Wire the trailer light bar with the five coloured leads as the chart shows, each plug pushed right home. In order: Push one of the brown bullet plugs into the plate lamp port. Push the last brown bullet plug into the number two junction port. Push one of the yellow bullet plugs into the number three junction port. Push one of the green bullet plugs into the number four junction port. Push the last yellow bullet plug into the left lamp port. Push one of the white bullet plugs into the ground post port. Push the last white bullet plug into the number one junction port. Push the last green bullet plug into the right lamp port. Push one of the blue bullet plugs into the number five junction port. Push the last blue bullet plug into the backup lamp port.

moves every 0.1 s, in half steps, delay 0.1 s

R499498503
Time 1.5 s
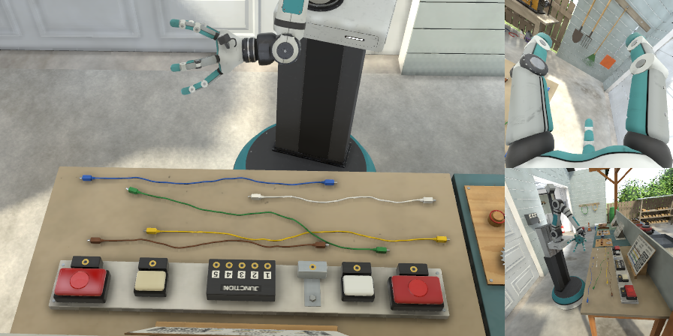C552 R455738526401510504508535593158t500410647i585472647m553573647r447573647l415472647e536649580

B502495500
B505484500
B510469500
B515457500
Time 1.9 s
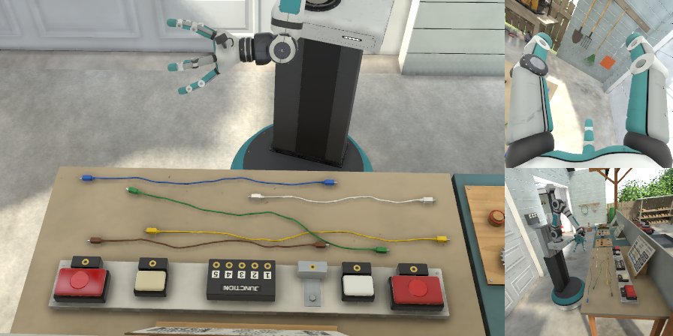C552 R452737526401510504508535593158t500410647i585472647m553573647r447573647l415472647e533649580

B517450500
B517451500
B514457500
B510468500
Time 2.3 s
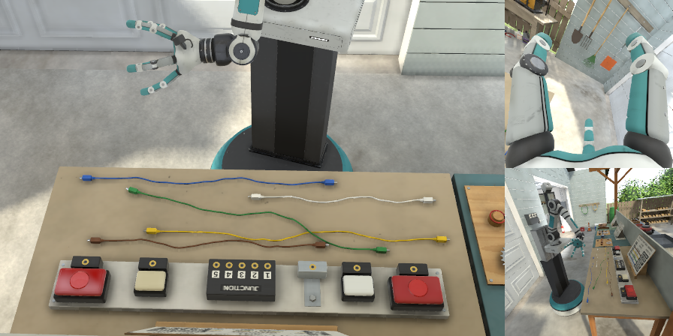C552 R425738525401511504508535593158t500410647i585472647m553573647r447573647l415472647e507649580

B506483500
hold
hold
hold
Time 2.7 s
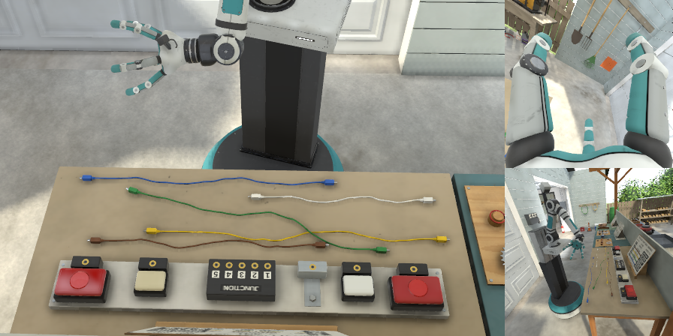C552 R422738525401510504508535593158t500410647i585472647m553573647r447573647l415472647e502649580

hold
hold
hold
hold
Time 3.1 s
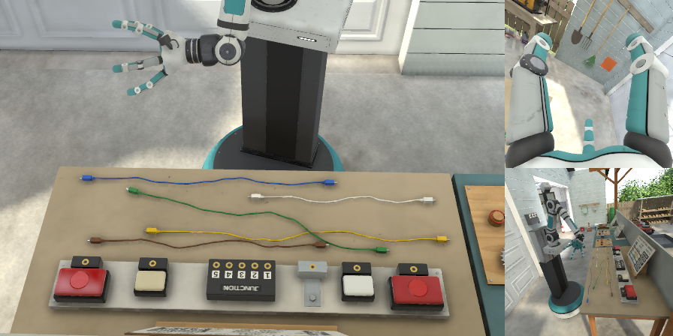C552 R422738525401510504508535593158t500410647i585472647m553573647r447573647l415472647e503649580

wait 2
Ri505498498l495498498
Ri514496493l486496493
Ri518494490l482494490
Ri520494486l480494486
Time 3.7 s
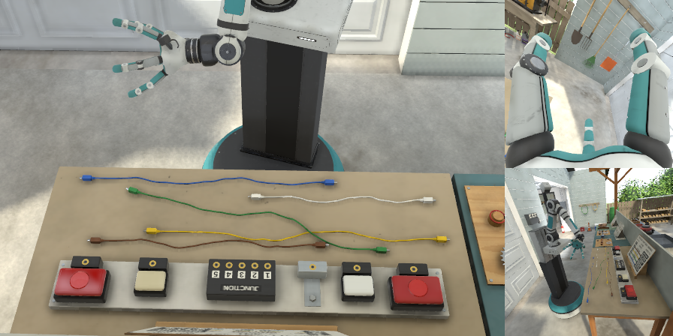C552 R422738525401510504508535593158t500410647i597469641m553573647r447573647l403469641e502649580

Ri516495488l484495488
hold
hold
hold
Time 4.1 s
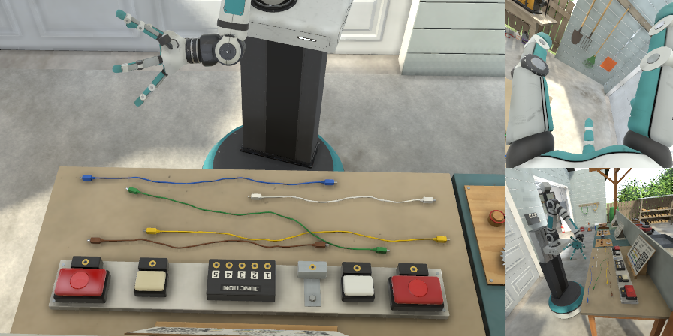C552 R422738525401510504508535593158t500410647i612464630m553573647r447573647l388464630e502649580

R497508495499500498500t500502500m499498500r501498500
R494516487t500505500m497496500r503496500
R493518481498500497500t500509500m495493500r505493500
R493518481498502497500t500510500m494492500r506492500
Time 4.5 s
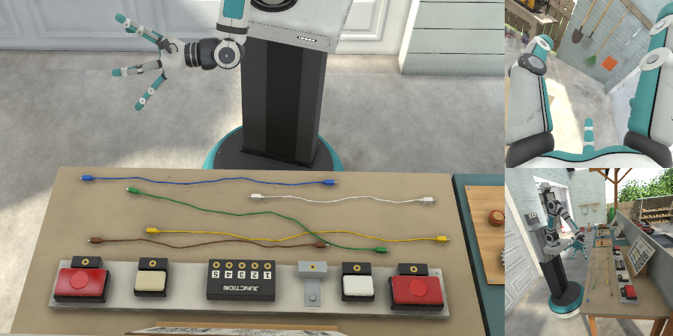C552 R421741522401512504508536593153t500415647i613463629m550568647r450568647l387463629e501651576

R493524476495502496500t500510500m494491500r506491500
R490532469490502495500t500507500m494491500r506491500
R491534466489502493500t500506500m494491500r506491500
R490534464489502493500t500505500m493491500r507491500
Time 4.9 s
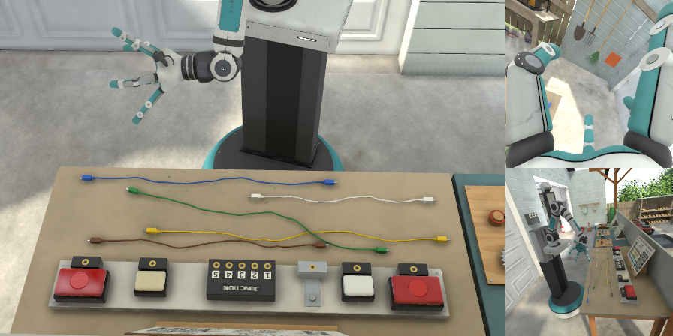C552 R419748515401516506512541591128t500426647i613463629m542557647r458557647l387463629e499655568

R489534462486502492500t500506500m493491500r507491500
R488538461482504490500t500507500m493491500r507491500
R486538459479506489500t500508500m493491500r507491500
R488540458479506489500t500508500m493491500r507491500
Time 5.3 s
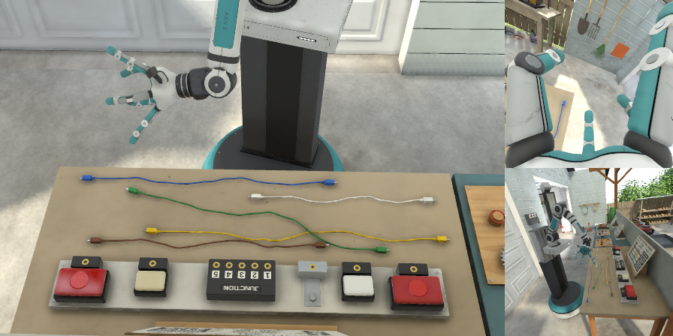C552 R417756506403523507518551584105t500435647i613463629m534547647r466547647l387463629e496661560

R488540458479506489500t500508500m493491500r507491500
R486538459478506490500t500508500m493491500r507491500
R486538459478506490500t500508500m493490500r507490500
R488538461477506489500t500509500m493490500r507490500
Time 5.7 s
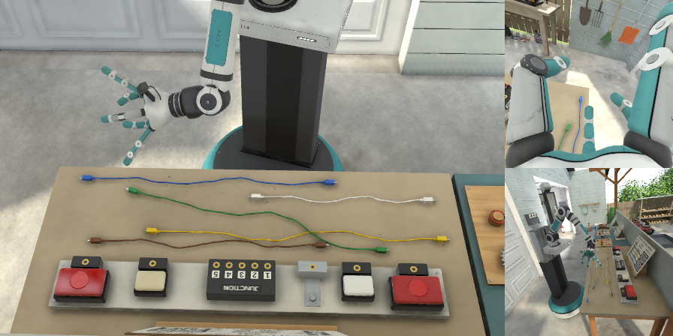C552 R414766496405531508526563573080t500444647i613463629m526536647r474536647l387463629e493667553

R488536461475508490500t500510500m493490500r507490500
R486536462475508490500t500511500m497495500r503495500
R487536463475508490500t500511499m497495499r504495499
R488536465475508490500t500511499m498497499
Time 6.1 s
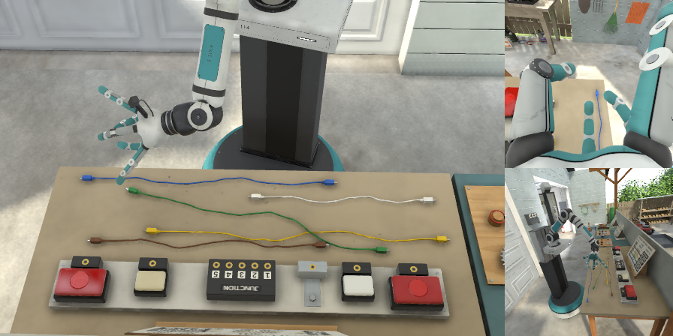C552 R411773488408539507535572561060t500456647i613463629m521528647r479528647l387463629e491672549

R488536465475508490500t500511500
R487536463477508489500t500503499m498497499r502497499
R487536463477508489500t500510496i497501502m493490496r507490496l503501502
R488538465476508491500t500502500i500500499m499500500r500499500l500500499
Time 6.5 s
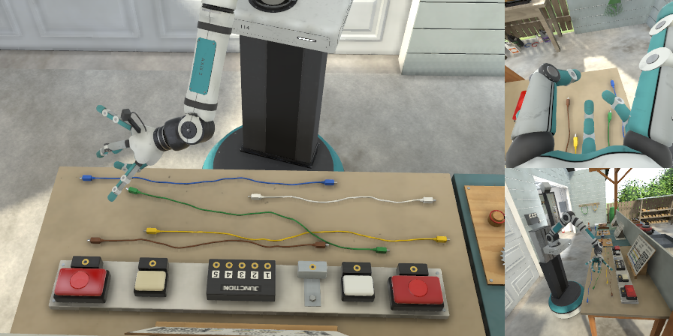C552 R409783478412548505546579542044t500467645i612464630m517523645r483523645l388464630e488680543

R488538465476510491500t500502500i500500499m499500500r500499500l500500499
R487538463475510490500t500508498i497501502m496495498r503495498l503501502
R487540463475508490500t500500501i502499499m502502501r498503501l498499499
R488542465476508491500t500502500i501499500m500499500r501499500l499499500
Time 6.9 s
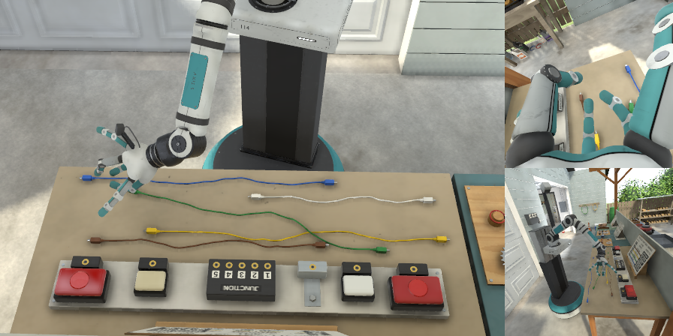C552 R406792470416555502554581523034t500474644i610464631m514520644r486520644l390464631e485688538

R488542465476510491500t500495502i502499498m504505502r496506502l498499498
R487542463478510490500t500497501
R485544465479508492500r498503501
R486546466479506492500i504499497l496499497
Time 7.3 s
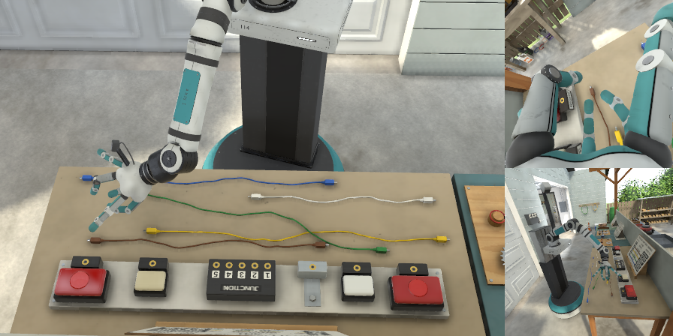C552 R403802461420560499560580505045t500469646i609464632m518524646r482525646l391464632e482699534

R487546468480508494500i504499496l496499496
R488542470482508494500
R490538480485506495500i501500499l499500499
R489530490488502496500
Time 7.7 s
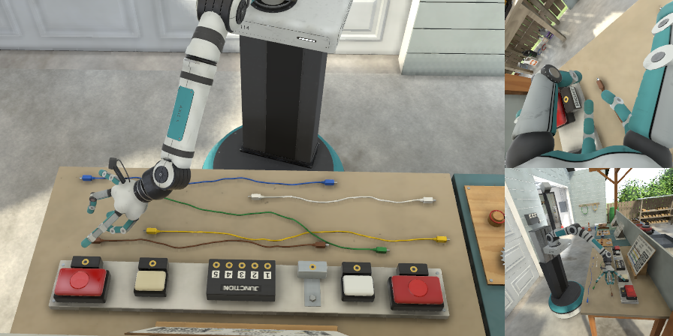C552 R401812455423563496563577491045t500469646i613463629m518525646r482525646l387463629e480709531

R490528495491502496500
R490528495493504497500
R492524495
R496518500497502499500
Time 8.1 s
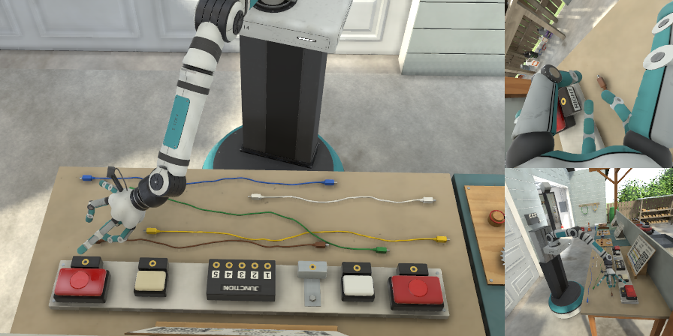C552 R398819453424565494565575486045t500469646i613463629m518525646r482525646l387463629e478715531

R495516503
R495514503497500499500
R497508502
hold
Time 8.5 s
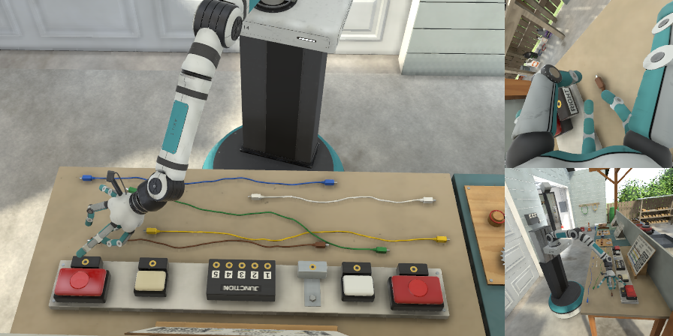C552 R398822453424565494565575484045t500469646i613463629m518525646r482525646l387463629e477718530

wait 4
R500496504
hold
hold
hold
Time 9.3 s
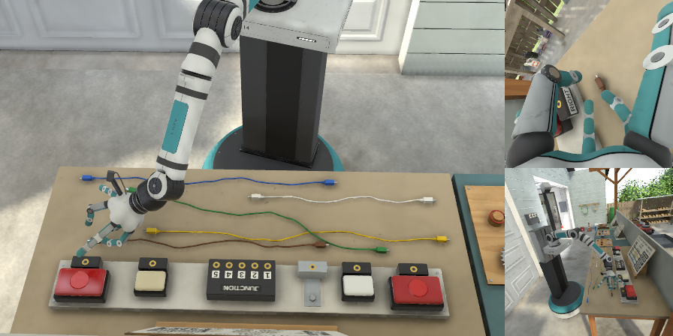C552 R398822453424565494565575484045t500469646i613463629m518525646r482525646l387463629e477718531

R483510506500498500500
R468522508500496500500
R469528507500496500500
R480526505500496500500
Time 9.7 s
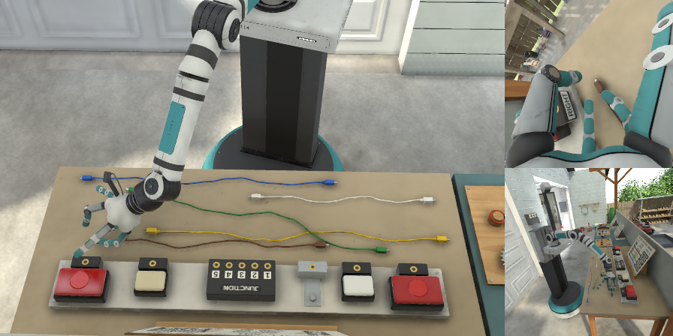C552 R393825454424565493565575486045t500469646i613463629m518525646r482525646l387463629e475722531

R490526504
R497524502t500501500r501499500
R499516503t500504500m498497500r502497500
R499510503
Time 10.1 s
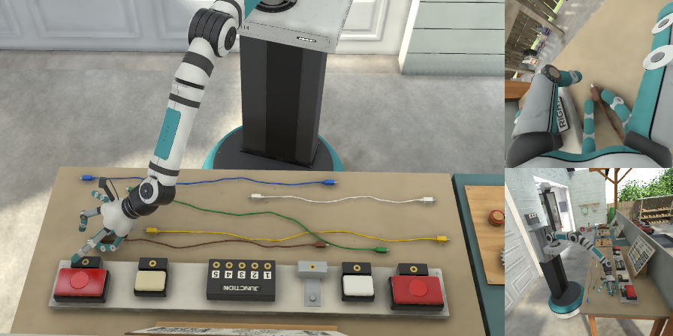C552 R391831454424565492565575487043t500469646i613463629m518522646r482524646l387463629e474726531

R499510503t500504500m498499501r503497500
R499508503t500504500m498500501r503497500
Rt500504500m498501502r503497500
Rt500504500m498501502r502496500
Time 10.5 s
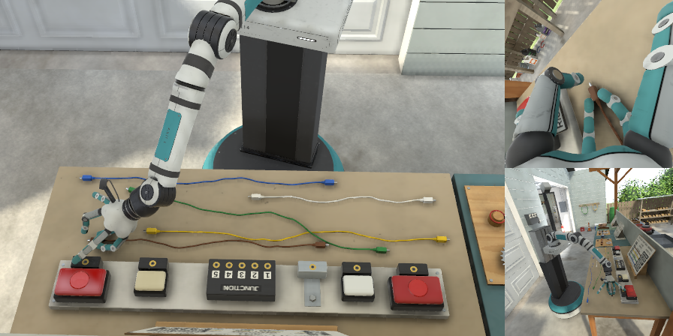C552 R392832454425565492566574487033t500474646i613463629m515516645r485521646l387463629e474727531

Rt500504500m498501502r502496500
Rt500504500m497500501r499500500
Rt500504500m496499501r500501500
Rt500504501m496499501
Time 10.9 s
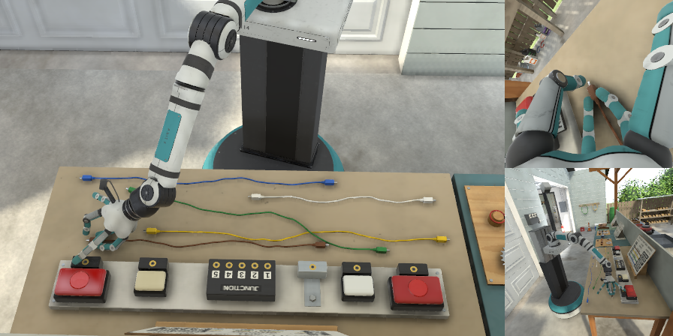C552 R392832454424565492566574487026t500480646i613463629m513514646r485519647l387463629e474728531

Rt500504501m496498501
Rt500505500m496497500
Rt500506500m495496500
R499490503t500498499m500503499r506494499
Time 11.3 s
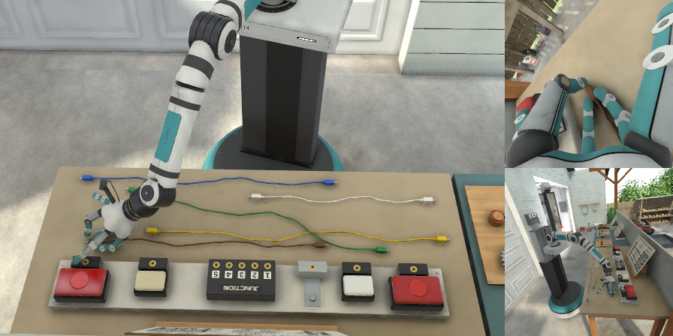C552 R391832454424565492565575487021t500485647i613463629m510511647r484519647l387463629e474728531

R499468503r508493500
R499442503492502498500t500496500m501506499r509492499
R503428505477508493500r508493498
R509424506464516487500m497503499r508495497
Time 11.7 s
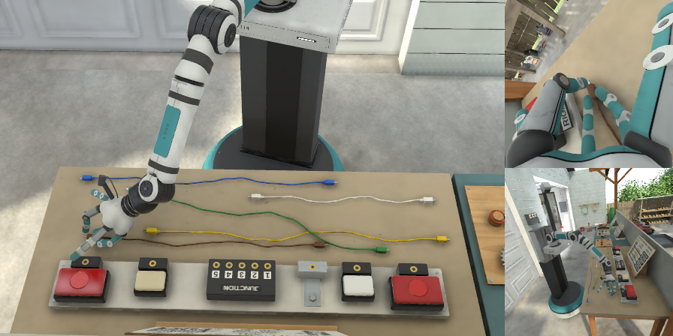C552 R391826454425565490566574485022t500483646i613463629m513514647r487516649l387463629e474721532

R519432505455518481500m495502499
R529444498451520478500m493500498r507497496
R535454495452520476500
R536460494453520473500m491499498r507498496
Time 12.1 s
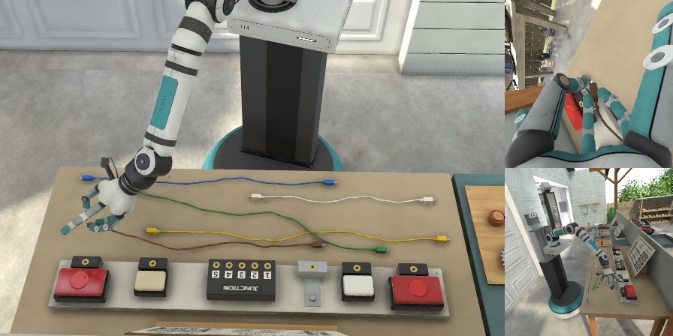C552 R397811454432569476570552451022t500482647i613463629m515516647r489512647l387463629e475698538

R539466495453522470500
R541470494456524466500m490498498r507499497
R540472492457524465500m489498497r508500497
R540474492458524462500m489498497
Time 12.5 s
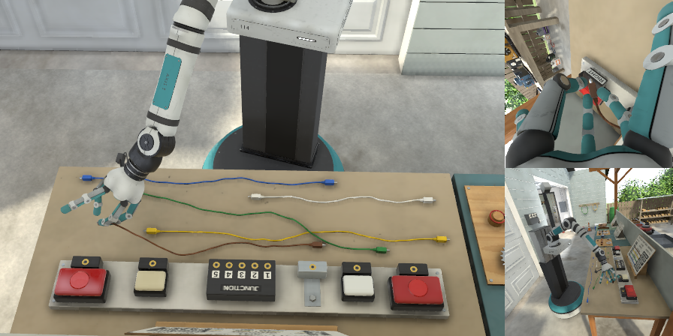C552 R406804451443573462567514427021t500482647i613463629m514516648r488513647l387463629e476688542

R541478491461522460500m488498497
R541478491463522459500
R545476489465524455500m488498496r510499497
R542480488470522460500m487498496r510499497
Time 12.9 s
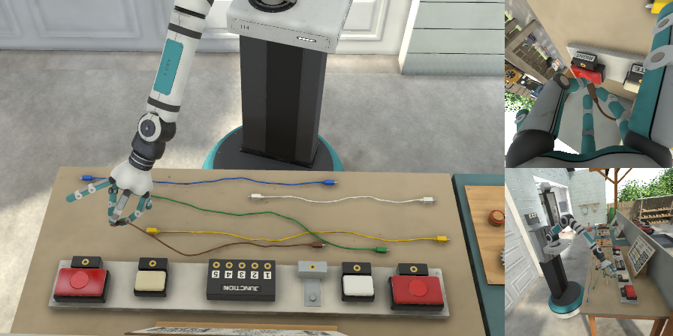C552 R415799448457575449551473418021t500482647i613463629m513515648r487514647l387463629e478682546

R528486492480514472500r511499497
R517494497491506485500m487498495r511499496
R511494498492504491500r512499496
R512496500494504490500m487499495
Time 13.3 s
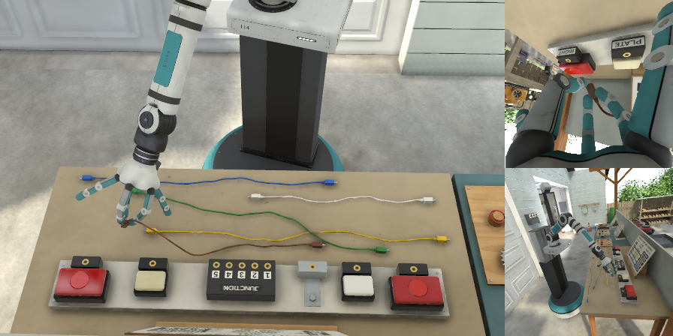C552 R421796446466575443536455418021t500482647i613463629m512514647r487515647l387463629e478680547

R511496503494504490500m487500496r513498495
R512496500495502491500m487500496r514497495
R511494498495504491500m487501496
R511494498495504489500m486501496r515496494
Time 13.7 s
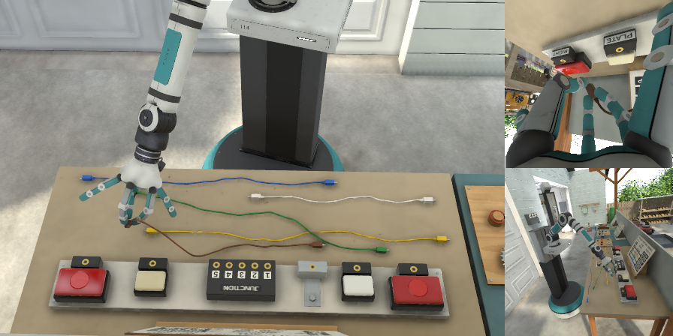C552 R423796445470575441530448420021t500482647i613463629m511513646r487516648l387463629e478679548

R511494498495504489500
R519494493493506481500r516496494
R537490480487512468500m486502496r516495493
R541494475487514463500m485502496
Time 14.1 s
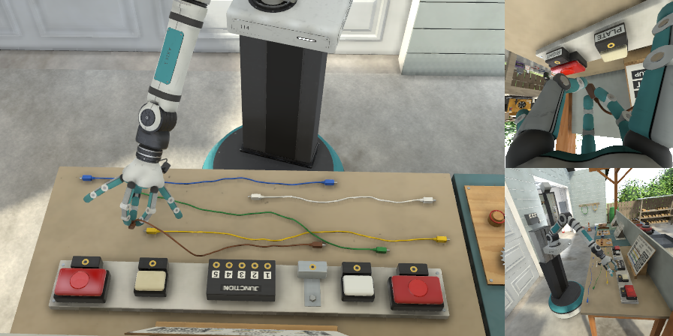C552 R427794443476574437519440422021t500482647i613463629m512513646r487516648l387463629e479679548

R530506477488512470500r517494493
R517520478491510475500m485502496r517494492
R507530477493510476500r518494492
R502532477495508480500
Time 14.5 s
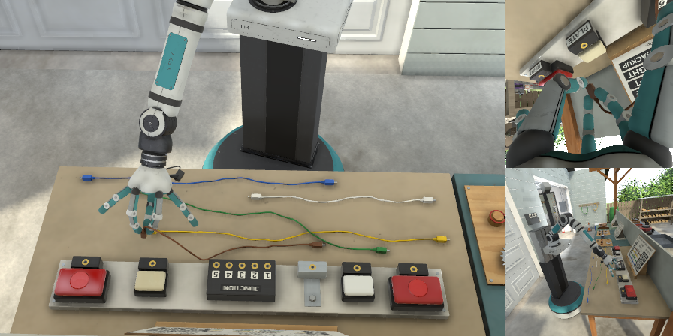C552 R433796437485574434500433426021t500482647i613463629m512513647r487516648l387463629e478682546

R500528481497504488500m484503496r518493492
R498518489r519493491
R499508498499500498500
Rm483503495r519493490
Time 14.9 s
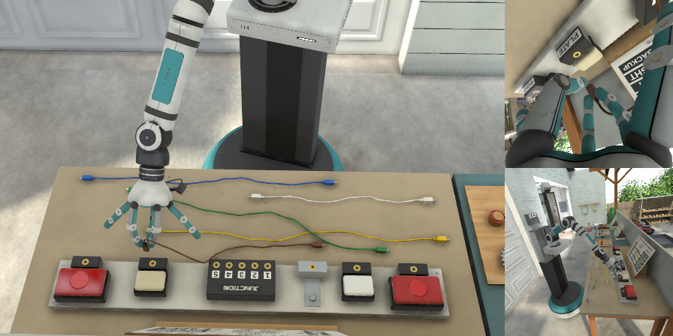C552 R434803433490573433490432427021t500482647i613463629m512514647r488516648l387463629e476689542

Rr519492490
R501498502r520492490
Rm482502495
Rr520493490
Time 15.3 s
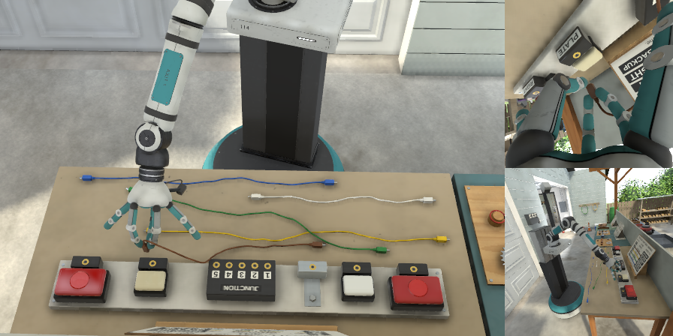C552 R434803433491573433490432427021t500482647i613463629m513515647r488515647l387463629e476689542

R501508502m481502494r520493490
R501520502m480501494
R503530501
R504532500498502501500m479501493
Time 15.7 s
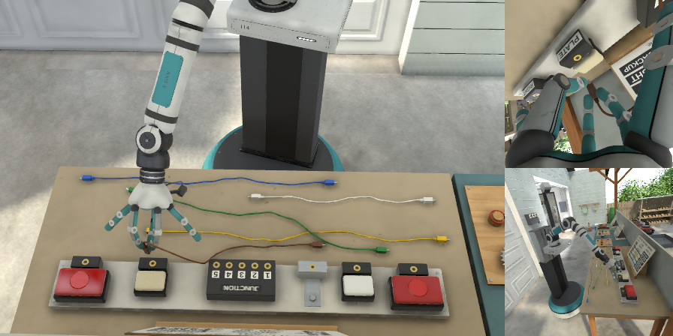C552 R434806432491573433490432427021t500482647i613463629m513515648r488514647l387463629e475692541

R504530502m479500493r521493490
R504518502m479500492r521493489
R501510502m478499492
hold
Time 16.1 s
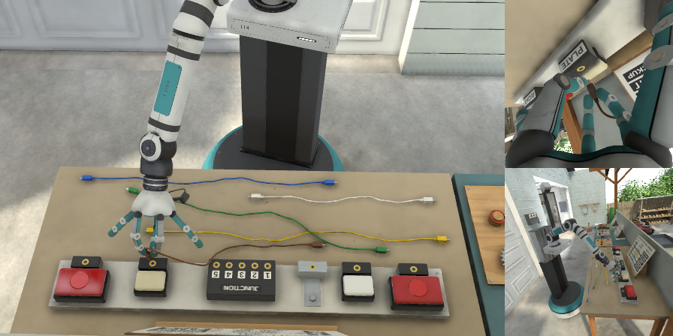C552 R435812432490573432489432428021t500482647i613463629m512516647r488514647l387463629e475695539

R499498503m478499492r522493489
hold
Rm477498491
hold
R502500503499500503500m476498491
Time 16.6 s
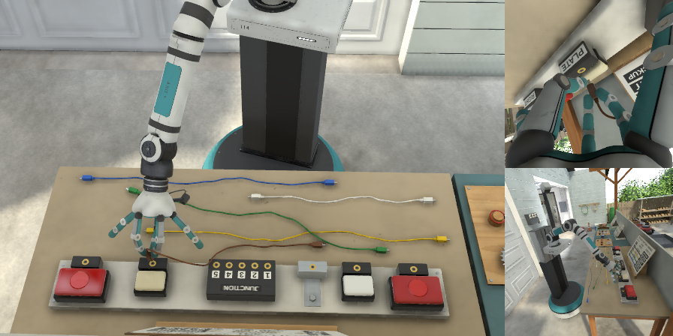C552 R435812432490573432489432428021t500482647i613463629m512515647r488514647l387463629e475695539

R501504506498500508500m476498490r523493488
R502508508497500511500
R501510509498500513500m476497490
R500514507498500508500m475497490
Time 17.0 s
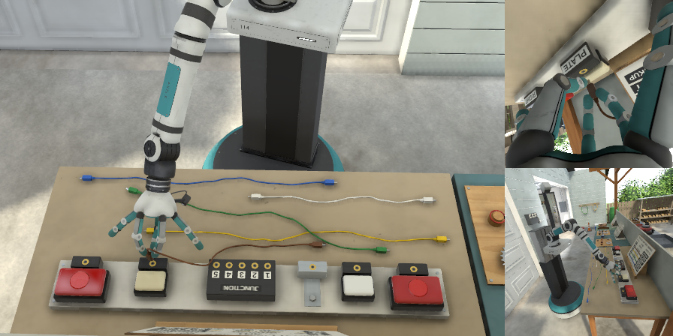C552 R435814433485571432493430429021t500482647i613463629m512515647r488514647l387463629e476695539

R500516504r524493488
R499514503
R499510503m475497489
R500508504m474497489
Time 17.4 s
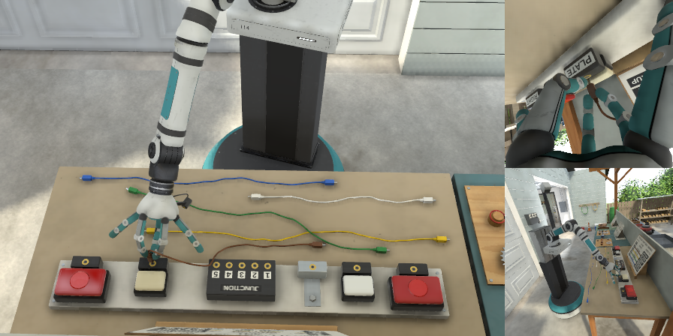C552 R435817433484571431495430429021t500482647i613463629m512515647r488514647l387463629e476697538

R501504502r525494487
R501504502m474496488
hold
Rm473496488
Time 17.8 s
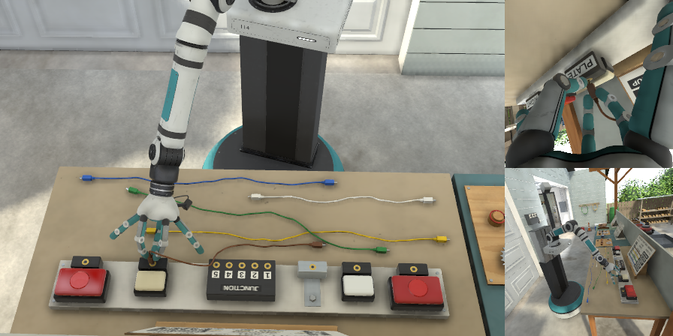C552 R435818433483570431495429429021t500482647i613463629m512515647r488514647l387463629e476698537

Rr526494487
hold
Rm473496487r526494486
Rm472496487
R500504504m472495487
R500506504r527494486
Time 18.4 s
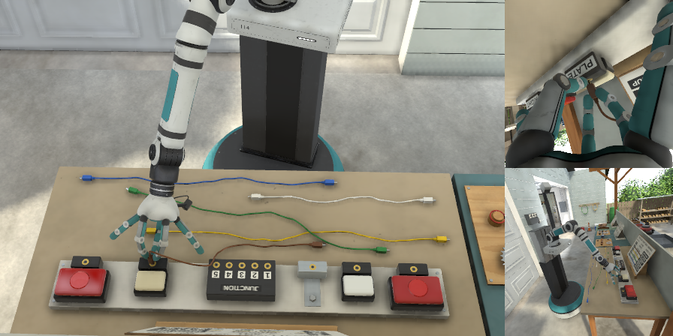C552 R435818433483570431495429429021t500482647i613463629m512515647r488514647l387463629e476698537

R500508504
R500512504m472495486
R501514506r528493486
R501518506m471495486
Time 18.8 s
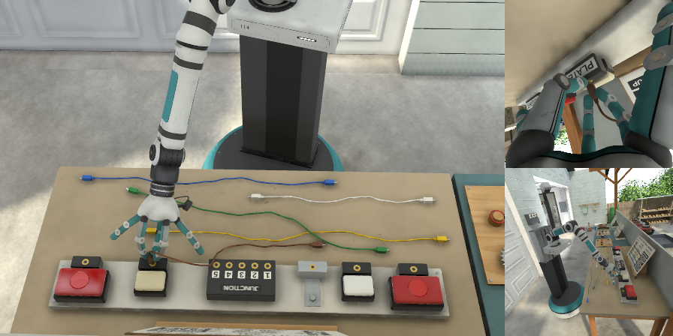C552 R435819433483570430495429430021t500482647i613463629m511515647r488515647l387463629e475699537

R500520504m471494486r528493485
R500520504503500501500r529492485
hold
R500514504m472492485
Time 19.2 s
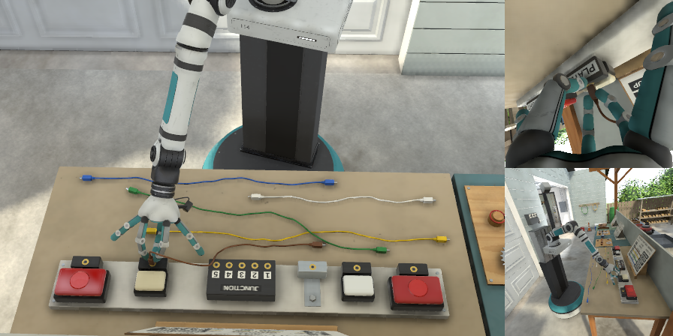C552 R435821434483570430496429430022t500482647i613463629m511516647r488515647l387463629e475700537

Rr530491484
hold
Rt500499500m472493485r530492484
Rt500497499m473494485r529494484
R500510507t500499500m473493485r530493484
Rt500496500m475496486r528496484
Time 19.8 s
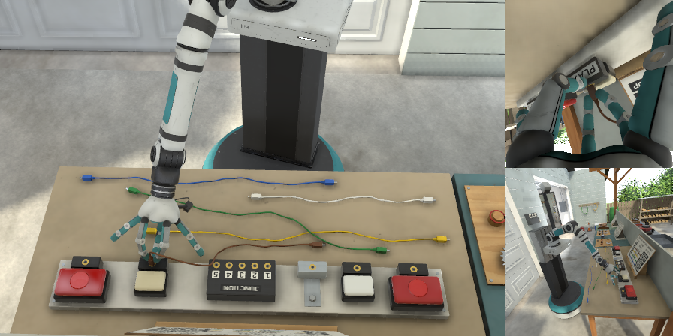C552 R435821434483570430496429430024t500481646i613463629m511517647r488516647l387463629e475700537

R501508509t500498500m474494486r528494484
R502510511t500495500m476497487r526497485
Rt500499500m475495487r526495485
R502510511t500496500m477497487r524497486
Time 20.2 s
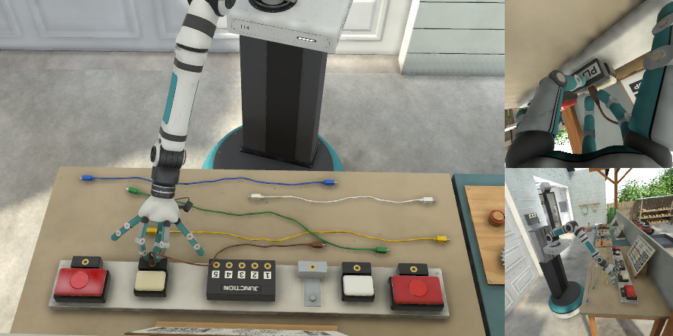C552 R435822434483570431496429430030t500477647i613463629m512520646r488519646l387463629e475700537

R502510511t500499500m477495488
R500510512t500495500m480497489r522498487
R500510512t500498500r523496488
R500510512t500495500m482498490r520498489
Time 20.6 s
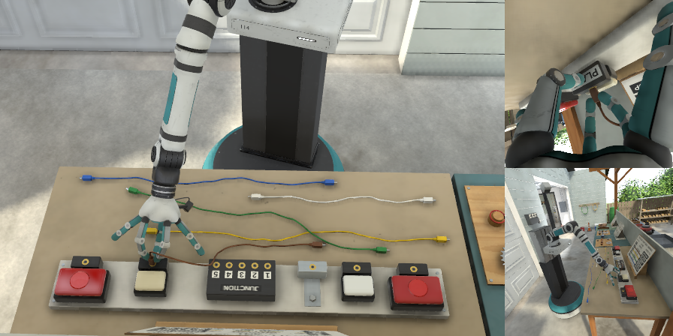C552 R435823435483570430496429430038t500473647i613463629m512525645r488524645l387463629e475700537

R502510511t500498500m482496490
R502510511t500495500m484498491r518499490
R502510511t500493500m486500492r516501491
Rt500490500m491501494r511502493
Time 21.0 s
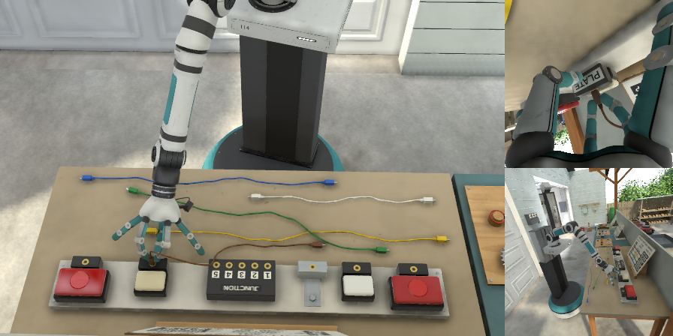C552 R435823436483570431496429430046t500469647i613463629m513529644r488529644l387463629e475700537

Rt500492500m493501495r509502494
Rm494499497r508500496
Rm496499499r506500498
Rm497498500r505499499
Rm498498500r503499500
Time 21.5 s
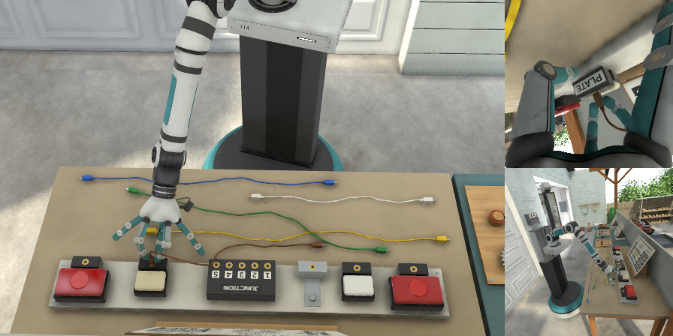C552 R435824436483571431495430429059t500460647i613463629m513534643r487534643l387463629e475701537

Rm500498501r502499500
Rm501498501r501499501
Rm502498501r499499501
Rm503499501r498498501
Rm506499502r497499502
Rm507500502r495499502
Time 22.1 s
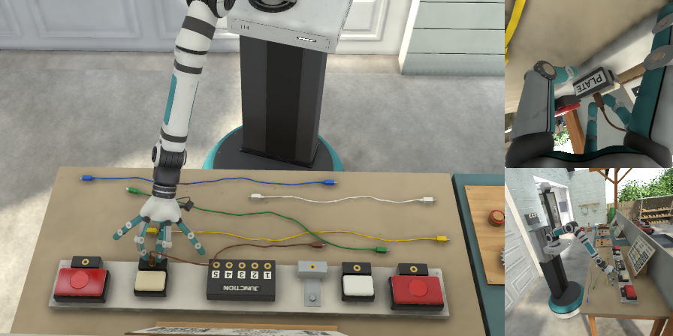C552 R435825437483571431496430429059t500460647i613463629m517532645r484533645l387463629e475701537

Rm506500501r493499501
hold
Rt500501500m501499500r498498500
R502490511t500504500m498496500r501496500
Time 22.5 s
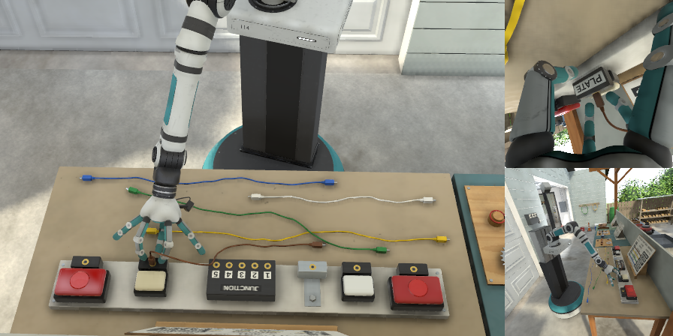C552 R435825436483571431496430429062t500460647i613463629m523532646r478532646l387463629e475701537

R504482521502500499500t500505500
R508464535503502498500t500505500m497496500r502496500
R513448551503502498500t500505500m497496500r502496500
R512420554t500501500m499500500r500500501
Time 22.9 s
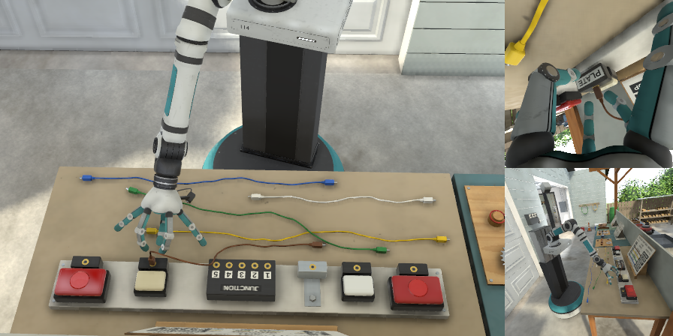C552 R437817444483572433494431428052t500466647i613463629m520527646r480527646l387463629e476691541

R511394548498502501500t500508497i498501502m496494498r504494498l502501502
R496388540495504503500t500502500i500499500m499499500r501499500l500499500
R478398533493506504500t500505499i499500501m498497499r503496499l501500501
R449426527494510501500t500497502i501500499m501502501r499502501l499500499
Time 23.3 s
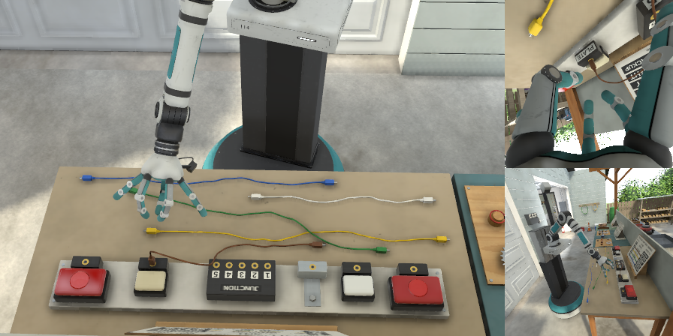C552 R436795452480569431494428430044t500471646i613463629m518525646r482524646l387463629e480673553

R423456524496518500500t500498501m500501501r500501501
R424478526499522498500t500498501
R447488528501520494500
R477492535503518493500m500499500
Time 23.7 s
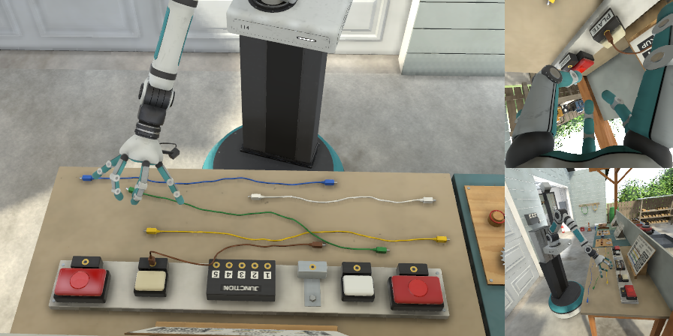C552 R421789458472569433483428433046t500469647i613464629m518526647r482526647l387464629e477670557

R503494543506518491500
R528498542509518488500
R548504532510516486500
R551506518510512486500
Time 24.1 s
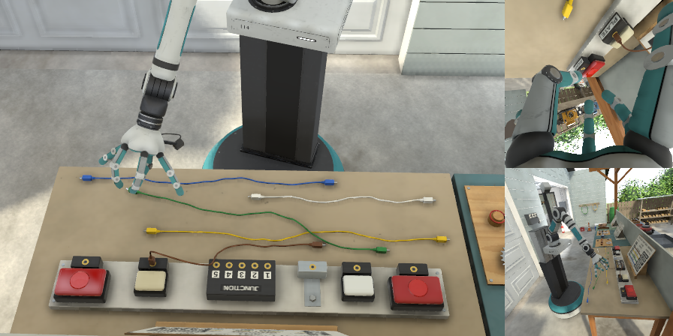C552 R426789466470575441468434432046t500469647i613464629m518525647r482526647l387464629e481666560

R541504505507508489500
R531506500505506492500
R528506499505506492500
R528504499505506492500
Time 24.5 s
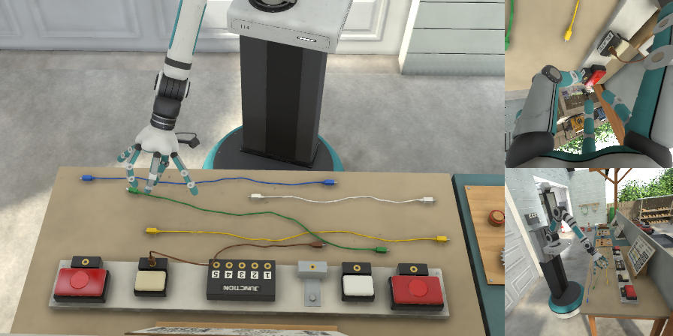C552 R433791466471580447460440431046t500469647i613464629m518525647r482526647l387464629e484665560

R531504497505506492500
R532504499505506492500
R531504500504506491500
R534504498505506490500
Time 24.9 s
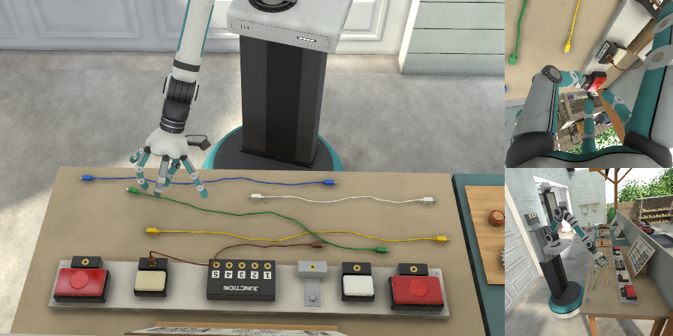C552 R439791466473582450454444432046t500469647i613464629m518525647r482526647l387464629e486665559

R566512490511516479500
R606520482517528466500
R623520478521534461500
R618520479521534459500
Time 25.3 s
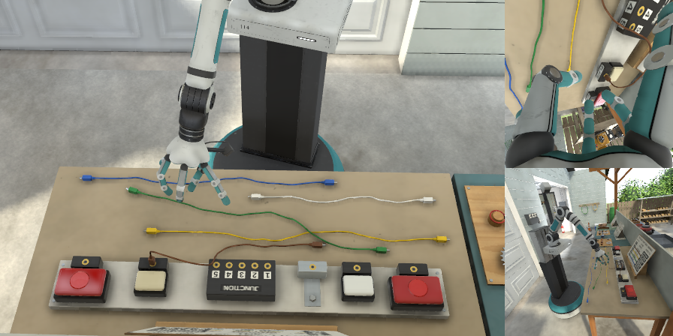C552 R460796462484592465431464437046t500469647i613464629m518525647r482526647l387464629e493666554

R610518479521532454500
R602516479522532451500
R600516479523532453500
R597516478523530453500
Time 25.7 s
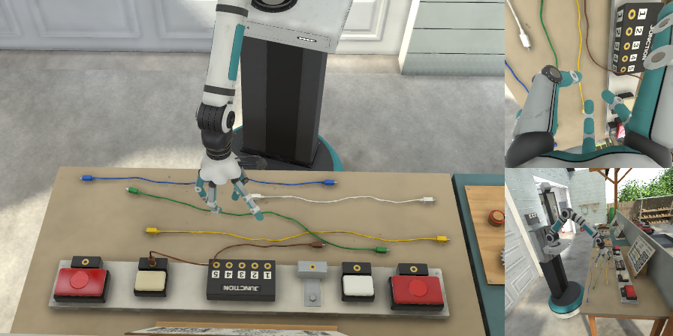C552 R482800458507598480412496452046t500469647i613464629m518525647r482526647l387464629e496671548

R593518480522526451500
R593520480522524449500
R595524479524522448500
R596528481523518450500
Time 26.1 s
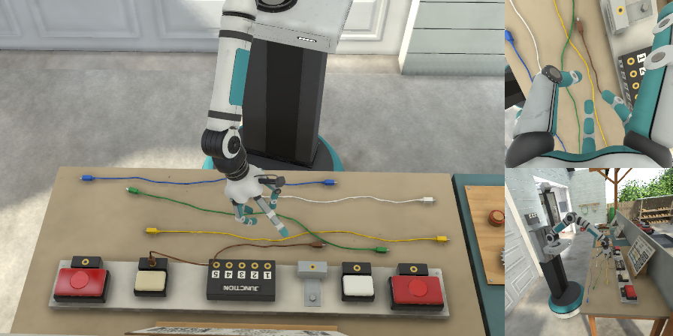C552 R507805453543590494412540476046t500469647i613464629m518525647r482525647l387464629e497686536

R599536481522514451500
R599544481522510451500
R577550488518506461500
R548552494512504474500
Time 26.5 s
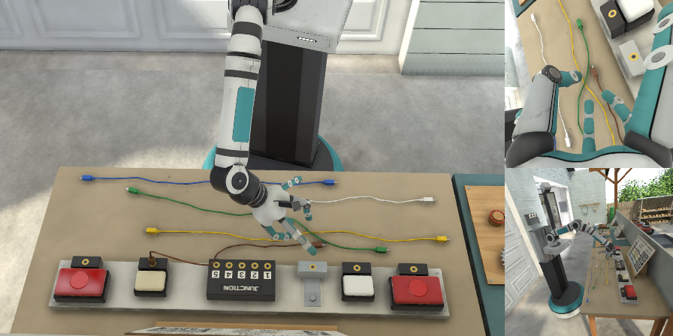C552 R529813449570572503429570491046t500469647i613464629m518525647r482525647l387464629e498706527

R525546499507504484500
R513538502504502491500
R506522501
hold
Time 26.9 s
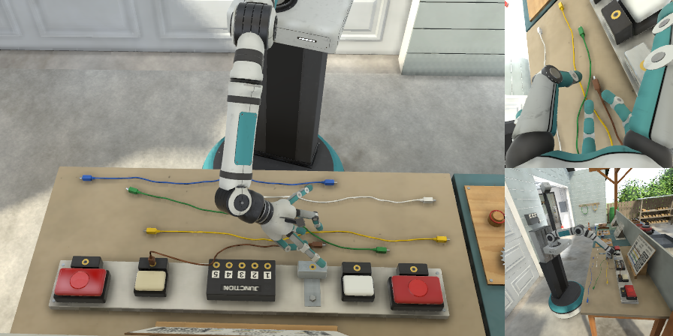C552 R533821449575566505434575495046t500469647i613464629m518525647r482525647l387464629e499716525

R498498504500502500500
R498498504
R499500503
R514510503
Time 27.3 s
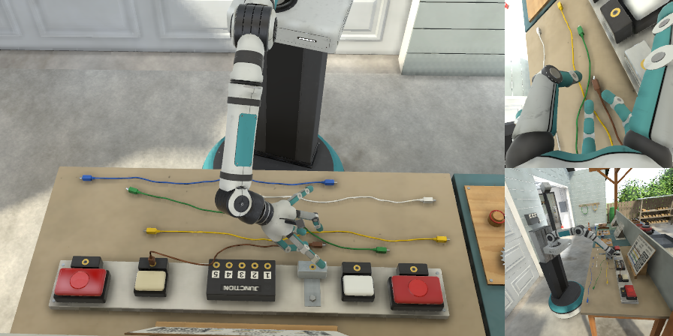C552 R533822448575566505434575496046t500469647i613464629m518525647r482525647l387464629e499717524

R531522504500502500500
R532526506
R519528505500504500500
R509526504
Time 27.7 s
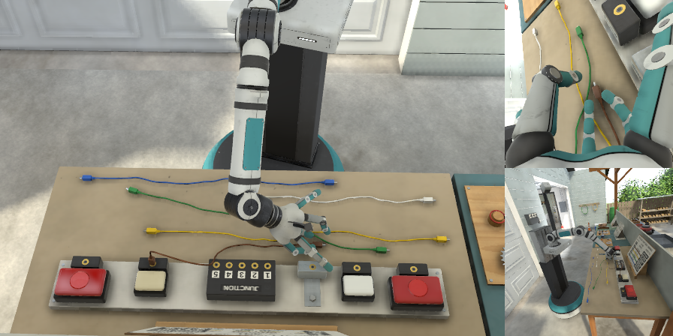C552 R539828449575566504434575497046t500469647i613464629m518525647r482525647l387464629e501720524

R504524502t500502500m499499500r501498500
R499516503t500505500m497496500r503495500
R499508503t500505500
R499506503t500505500m497497500r504496500
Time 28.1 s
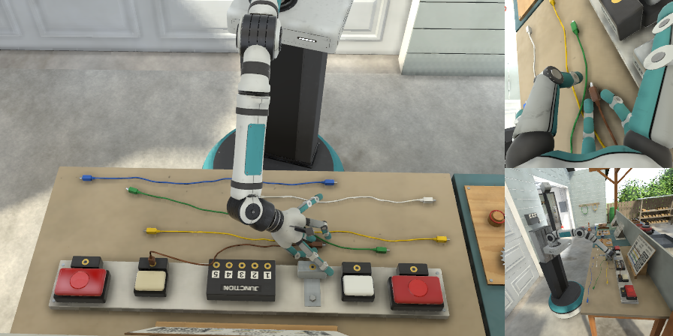C552 R540832449575566503434575497037t500473647i613464629m517521646r484521647l387464629e502723523

Rt500505500m496497500r504496500
R500502504t500505500m497497500r504497500
R500502504t500505500m497497500r504496500
Rt500505500m500502500r501501500
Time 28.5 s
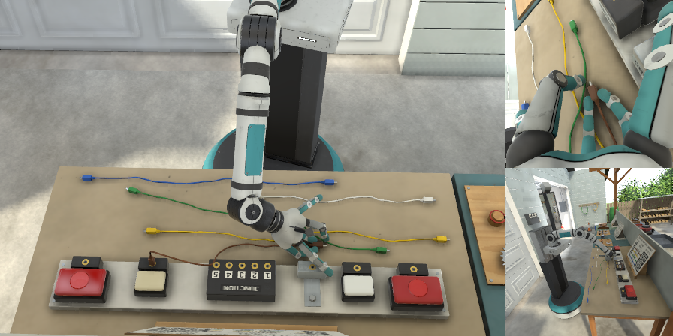C552 R540832449575566503434575497027t500479647i614463628m514517647r487517647l387464629e502723523

Rt500505500
Rt500505500
Rt500505500
Rt500505500r500501500
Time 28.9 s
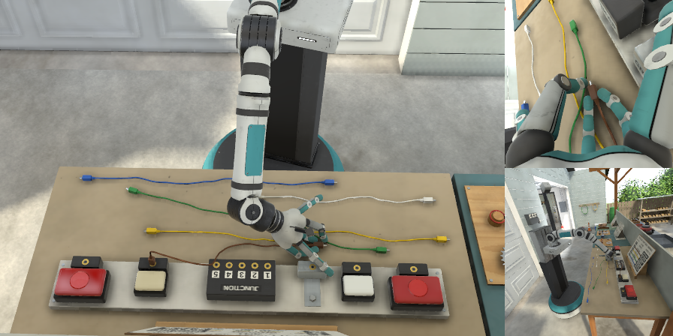C552 R540832449575566503434575497023t500485647i614463628m515517646r487517647l387464629e502723523

Rt500505500
Rt500506500
R499498503t500500499m495497501r503497500
R499480503t500493500i499500501m495496501r504497500
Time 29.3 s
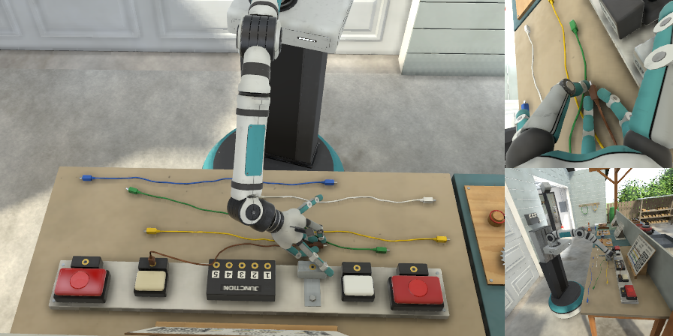C552 R540832449575566503434575497019t500491647i614463628m515517646r486517647l387464629e502723523

R499454503500498500500t500492500m494496501r505496500
R498432504490492511500m494496499
R499424506478484525500m494497498r506497498
R494426506471480532500m493497498
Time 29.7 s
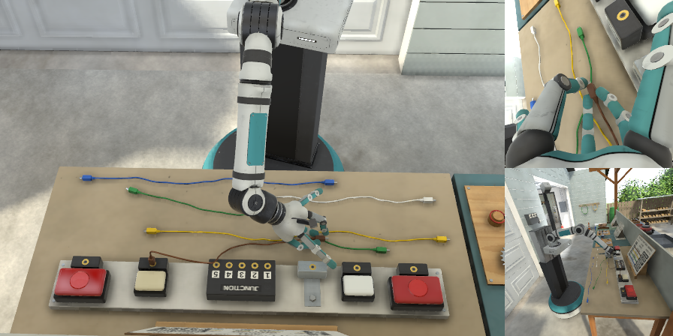C552 R540820449569573502428568487021t500483647i613463629m513514648r487514648l387464629e504708526

R487436506470478535500m493498497r507498497
R477446505468476536500
R471454502467474537500m492499497r508498497
R466460502468474539500m492499497
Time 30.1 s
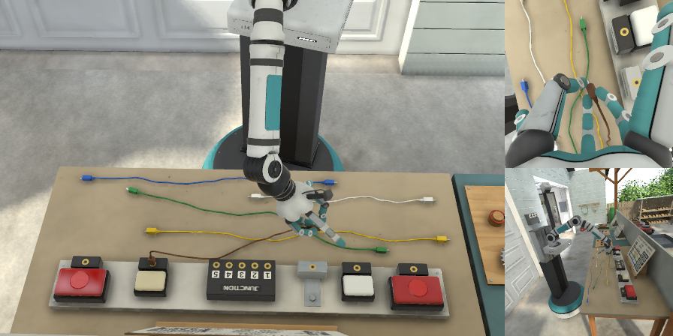C552 R535809449548588492418541460020t500483647i613463629m513513648r487513647l387464629e509689533

R463466501468472539500r509499497
R461468501468470539500m491500497
R458472500468470539500m491500497r510499497
R458472500467470537500m490500496r510499496
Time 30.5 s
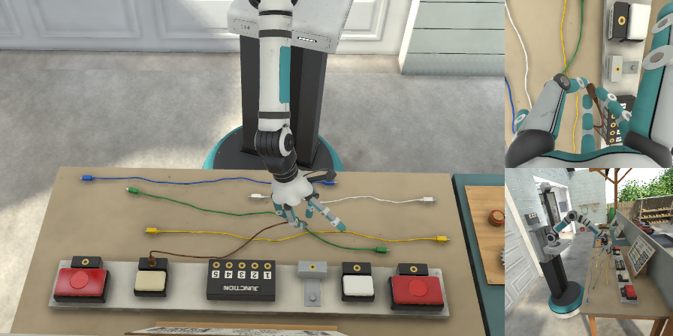C552 R525803449524594477423504436020t500483647i613463629m513514647r487513647l387464629e511677541

R455472500468468536500r511500496
R452472499469468538500
R451474500469468538500m489500496
R450470498468466536500r511499496
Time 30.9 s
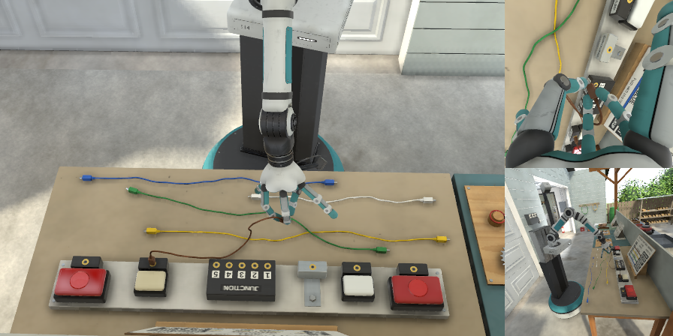C552 R516798448508591460442472424020t500483647i613463629m513514647r488514647l387464629e512671546

R446468496470466535500m488499496r512499496
R456478497478476525500
R473488498487488513500m487499496
R483494496493494507500r513499496
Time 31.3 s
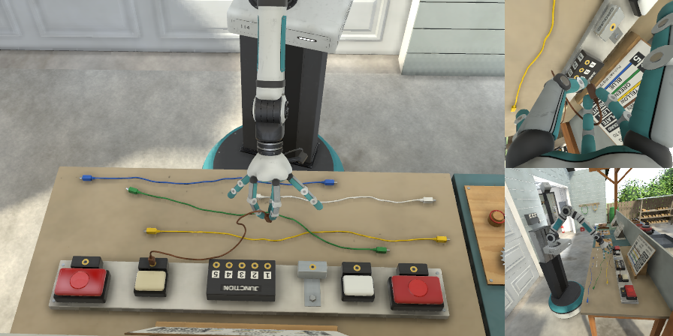C552 R506792446499583444468446422021t500483647i613463629m513514647r488514647l387464629e510666551

R486494497494496506500m486499496
R485494498494496506500r514499496
R485492498494494506500m485498496
R483494499495494508500m485498495
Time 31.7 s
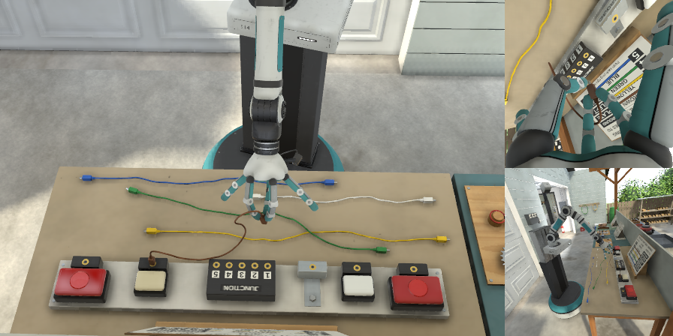C552 R504791444497580440474442423021t500483647i613463629m512515647r488515647l387464629e509666551

R482494497493496507500r515498495
R485494498491494505500m485498494
R486498490491490508500m484497494r516498494
R483506473488484512500
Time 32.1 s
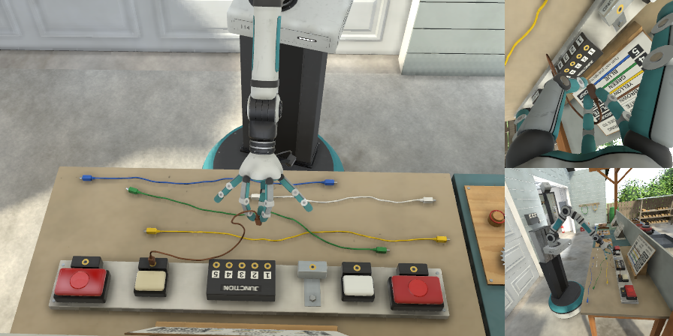C552 R501790442495577436482436425021t500483647i613463629m512515647r488515648l387464629e508666551

R483526457487482513500m484497494
R488556446490484511500r517497494
R492572453495490508500m483497493r517497493
R496576474499496503500
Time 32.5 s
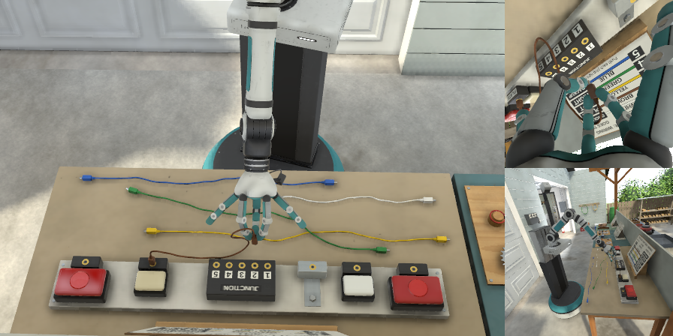C552 R498801431497572431496431428021t500483647i613463629m512515647r488515647l387464629e506678541

R499564491503500501500m482497493
R500546500504500500500r518497493
R499526503m482497493
R498510504m482497492r518497492
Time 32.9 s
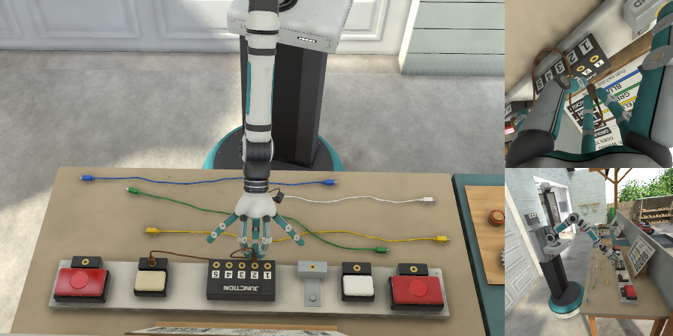C552 R498813430497574433496433426021t500483647i613463629m512515647r488515647l387464629e505686535

R498500501m481496492
Rr519497492
hold
Rm480497492
R501504506498500504500r520497492
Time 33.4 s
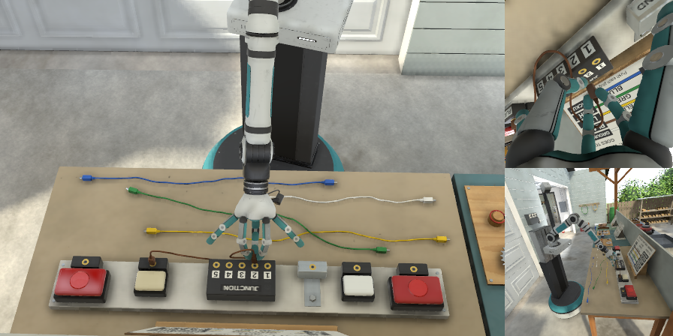C552 R498813430497574432496432426020t500483647i613463629m512514647r488514647l387464629e505686535

R503510512498500508500m480496491
R502516511500500507500
R499516506m479496491r521497492
R498512504
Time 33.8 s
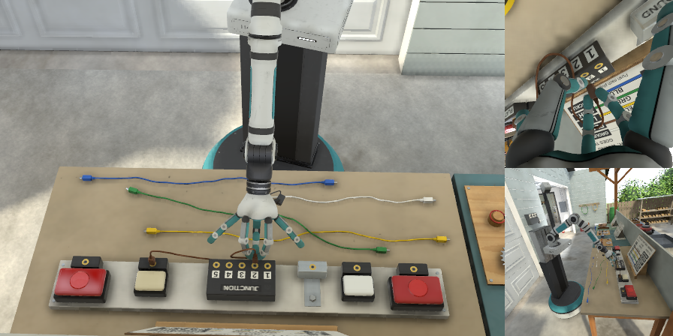C552 R499816431494573432499432427020t500483647i613463629m512514647r488514647l387464629e507688534

R499508503r521497491
R499508503
R499508503r522496491
R498508504m478496491r522496491
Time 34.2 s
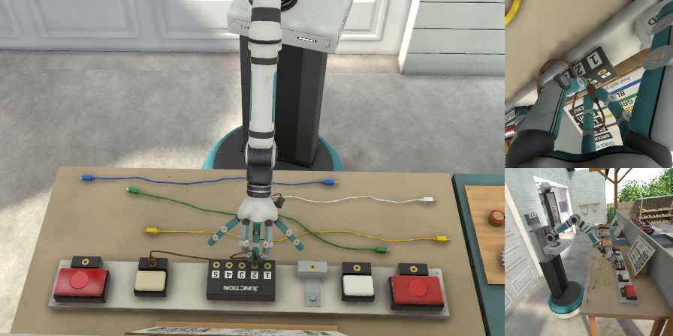C552 R499818431494573432499432427020t500483647i613463629m512514647r488515647l387464629e507689533

R498510504m478496490
R498512504m478496490r522495490
R499514503
R499516503501500502500r522494489
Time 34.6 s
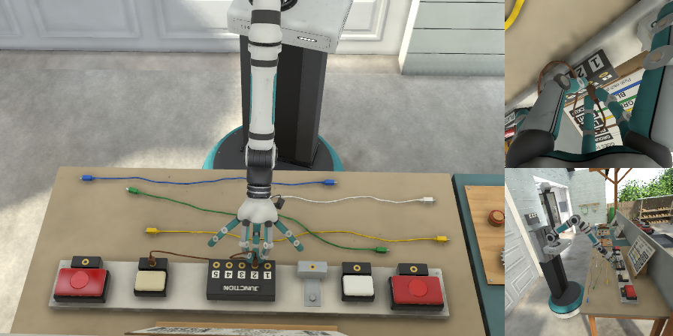C552 R499820431494572431499431427021t500483647i613463629m512515647r488516647l387464629e507691532

R498520504m477496490
Rm477495490r523493489
hold
Rr523492489
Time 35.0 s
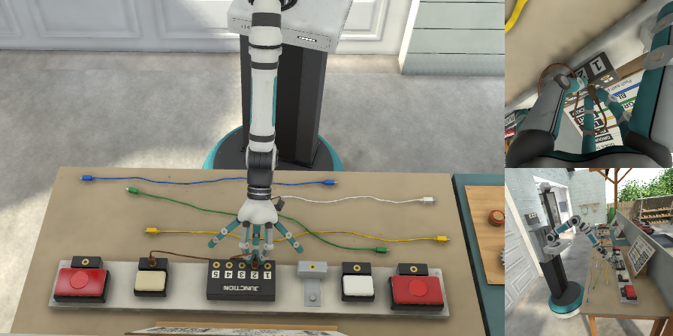C552 R498821431493572431500431428022t500483647i613463629m512516647r488516647l387464629e507692532

Rm476494489r524492488
Rt500498500m477495489r523493488
Rt500496500m478497490r522494489
R499508506t500498500m477495489r523493488
R500508507t500496500m479498490r521496489
R500508507t500499500m478497490r521495489
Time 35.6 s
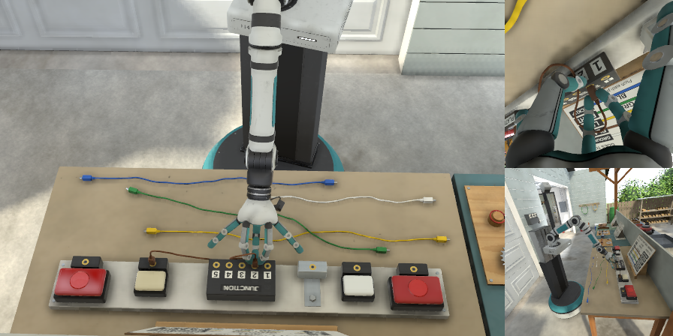C552 R498821431493572431500431428024t500480647i613463629m512516647r488516647l387464629e507692532

R499508510t500496499m480500490r519498489
R499508510t500499500m480498491r520496490
R499510510t500496500m482501491r518498490
R499508510t500498501m483499492
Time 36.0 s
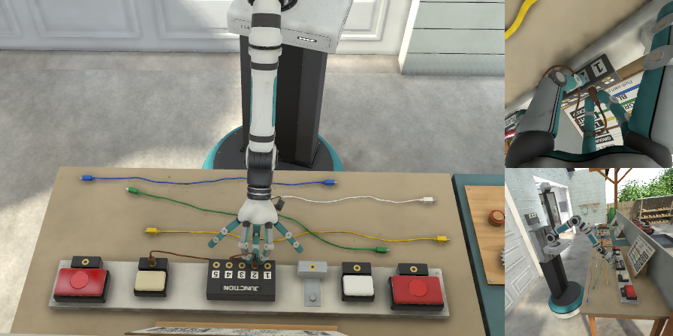C552 R498822432493572431500431428030t500477646i613463629m512520646r487520646l387464629e507692532

R499510510t500495500m485501492r516499491
R499508510t500498500m485499493r516496492
R499508510t500495500m487501494r514498493
R499508510t500498500
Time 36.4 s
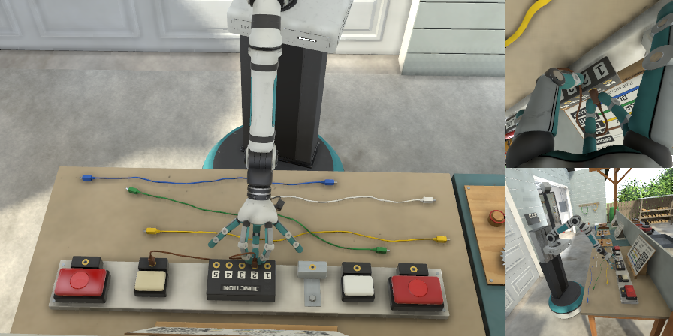C552 R498823433493572431500431428039t500473647i613463629m512525645r487525645l387464629e507692532

R500508512t500495500m490502495r511499494
R499508510t500493500m492505496r509502495
Rt500490500m496507497r506505496
Rm498506498r503502497
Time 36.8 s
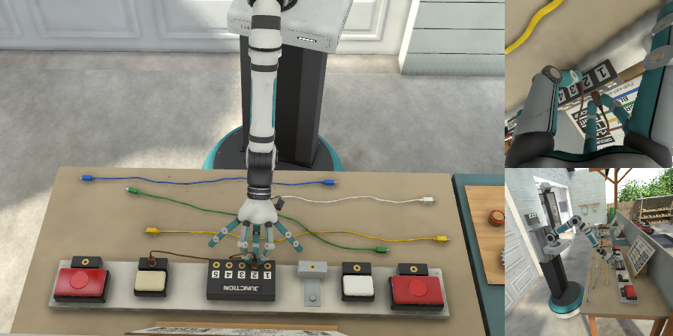C552 R498824434493572431500431427051t500466647i613463629m512531644r487531644l387464629e506692531

R499500506m499504499r502501498
Rm501503500r500499500
Rm502502501r499499501
Rm503501502r498499501
R500494507t500504500m510499503r493500502
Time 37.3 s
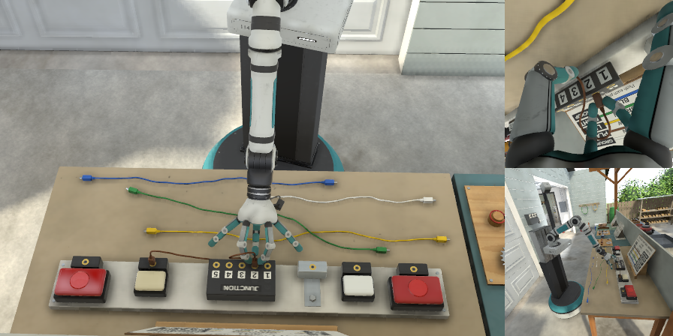C552 R498824434493573432500432427061t500460647i613463629m514536644r485534644l387464629e506692531

R501486516502500499500t500506500m510498503r492500503
R503470531r493501502
R503452547502500499500t500506500r496501501
R503428555t500506498i499501501m497494499r503494499l502500502
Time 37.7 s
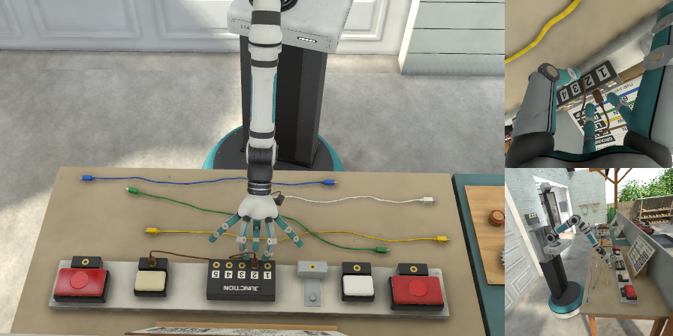C552 R499820439494574433499432426062t500466647i613463629m524535647r477534647l387464629e507685536

R503400550497500499500t500501500i500501500m500498500r500499500l500499500
R509388541494498501500t500501500i501500500m498496500r502497500
R523392533491496501500t500499500m498496500r502497500
R546414525494490501500t500500501m497496500
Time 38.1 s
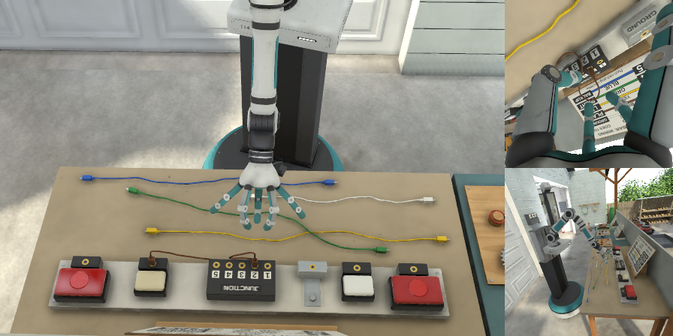C552 R501799449494571430501430428055t500469646i614463629m523531647r478531646l387463629e509667550

R575446519499482503500t500500501i499500501m497496500r502496500l500501500
R581470521504476507500t500500501m497496500r502496500
R564484528507472512500t500505498m497497499r502497499l500501500
R543490535510474513500t500500499m499498500r502498500
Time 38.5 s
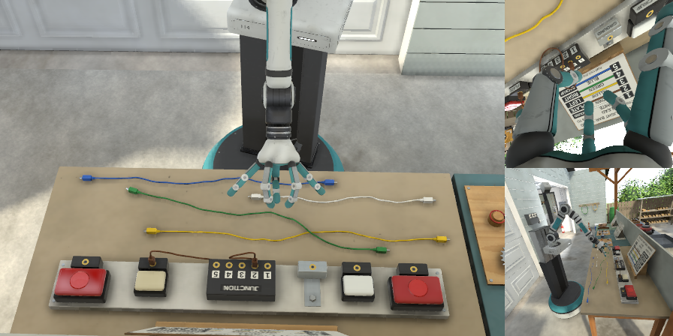C552 R515789453500571430511430429049t500469647i612464630m520527647r480527646l387464629e513662556

R522494536509480511500
R497496537512484512500
R469502545516482518500
R452506541517482520500
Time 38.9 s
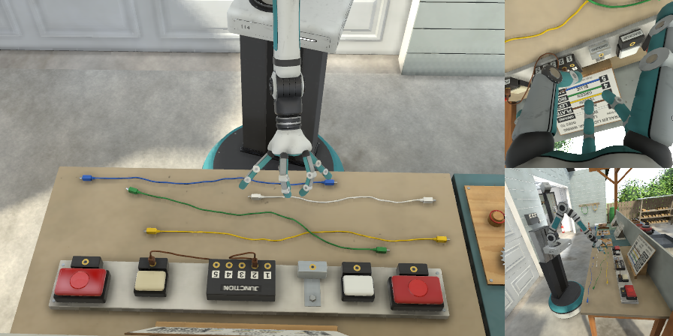C552 R519788461504578437532440427046t500469646i613463629m519525647r482525646l387464629e514657563

R452504525513486518500
R455504511512490516500
R459504506511490514500
R458504505511490514500
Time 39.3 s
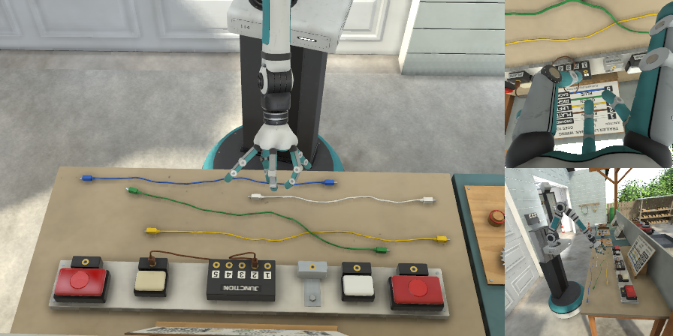C552 R509790466499584446547453425046t500469646i613463629m519525647r482525646l387464629e511657563

R455504507511488514500
R436506507519482523500
R412508505527474535500
R403510503530470540500
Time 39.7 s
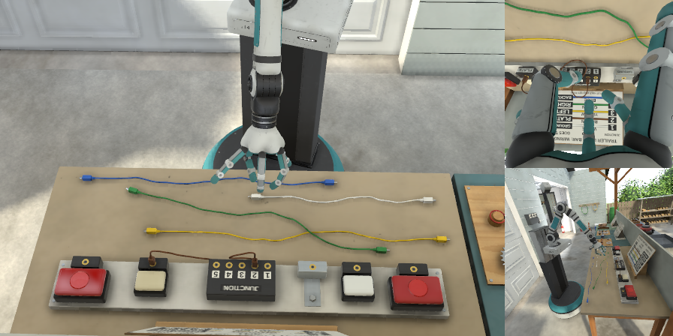C552 R497792468491589456562470428046t500469646i613463629m519525647r482525646l387464629e508659561

R406512504532470541500
R411510504532470541500
R414510501532470541500
R417512502532472541500
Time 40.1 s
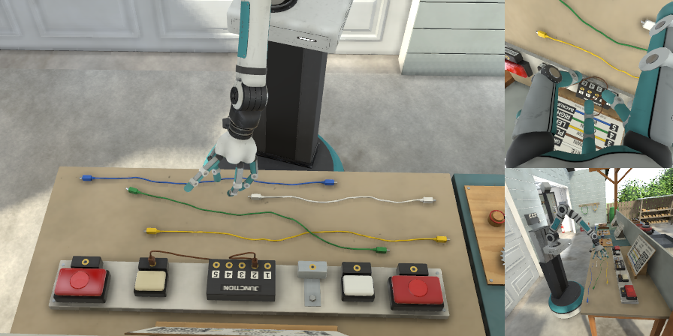C552 R477795469472592474581508443046t500469646i613463629m519525647r482525646l387464629e504664554

R417512502535474542500
R412514502538474542500
R409516502538476542500
R408522500536480539500
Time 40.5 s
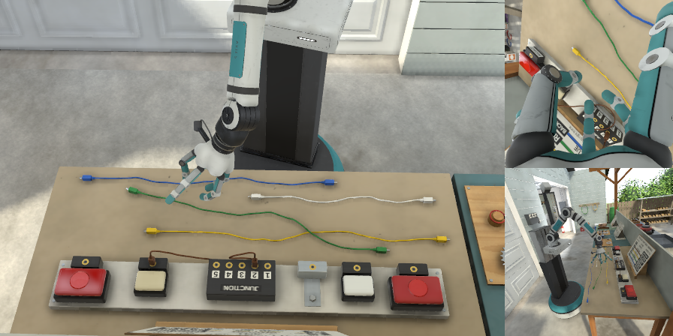C552 R457798469449585491583546468046t500469646i613463629m519525647r482525646l387464629e501674545

R411530496535484537500
R422548487530486533500
R438566475525486529500
R462572469514492519500
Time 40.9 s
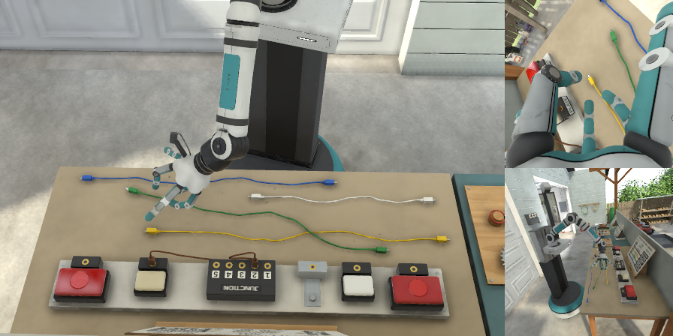C552 R439806468429571503570571492046t500469646i613463629m519525647r482525646l387464629e497691533

R483570468
R496556474
R498542482
R498522489
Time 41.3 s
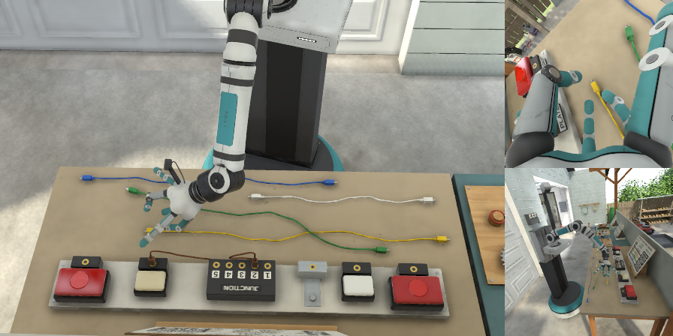C552 R435820461425566505566575497046t500469646i613463629m519525647r482525646l387464629e496706527

R499506498498498501500
hold
hold
R480510503
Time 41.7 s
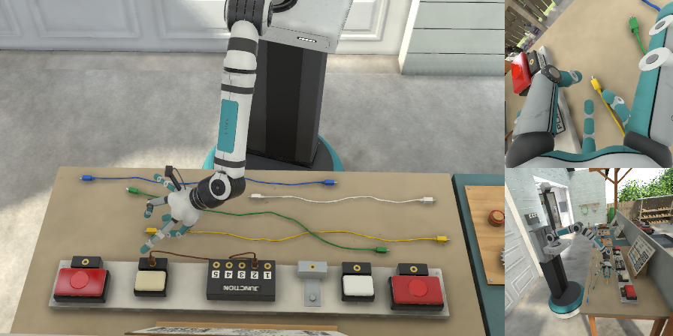C552 R435822460425566504566575497046t500469646i613463629m519525647r482525646l387464629e496707527

R464522503
R465528505
R479526504
R489526502
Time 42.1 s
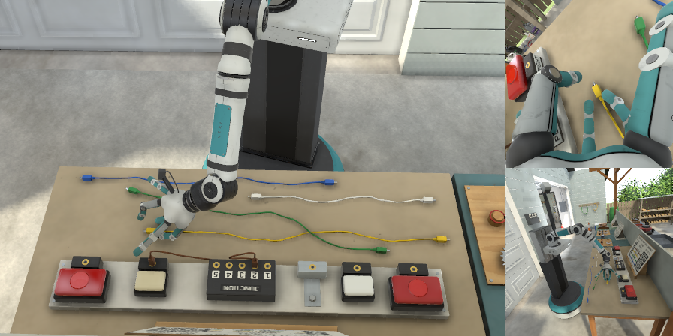C552 R429827460425566504566575497046t500469646i613463629m519525647r482525646l387464629e492713527

R495524503t500501500m499499500r500499500
R498516501497500499500t500504500m497496500r502496500
R498508501
Rt500504500m496497500r502497500
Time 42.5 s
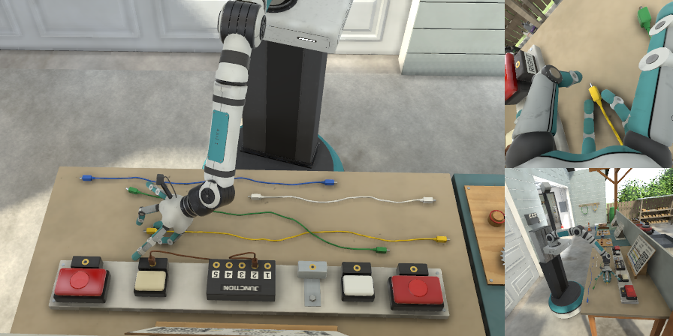C552 R428832460425566503566575496040t500471646i613463629m518522646r483522646l387464629e492716526

R498504504t500504500m496497500r503497500
Rt500504500m496497500
Rt500504500m497497500r503498500
Rt500504500m497497500r503498500
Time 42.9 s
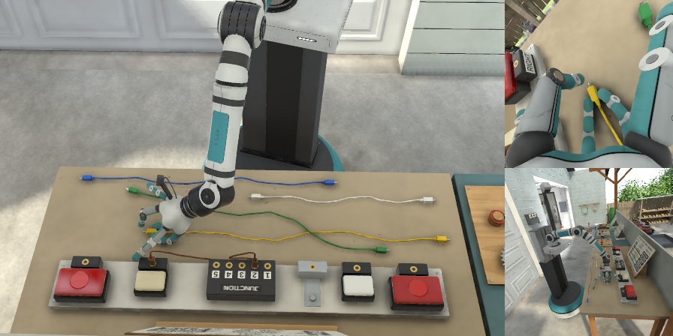C552 R428832460425566503566575496030t500476646i613463629m514518646r485518646l387464629e492716526

Rt500504500m500501500r500502500
Rt500504500
Rt500504500r500503500
Rt500504500
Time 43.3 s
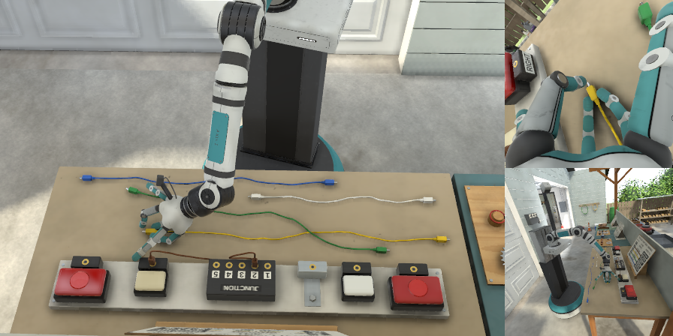C552 R428832460425566503566575496027t500480646i613463629m514517647r486518646l387464629e492716526

Rt500504500
Rt500504500r500502501
R500496504t500501499m498499499r501501500
R502478515503500501500t500506496i498501502m495495497r504496498l504501503
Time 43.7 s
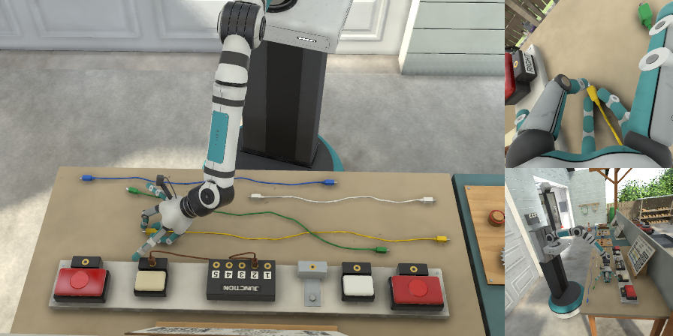C552 R428832460425566503566575496024t500485646i613463629m514517646r486518646l387464629e492716526

R506456529504500500500t500511493i495502505m492491494r507492495l506501505
R513442555508500498500t500512492i493502506m491490493r508490493l506501505
R517440577512500497500t500509494i493502506m491491494r509491494l506502505
R517436581512500497500i494502505l506502505
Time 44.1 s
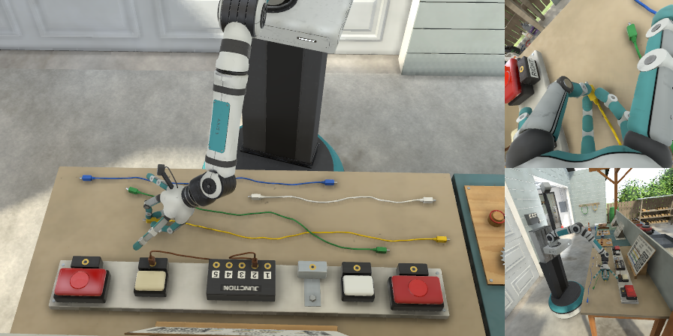C552 R430823469425566506567575500008t500497639i608465634m512510643r486512643l393465634e493701530

R511434571507504496500t500502500i494502505l506502505
R502436546493510493500t500501500r508497497l506502504
R499442517480516491500t500499501m492497497r508498497l506502504
R511450495474516488500t500498501i498501501m493499497r507499498l507502504
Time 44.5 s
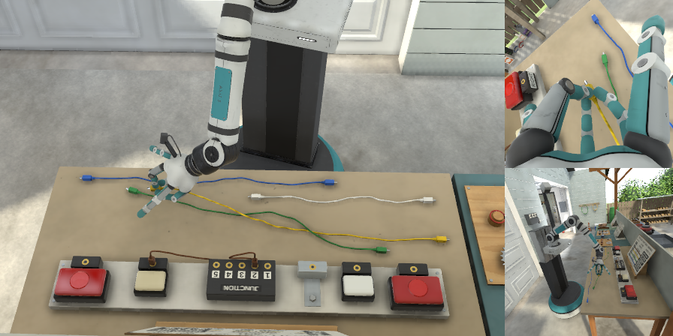C552 R433810481429570508569572496006t500498638i601467639m512509643r487510643l400467639e493684538

R527458483469516484500t500497502m493500498r506500498l507502504
R542466476463518478500t500496503i499500501m494501499r506501499l507502504
R550470471459522476500i496501502r505502499l505502503
R550476471459524471500m496501499l504501502
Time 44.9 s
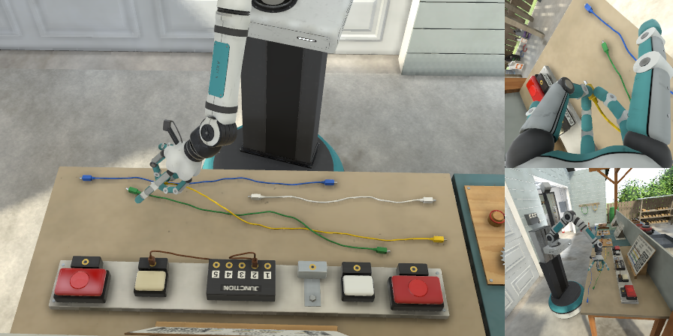C552 R440802477439579498576558470009t500495641i600468640m512509644r486511644l407470644e496675545

R549480472459524471500i497501502m495500499r505500499
R547482473461526470500t500488505i516495487m499505503r504501503l478493485
R548484475462528469500m498505504r504502504
R546486476462528469500t500491504m497505503r505501503
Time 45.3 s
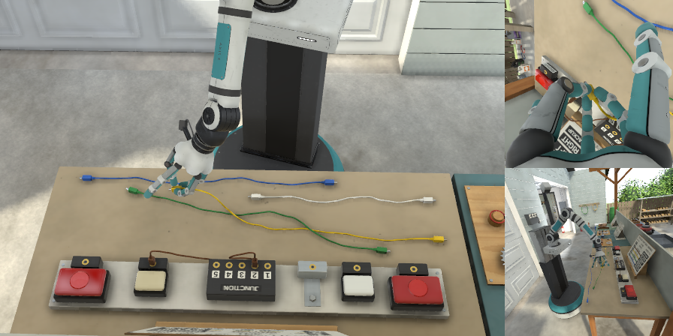C552 R452798470455588483576527441017t500488644i603467637m513512646r486514646l400467639e497669550

R546486476464528468500m496504501r506500500
R548486475466528467500i502499499m495502500r506499499
R550486474466528467500m494501499r507498498
R550486474466528467500i501500500
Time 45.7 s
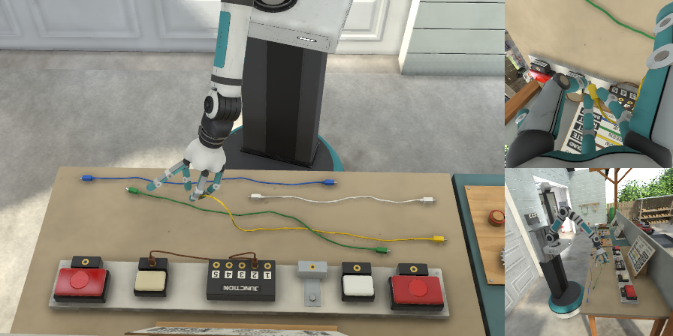C552 R463795463470589467563492423023t500483647i613463629m514517649r487516649l388463630e499665553

R552486470466528464500m493499498r507498497
R556486468468528463500m492498497r507498497
R554486469470526467500r507498496
R543490478478518476500m491497496r508498496
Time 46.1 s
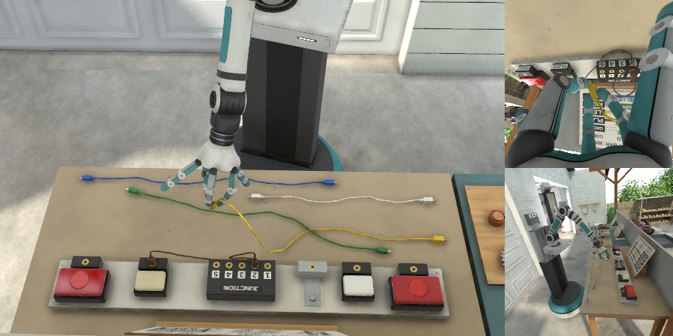C552 R475792455484585450538458417022t500483647i613464630m513517649r488515648l388463629e500664555

R528494485486512485500m491497496
R523496488490510487500m490497496
R522496486490508487500m490497496
R523496488488508488500r509498497
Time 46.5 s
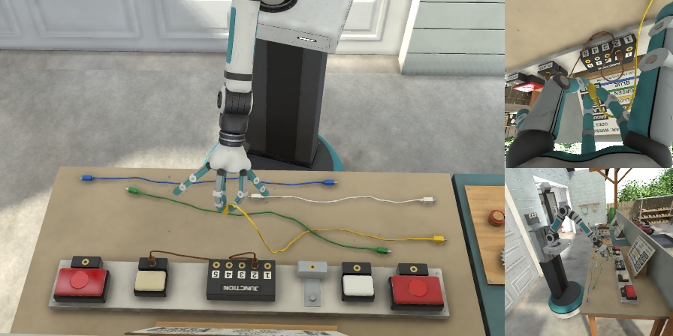C552 R482791451488581442524446419021t500483647i613464630m513515648r488514647l388463629e502664554

R524494485489508486500m489497495r510499496
R529500468486512481500
R536508447480516475500m488497495
R528532436481516477500r511499496
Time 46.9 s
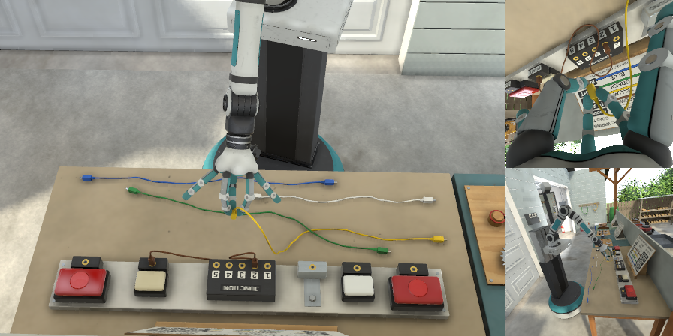C552 R487790445492577436513437423021t500483647i613464630m513515647r488514647l388463629e503666552

R511556434487514482500
R499574453495508489500m488498495r512498496
R498578478502502496500m487498495
R498564492504500500500r513498496
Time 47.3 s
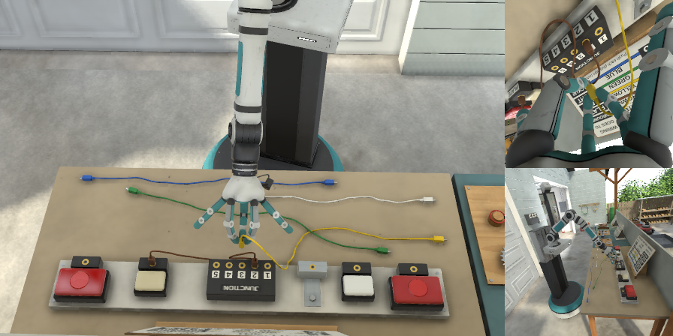C552 R491804431496572431496430428021t500483647i613464630m512514647r487514647l388463629e502681538

R499546498m487498496
R498524501m486498496r514498496
hold
Rm485497495
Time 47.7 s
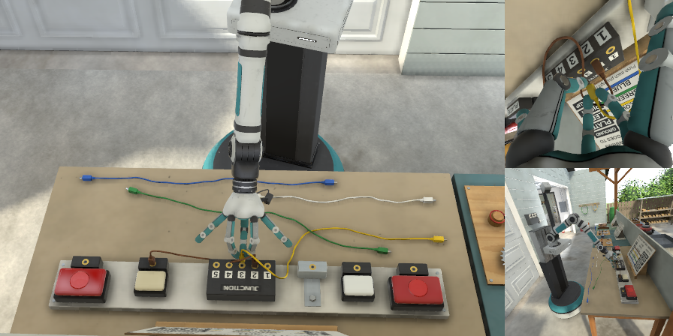C552 R491813430496573432496432427021t500483647i613464630m512514647r488514647l388463629e502686535

R498498504502500499500r515498495
Rm485497494
Rr516498494
Rm484498494
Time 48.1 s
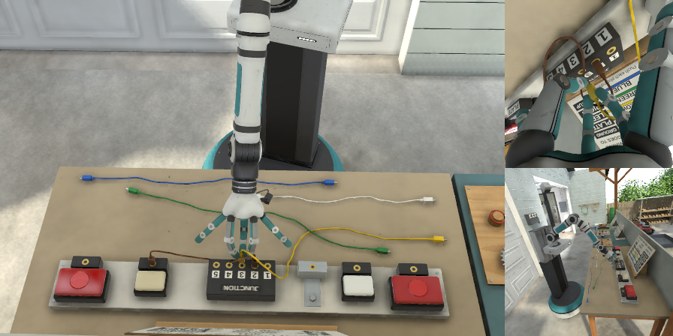C552 R490813430496574432495432427021t500483647i613464630m512514647r487514647l388463629e502686535

R500504504497498502500
R499512510495498503500m484498493r517498493
R499518510498500504500
R499516506m483498493
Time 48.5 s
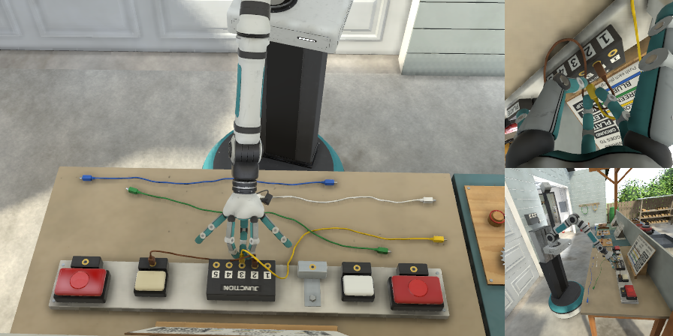C552 R490815431495572431497431428020t500483647i613464630m512514647r488514647l388463629e502688535

R499512503r518498493
R499508503
R499506503m482498493
R499506503
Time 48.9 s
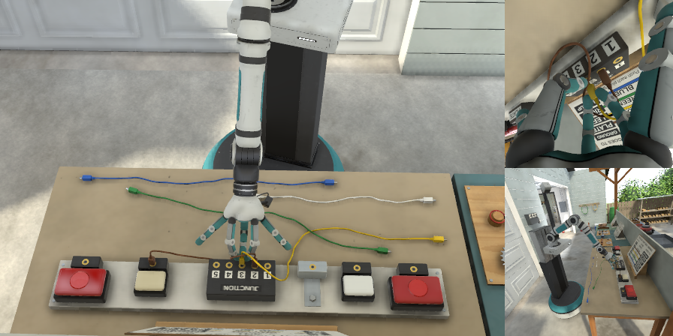C552 R491818432495572431497431428020t500483647i613464630m512514647r488514647l388463629e502689534

R498504501r519498493
R498502501m482498493
R499502503m481497493
Rr520497492
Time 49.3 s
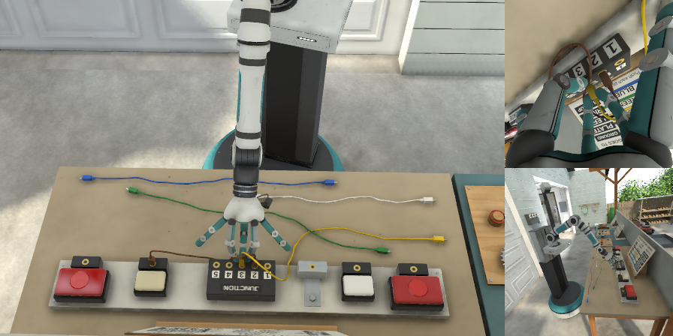C552 R490818431495572431497431428021t500483647i613464630m512515647r488515647l388463629e502690533

hold
Rm480497492r520497492
hold
R499502503r521496491
R498506504m479496491
R498508504
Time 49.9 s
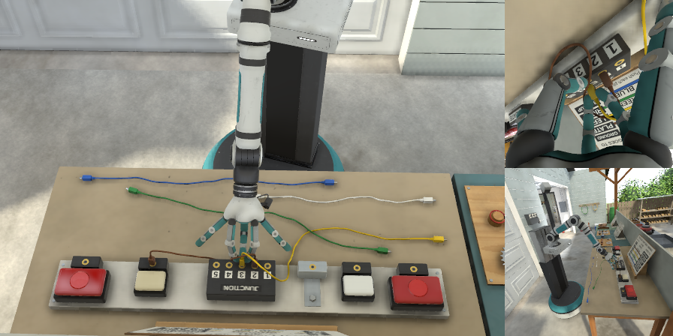C552 R490819431495572431497430428021t500483647i613464630m512515647r488515647l388463629e502690533

R499510506
R499514506m478496490r522496491
R499516506r522495491
R499518506m478495490
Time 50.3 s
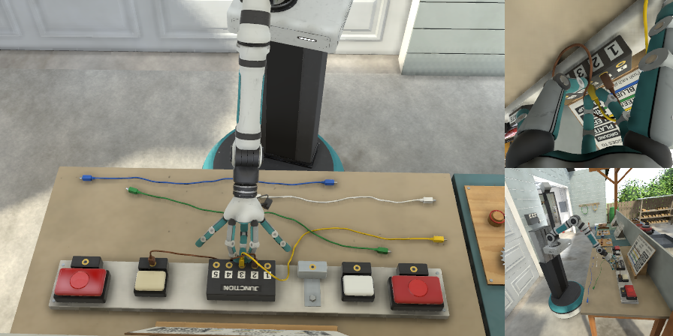C552 R490820432495571430498430429022t500483647i613464630m512516647r488516647l388463629e502691533

R500520504r522494490
Rm478493490
Rm477493489r523493489
hold
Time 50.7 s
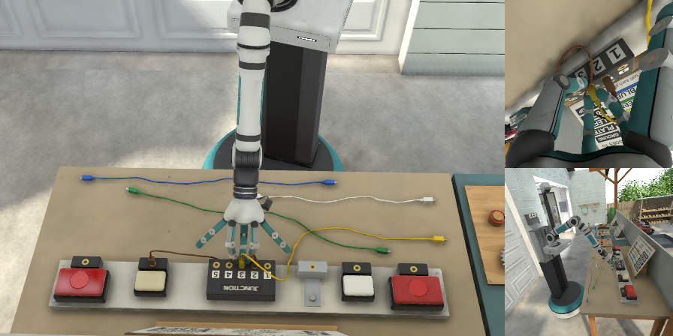C552 R490821432495571430497430429022t500483647i613464630m512516647r488516647l388463629e501692532

Rm477492489r523492489
Rt500499500m478493489r523493489
R499510506t500497500m479495489r522495489
Rt500499500m478493489r523493488
R498510508t500496500m480496489r521496489
Rt500499500m479495489r521495489
R499510510t500496500m481497490r519498489
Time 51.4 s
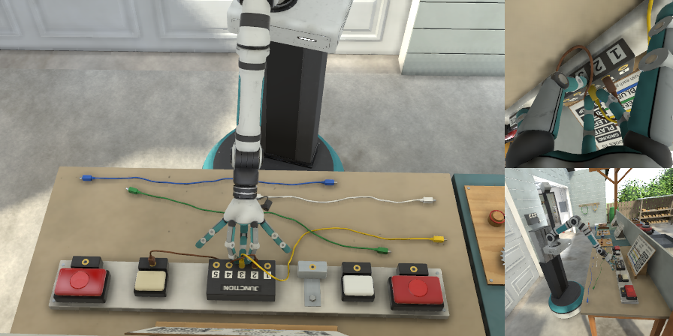C552 R490821432495571430498430429026t500479647i613464630m512518646r488518647l388463629e501692532

R497510511t500499500m480496490r519496489
R497512511t500496500m482498491r517498490
R497512511t500498500m482496491r517496491
R497512511t500495500m485498492r515498492
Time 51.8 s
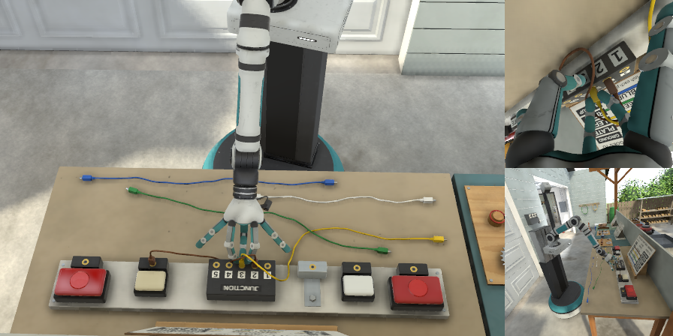C552 R490822433495571430498430429034t500476647i613464630m512522646r488522645l388463629e501692532

R497510511t500493500m488499493r512500493
Rt500491500m490501493r510502493
Rt500494500m490501494r510501494
R497504507m490500495r510501495
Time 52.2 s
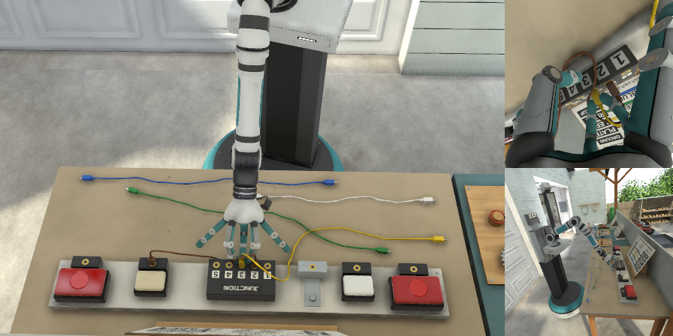C552 R490823433495572431497430428047t500467647i613464630m513528644r488528644l388463629e501693532

Rm490499496r509499497
Rm493497497r507499497
Rm494496498r506498498
Rm495496498r505497499
Rm495495499r504497500
Rm496495499r503497500
Rm497495500r502497500
Rm496496499r501497500
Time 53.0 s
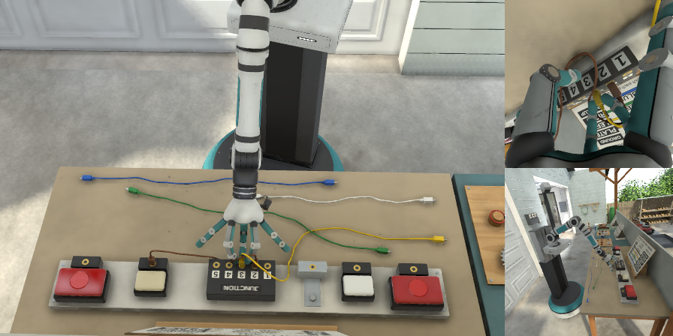C552 R490823434495572431497430428048t500467647i613464630m514529645r488529645l388463629e501693532

Rm496496499r500497500
Rm497496499r499497500
Rm498496500r498498500
Rm499496500r497498501
Rm500497500r495497501
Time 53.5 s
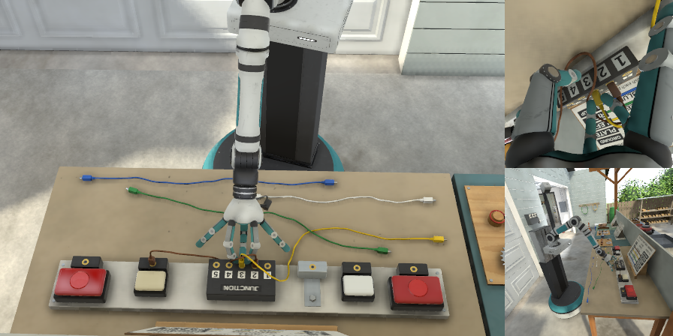C552 R490824434495572431497431428047t500467647i613464630m514528646r486527645l388463629e501693532

Rm501497500r495499501
Rm502497500r497501501
Rm502497500r498502500
Rm503497500r499502500
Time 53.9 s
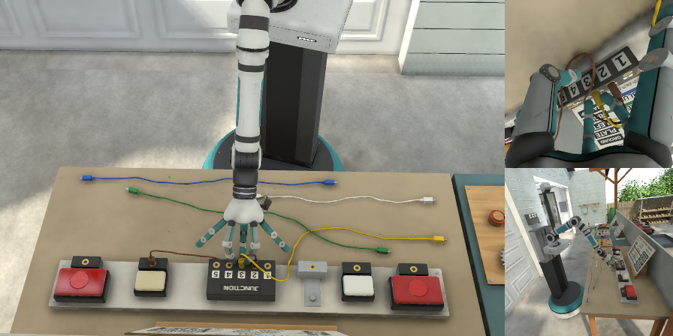C552 R490824434495572431497431428049t500467647i613464630m515528646r481526647l388463629e501693532

Rm504497500
R501494509t500501500m503496500r501499500
R500486519t500505499i499500500m500494499r503496499l501500501
R502468534502500499500t500509496i497501503m498492497r505493497l504501504
R503448550t500512495i494502505m495491496r506491496l506502505
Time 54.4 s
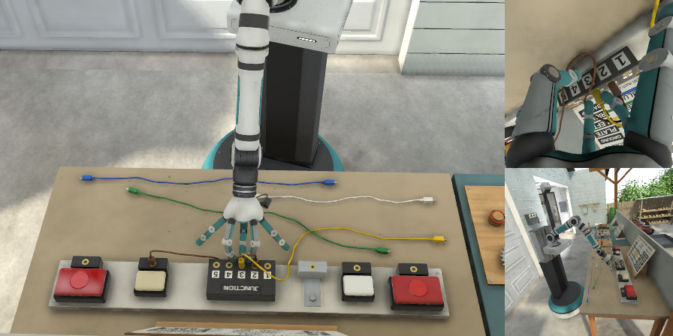C552 R490822436495572431497431428044t500470646i611464631m517523646r482525646l388463630e501688534

R503422555t500498501i504499496m502503501r499501501l499500499
R501396551498502501500i504498496
R489384542494504501500
R467388534489506502500i502499498
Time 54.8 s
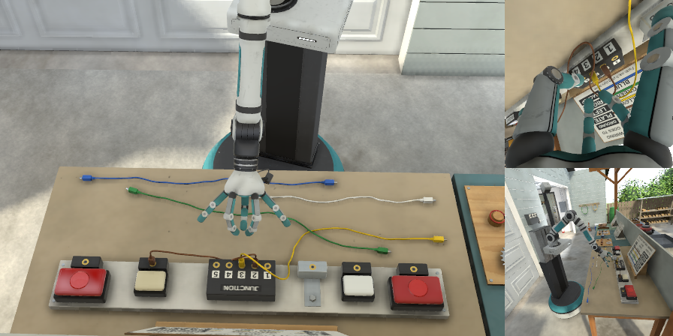C552 R491803447494572430496430428042t500471646i612464630m517523646r483523646l389464630e503670548

R437416532492514498500
R411452531498526492500
R415480534503530489500
R449492539506526487500
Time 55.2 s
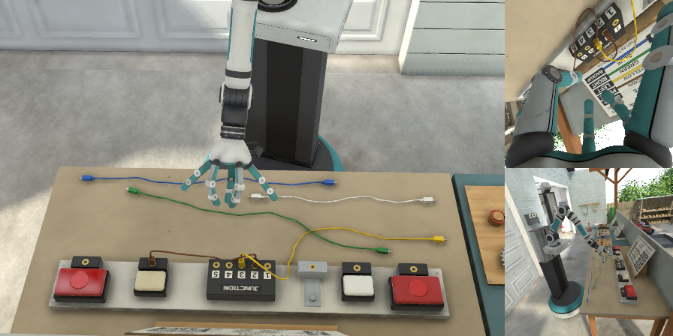C552 R478789453488569428487427432045t500470646i613463629m518525646r482524646l388464630e500663556

R486494542507520489500
R508496544509516488500
R547504534511518479500
R597518516514526466500
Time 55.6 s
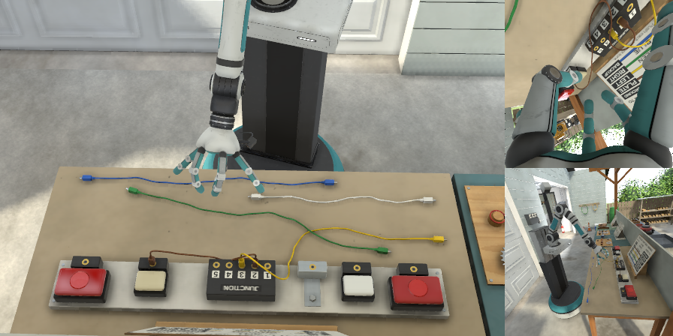C552 R474788463484575436467434432045t500469646i613463629m518525646r482524646l388464629e500659562

R624524499518530456500
R624524487518532453500
R612520483518532456500
R599516481516530457500
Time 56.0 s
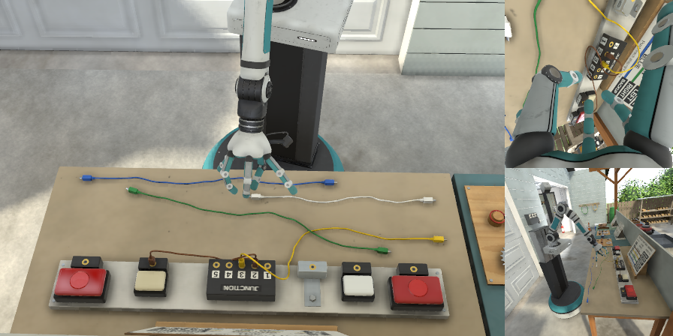C552 R500794462496585448434459437045t500469646i613463629m518525646r482524646l388464629e509661557

R592512481516528457500
R586512482517528459500
R580512481517528459500
R576514482517528459500
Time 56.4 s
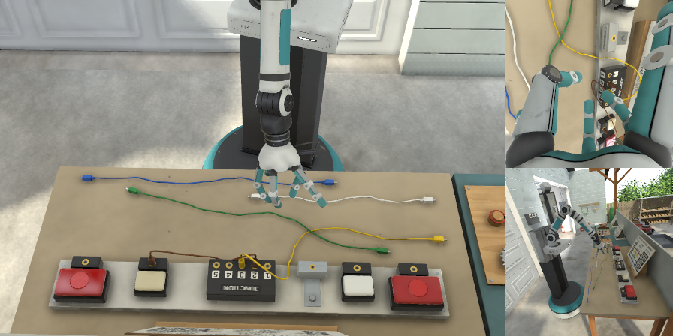C552 R520798459512590459413490452045t500469646i613463629m518525646r482524646l388464629e513665552

R576514482517528459500
R574514483519528458500
R574514483519526458500
R574516483520526460500
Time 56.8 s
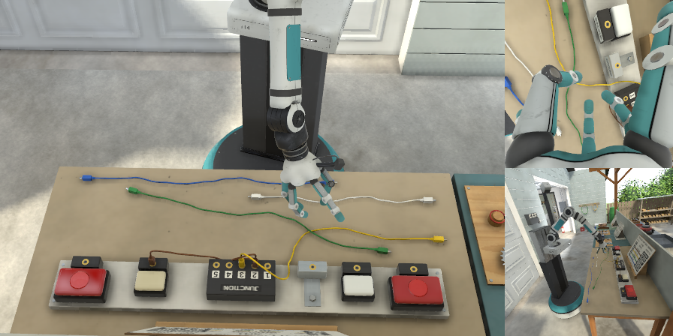C552 R538801455532589467407524473045t500469646i613463629m518525646r482524646l388464629e515672545

R578520482520526457500
R583524479524524455500
R592532478525522454500
R599544477524522452500
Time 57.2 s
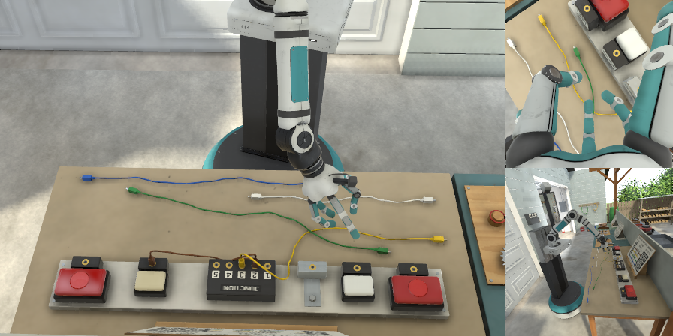C552 R557806450554580473417555497045t500469646i613463629m518525646r482524646l388464629e519684536

R586550480521518459500
R559552485515512472500
R532548492510508482500
R514542496507506489500
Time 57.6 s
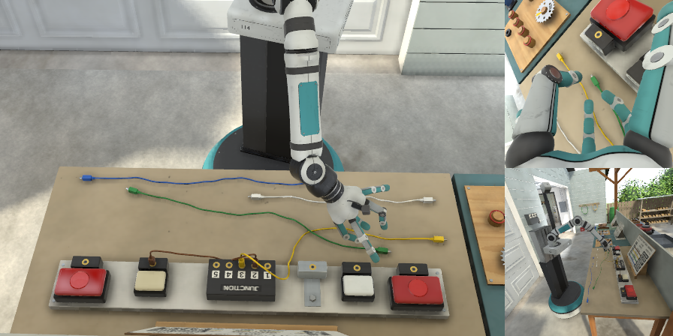C552 R574817446570568477434573516045t500469646i613463629m518525646r482524646l388464629e522700528

R506530499
hold
R499500503499500498500
hold
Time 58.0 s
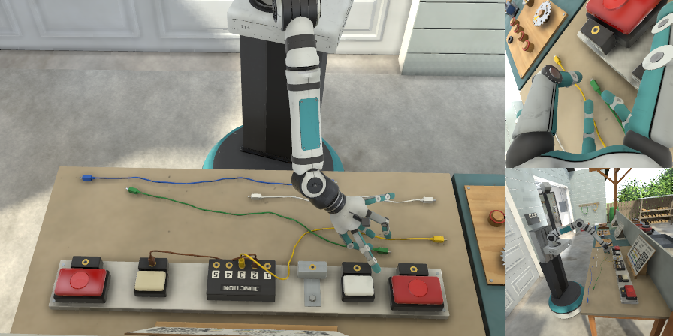C552 R576822445572566478437575519045t500469646i613463629m518525646r482524646l388464629e523704527

hold
hold
R517510497
R531522493500502500500
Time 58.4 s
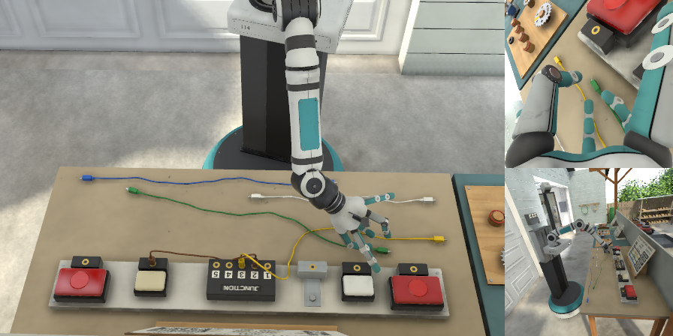C552 R576822445572565477438576519045t500469646i613463629m518525646r482524646l388464629e523706527

R529528494
R517526497501502502500
R509524499
R504522502t500501500m499499500r501499500
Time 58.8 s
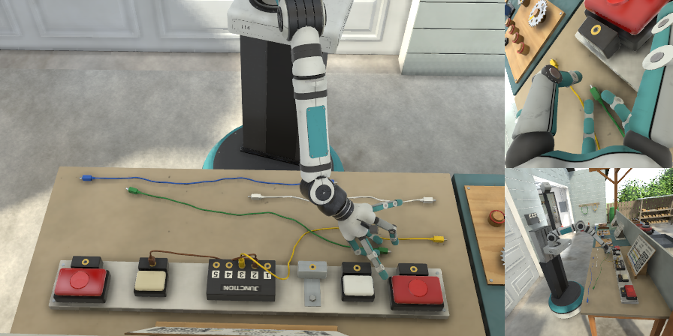C552 R582829444572566477437575521045t500469646i613463629m518525646r482524646l388464629e526712525

R499514503t500504500m497496500r503496500
R499508503
R499504503t500504500m497497500r503497500
R499504503t500504500m497497500r503497500
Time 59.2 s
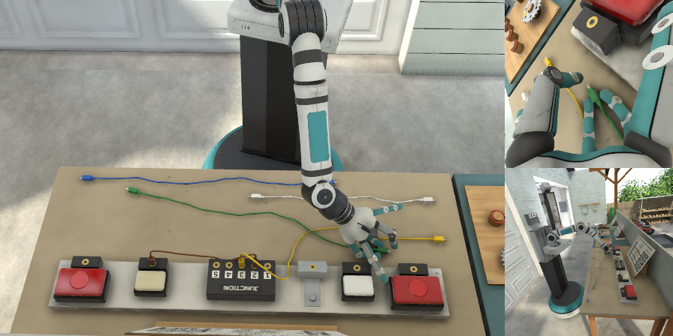C552 R582832443571566477437575520036t500473646i613463629m516520646r484520646l388464629e526714525

Rt500504500m497497500r503497500
Rt500504500r503497500
Rt500504500m500502500r500501500
Rt500504500r500502500
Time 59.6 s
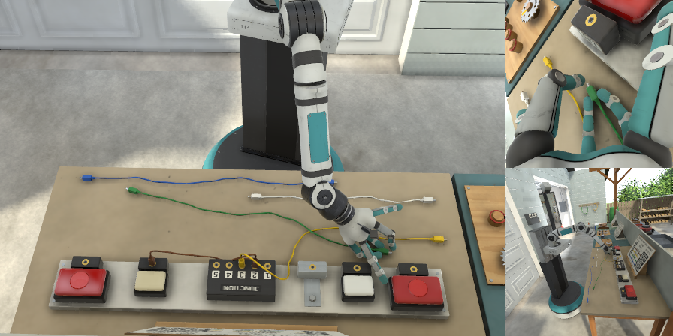C552 R582833444571566477437575521028t500478646i613463629m514517646r486517646l388464629e526714525

Rt500504500
Rt500504500
Rt500505500
Rt500505500
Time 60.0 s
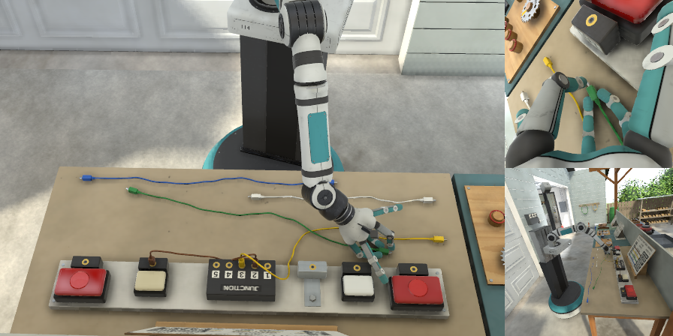C552 R582832444571566477437575520025t500483646i613463629m514517645r486517646l388464629e526714525

Rt500505500
R499494503t500501499m499501500r501500500
R499472503497500499500t500504497i497501503m497498499r504497498l503501503
R498444504494498501500t500508495i494502505m494494497r506493496l506502505
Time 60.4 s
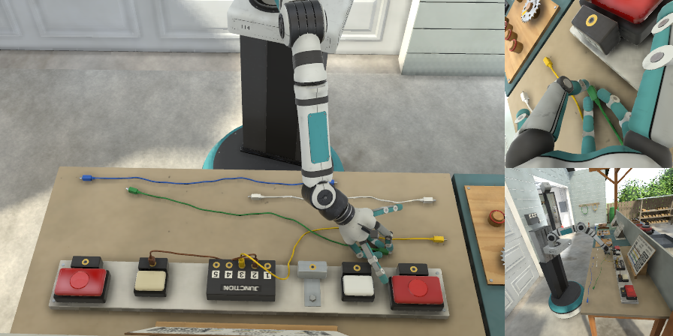C552 R582832444571566477437575520023t500487646i613463629m514518646r486518646l388464629e526712525

R491424505489492509500t500509494i494502505m494493496r507492495
R480420505482486520500t500507495i494502505m493493495r507493495l506502505
R452424506476480534500t500503498i494502505m494496497r506496497l506502505
R426432506473476540500i494502505m494497498r506497498l506502505
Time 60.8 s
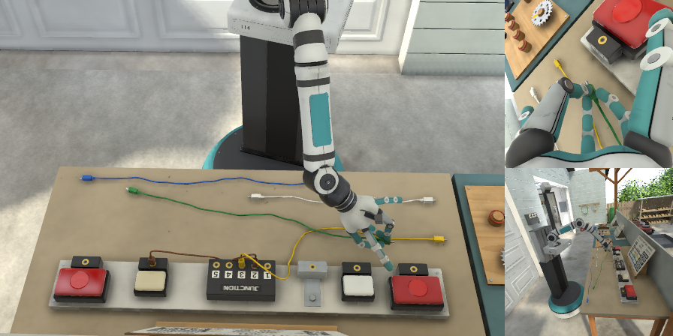C552 R580818444568569475431571510010t500496640i607465634m513513644r487512644l394466635e526700529

R414446506472474543500t500501500i494502504m494497498r507497498l506502504
R415460508473472545500i494502504m494498498r507498498l505502504
R417468507473470547500t500499501i494502504m495499498r506499498l504501503
R417472507474468549500t500497502i493502504m495501499r505501499l504501502
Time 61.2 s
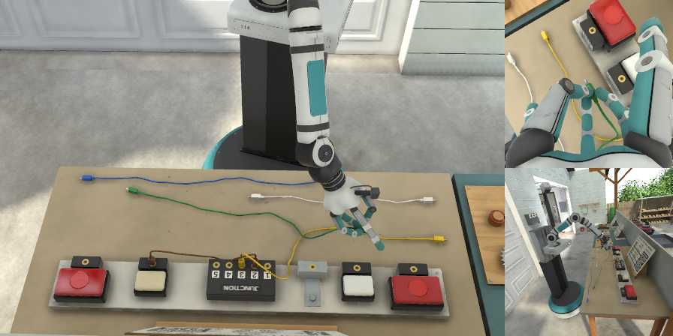C552 R561806445546583470411541479008t500497640i599468640m513511644r487510644l400468640e522682538

R417478507476468548500t500496503m496502500r504502500l500499500
R417480507475468546500t500495503m497503500r503503500l499499499
R415480508475466546500t500488505i515495490m497502503r502503503l487496490
R413482507477464547500m496502503r503503503
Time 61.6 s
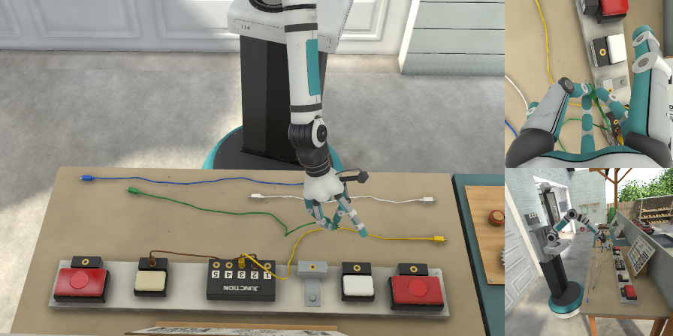C552 R542802446524589461412503452014t500492643i593469643m514514645r487512645l401467641e519674544

R410482506477464547500m495501502r504502502
R407482506476464545500i507498494r505501500l493498493
R400480505478462544500i505498495m494499499r506500499
R397478505480464543500i504499496
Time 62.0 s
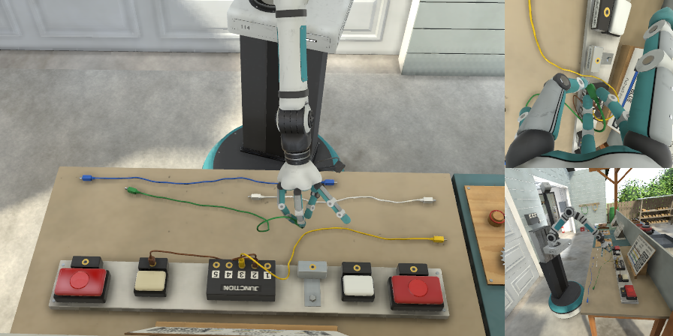C552 R522798446506586450434466433023t500483646i609464633m513516648r487515648l390464631e514669548

R404480505483470537500m493498498r507500498l498499499
R413482504486474530500m493497497r507499497l500500501
R412484502486476527500r508499497l500500501
R395482494485474528500m492497497r508499497
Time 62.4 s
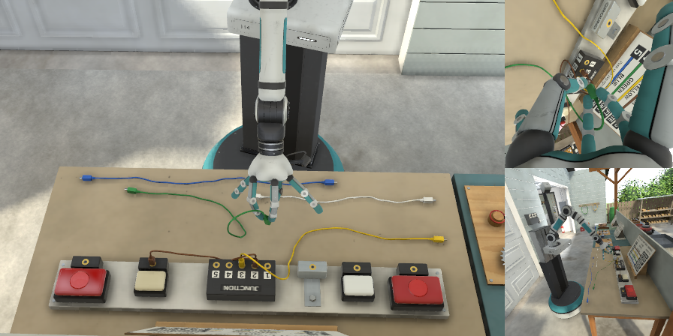C552 R503793446496580440463443427022t500483646i612463629m513515648r487515648l387463629e508666551

R387482485483474529500m492497497r509499497
R416494474487480525500m492497496
R456512463492486517500m491497496r510499496l499500499
R482540452495488510500
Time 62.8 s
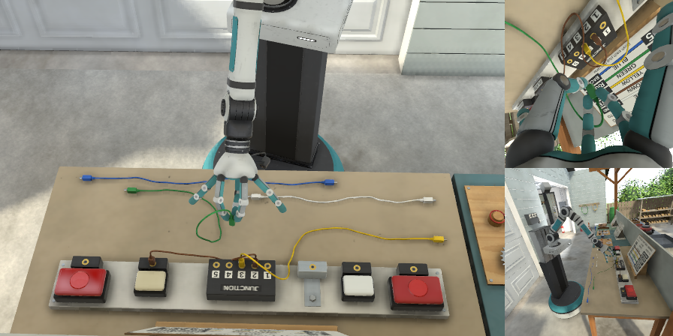C552 R483792442493572431487431429021t500483646i612463629m513514648r487515648l388464630e500670549

R492562449497490507500m490498496r510499496
R496574463501494502500r511499496l498499498
R498572482504498500500
R500556496m489498496
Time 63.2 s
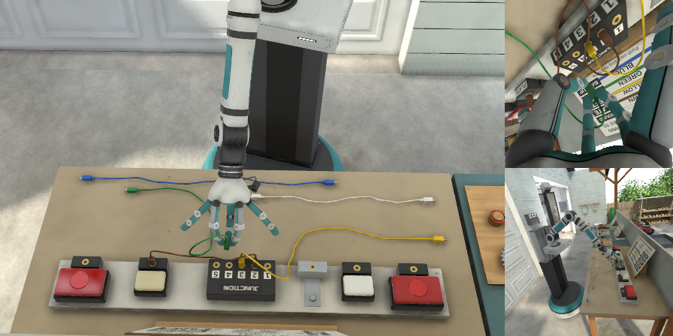C552 R482806432495572430494430429020t500483646i612463629m512514647r487514647l388464630e498683538

R500536500502500499500r512499496l499500499
R501516502502500499500
R498504501m488498495r513499496
hold
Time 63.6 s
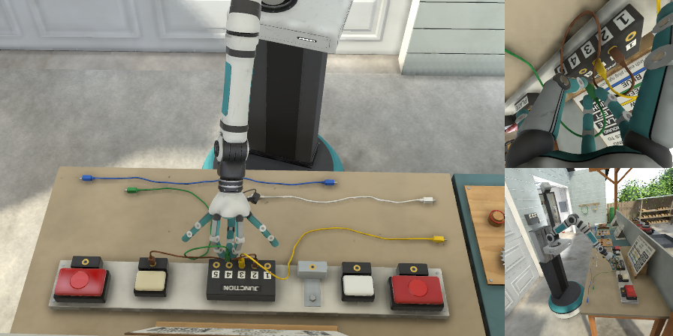C552 R482813431495573432494432427020t500483646i612463629m512514647r488514647l387464629e497687536

R499498503m487499495
Rr514499496
hold
Rm486498495r515498495
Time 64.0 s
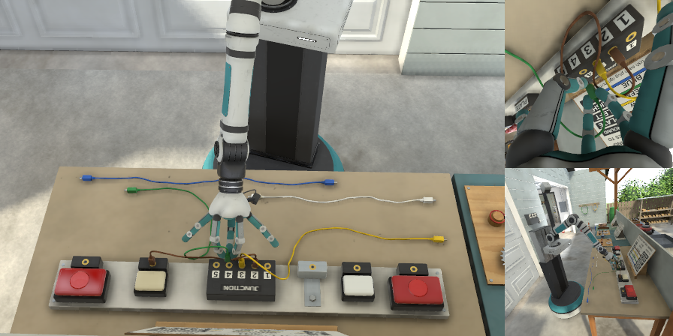C552 R482813431495573432494432427021t500483646i612463629m512514647r487515647l387464629e497687536

Rm486498495
R499500503499500498500r515498495
R499508506500500496500m485498495
R500514507499500494500r516498494
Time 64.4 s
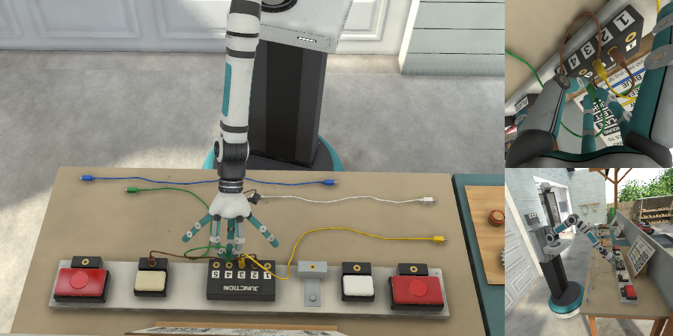C552 R482814431496573432493431427021t500483646i612463629m512514647r488515647l387464629e497688535

R500514504m484498495
R499512503
R499510503m483498494r517497494
R499508503
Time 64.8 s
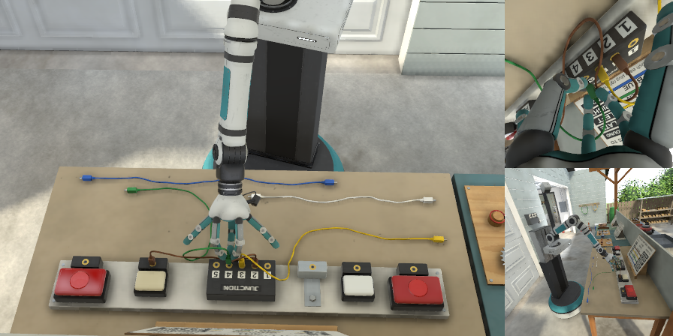C552 R482817432498573431492431428021t500483646i612463629m512515647r488515647l387464629e496690534

R498506501r517497493
R498504501m482497493
R499504503r518497493
Rr518497493
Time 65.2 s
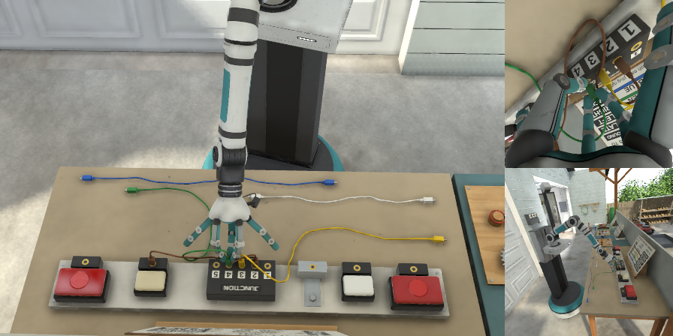C552 R482818431498572431492431428021t500483646i612463629m512515647r488515647l387464629e496691534

Rr518497492
Rm481497492
Rr519497492
hold
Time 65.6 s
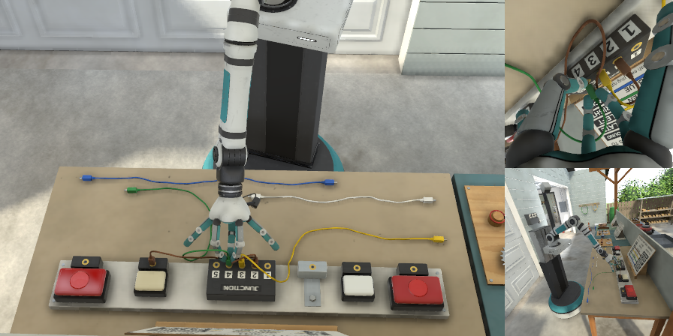C552 R482818431498572431492431428021t500483646i612463629m512515647r488515647l387464629e496691534

Rm480497492
R498504504r520496492
R499506506
R499510506
R499512506m479496491r521496491
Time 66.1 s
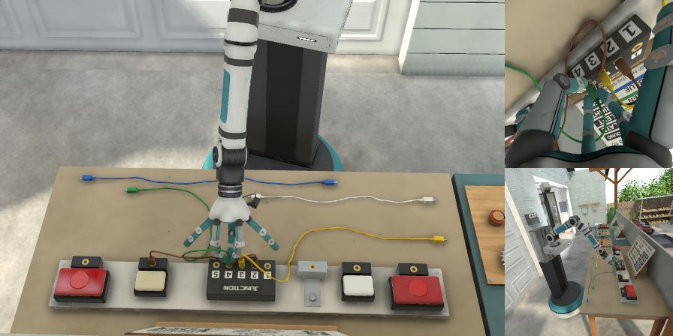C552 R482819432498572431492431428021t500483646i612463629m512515647r488515647l387464629e496691534

R499514506
R500516504r521495491
R500520504
R499520506m478494490r522494490
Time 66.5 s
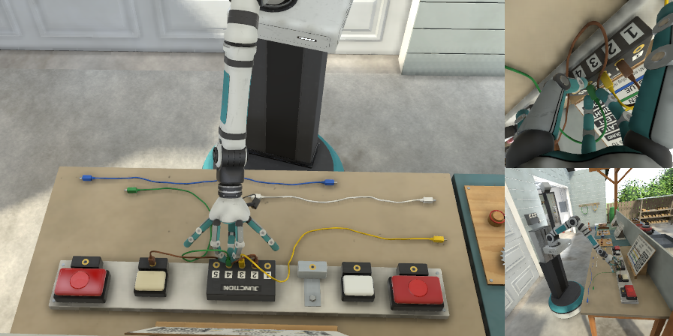C552 R482820432498572430492430429022t500483646i612463629m512516647r488516647l387464629e496692533

R499520506
Rm478493490r522493490
hold
Rm477492489r522492489
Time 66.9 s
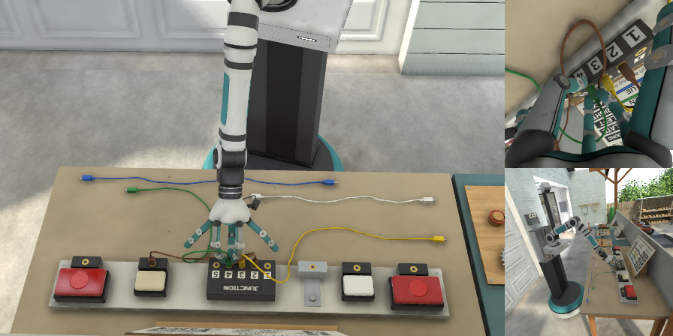C552 R482821432498571430492430429022t500483646i612463629m512516647r488516647l387464629e496693533

Rt500498500m478494489r522494489
R499512506t500496500m479495489r521495489
R499510506t500498500m478494489r521494489
R500508507t500496500m480496490r519497490
R498508508t500498500r519496490
R499510510t500495500m482499491r517499491
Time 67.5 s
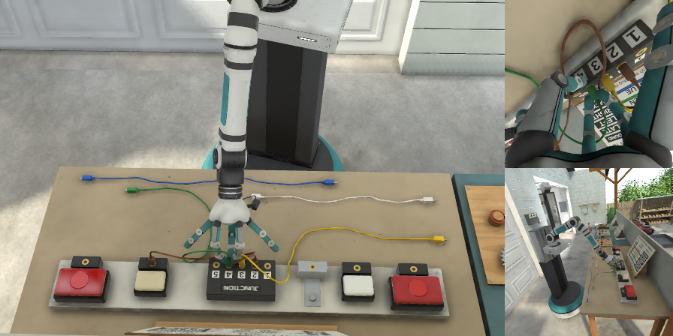C552 R482821432498572430492430429026t500479646i612463629m512517646r488518646l387464629e496693533

R497510511t500499500m481497491r518497491
R497510511t500496500m483499492r515499492
R497510511t500498500m483497492r515497492
R497510511t500495500m486499492r512499493
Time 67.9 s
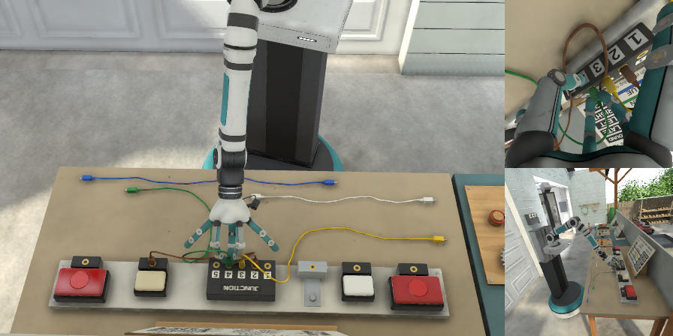C552 R482822433498572430492430429034t500475646i612463629m513522646r488522646l387464629e496693533

Rt500493500m489501493r510501494
R496508509t500493500m490502494r508502494
Rm490501495r508502495
Rm490500496r507501496
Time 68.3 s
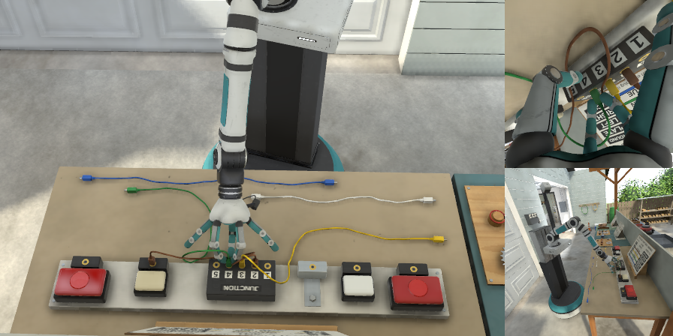C552 R482823433498572431492431428044t500469646i612463629m514527644r489527644l387464629e496693533

Rm490499497r506500498
Rm491499498r505499499
Rr504499499
Rm494497499r503498500
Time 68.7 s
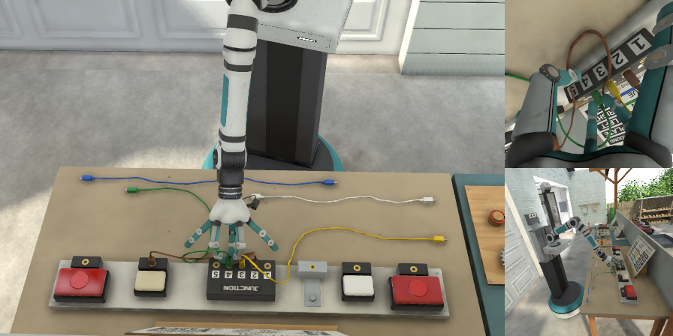C552 R482824434498572431492431428049t500467646i612463629m514530644r488530644l387464629e496693533

Rm495496499r502498500
Rm496496500r501498501
Rm495497500r500498501
Rm495497500r499498501
Rm496497499r498498500
Rm497497499r497498500
Rm498497499r495499501
Rm499497499r495500501
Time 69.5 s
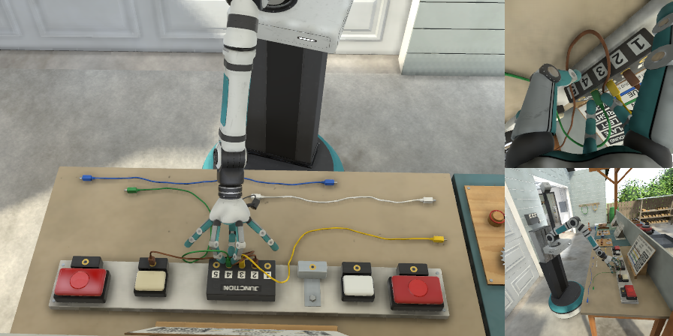C552 R482823434498572431492431428048t500467646i612463629m514529646r485527646l387464629e495693533

R497498507t500502500m502496500r498499501
R499490517t500503499i500500501m502495499r501497499l501500501
R501476528502502499500t500507498i496501504m499492498r504494498l504501504
R500454542504502500500t500511495i494502505m495490496r506491496l506502505
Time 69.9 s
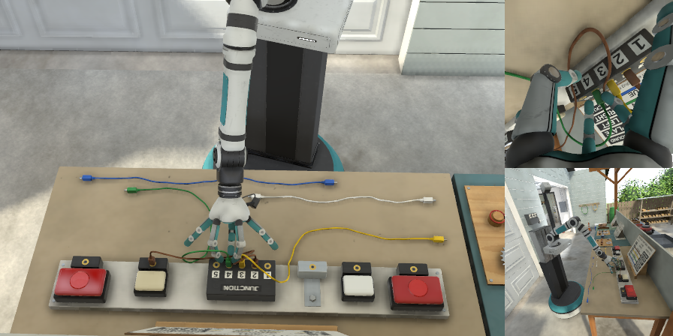C552 R482822436498573431492431428045t500469646i613463629m517525646r482525646l387464629e496690534

R502434553503502501500t500499501i496501503m502502501r499501501l503501503
R502406553497502499500i504499496m503504502l497499497
R507388545494500501500i504499496
R521390534492496502500
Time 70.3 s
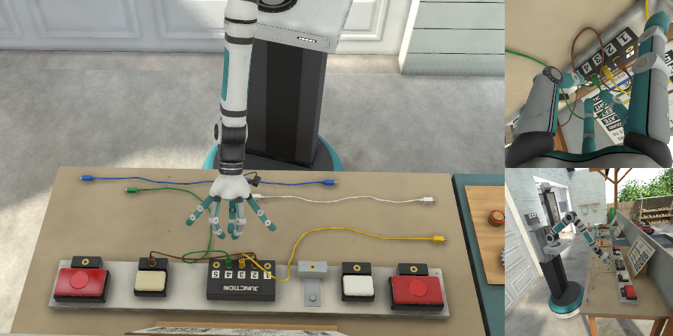C552 R483806446496572431491431428042t500470646i607465635m517524646r483524646l389464631e498672546

R545408527493494500500i502499498
R574438518498494497500i503499497
R597468513505496492500
R615492511509504485500
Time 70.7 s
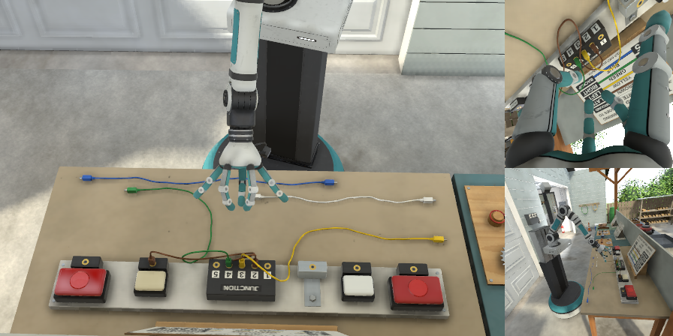C552 R495789451500570429493429430045t500469647i606466635m518525646r482525647l389464631e506662556

R624506510515514479500
R627516508521522473500
R624522506524528466500i505498496
R619522506526532465500
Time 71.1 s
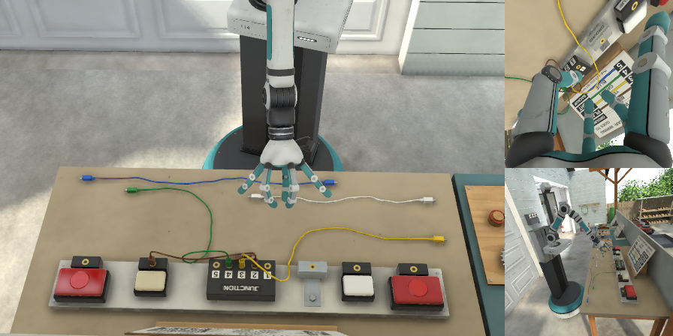C552 R522791453504579438472442424045t500469647i605466636m518525646r482525647l389464631e517663555

R614520505526534465500
R608518504526534465500i504499497
R601516504525534464500i504499496
R593514502526534463500
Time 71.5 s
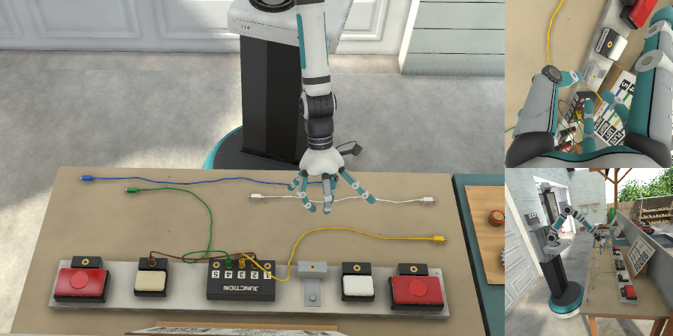C552 R547796454512587453440468427045t500469647i610464632m518525646r482525647l389464631e526667551

R586512499526532463500
R582512499526532463500
R579512498528530462500
R578512497531530462500
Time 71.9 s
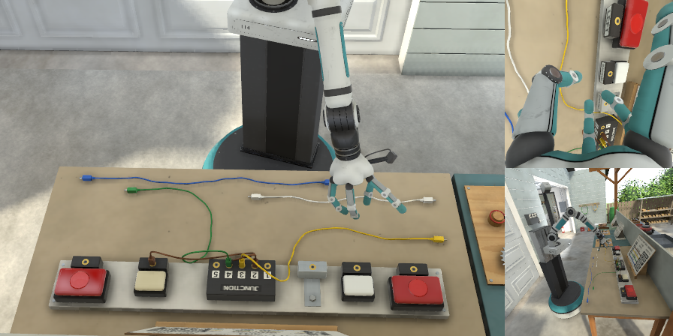C552 R566800454526590466418502442045t500469647i612463629m518525646r482525647l389464631e531674546

R576514498531530462500
R576516498530528461500
R578518497530526461500
R581522497530524461500
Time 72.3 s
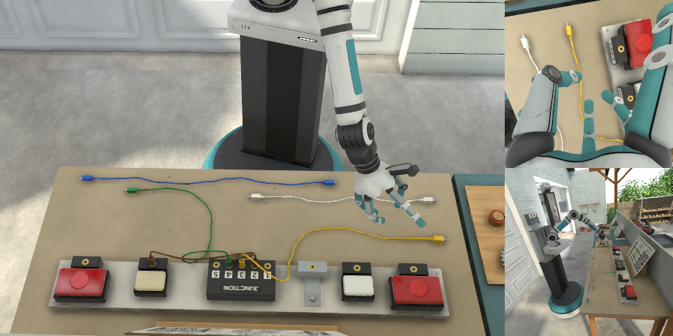C552 R585804453545587480414537466045t500469647i612463629m518525646r482525647l389464631e534684539

R585528497531524459500
R589536496531522459500
R587544496531518462500
R563548496524512471500
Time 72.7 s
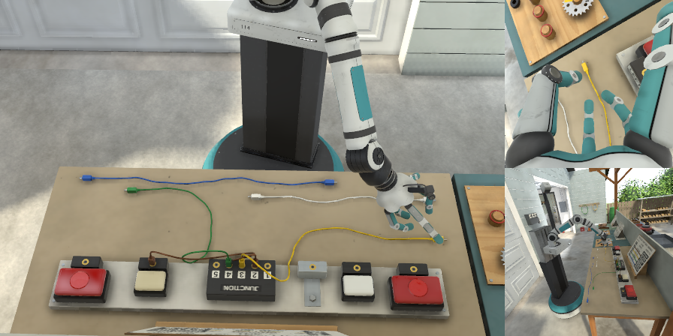C552 R605811453566574490425566493045t500469647i612463629m518525646r482525647l389464631e539701532

R537548499515508479500
R518542498509506488500
R506532499503504493500
R501516502
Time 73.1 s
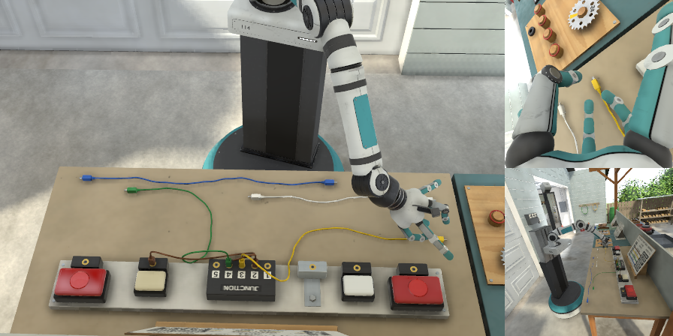C552 R614821452575566495434575505045t500469647i612463629m518525646r482525647l389464631e541713529

hold
R498496501
hold
R504502502
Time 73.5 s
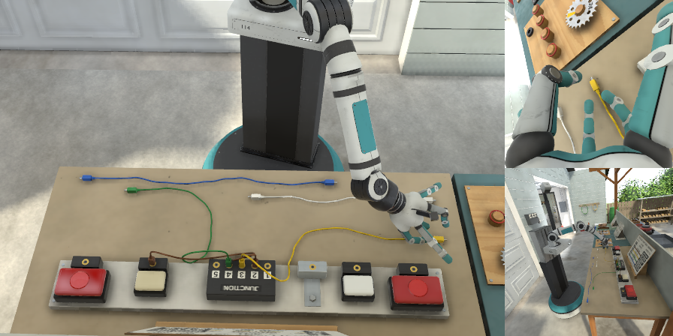C552 R614822452575566494435575506045t500469647i612463629m518525646r482525647l389464631e541714529

R521512504
R534520502
R528526504
R515524502
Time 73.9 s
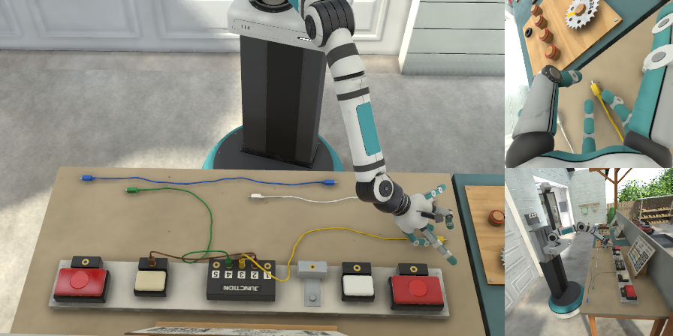C552 R619826452575566494435575505045t500469647i612463629m518525646r482525647l389464631e544719529

R507524503
R502522503t500503500m499498500r501498500
R501514502t500505500m497496500r503496500
R499506503t500505500r503496500
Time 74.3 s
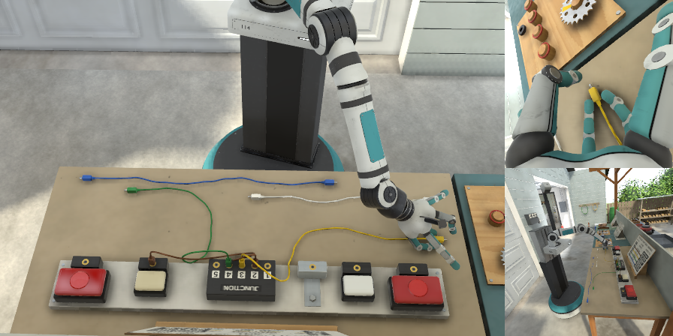C552 R621831452575566494435575505045t500470647i612463629m518525647r482525647l389464631e545723529

R499504503t500505500m497497500r503496500
R499502503t500505500m497497500r503496500
Rt500505500m497497500r503497500
Rt500505500m497497500r504496500
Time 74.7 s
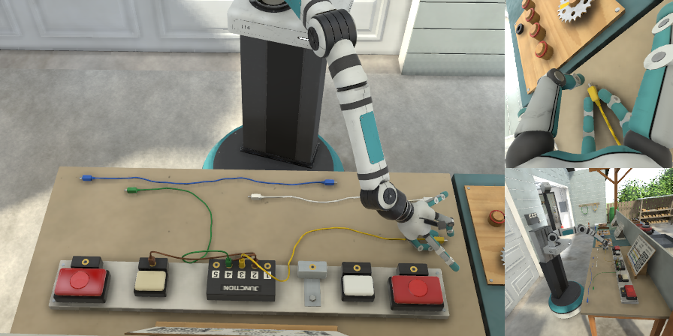C552 R621832452575566494434575505030t500477647i612463629m514519646r486518647l389464631e545725528

Rt500505500m500501500r501501500
R499498503t500505500
Rt500505500
Rt500505500
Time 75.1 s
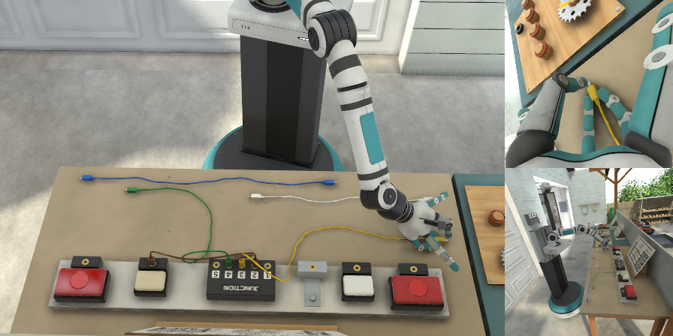C552 R621832452575566494435575505025t500483647i612463629m514517646r486517647l389464631e545725528

Rt500505500
Rt500505500
Rt500505500
R498488504t500494500m495496501r504496500
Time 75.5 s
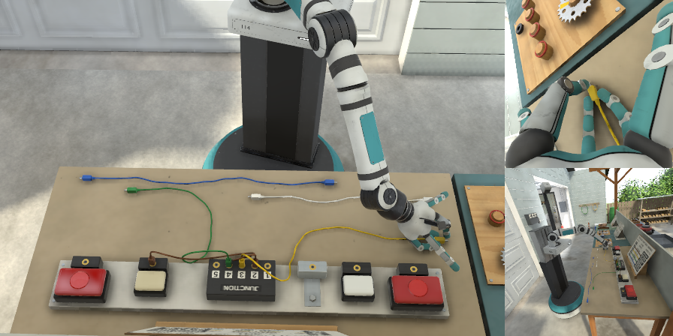C552 R621832452575566494435575505021t500489647i612463629m514518646r486518647l389464631e545725528

R498466504r505495500
R499444503495496503500m494494500
R500438504484484517500m494495499r506496499
R503440505477474528500m493496498r506497498
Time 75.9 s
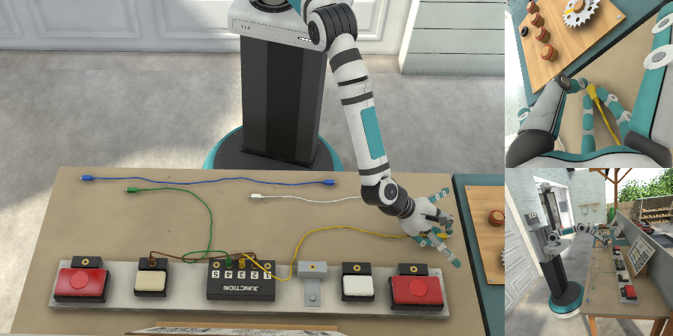C552 R621825452574567494432574501021t500483647i612463629m513514648r487514648l389464631e545715530

R501446502472470534500r507497498
R494454499471470537500m493498497r507498497
R490458495469472538500m493499497r508498497
R486462492467472537500m492499497r508499497
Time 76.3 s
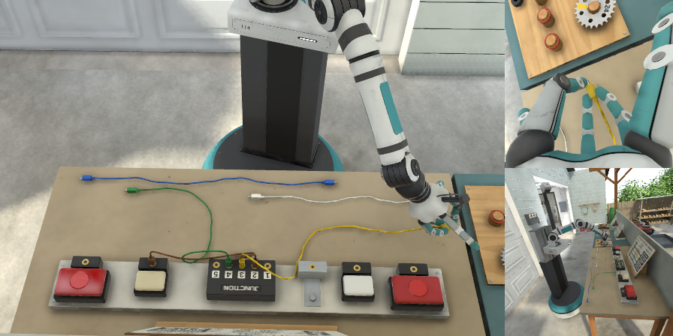C552 R620815452555583492419551471020t500482647i612463629m513513648r487513648l389464631e549705534

R484468493467472537500m492500497r509500497
R481474493469472538500m491500496r509500496
R480478491468472536500
R479480489467470537500m490500496r510500496
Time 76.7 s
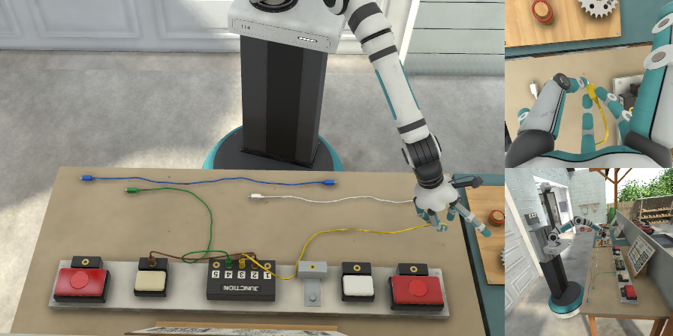C552 R616809450536591482418522448020t500482647i612463629m513513647r487513647l389464631e552699538

R477482489467470537500
R475482487468470536500r511500497
R473484486470468535500m489500497r511500497
R471486483469466533500
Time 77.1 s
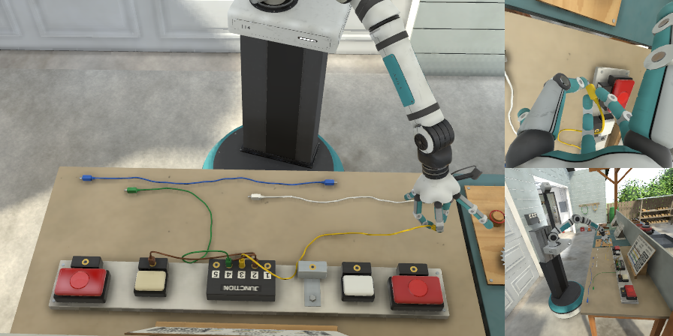C552 R610805445516592463434482427021t500482647i612463629m513514647r488514647l389464631e555693543

R467488481469466533500r512500497
R465486477471464532500m488499496r512500496
R464488473472464531500r513499496
R464494468474464530500m487498496r513499496
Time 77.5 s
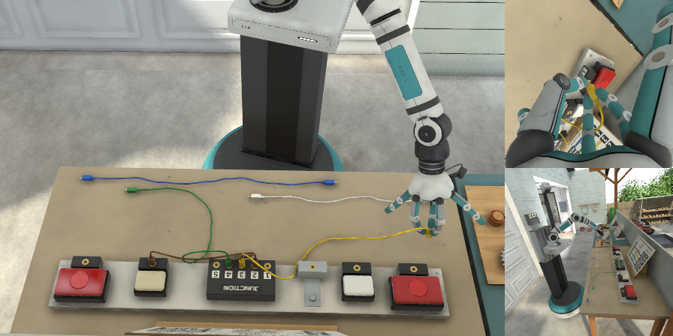C552 R603803439506584446464452420021t500482647i612463629m512515647r488515647l389464631e554691544

R467506466477466528500l498499498
R472518466480468524500r514499496
R481532469485470521500m486498495r514499495
R489536474487476517500r514498495
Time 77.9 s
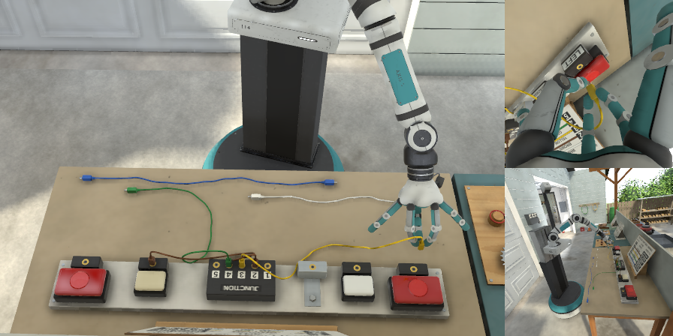C552 R597805432505577436492437423021t500482647i612463629m513515647r488515647l388463630e553693542

R495534480492486510500m485498495
R498524485496492505500m485497494r515498494
R499510494m484497494
hold
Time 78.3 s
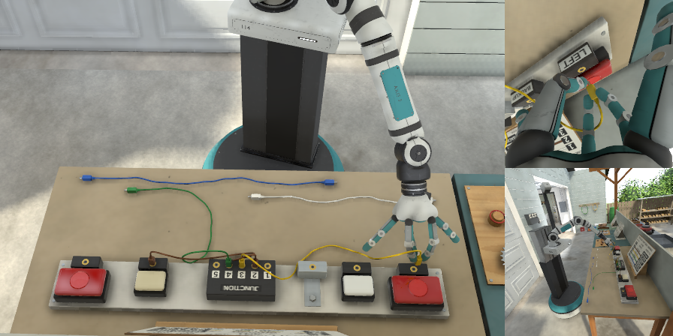C552 R596812427507574433507432427021t500482647i612463629m512515647r488515647l387463629e553701538

R498496504r516498494
Rm483497493
hold
hold
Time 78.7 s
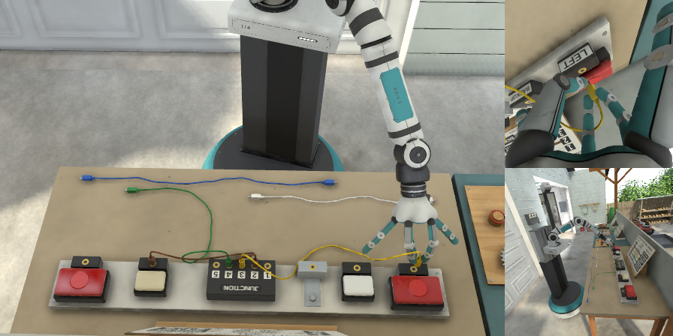C552 R596813427507573432508432427021t500482647i612463629m512515647r488515647l387463629e553701538

Rm482497493r517497494
hold
R500504507
R500512512r518497493
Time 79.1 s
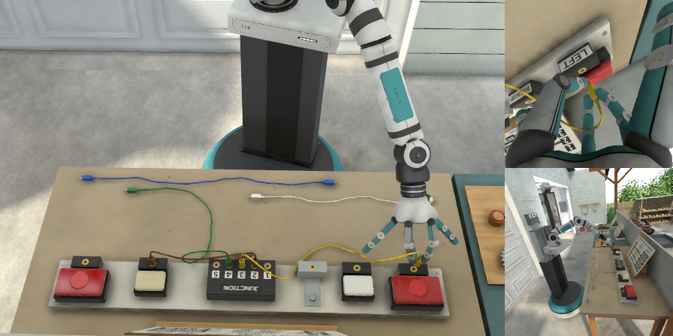C552 R596813427507573432508432427021t500482647i612463629m512515647r488515647l387463629e553701538

R499518510m481496493
R497518507m481496492
R498514504r519497492
R498508501m480496492
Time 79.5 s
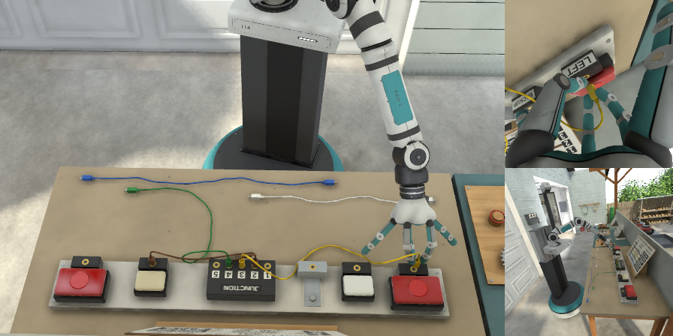C552 R596817428507573432508432427021t500482647i612463629m512514647r488515647l387463629e554704537

R498506504m480496491
R498508504
R498510504m479496491r520497492
R498512504
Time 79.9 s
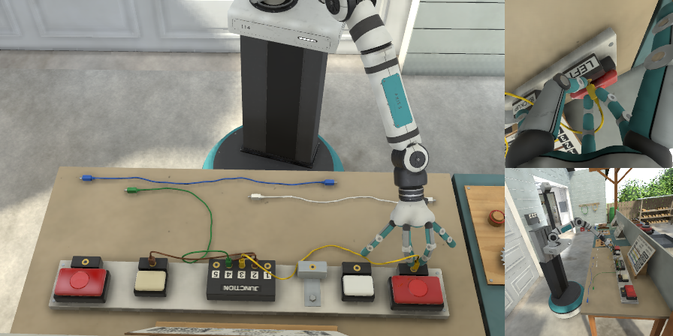C552 R596818428507573432508432427021t500482647i612463629m512514647r488515647l387463629e554705537

R499514506m479496491r520497491
R498518504
R496520505r521496491
R496520505m479495490
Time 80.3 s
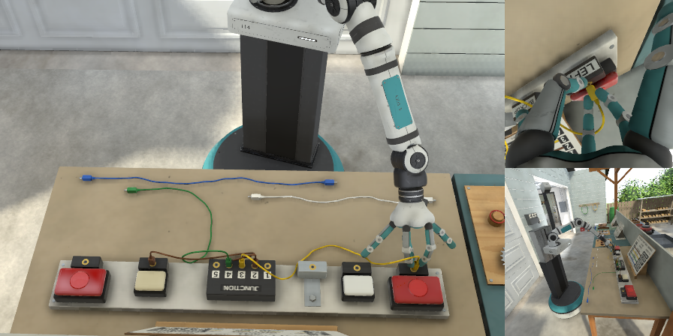C552 R596820428507573432508431428022t500482647i612463629m511516647r488516647l387463629e554706537

R496520505r522494491
Rm478494490
Rr523493490
Rm478494490
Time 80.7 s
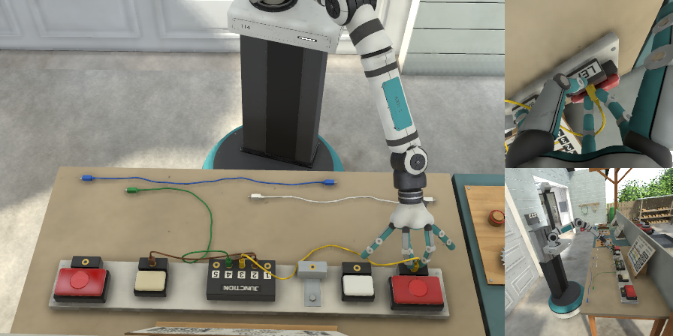C552 R596821428507572431508431428022t500482647i612463629m511516647r488516647l387463629e554707536

R496512505t500499500m479495490r522494490
Rt500497500m480496490r521496490
R495512508t500499500m479495490r522494490
Rt500496500m481498491r520497490
R496510509t500499500m480497491r521496490
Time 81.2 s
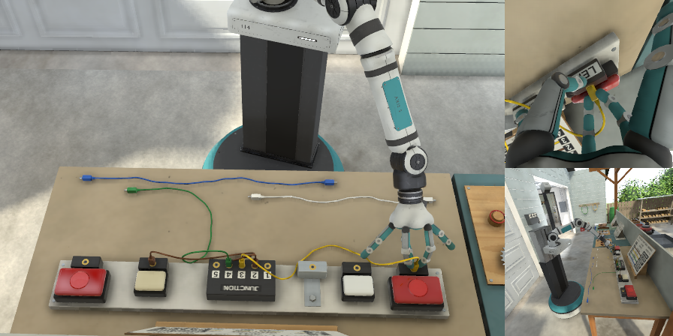C552 R596821428507573432507431428024t500480647i612463629m512516646r488517647l387463629e554707537

Rt500496500m483500492r519499491
R496512509t500499500m482497492r520496491
R495512510t500496500m484500492r518499491
R496512512t500499499m484498492r518497491
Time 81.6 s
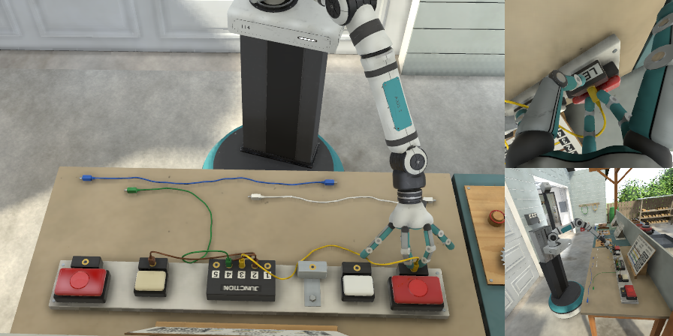C552 R596822429507573432507431428031t500477647i612463629m512520646r488521646l387463629e554707537

R497512511t500496500m486500493r515499492
R497512511t500498500m486497493r515496492
R497512511t500495500m488499494r513498493
R497512511t500497500
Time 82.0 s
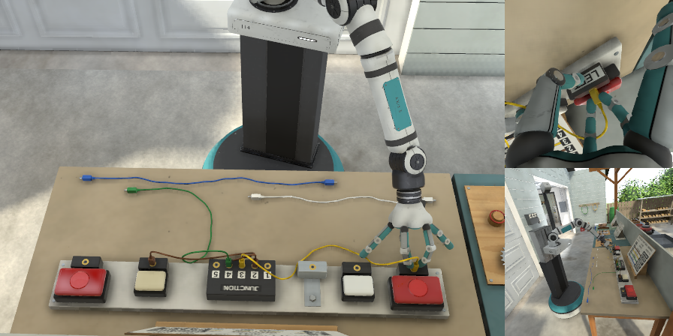C552 R596823429507573432507431428039t500473647i612463629m512525645r488525645l387463629e555707537

R496512512t500495500m490500495r511499495
R496510512t500493500m493502496r509501495
Rt500490500m498503497r506504496
Rt500491500m500503498r504504497
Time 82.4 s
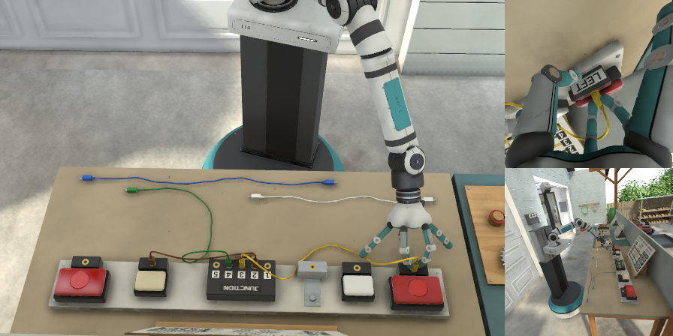C552 R596824430507573432507432428052t500465647i612463629m513531644r487532644l387463629e555707537

R497504507t500495500m501502499r502503498
Rm502501500r500501500
Rm503501501r499500501
Rm504500502r497500502
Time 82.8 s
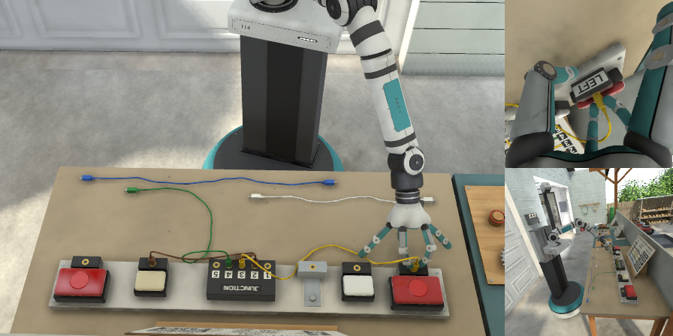C552 R596825431507573432508432427060t500460647i612463629m516534644r487535644l387463629e555707537

Rm506499503r497500502
Rm506499502r493498502
Rr492497502
Rt500501500m502499501r494497501
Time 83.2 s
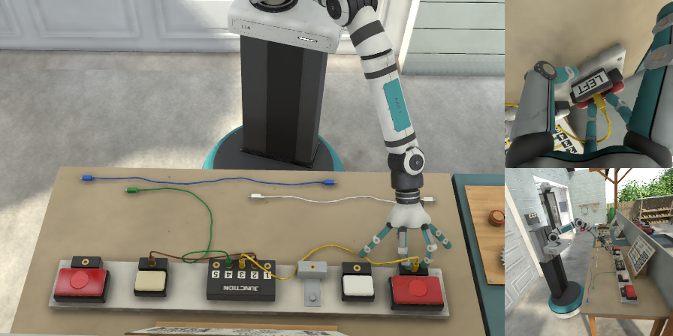C552 R596825431507573432508432427063t500460647i612463629m522533646r480533646l387463629e555707537

R497490511t500504500m499497501r499496501
R498482523501500502500t500505500m498496500r502496500
R495464538504498502500t500505500m497495500r503496500
R492446552504496502500t500505500m497495500r503495500
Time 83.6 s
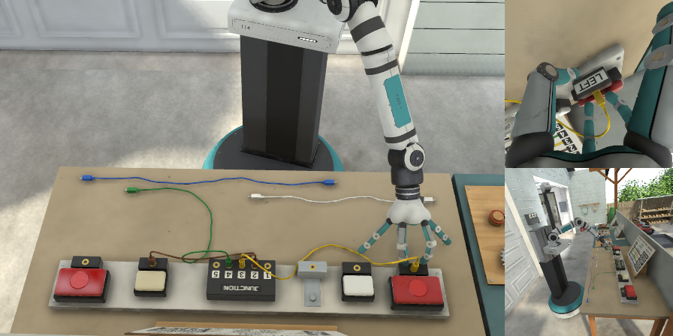C552 R595821435507574433509433426055t500465647i612463629m521529647r479529647l387463629e555701539

R491418555t500504500m497496500r503496500
R494392551499498498500t500505498i499500501m497496498r503496498l501500501
R506384541496496498500t500501500i501500500m499499500r500499500
R523396533493494497500m500499500r500499500
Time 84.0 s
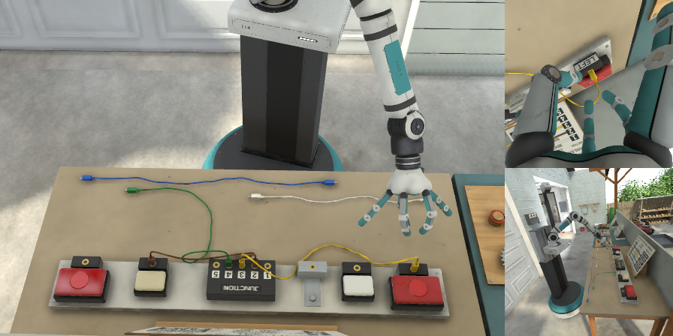C552 R595800445509574433511432427045t500470646i613463629m518525646r482525646l387463629e551682548

R551426525496496493500m500500501r500500501
R578458520498500489500
R580482523504508488500
R566496535512518485500
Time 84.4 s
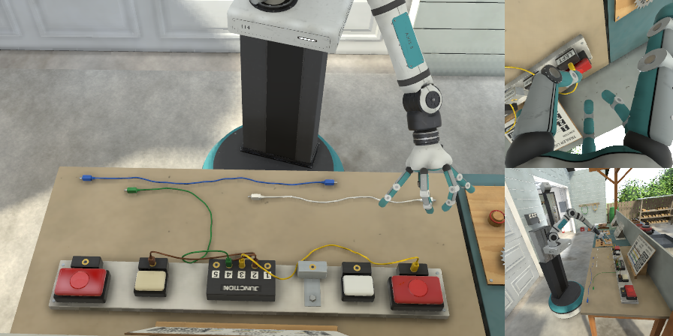C552 R610790450514572432505431428046t500469647i612464630m518525647r482525647l388463630e555678554

R542504545519526481500
R522508550523532481500l500500499
R509508549529534482500
R503510547532532480500l499500499
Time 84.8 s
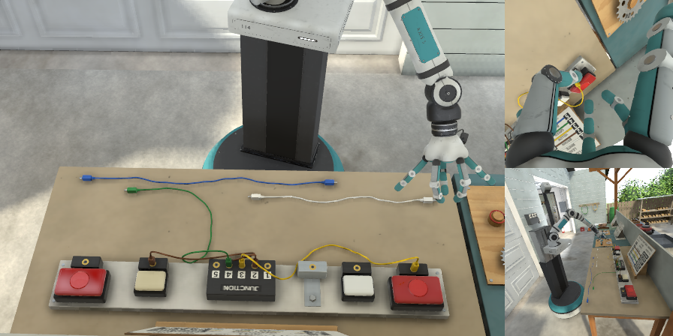C552 R616792460510582443479446419046t500469647i612464631m518525647r482525647l390464631e558678557

R500510545535532476500l496499496
R497508542536534475500l496499496
R495506538538534474500
R495506538540532473500
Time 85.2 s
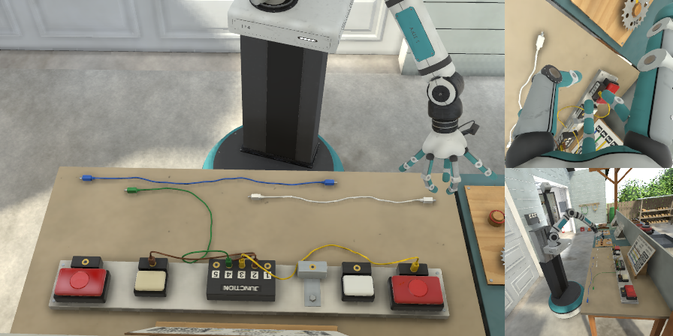C552 R616794468513591461454470416046t500469647i612464631m518525647r482525647l389464631e557677557

R494506536539532471500l498499498
R492506533539532469500
R491506531538530467500
R491506531537530465500l497499497
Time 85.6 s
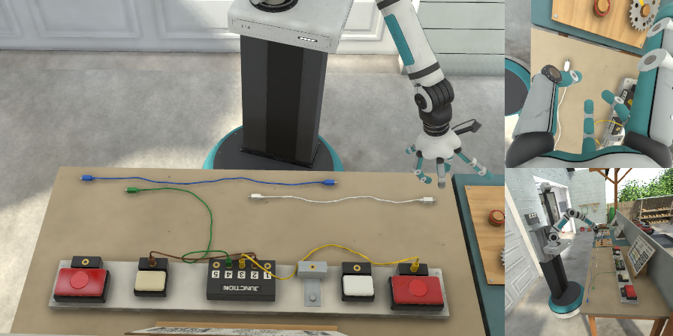C552 R616797477529595486430511429046t500469647i612464631m518525647r482525647l389464631e551676554

R489508532536532466500
R488510533536532466500
R488512533535532465500
R486514534533532466500
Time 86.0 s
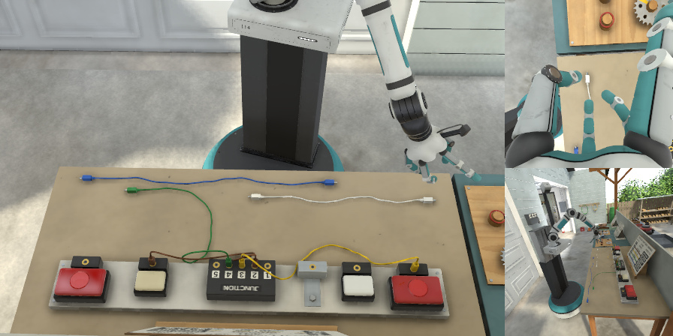C552 R615799485551586500423546455046t500469647i612464631m518525647r482525647l389464631e546676551

R486520534531534467500
R489528532529536468500
R491540520527536472500
R491552505524534474500
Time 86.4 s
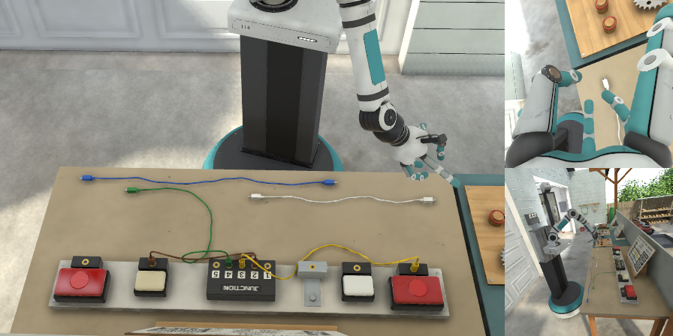C552 R613805491570571501429570488046t500469647i612464631m518525647r482525647l389464631e543679546

R493562488515526482500
R496566474507512493500
R500556474502504499500
R500542481
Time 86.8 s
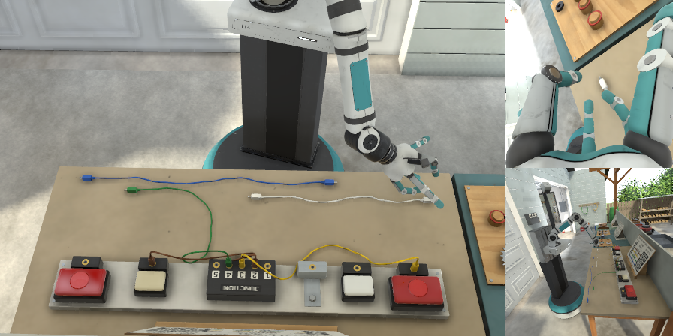C552 R613817486576565498435576502046t500469647i612464631m518525647r482525647l389464631e543689539

R499522491
R499506498
hold
hold
R517510501
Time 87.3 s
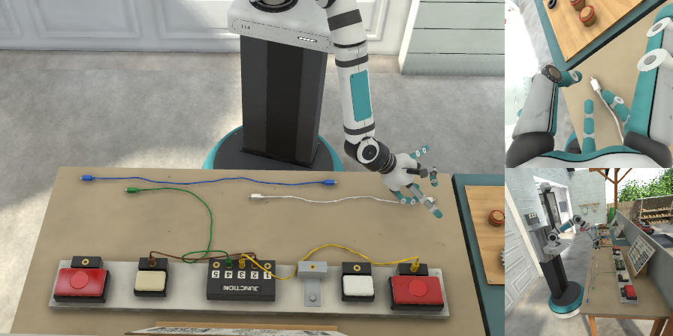C552 R613822484575566497435576502046t500469647i612464631m518525647r482525647l389464631e544695536

R533522501
R532528502
R518526503500502500500
R509524504
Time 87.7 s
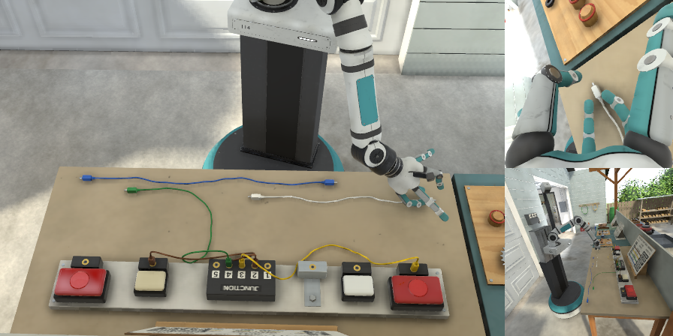C552 R619827484575566497434575502046t500469647i612464631m518525647r482525647l389464631e548701536

R502522503500500500500t500502500m499498500r501498500l498500498
R498516501t500505500m497496500r503496500
R498506501t500505500m497496500r503496500
R499504503t500505500m497496500r503496500
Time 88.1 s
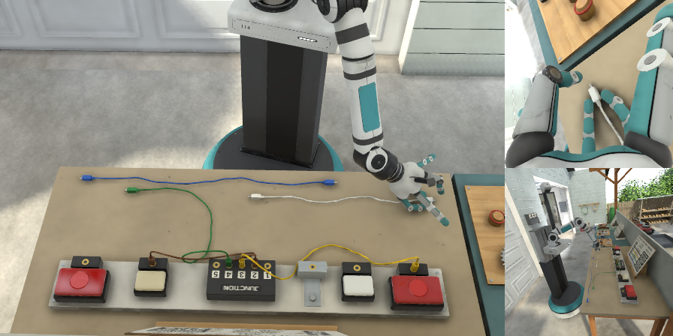C552 R620832484575566497434575502039t500472647i612464631m517522647r483522647l390464632e549704535

R499504503t500505500m497496500r503496500
Rt500505500m497497500r503497500
Rt500505500m496497500r504497500
Rt500505500m499501500r501501500
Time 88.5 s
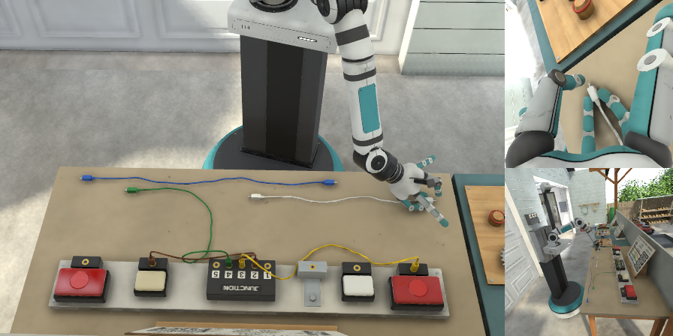C552 R620832484575566497434575502028t500478647i612464631m514517647r486517647l390464632e549704535

Rt500505500
Rt500505500
Rt500505500
Rt500505500
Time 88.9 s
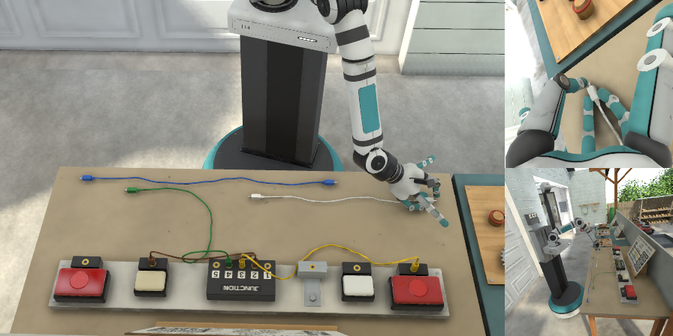C552 R620832484575566497434575502024t500484647i612464631m514517647r486517647l390464632e549704535

Rt500505500
Rt500505500
R499494506t500495500m496497500r504496500l496499496
R498476515m495496500r505496500
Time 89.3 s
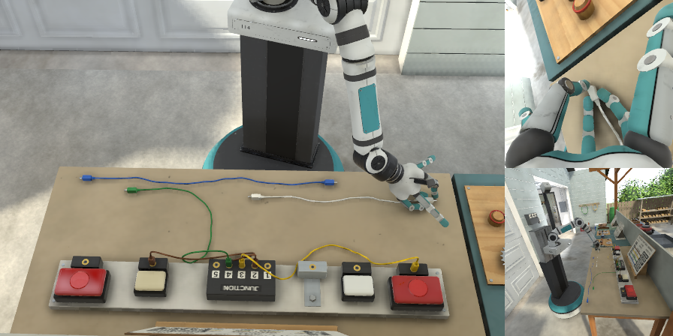C552 R620832484575566497434575502021t500489647i612464631m514517647r486517647l390464632e549704535

R494454532502498499500m494495500r506495500
R488440561506496501500t500497500m494496499r506496499
R485438582508496505500r506497498
R488436583505494504500m493497498
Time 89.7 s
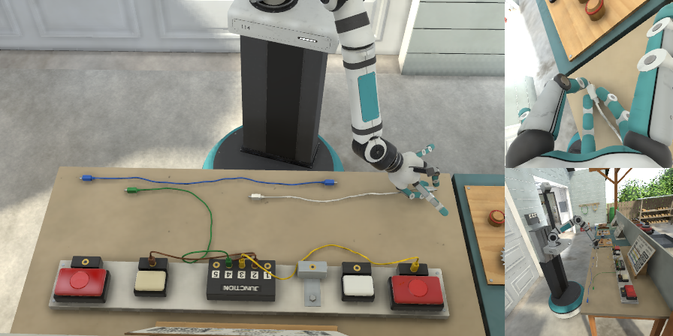C552 R618823494575566500434575503021t500483647i612464631m513514648r487514648l389464631e548690541

R493438568501492502500m493498497r507498497
R496438540492490502500m492498497
R495440510484486505500r508499497
R476446484477486509500m492499497
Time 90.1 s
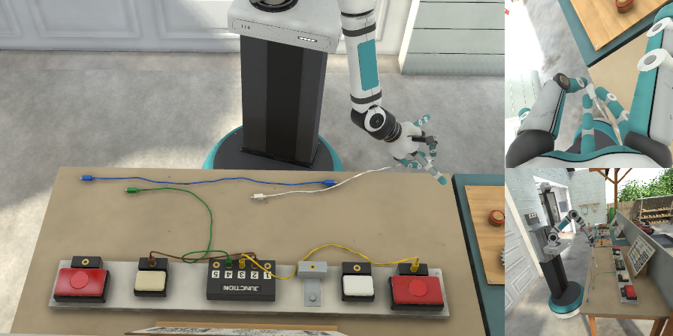C552 R616810505573568502432573497020t500482647i612464631m513513648r487513648l389464631e546677549

R453456466471486513500m492499497r509499497
R432466450462482519500m491499496r509500496
R419472442456478525500r510500496
R418476443455476530500m490500496
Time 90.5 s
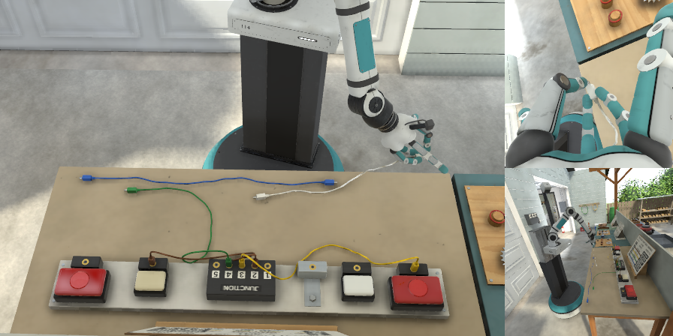C552 R605801496565576493426560471020t500482647i612464631m513513647r487513647l389464631e538669554

R419480444454474533500r511500497
R423482447455472535500
R425484447457470536500m489499496r511500497
R425484447459470537500r511499496
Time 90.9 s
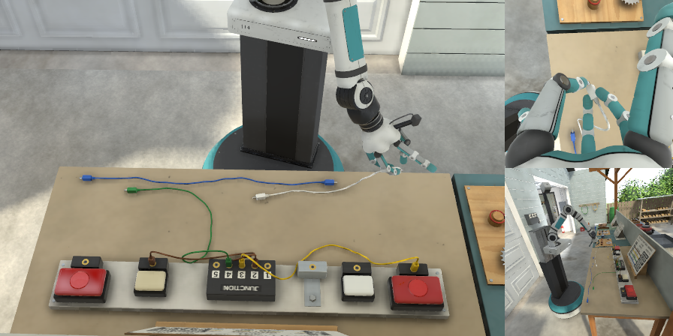C552 R589798484550584479424531443021t500482647i612464631m513514647r488514647l389464631e534665556

R424484448460470539500m488499496r512499496
R423486447461468540500
R422488447462468542500m487499496
R418486443462470542500r513499496
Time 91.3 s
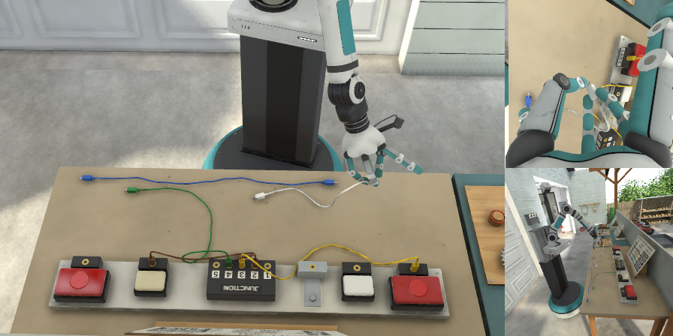C552 R570795470530587461440485421021t500482647i612464631m513514647r488514647l389464631e529663558

R415484442463470544500m486499496
R411484440465472543500r514499496
R409486436469476541500
R410490431470478539500m485498495
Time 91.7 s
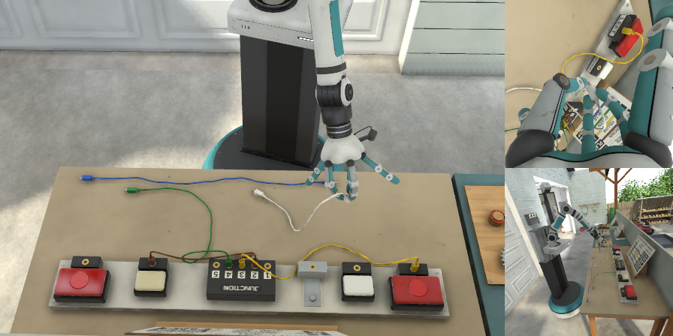C552 R551791456514581444469449419021t500482647i612464631m512515647r488515647l389464631e525663556

R417498427474482537500r515498495
R440512426478486530500
R464528430483488522500m484498494r516498494
R481552439492492514500m484497494
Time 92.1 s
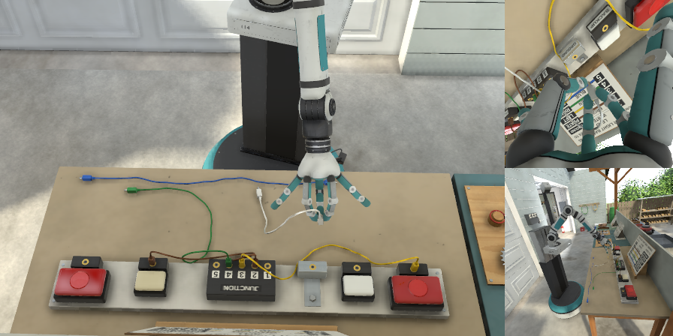C552 R535792439503572431495431427021t500482647i612464631m512515647r488515648l389464631e523671547

R494572452498496508500
R499576472502500503500m483497494r517498494
R501570490m483497493r517498493
R500550500502500499500
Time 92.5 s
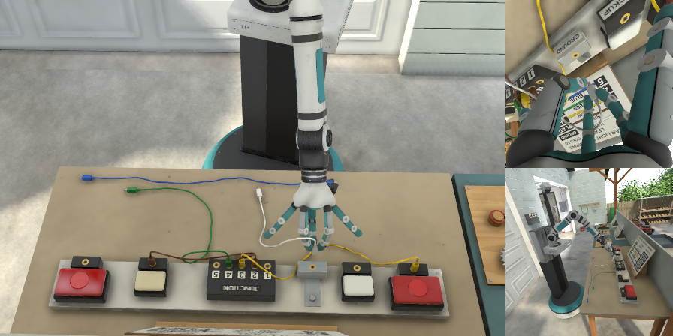C552 R534805429501572431501431428021t500482647i612464631m512515647r488515647l389464631e523681539

R499532503503500501500
R498512501m482497493r518498493
R499504503
hold
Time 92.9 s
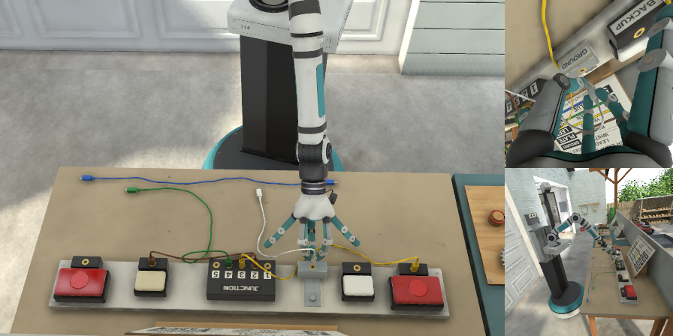C552 R534813429500573432501432427021t500482647i612464631m512515647r488515647l389464631e524687535

Rm482497493r519497493
R499500503m481496492r519497492
R500508507502500499500
R500514512r520497492
R500516507m480496492
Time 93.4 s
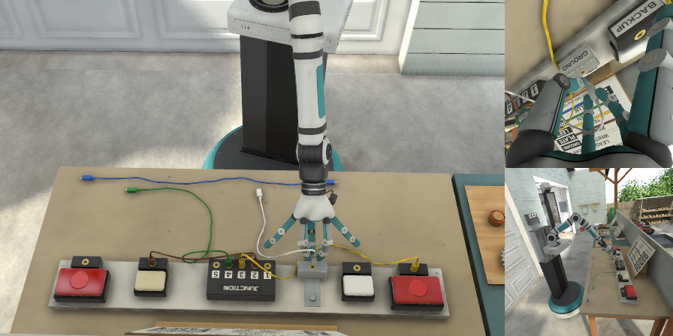C552 R534814430501574432501432426021t500482647i612464631m512515647r488514647l389464631e524688534

R500516504
R499512503m480496491r521497492
R498508504
R498508504m479496491r521497491
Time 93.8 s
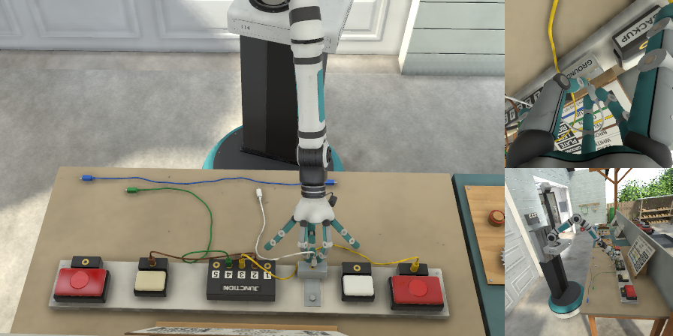C552 R534818430501574432501432426021t500482647i612464631m512514647r488515647l389464631e524690533

R498508504m479496491r522497491
R499510503
R499512503m479496491
R499516506r522496490
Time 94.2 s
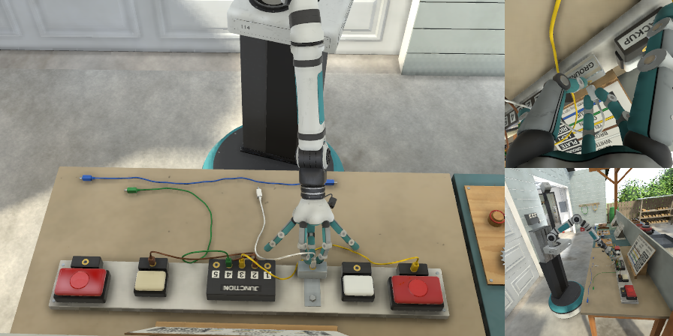C552 R534819430501573432501432427021t500482647i612464631m512514647r488515647l389464631e524691533

R499518506
R499520506r523495490
R499520506m478495490r523494490
R499520506m477495490r523493489
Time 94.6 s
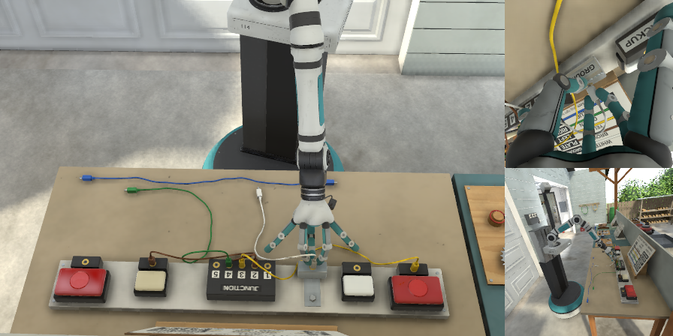C552 R534821430501573431501431427022t500482647i612464631m512515647r489517647l389464631e525693532

Rr523492489
Rm477495490
Rm477494489r523491488
Rt500498500m478496490r522493489
R499512506t500497500m478497490
R497510507t500498500r522493489
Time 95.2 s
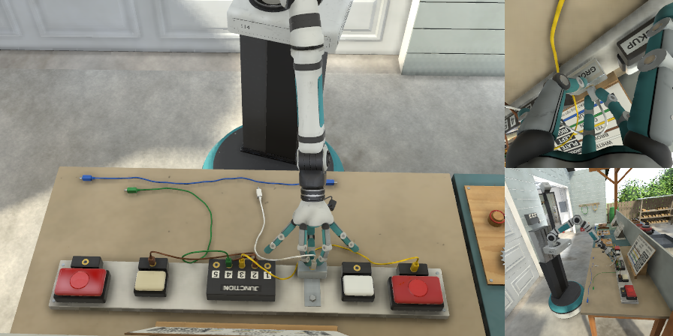C552 R534821430501573431500431427023t500481647i612464631m512515647r488517647l389464631e525693532

R498510508t500496500m480500490r520496489
R499510510t500499500m479498490r521494489
R499510510t500496500m481501491r518497489
R499510510t500498500m481499491r519495489
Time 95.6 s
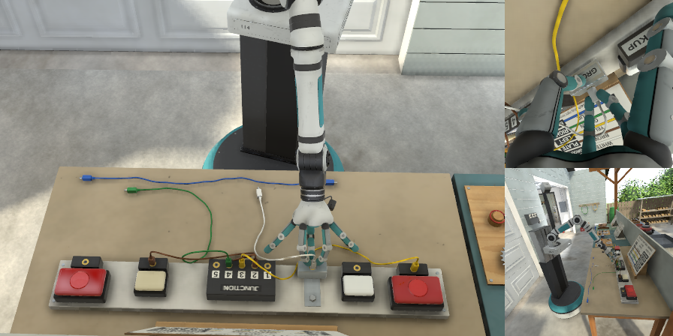C552 R534822431501573431500431427028t500478647i612464631m512519646r488519646l389464631e525693532

R499510510t500495500m483501492r517497490
R497510511t500498500r517495491
R498510513t500495500m486501494r515497492
R498510513t500498500
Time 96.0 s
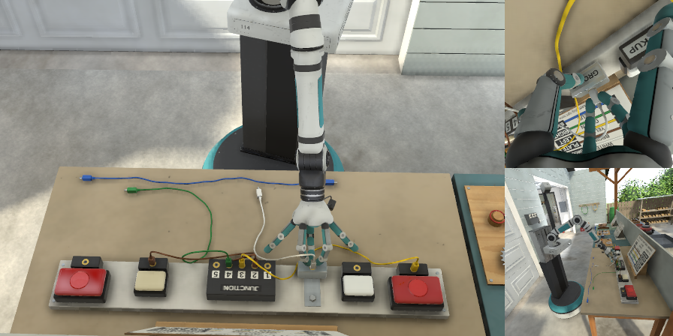C552 R534823431501573432501432427037t500474647i612464631m512524645r487524646l389464631e525693532

R499510510t500495500m488502494r512498493
R499510510t500498500r513496493
R499510510t500495500m490503495r511498494
R497508511t500493500m496503497r508500495
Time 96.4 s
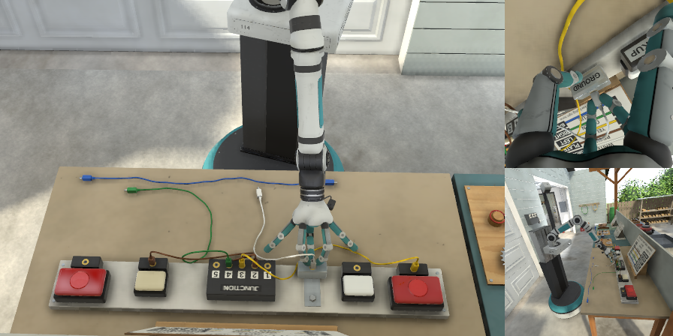C552 R534824432501573432500432427046t500469647i612464631m512529644r487529645l389464631e525694532

Rt500491500m499505498r506502496
R500504507t500493500m500504499r504501497
Rm501503500r502500499
Rm502502501r501499500
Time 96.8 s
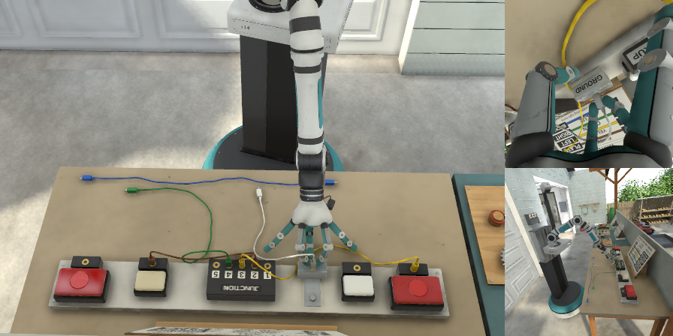C552 R534825433501573432500432427059t500461647i612464631m514534643r487534643l388464631e525694532

Rm503501502r500498501
Rm505500503r499498501
Rm507498502r498498501
Rm506497502r497499501
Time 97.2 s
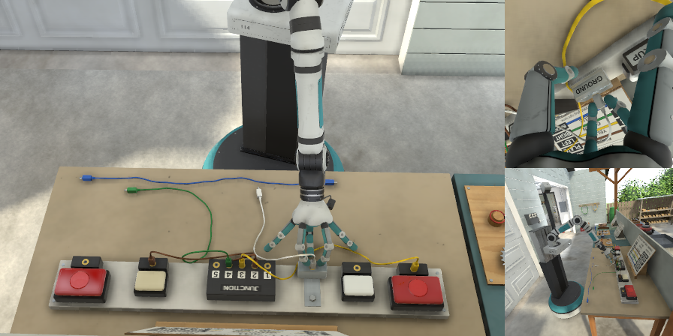C552 R534825433501574432500432426061t500460647i612464631m518535646r485534645l388464630e525694532

Rm504498501r496499501
R498496504t500502499m501498500r495497501l499499499
R497488514t500506500m498496500r498495501
R497476525503500501500t500505500m497495500
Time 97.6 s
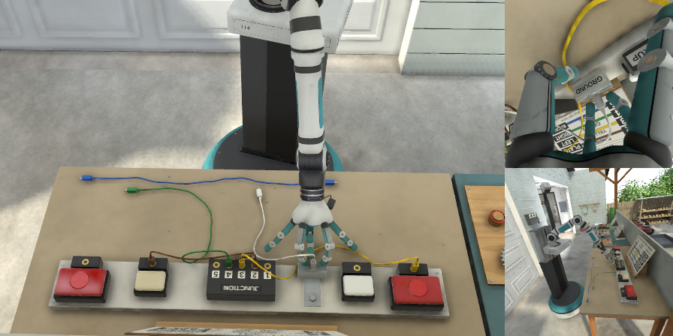C552 R534824434501574432500432426059t500462646i612464631m522532647r479530646l388464630e525693532

R498452543503498501500t500504500r501496501
R498428558t500504500m497495500r502496500
R498396558497498499500t500504499m498497499r501498499
R504376549494498499500t500512496i499500501m494492497r505492497l502501502
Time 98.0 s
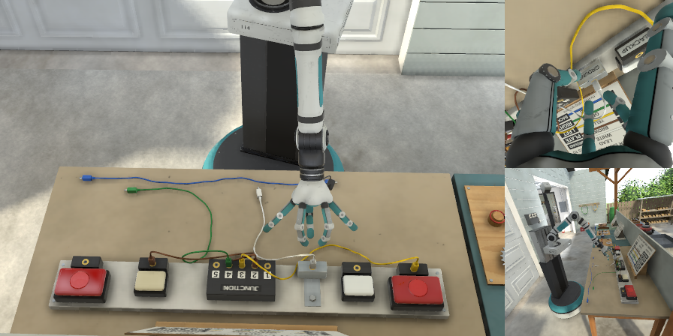C552 R534809445502574433502433426048t500468646i612464631m519526647r481526646l388463630e524677542

R528386537492494498500t500501500i501499499m500499500r500499500l500500499
R555412527492490498500t500505498i500499500m497495498r503496498l501500501
R577446523502482499500t500495502i502499498m502502501r499502501l498499498
R586472525511478498500m501502501r499502501
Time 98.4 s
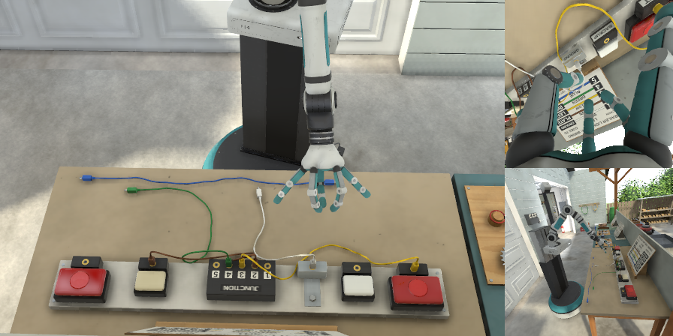C552 R545790451508572431507430429039t500473645i612463630m517522645r483522645l388463630e526664555

R563486534516482499500
R527492547520486502500
R486500561528488504500
R454508566538492505500
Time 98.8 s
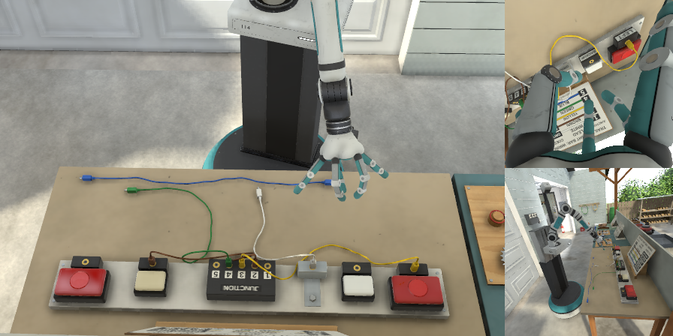C552 R553789461514582444516442420045t500469646i613463629m518525646r482525646l387463629e526660560

R430518557546496507500
R414530544553498510500
R411532531554498511500
R412532529555498513500
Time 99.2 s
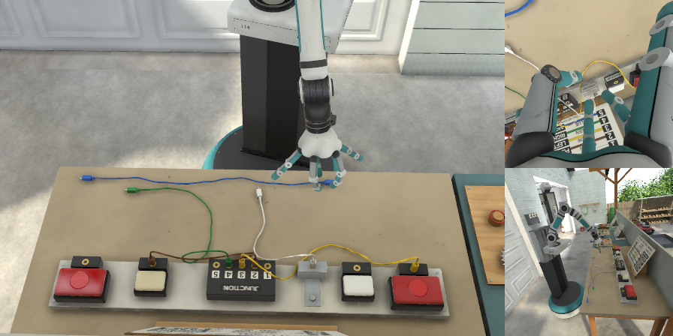C552 R536795472510597478521476405045t500469646i613463629m518525646r482525646l387463629e520662557

R415532526553498514500
R417532525552500515500
R418534527553500517500
R418538527553500517500
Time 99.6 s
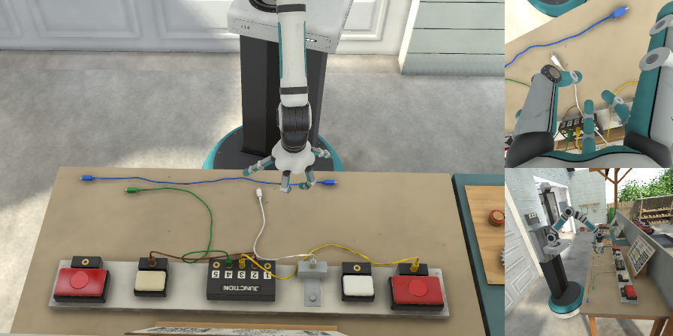C552 R518802479500598517523517404045t500469646i613463629m518525646r482525646l387463629e515673544

R420546526552502515500
R427554526547502516500
R449556524539500514500
R473552521530500510500
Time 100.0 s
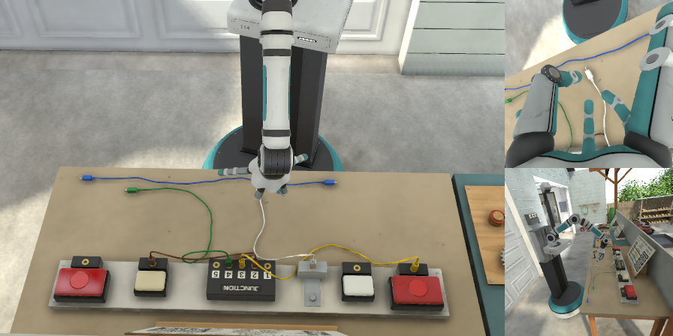C552 R503813485490586550518551416045t500469646i613463629m518525646r482525646l387463629e511693531

R487546517519500507500
R494538513511498503500
R498522508506498501500
R498506504
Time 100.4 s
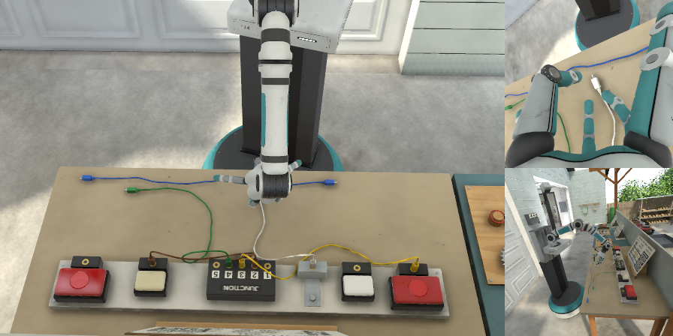C552 R502821488487580559517561422045t500469646i613463629m518525646r482525646l387463629e511703527

hold
hold
hold
R499498506 B501500500
R499498510 B503501500
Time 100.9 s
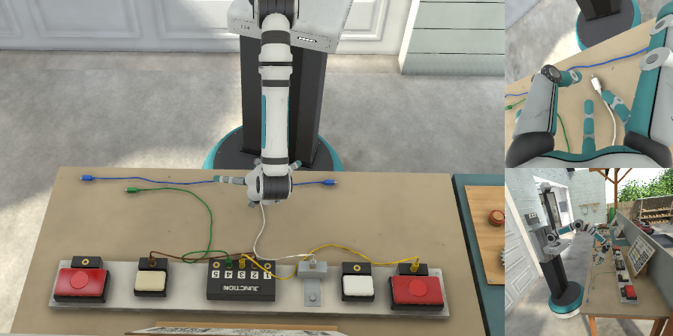C552 R502821488487580559517560422045t500469646i613463629m518525646r482525646l387463629e511703527

R499498514 B506502500
R499498517 B508502500
R499500522 B510503500
R500498526 B512504500
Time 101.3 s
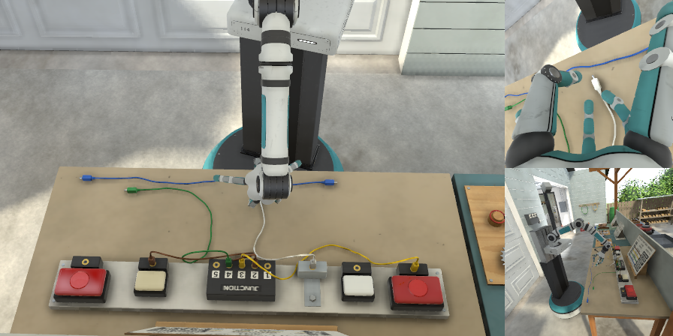C552 R502822488487580559517560422045t500469646i613463629m518525646r482525646l387463629e511700524

R502496529 B513504500
R501498532 B514504500
R499498533 B515504500
R498498532 B515504500
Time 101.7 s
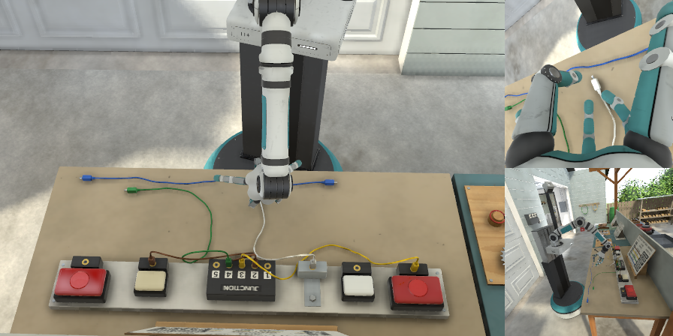C552 R502821488487580559517560422045t500469646i613463629m518525646r482525646l387463629e511697521

R499498533 B514504500
R500498531 B513504500
R501498528 B512504500
R499498524 B511503500
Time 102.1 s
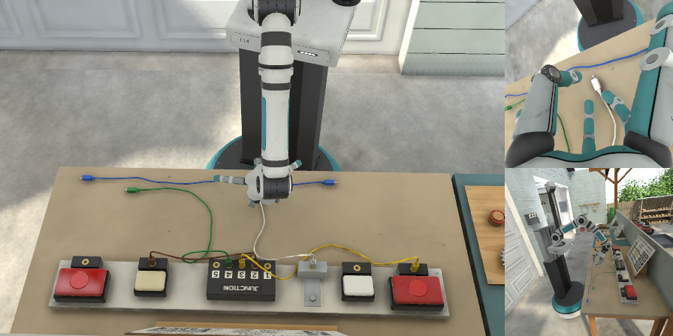C552 R502822488487580559517560422045t500469646i613463629m518525646r482525646l387463629e511692515

R499496522 B510502500
R499498517 B507502500
R500498512 B505502500
R501498509
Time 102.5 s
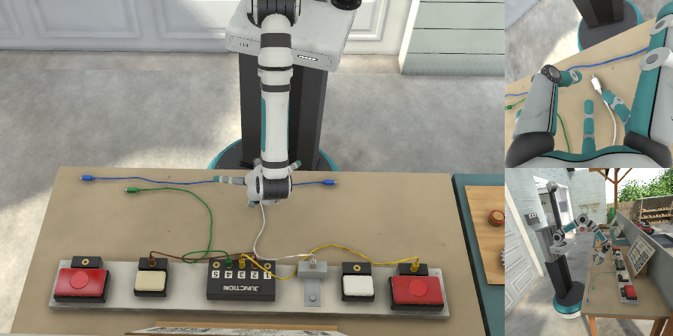C552 R502822488487580559517560422045t500469646i613463629m518525646r482525646l387463629e511690513

hold
R498498504
hold
hold
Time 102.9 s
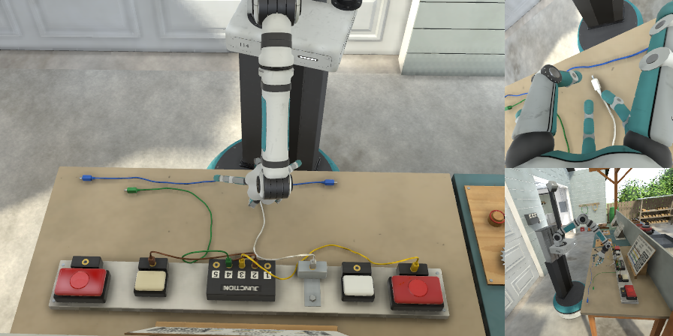C552 R502821488487580559517560422045t500469646i613463629m518525646r482525646l387463629e511690513

hold
R497514511508504502500
R495528519518510503500
R496534517524512504500
R497530511521510504500
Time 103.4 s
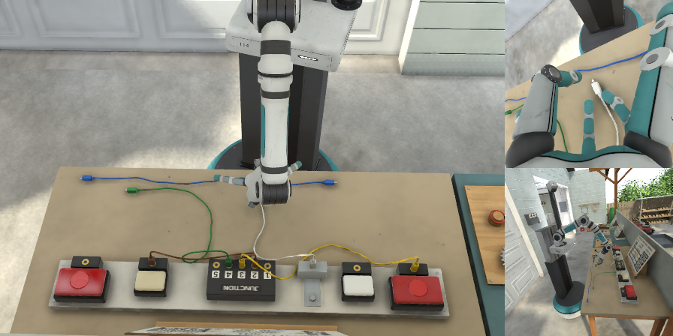C552 R501825490489574567512568427045t500469646i613463629m518525646r482525646l387463629e510699509

R498528508511506503500
R499526506503502501500t500501500m499499500r500499500
R499516503t500504500m497496500r502497500
R499508503
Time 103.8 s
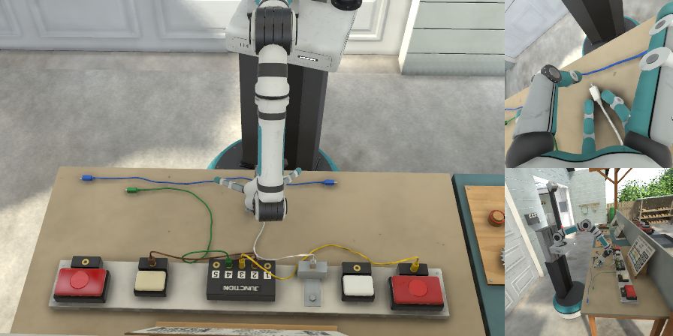C552 R501831492490568573509573432044t500469646i613463629m518524646r482524646l387463629e509706506

R499504503t500504500m497497500r503498500
R499504503t500504500m497497500r503498500
Rt500504501m497497501r503498501
Rt500504500
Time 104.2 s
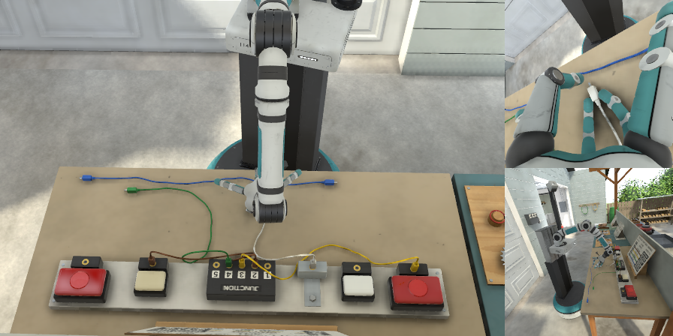C552 R501832491490568572509573432033t500475646i613463629m514519646r485519646l387463629e509707506

Rt500505500m497497500r503498501
Rt500506500m500501500r500502501
Rr499503500
Rt500505500
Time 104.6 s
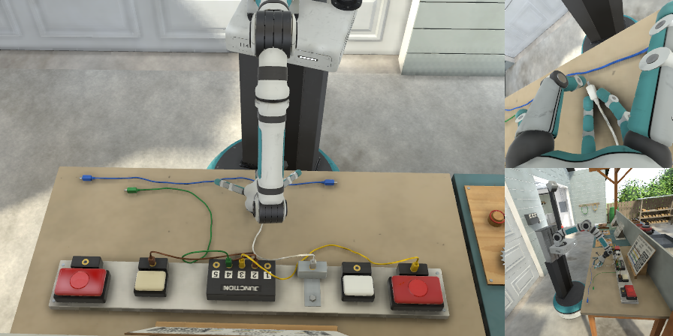C552 R501832491490568572509573432026t500481647i613463629m514517647r486517647l387463629e509707506

Rt500505500
Rt500505500
Rt500505500
R498496501t500501499m499499499r501501500
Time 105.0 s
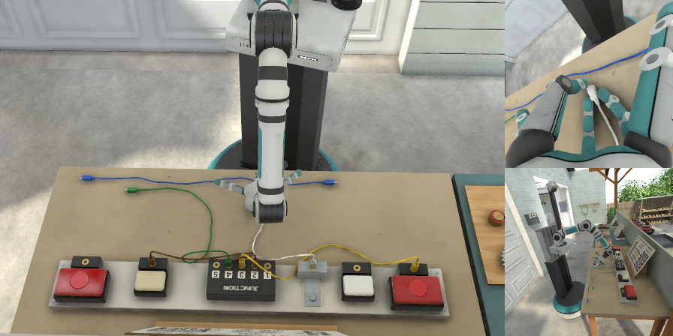C552 R501832492490568572509573432023t500487647i613463629m514518647r485518646l387463629e509707506

R499476503t500495500m496496500r505495501
R499450503496502500500m495495500r507494501
R498428501481502500500m495495500r507493500
R498418501467502497500m495496499r507494499
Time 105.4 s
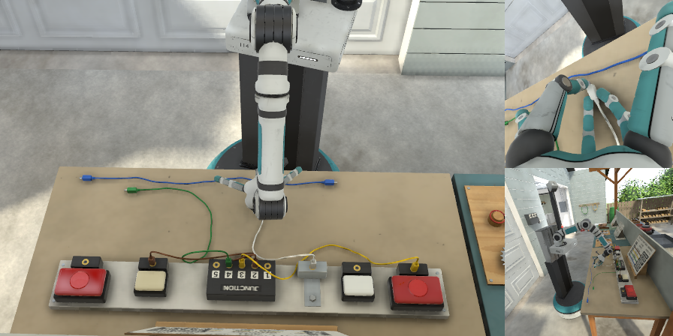C552 R501826491491571570508571430022t500483647i613463629m513515648r487516648l387463629e509696510

R501422490458502497500m494497498r507496498
R501432476454504498500m493498498r507497497
R503442463449504497500
R503452456444504497500m492499497r507498496
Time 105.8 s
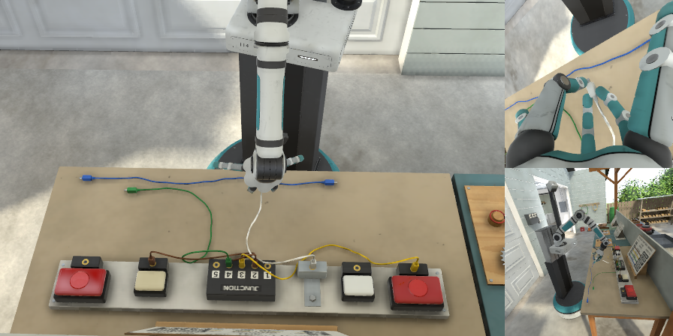C552 R502810487493590544508544411020t500482647i613463629m513513648r488513648l387463629e509672525

R506458452444504497500m491499497r508499497
R505462447444504497500m491500497r508500497
R504464446444504497500m491500497r509500497
R505466443442504498500m490500496r509500496
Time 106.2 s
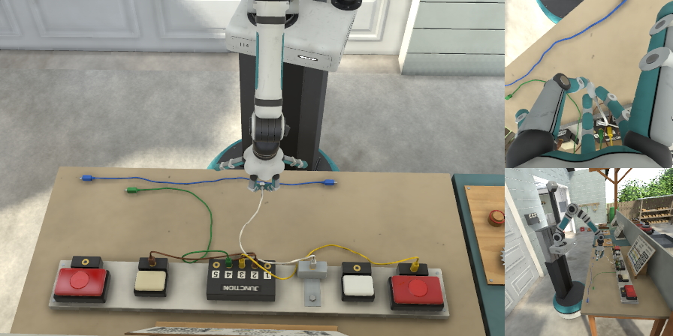C552 R503802474496600503505503400020t500482647i613463629m513513648r487513647l387463629e509660539

R507466439441506496500m490500496r510500496
R508464436443504495500m489500496
R505464429444504497500m489500497r510501497
R506468421442504498500m489500497r511500497
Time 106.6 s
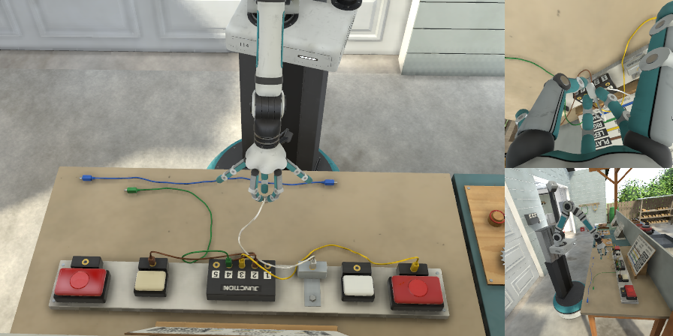C552 R505795458498592461501461408020t500482647i613463629m513514647r487513647l387463629e510656545

R505480417449504497500m488500497
R504498415458504497500m488500496r512500496
R501530422471502499500
R498562433485500498500m488499496r513500496
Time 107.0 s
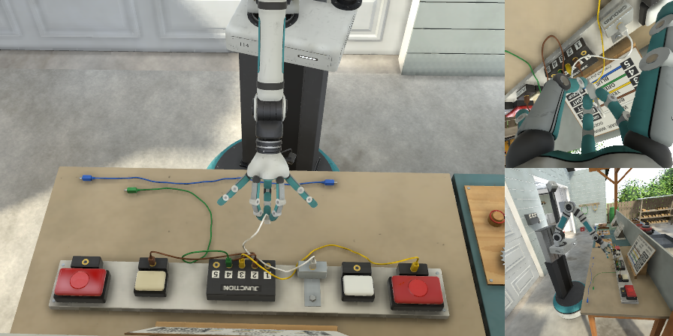C552 R506791441497575434498434425021t500482647i613463629m512515647r487514647l387463629e510659540

R499578453494500499500m487499496
R500580477503500501500r514499496
R500564493504500500500m486498495
R500546500504500500500
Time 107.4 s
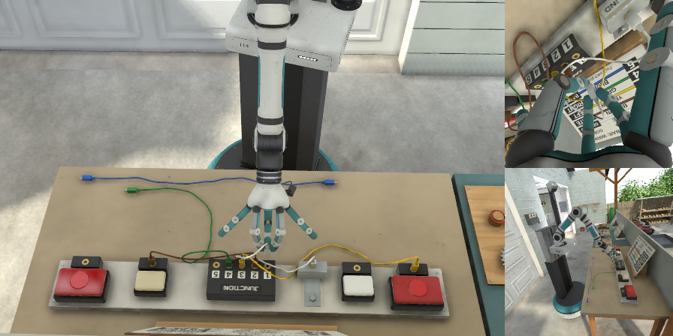C552 R506808430497572431498431428022t500482647i613463629m512515647r488515647l387463629e509675523

R498524501r514498495
R499510503502500499500m485497494r515498494
hold
Rm484497494
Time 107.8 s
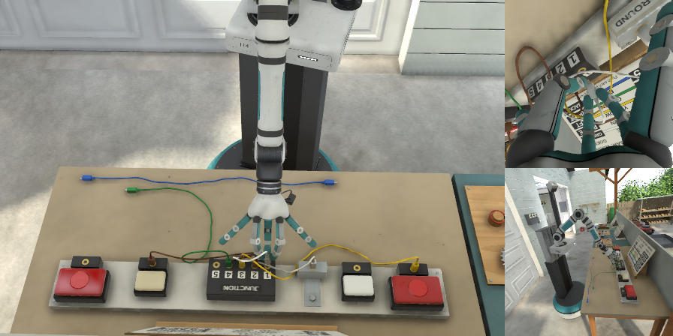C552 R506813430498573432497432427021t500482647i613463629m512515647r488515647l387463629e509677521

Rr516498495
R498500497499500503500
R497502488m483496493r516498494
R498506482500500504500r517497494
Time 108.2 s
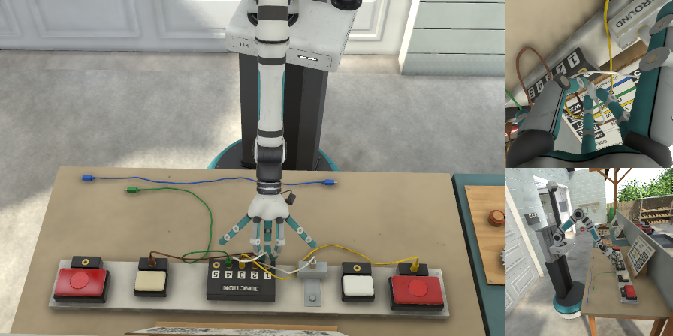C552 R506813429497573432498432427021t500482647i613463629m512515647r488515647l387463629e509678520

R500510481499500506500
R499510484498500504500m482496493
R498512489499500503500m482496492r517497493
R499510494r518497493
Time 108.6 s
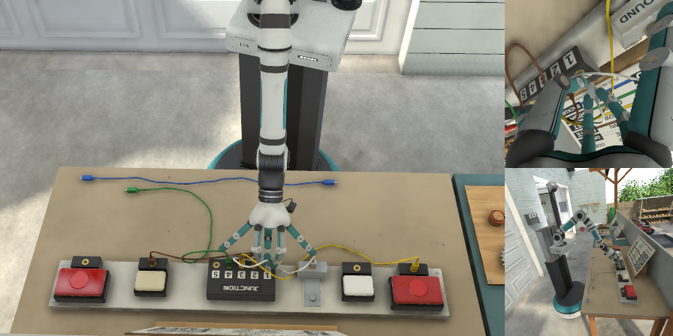C552 R506815425495573432500432427021t500482647i613463629m512515647r488515647l387463629e510681518

R498508501m481495492
R498502504
R499500506r518497492
R499498510r519497492
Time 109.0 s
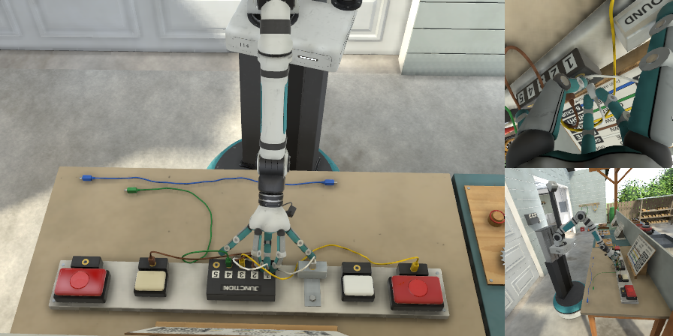C552 R506817424494573432500431427021t500483647i613463629m512515647r488514647l387463629e510683517

R501498516m480495491
R500498519
R500498519m479495491r519498492
R499498517
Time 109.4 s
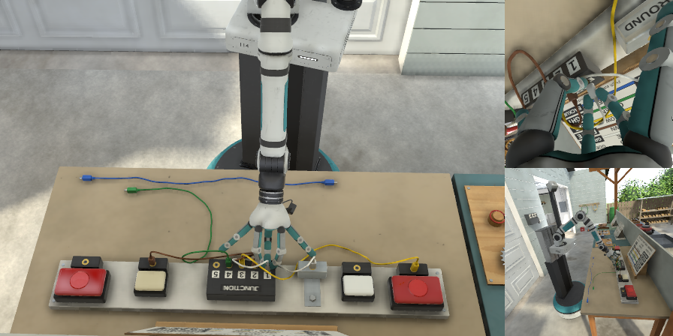C552 R506818427494573432500431427020t500483647i613463629m512515647r488514647l387463629e510682518

R499498517m479495490r520498491
R499498514m479495490r520497491
R498498513r521497491
Rm478495490
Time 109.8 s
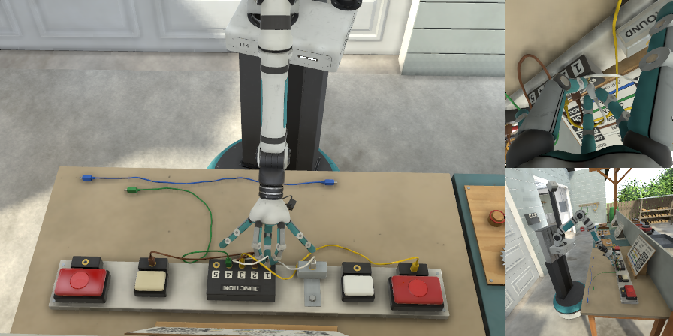C552 R506818430494573432500432427020t500483647i613463629m512514647r488514647l387463629e510681519

R498498504
R499500503
R499504503
R499504503m478496489r522497491
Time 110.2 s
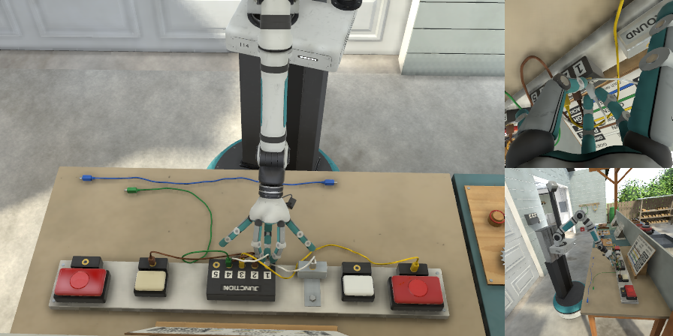C552 R506818430494573432500431427020t500483647i613463629m512514647r488515647l387463629e510681518

R498504504m477495489
hold
Rr523496491
Rm476495489
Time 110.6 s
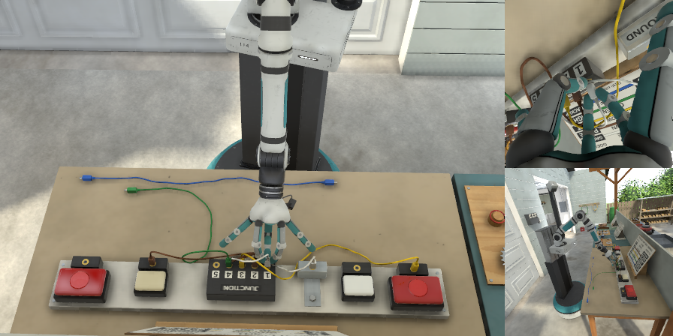C552 R506818430494572431500431428021t500483647i613463629m512515647r488515647l387463629e510681518

hold
hold
R499500503m475495488r524496490
R499496503
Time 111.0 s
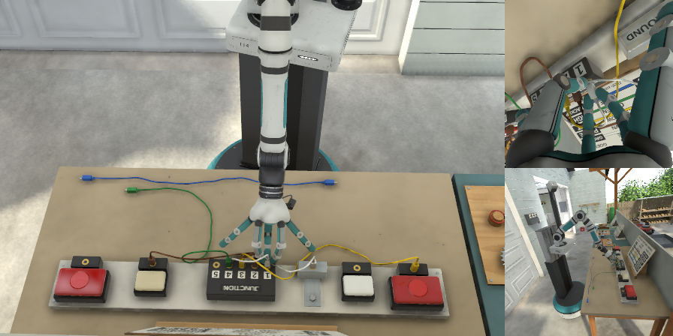C552 R506818430494572431500431428021t500483647i613463629m512515647r488515647l387463629e510681518

R498494504
R498492504r524496489
Rm474494488r525496489
R500496507
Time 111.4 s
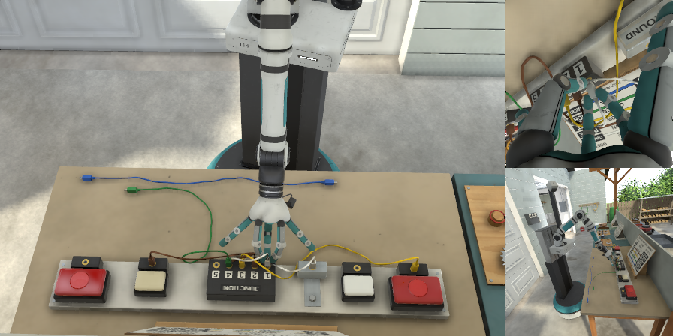C552 R506818431494573432500432427020t500483647i613463629m512514647r488514647l387463629e510680519

R501496513
R502496518m474495487
R500498519
R500500519m473495487r526496488
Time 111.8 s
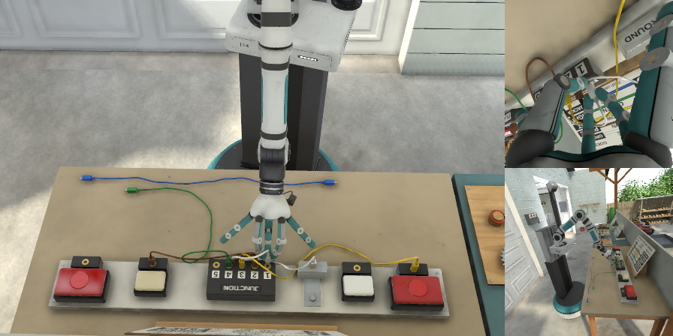C552 R506817434494573432500431427020t500483647i613463629m512514647r488514647l387463629e511679520

R501500521
R501500521
R500502519m473495486
R497506518
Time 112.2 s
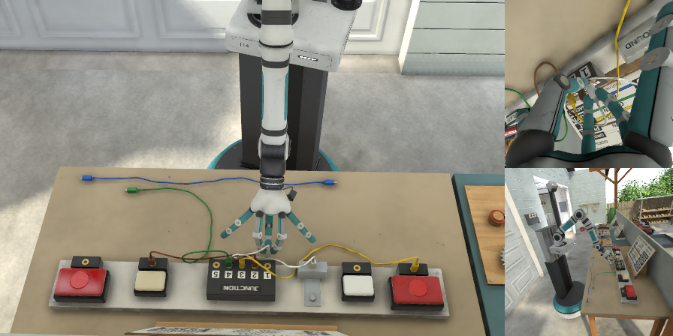C552 R507818437494573432500431427020t500483647i613463629m512514647r488514647l387463629e511678520

R496508517m472495486r527495487
R496508512
R497502507
R498492501
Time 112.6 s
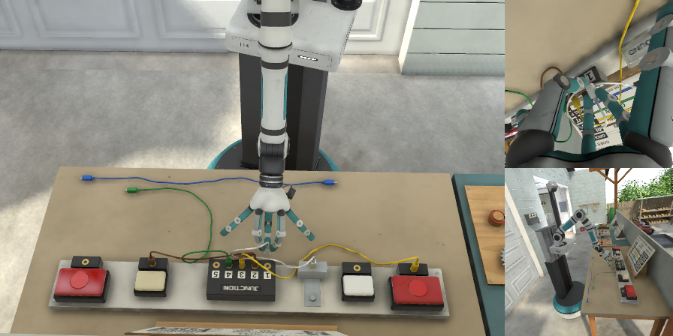C552 R506820440494573432500431427020t500483647i613463629m512514647r488514647l387463629e510679520

R500486496r528495487
R499484491m471495485r528495486
R498486485
R496490479
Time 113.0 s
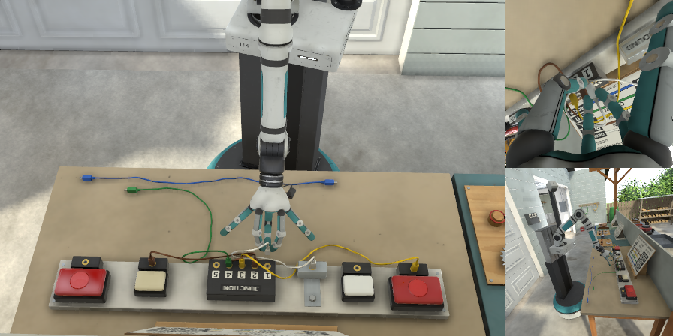C552 R506817437494573432500431427020t500483647i613463629m512514647r488514647l387463629e510678521

R498494478r529496486
R498498478
R499498479
R499500484
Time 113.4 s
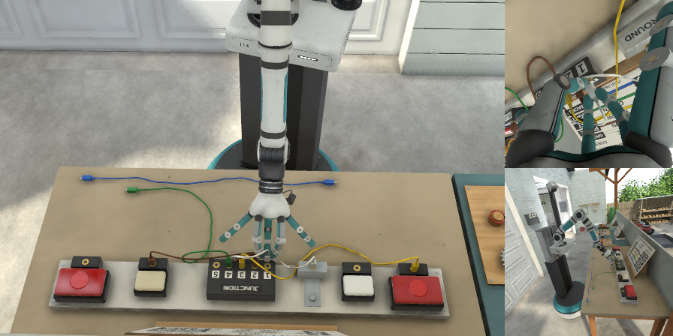C552 R506817432494573432500432427020t500483647i613463629m512514647r488514647l387463629e510679519

R499500491m470495484r529495485
R499502498
R498504501r530495485
R499506503
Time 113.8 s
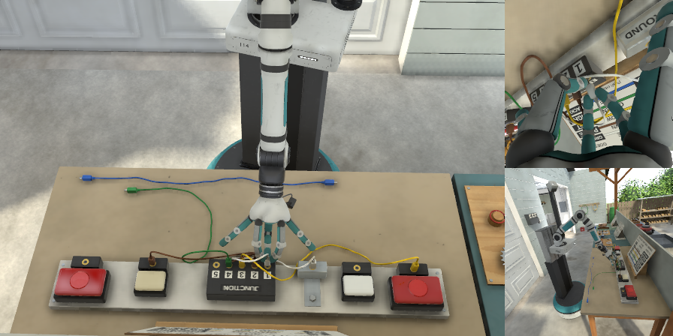C552 R506818430494573432500431427020t500483647i613463629m512515647r489514647l387463629e510681519

R498506504m469495484r530496485
Rm469495483
hold
Rm468494483
hold
Rt500498501m468494483r531495485
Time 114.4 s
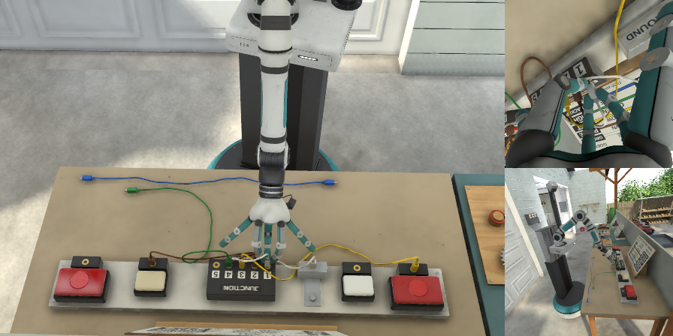C552 R506818430494572431500431427020t500484646i613463629m512515647r489514647l387463629e510681518

hold
R499504503503500501500t500497500r531495484
R499504503507500500500t500497501m467493482
R499506503512500500500
R498506504515500498500r532495484
R498508504515500498500
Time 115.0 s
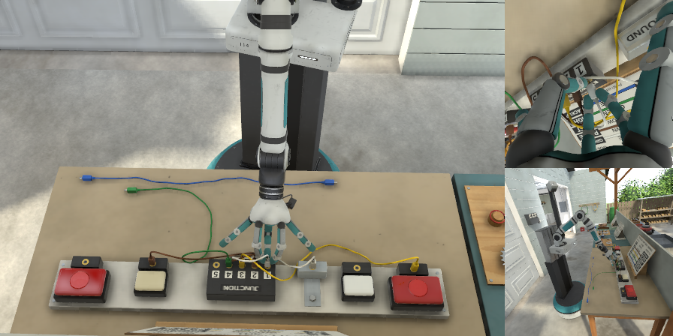C552 R506819430494576435500435424022t500482647i613463629m511515647r488515647l387463629e510681519

R499510506515500498500
R500512507513500499500t500501500m467492481r532494483
R498516508509500499500m467491481r533494483
R498520508507500500500m467490481r533493483
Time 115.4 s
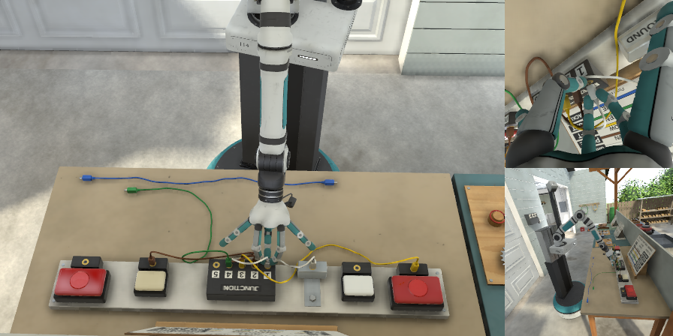C552 R506819430495581441500441419023t500482647i613463629m511517647r488516647l387463629e510680519

R498522508m467489480r533492482
Rr533492482
Rm466488480
R498522508r534491482
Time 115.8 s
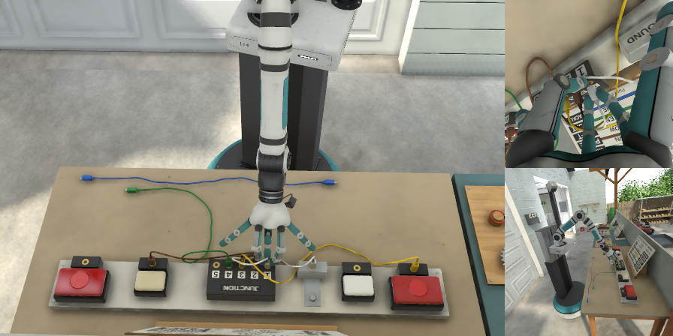C552 R506819430495581442500441419023t500482647i613463629m511517647r488516647l387463629e510681518

Rm466487479r534490481
Rm466486479
hold
R497520511m466485478r534489480
R498518513r535489480
R499520514
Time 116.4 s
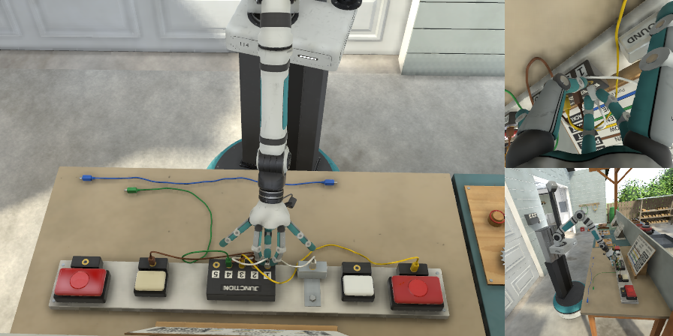C552 R506819430495581441500441419023t500482647i613463629m511517647r488516647l387463629e510681519

R499520514m466484477r535488479
R499522514
R497520511m465484477r535488479
R497518511m465483477
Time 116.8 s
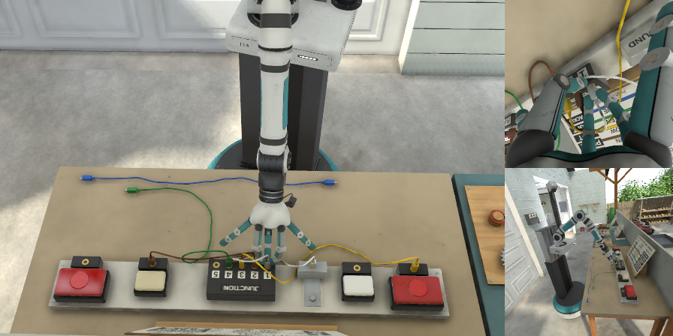C552 R506820431495581442500442419022t500482647i613463629m511517647r488516647l387463629e510681518

R498520508m465483476r535487478
Rr536487478
Rm465482475
Rr536486478
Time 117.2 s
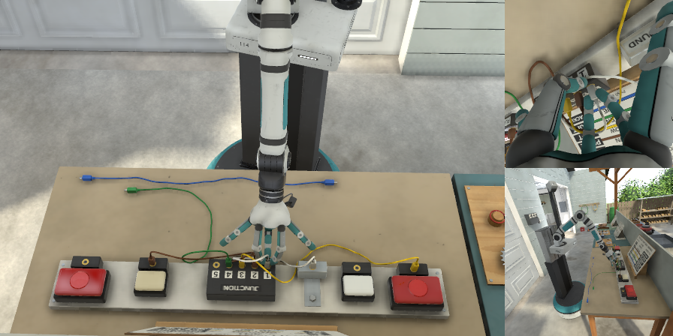C552 R506820431495581441500441419022t500482647i613463629m511516648r488516647l387463629e510681518

Rr536486477
Rt500498500m466483475r535487477
R497518511t500497500m467485475r535489478
R498516513t500499500m467484475r535488477
R499512514t500496500m469487476r533491478
Rt500499500m468485475r534489477
R501512516t500496500m470488476r532492478
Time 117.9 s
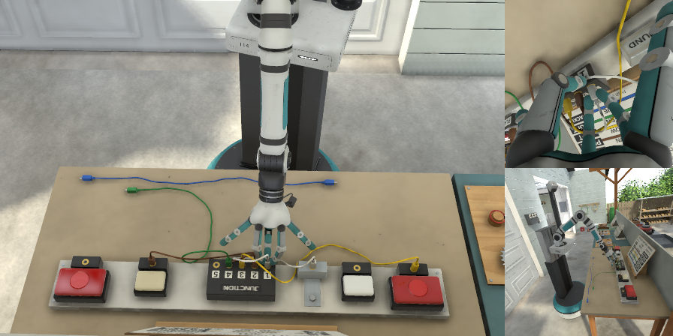C552 R506820431495581442500442419026t500478647i613463629m512517647r488517647l387463629e510681518

R500512519t500500499m469486476r533491478
R500514519t500496499m471489477r531493479
R502514518t500499500m471487478r531491479
R502514518t500495500m473489479r529493480
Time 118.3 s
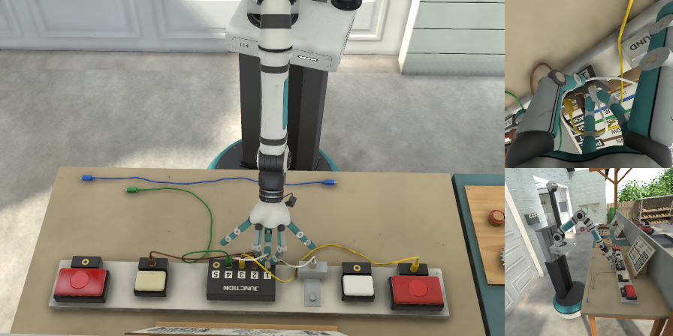C552 R506821432495581442500442419032t500476646i613463629m512521646r488521646l387463629e510681518

R502512518t500493500m475492481r527495482
Rt500491500m478494483r524498484
Rm479494485r524497485
Rm479494486r523497486
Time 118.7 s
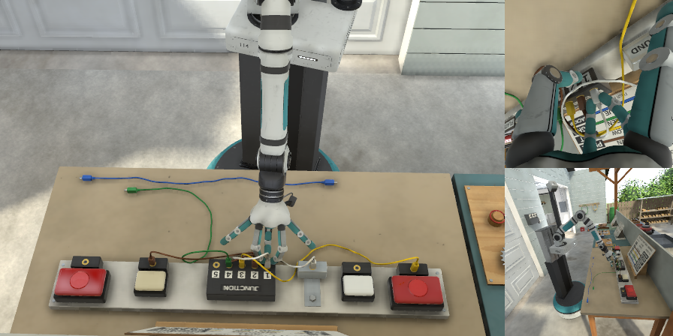C552 R506822433495582443499443418044t500467646i613463629m512526644r487526644l387463629e511681518

R500504512m479493487r523496487
Rm480493489r523496489
Rm482492490r523496490
Rm483491491r522496491
Rm484491492r520494492
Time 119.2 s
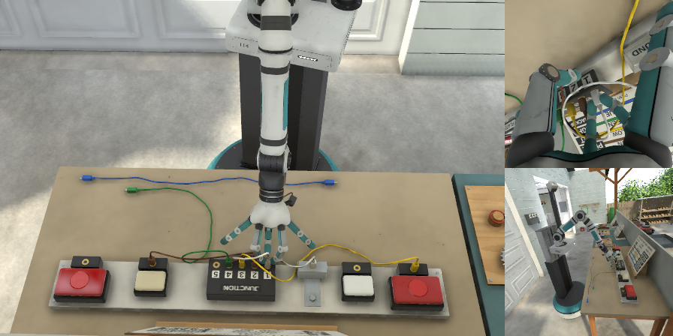C552 R506822434495582443499443418047t500466646i613463629m512528643r487528643l387463629e511681518

Rm485491493r519494493
Rm486491493r518494493
Rm487491494r517494494
Rm488491494r515494494
Rm489491495r514494495
Rm488493495r513494495
Rm488493496r512494496
Rm489493496r511494496
Rm490494497r510494497
Rm494493497r509494497
Rm495493497r510496497
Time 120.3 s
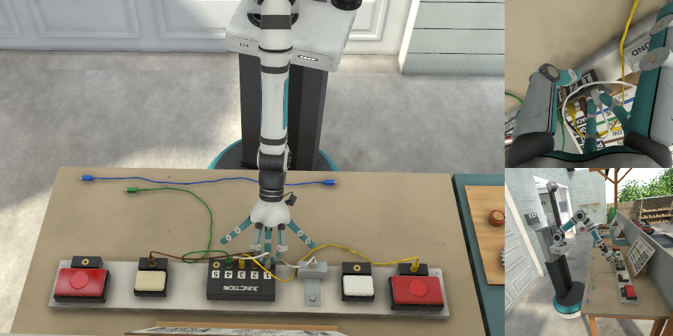C552 R506822434495582443499443418046t500466646i613463629m513526646r487528646l387463629e511681518

Rm494495497r509496497
Rm495495497r508497497
Rm496496498r507497498
Rm497496498
Rm498497498r506497498
Rm500497499r505497498
Rm501498499r504498498
Rm502498500r503498499
Rm503499500r502498499
Rm503501501r501498499
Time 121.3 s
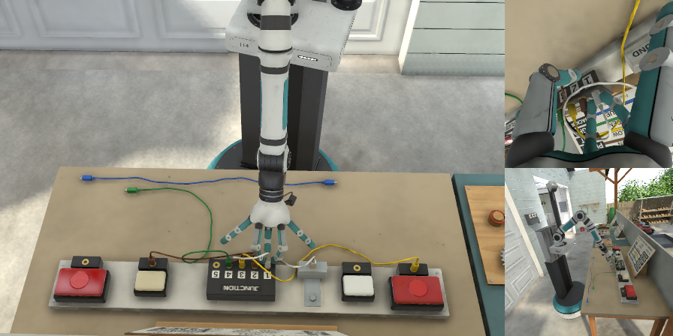C552 R506823434495582443499443418046t500466646i613463629m515524645r487528646l387463629e510681518

Rr499495499
R502494511t500501500m502502501r496497500
R501484521t500504499i499501501m499499500r498495500l501501501
R500466535502500499500t500509497i497501503m496495498r502493498l504501503
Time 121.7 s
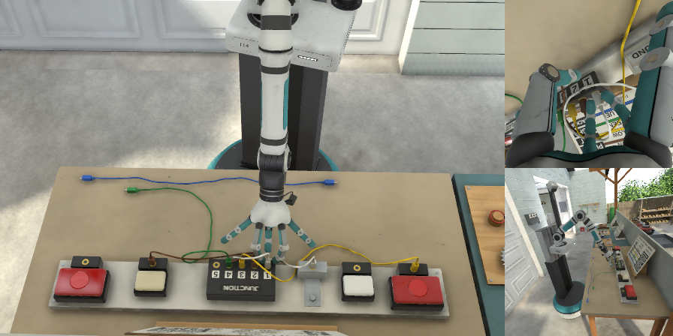C552 R507822436495583444500444417046t500467646i613463629m518525646r484525646l387463629e511679519

R503448550t500514495i494502506m493490496r506490496l507502506
R503420555497498499500t500510496i494502505m494492497l507502506
R501392551493498500500t500494503i503499497m504505503r496505503l497499498
R487384541488502500500m506508504r494508504l494498495
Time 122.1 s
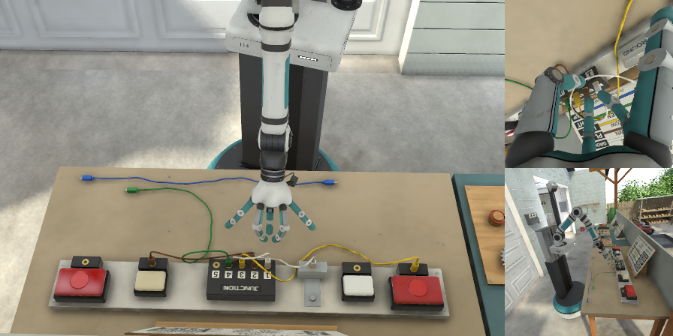C552 R508808446496582443500443418025t500479642i607465635m512517643r488516643l396466637e511665533

R469396533488506500500l494499495
R437426527492508502500l496499497
R405458526501508506500m501501500l496499496
R391488532512498512500
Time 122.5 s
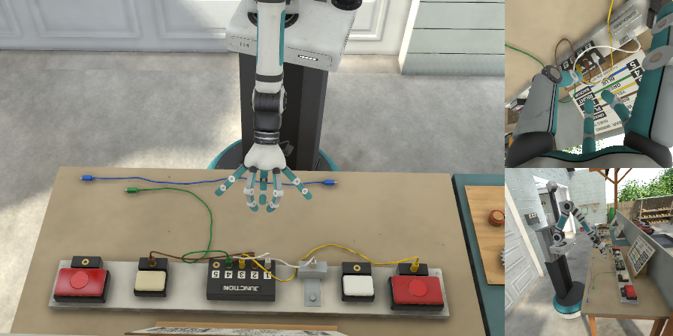C552 R498789452492578438498437422045t500469647i613463629m518525647r482525647l390464632e507654548

R391506541519486519500l497499497
R397516547526476524500
R407520551531470528500
R417522551534468528500
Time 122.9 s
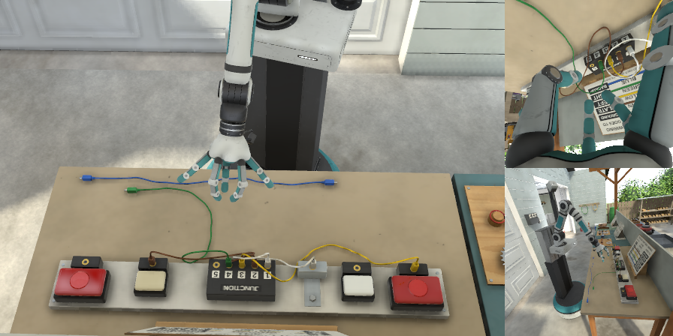C552 R476791461486585450517452414045t500469647i613463629m518525647r482525647l389464631e499654550

R422520546534466528500l497499497
R429516541535466530500
R434516538533466531500
R439516535534466533500
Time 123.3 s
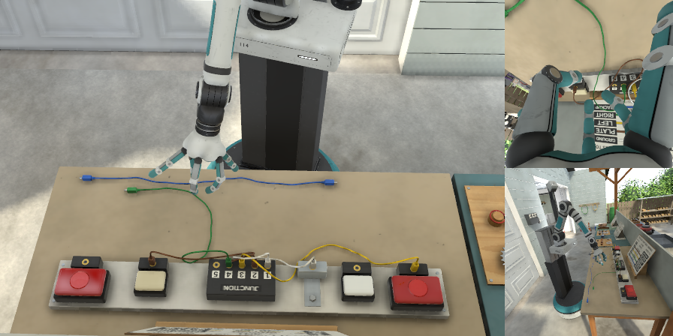C552 R460796472478592468547481414045t500469647i613463629m518525647r482525647l389464630e495656548

R444516535534466533500
R447516533534464533500
R449516532534464533500
R449518532535466535500
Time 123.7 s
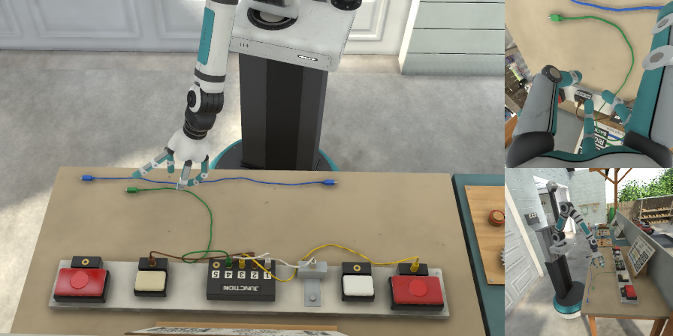C552 R447800480462591484569516429045t500469647i613463629m518525647r482525647l388464630e492660543

R449520532535466535500
R449522532534466533500
R446526534534466533500
R443532537536466532500
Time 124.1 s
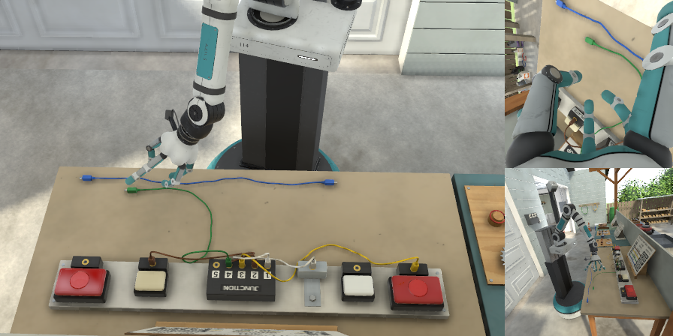C552 R434804487443582494576549457045t500469647i613463629m518525647r482525647l388464630e489665537

R438544541536466532500
R439552538534466528500
R454552524527474521500
R472550512518482515500
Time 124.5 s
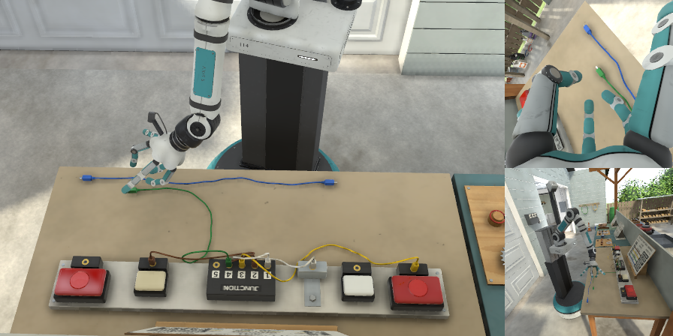C552 R421814494428570498569571491045t500469647i613463629m518525647r482525647l388464630e481677529

R484544505512488509500
R489534502507494503500
R496518500503498501500
hold
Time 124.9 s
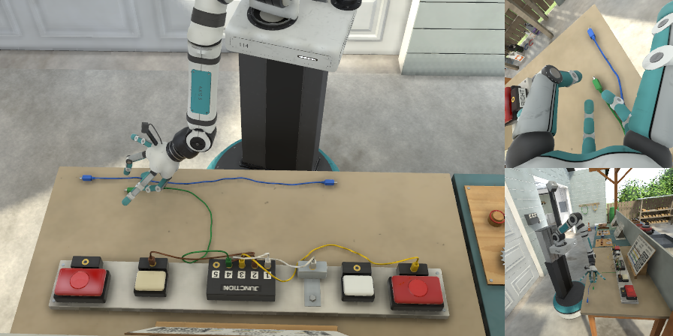C552 R417822495425566498566575502045t500469647i613463629m518525647r482525647l388464630e478684524

hold
hold
R482510502
R466522502
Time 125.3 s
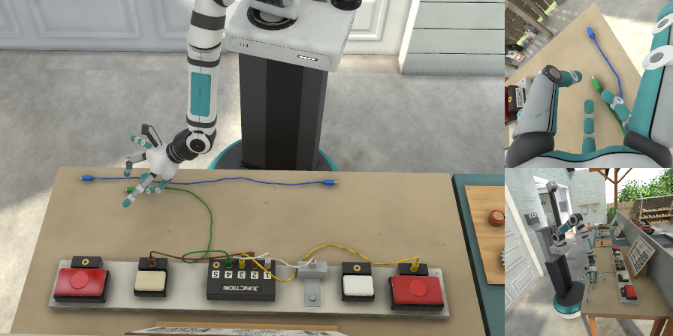C552 R417822495425566498566575502045t500469647i613463629m518525647r482525647l388464630e478684524

R467528504
R479528504498500501500
R492526502
R498524501t500502500m499499500r501498500l499500499
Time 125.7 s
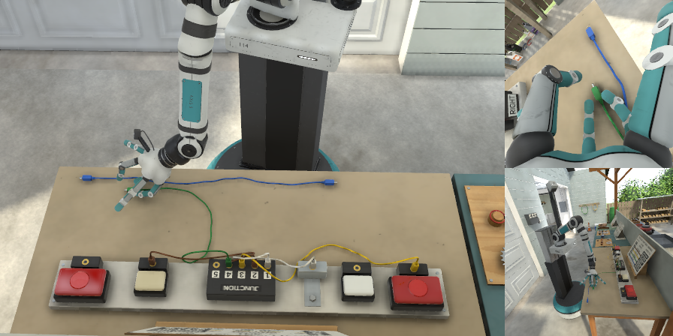C552 R411829495425566498566575502045t500469647i613463629m518525647r482525647l388464630e473691523

R499516503t500505500m497496500r503496500
R499508503t500505500r503496500
R498506501t500505500m497497500r503497500l498499498
R498504501t500505500m497497500r503497500
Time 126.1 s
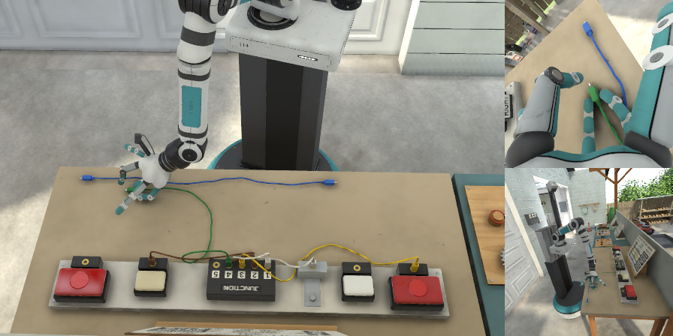C552 R411832495425566498566575502036t500474647i613463629m516520646r485520646l389464631e472693522

Rt500505500m497498501r503497501
R499502503t500505500m497498501r503497501
Rt500505500m499502500r500501500
Rt500505500
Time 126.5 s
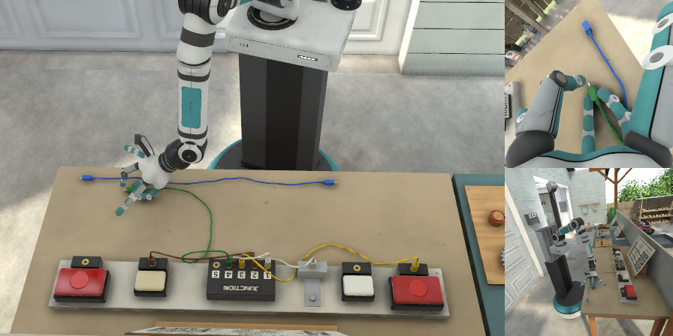C552 R411833495425566498566575502026t500480647i613463629m514516647r486516647l388464630e472694522

Rt500505500
Rt500506500
Rt500506500
Rt500506500
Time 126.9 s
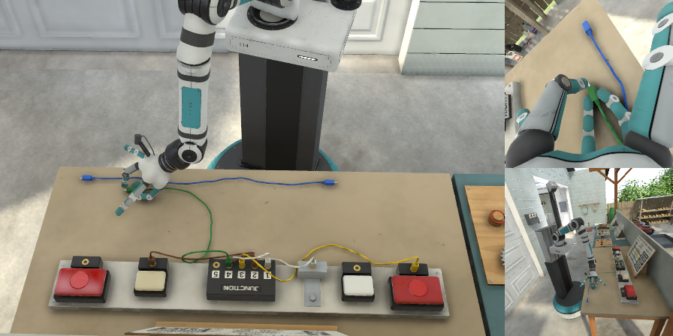C552 R411832495425566498566575502022t500486647i613463629m514517646r486517646l388464630e472694522

Rt500506500
R499494503t500495500m496497501r504497501
R499472503498502501500t500492499m495496501r505496500
R499446503491504501500r506495500
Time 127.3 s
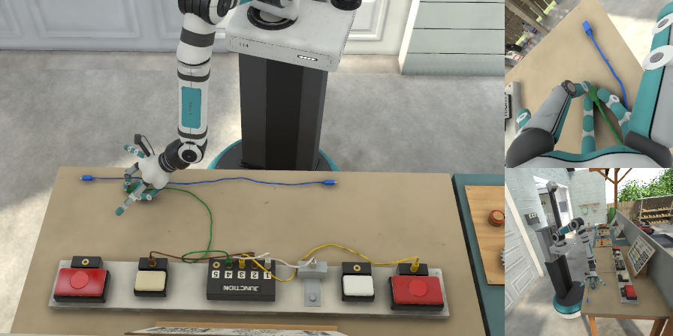C552 R411832495425566498566575502021t500488647i613463629m514517647r486517647l388464630e473692522

R498428501478512495500t500496500m494496499r506496499
R494422499467522488500r506497498
R488428488457526484500m493497498r507497497
R484440477453528482500r507498497
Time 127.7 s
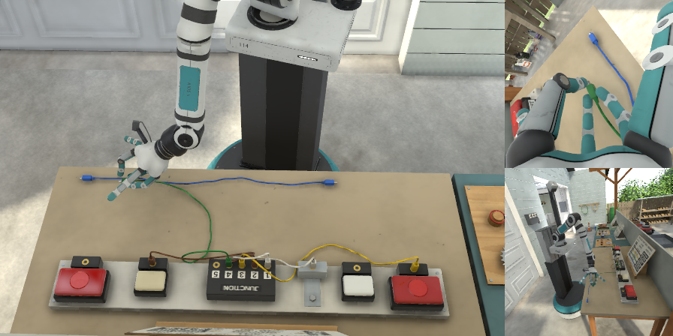C552 R410816494428569494569570479021t500482647i613463629m513514648r487514648l388464630e475677532

R480452472455528481500m492498497r507498497
R480460468457528480500r508499497
R481468465459528479500
R481472462459526476500m491500497r509499497
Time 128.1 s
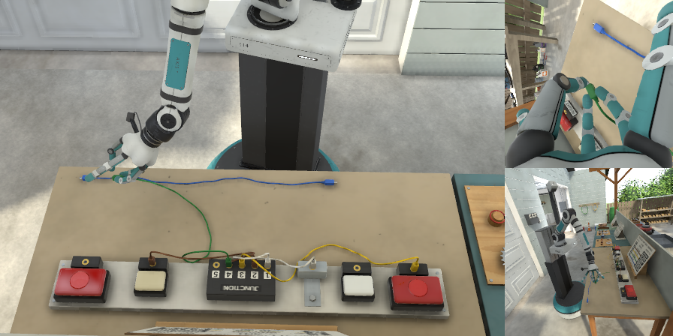C552 R406808488435574485569550448020t500482647i613463629m513513648r487513648l388464630e475671538

R481476465459526476500m491500496
R481476465459528476500m490500496r509500496
R482478464462528472500m490500496r510500496
R483478461462526472500
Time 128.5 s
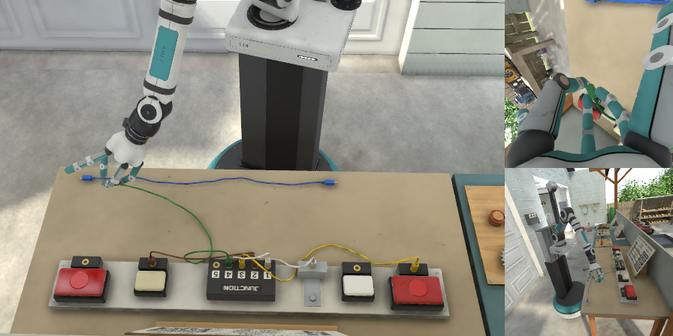C552 R402802478446579472559513421020t500482647i613463629m513513647r487513647l388463630e472669542

R482476459463526471500m489500497r511500497
R484478458464526468500m489500497
R482476455461526468500m488500496r511499496
R481474453462526465500r512499496
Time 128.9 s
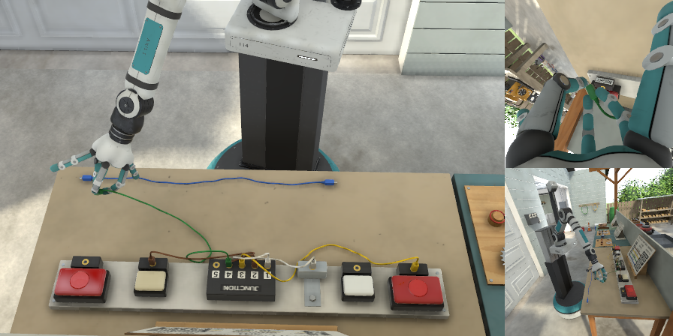C552 R399798469458581460541477411021t500482647i613463629m513514647r488515647l388463630e469670544

R479470447462526462500
R479470440463524459500m487500496r513499496
R478476427463524455500
R478486415464520457500m486499496
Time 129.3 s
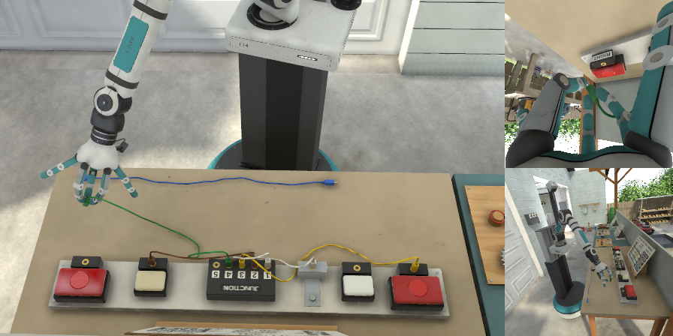C552 R395793457470579446516448416021t500482647i613463629m513514647r488515647l388463630e466673544

R485518411471512461500r514498496
R491550416479506470500m486499495r514498495
R498574443489502483500m485498495r515497495
R500582469499500494500
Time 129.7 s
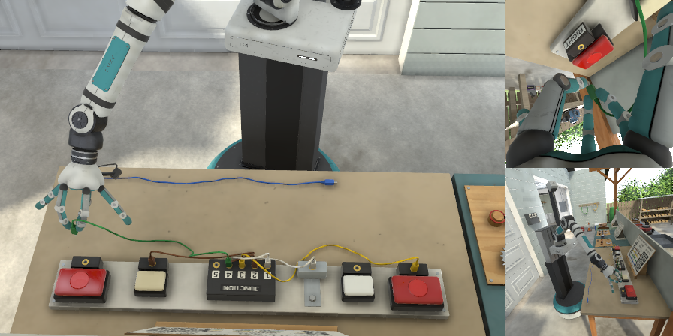C552 R392799437486572432488431429022t500482647i613463629m512515647r488515648l388463630e456692535

R500568488m485498494r515497494
R501548497500500500500r516497494
R503524501m484498494
R503506501500500500500m484498494r516497493
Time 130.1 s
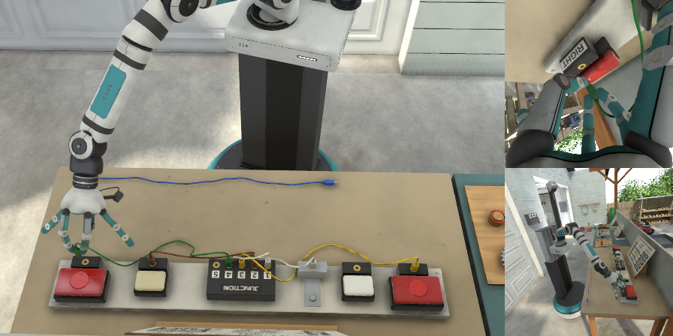C552 R392812434488573433487432428021t500482647i613463629m512515647r488515647l388463630e454701532

R501498502r517497493
Rm483498494
Rr517497493
hold
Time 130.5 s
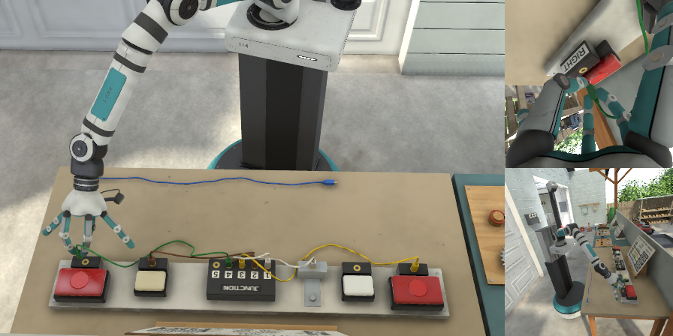C552 R392813434488573433487432428021t500482647i613463629m512515647r488515647l388463630e454701532

R505502504502500499500m482497493r518497493
R507510507501500497500
R507516507501500497500r518497492
R503518505m481497493
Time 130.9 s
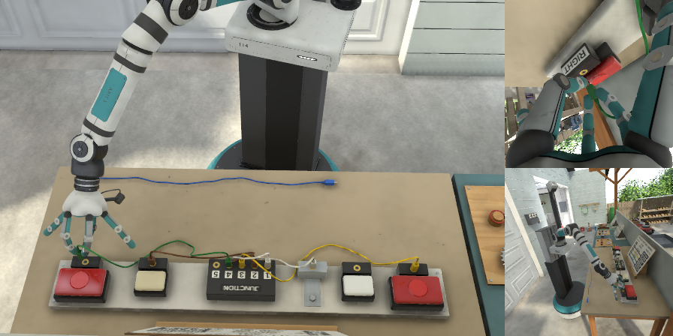C552 R392814434489574433486432428021t500482647i613463629m512515647r488515647l388463630e453702532

R501516502r519497492
R501512502m481497492
R501506502m480497492
R502506503r520496492
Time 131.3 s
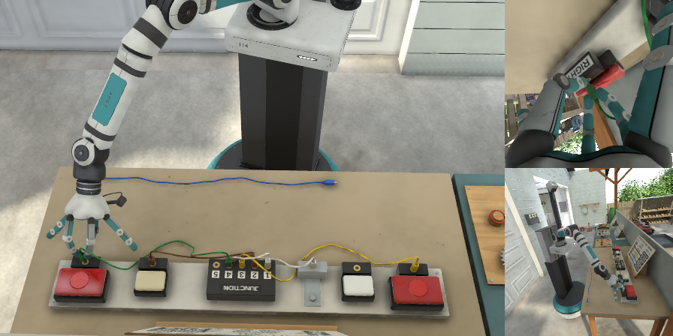C552 R392818435489574434486433427021t500482647i613463629m512515647r488514647l388463630e453704531

R502510503
R502512503
R501514502m479496491r521496491
R501518502
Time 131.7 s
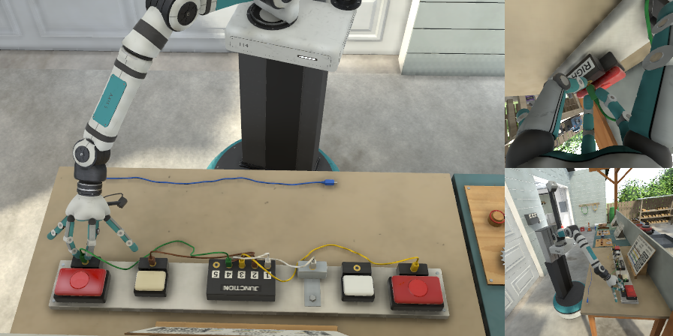C552 R392819435489573433486432428021t500482647i613463629m512515647r488515647l388463630e453705531

R502520503
R502522503
R504520502m478494490r521494490
R504516502m478493490
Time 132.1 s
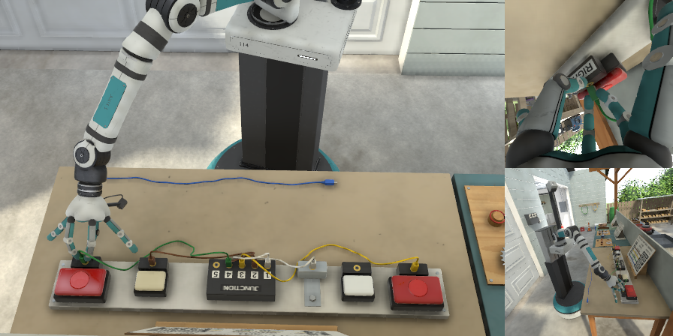C552 R392821435489573433486432428022t500482647i613463629m512516647r488516647l388463630e452707531

Rr522494490
Rm477493490
hold
Rt500497500m479495490r520496490
R503512505t500499500m477493489r521494490
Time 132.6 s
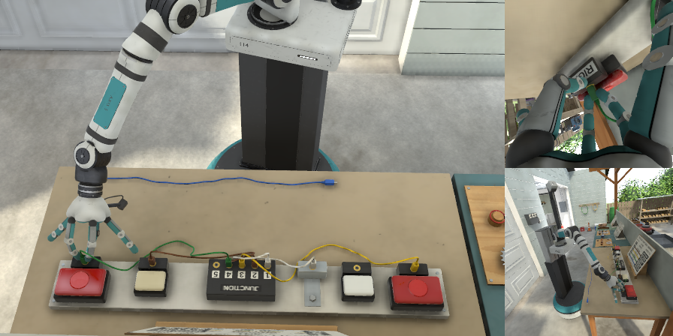C552 R392821435489573433487432428024t500481647i613463629m512517647r488516647l388463630e452707531

Rt500497500m479496489r519497490
R504510507t500498500
Rt500497500m481497490r518498491
R502510508t500497500m482497491r518498492
R504512510t500497500m483498491r517499492
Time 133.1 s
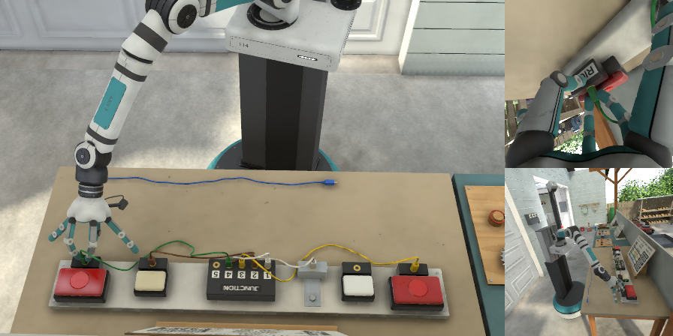C552 R393822435489573433486432428028t500478647i613463629m512519646r488518646l388463630e452706531

R504512510t500497500r516499492
R504512510t500497500m484497492r515499493
R504510510t500497500m485496493r514498493
R504510510t500496500m487497493r512498494
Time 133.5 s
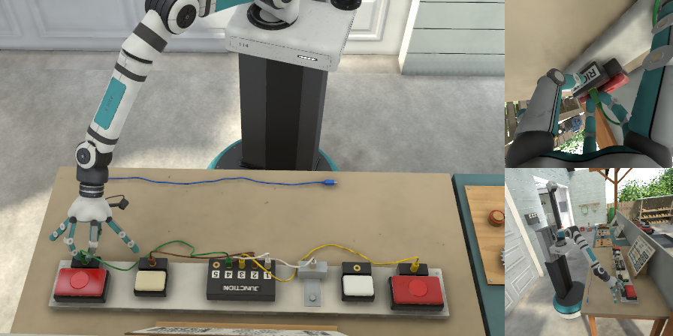C552 R393823436489573433486432428037t500474647i613463629m512524646r488524646l388463630e452707531

R504512510m487497493r512498494
R504512510t500496500m488497494r511499495
R504510510t500494500m490500495r508501496
R504510510t500492500m493502496r503502497
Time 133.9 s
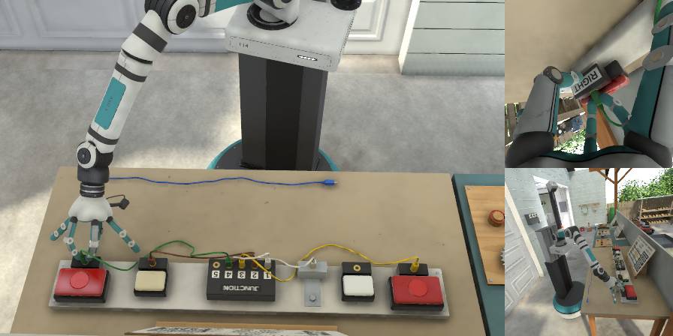C552 R393824437489573433486432428046t500469647i613463629m513529645r488529645l388463630e452707531

Rt500491500m498502497r500504497
Rm500501498r499503498
Rm501500499r498502499
Rm502499500r497501501
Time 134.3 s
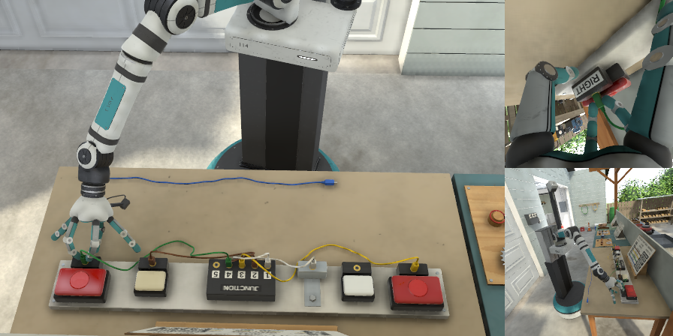C552 R393825438489574433486432428059t500460647i613463629m514533643r486534643l388463630e452707531

Rm503499501r496500502
Rm504500501r493499503
Rm506500502r493499502
Rm506500503r495499502
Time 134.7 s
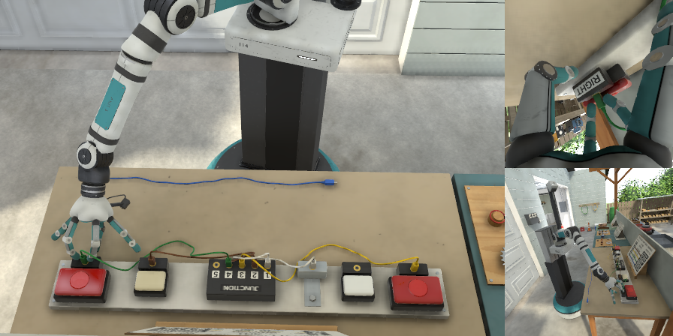C552 R393825438489574434486433427061t500460647i613463629m518532645r479533646l388463630e452707531

Rm505500502
R503492505t500504500m501498501r501498501
R505484516501502497500t500506500m498495500r503496500
R507468534502502496500r503495500
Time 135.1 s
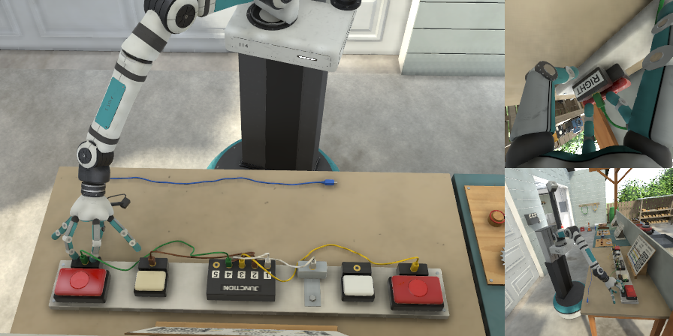C552 R393824439489574434485433427059t500463647i613463629m522531647r478531647l388463630e452705532

R509450549503504498500t500506500m497496500r503495500
R510424555502504499500m497496500r503495500
R510396550498504501500t500507497i499501501m497496498r503495498l501500500
R497386542498504504500t500501500i500501500m499499500r501499500l499500499
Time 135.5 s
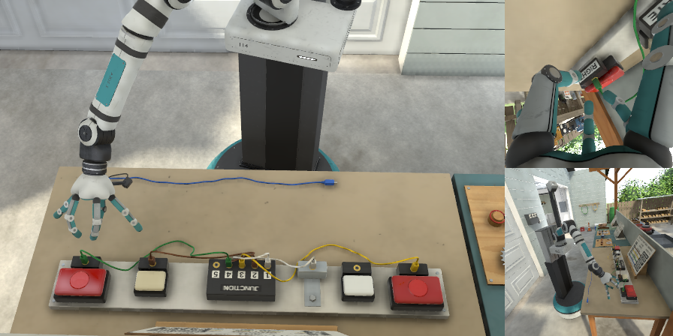C552 R395808450487574434483433428046t500470646i613463629m519526646r481526647l388464630e455688539

R481394533496506505500i501500500m499499500r500499500
R451420528496506512500m500500501r500500501l496499496
R421452528500504519500l497499497
R418482534509500525500i499500501
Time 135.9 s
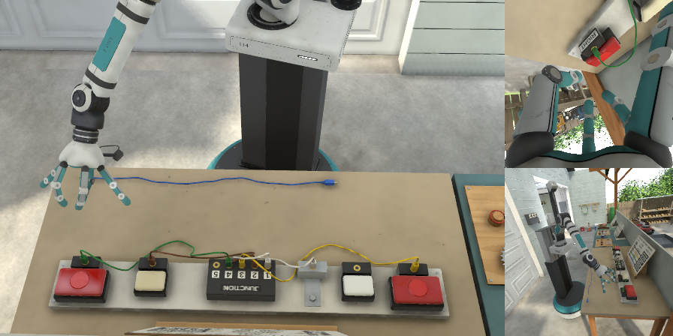C552 R387791455480572433485431430046t500469647i614463629m518525646r482525647l389464631e458678545

R440502544517494532500l497499497
R471512553527486535500
R495518560535482537500
R508520559539478540500
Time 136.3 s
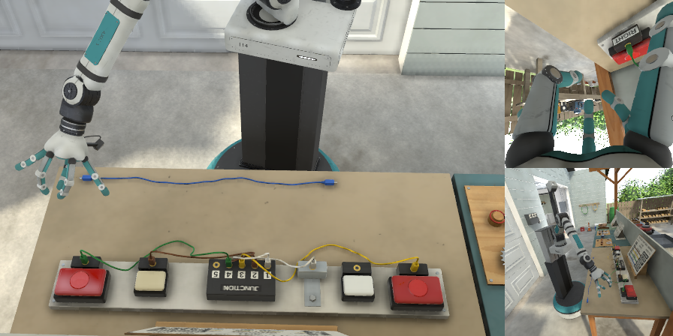C552 R376793467465576445510444417045t500469647i613464629m518525647r482525647l388464630e457677548

R515520554542474538500
R514516545534480528500
R510510527520488518500
R508506516514492510500
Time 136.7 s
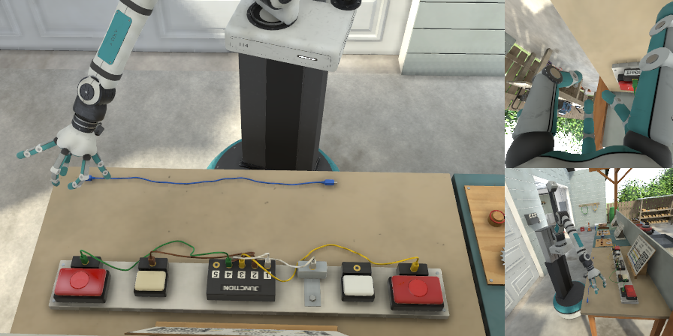C552 R377796477456579458532470410045t500469647i613463629m518525647r482525647l388464630e460674548

R507504512510494508500
R506504513509494506500
R506504513509494506500
R506504513509494506500
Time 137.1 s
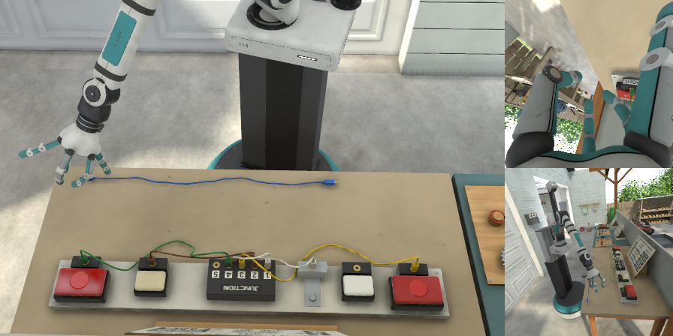C552 R378797479453579461538478410045t500469647i613463629m518525647r482525647l388464630e461673548

R505502511509494506500
R505502511510494505500
R506506522520488513500
R511512533533480522500
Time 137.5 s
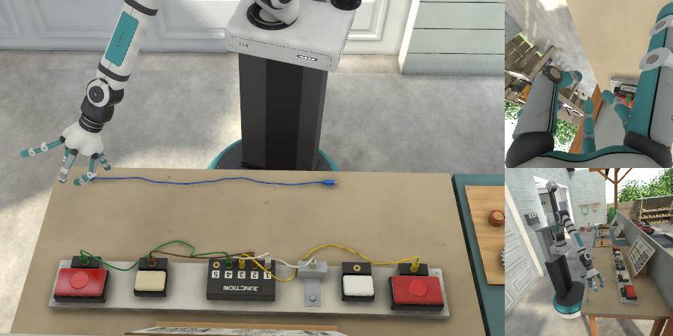C552 R379799482450579465546490412045t500469647i613463629m518525647r482525647l388464630e462673548

R514514538539474525500
R514514538541472524500
R514514538542474523500
R514516538542474523500
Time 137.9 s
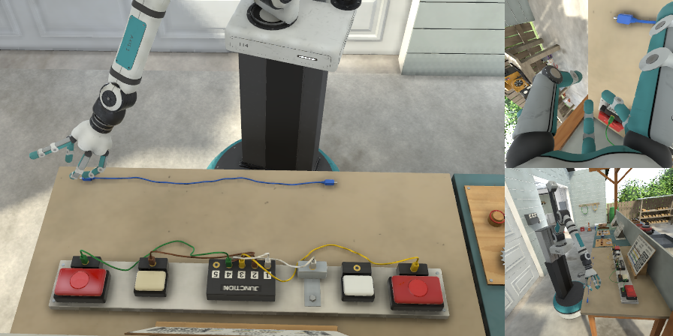C552 R381802490441578479561526425045t500469647i613463629m518525647r482525647l388464630e464672546

R514518538541472521500
R514518538543472520500
R514522538544474518500
R514528538545474517500
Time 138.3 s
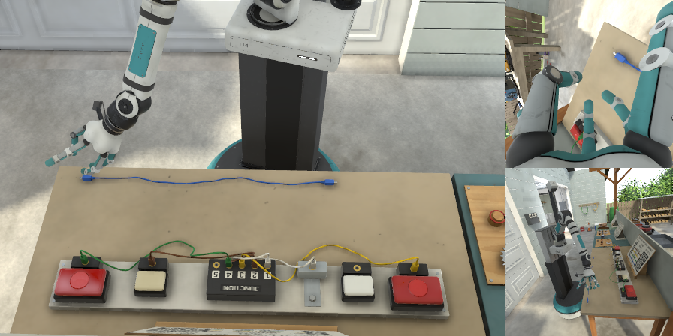C552 R384806499433574490568556453045t500469647i613463629m518525647r482525647l388464630e464674544

R511534538544474515500
R508540532543476513500
R502540522535480511500
R496540509526484508500
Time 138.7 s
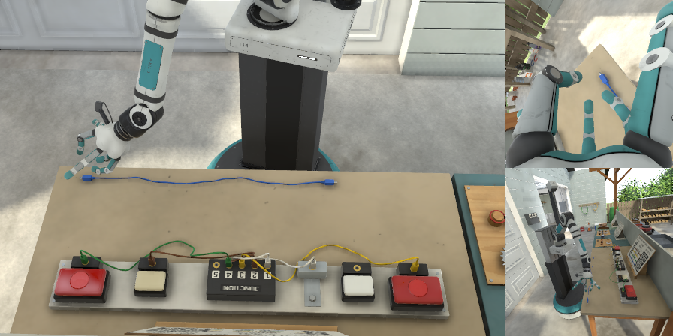C552 R385815506427568500568572486045t500469647i613463629m518525647r482525647l388464630e462681539

R492536502518490506500
R493534500512494504500
R494522499
R498508501
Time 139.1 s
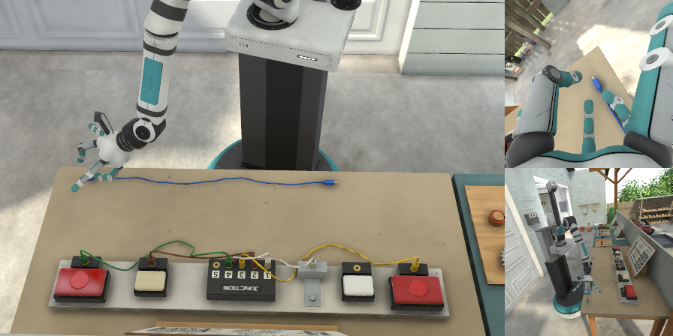C552 R383822506425566503566575498045t500469647i613463629m518525647r482525647l388464630e459688535

hold
R501498502500500500500
hold
hold
R488506503
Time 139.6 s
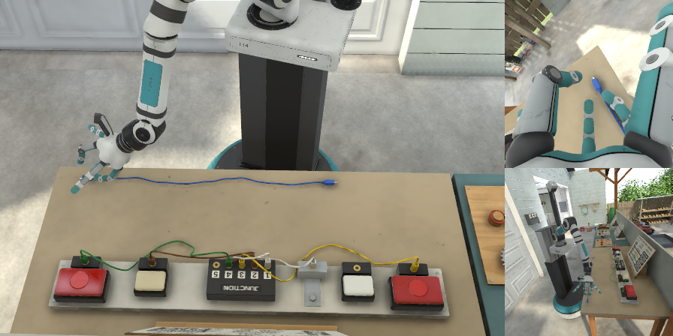C552 R383822506425566503566575498045t500469647i613463629m518525647r482525647l388464630e459688535

R470518504
R468528506
R476528503
R488526503
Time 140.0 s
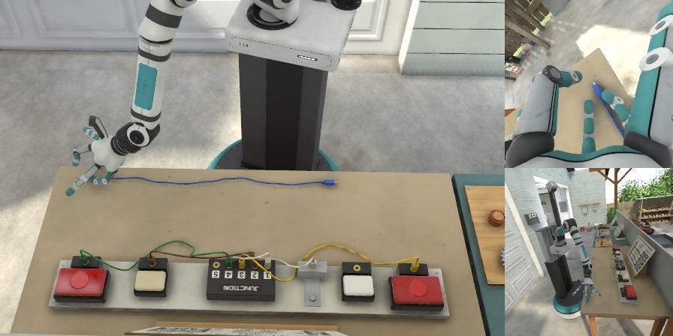C552 R378827506425566503566575498045t500469647i613463629m518525647r482525647l388464630e455694535

R497524502t500501500r501499500l499500499
R499518503t500505500m498497500r503496500
R501510502t500506500m497496500
R501506502t500506500m497497500r503496500
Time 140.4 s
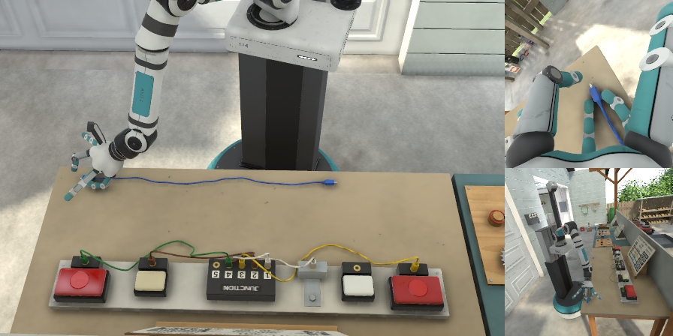C552 R376832506425566503566575498040t500472647i613463629m517522646r483522647l389464631e453697534

R500504500t500506500m497497501r504496500l498499498
Rt500506500m497498501r504497500
Rt500506500m496498501r504497500
R501500502t500506500m497499500r502498500
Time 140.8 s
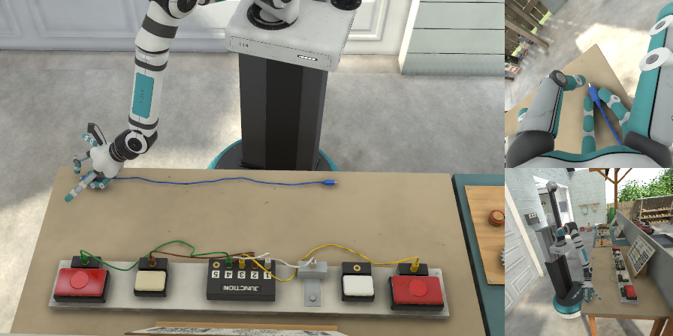C552 R376832506425566503566575498027t500480647i613463629m515518647r487517647l388464630e453698534

Rt500506500m499501500r500501500
Rt500506500
Rt500506500
Rt500506500r501501500
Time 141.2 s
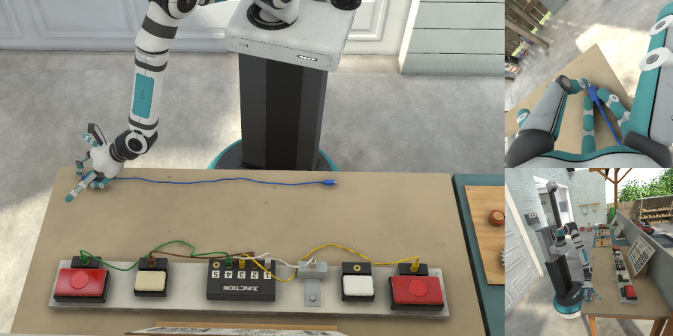C552 R376832506425566503566575498022t500487647i613463629m514517647r486517647l388464630e453698534

Rt500506500
Rt500506500
R501498502t500501498m498499499r502499499
R501478502499500503500t500498499m497499499
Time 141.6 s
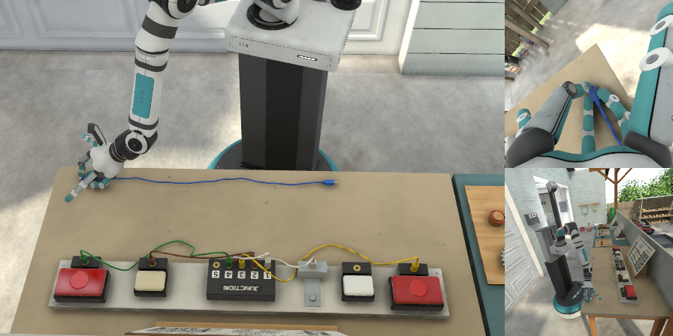C552 R376832506425566502566575498018t500493647i613463629m514517647r486517647l388464630e453698534

R501452502498502504500t500492500m497498500r503498500
R508432498491506501500t500490501m496498500r503498500
R517422494483512496500t500491501m496498500r503497500
R541422479475516490500t500495500m496497499r504497499
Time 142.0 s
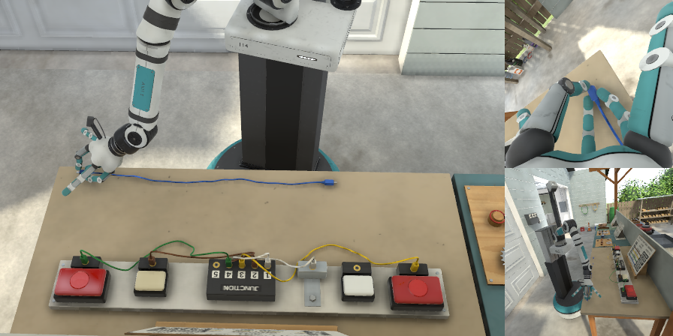C552 R378822506424566502565575492021t500486647i613463629m514516648r486516647l388464630e458687537

R570430461468520482500m495497499r505498499
R586444449462522476500
R593454445459526471500m494498498r506498498
R592464448458528470500
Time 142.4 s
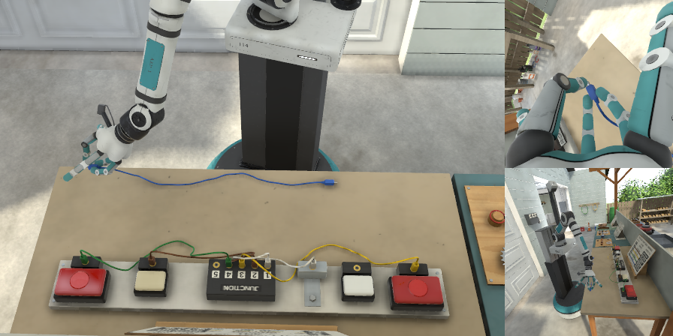C552 R393808496434575495571560464021t500483647i613463629m513514648r487515648l388464630e470672540

R587470451457528468500m494499497r507498498
R581476452458528467500m493499497r507499497
R579480453460530466500r508499497
R580482455462530465500m492499497
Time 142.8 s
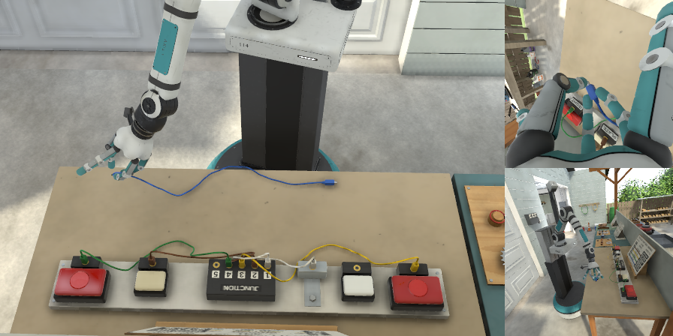C552 R412802485450585482570527434021t500482647i613463629m513514647r487514647l388464630e478665544

R580484455462530465500r508499497
R580484455460530466500m491499497r509499497
R582484454462528465500
R580486455465526465500r510499497
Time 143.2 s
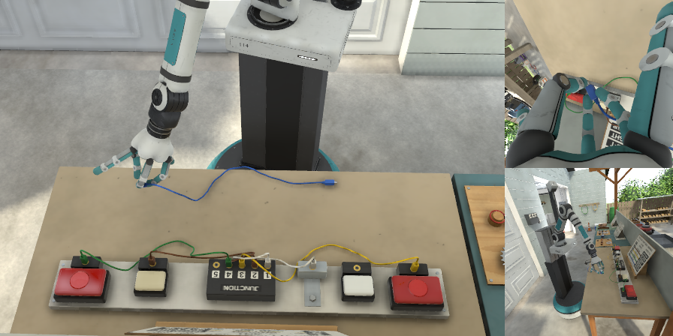C552 R428799475464588468557494418020t500482647i613463629m513514647r487514647l388464630e483661546

R575488458468524468500m490499497
R577488457469524470500r511499497
R589484450467526466500m489499497
R601482442465524465500
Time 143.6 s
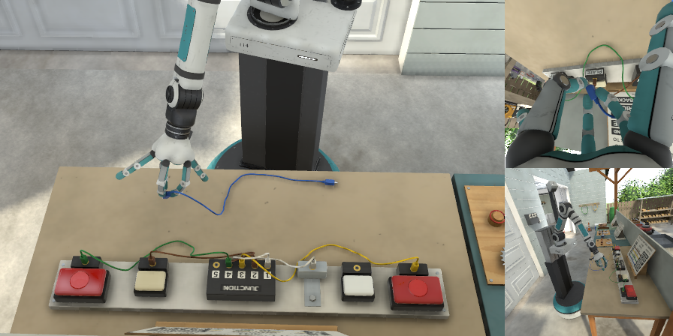C552 R448795463479584451531458415021t500482647i613463629m513514647r488514647l388464630e489659546

R604480436466520467500m488499497r512499497
R596484431469518470500r512499496
R580496427476514473500m487499496
R554516424482510478500r513498495
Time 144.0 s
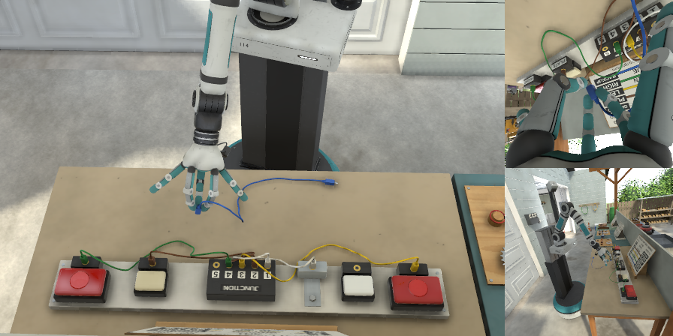C552 R469791447488575434505434425021t500482647i613463629m513515648r488515648l388464630e495660541

R525546426488508484500
R506568437494504490500m486499495
R500578462501500494500
R499574484505500497500m485498494r514498495
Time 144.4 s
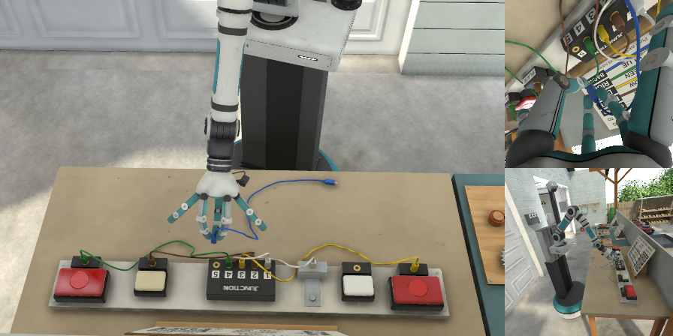C552 R475802432492571430494430429021t500482647i613463629m512515648r488515647l388464630e494673527

R498558497504500500500
R497538499r515498494
R498516501502500499500m485499494
Rm484499494
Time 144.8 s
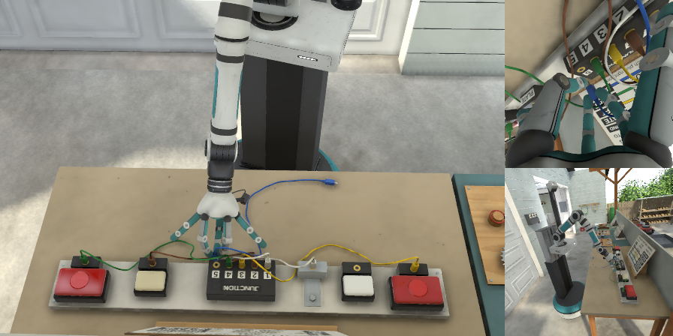C552 R474813431493573432494432427021t500482647i613463629m512514647r488515647l388464630e493679523

Rr515498494
Rm483498494r516498494
R499502503497500499500
R498510508493500497500
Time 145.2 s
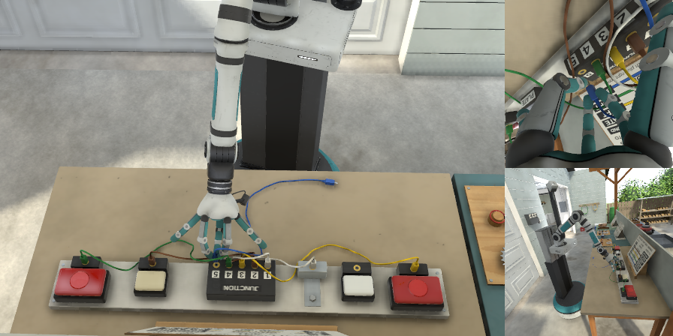C552 R475813431493573432493432427021t500482647i613463629m512514647r488515647l388464630e493679522

R498518513493500497500m482498493r517497493
R499518510
R499514503497500499500
R498512501m481498493r518497493
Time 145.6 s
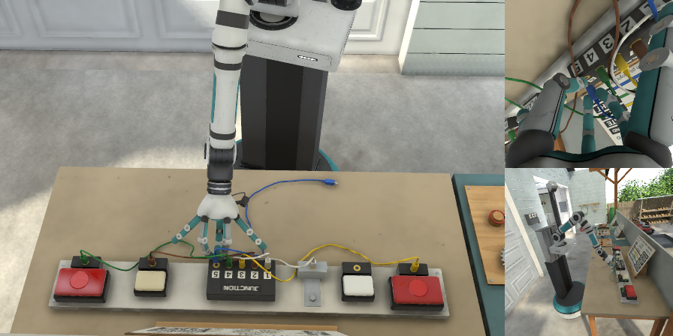C552 R474817432494571430492429430021t500482647i613463629m512515647r488515647l388464630e491682521

R499508503
R499506503
R499506503m481497493r519497493
Rm480497492r519497492
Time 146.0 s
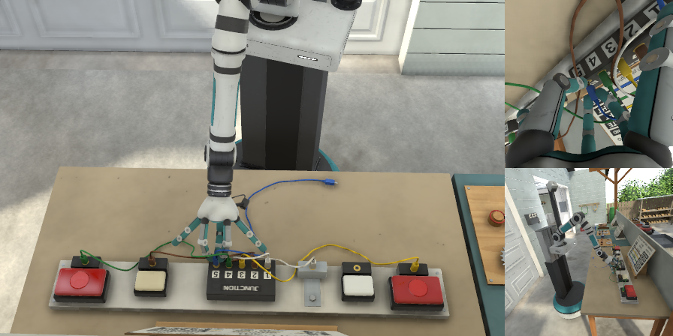C552 R474819432494570429492429430021t500482647i613463629m512515647r488515647l388464630e491683520

hold
Rr520496492
Rm480496492
R499502503
Rm479496491r520496491
R499504503r521496491
R501506502m479495491
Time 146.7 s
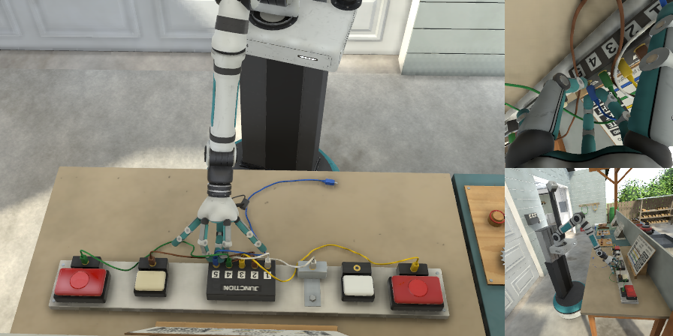C552 R474819432494570429492429430021t500483647i613463629m512515647r488515647l388464630e491684520

R501508502m478495491
R500510504r522496491
R500514504m478495490
R500516504r522495490
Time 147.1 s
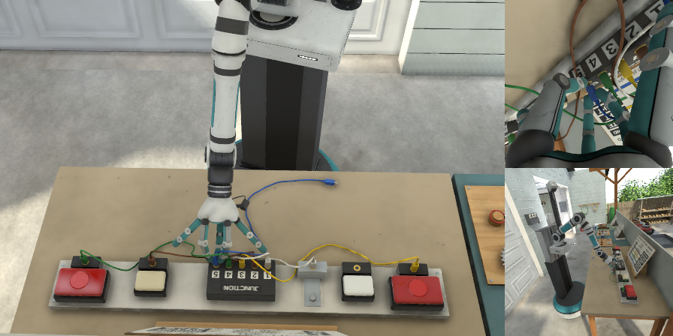C552 R475820432494570429492429430021t500483647i613463629m512515647r488515647l388464630e491685519

R500518504m477494490
R500520504m477494489
R500520504m477493489r523493489
R499514503
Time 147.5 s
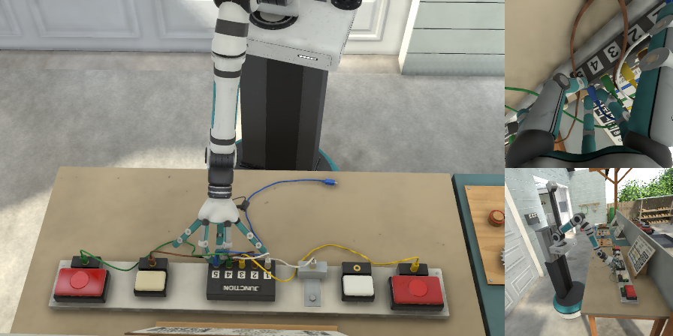C552 R475821432494570428492428431022t500483646i613463629m512516647r488516647l388464630e490686518

Rm477492489
Rr524492489
Rm476492488
Rt500497500m478494489r522495489
R500512504
R499510506m478494488
R500510507t500495500m480497489r520497489
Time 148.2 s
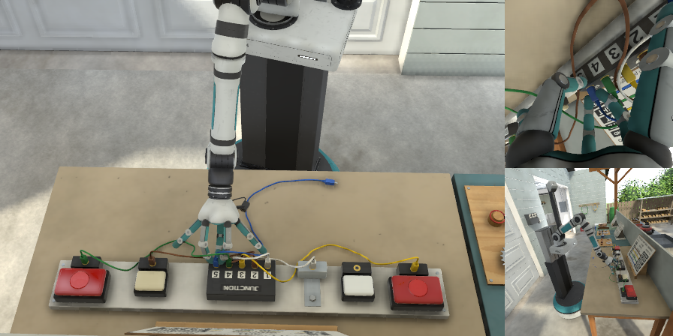C552 R475822432494569428492428431024t500480646i613463629m512517647r488517647l388464630e490686518

R498510508t500498500m480496489r520496489
R499510510t500495500m482499490r518499490
R499510510t500498500m481497490r518497491
R499510510t500495500m483499491r515499492
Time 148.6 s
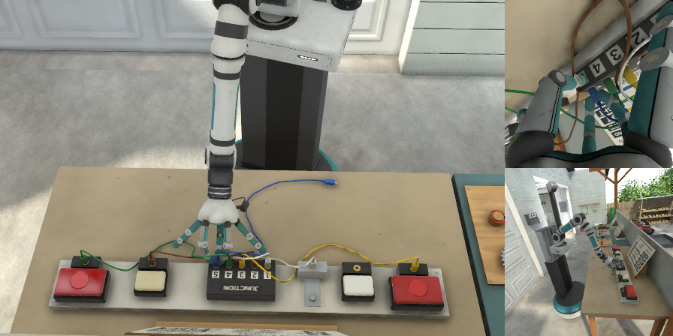C552 R474822432494570429492428431030t500477646i613463629m513519646r488519646l388464630e490686518

R499510510t500497500
R499510510t500495500m486499492r512500493
R499508510t500493500m489501494r510502494
Rm489501494r510502494
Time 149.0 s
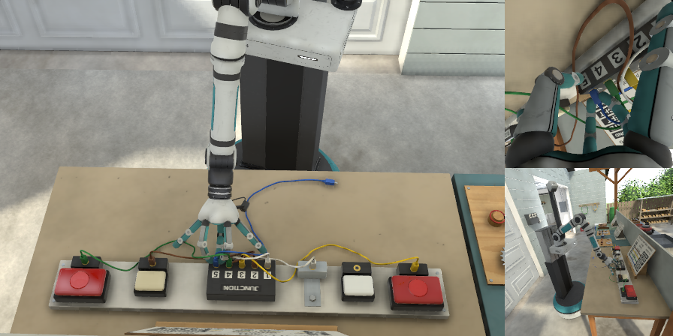C552 R474823433494570429492429430040t500471646i613463629m513525645r488525645l388464630e490687518

Rm490500495r509501495
R499502506t500499500m490499496r507499497
Rm490499497r506498498
R498500504m491498498r505497499
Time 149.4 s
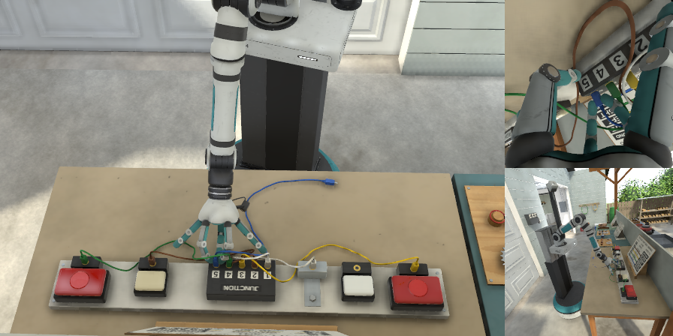C552 R475824434495570429492429430048t500466646i613463629m513529644r488529644l388464630e490687518

Rm492498498r504497499
Rm493497499r503497500
Rm494497499r502496500
Rm495496499r501496500
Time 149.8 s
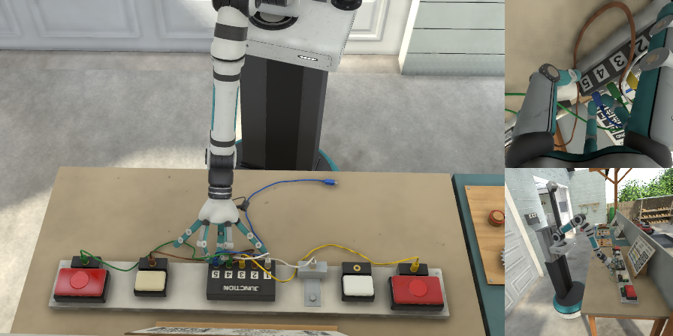C552 R475824434494570429492429430049t500466646i613463629m513530645r487529645l388464630e490687518

Rm496496499r500496500
Rm497496499r501498500
Rm498495499r500499500
Rm499495499r499499500
Rm500495500r498500501
Rm503494500r497499501
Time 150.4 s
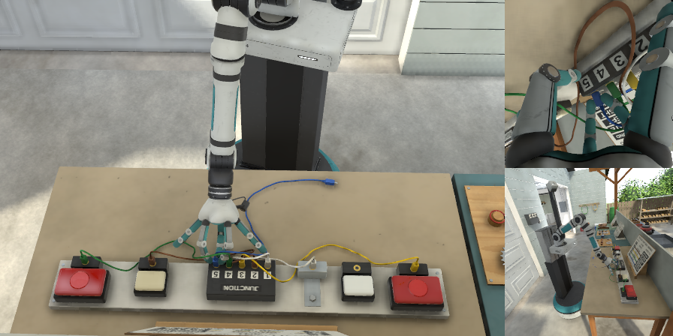C552 R474824434494570429492429430047t500466646i613463629m514528646r485526646l388464630e490687518

R499494510m504497501r497499501
R500486519t500505499i499500501m502495499r500496499l501500500
R502468534503500501500t500509497i496501503m499493498r503493498l503501503
R504448549503502501500t500512495i493502506m496491496r506491496l506502505
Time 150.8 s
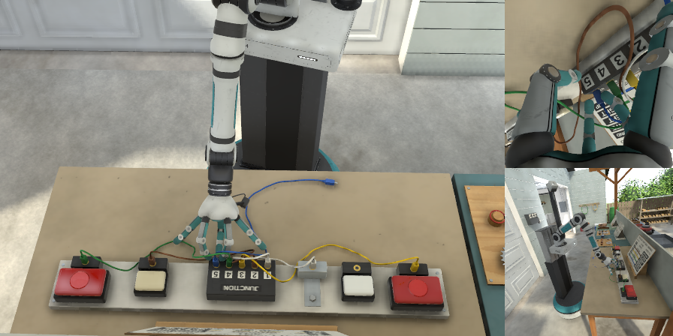C552 R475821438494571430492430429041t500471645i611464630m517523645r484523646l390464632e490683520

R503422555498502501500t500498501i501500499m502502501r498502501l496499496
R502396548494502501500l496499496
R491386539491504501500l495498495
R475394532489506502500t500498501
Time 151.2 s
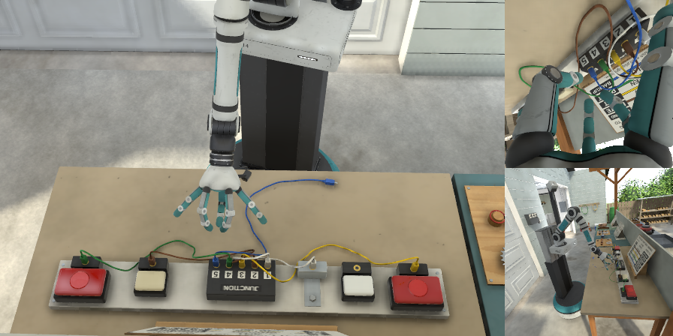C552 R475801448492569428491427432044t500469646i612464630m518524646r483524646l388464630e493666535

R449420527492512502500
R423452524496520500500
R421476525499524498500
R438488529502524496500
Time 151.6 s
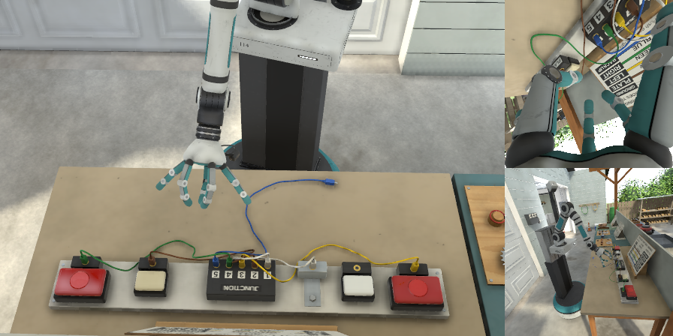C552 R461789454482566427483425436045t500469646i612464630m518525646r482525647l387463629e492659545

R468492539507522493500
R494494551511522491500
R525500560513520487500
R562510565519520481500
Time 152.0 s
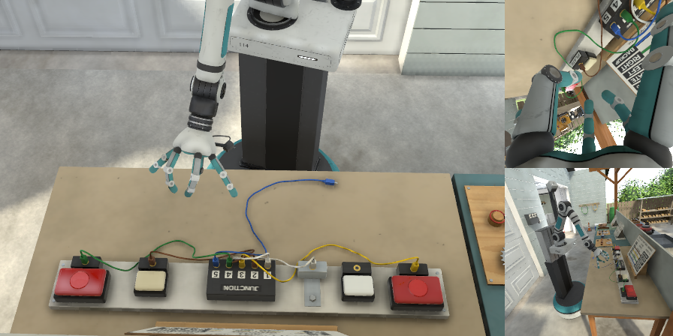C552 R459788464476573436467432435045t500469646i612464630m518525646r482525647l387463629e494655551

R585518562525522473500
R599522554527524467500
R602524547525526461500
R601522541525528456500
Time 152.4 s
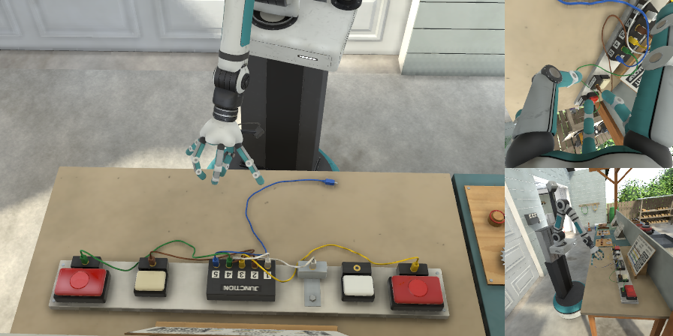C552 R479794477485588454441455433045t500469646i612464630m518525646r482525647l387463629e502651555

R592520539527528455500
R588516535524528455500
R583514531520528452500
R576514531520528452500
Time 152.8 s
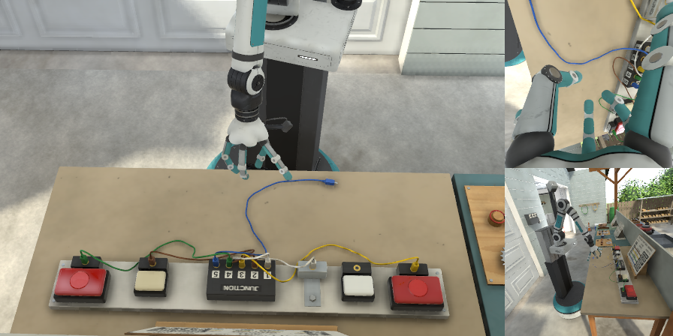C552 R497798484504595470420485442045t500469646i612464630m518525646r482525647l387463629e504651555

R572516529520530452500
R570518530520530452500
R567518529520530452500
R566520530520530452500
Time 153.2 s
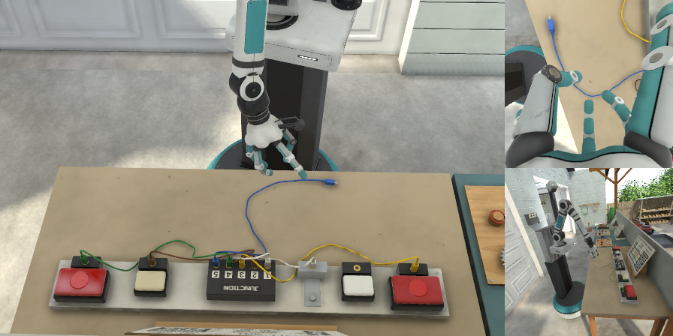C552 R516802492535592481410527465045t500469646i612464630m518525646r482525647l387463629e503654549

R568522531520530452500
R572526533520530452500
R576534535522530456500
R580544538523528458500
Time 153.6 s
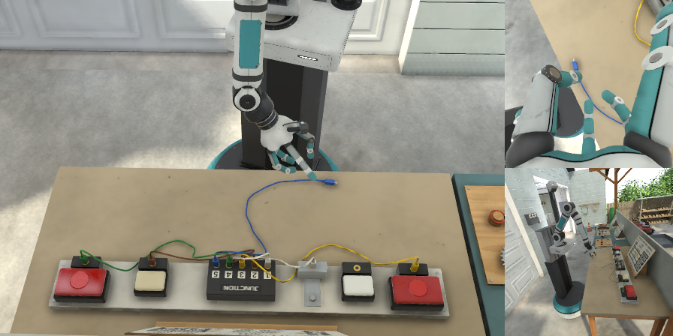C552 R533808498560578483420560493045t500469646i612464630m518525646r482525647l387463629e501661538

R567550529523522465500
R545552517518516475500
R528548507511510484500
R515542502508506490500
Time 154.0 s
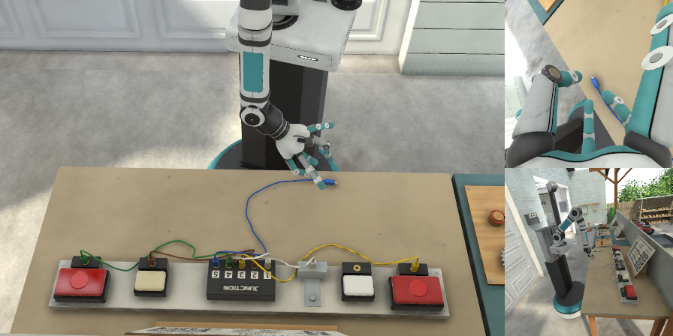C552 R544817502572568484433574511045t500469646i612464630m518525646r482525647l387463629e501672526

R507528503
R502510503
hold
hold
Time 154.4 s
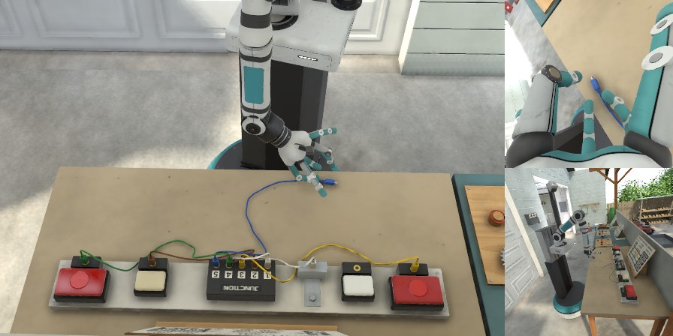C552 R546822502574566485435575514045t500469646i612464630m518525646r482525647l387463629e501679520

R501500502
R518510498
R532522494499500498500
R530526496
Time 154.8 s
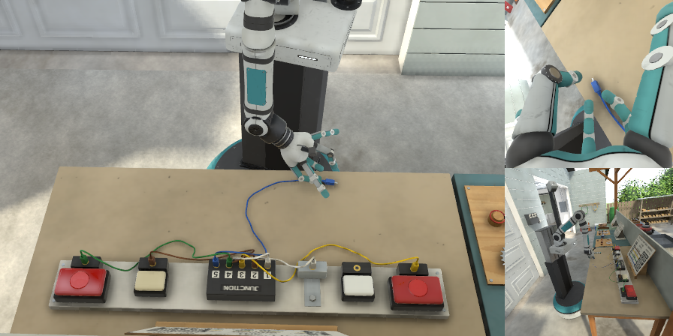C552 R550825501574566485436575514045t500469646i612464630m518525646r482525647l387463629e504682518

R520526497
R510526501
R503524501t500501500m499499500r501499500
R499516503t500505500m497497500r503496500
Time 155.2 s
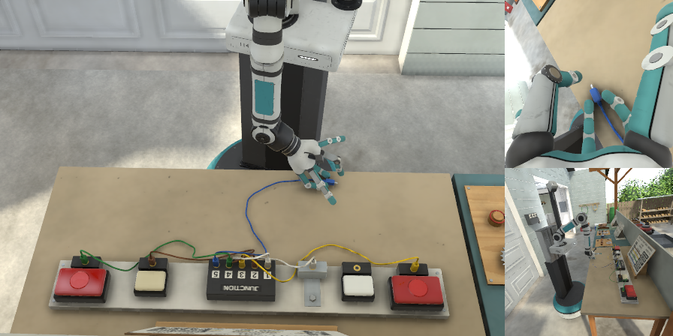C552 R553830501574566485436576513045t500469646i612464630m518525646r482525647l387463629e506687515

R499506503
R499506503t500504500m497498500r503497500
Rt500504500m497498500r503497500
Rt500504500m497498500r503497500
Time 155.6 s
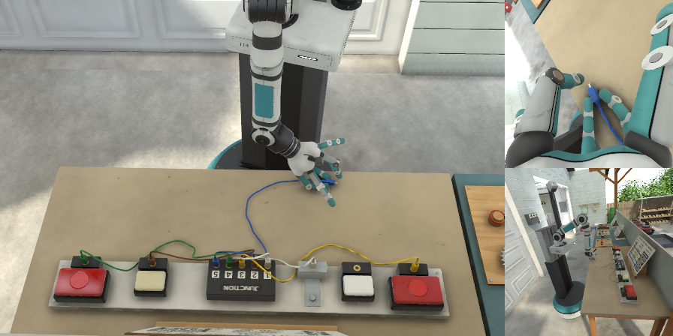C552 R553832501574566484436575513033t500475646i612464630m516519646r485519646l387463629e506689513

R501502502t500504500m497499501r503498500
Rt500505500m497498501r503497500
Rt500504500m500503501r501501500
Rt500505500
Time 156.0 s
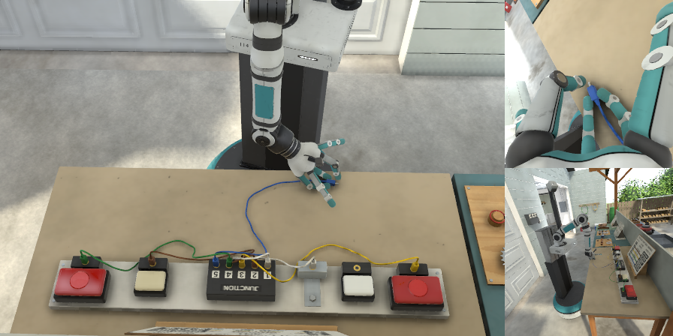C552 R553833501574566484436575514025t500481646i612464630m514516647r486516647l387463629e506690513

Rt500505500r500502500
Rt500505500
Rt500505500
Rt500505500
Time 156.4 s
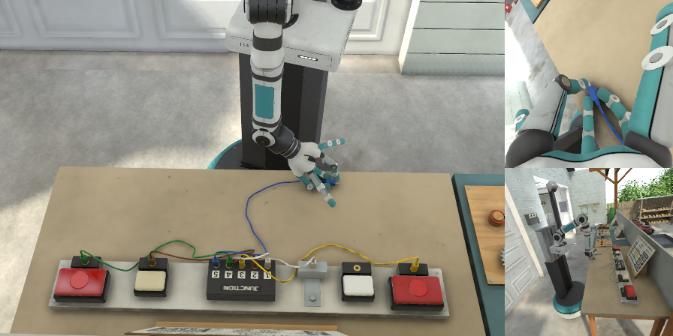C552 R553832501574566484436575513022t500486647i612464630m514517646r486517646l387463629e506690513

R499494503t500501499m499501500r502500500
R499472503497500499500t500495500m495497501r504497500
R499448503494498501500m494495500r505496500
R501430502485486509500m494494500r505495500
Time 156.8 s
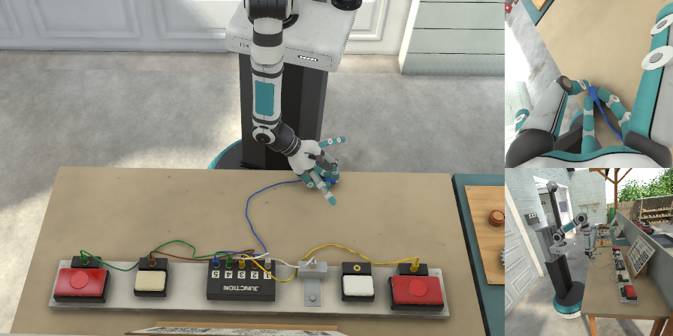C552 R553829500574566483436576512022t500486646i612464630m514517647r487516647l387463629e507687514

R503424498477474516500t500498500m494495499r506496499
R507430484473468521500m493496498
R509442473473466524500r507498498
R510454466471466525500m493498497r507498497
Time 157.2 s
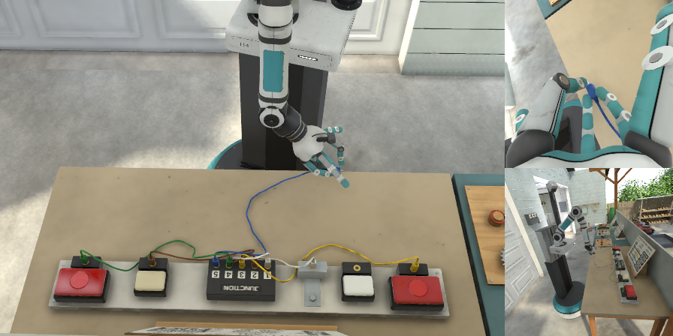C552 R554813497566574486425564482020t500483646i612464630m513513648r487513648l387463629e512667530

R511460460469464526500m492498497r508499497
R510464456468464529500m492499496
R509468454468464532500r509500496
R511472453468464532500m491499496
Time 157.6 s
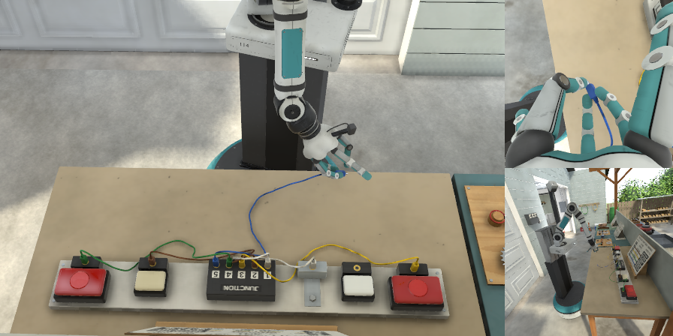C552 R556805487553583483423538448020t500482646i612464630m513513647r487513647l387463629e518660539

R511476453468464532500
R510476452468466532500m490500497r510500497
R508476453469466533500
R507476451467466534500r511501497
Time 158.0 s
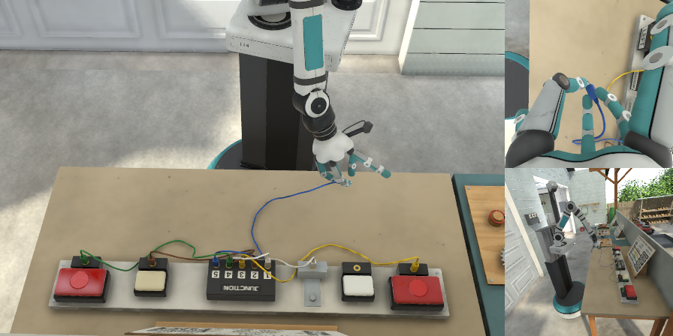C552 R558801476537590475436505424020t500482646i612464630m512514647r487513647l387463629e523658544

R509476450464468534500m490500496r512501497
R508476448464470534500m489500496
R508476444465470535500r512500497
R506476442466470533500m488499496
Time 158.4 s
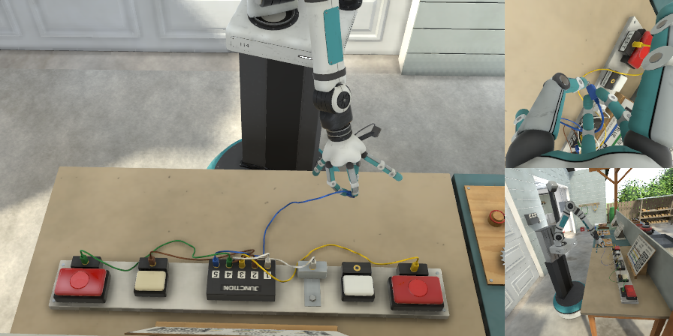C552 R559796463521588458460469414021t500482646i612464630m513515647r488515647l387463629e527657545

R507474439465472531500m487498496r513499496
R507474435465476531500
R507480428464478529500m487498496
R504494420467480527500m486498495r514499495
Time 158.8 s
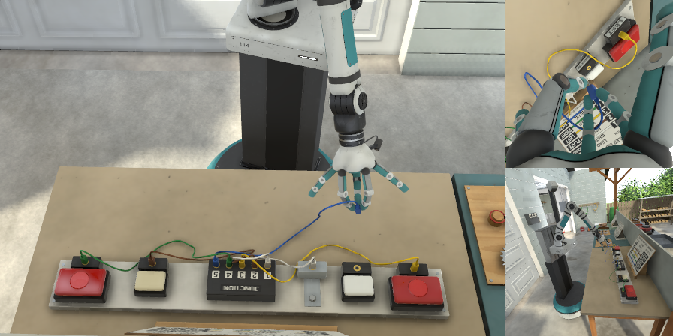C552 R561791447511579440487441420022t500482646i612464630m513515647r488515647l387463629e531660542

R503510418473484524500
R499542426481490519500m485497495r514498495
R497570438490496511500r515498495
R496580463499500506500
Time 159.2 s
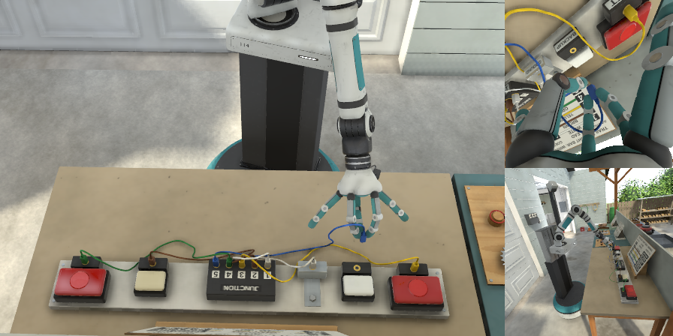C552 R561799430506571430503430429021t500482646i612464630m512515647r488515647l387463629e536672530

R496572486504502502500m484497494r515498494
R497554499504500502500r516498494
R497534502503500501500
R497516502m483497493
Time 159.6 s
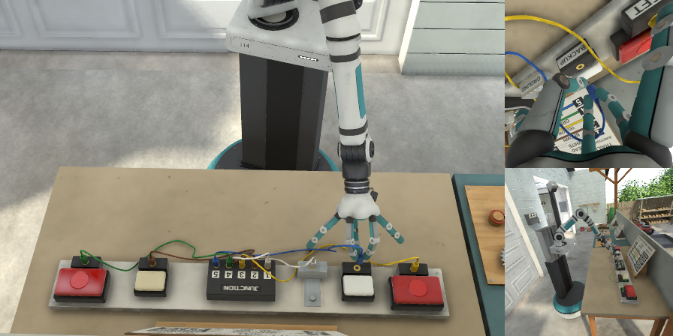C552 R561812428504573432505432427021t500482646i612464630m512515648r488515647l387463629e538681523

Rr516497493
Rm483496493r517497493
Rm482496493
hold
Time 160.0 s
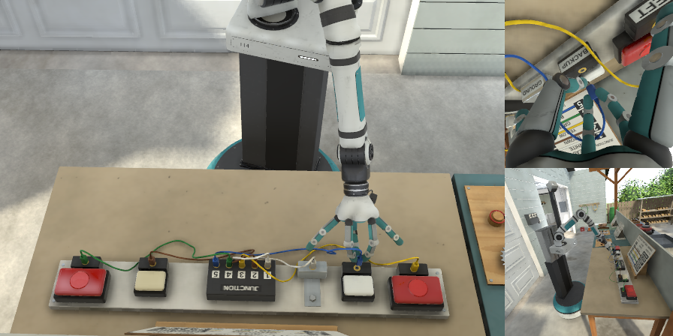C552 R561813428504573432504432427021t500482646i612464630m512514647r488515647l387463629e538681523

R499498503r518497493
Rm482497492
R498498504m481497492
hold
Rr519497492
hold
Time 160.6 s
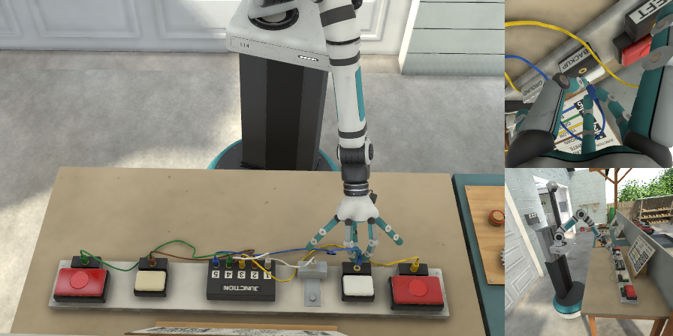C552 R561813428504573432504432427021t500482646i612464630m512514647r488515647l387463629e538681523

Rm480497491
R500502504r520497492
R501510509
R501518509m479497491
R500520507r520497491
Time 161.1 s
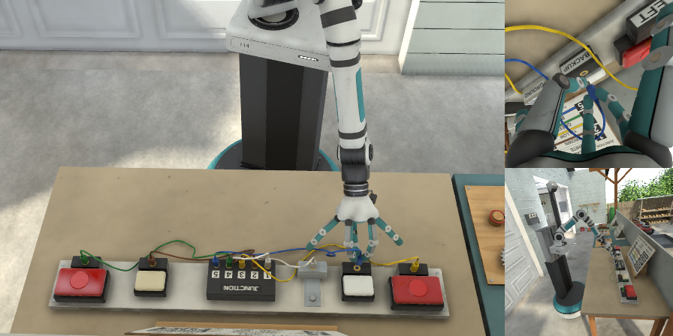C552 R561815429504573432504432427021t500482646i612464630m512514647r488515647l387463629e539683522

R499514503r521496491
R499508503
R498508504m478496491
R498508504
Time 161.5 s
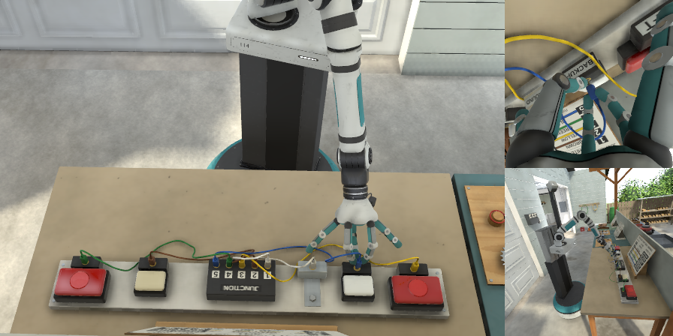C552 R561818429504573432504432427020t500482646i612464630m512514647r488514647l387463629e539684521

R498508504r522496491
R498512504m477496490
R498514504
R498516504r523496490
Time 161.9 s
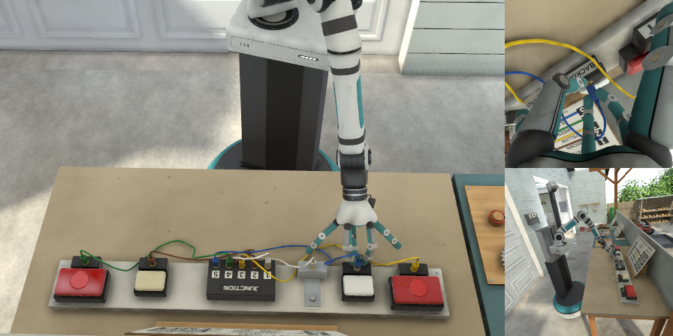C552 R561820429505573431504431428021t500482646i612464630m512515647r488515647l387463629e539686520

R499518503m477495490
R498520504
R498520504r523494489
Rm476494489r524494489
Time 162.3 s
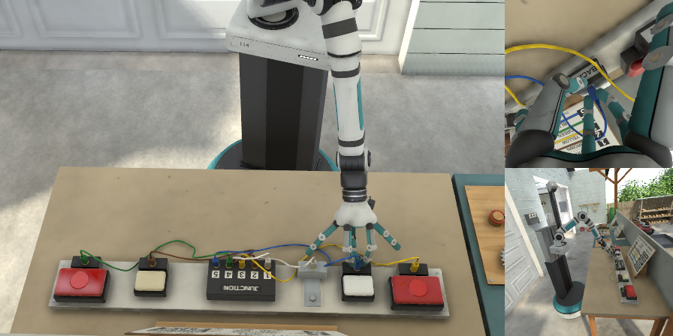C552 R561821429505572431504431428022t500482646i612464630m512516647r488516647l387463629e540687519

Rm476493489
Rr524493488
Rt500499500
Rt500497500m478495489r523495489
R498510504t500499500m477494488r524494488
R497510507t500496500m479497489r522497489
Rt500498500
R498508508t500496500m480498490r520498489
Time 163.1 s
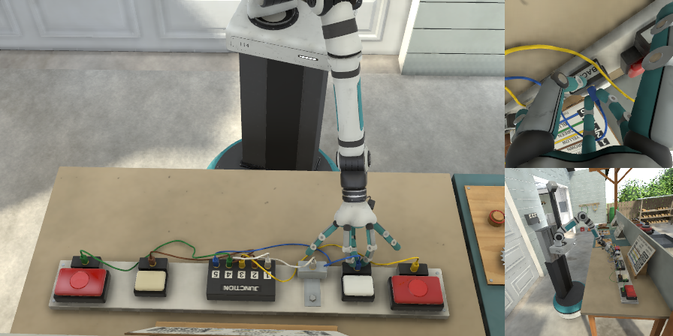C552 R561822429505572431504431428026t500479646i612464630m512518646r488518646l387463629e540687519

R498508508t500497500m480498490r519498490
R498510508t500496500m482499491r518499490
R496510509t500497500r518498491
R497510511t500496500m484499492r516499492
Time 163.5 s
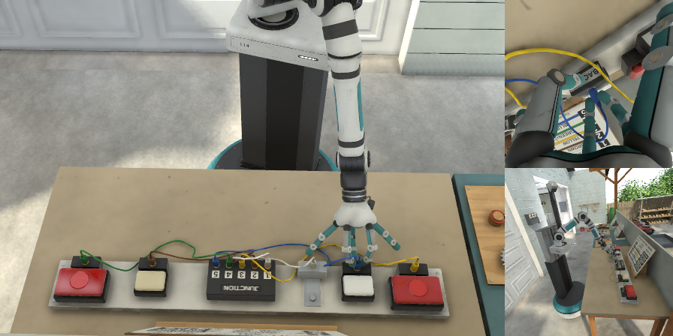C552 R561822430505572431504431428035t500475646i612464630m512522645r488522645l387463629e540688519

Rm485498493r515498493
R496508509t500496500m487500493r513499493
R497508511t500496500m487499494r513499494
R497508511t500495500m489501495r511500495
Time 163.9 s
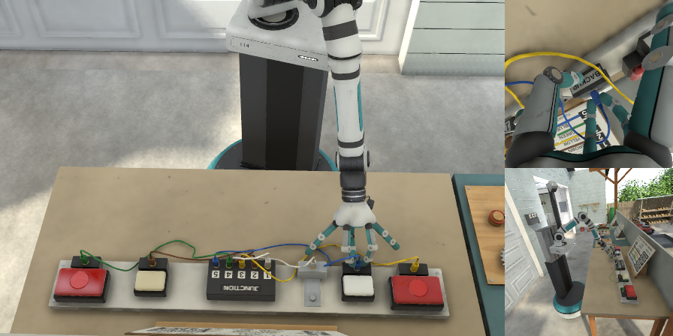C552 R561823431505573431504431428042t500471646i612464630m512527645r488527645l387463629e540688519

R497508511t500493500m491503496r509503496
Rt500491500m495505497r506505496
Rm496504497r504504497
Rm498502498r502502498
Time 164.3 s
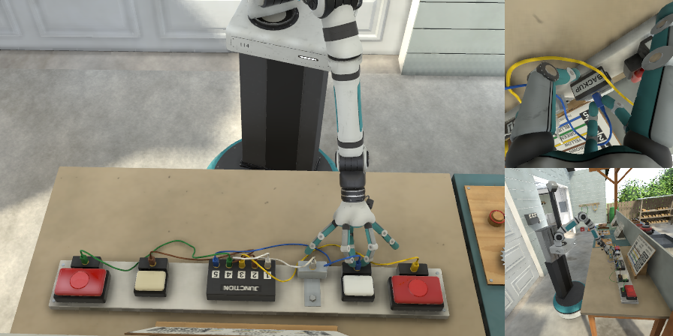C552 R561825432505573432504432427059t500461646i612464630m513534644r487534643l387463629e540689519

Rm499501499r501501499
Rm500500501r500500501
Rm501500501r498499501
Rm502499502r497499502
Rm503499502r494497502
Rm507497502r493498502
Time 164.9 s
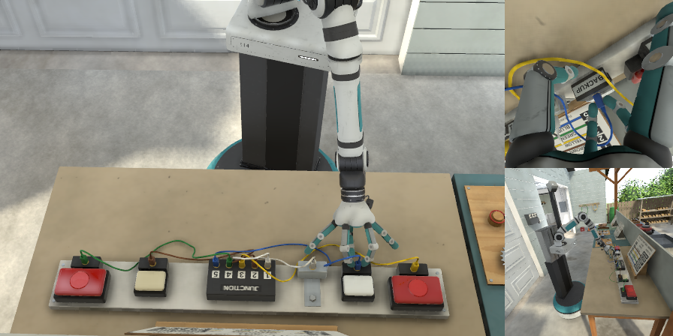C552 R561825432504573432504432427062t500460646i612464630m516535645r483534645l387463629e540689519

Rm507498501r494498501
R499494506t500503500m503495501r498497501
R497488514t500504500m500495500r501496500
R498478527502498499500t500504500r502496500
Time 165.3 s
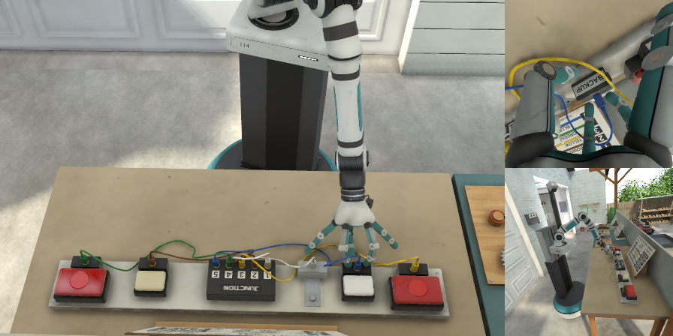C552 R561824433504573432504432427059t500462646i612464630m522530646r478531646l387463629e540687520

R496466540503498501500t500504500m498496500r502496500
R495448545501498502500t500504500m497497500r502496500
R494428548497498499500t500504500m497497500r502497500
R496414543496498498500t500506498i499500501m497496498r503496498l501501501
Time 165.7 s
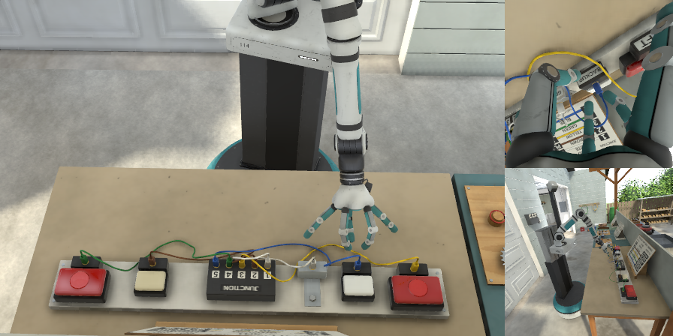C552 R560813442506573432505432427049t500467646i612464630m519526646r481526646l387463629e539676527

R497408533493498497500t500501500i501500499m500499500r501500500l500501500
R510412524493496497500t500503499i500499500m499498499r501498499
R530422522492492495500t500508497i497501503m495494498r505494498l503501503
R551440518491490496500t500499501i500500499m501501501r499501501l499499500
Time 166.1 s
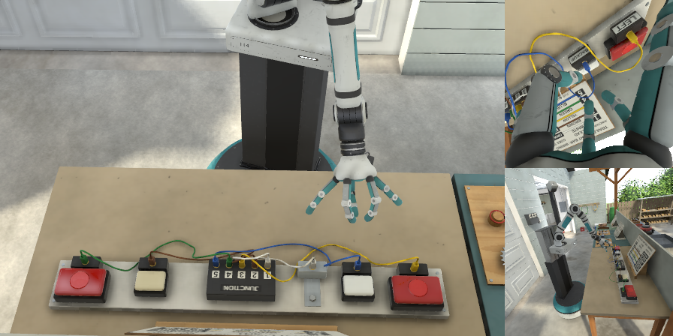C552 R563794448510570429506428431041t500472645i612463630m517523645r483524645l388464630e535663540

R572462517493486497500t500503499i499501501m498497499r502497499l501500501
R575482522497484499500t500495503i502499498m503503502r498503502l499499499
R561490530499486498500l499500499
R541494540500490500500
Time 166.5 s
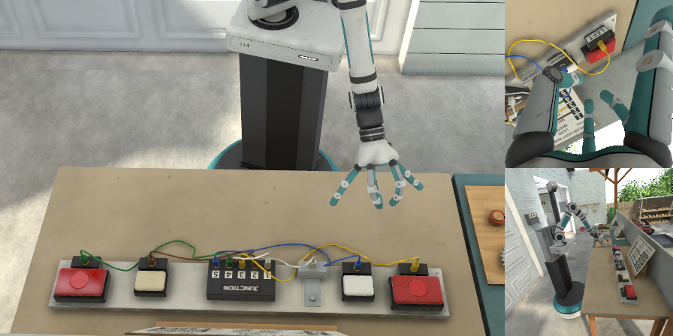C552 R579789453518567428512426434043t500471646i611464631m518524646r483524646l388464630e539661545

R518496548501492502500
R504496545503494501500m500501500
R498498539503496501500
R497498525503498501500
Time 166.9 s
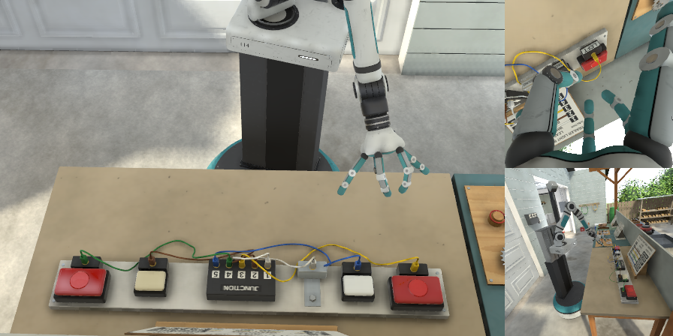C552 R581789462521568430516427433045t500469647i613463629m518525647r482525647l387464629e539658549

hold
hold
R498498501
hold
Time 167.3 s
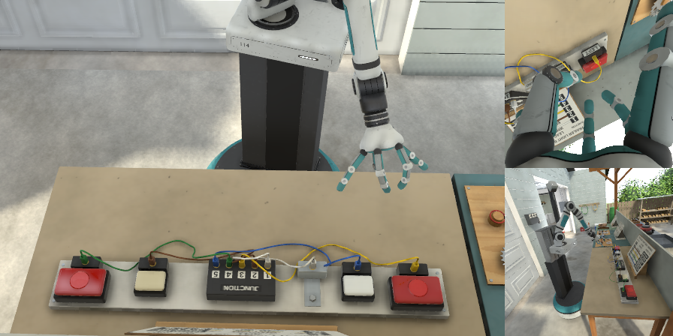C552 R581789463521569431516428433045t500469647i613463629m518525647r482525647l387464629e539658550

hold
hold
hold
hold
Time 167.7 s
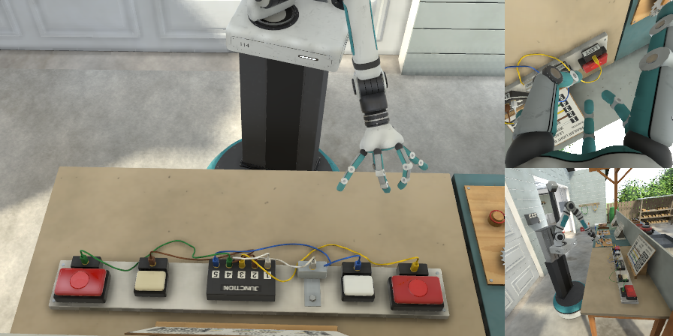C552 R581789463521569431516428433045t500469647i613463629m518525647r482525647l387464629e539658550

hold
hold
hold
hold
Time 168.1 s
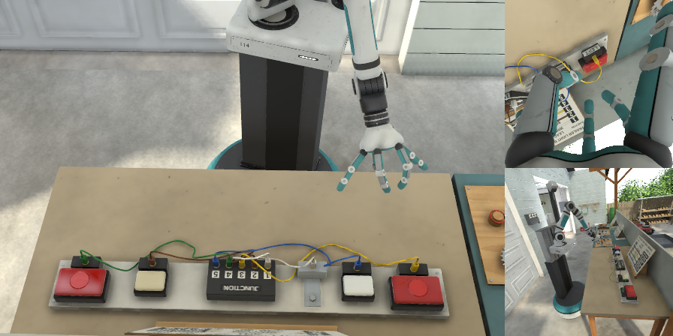C552 R581789463521569431516428433045t500469647i613463629m518525647r482525647l387464629e539658550

done
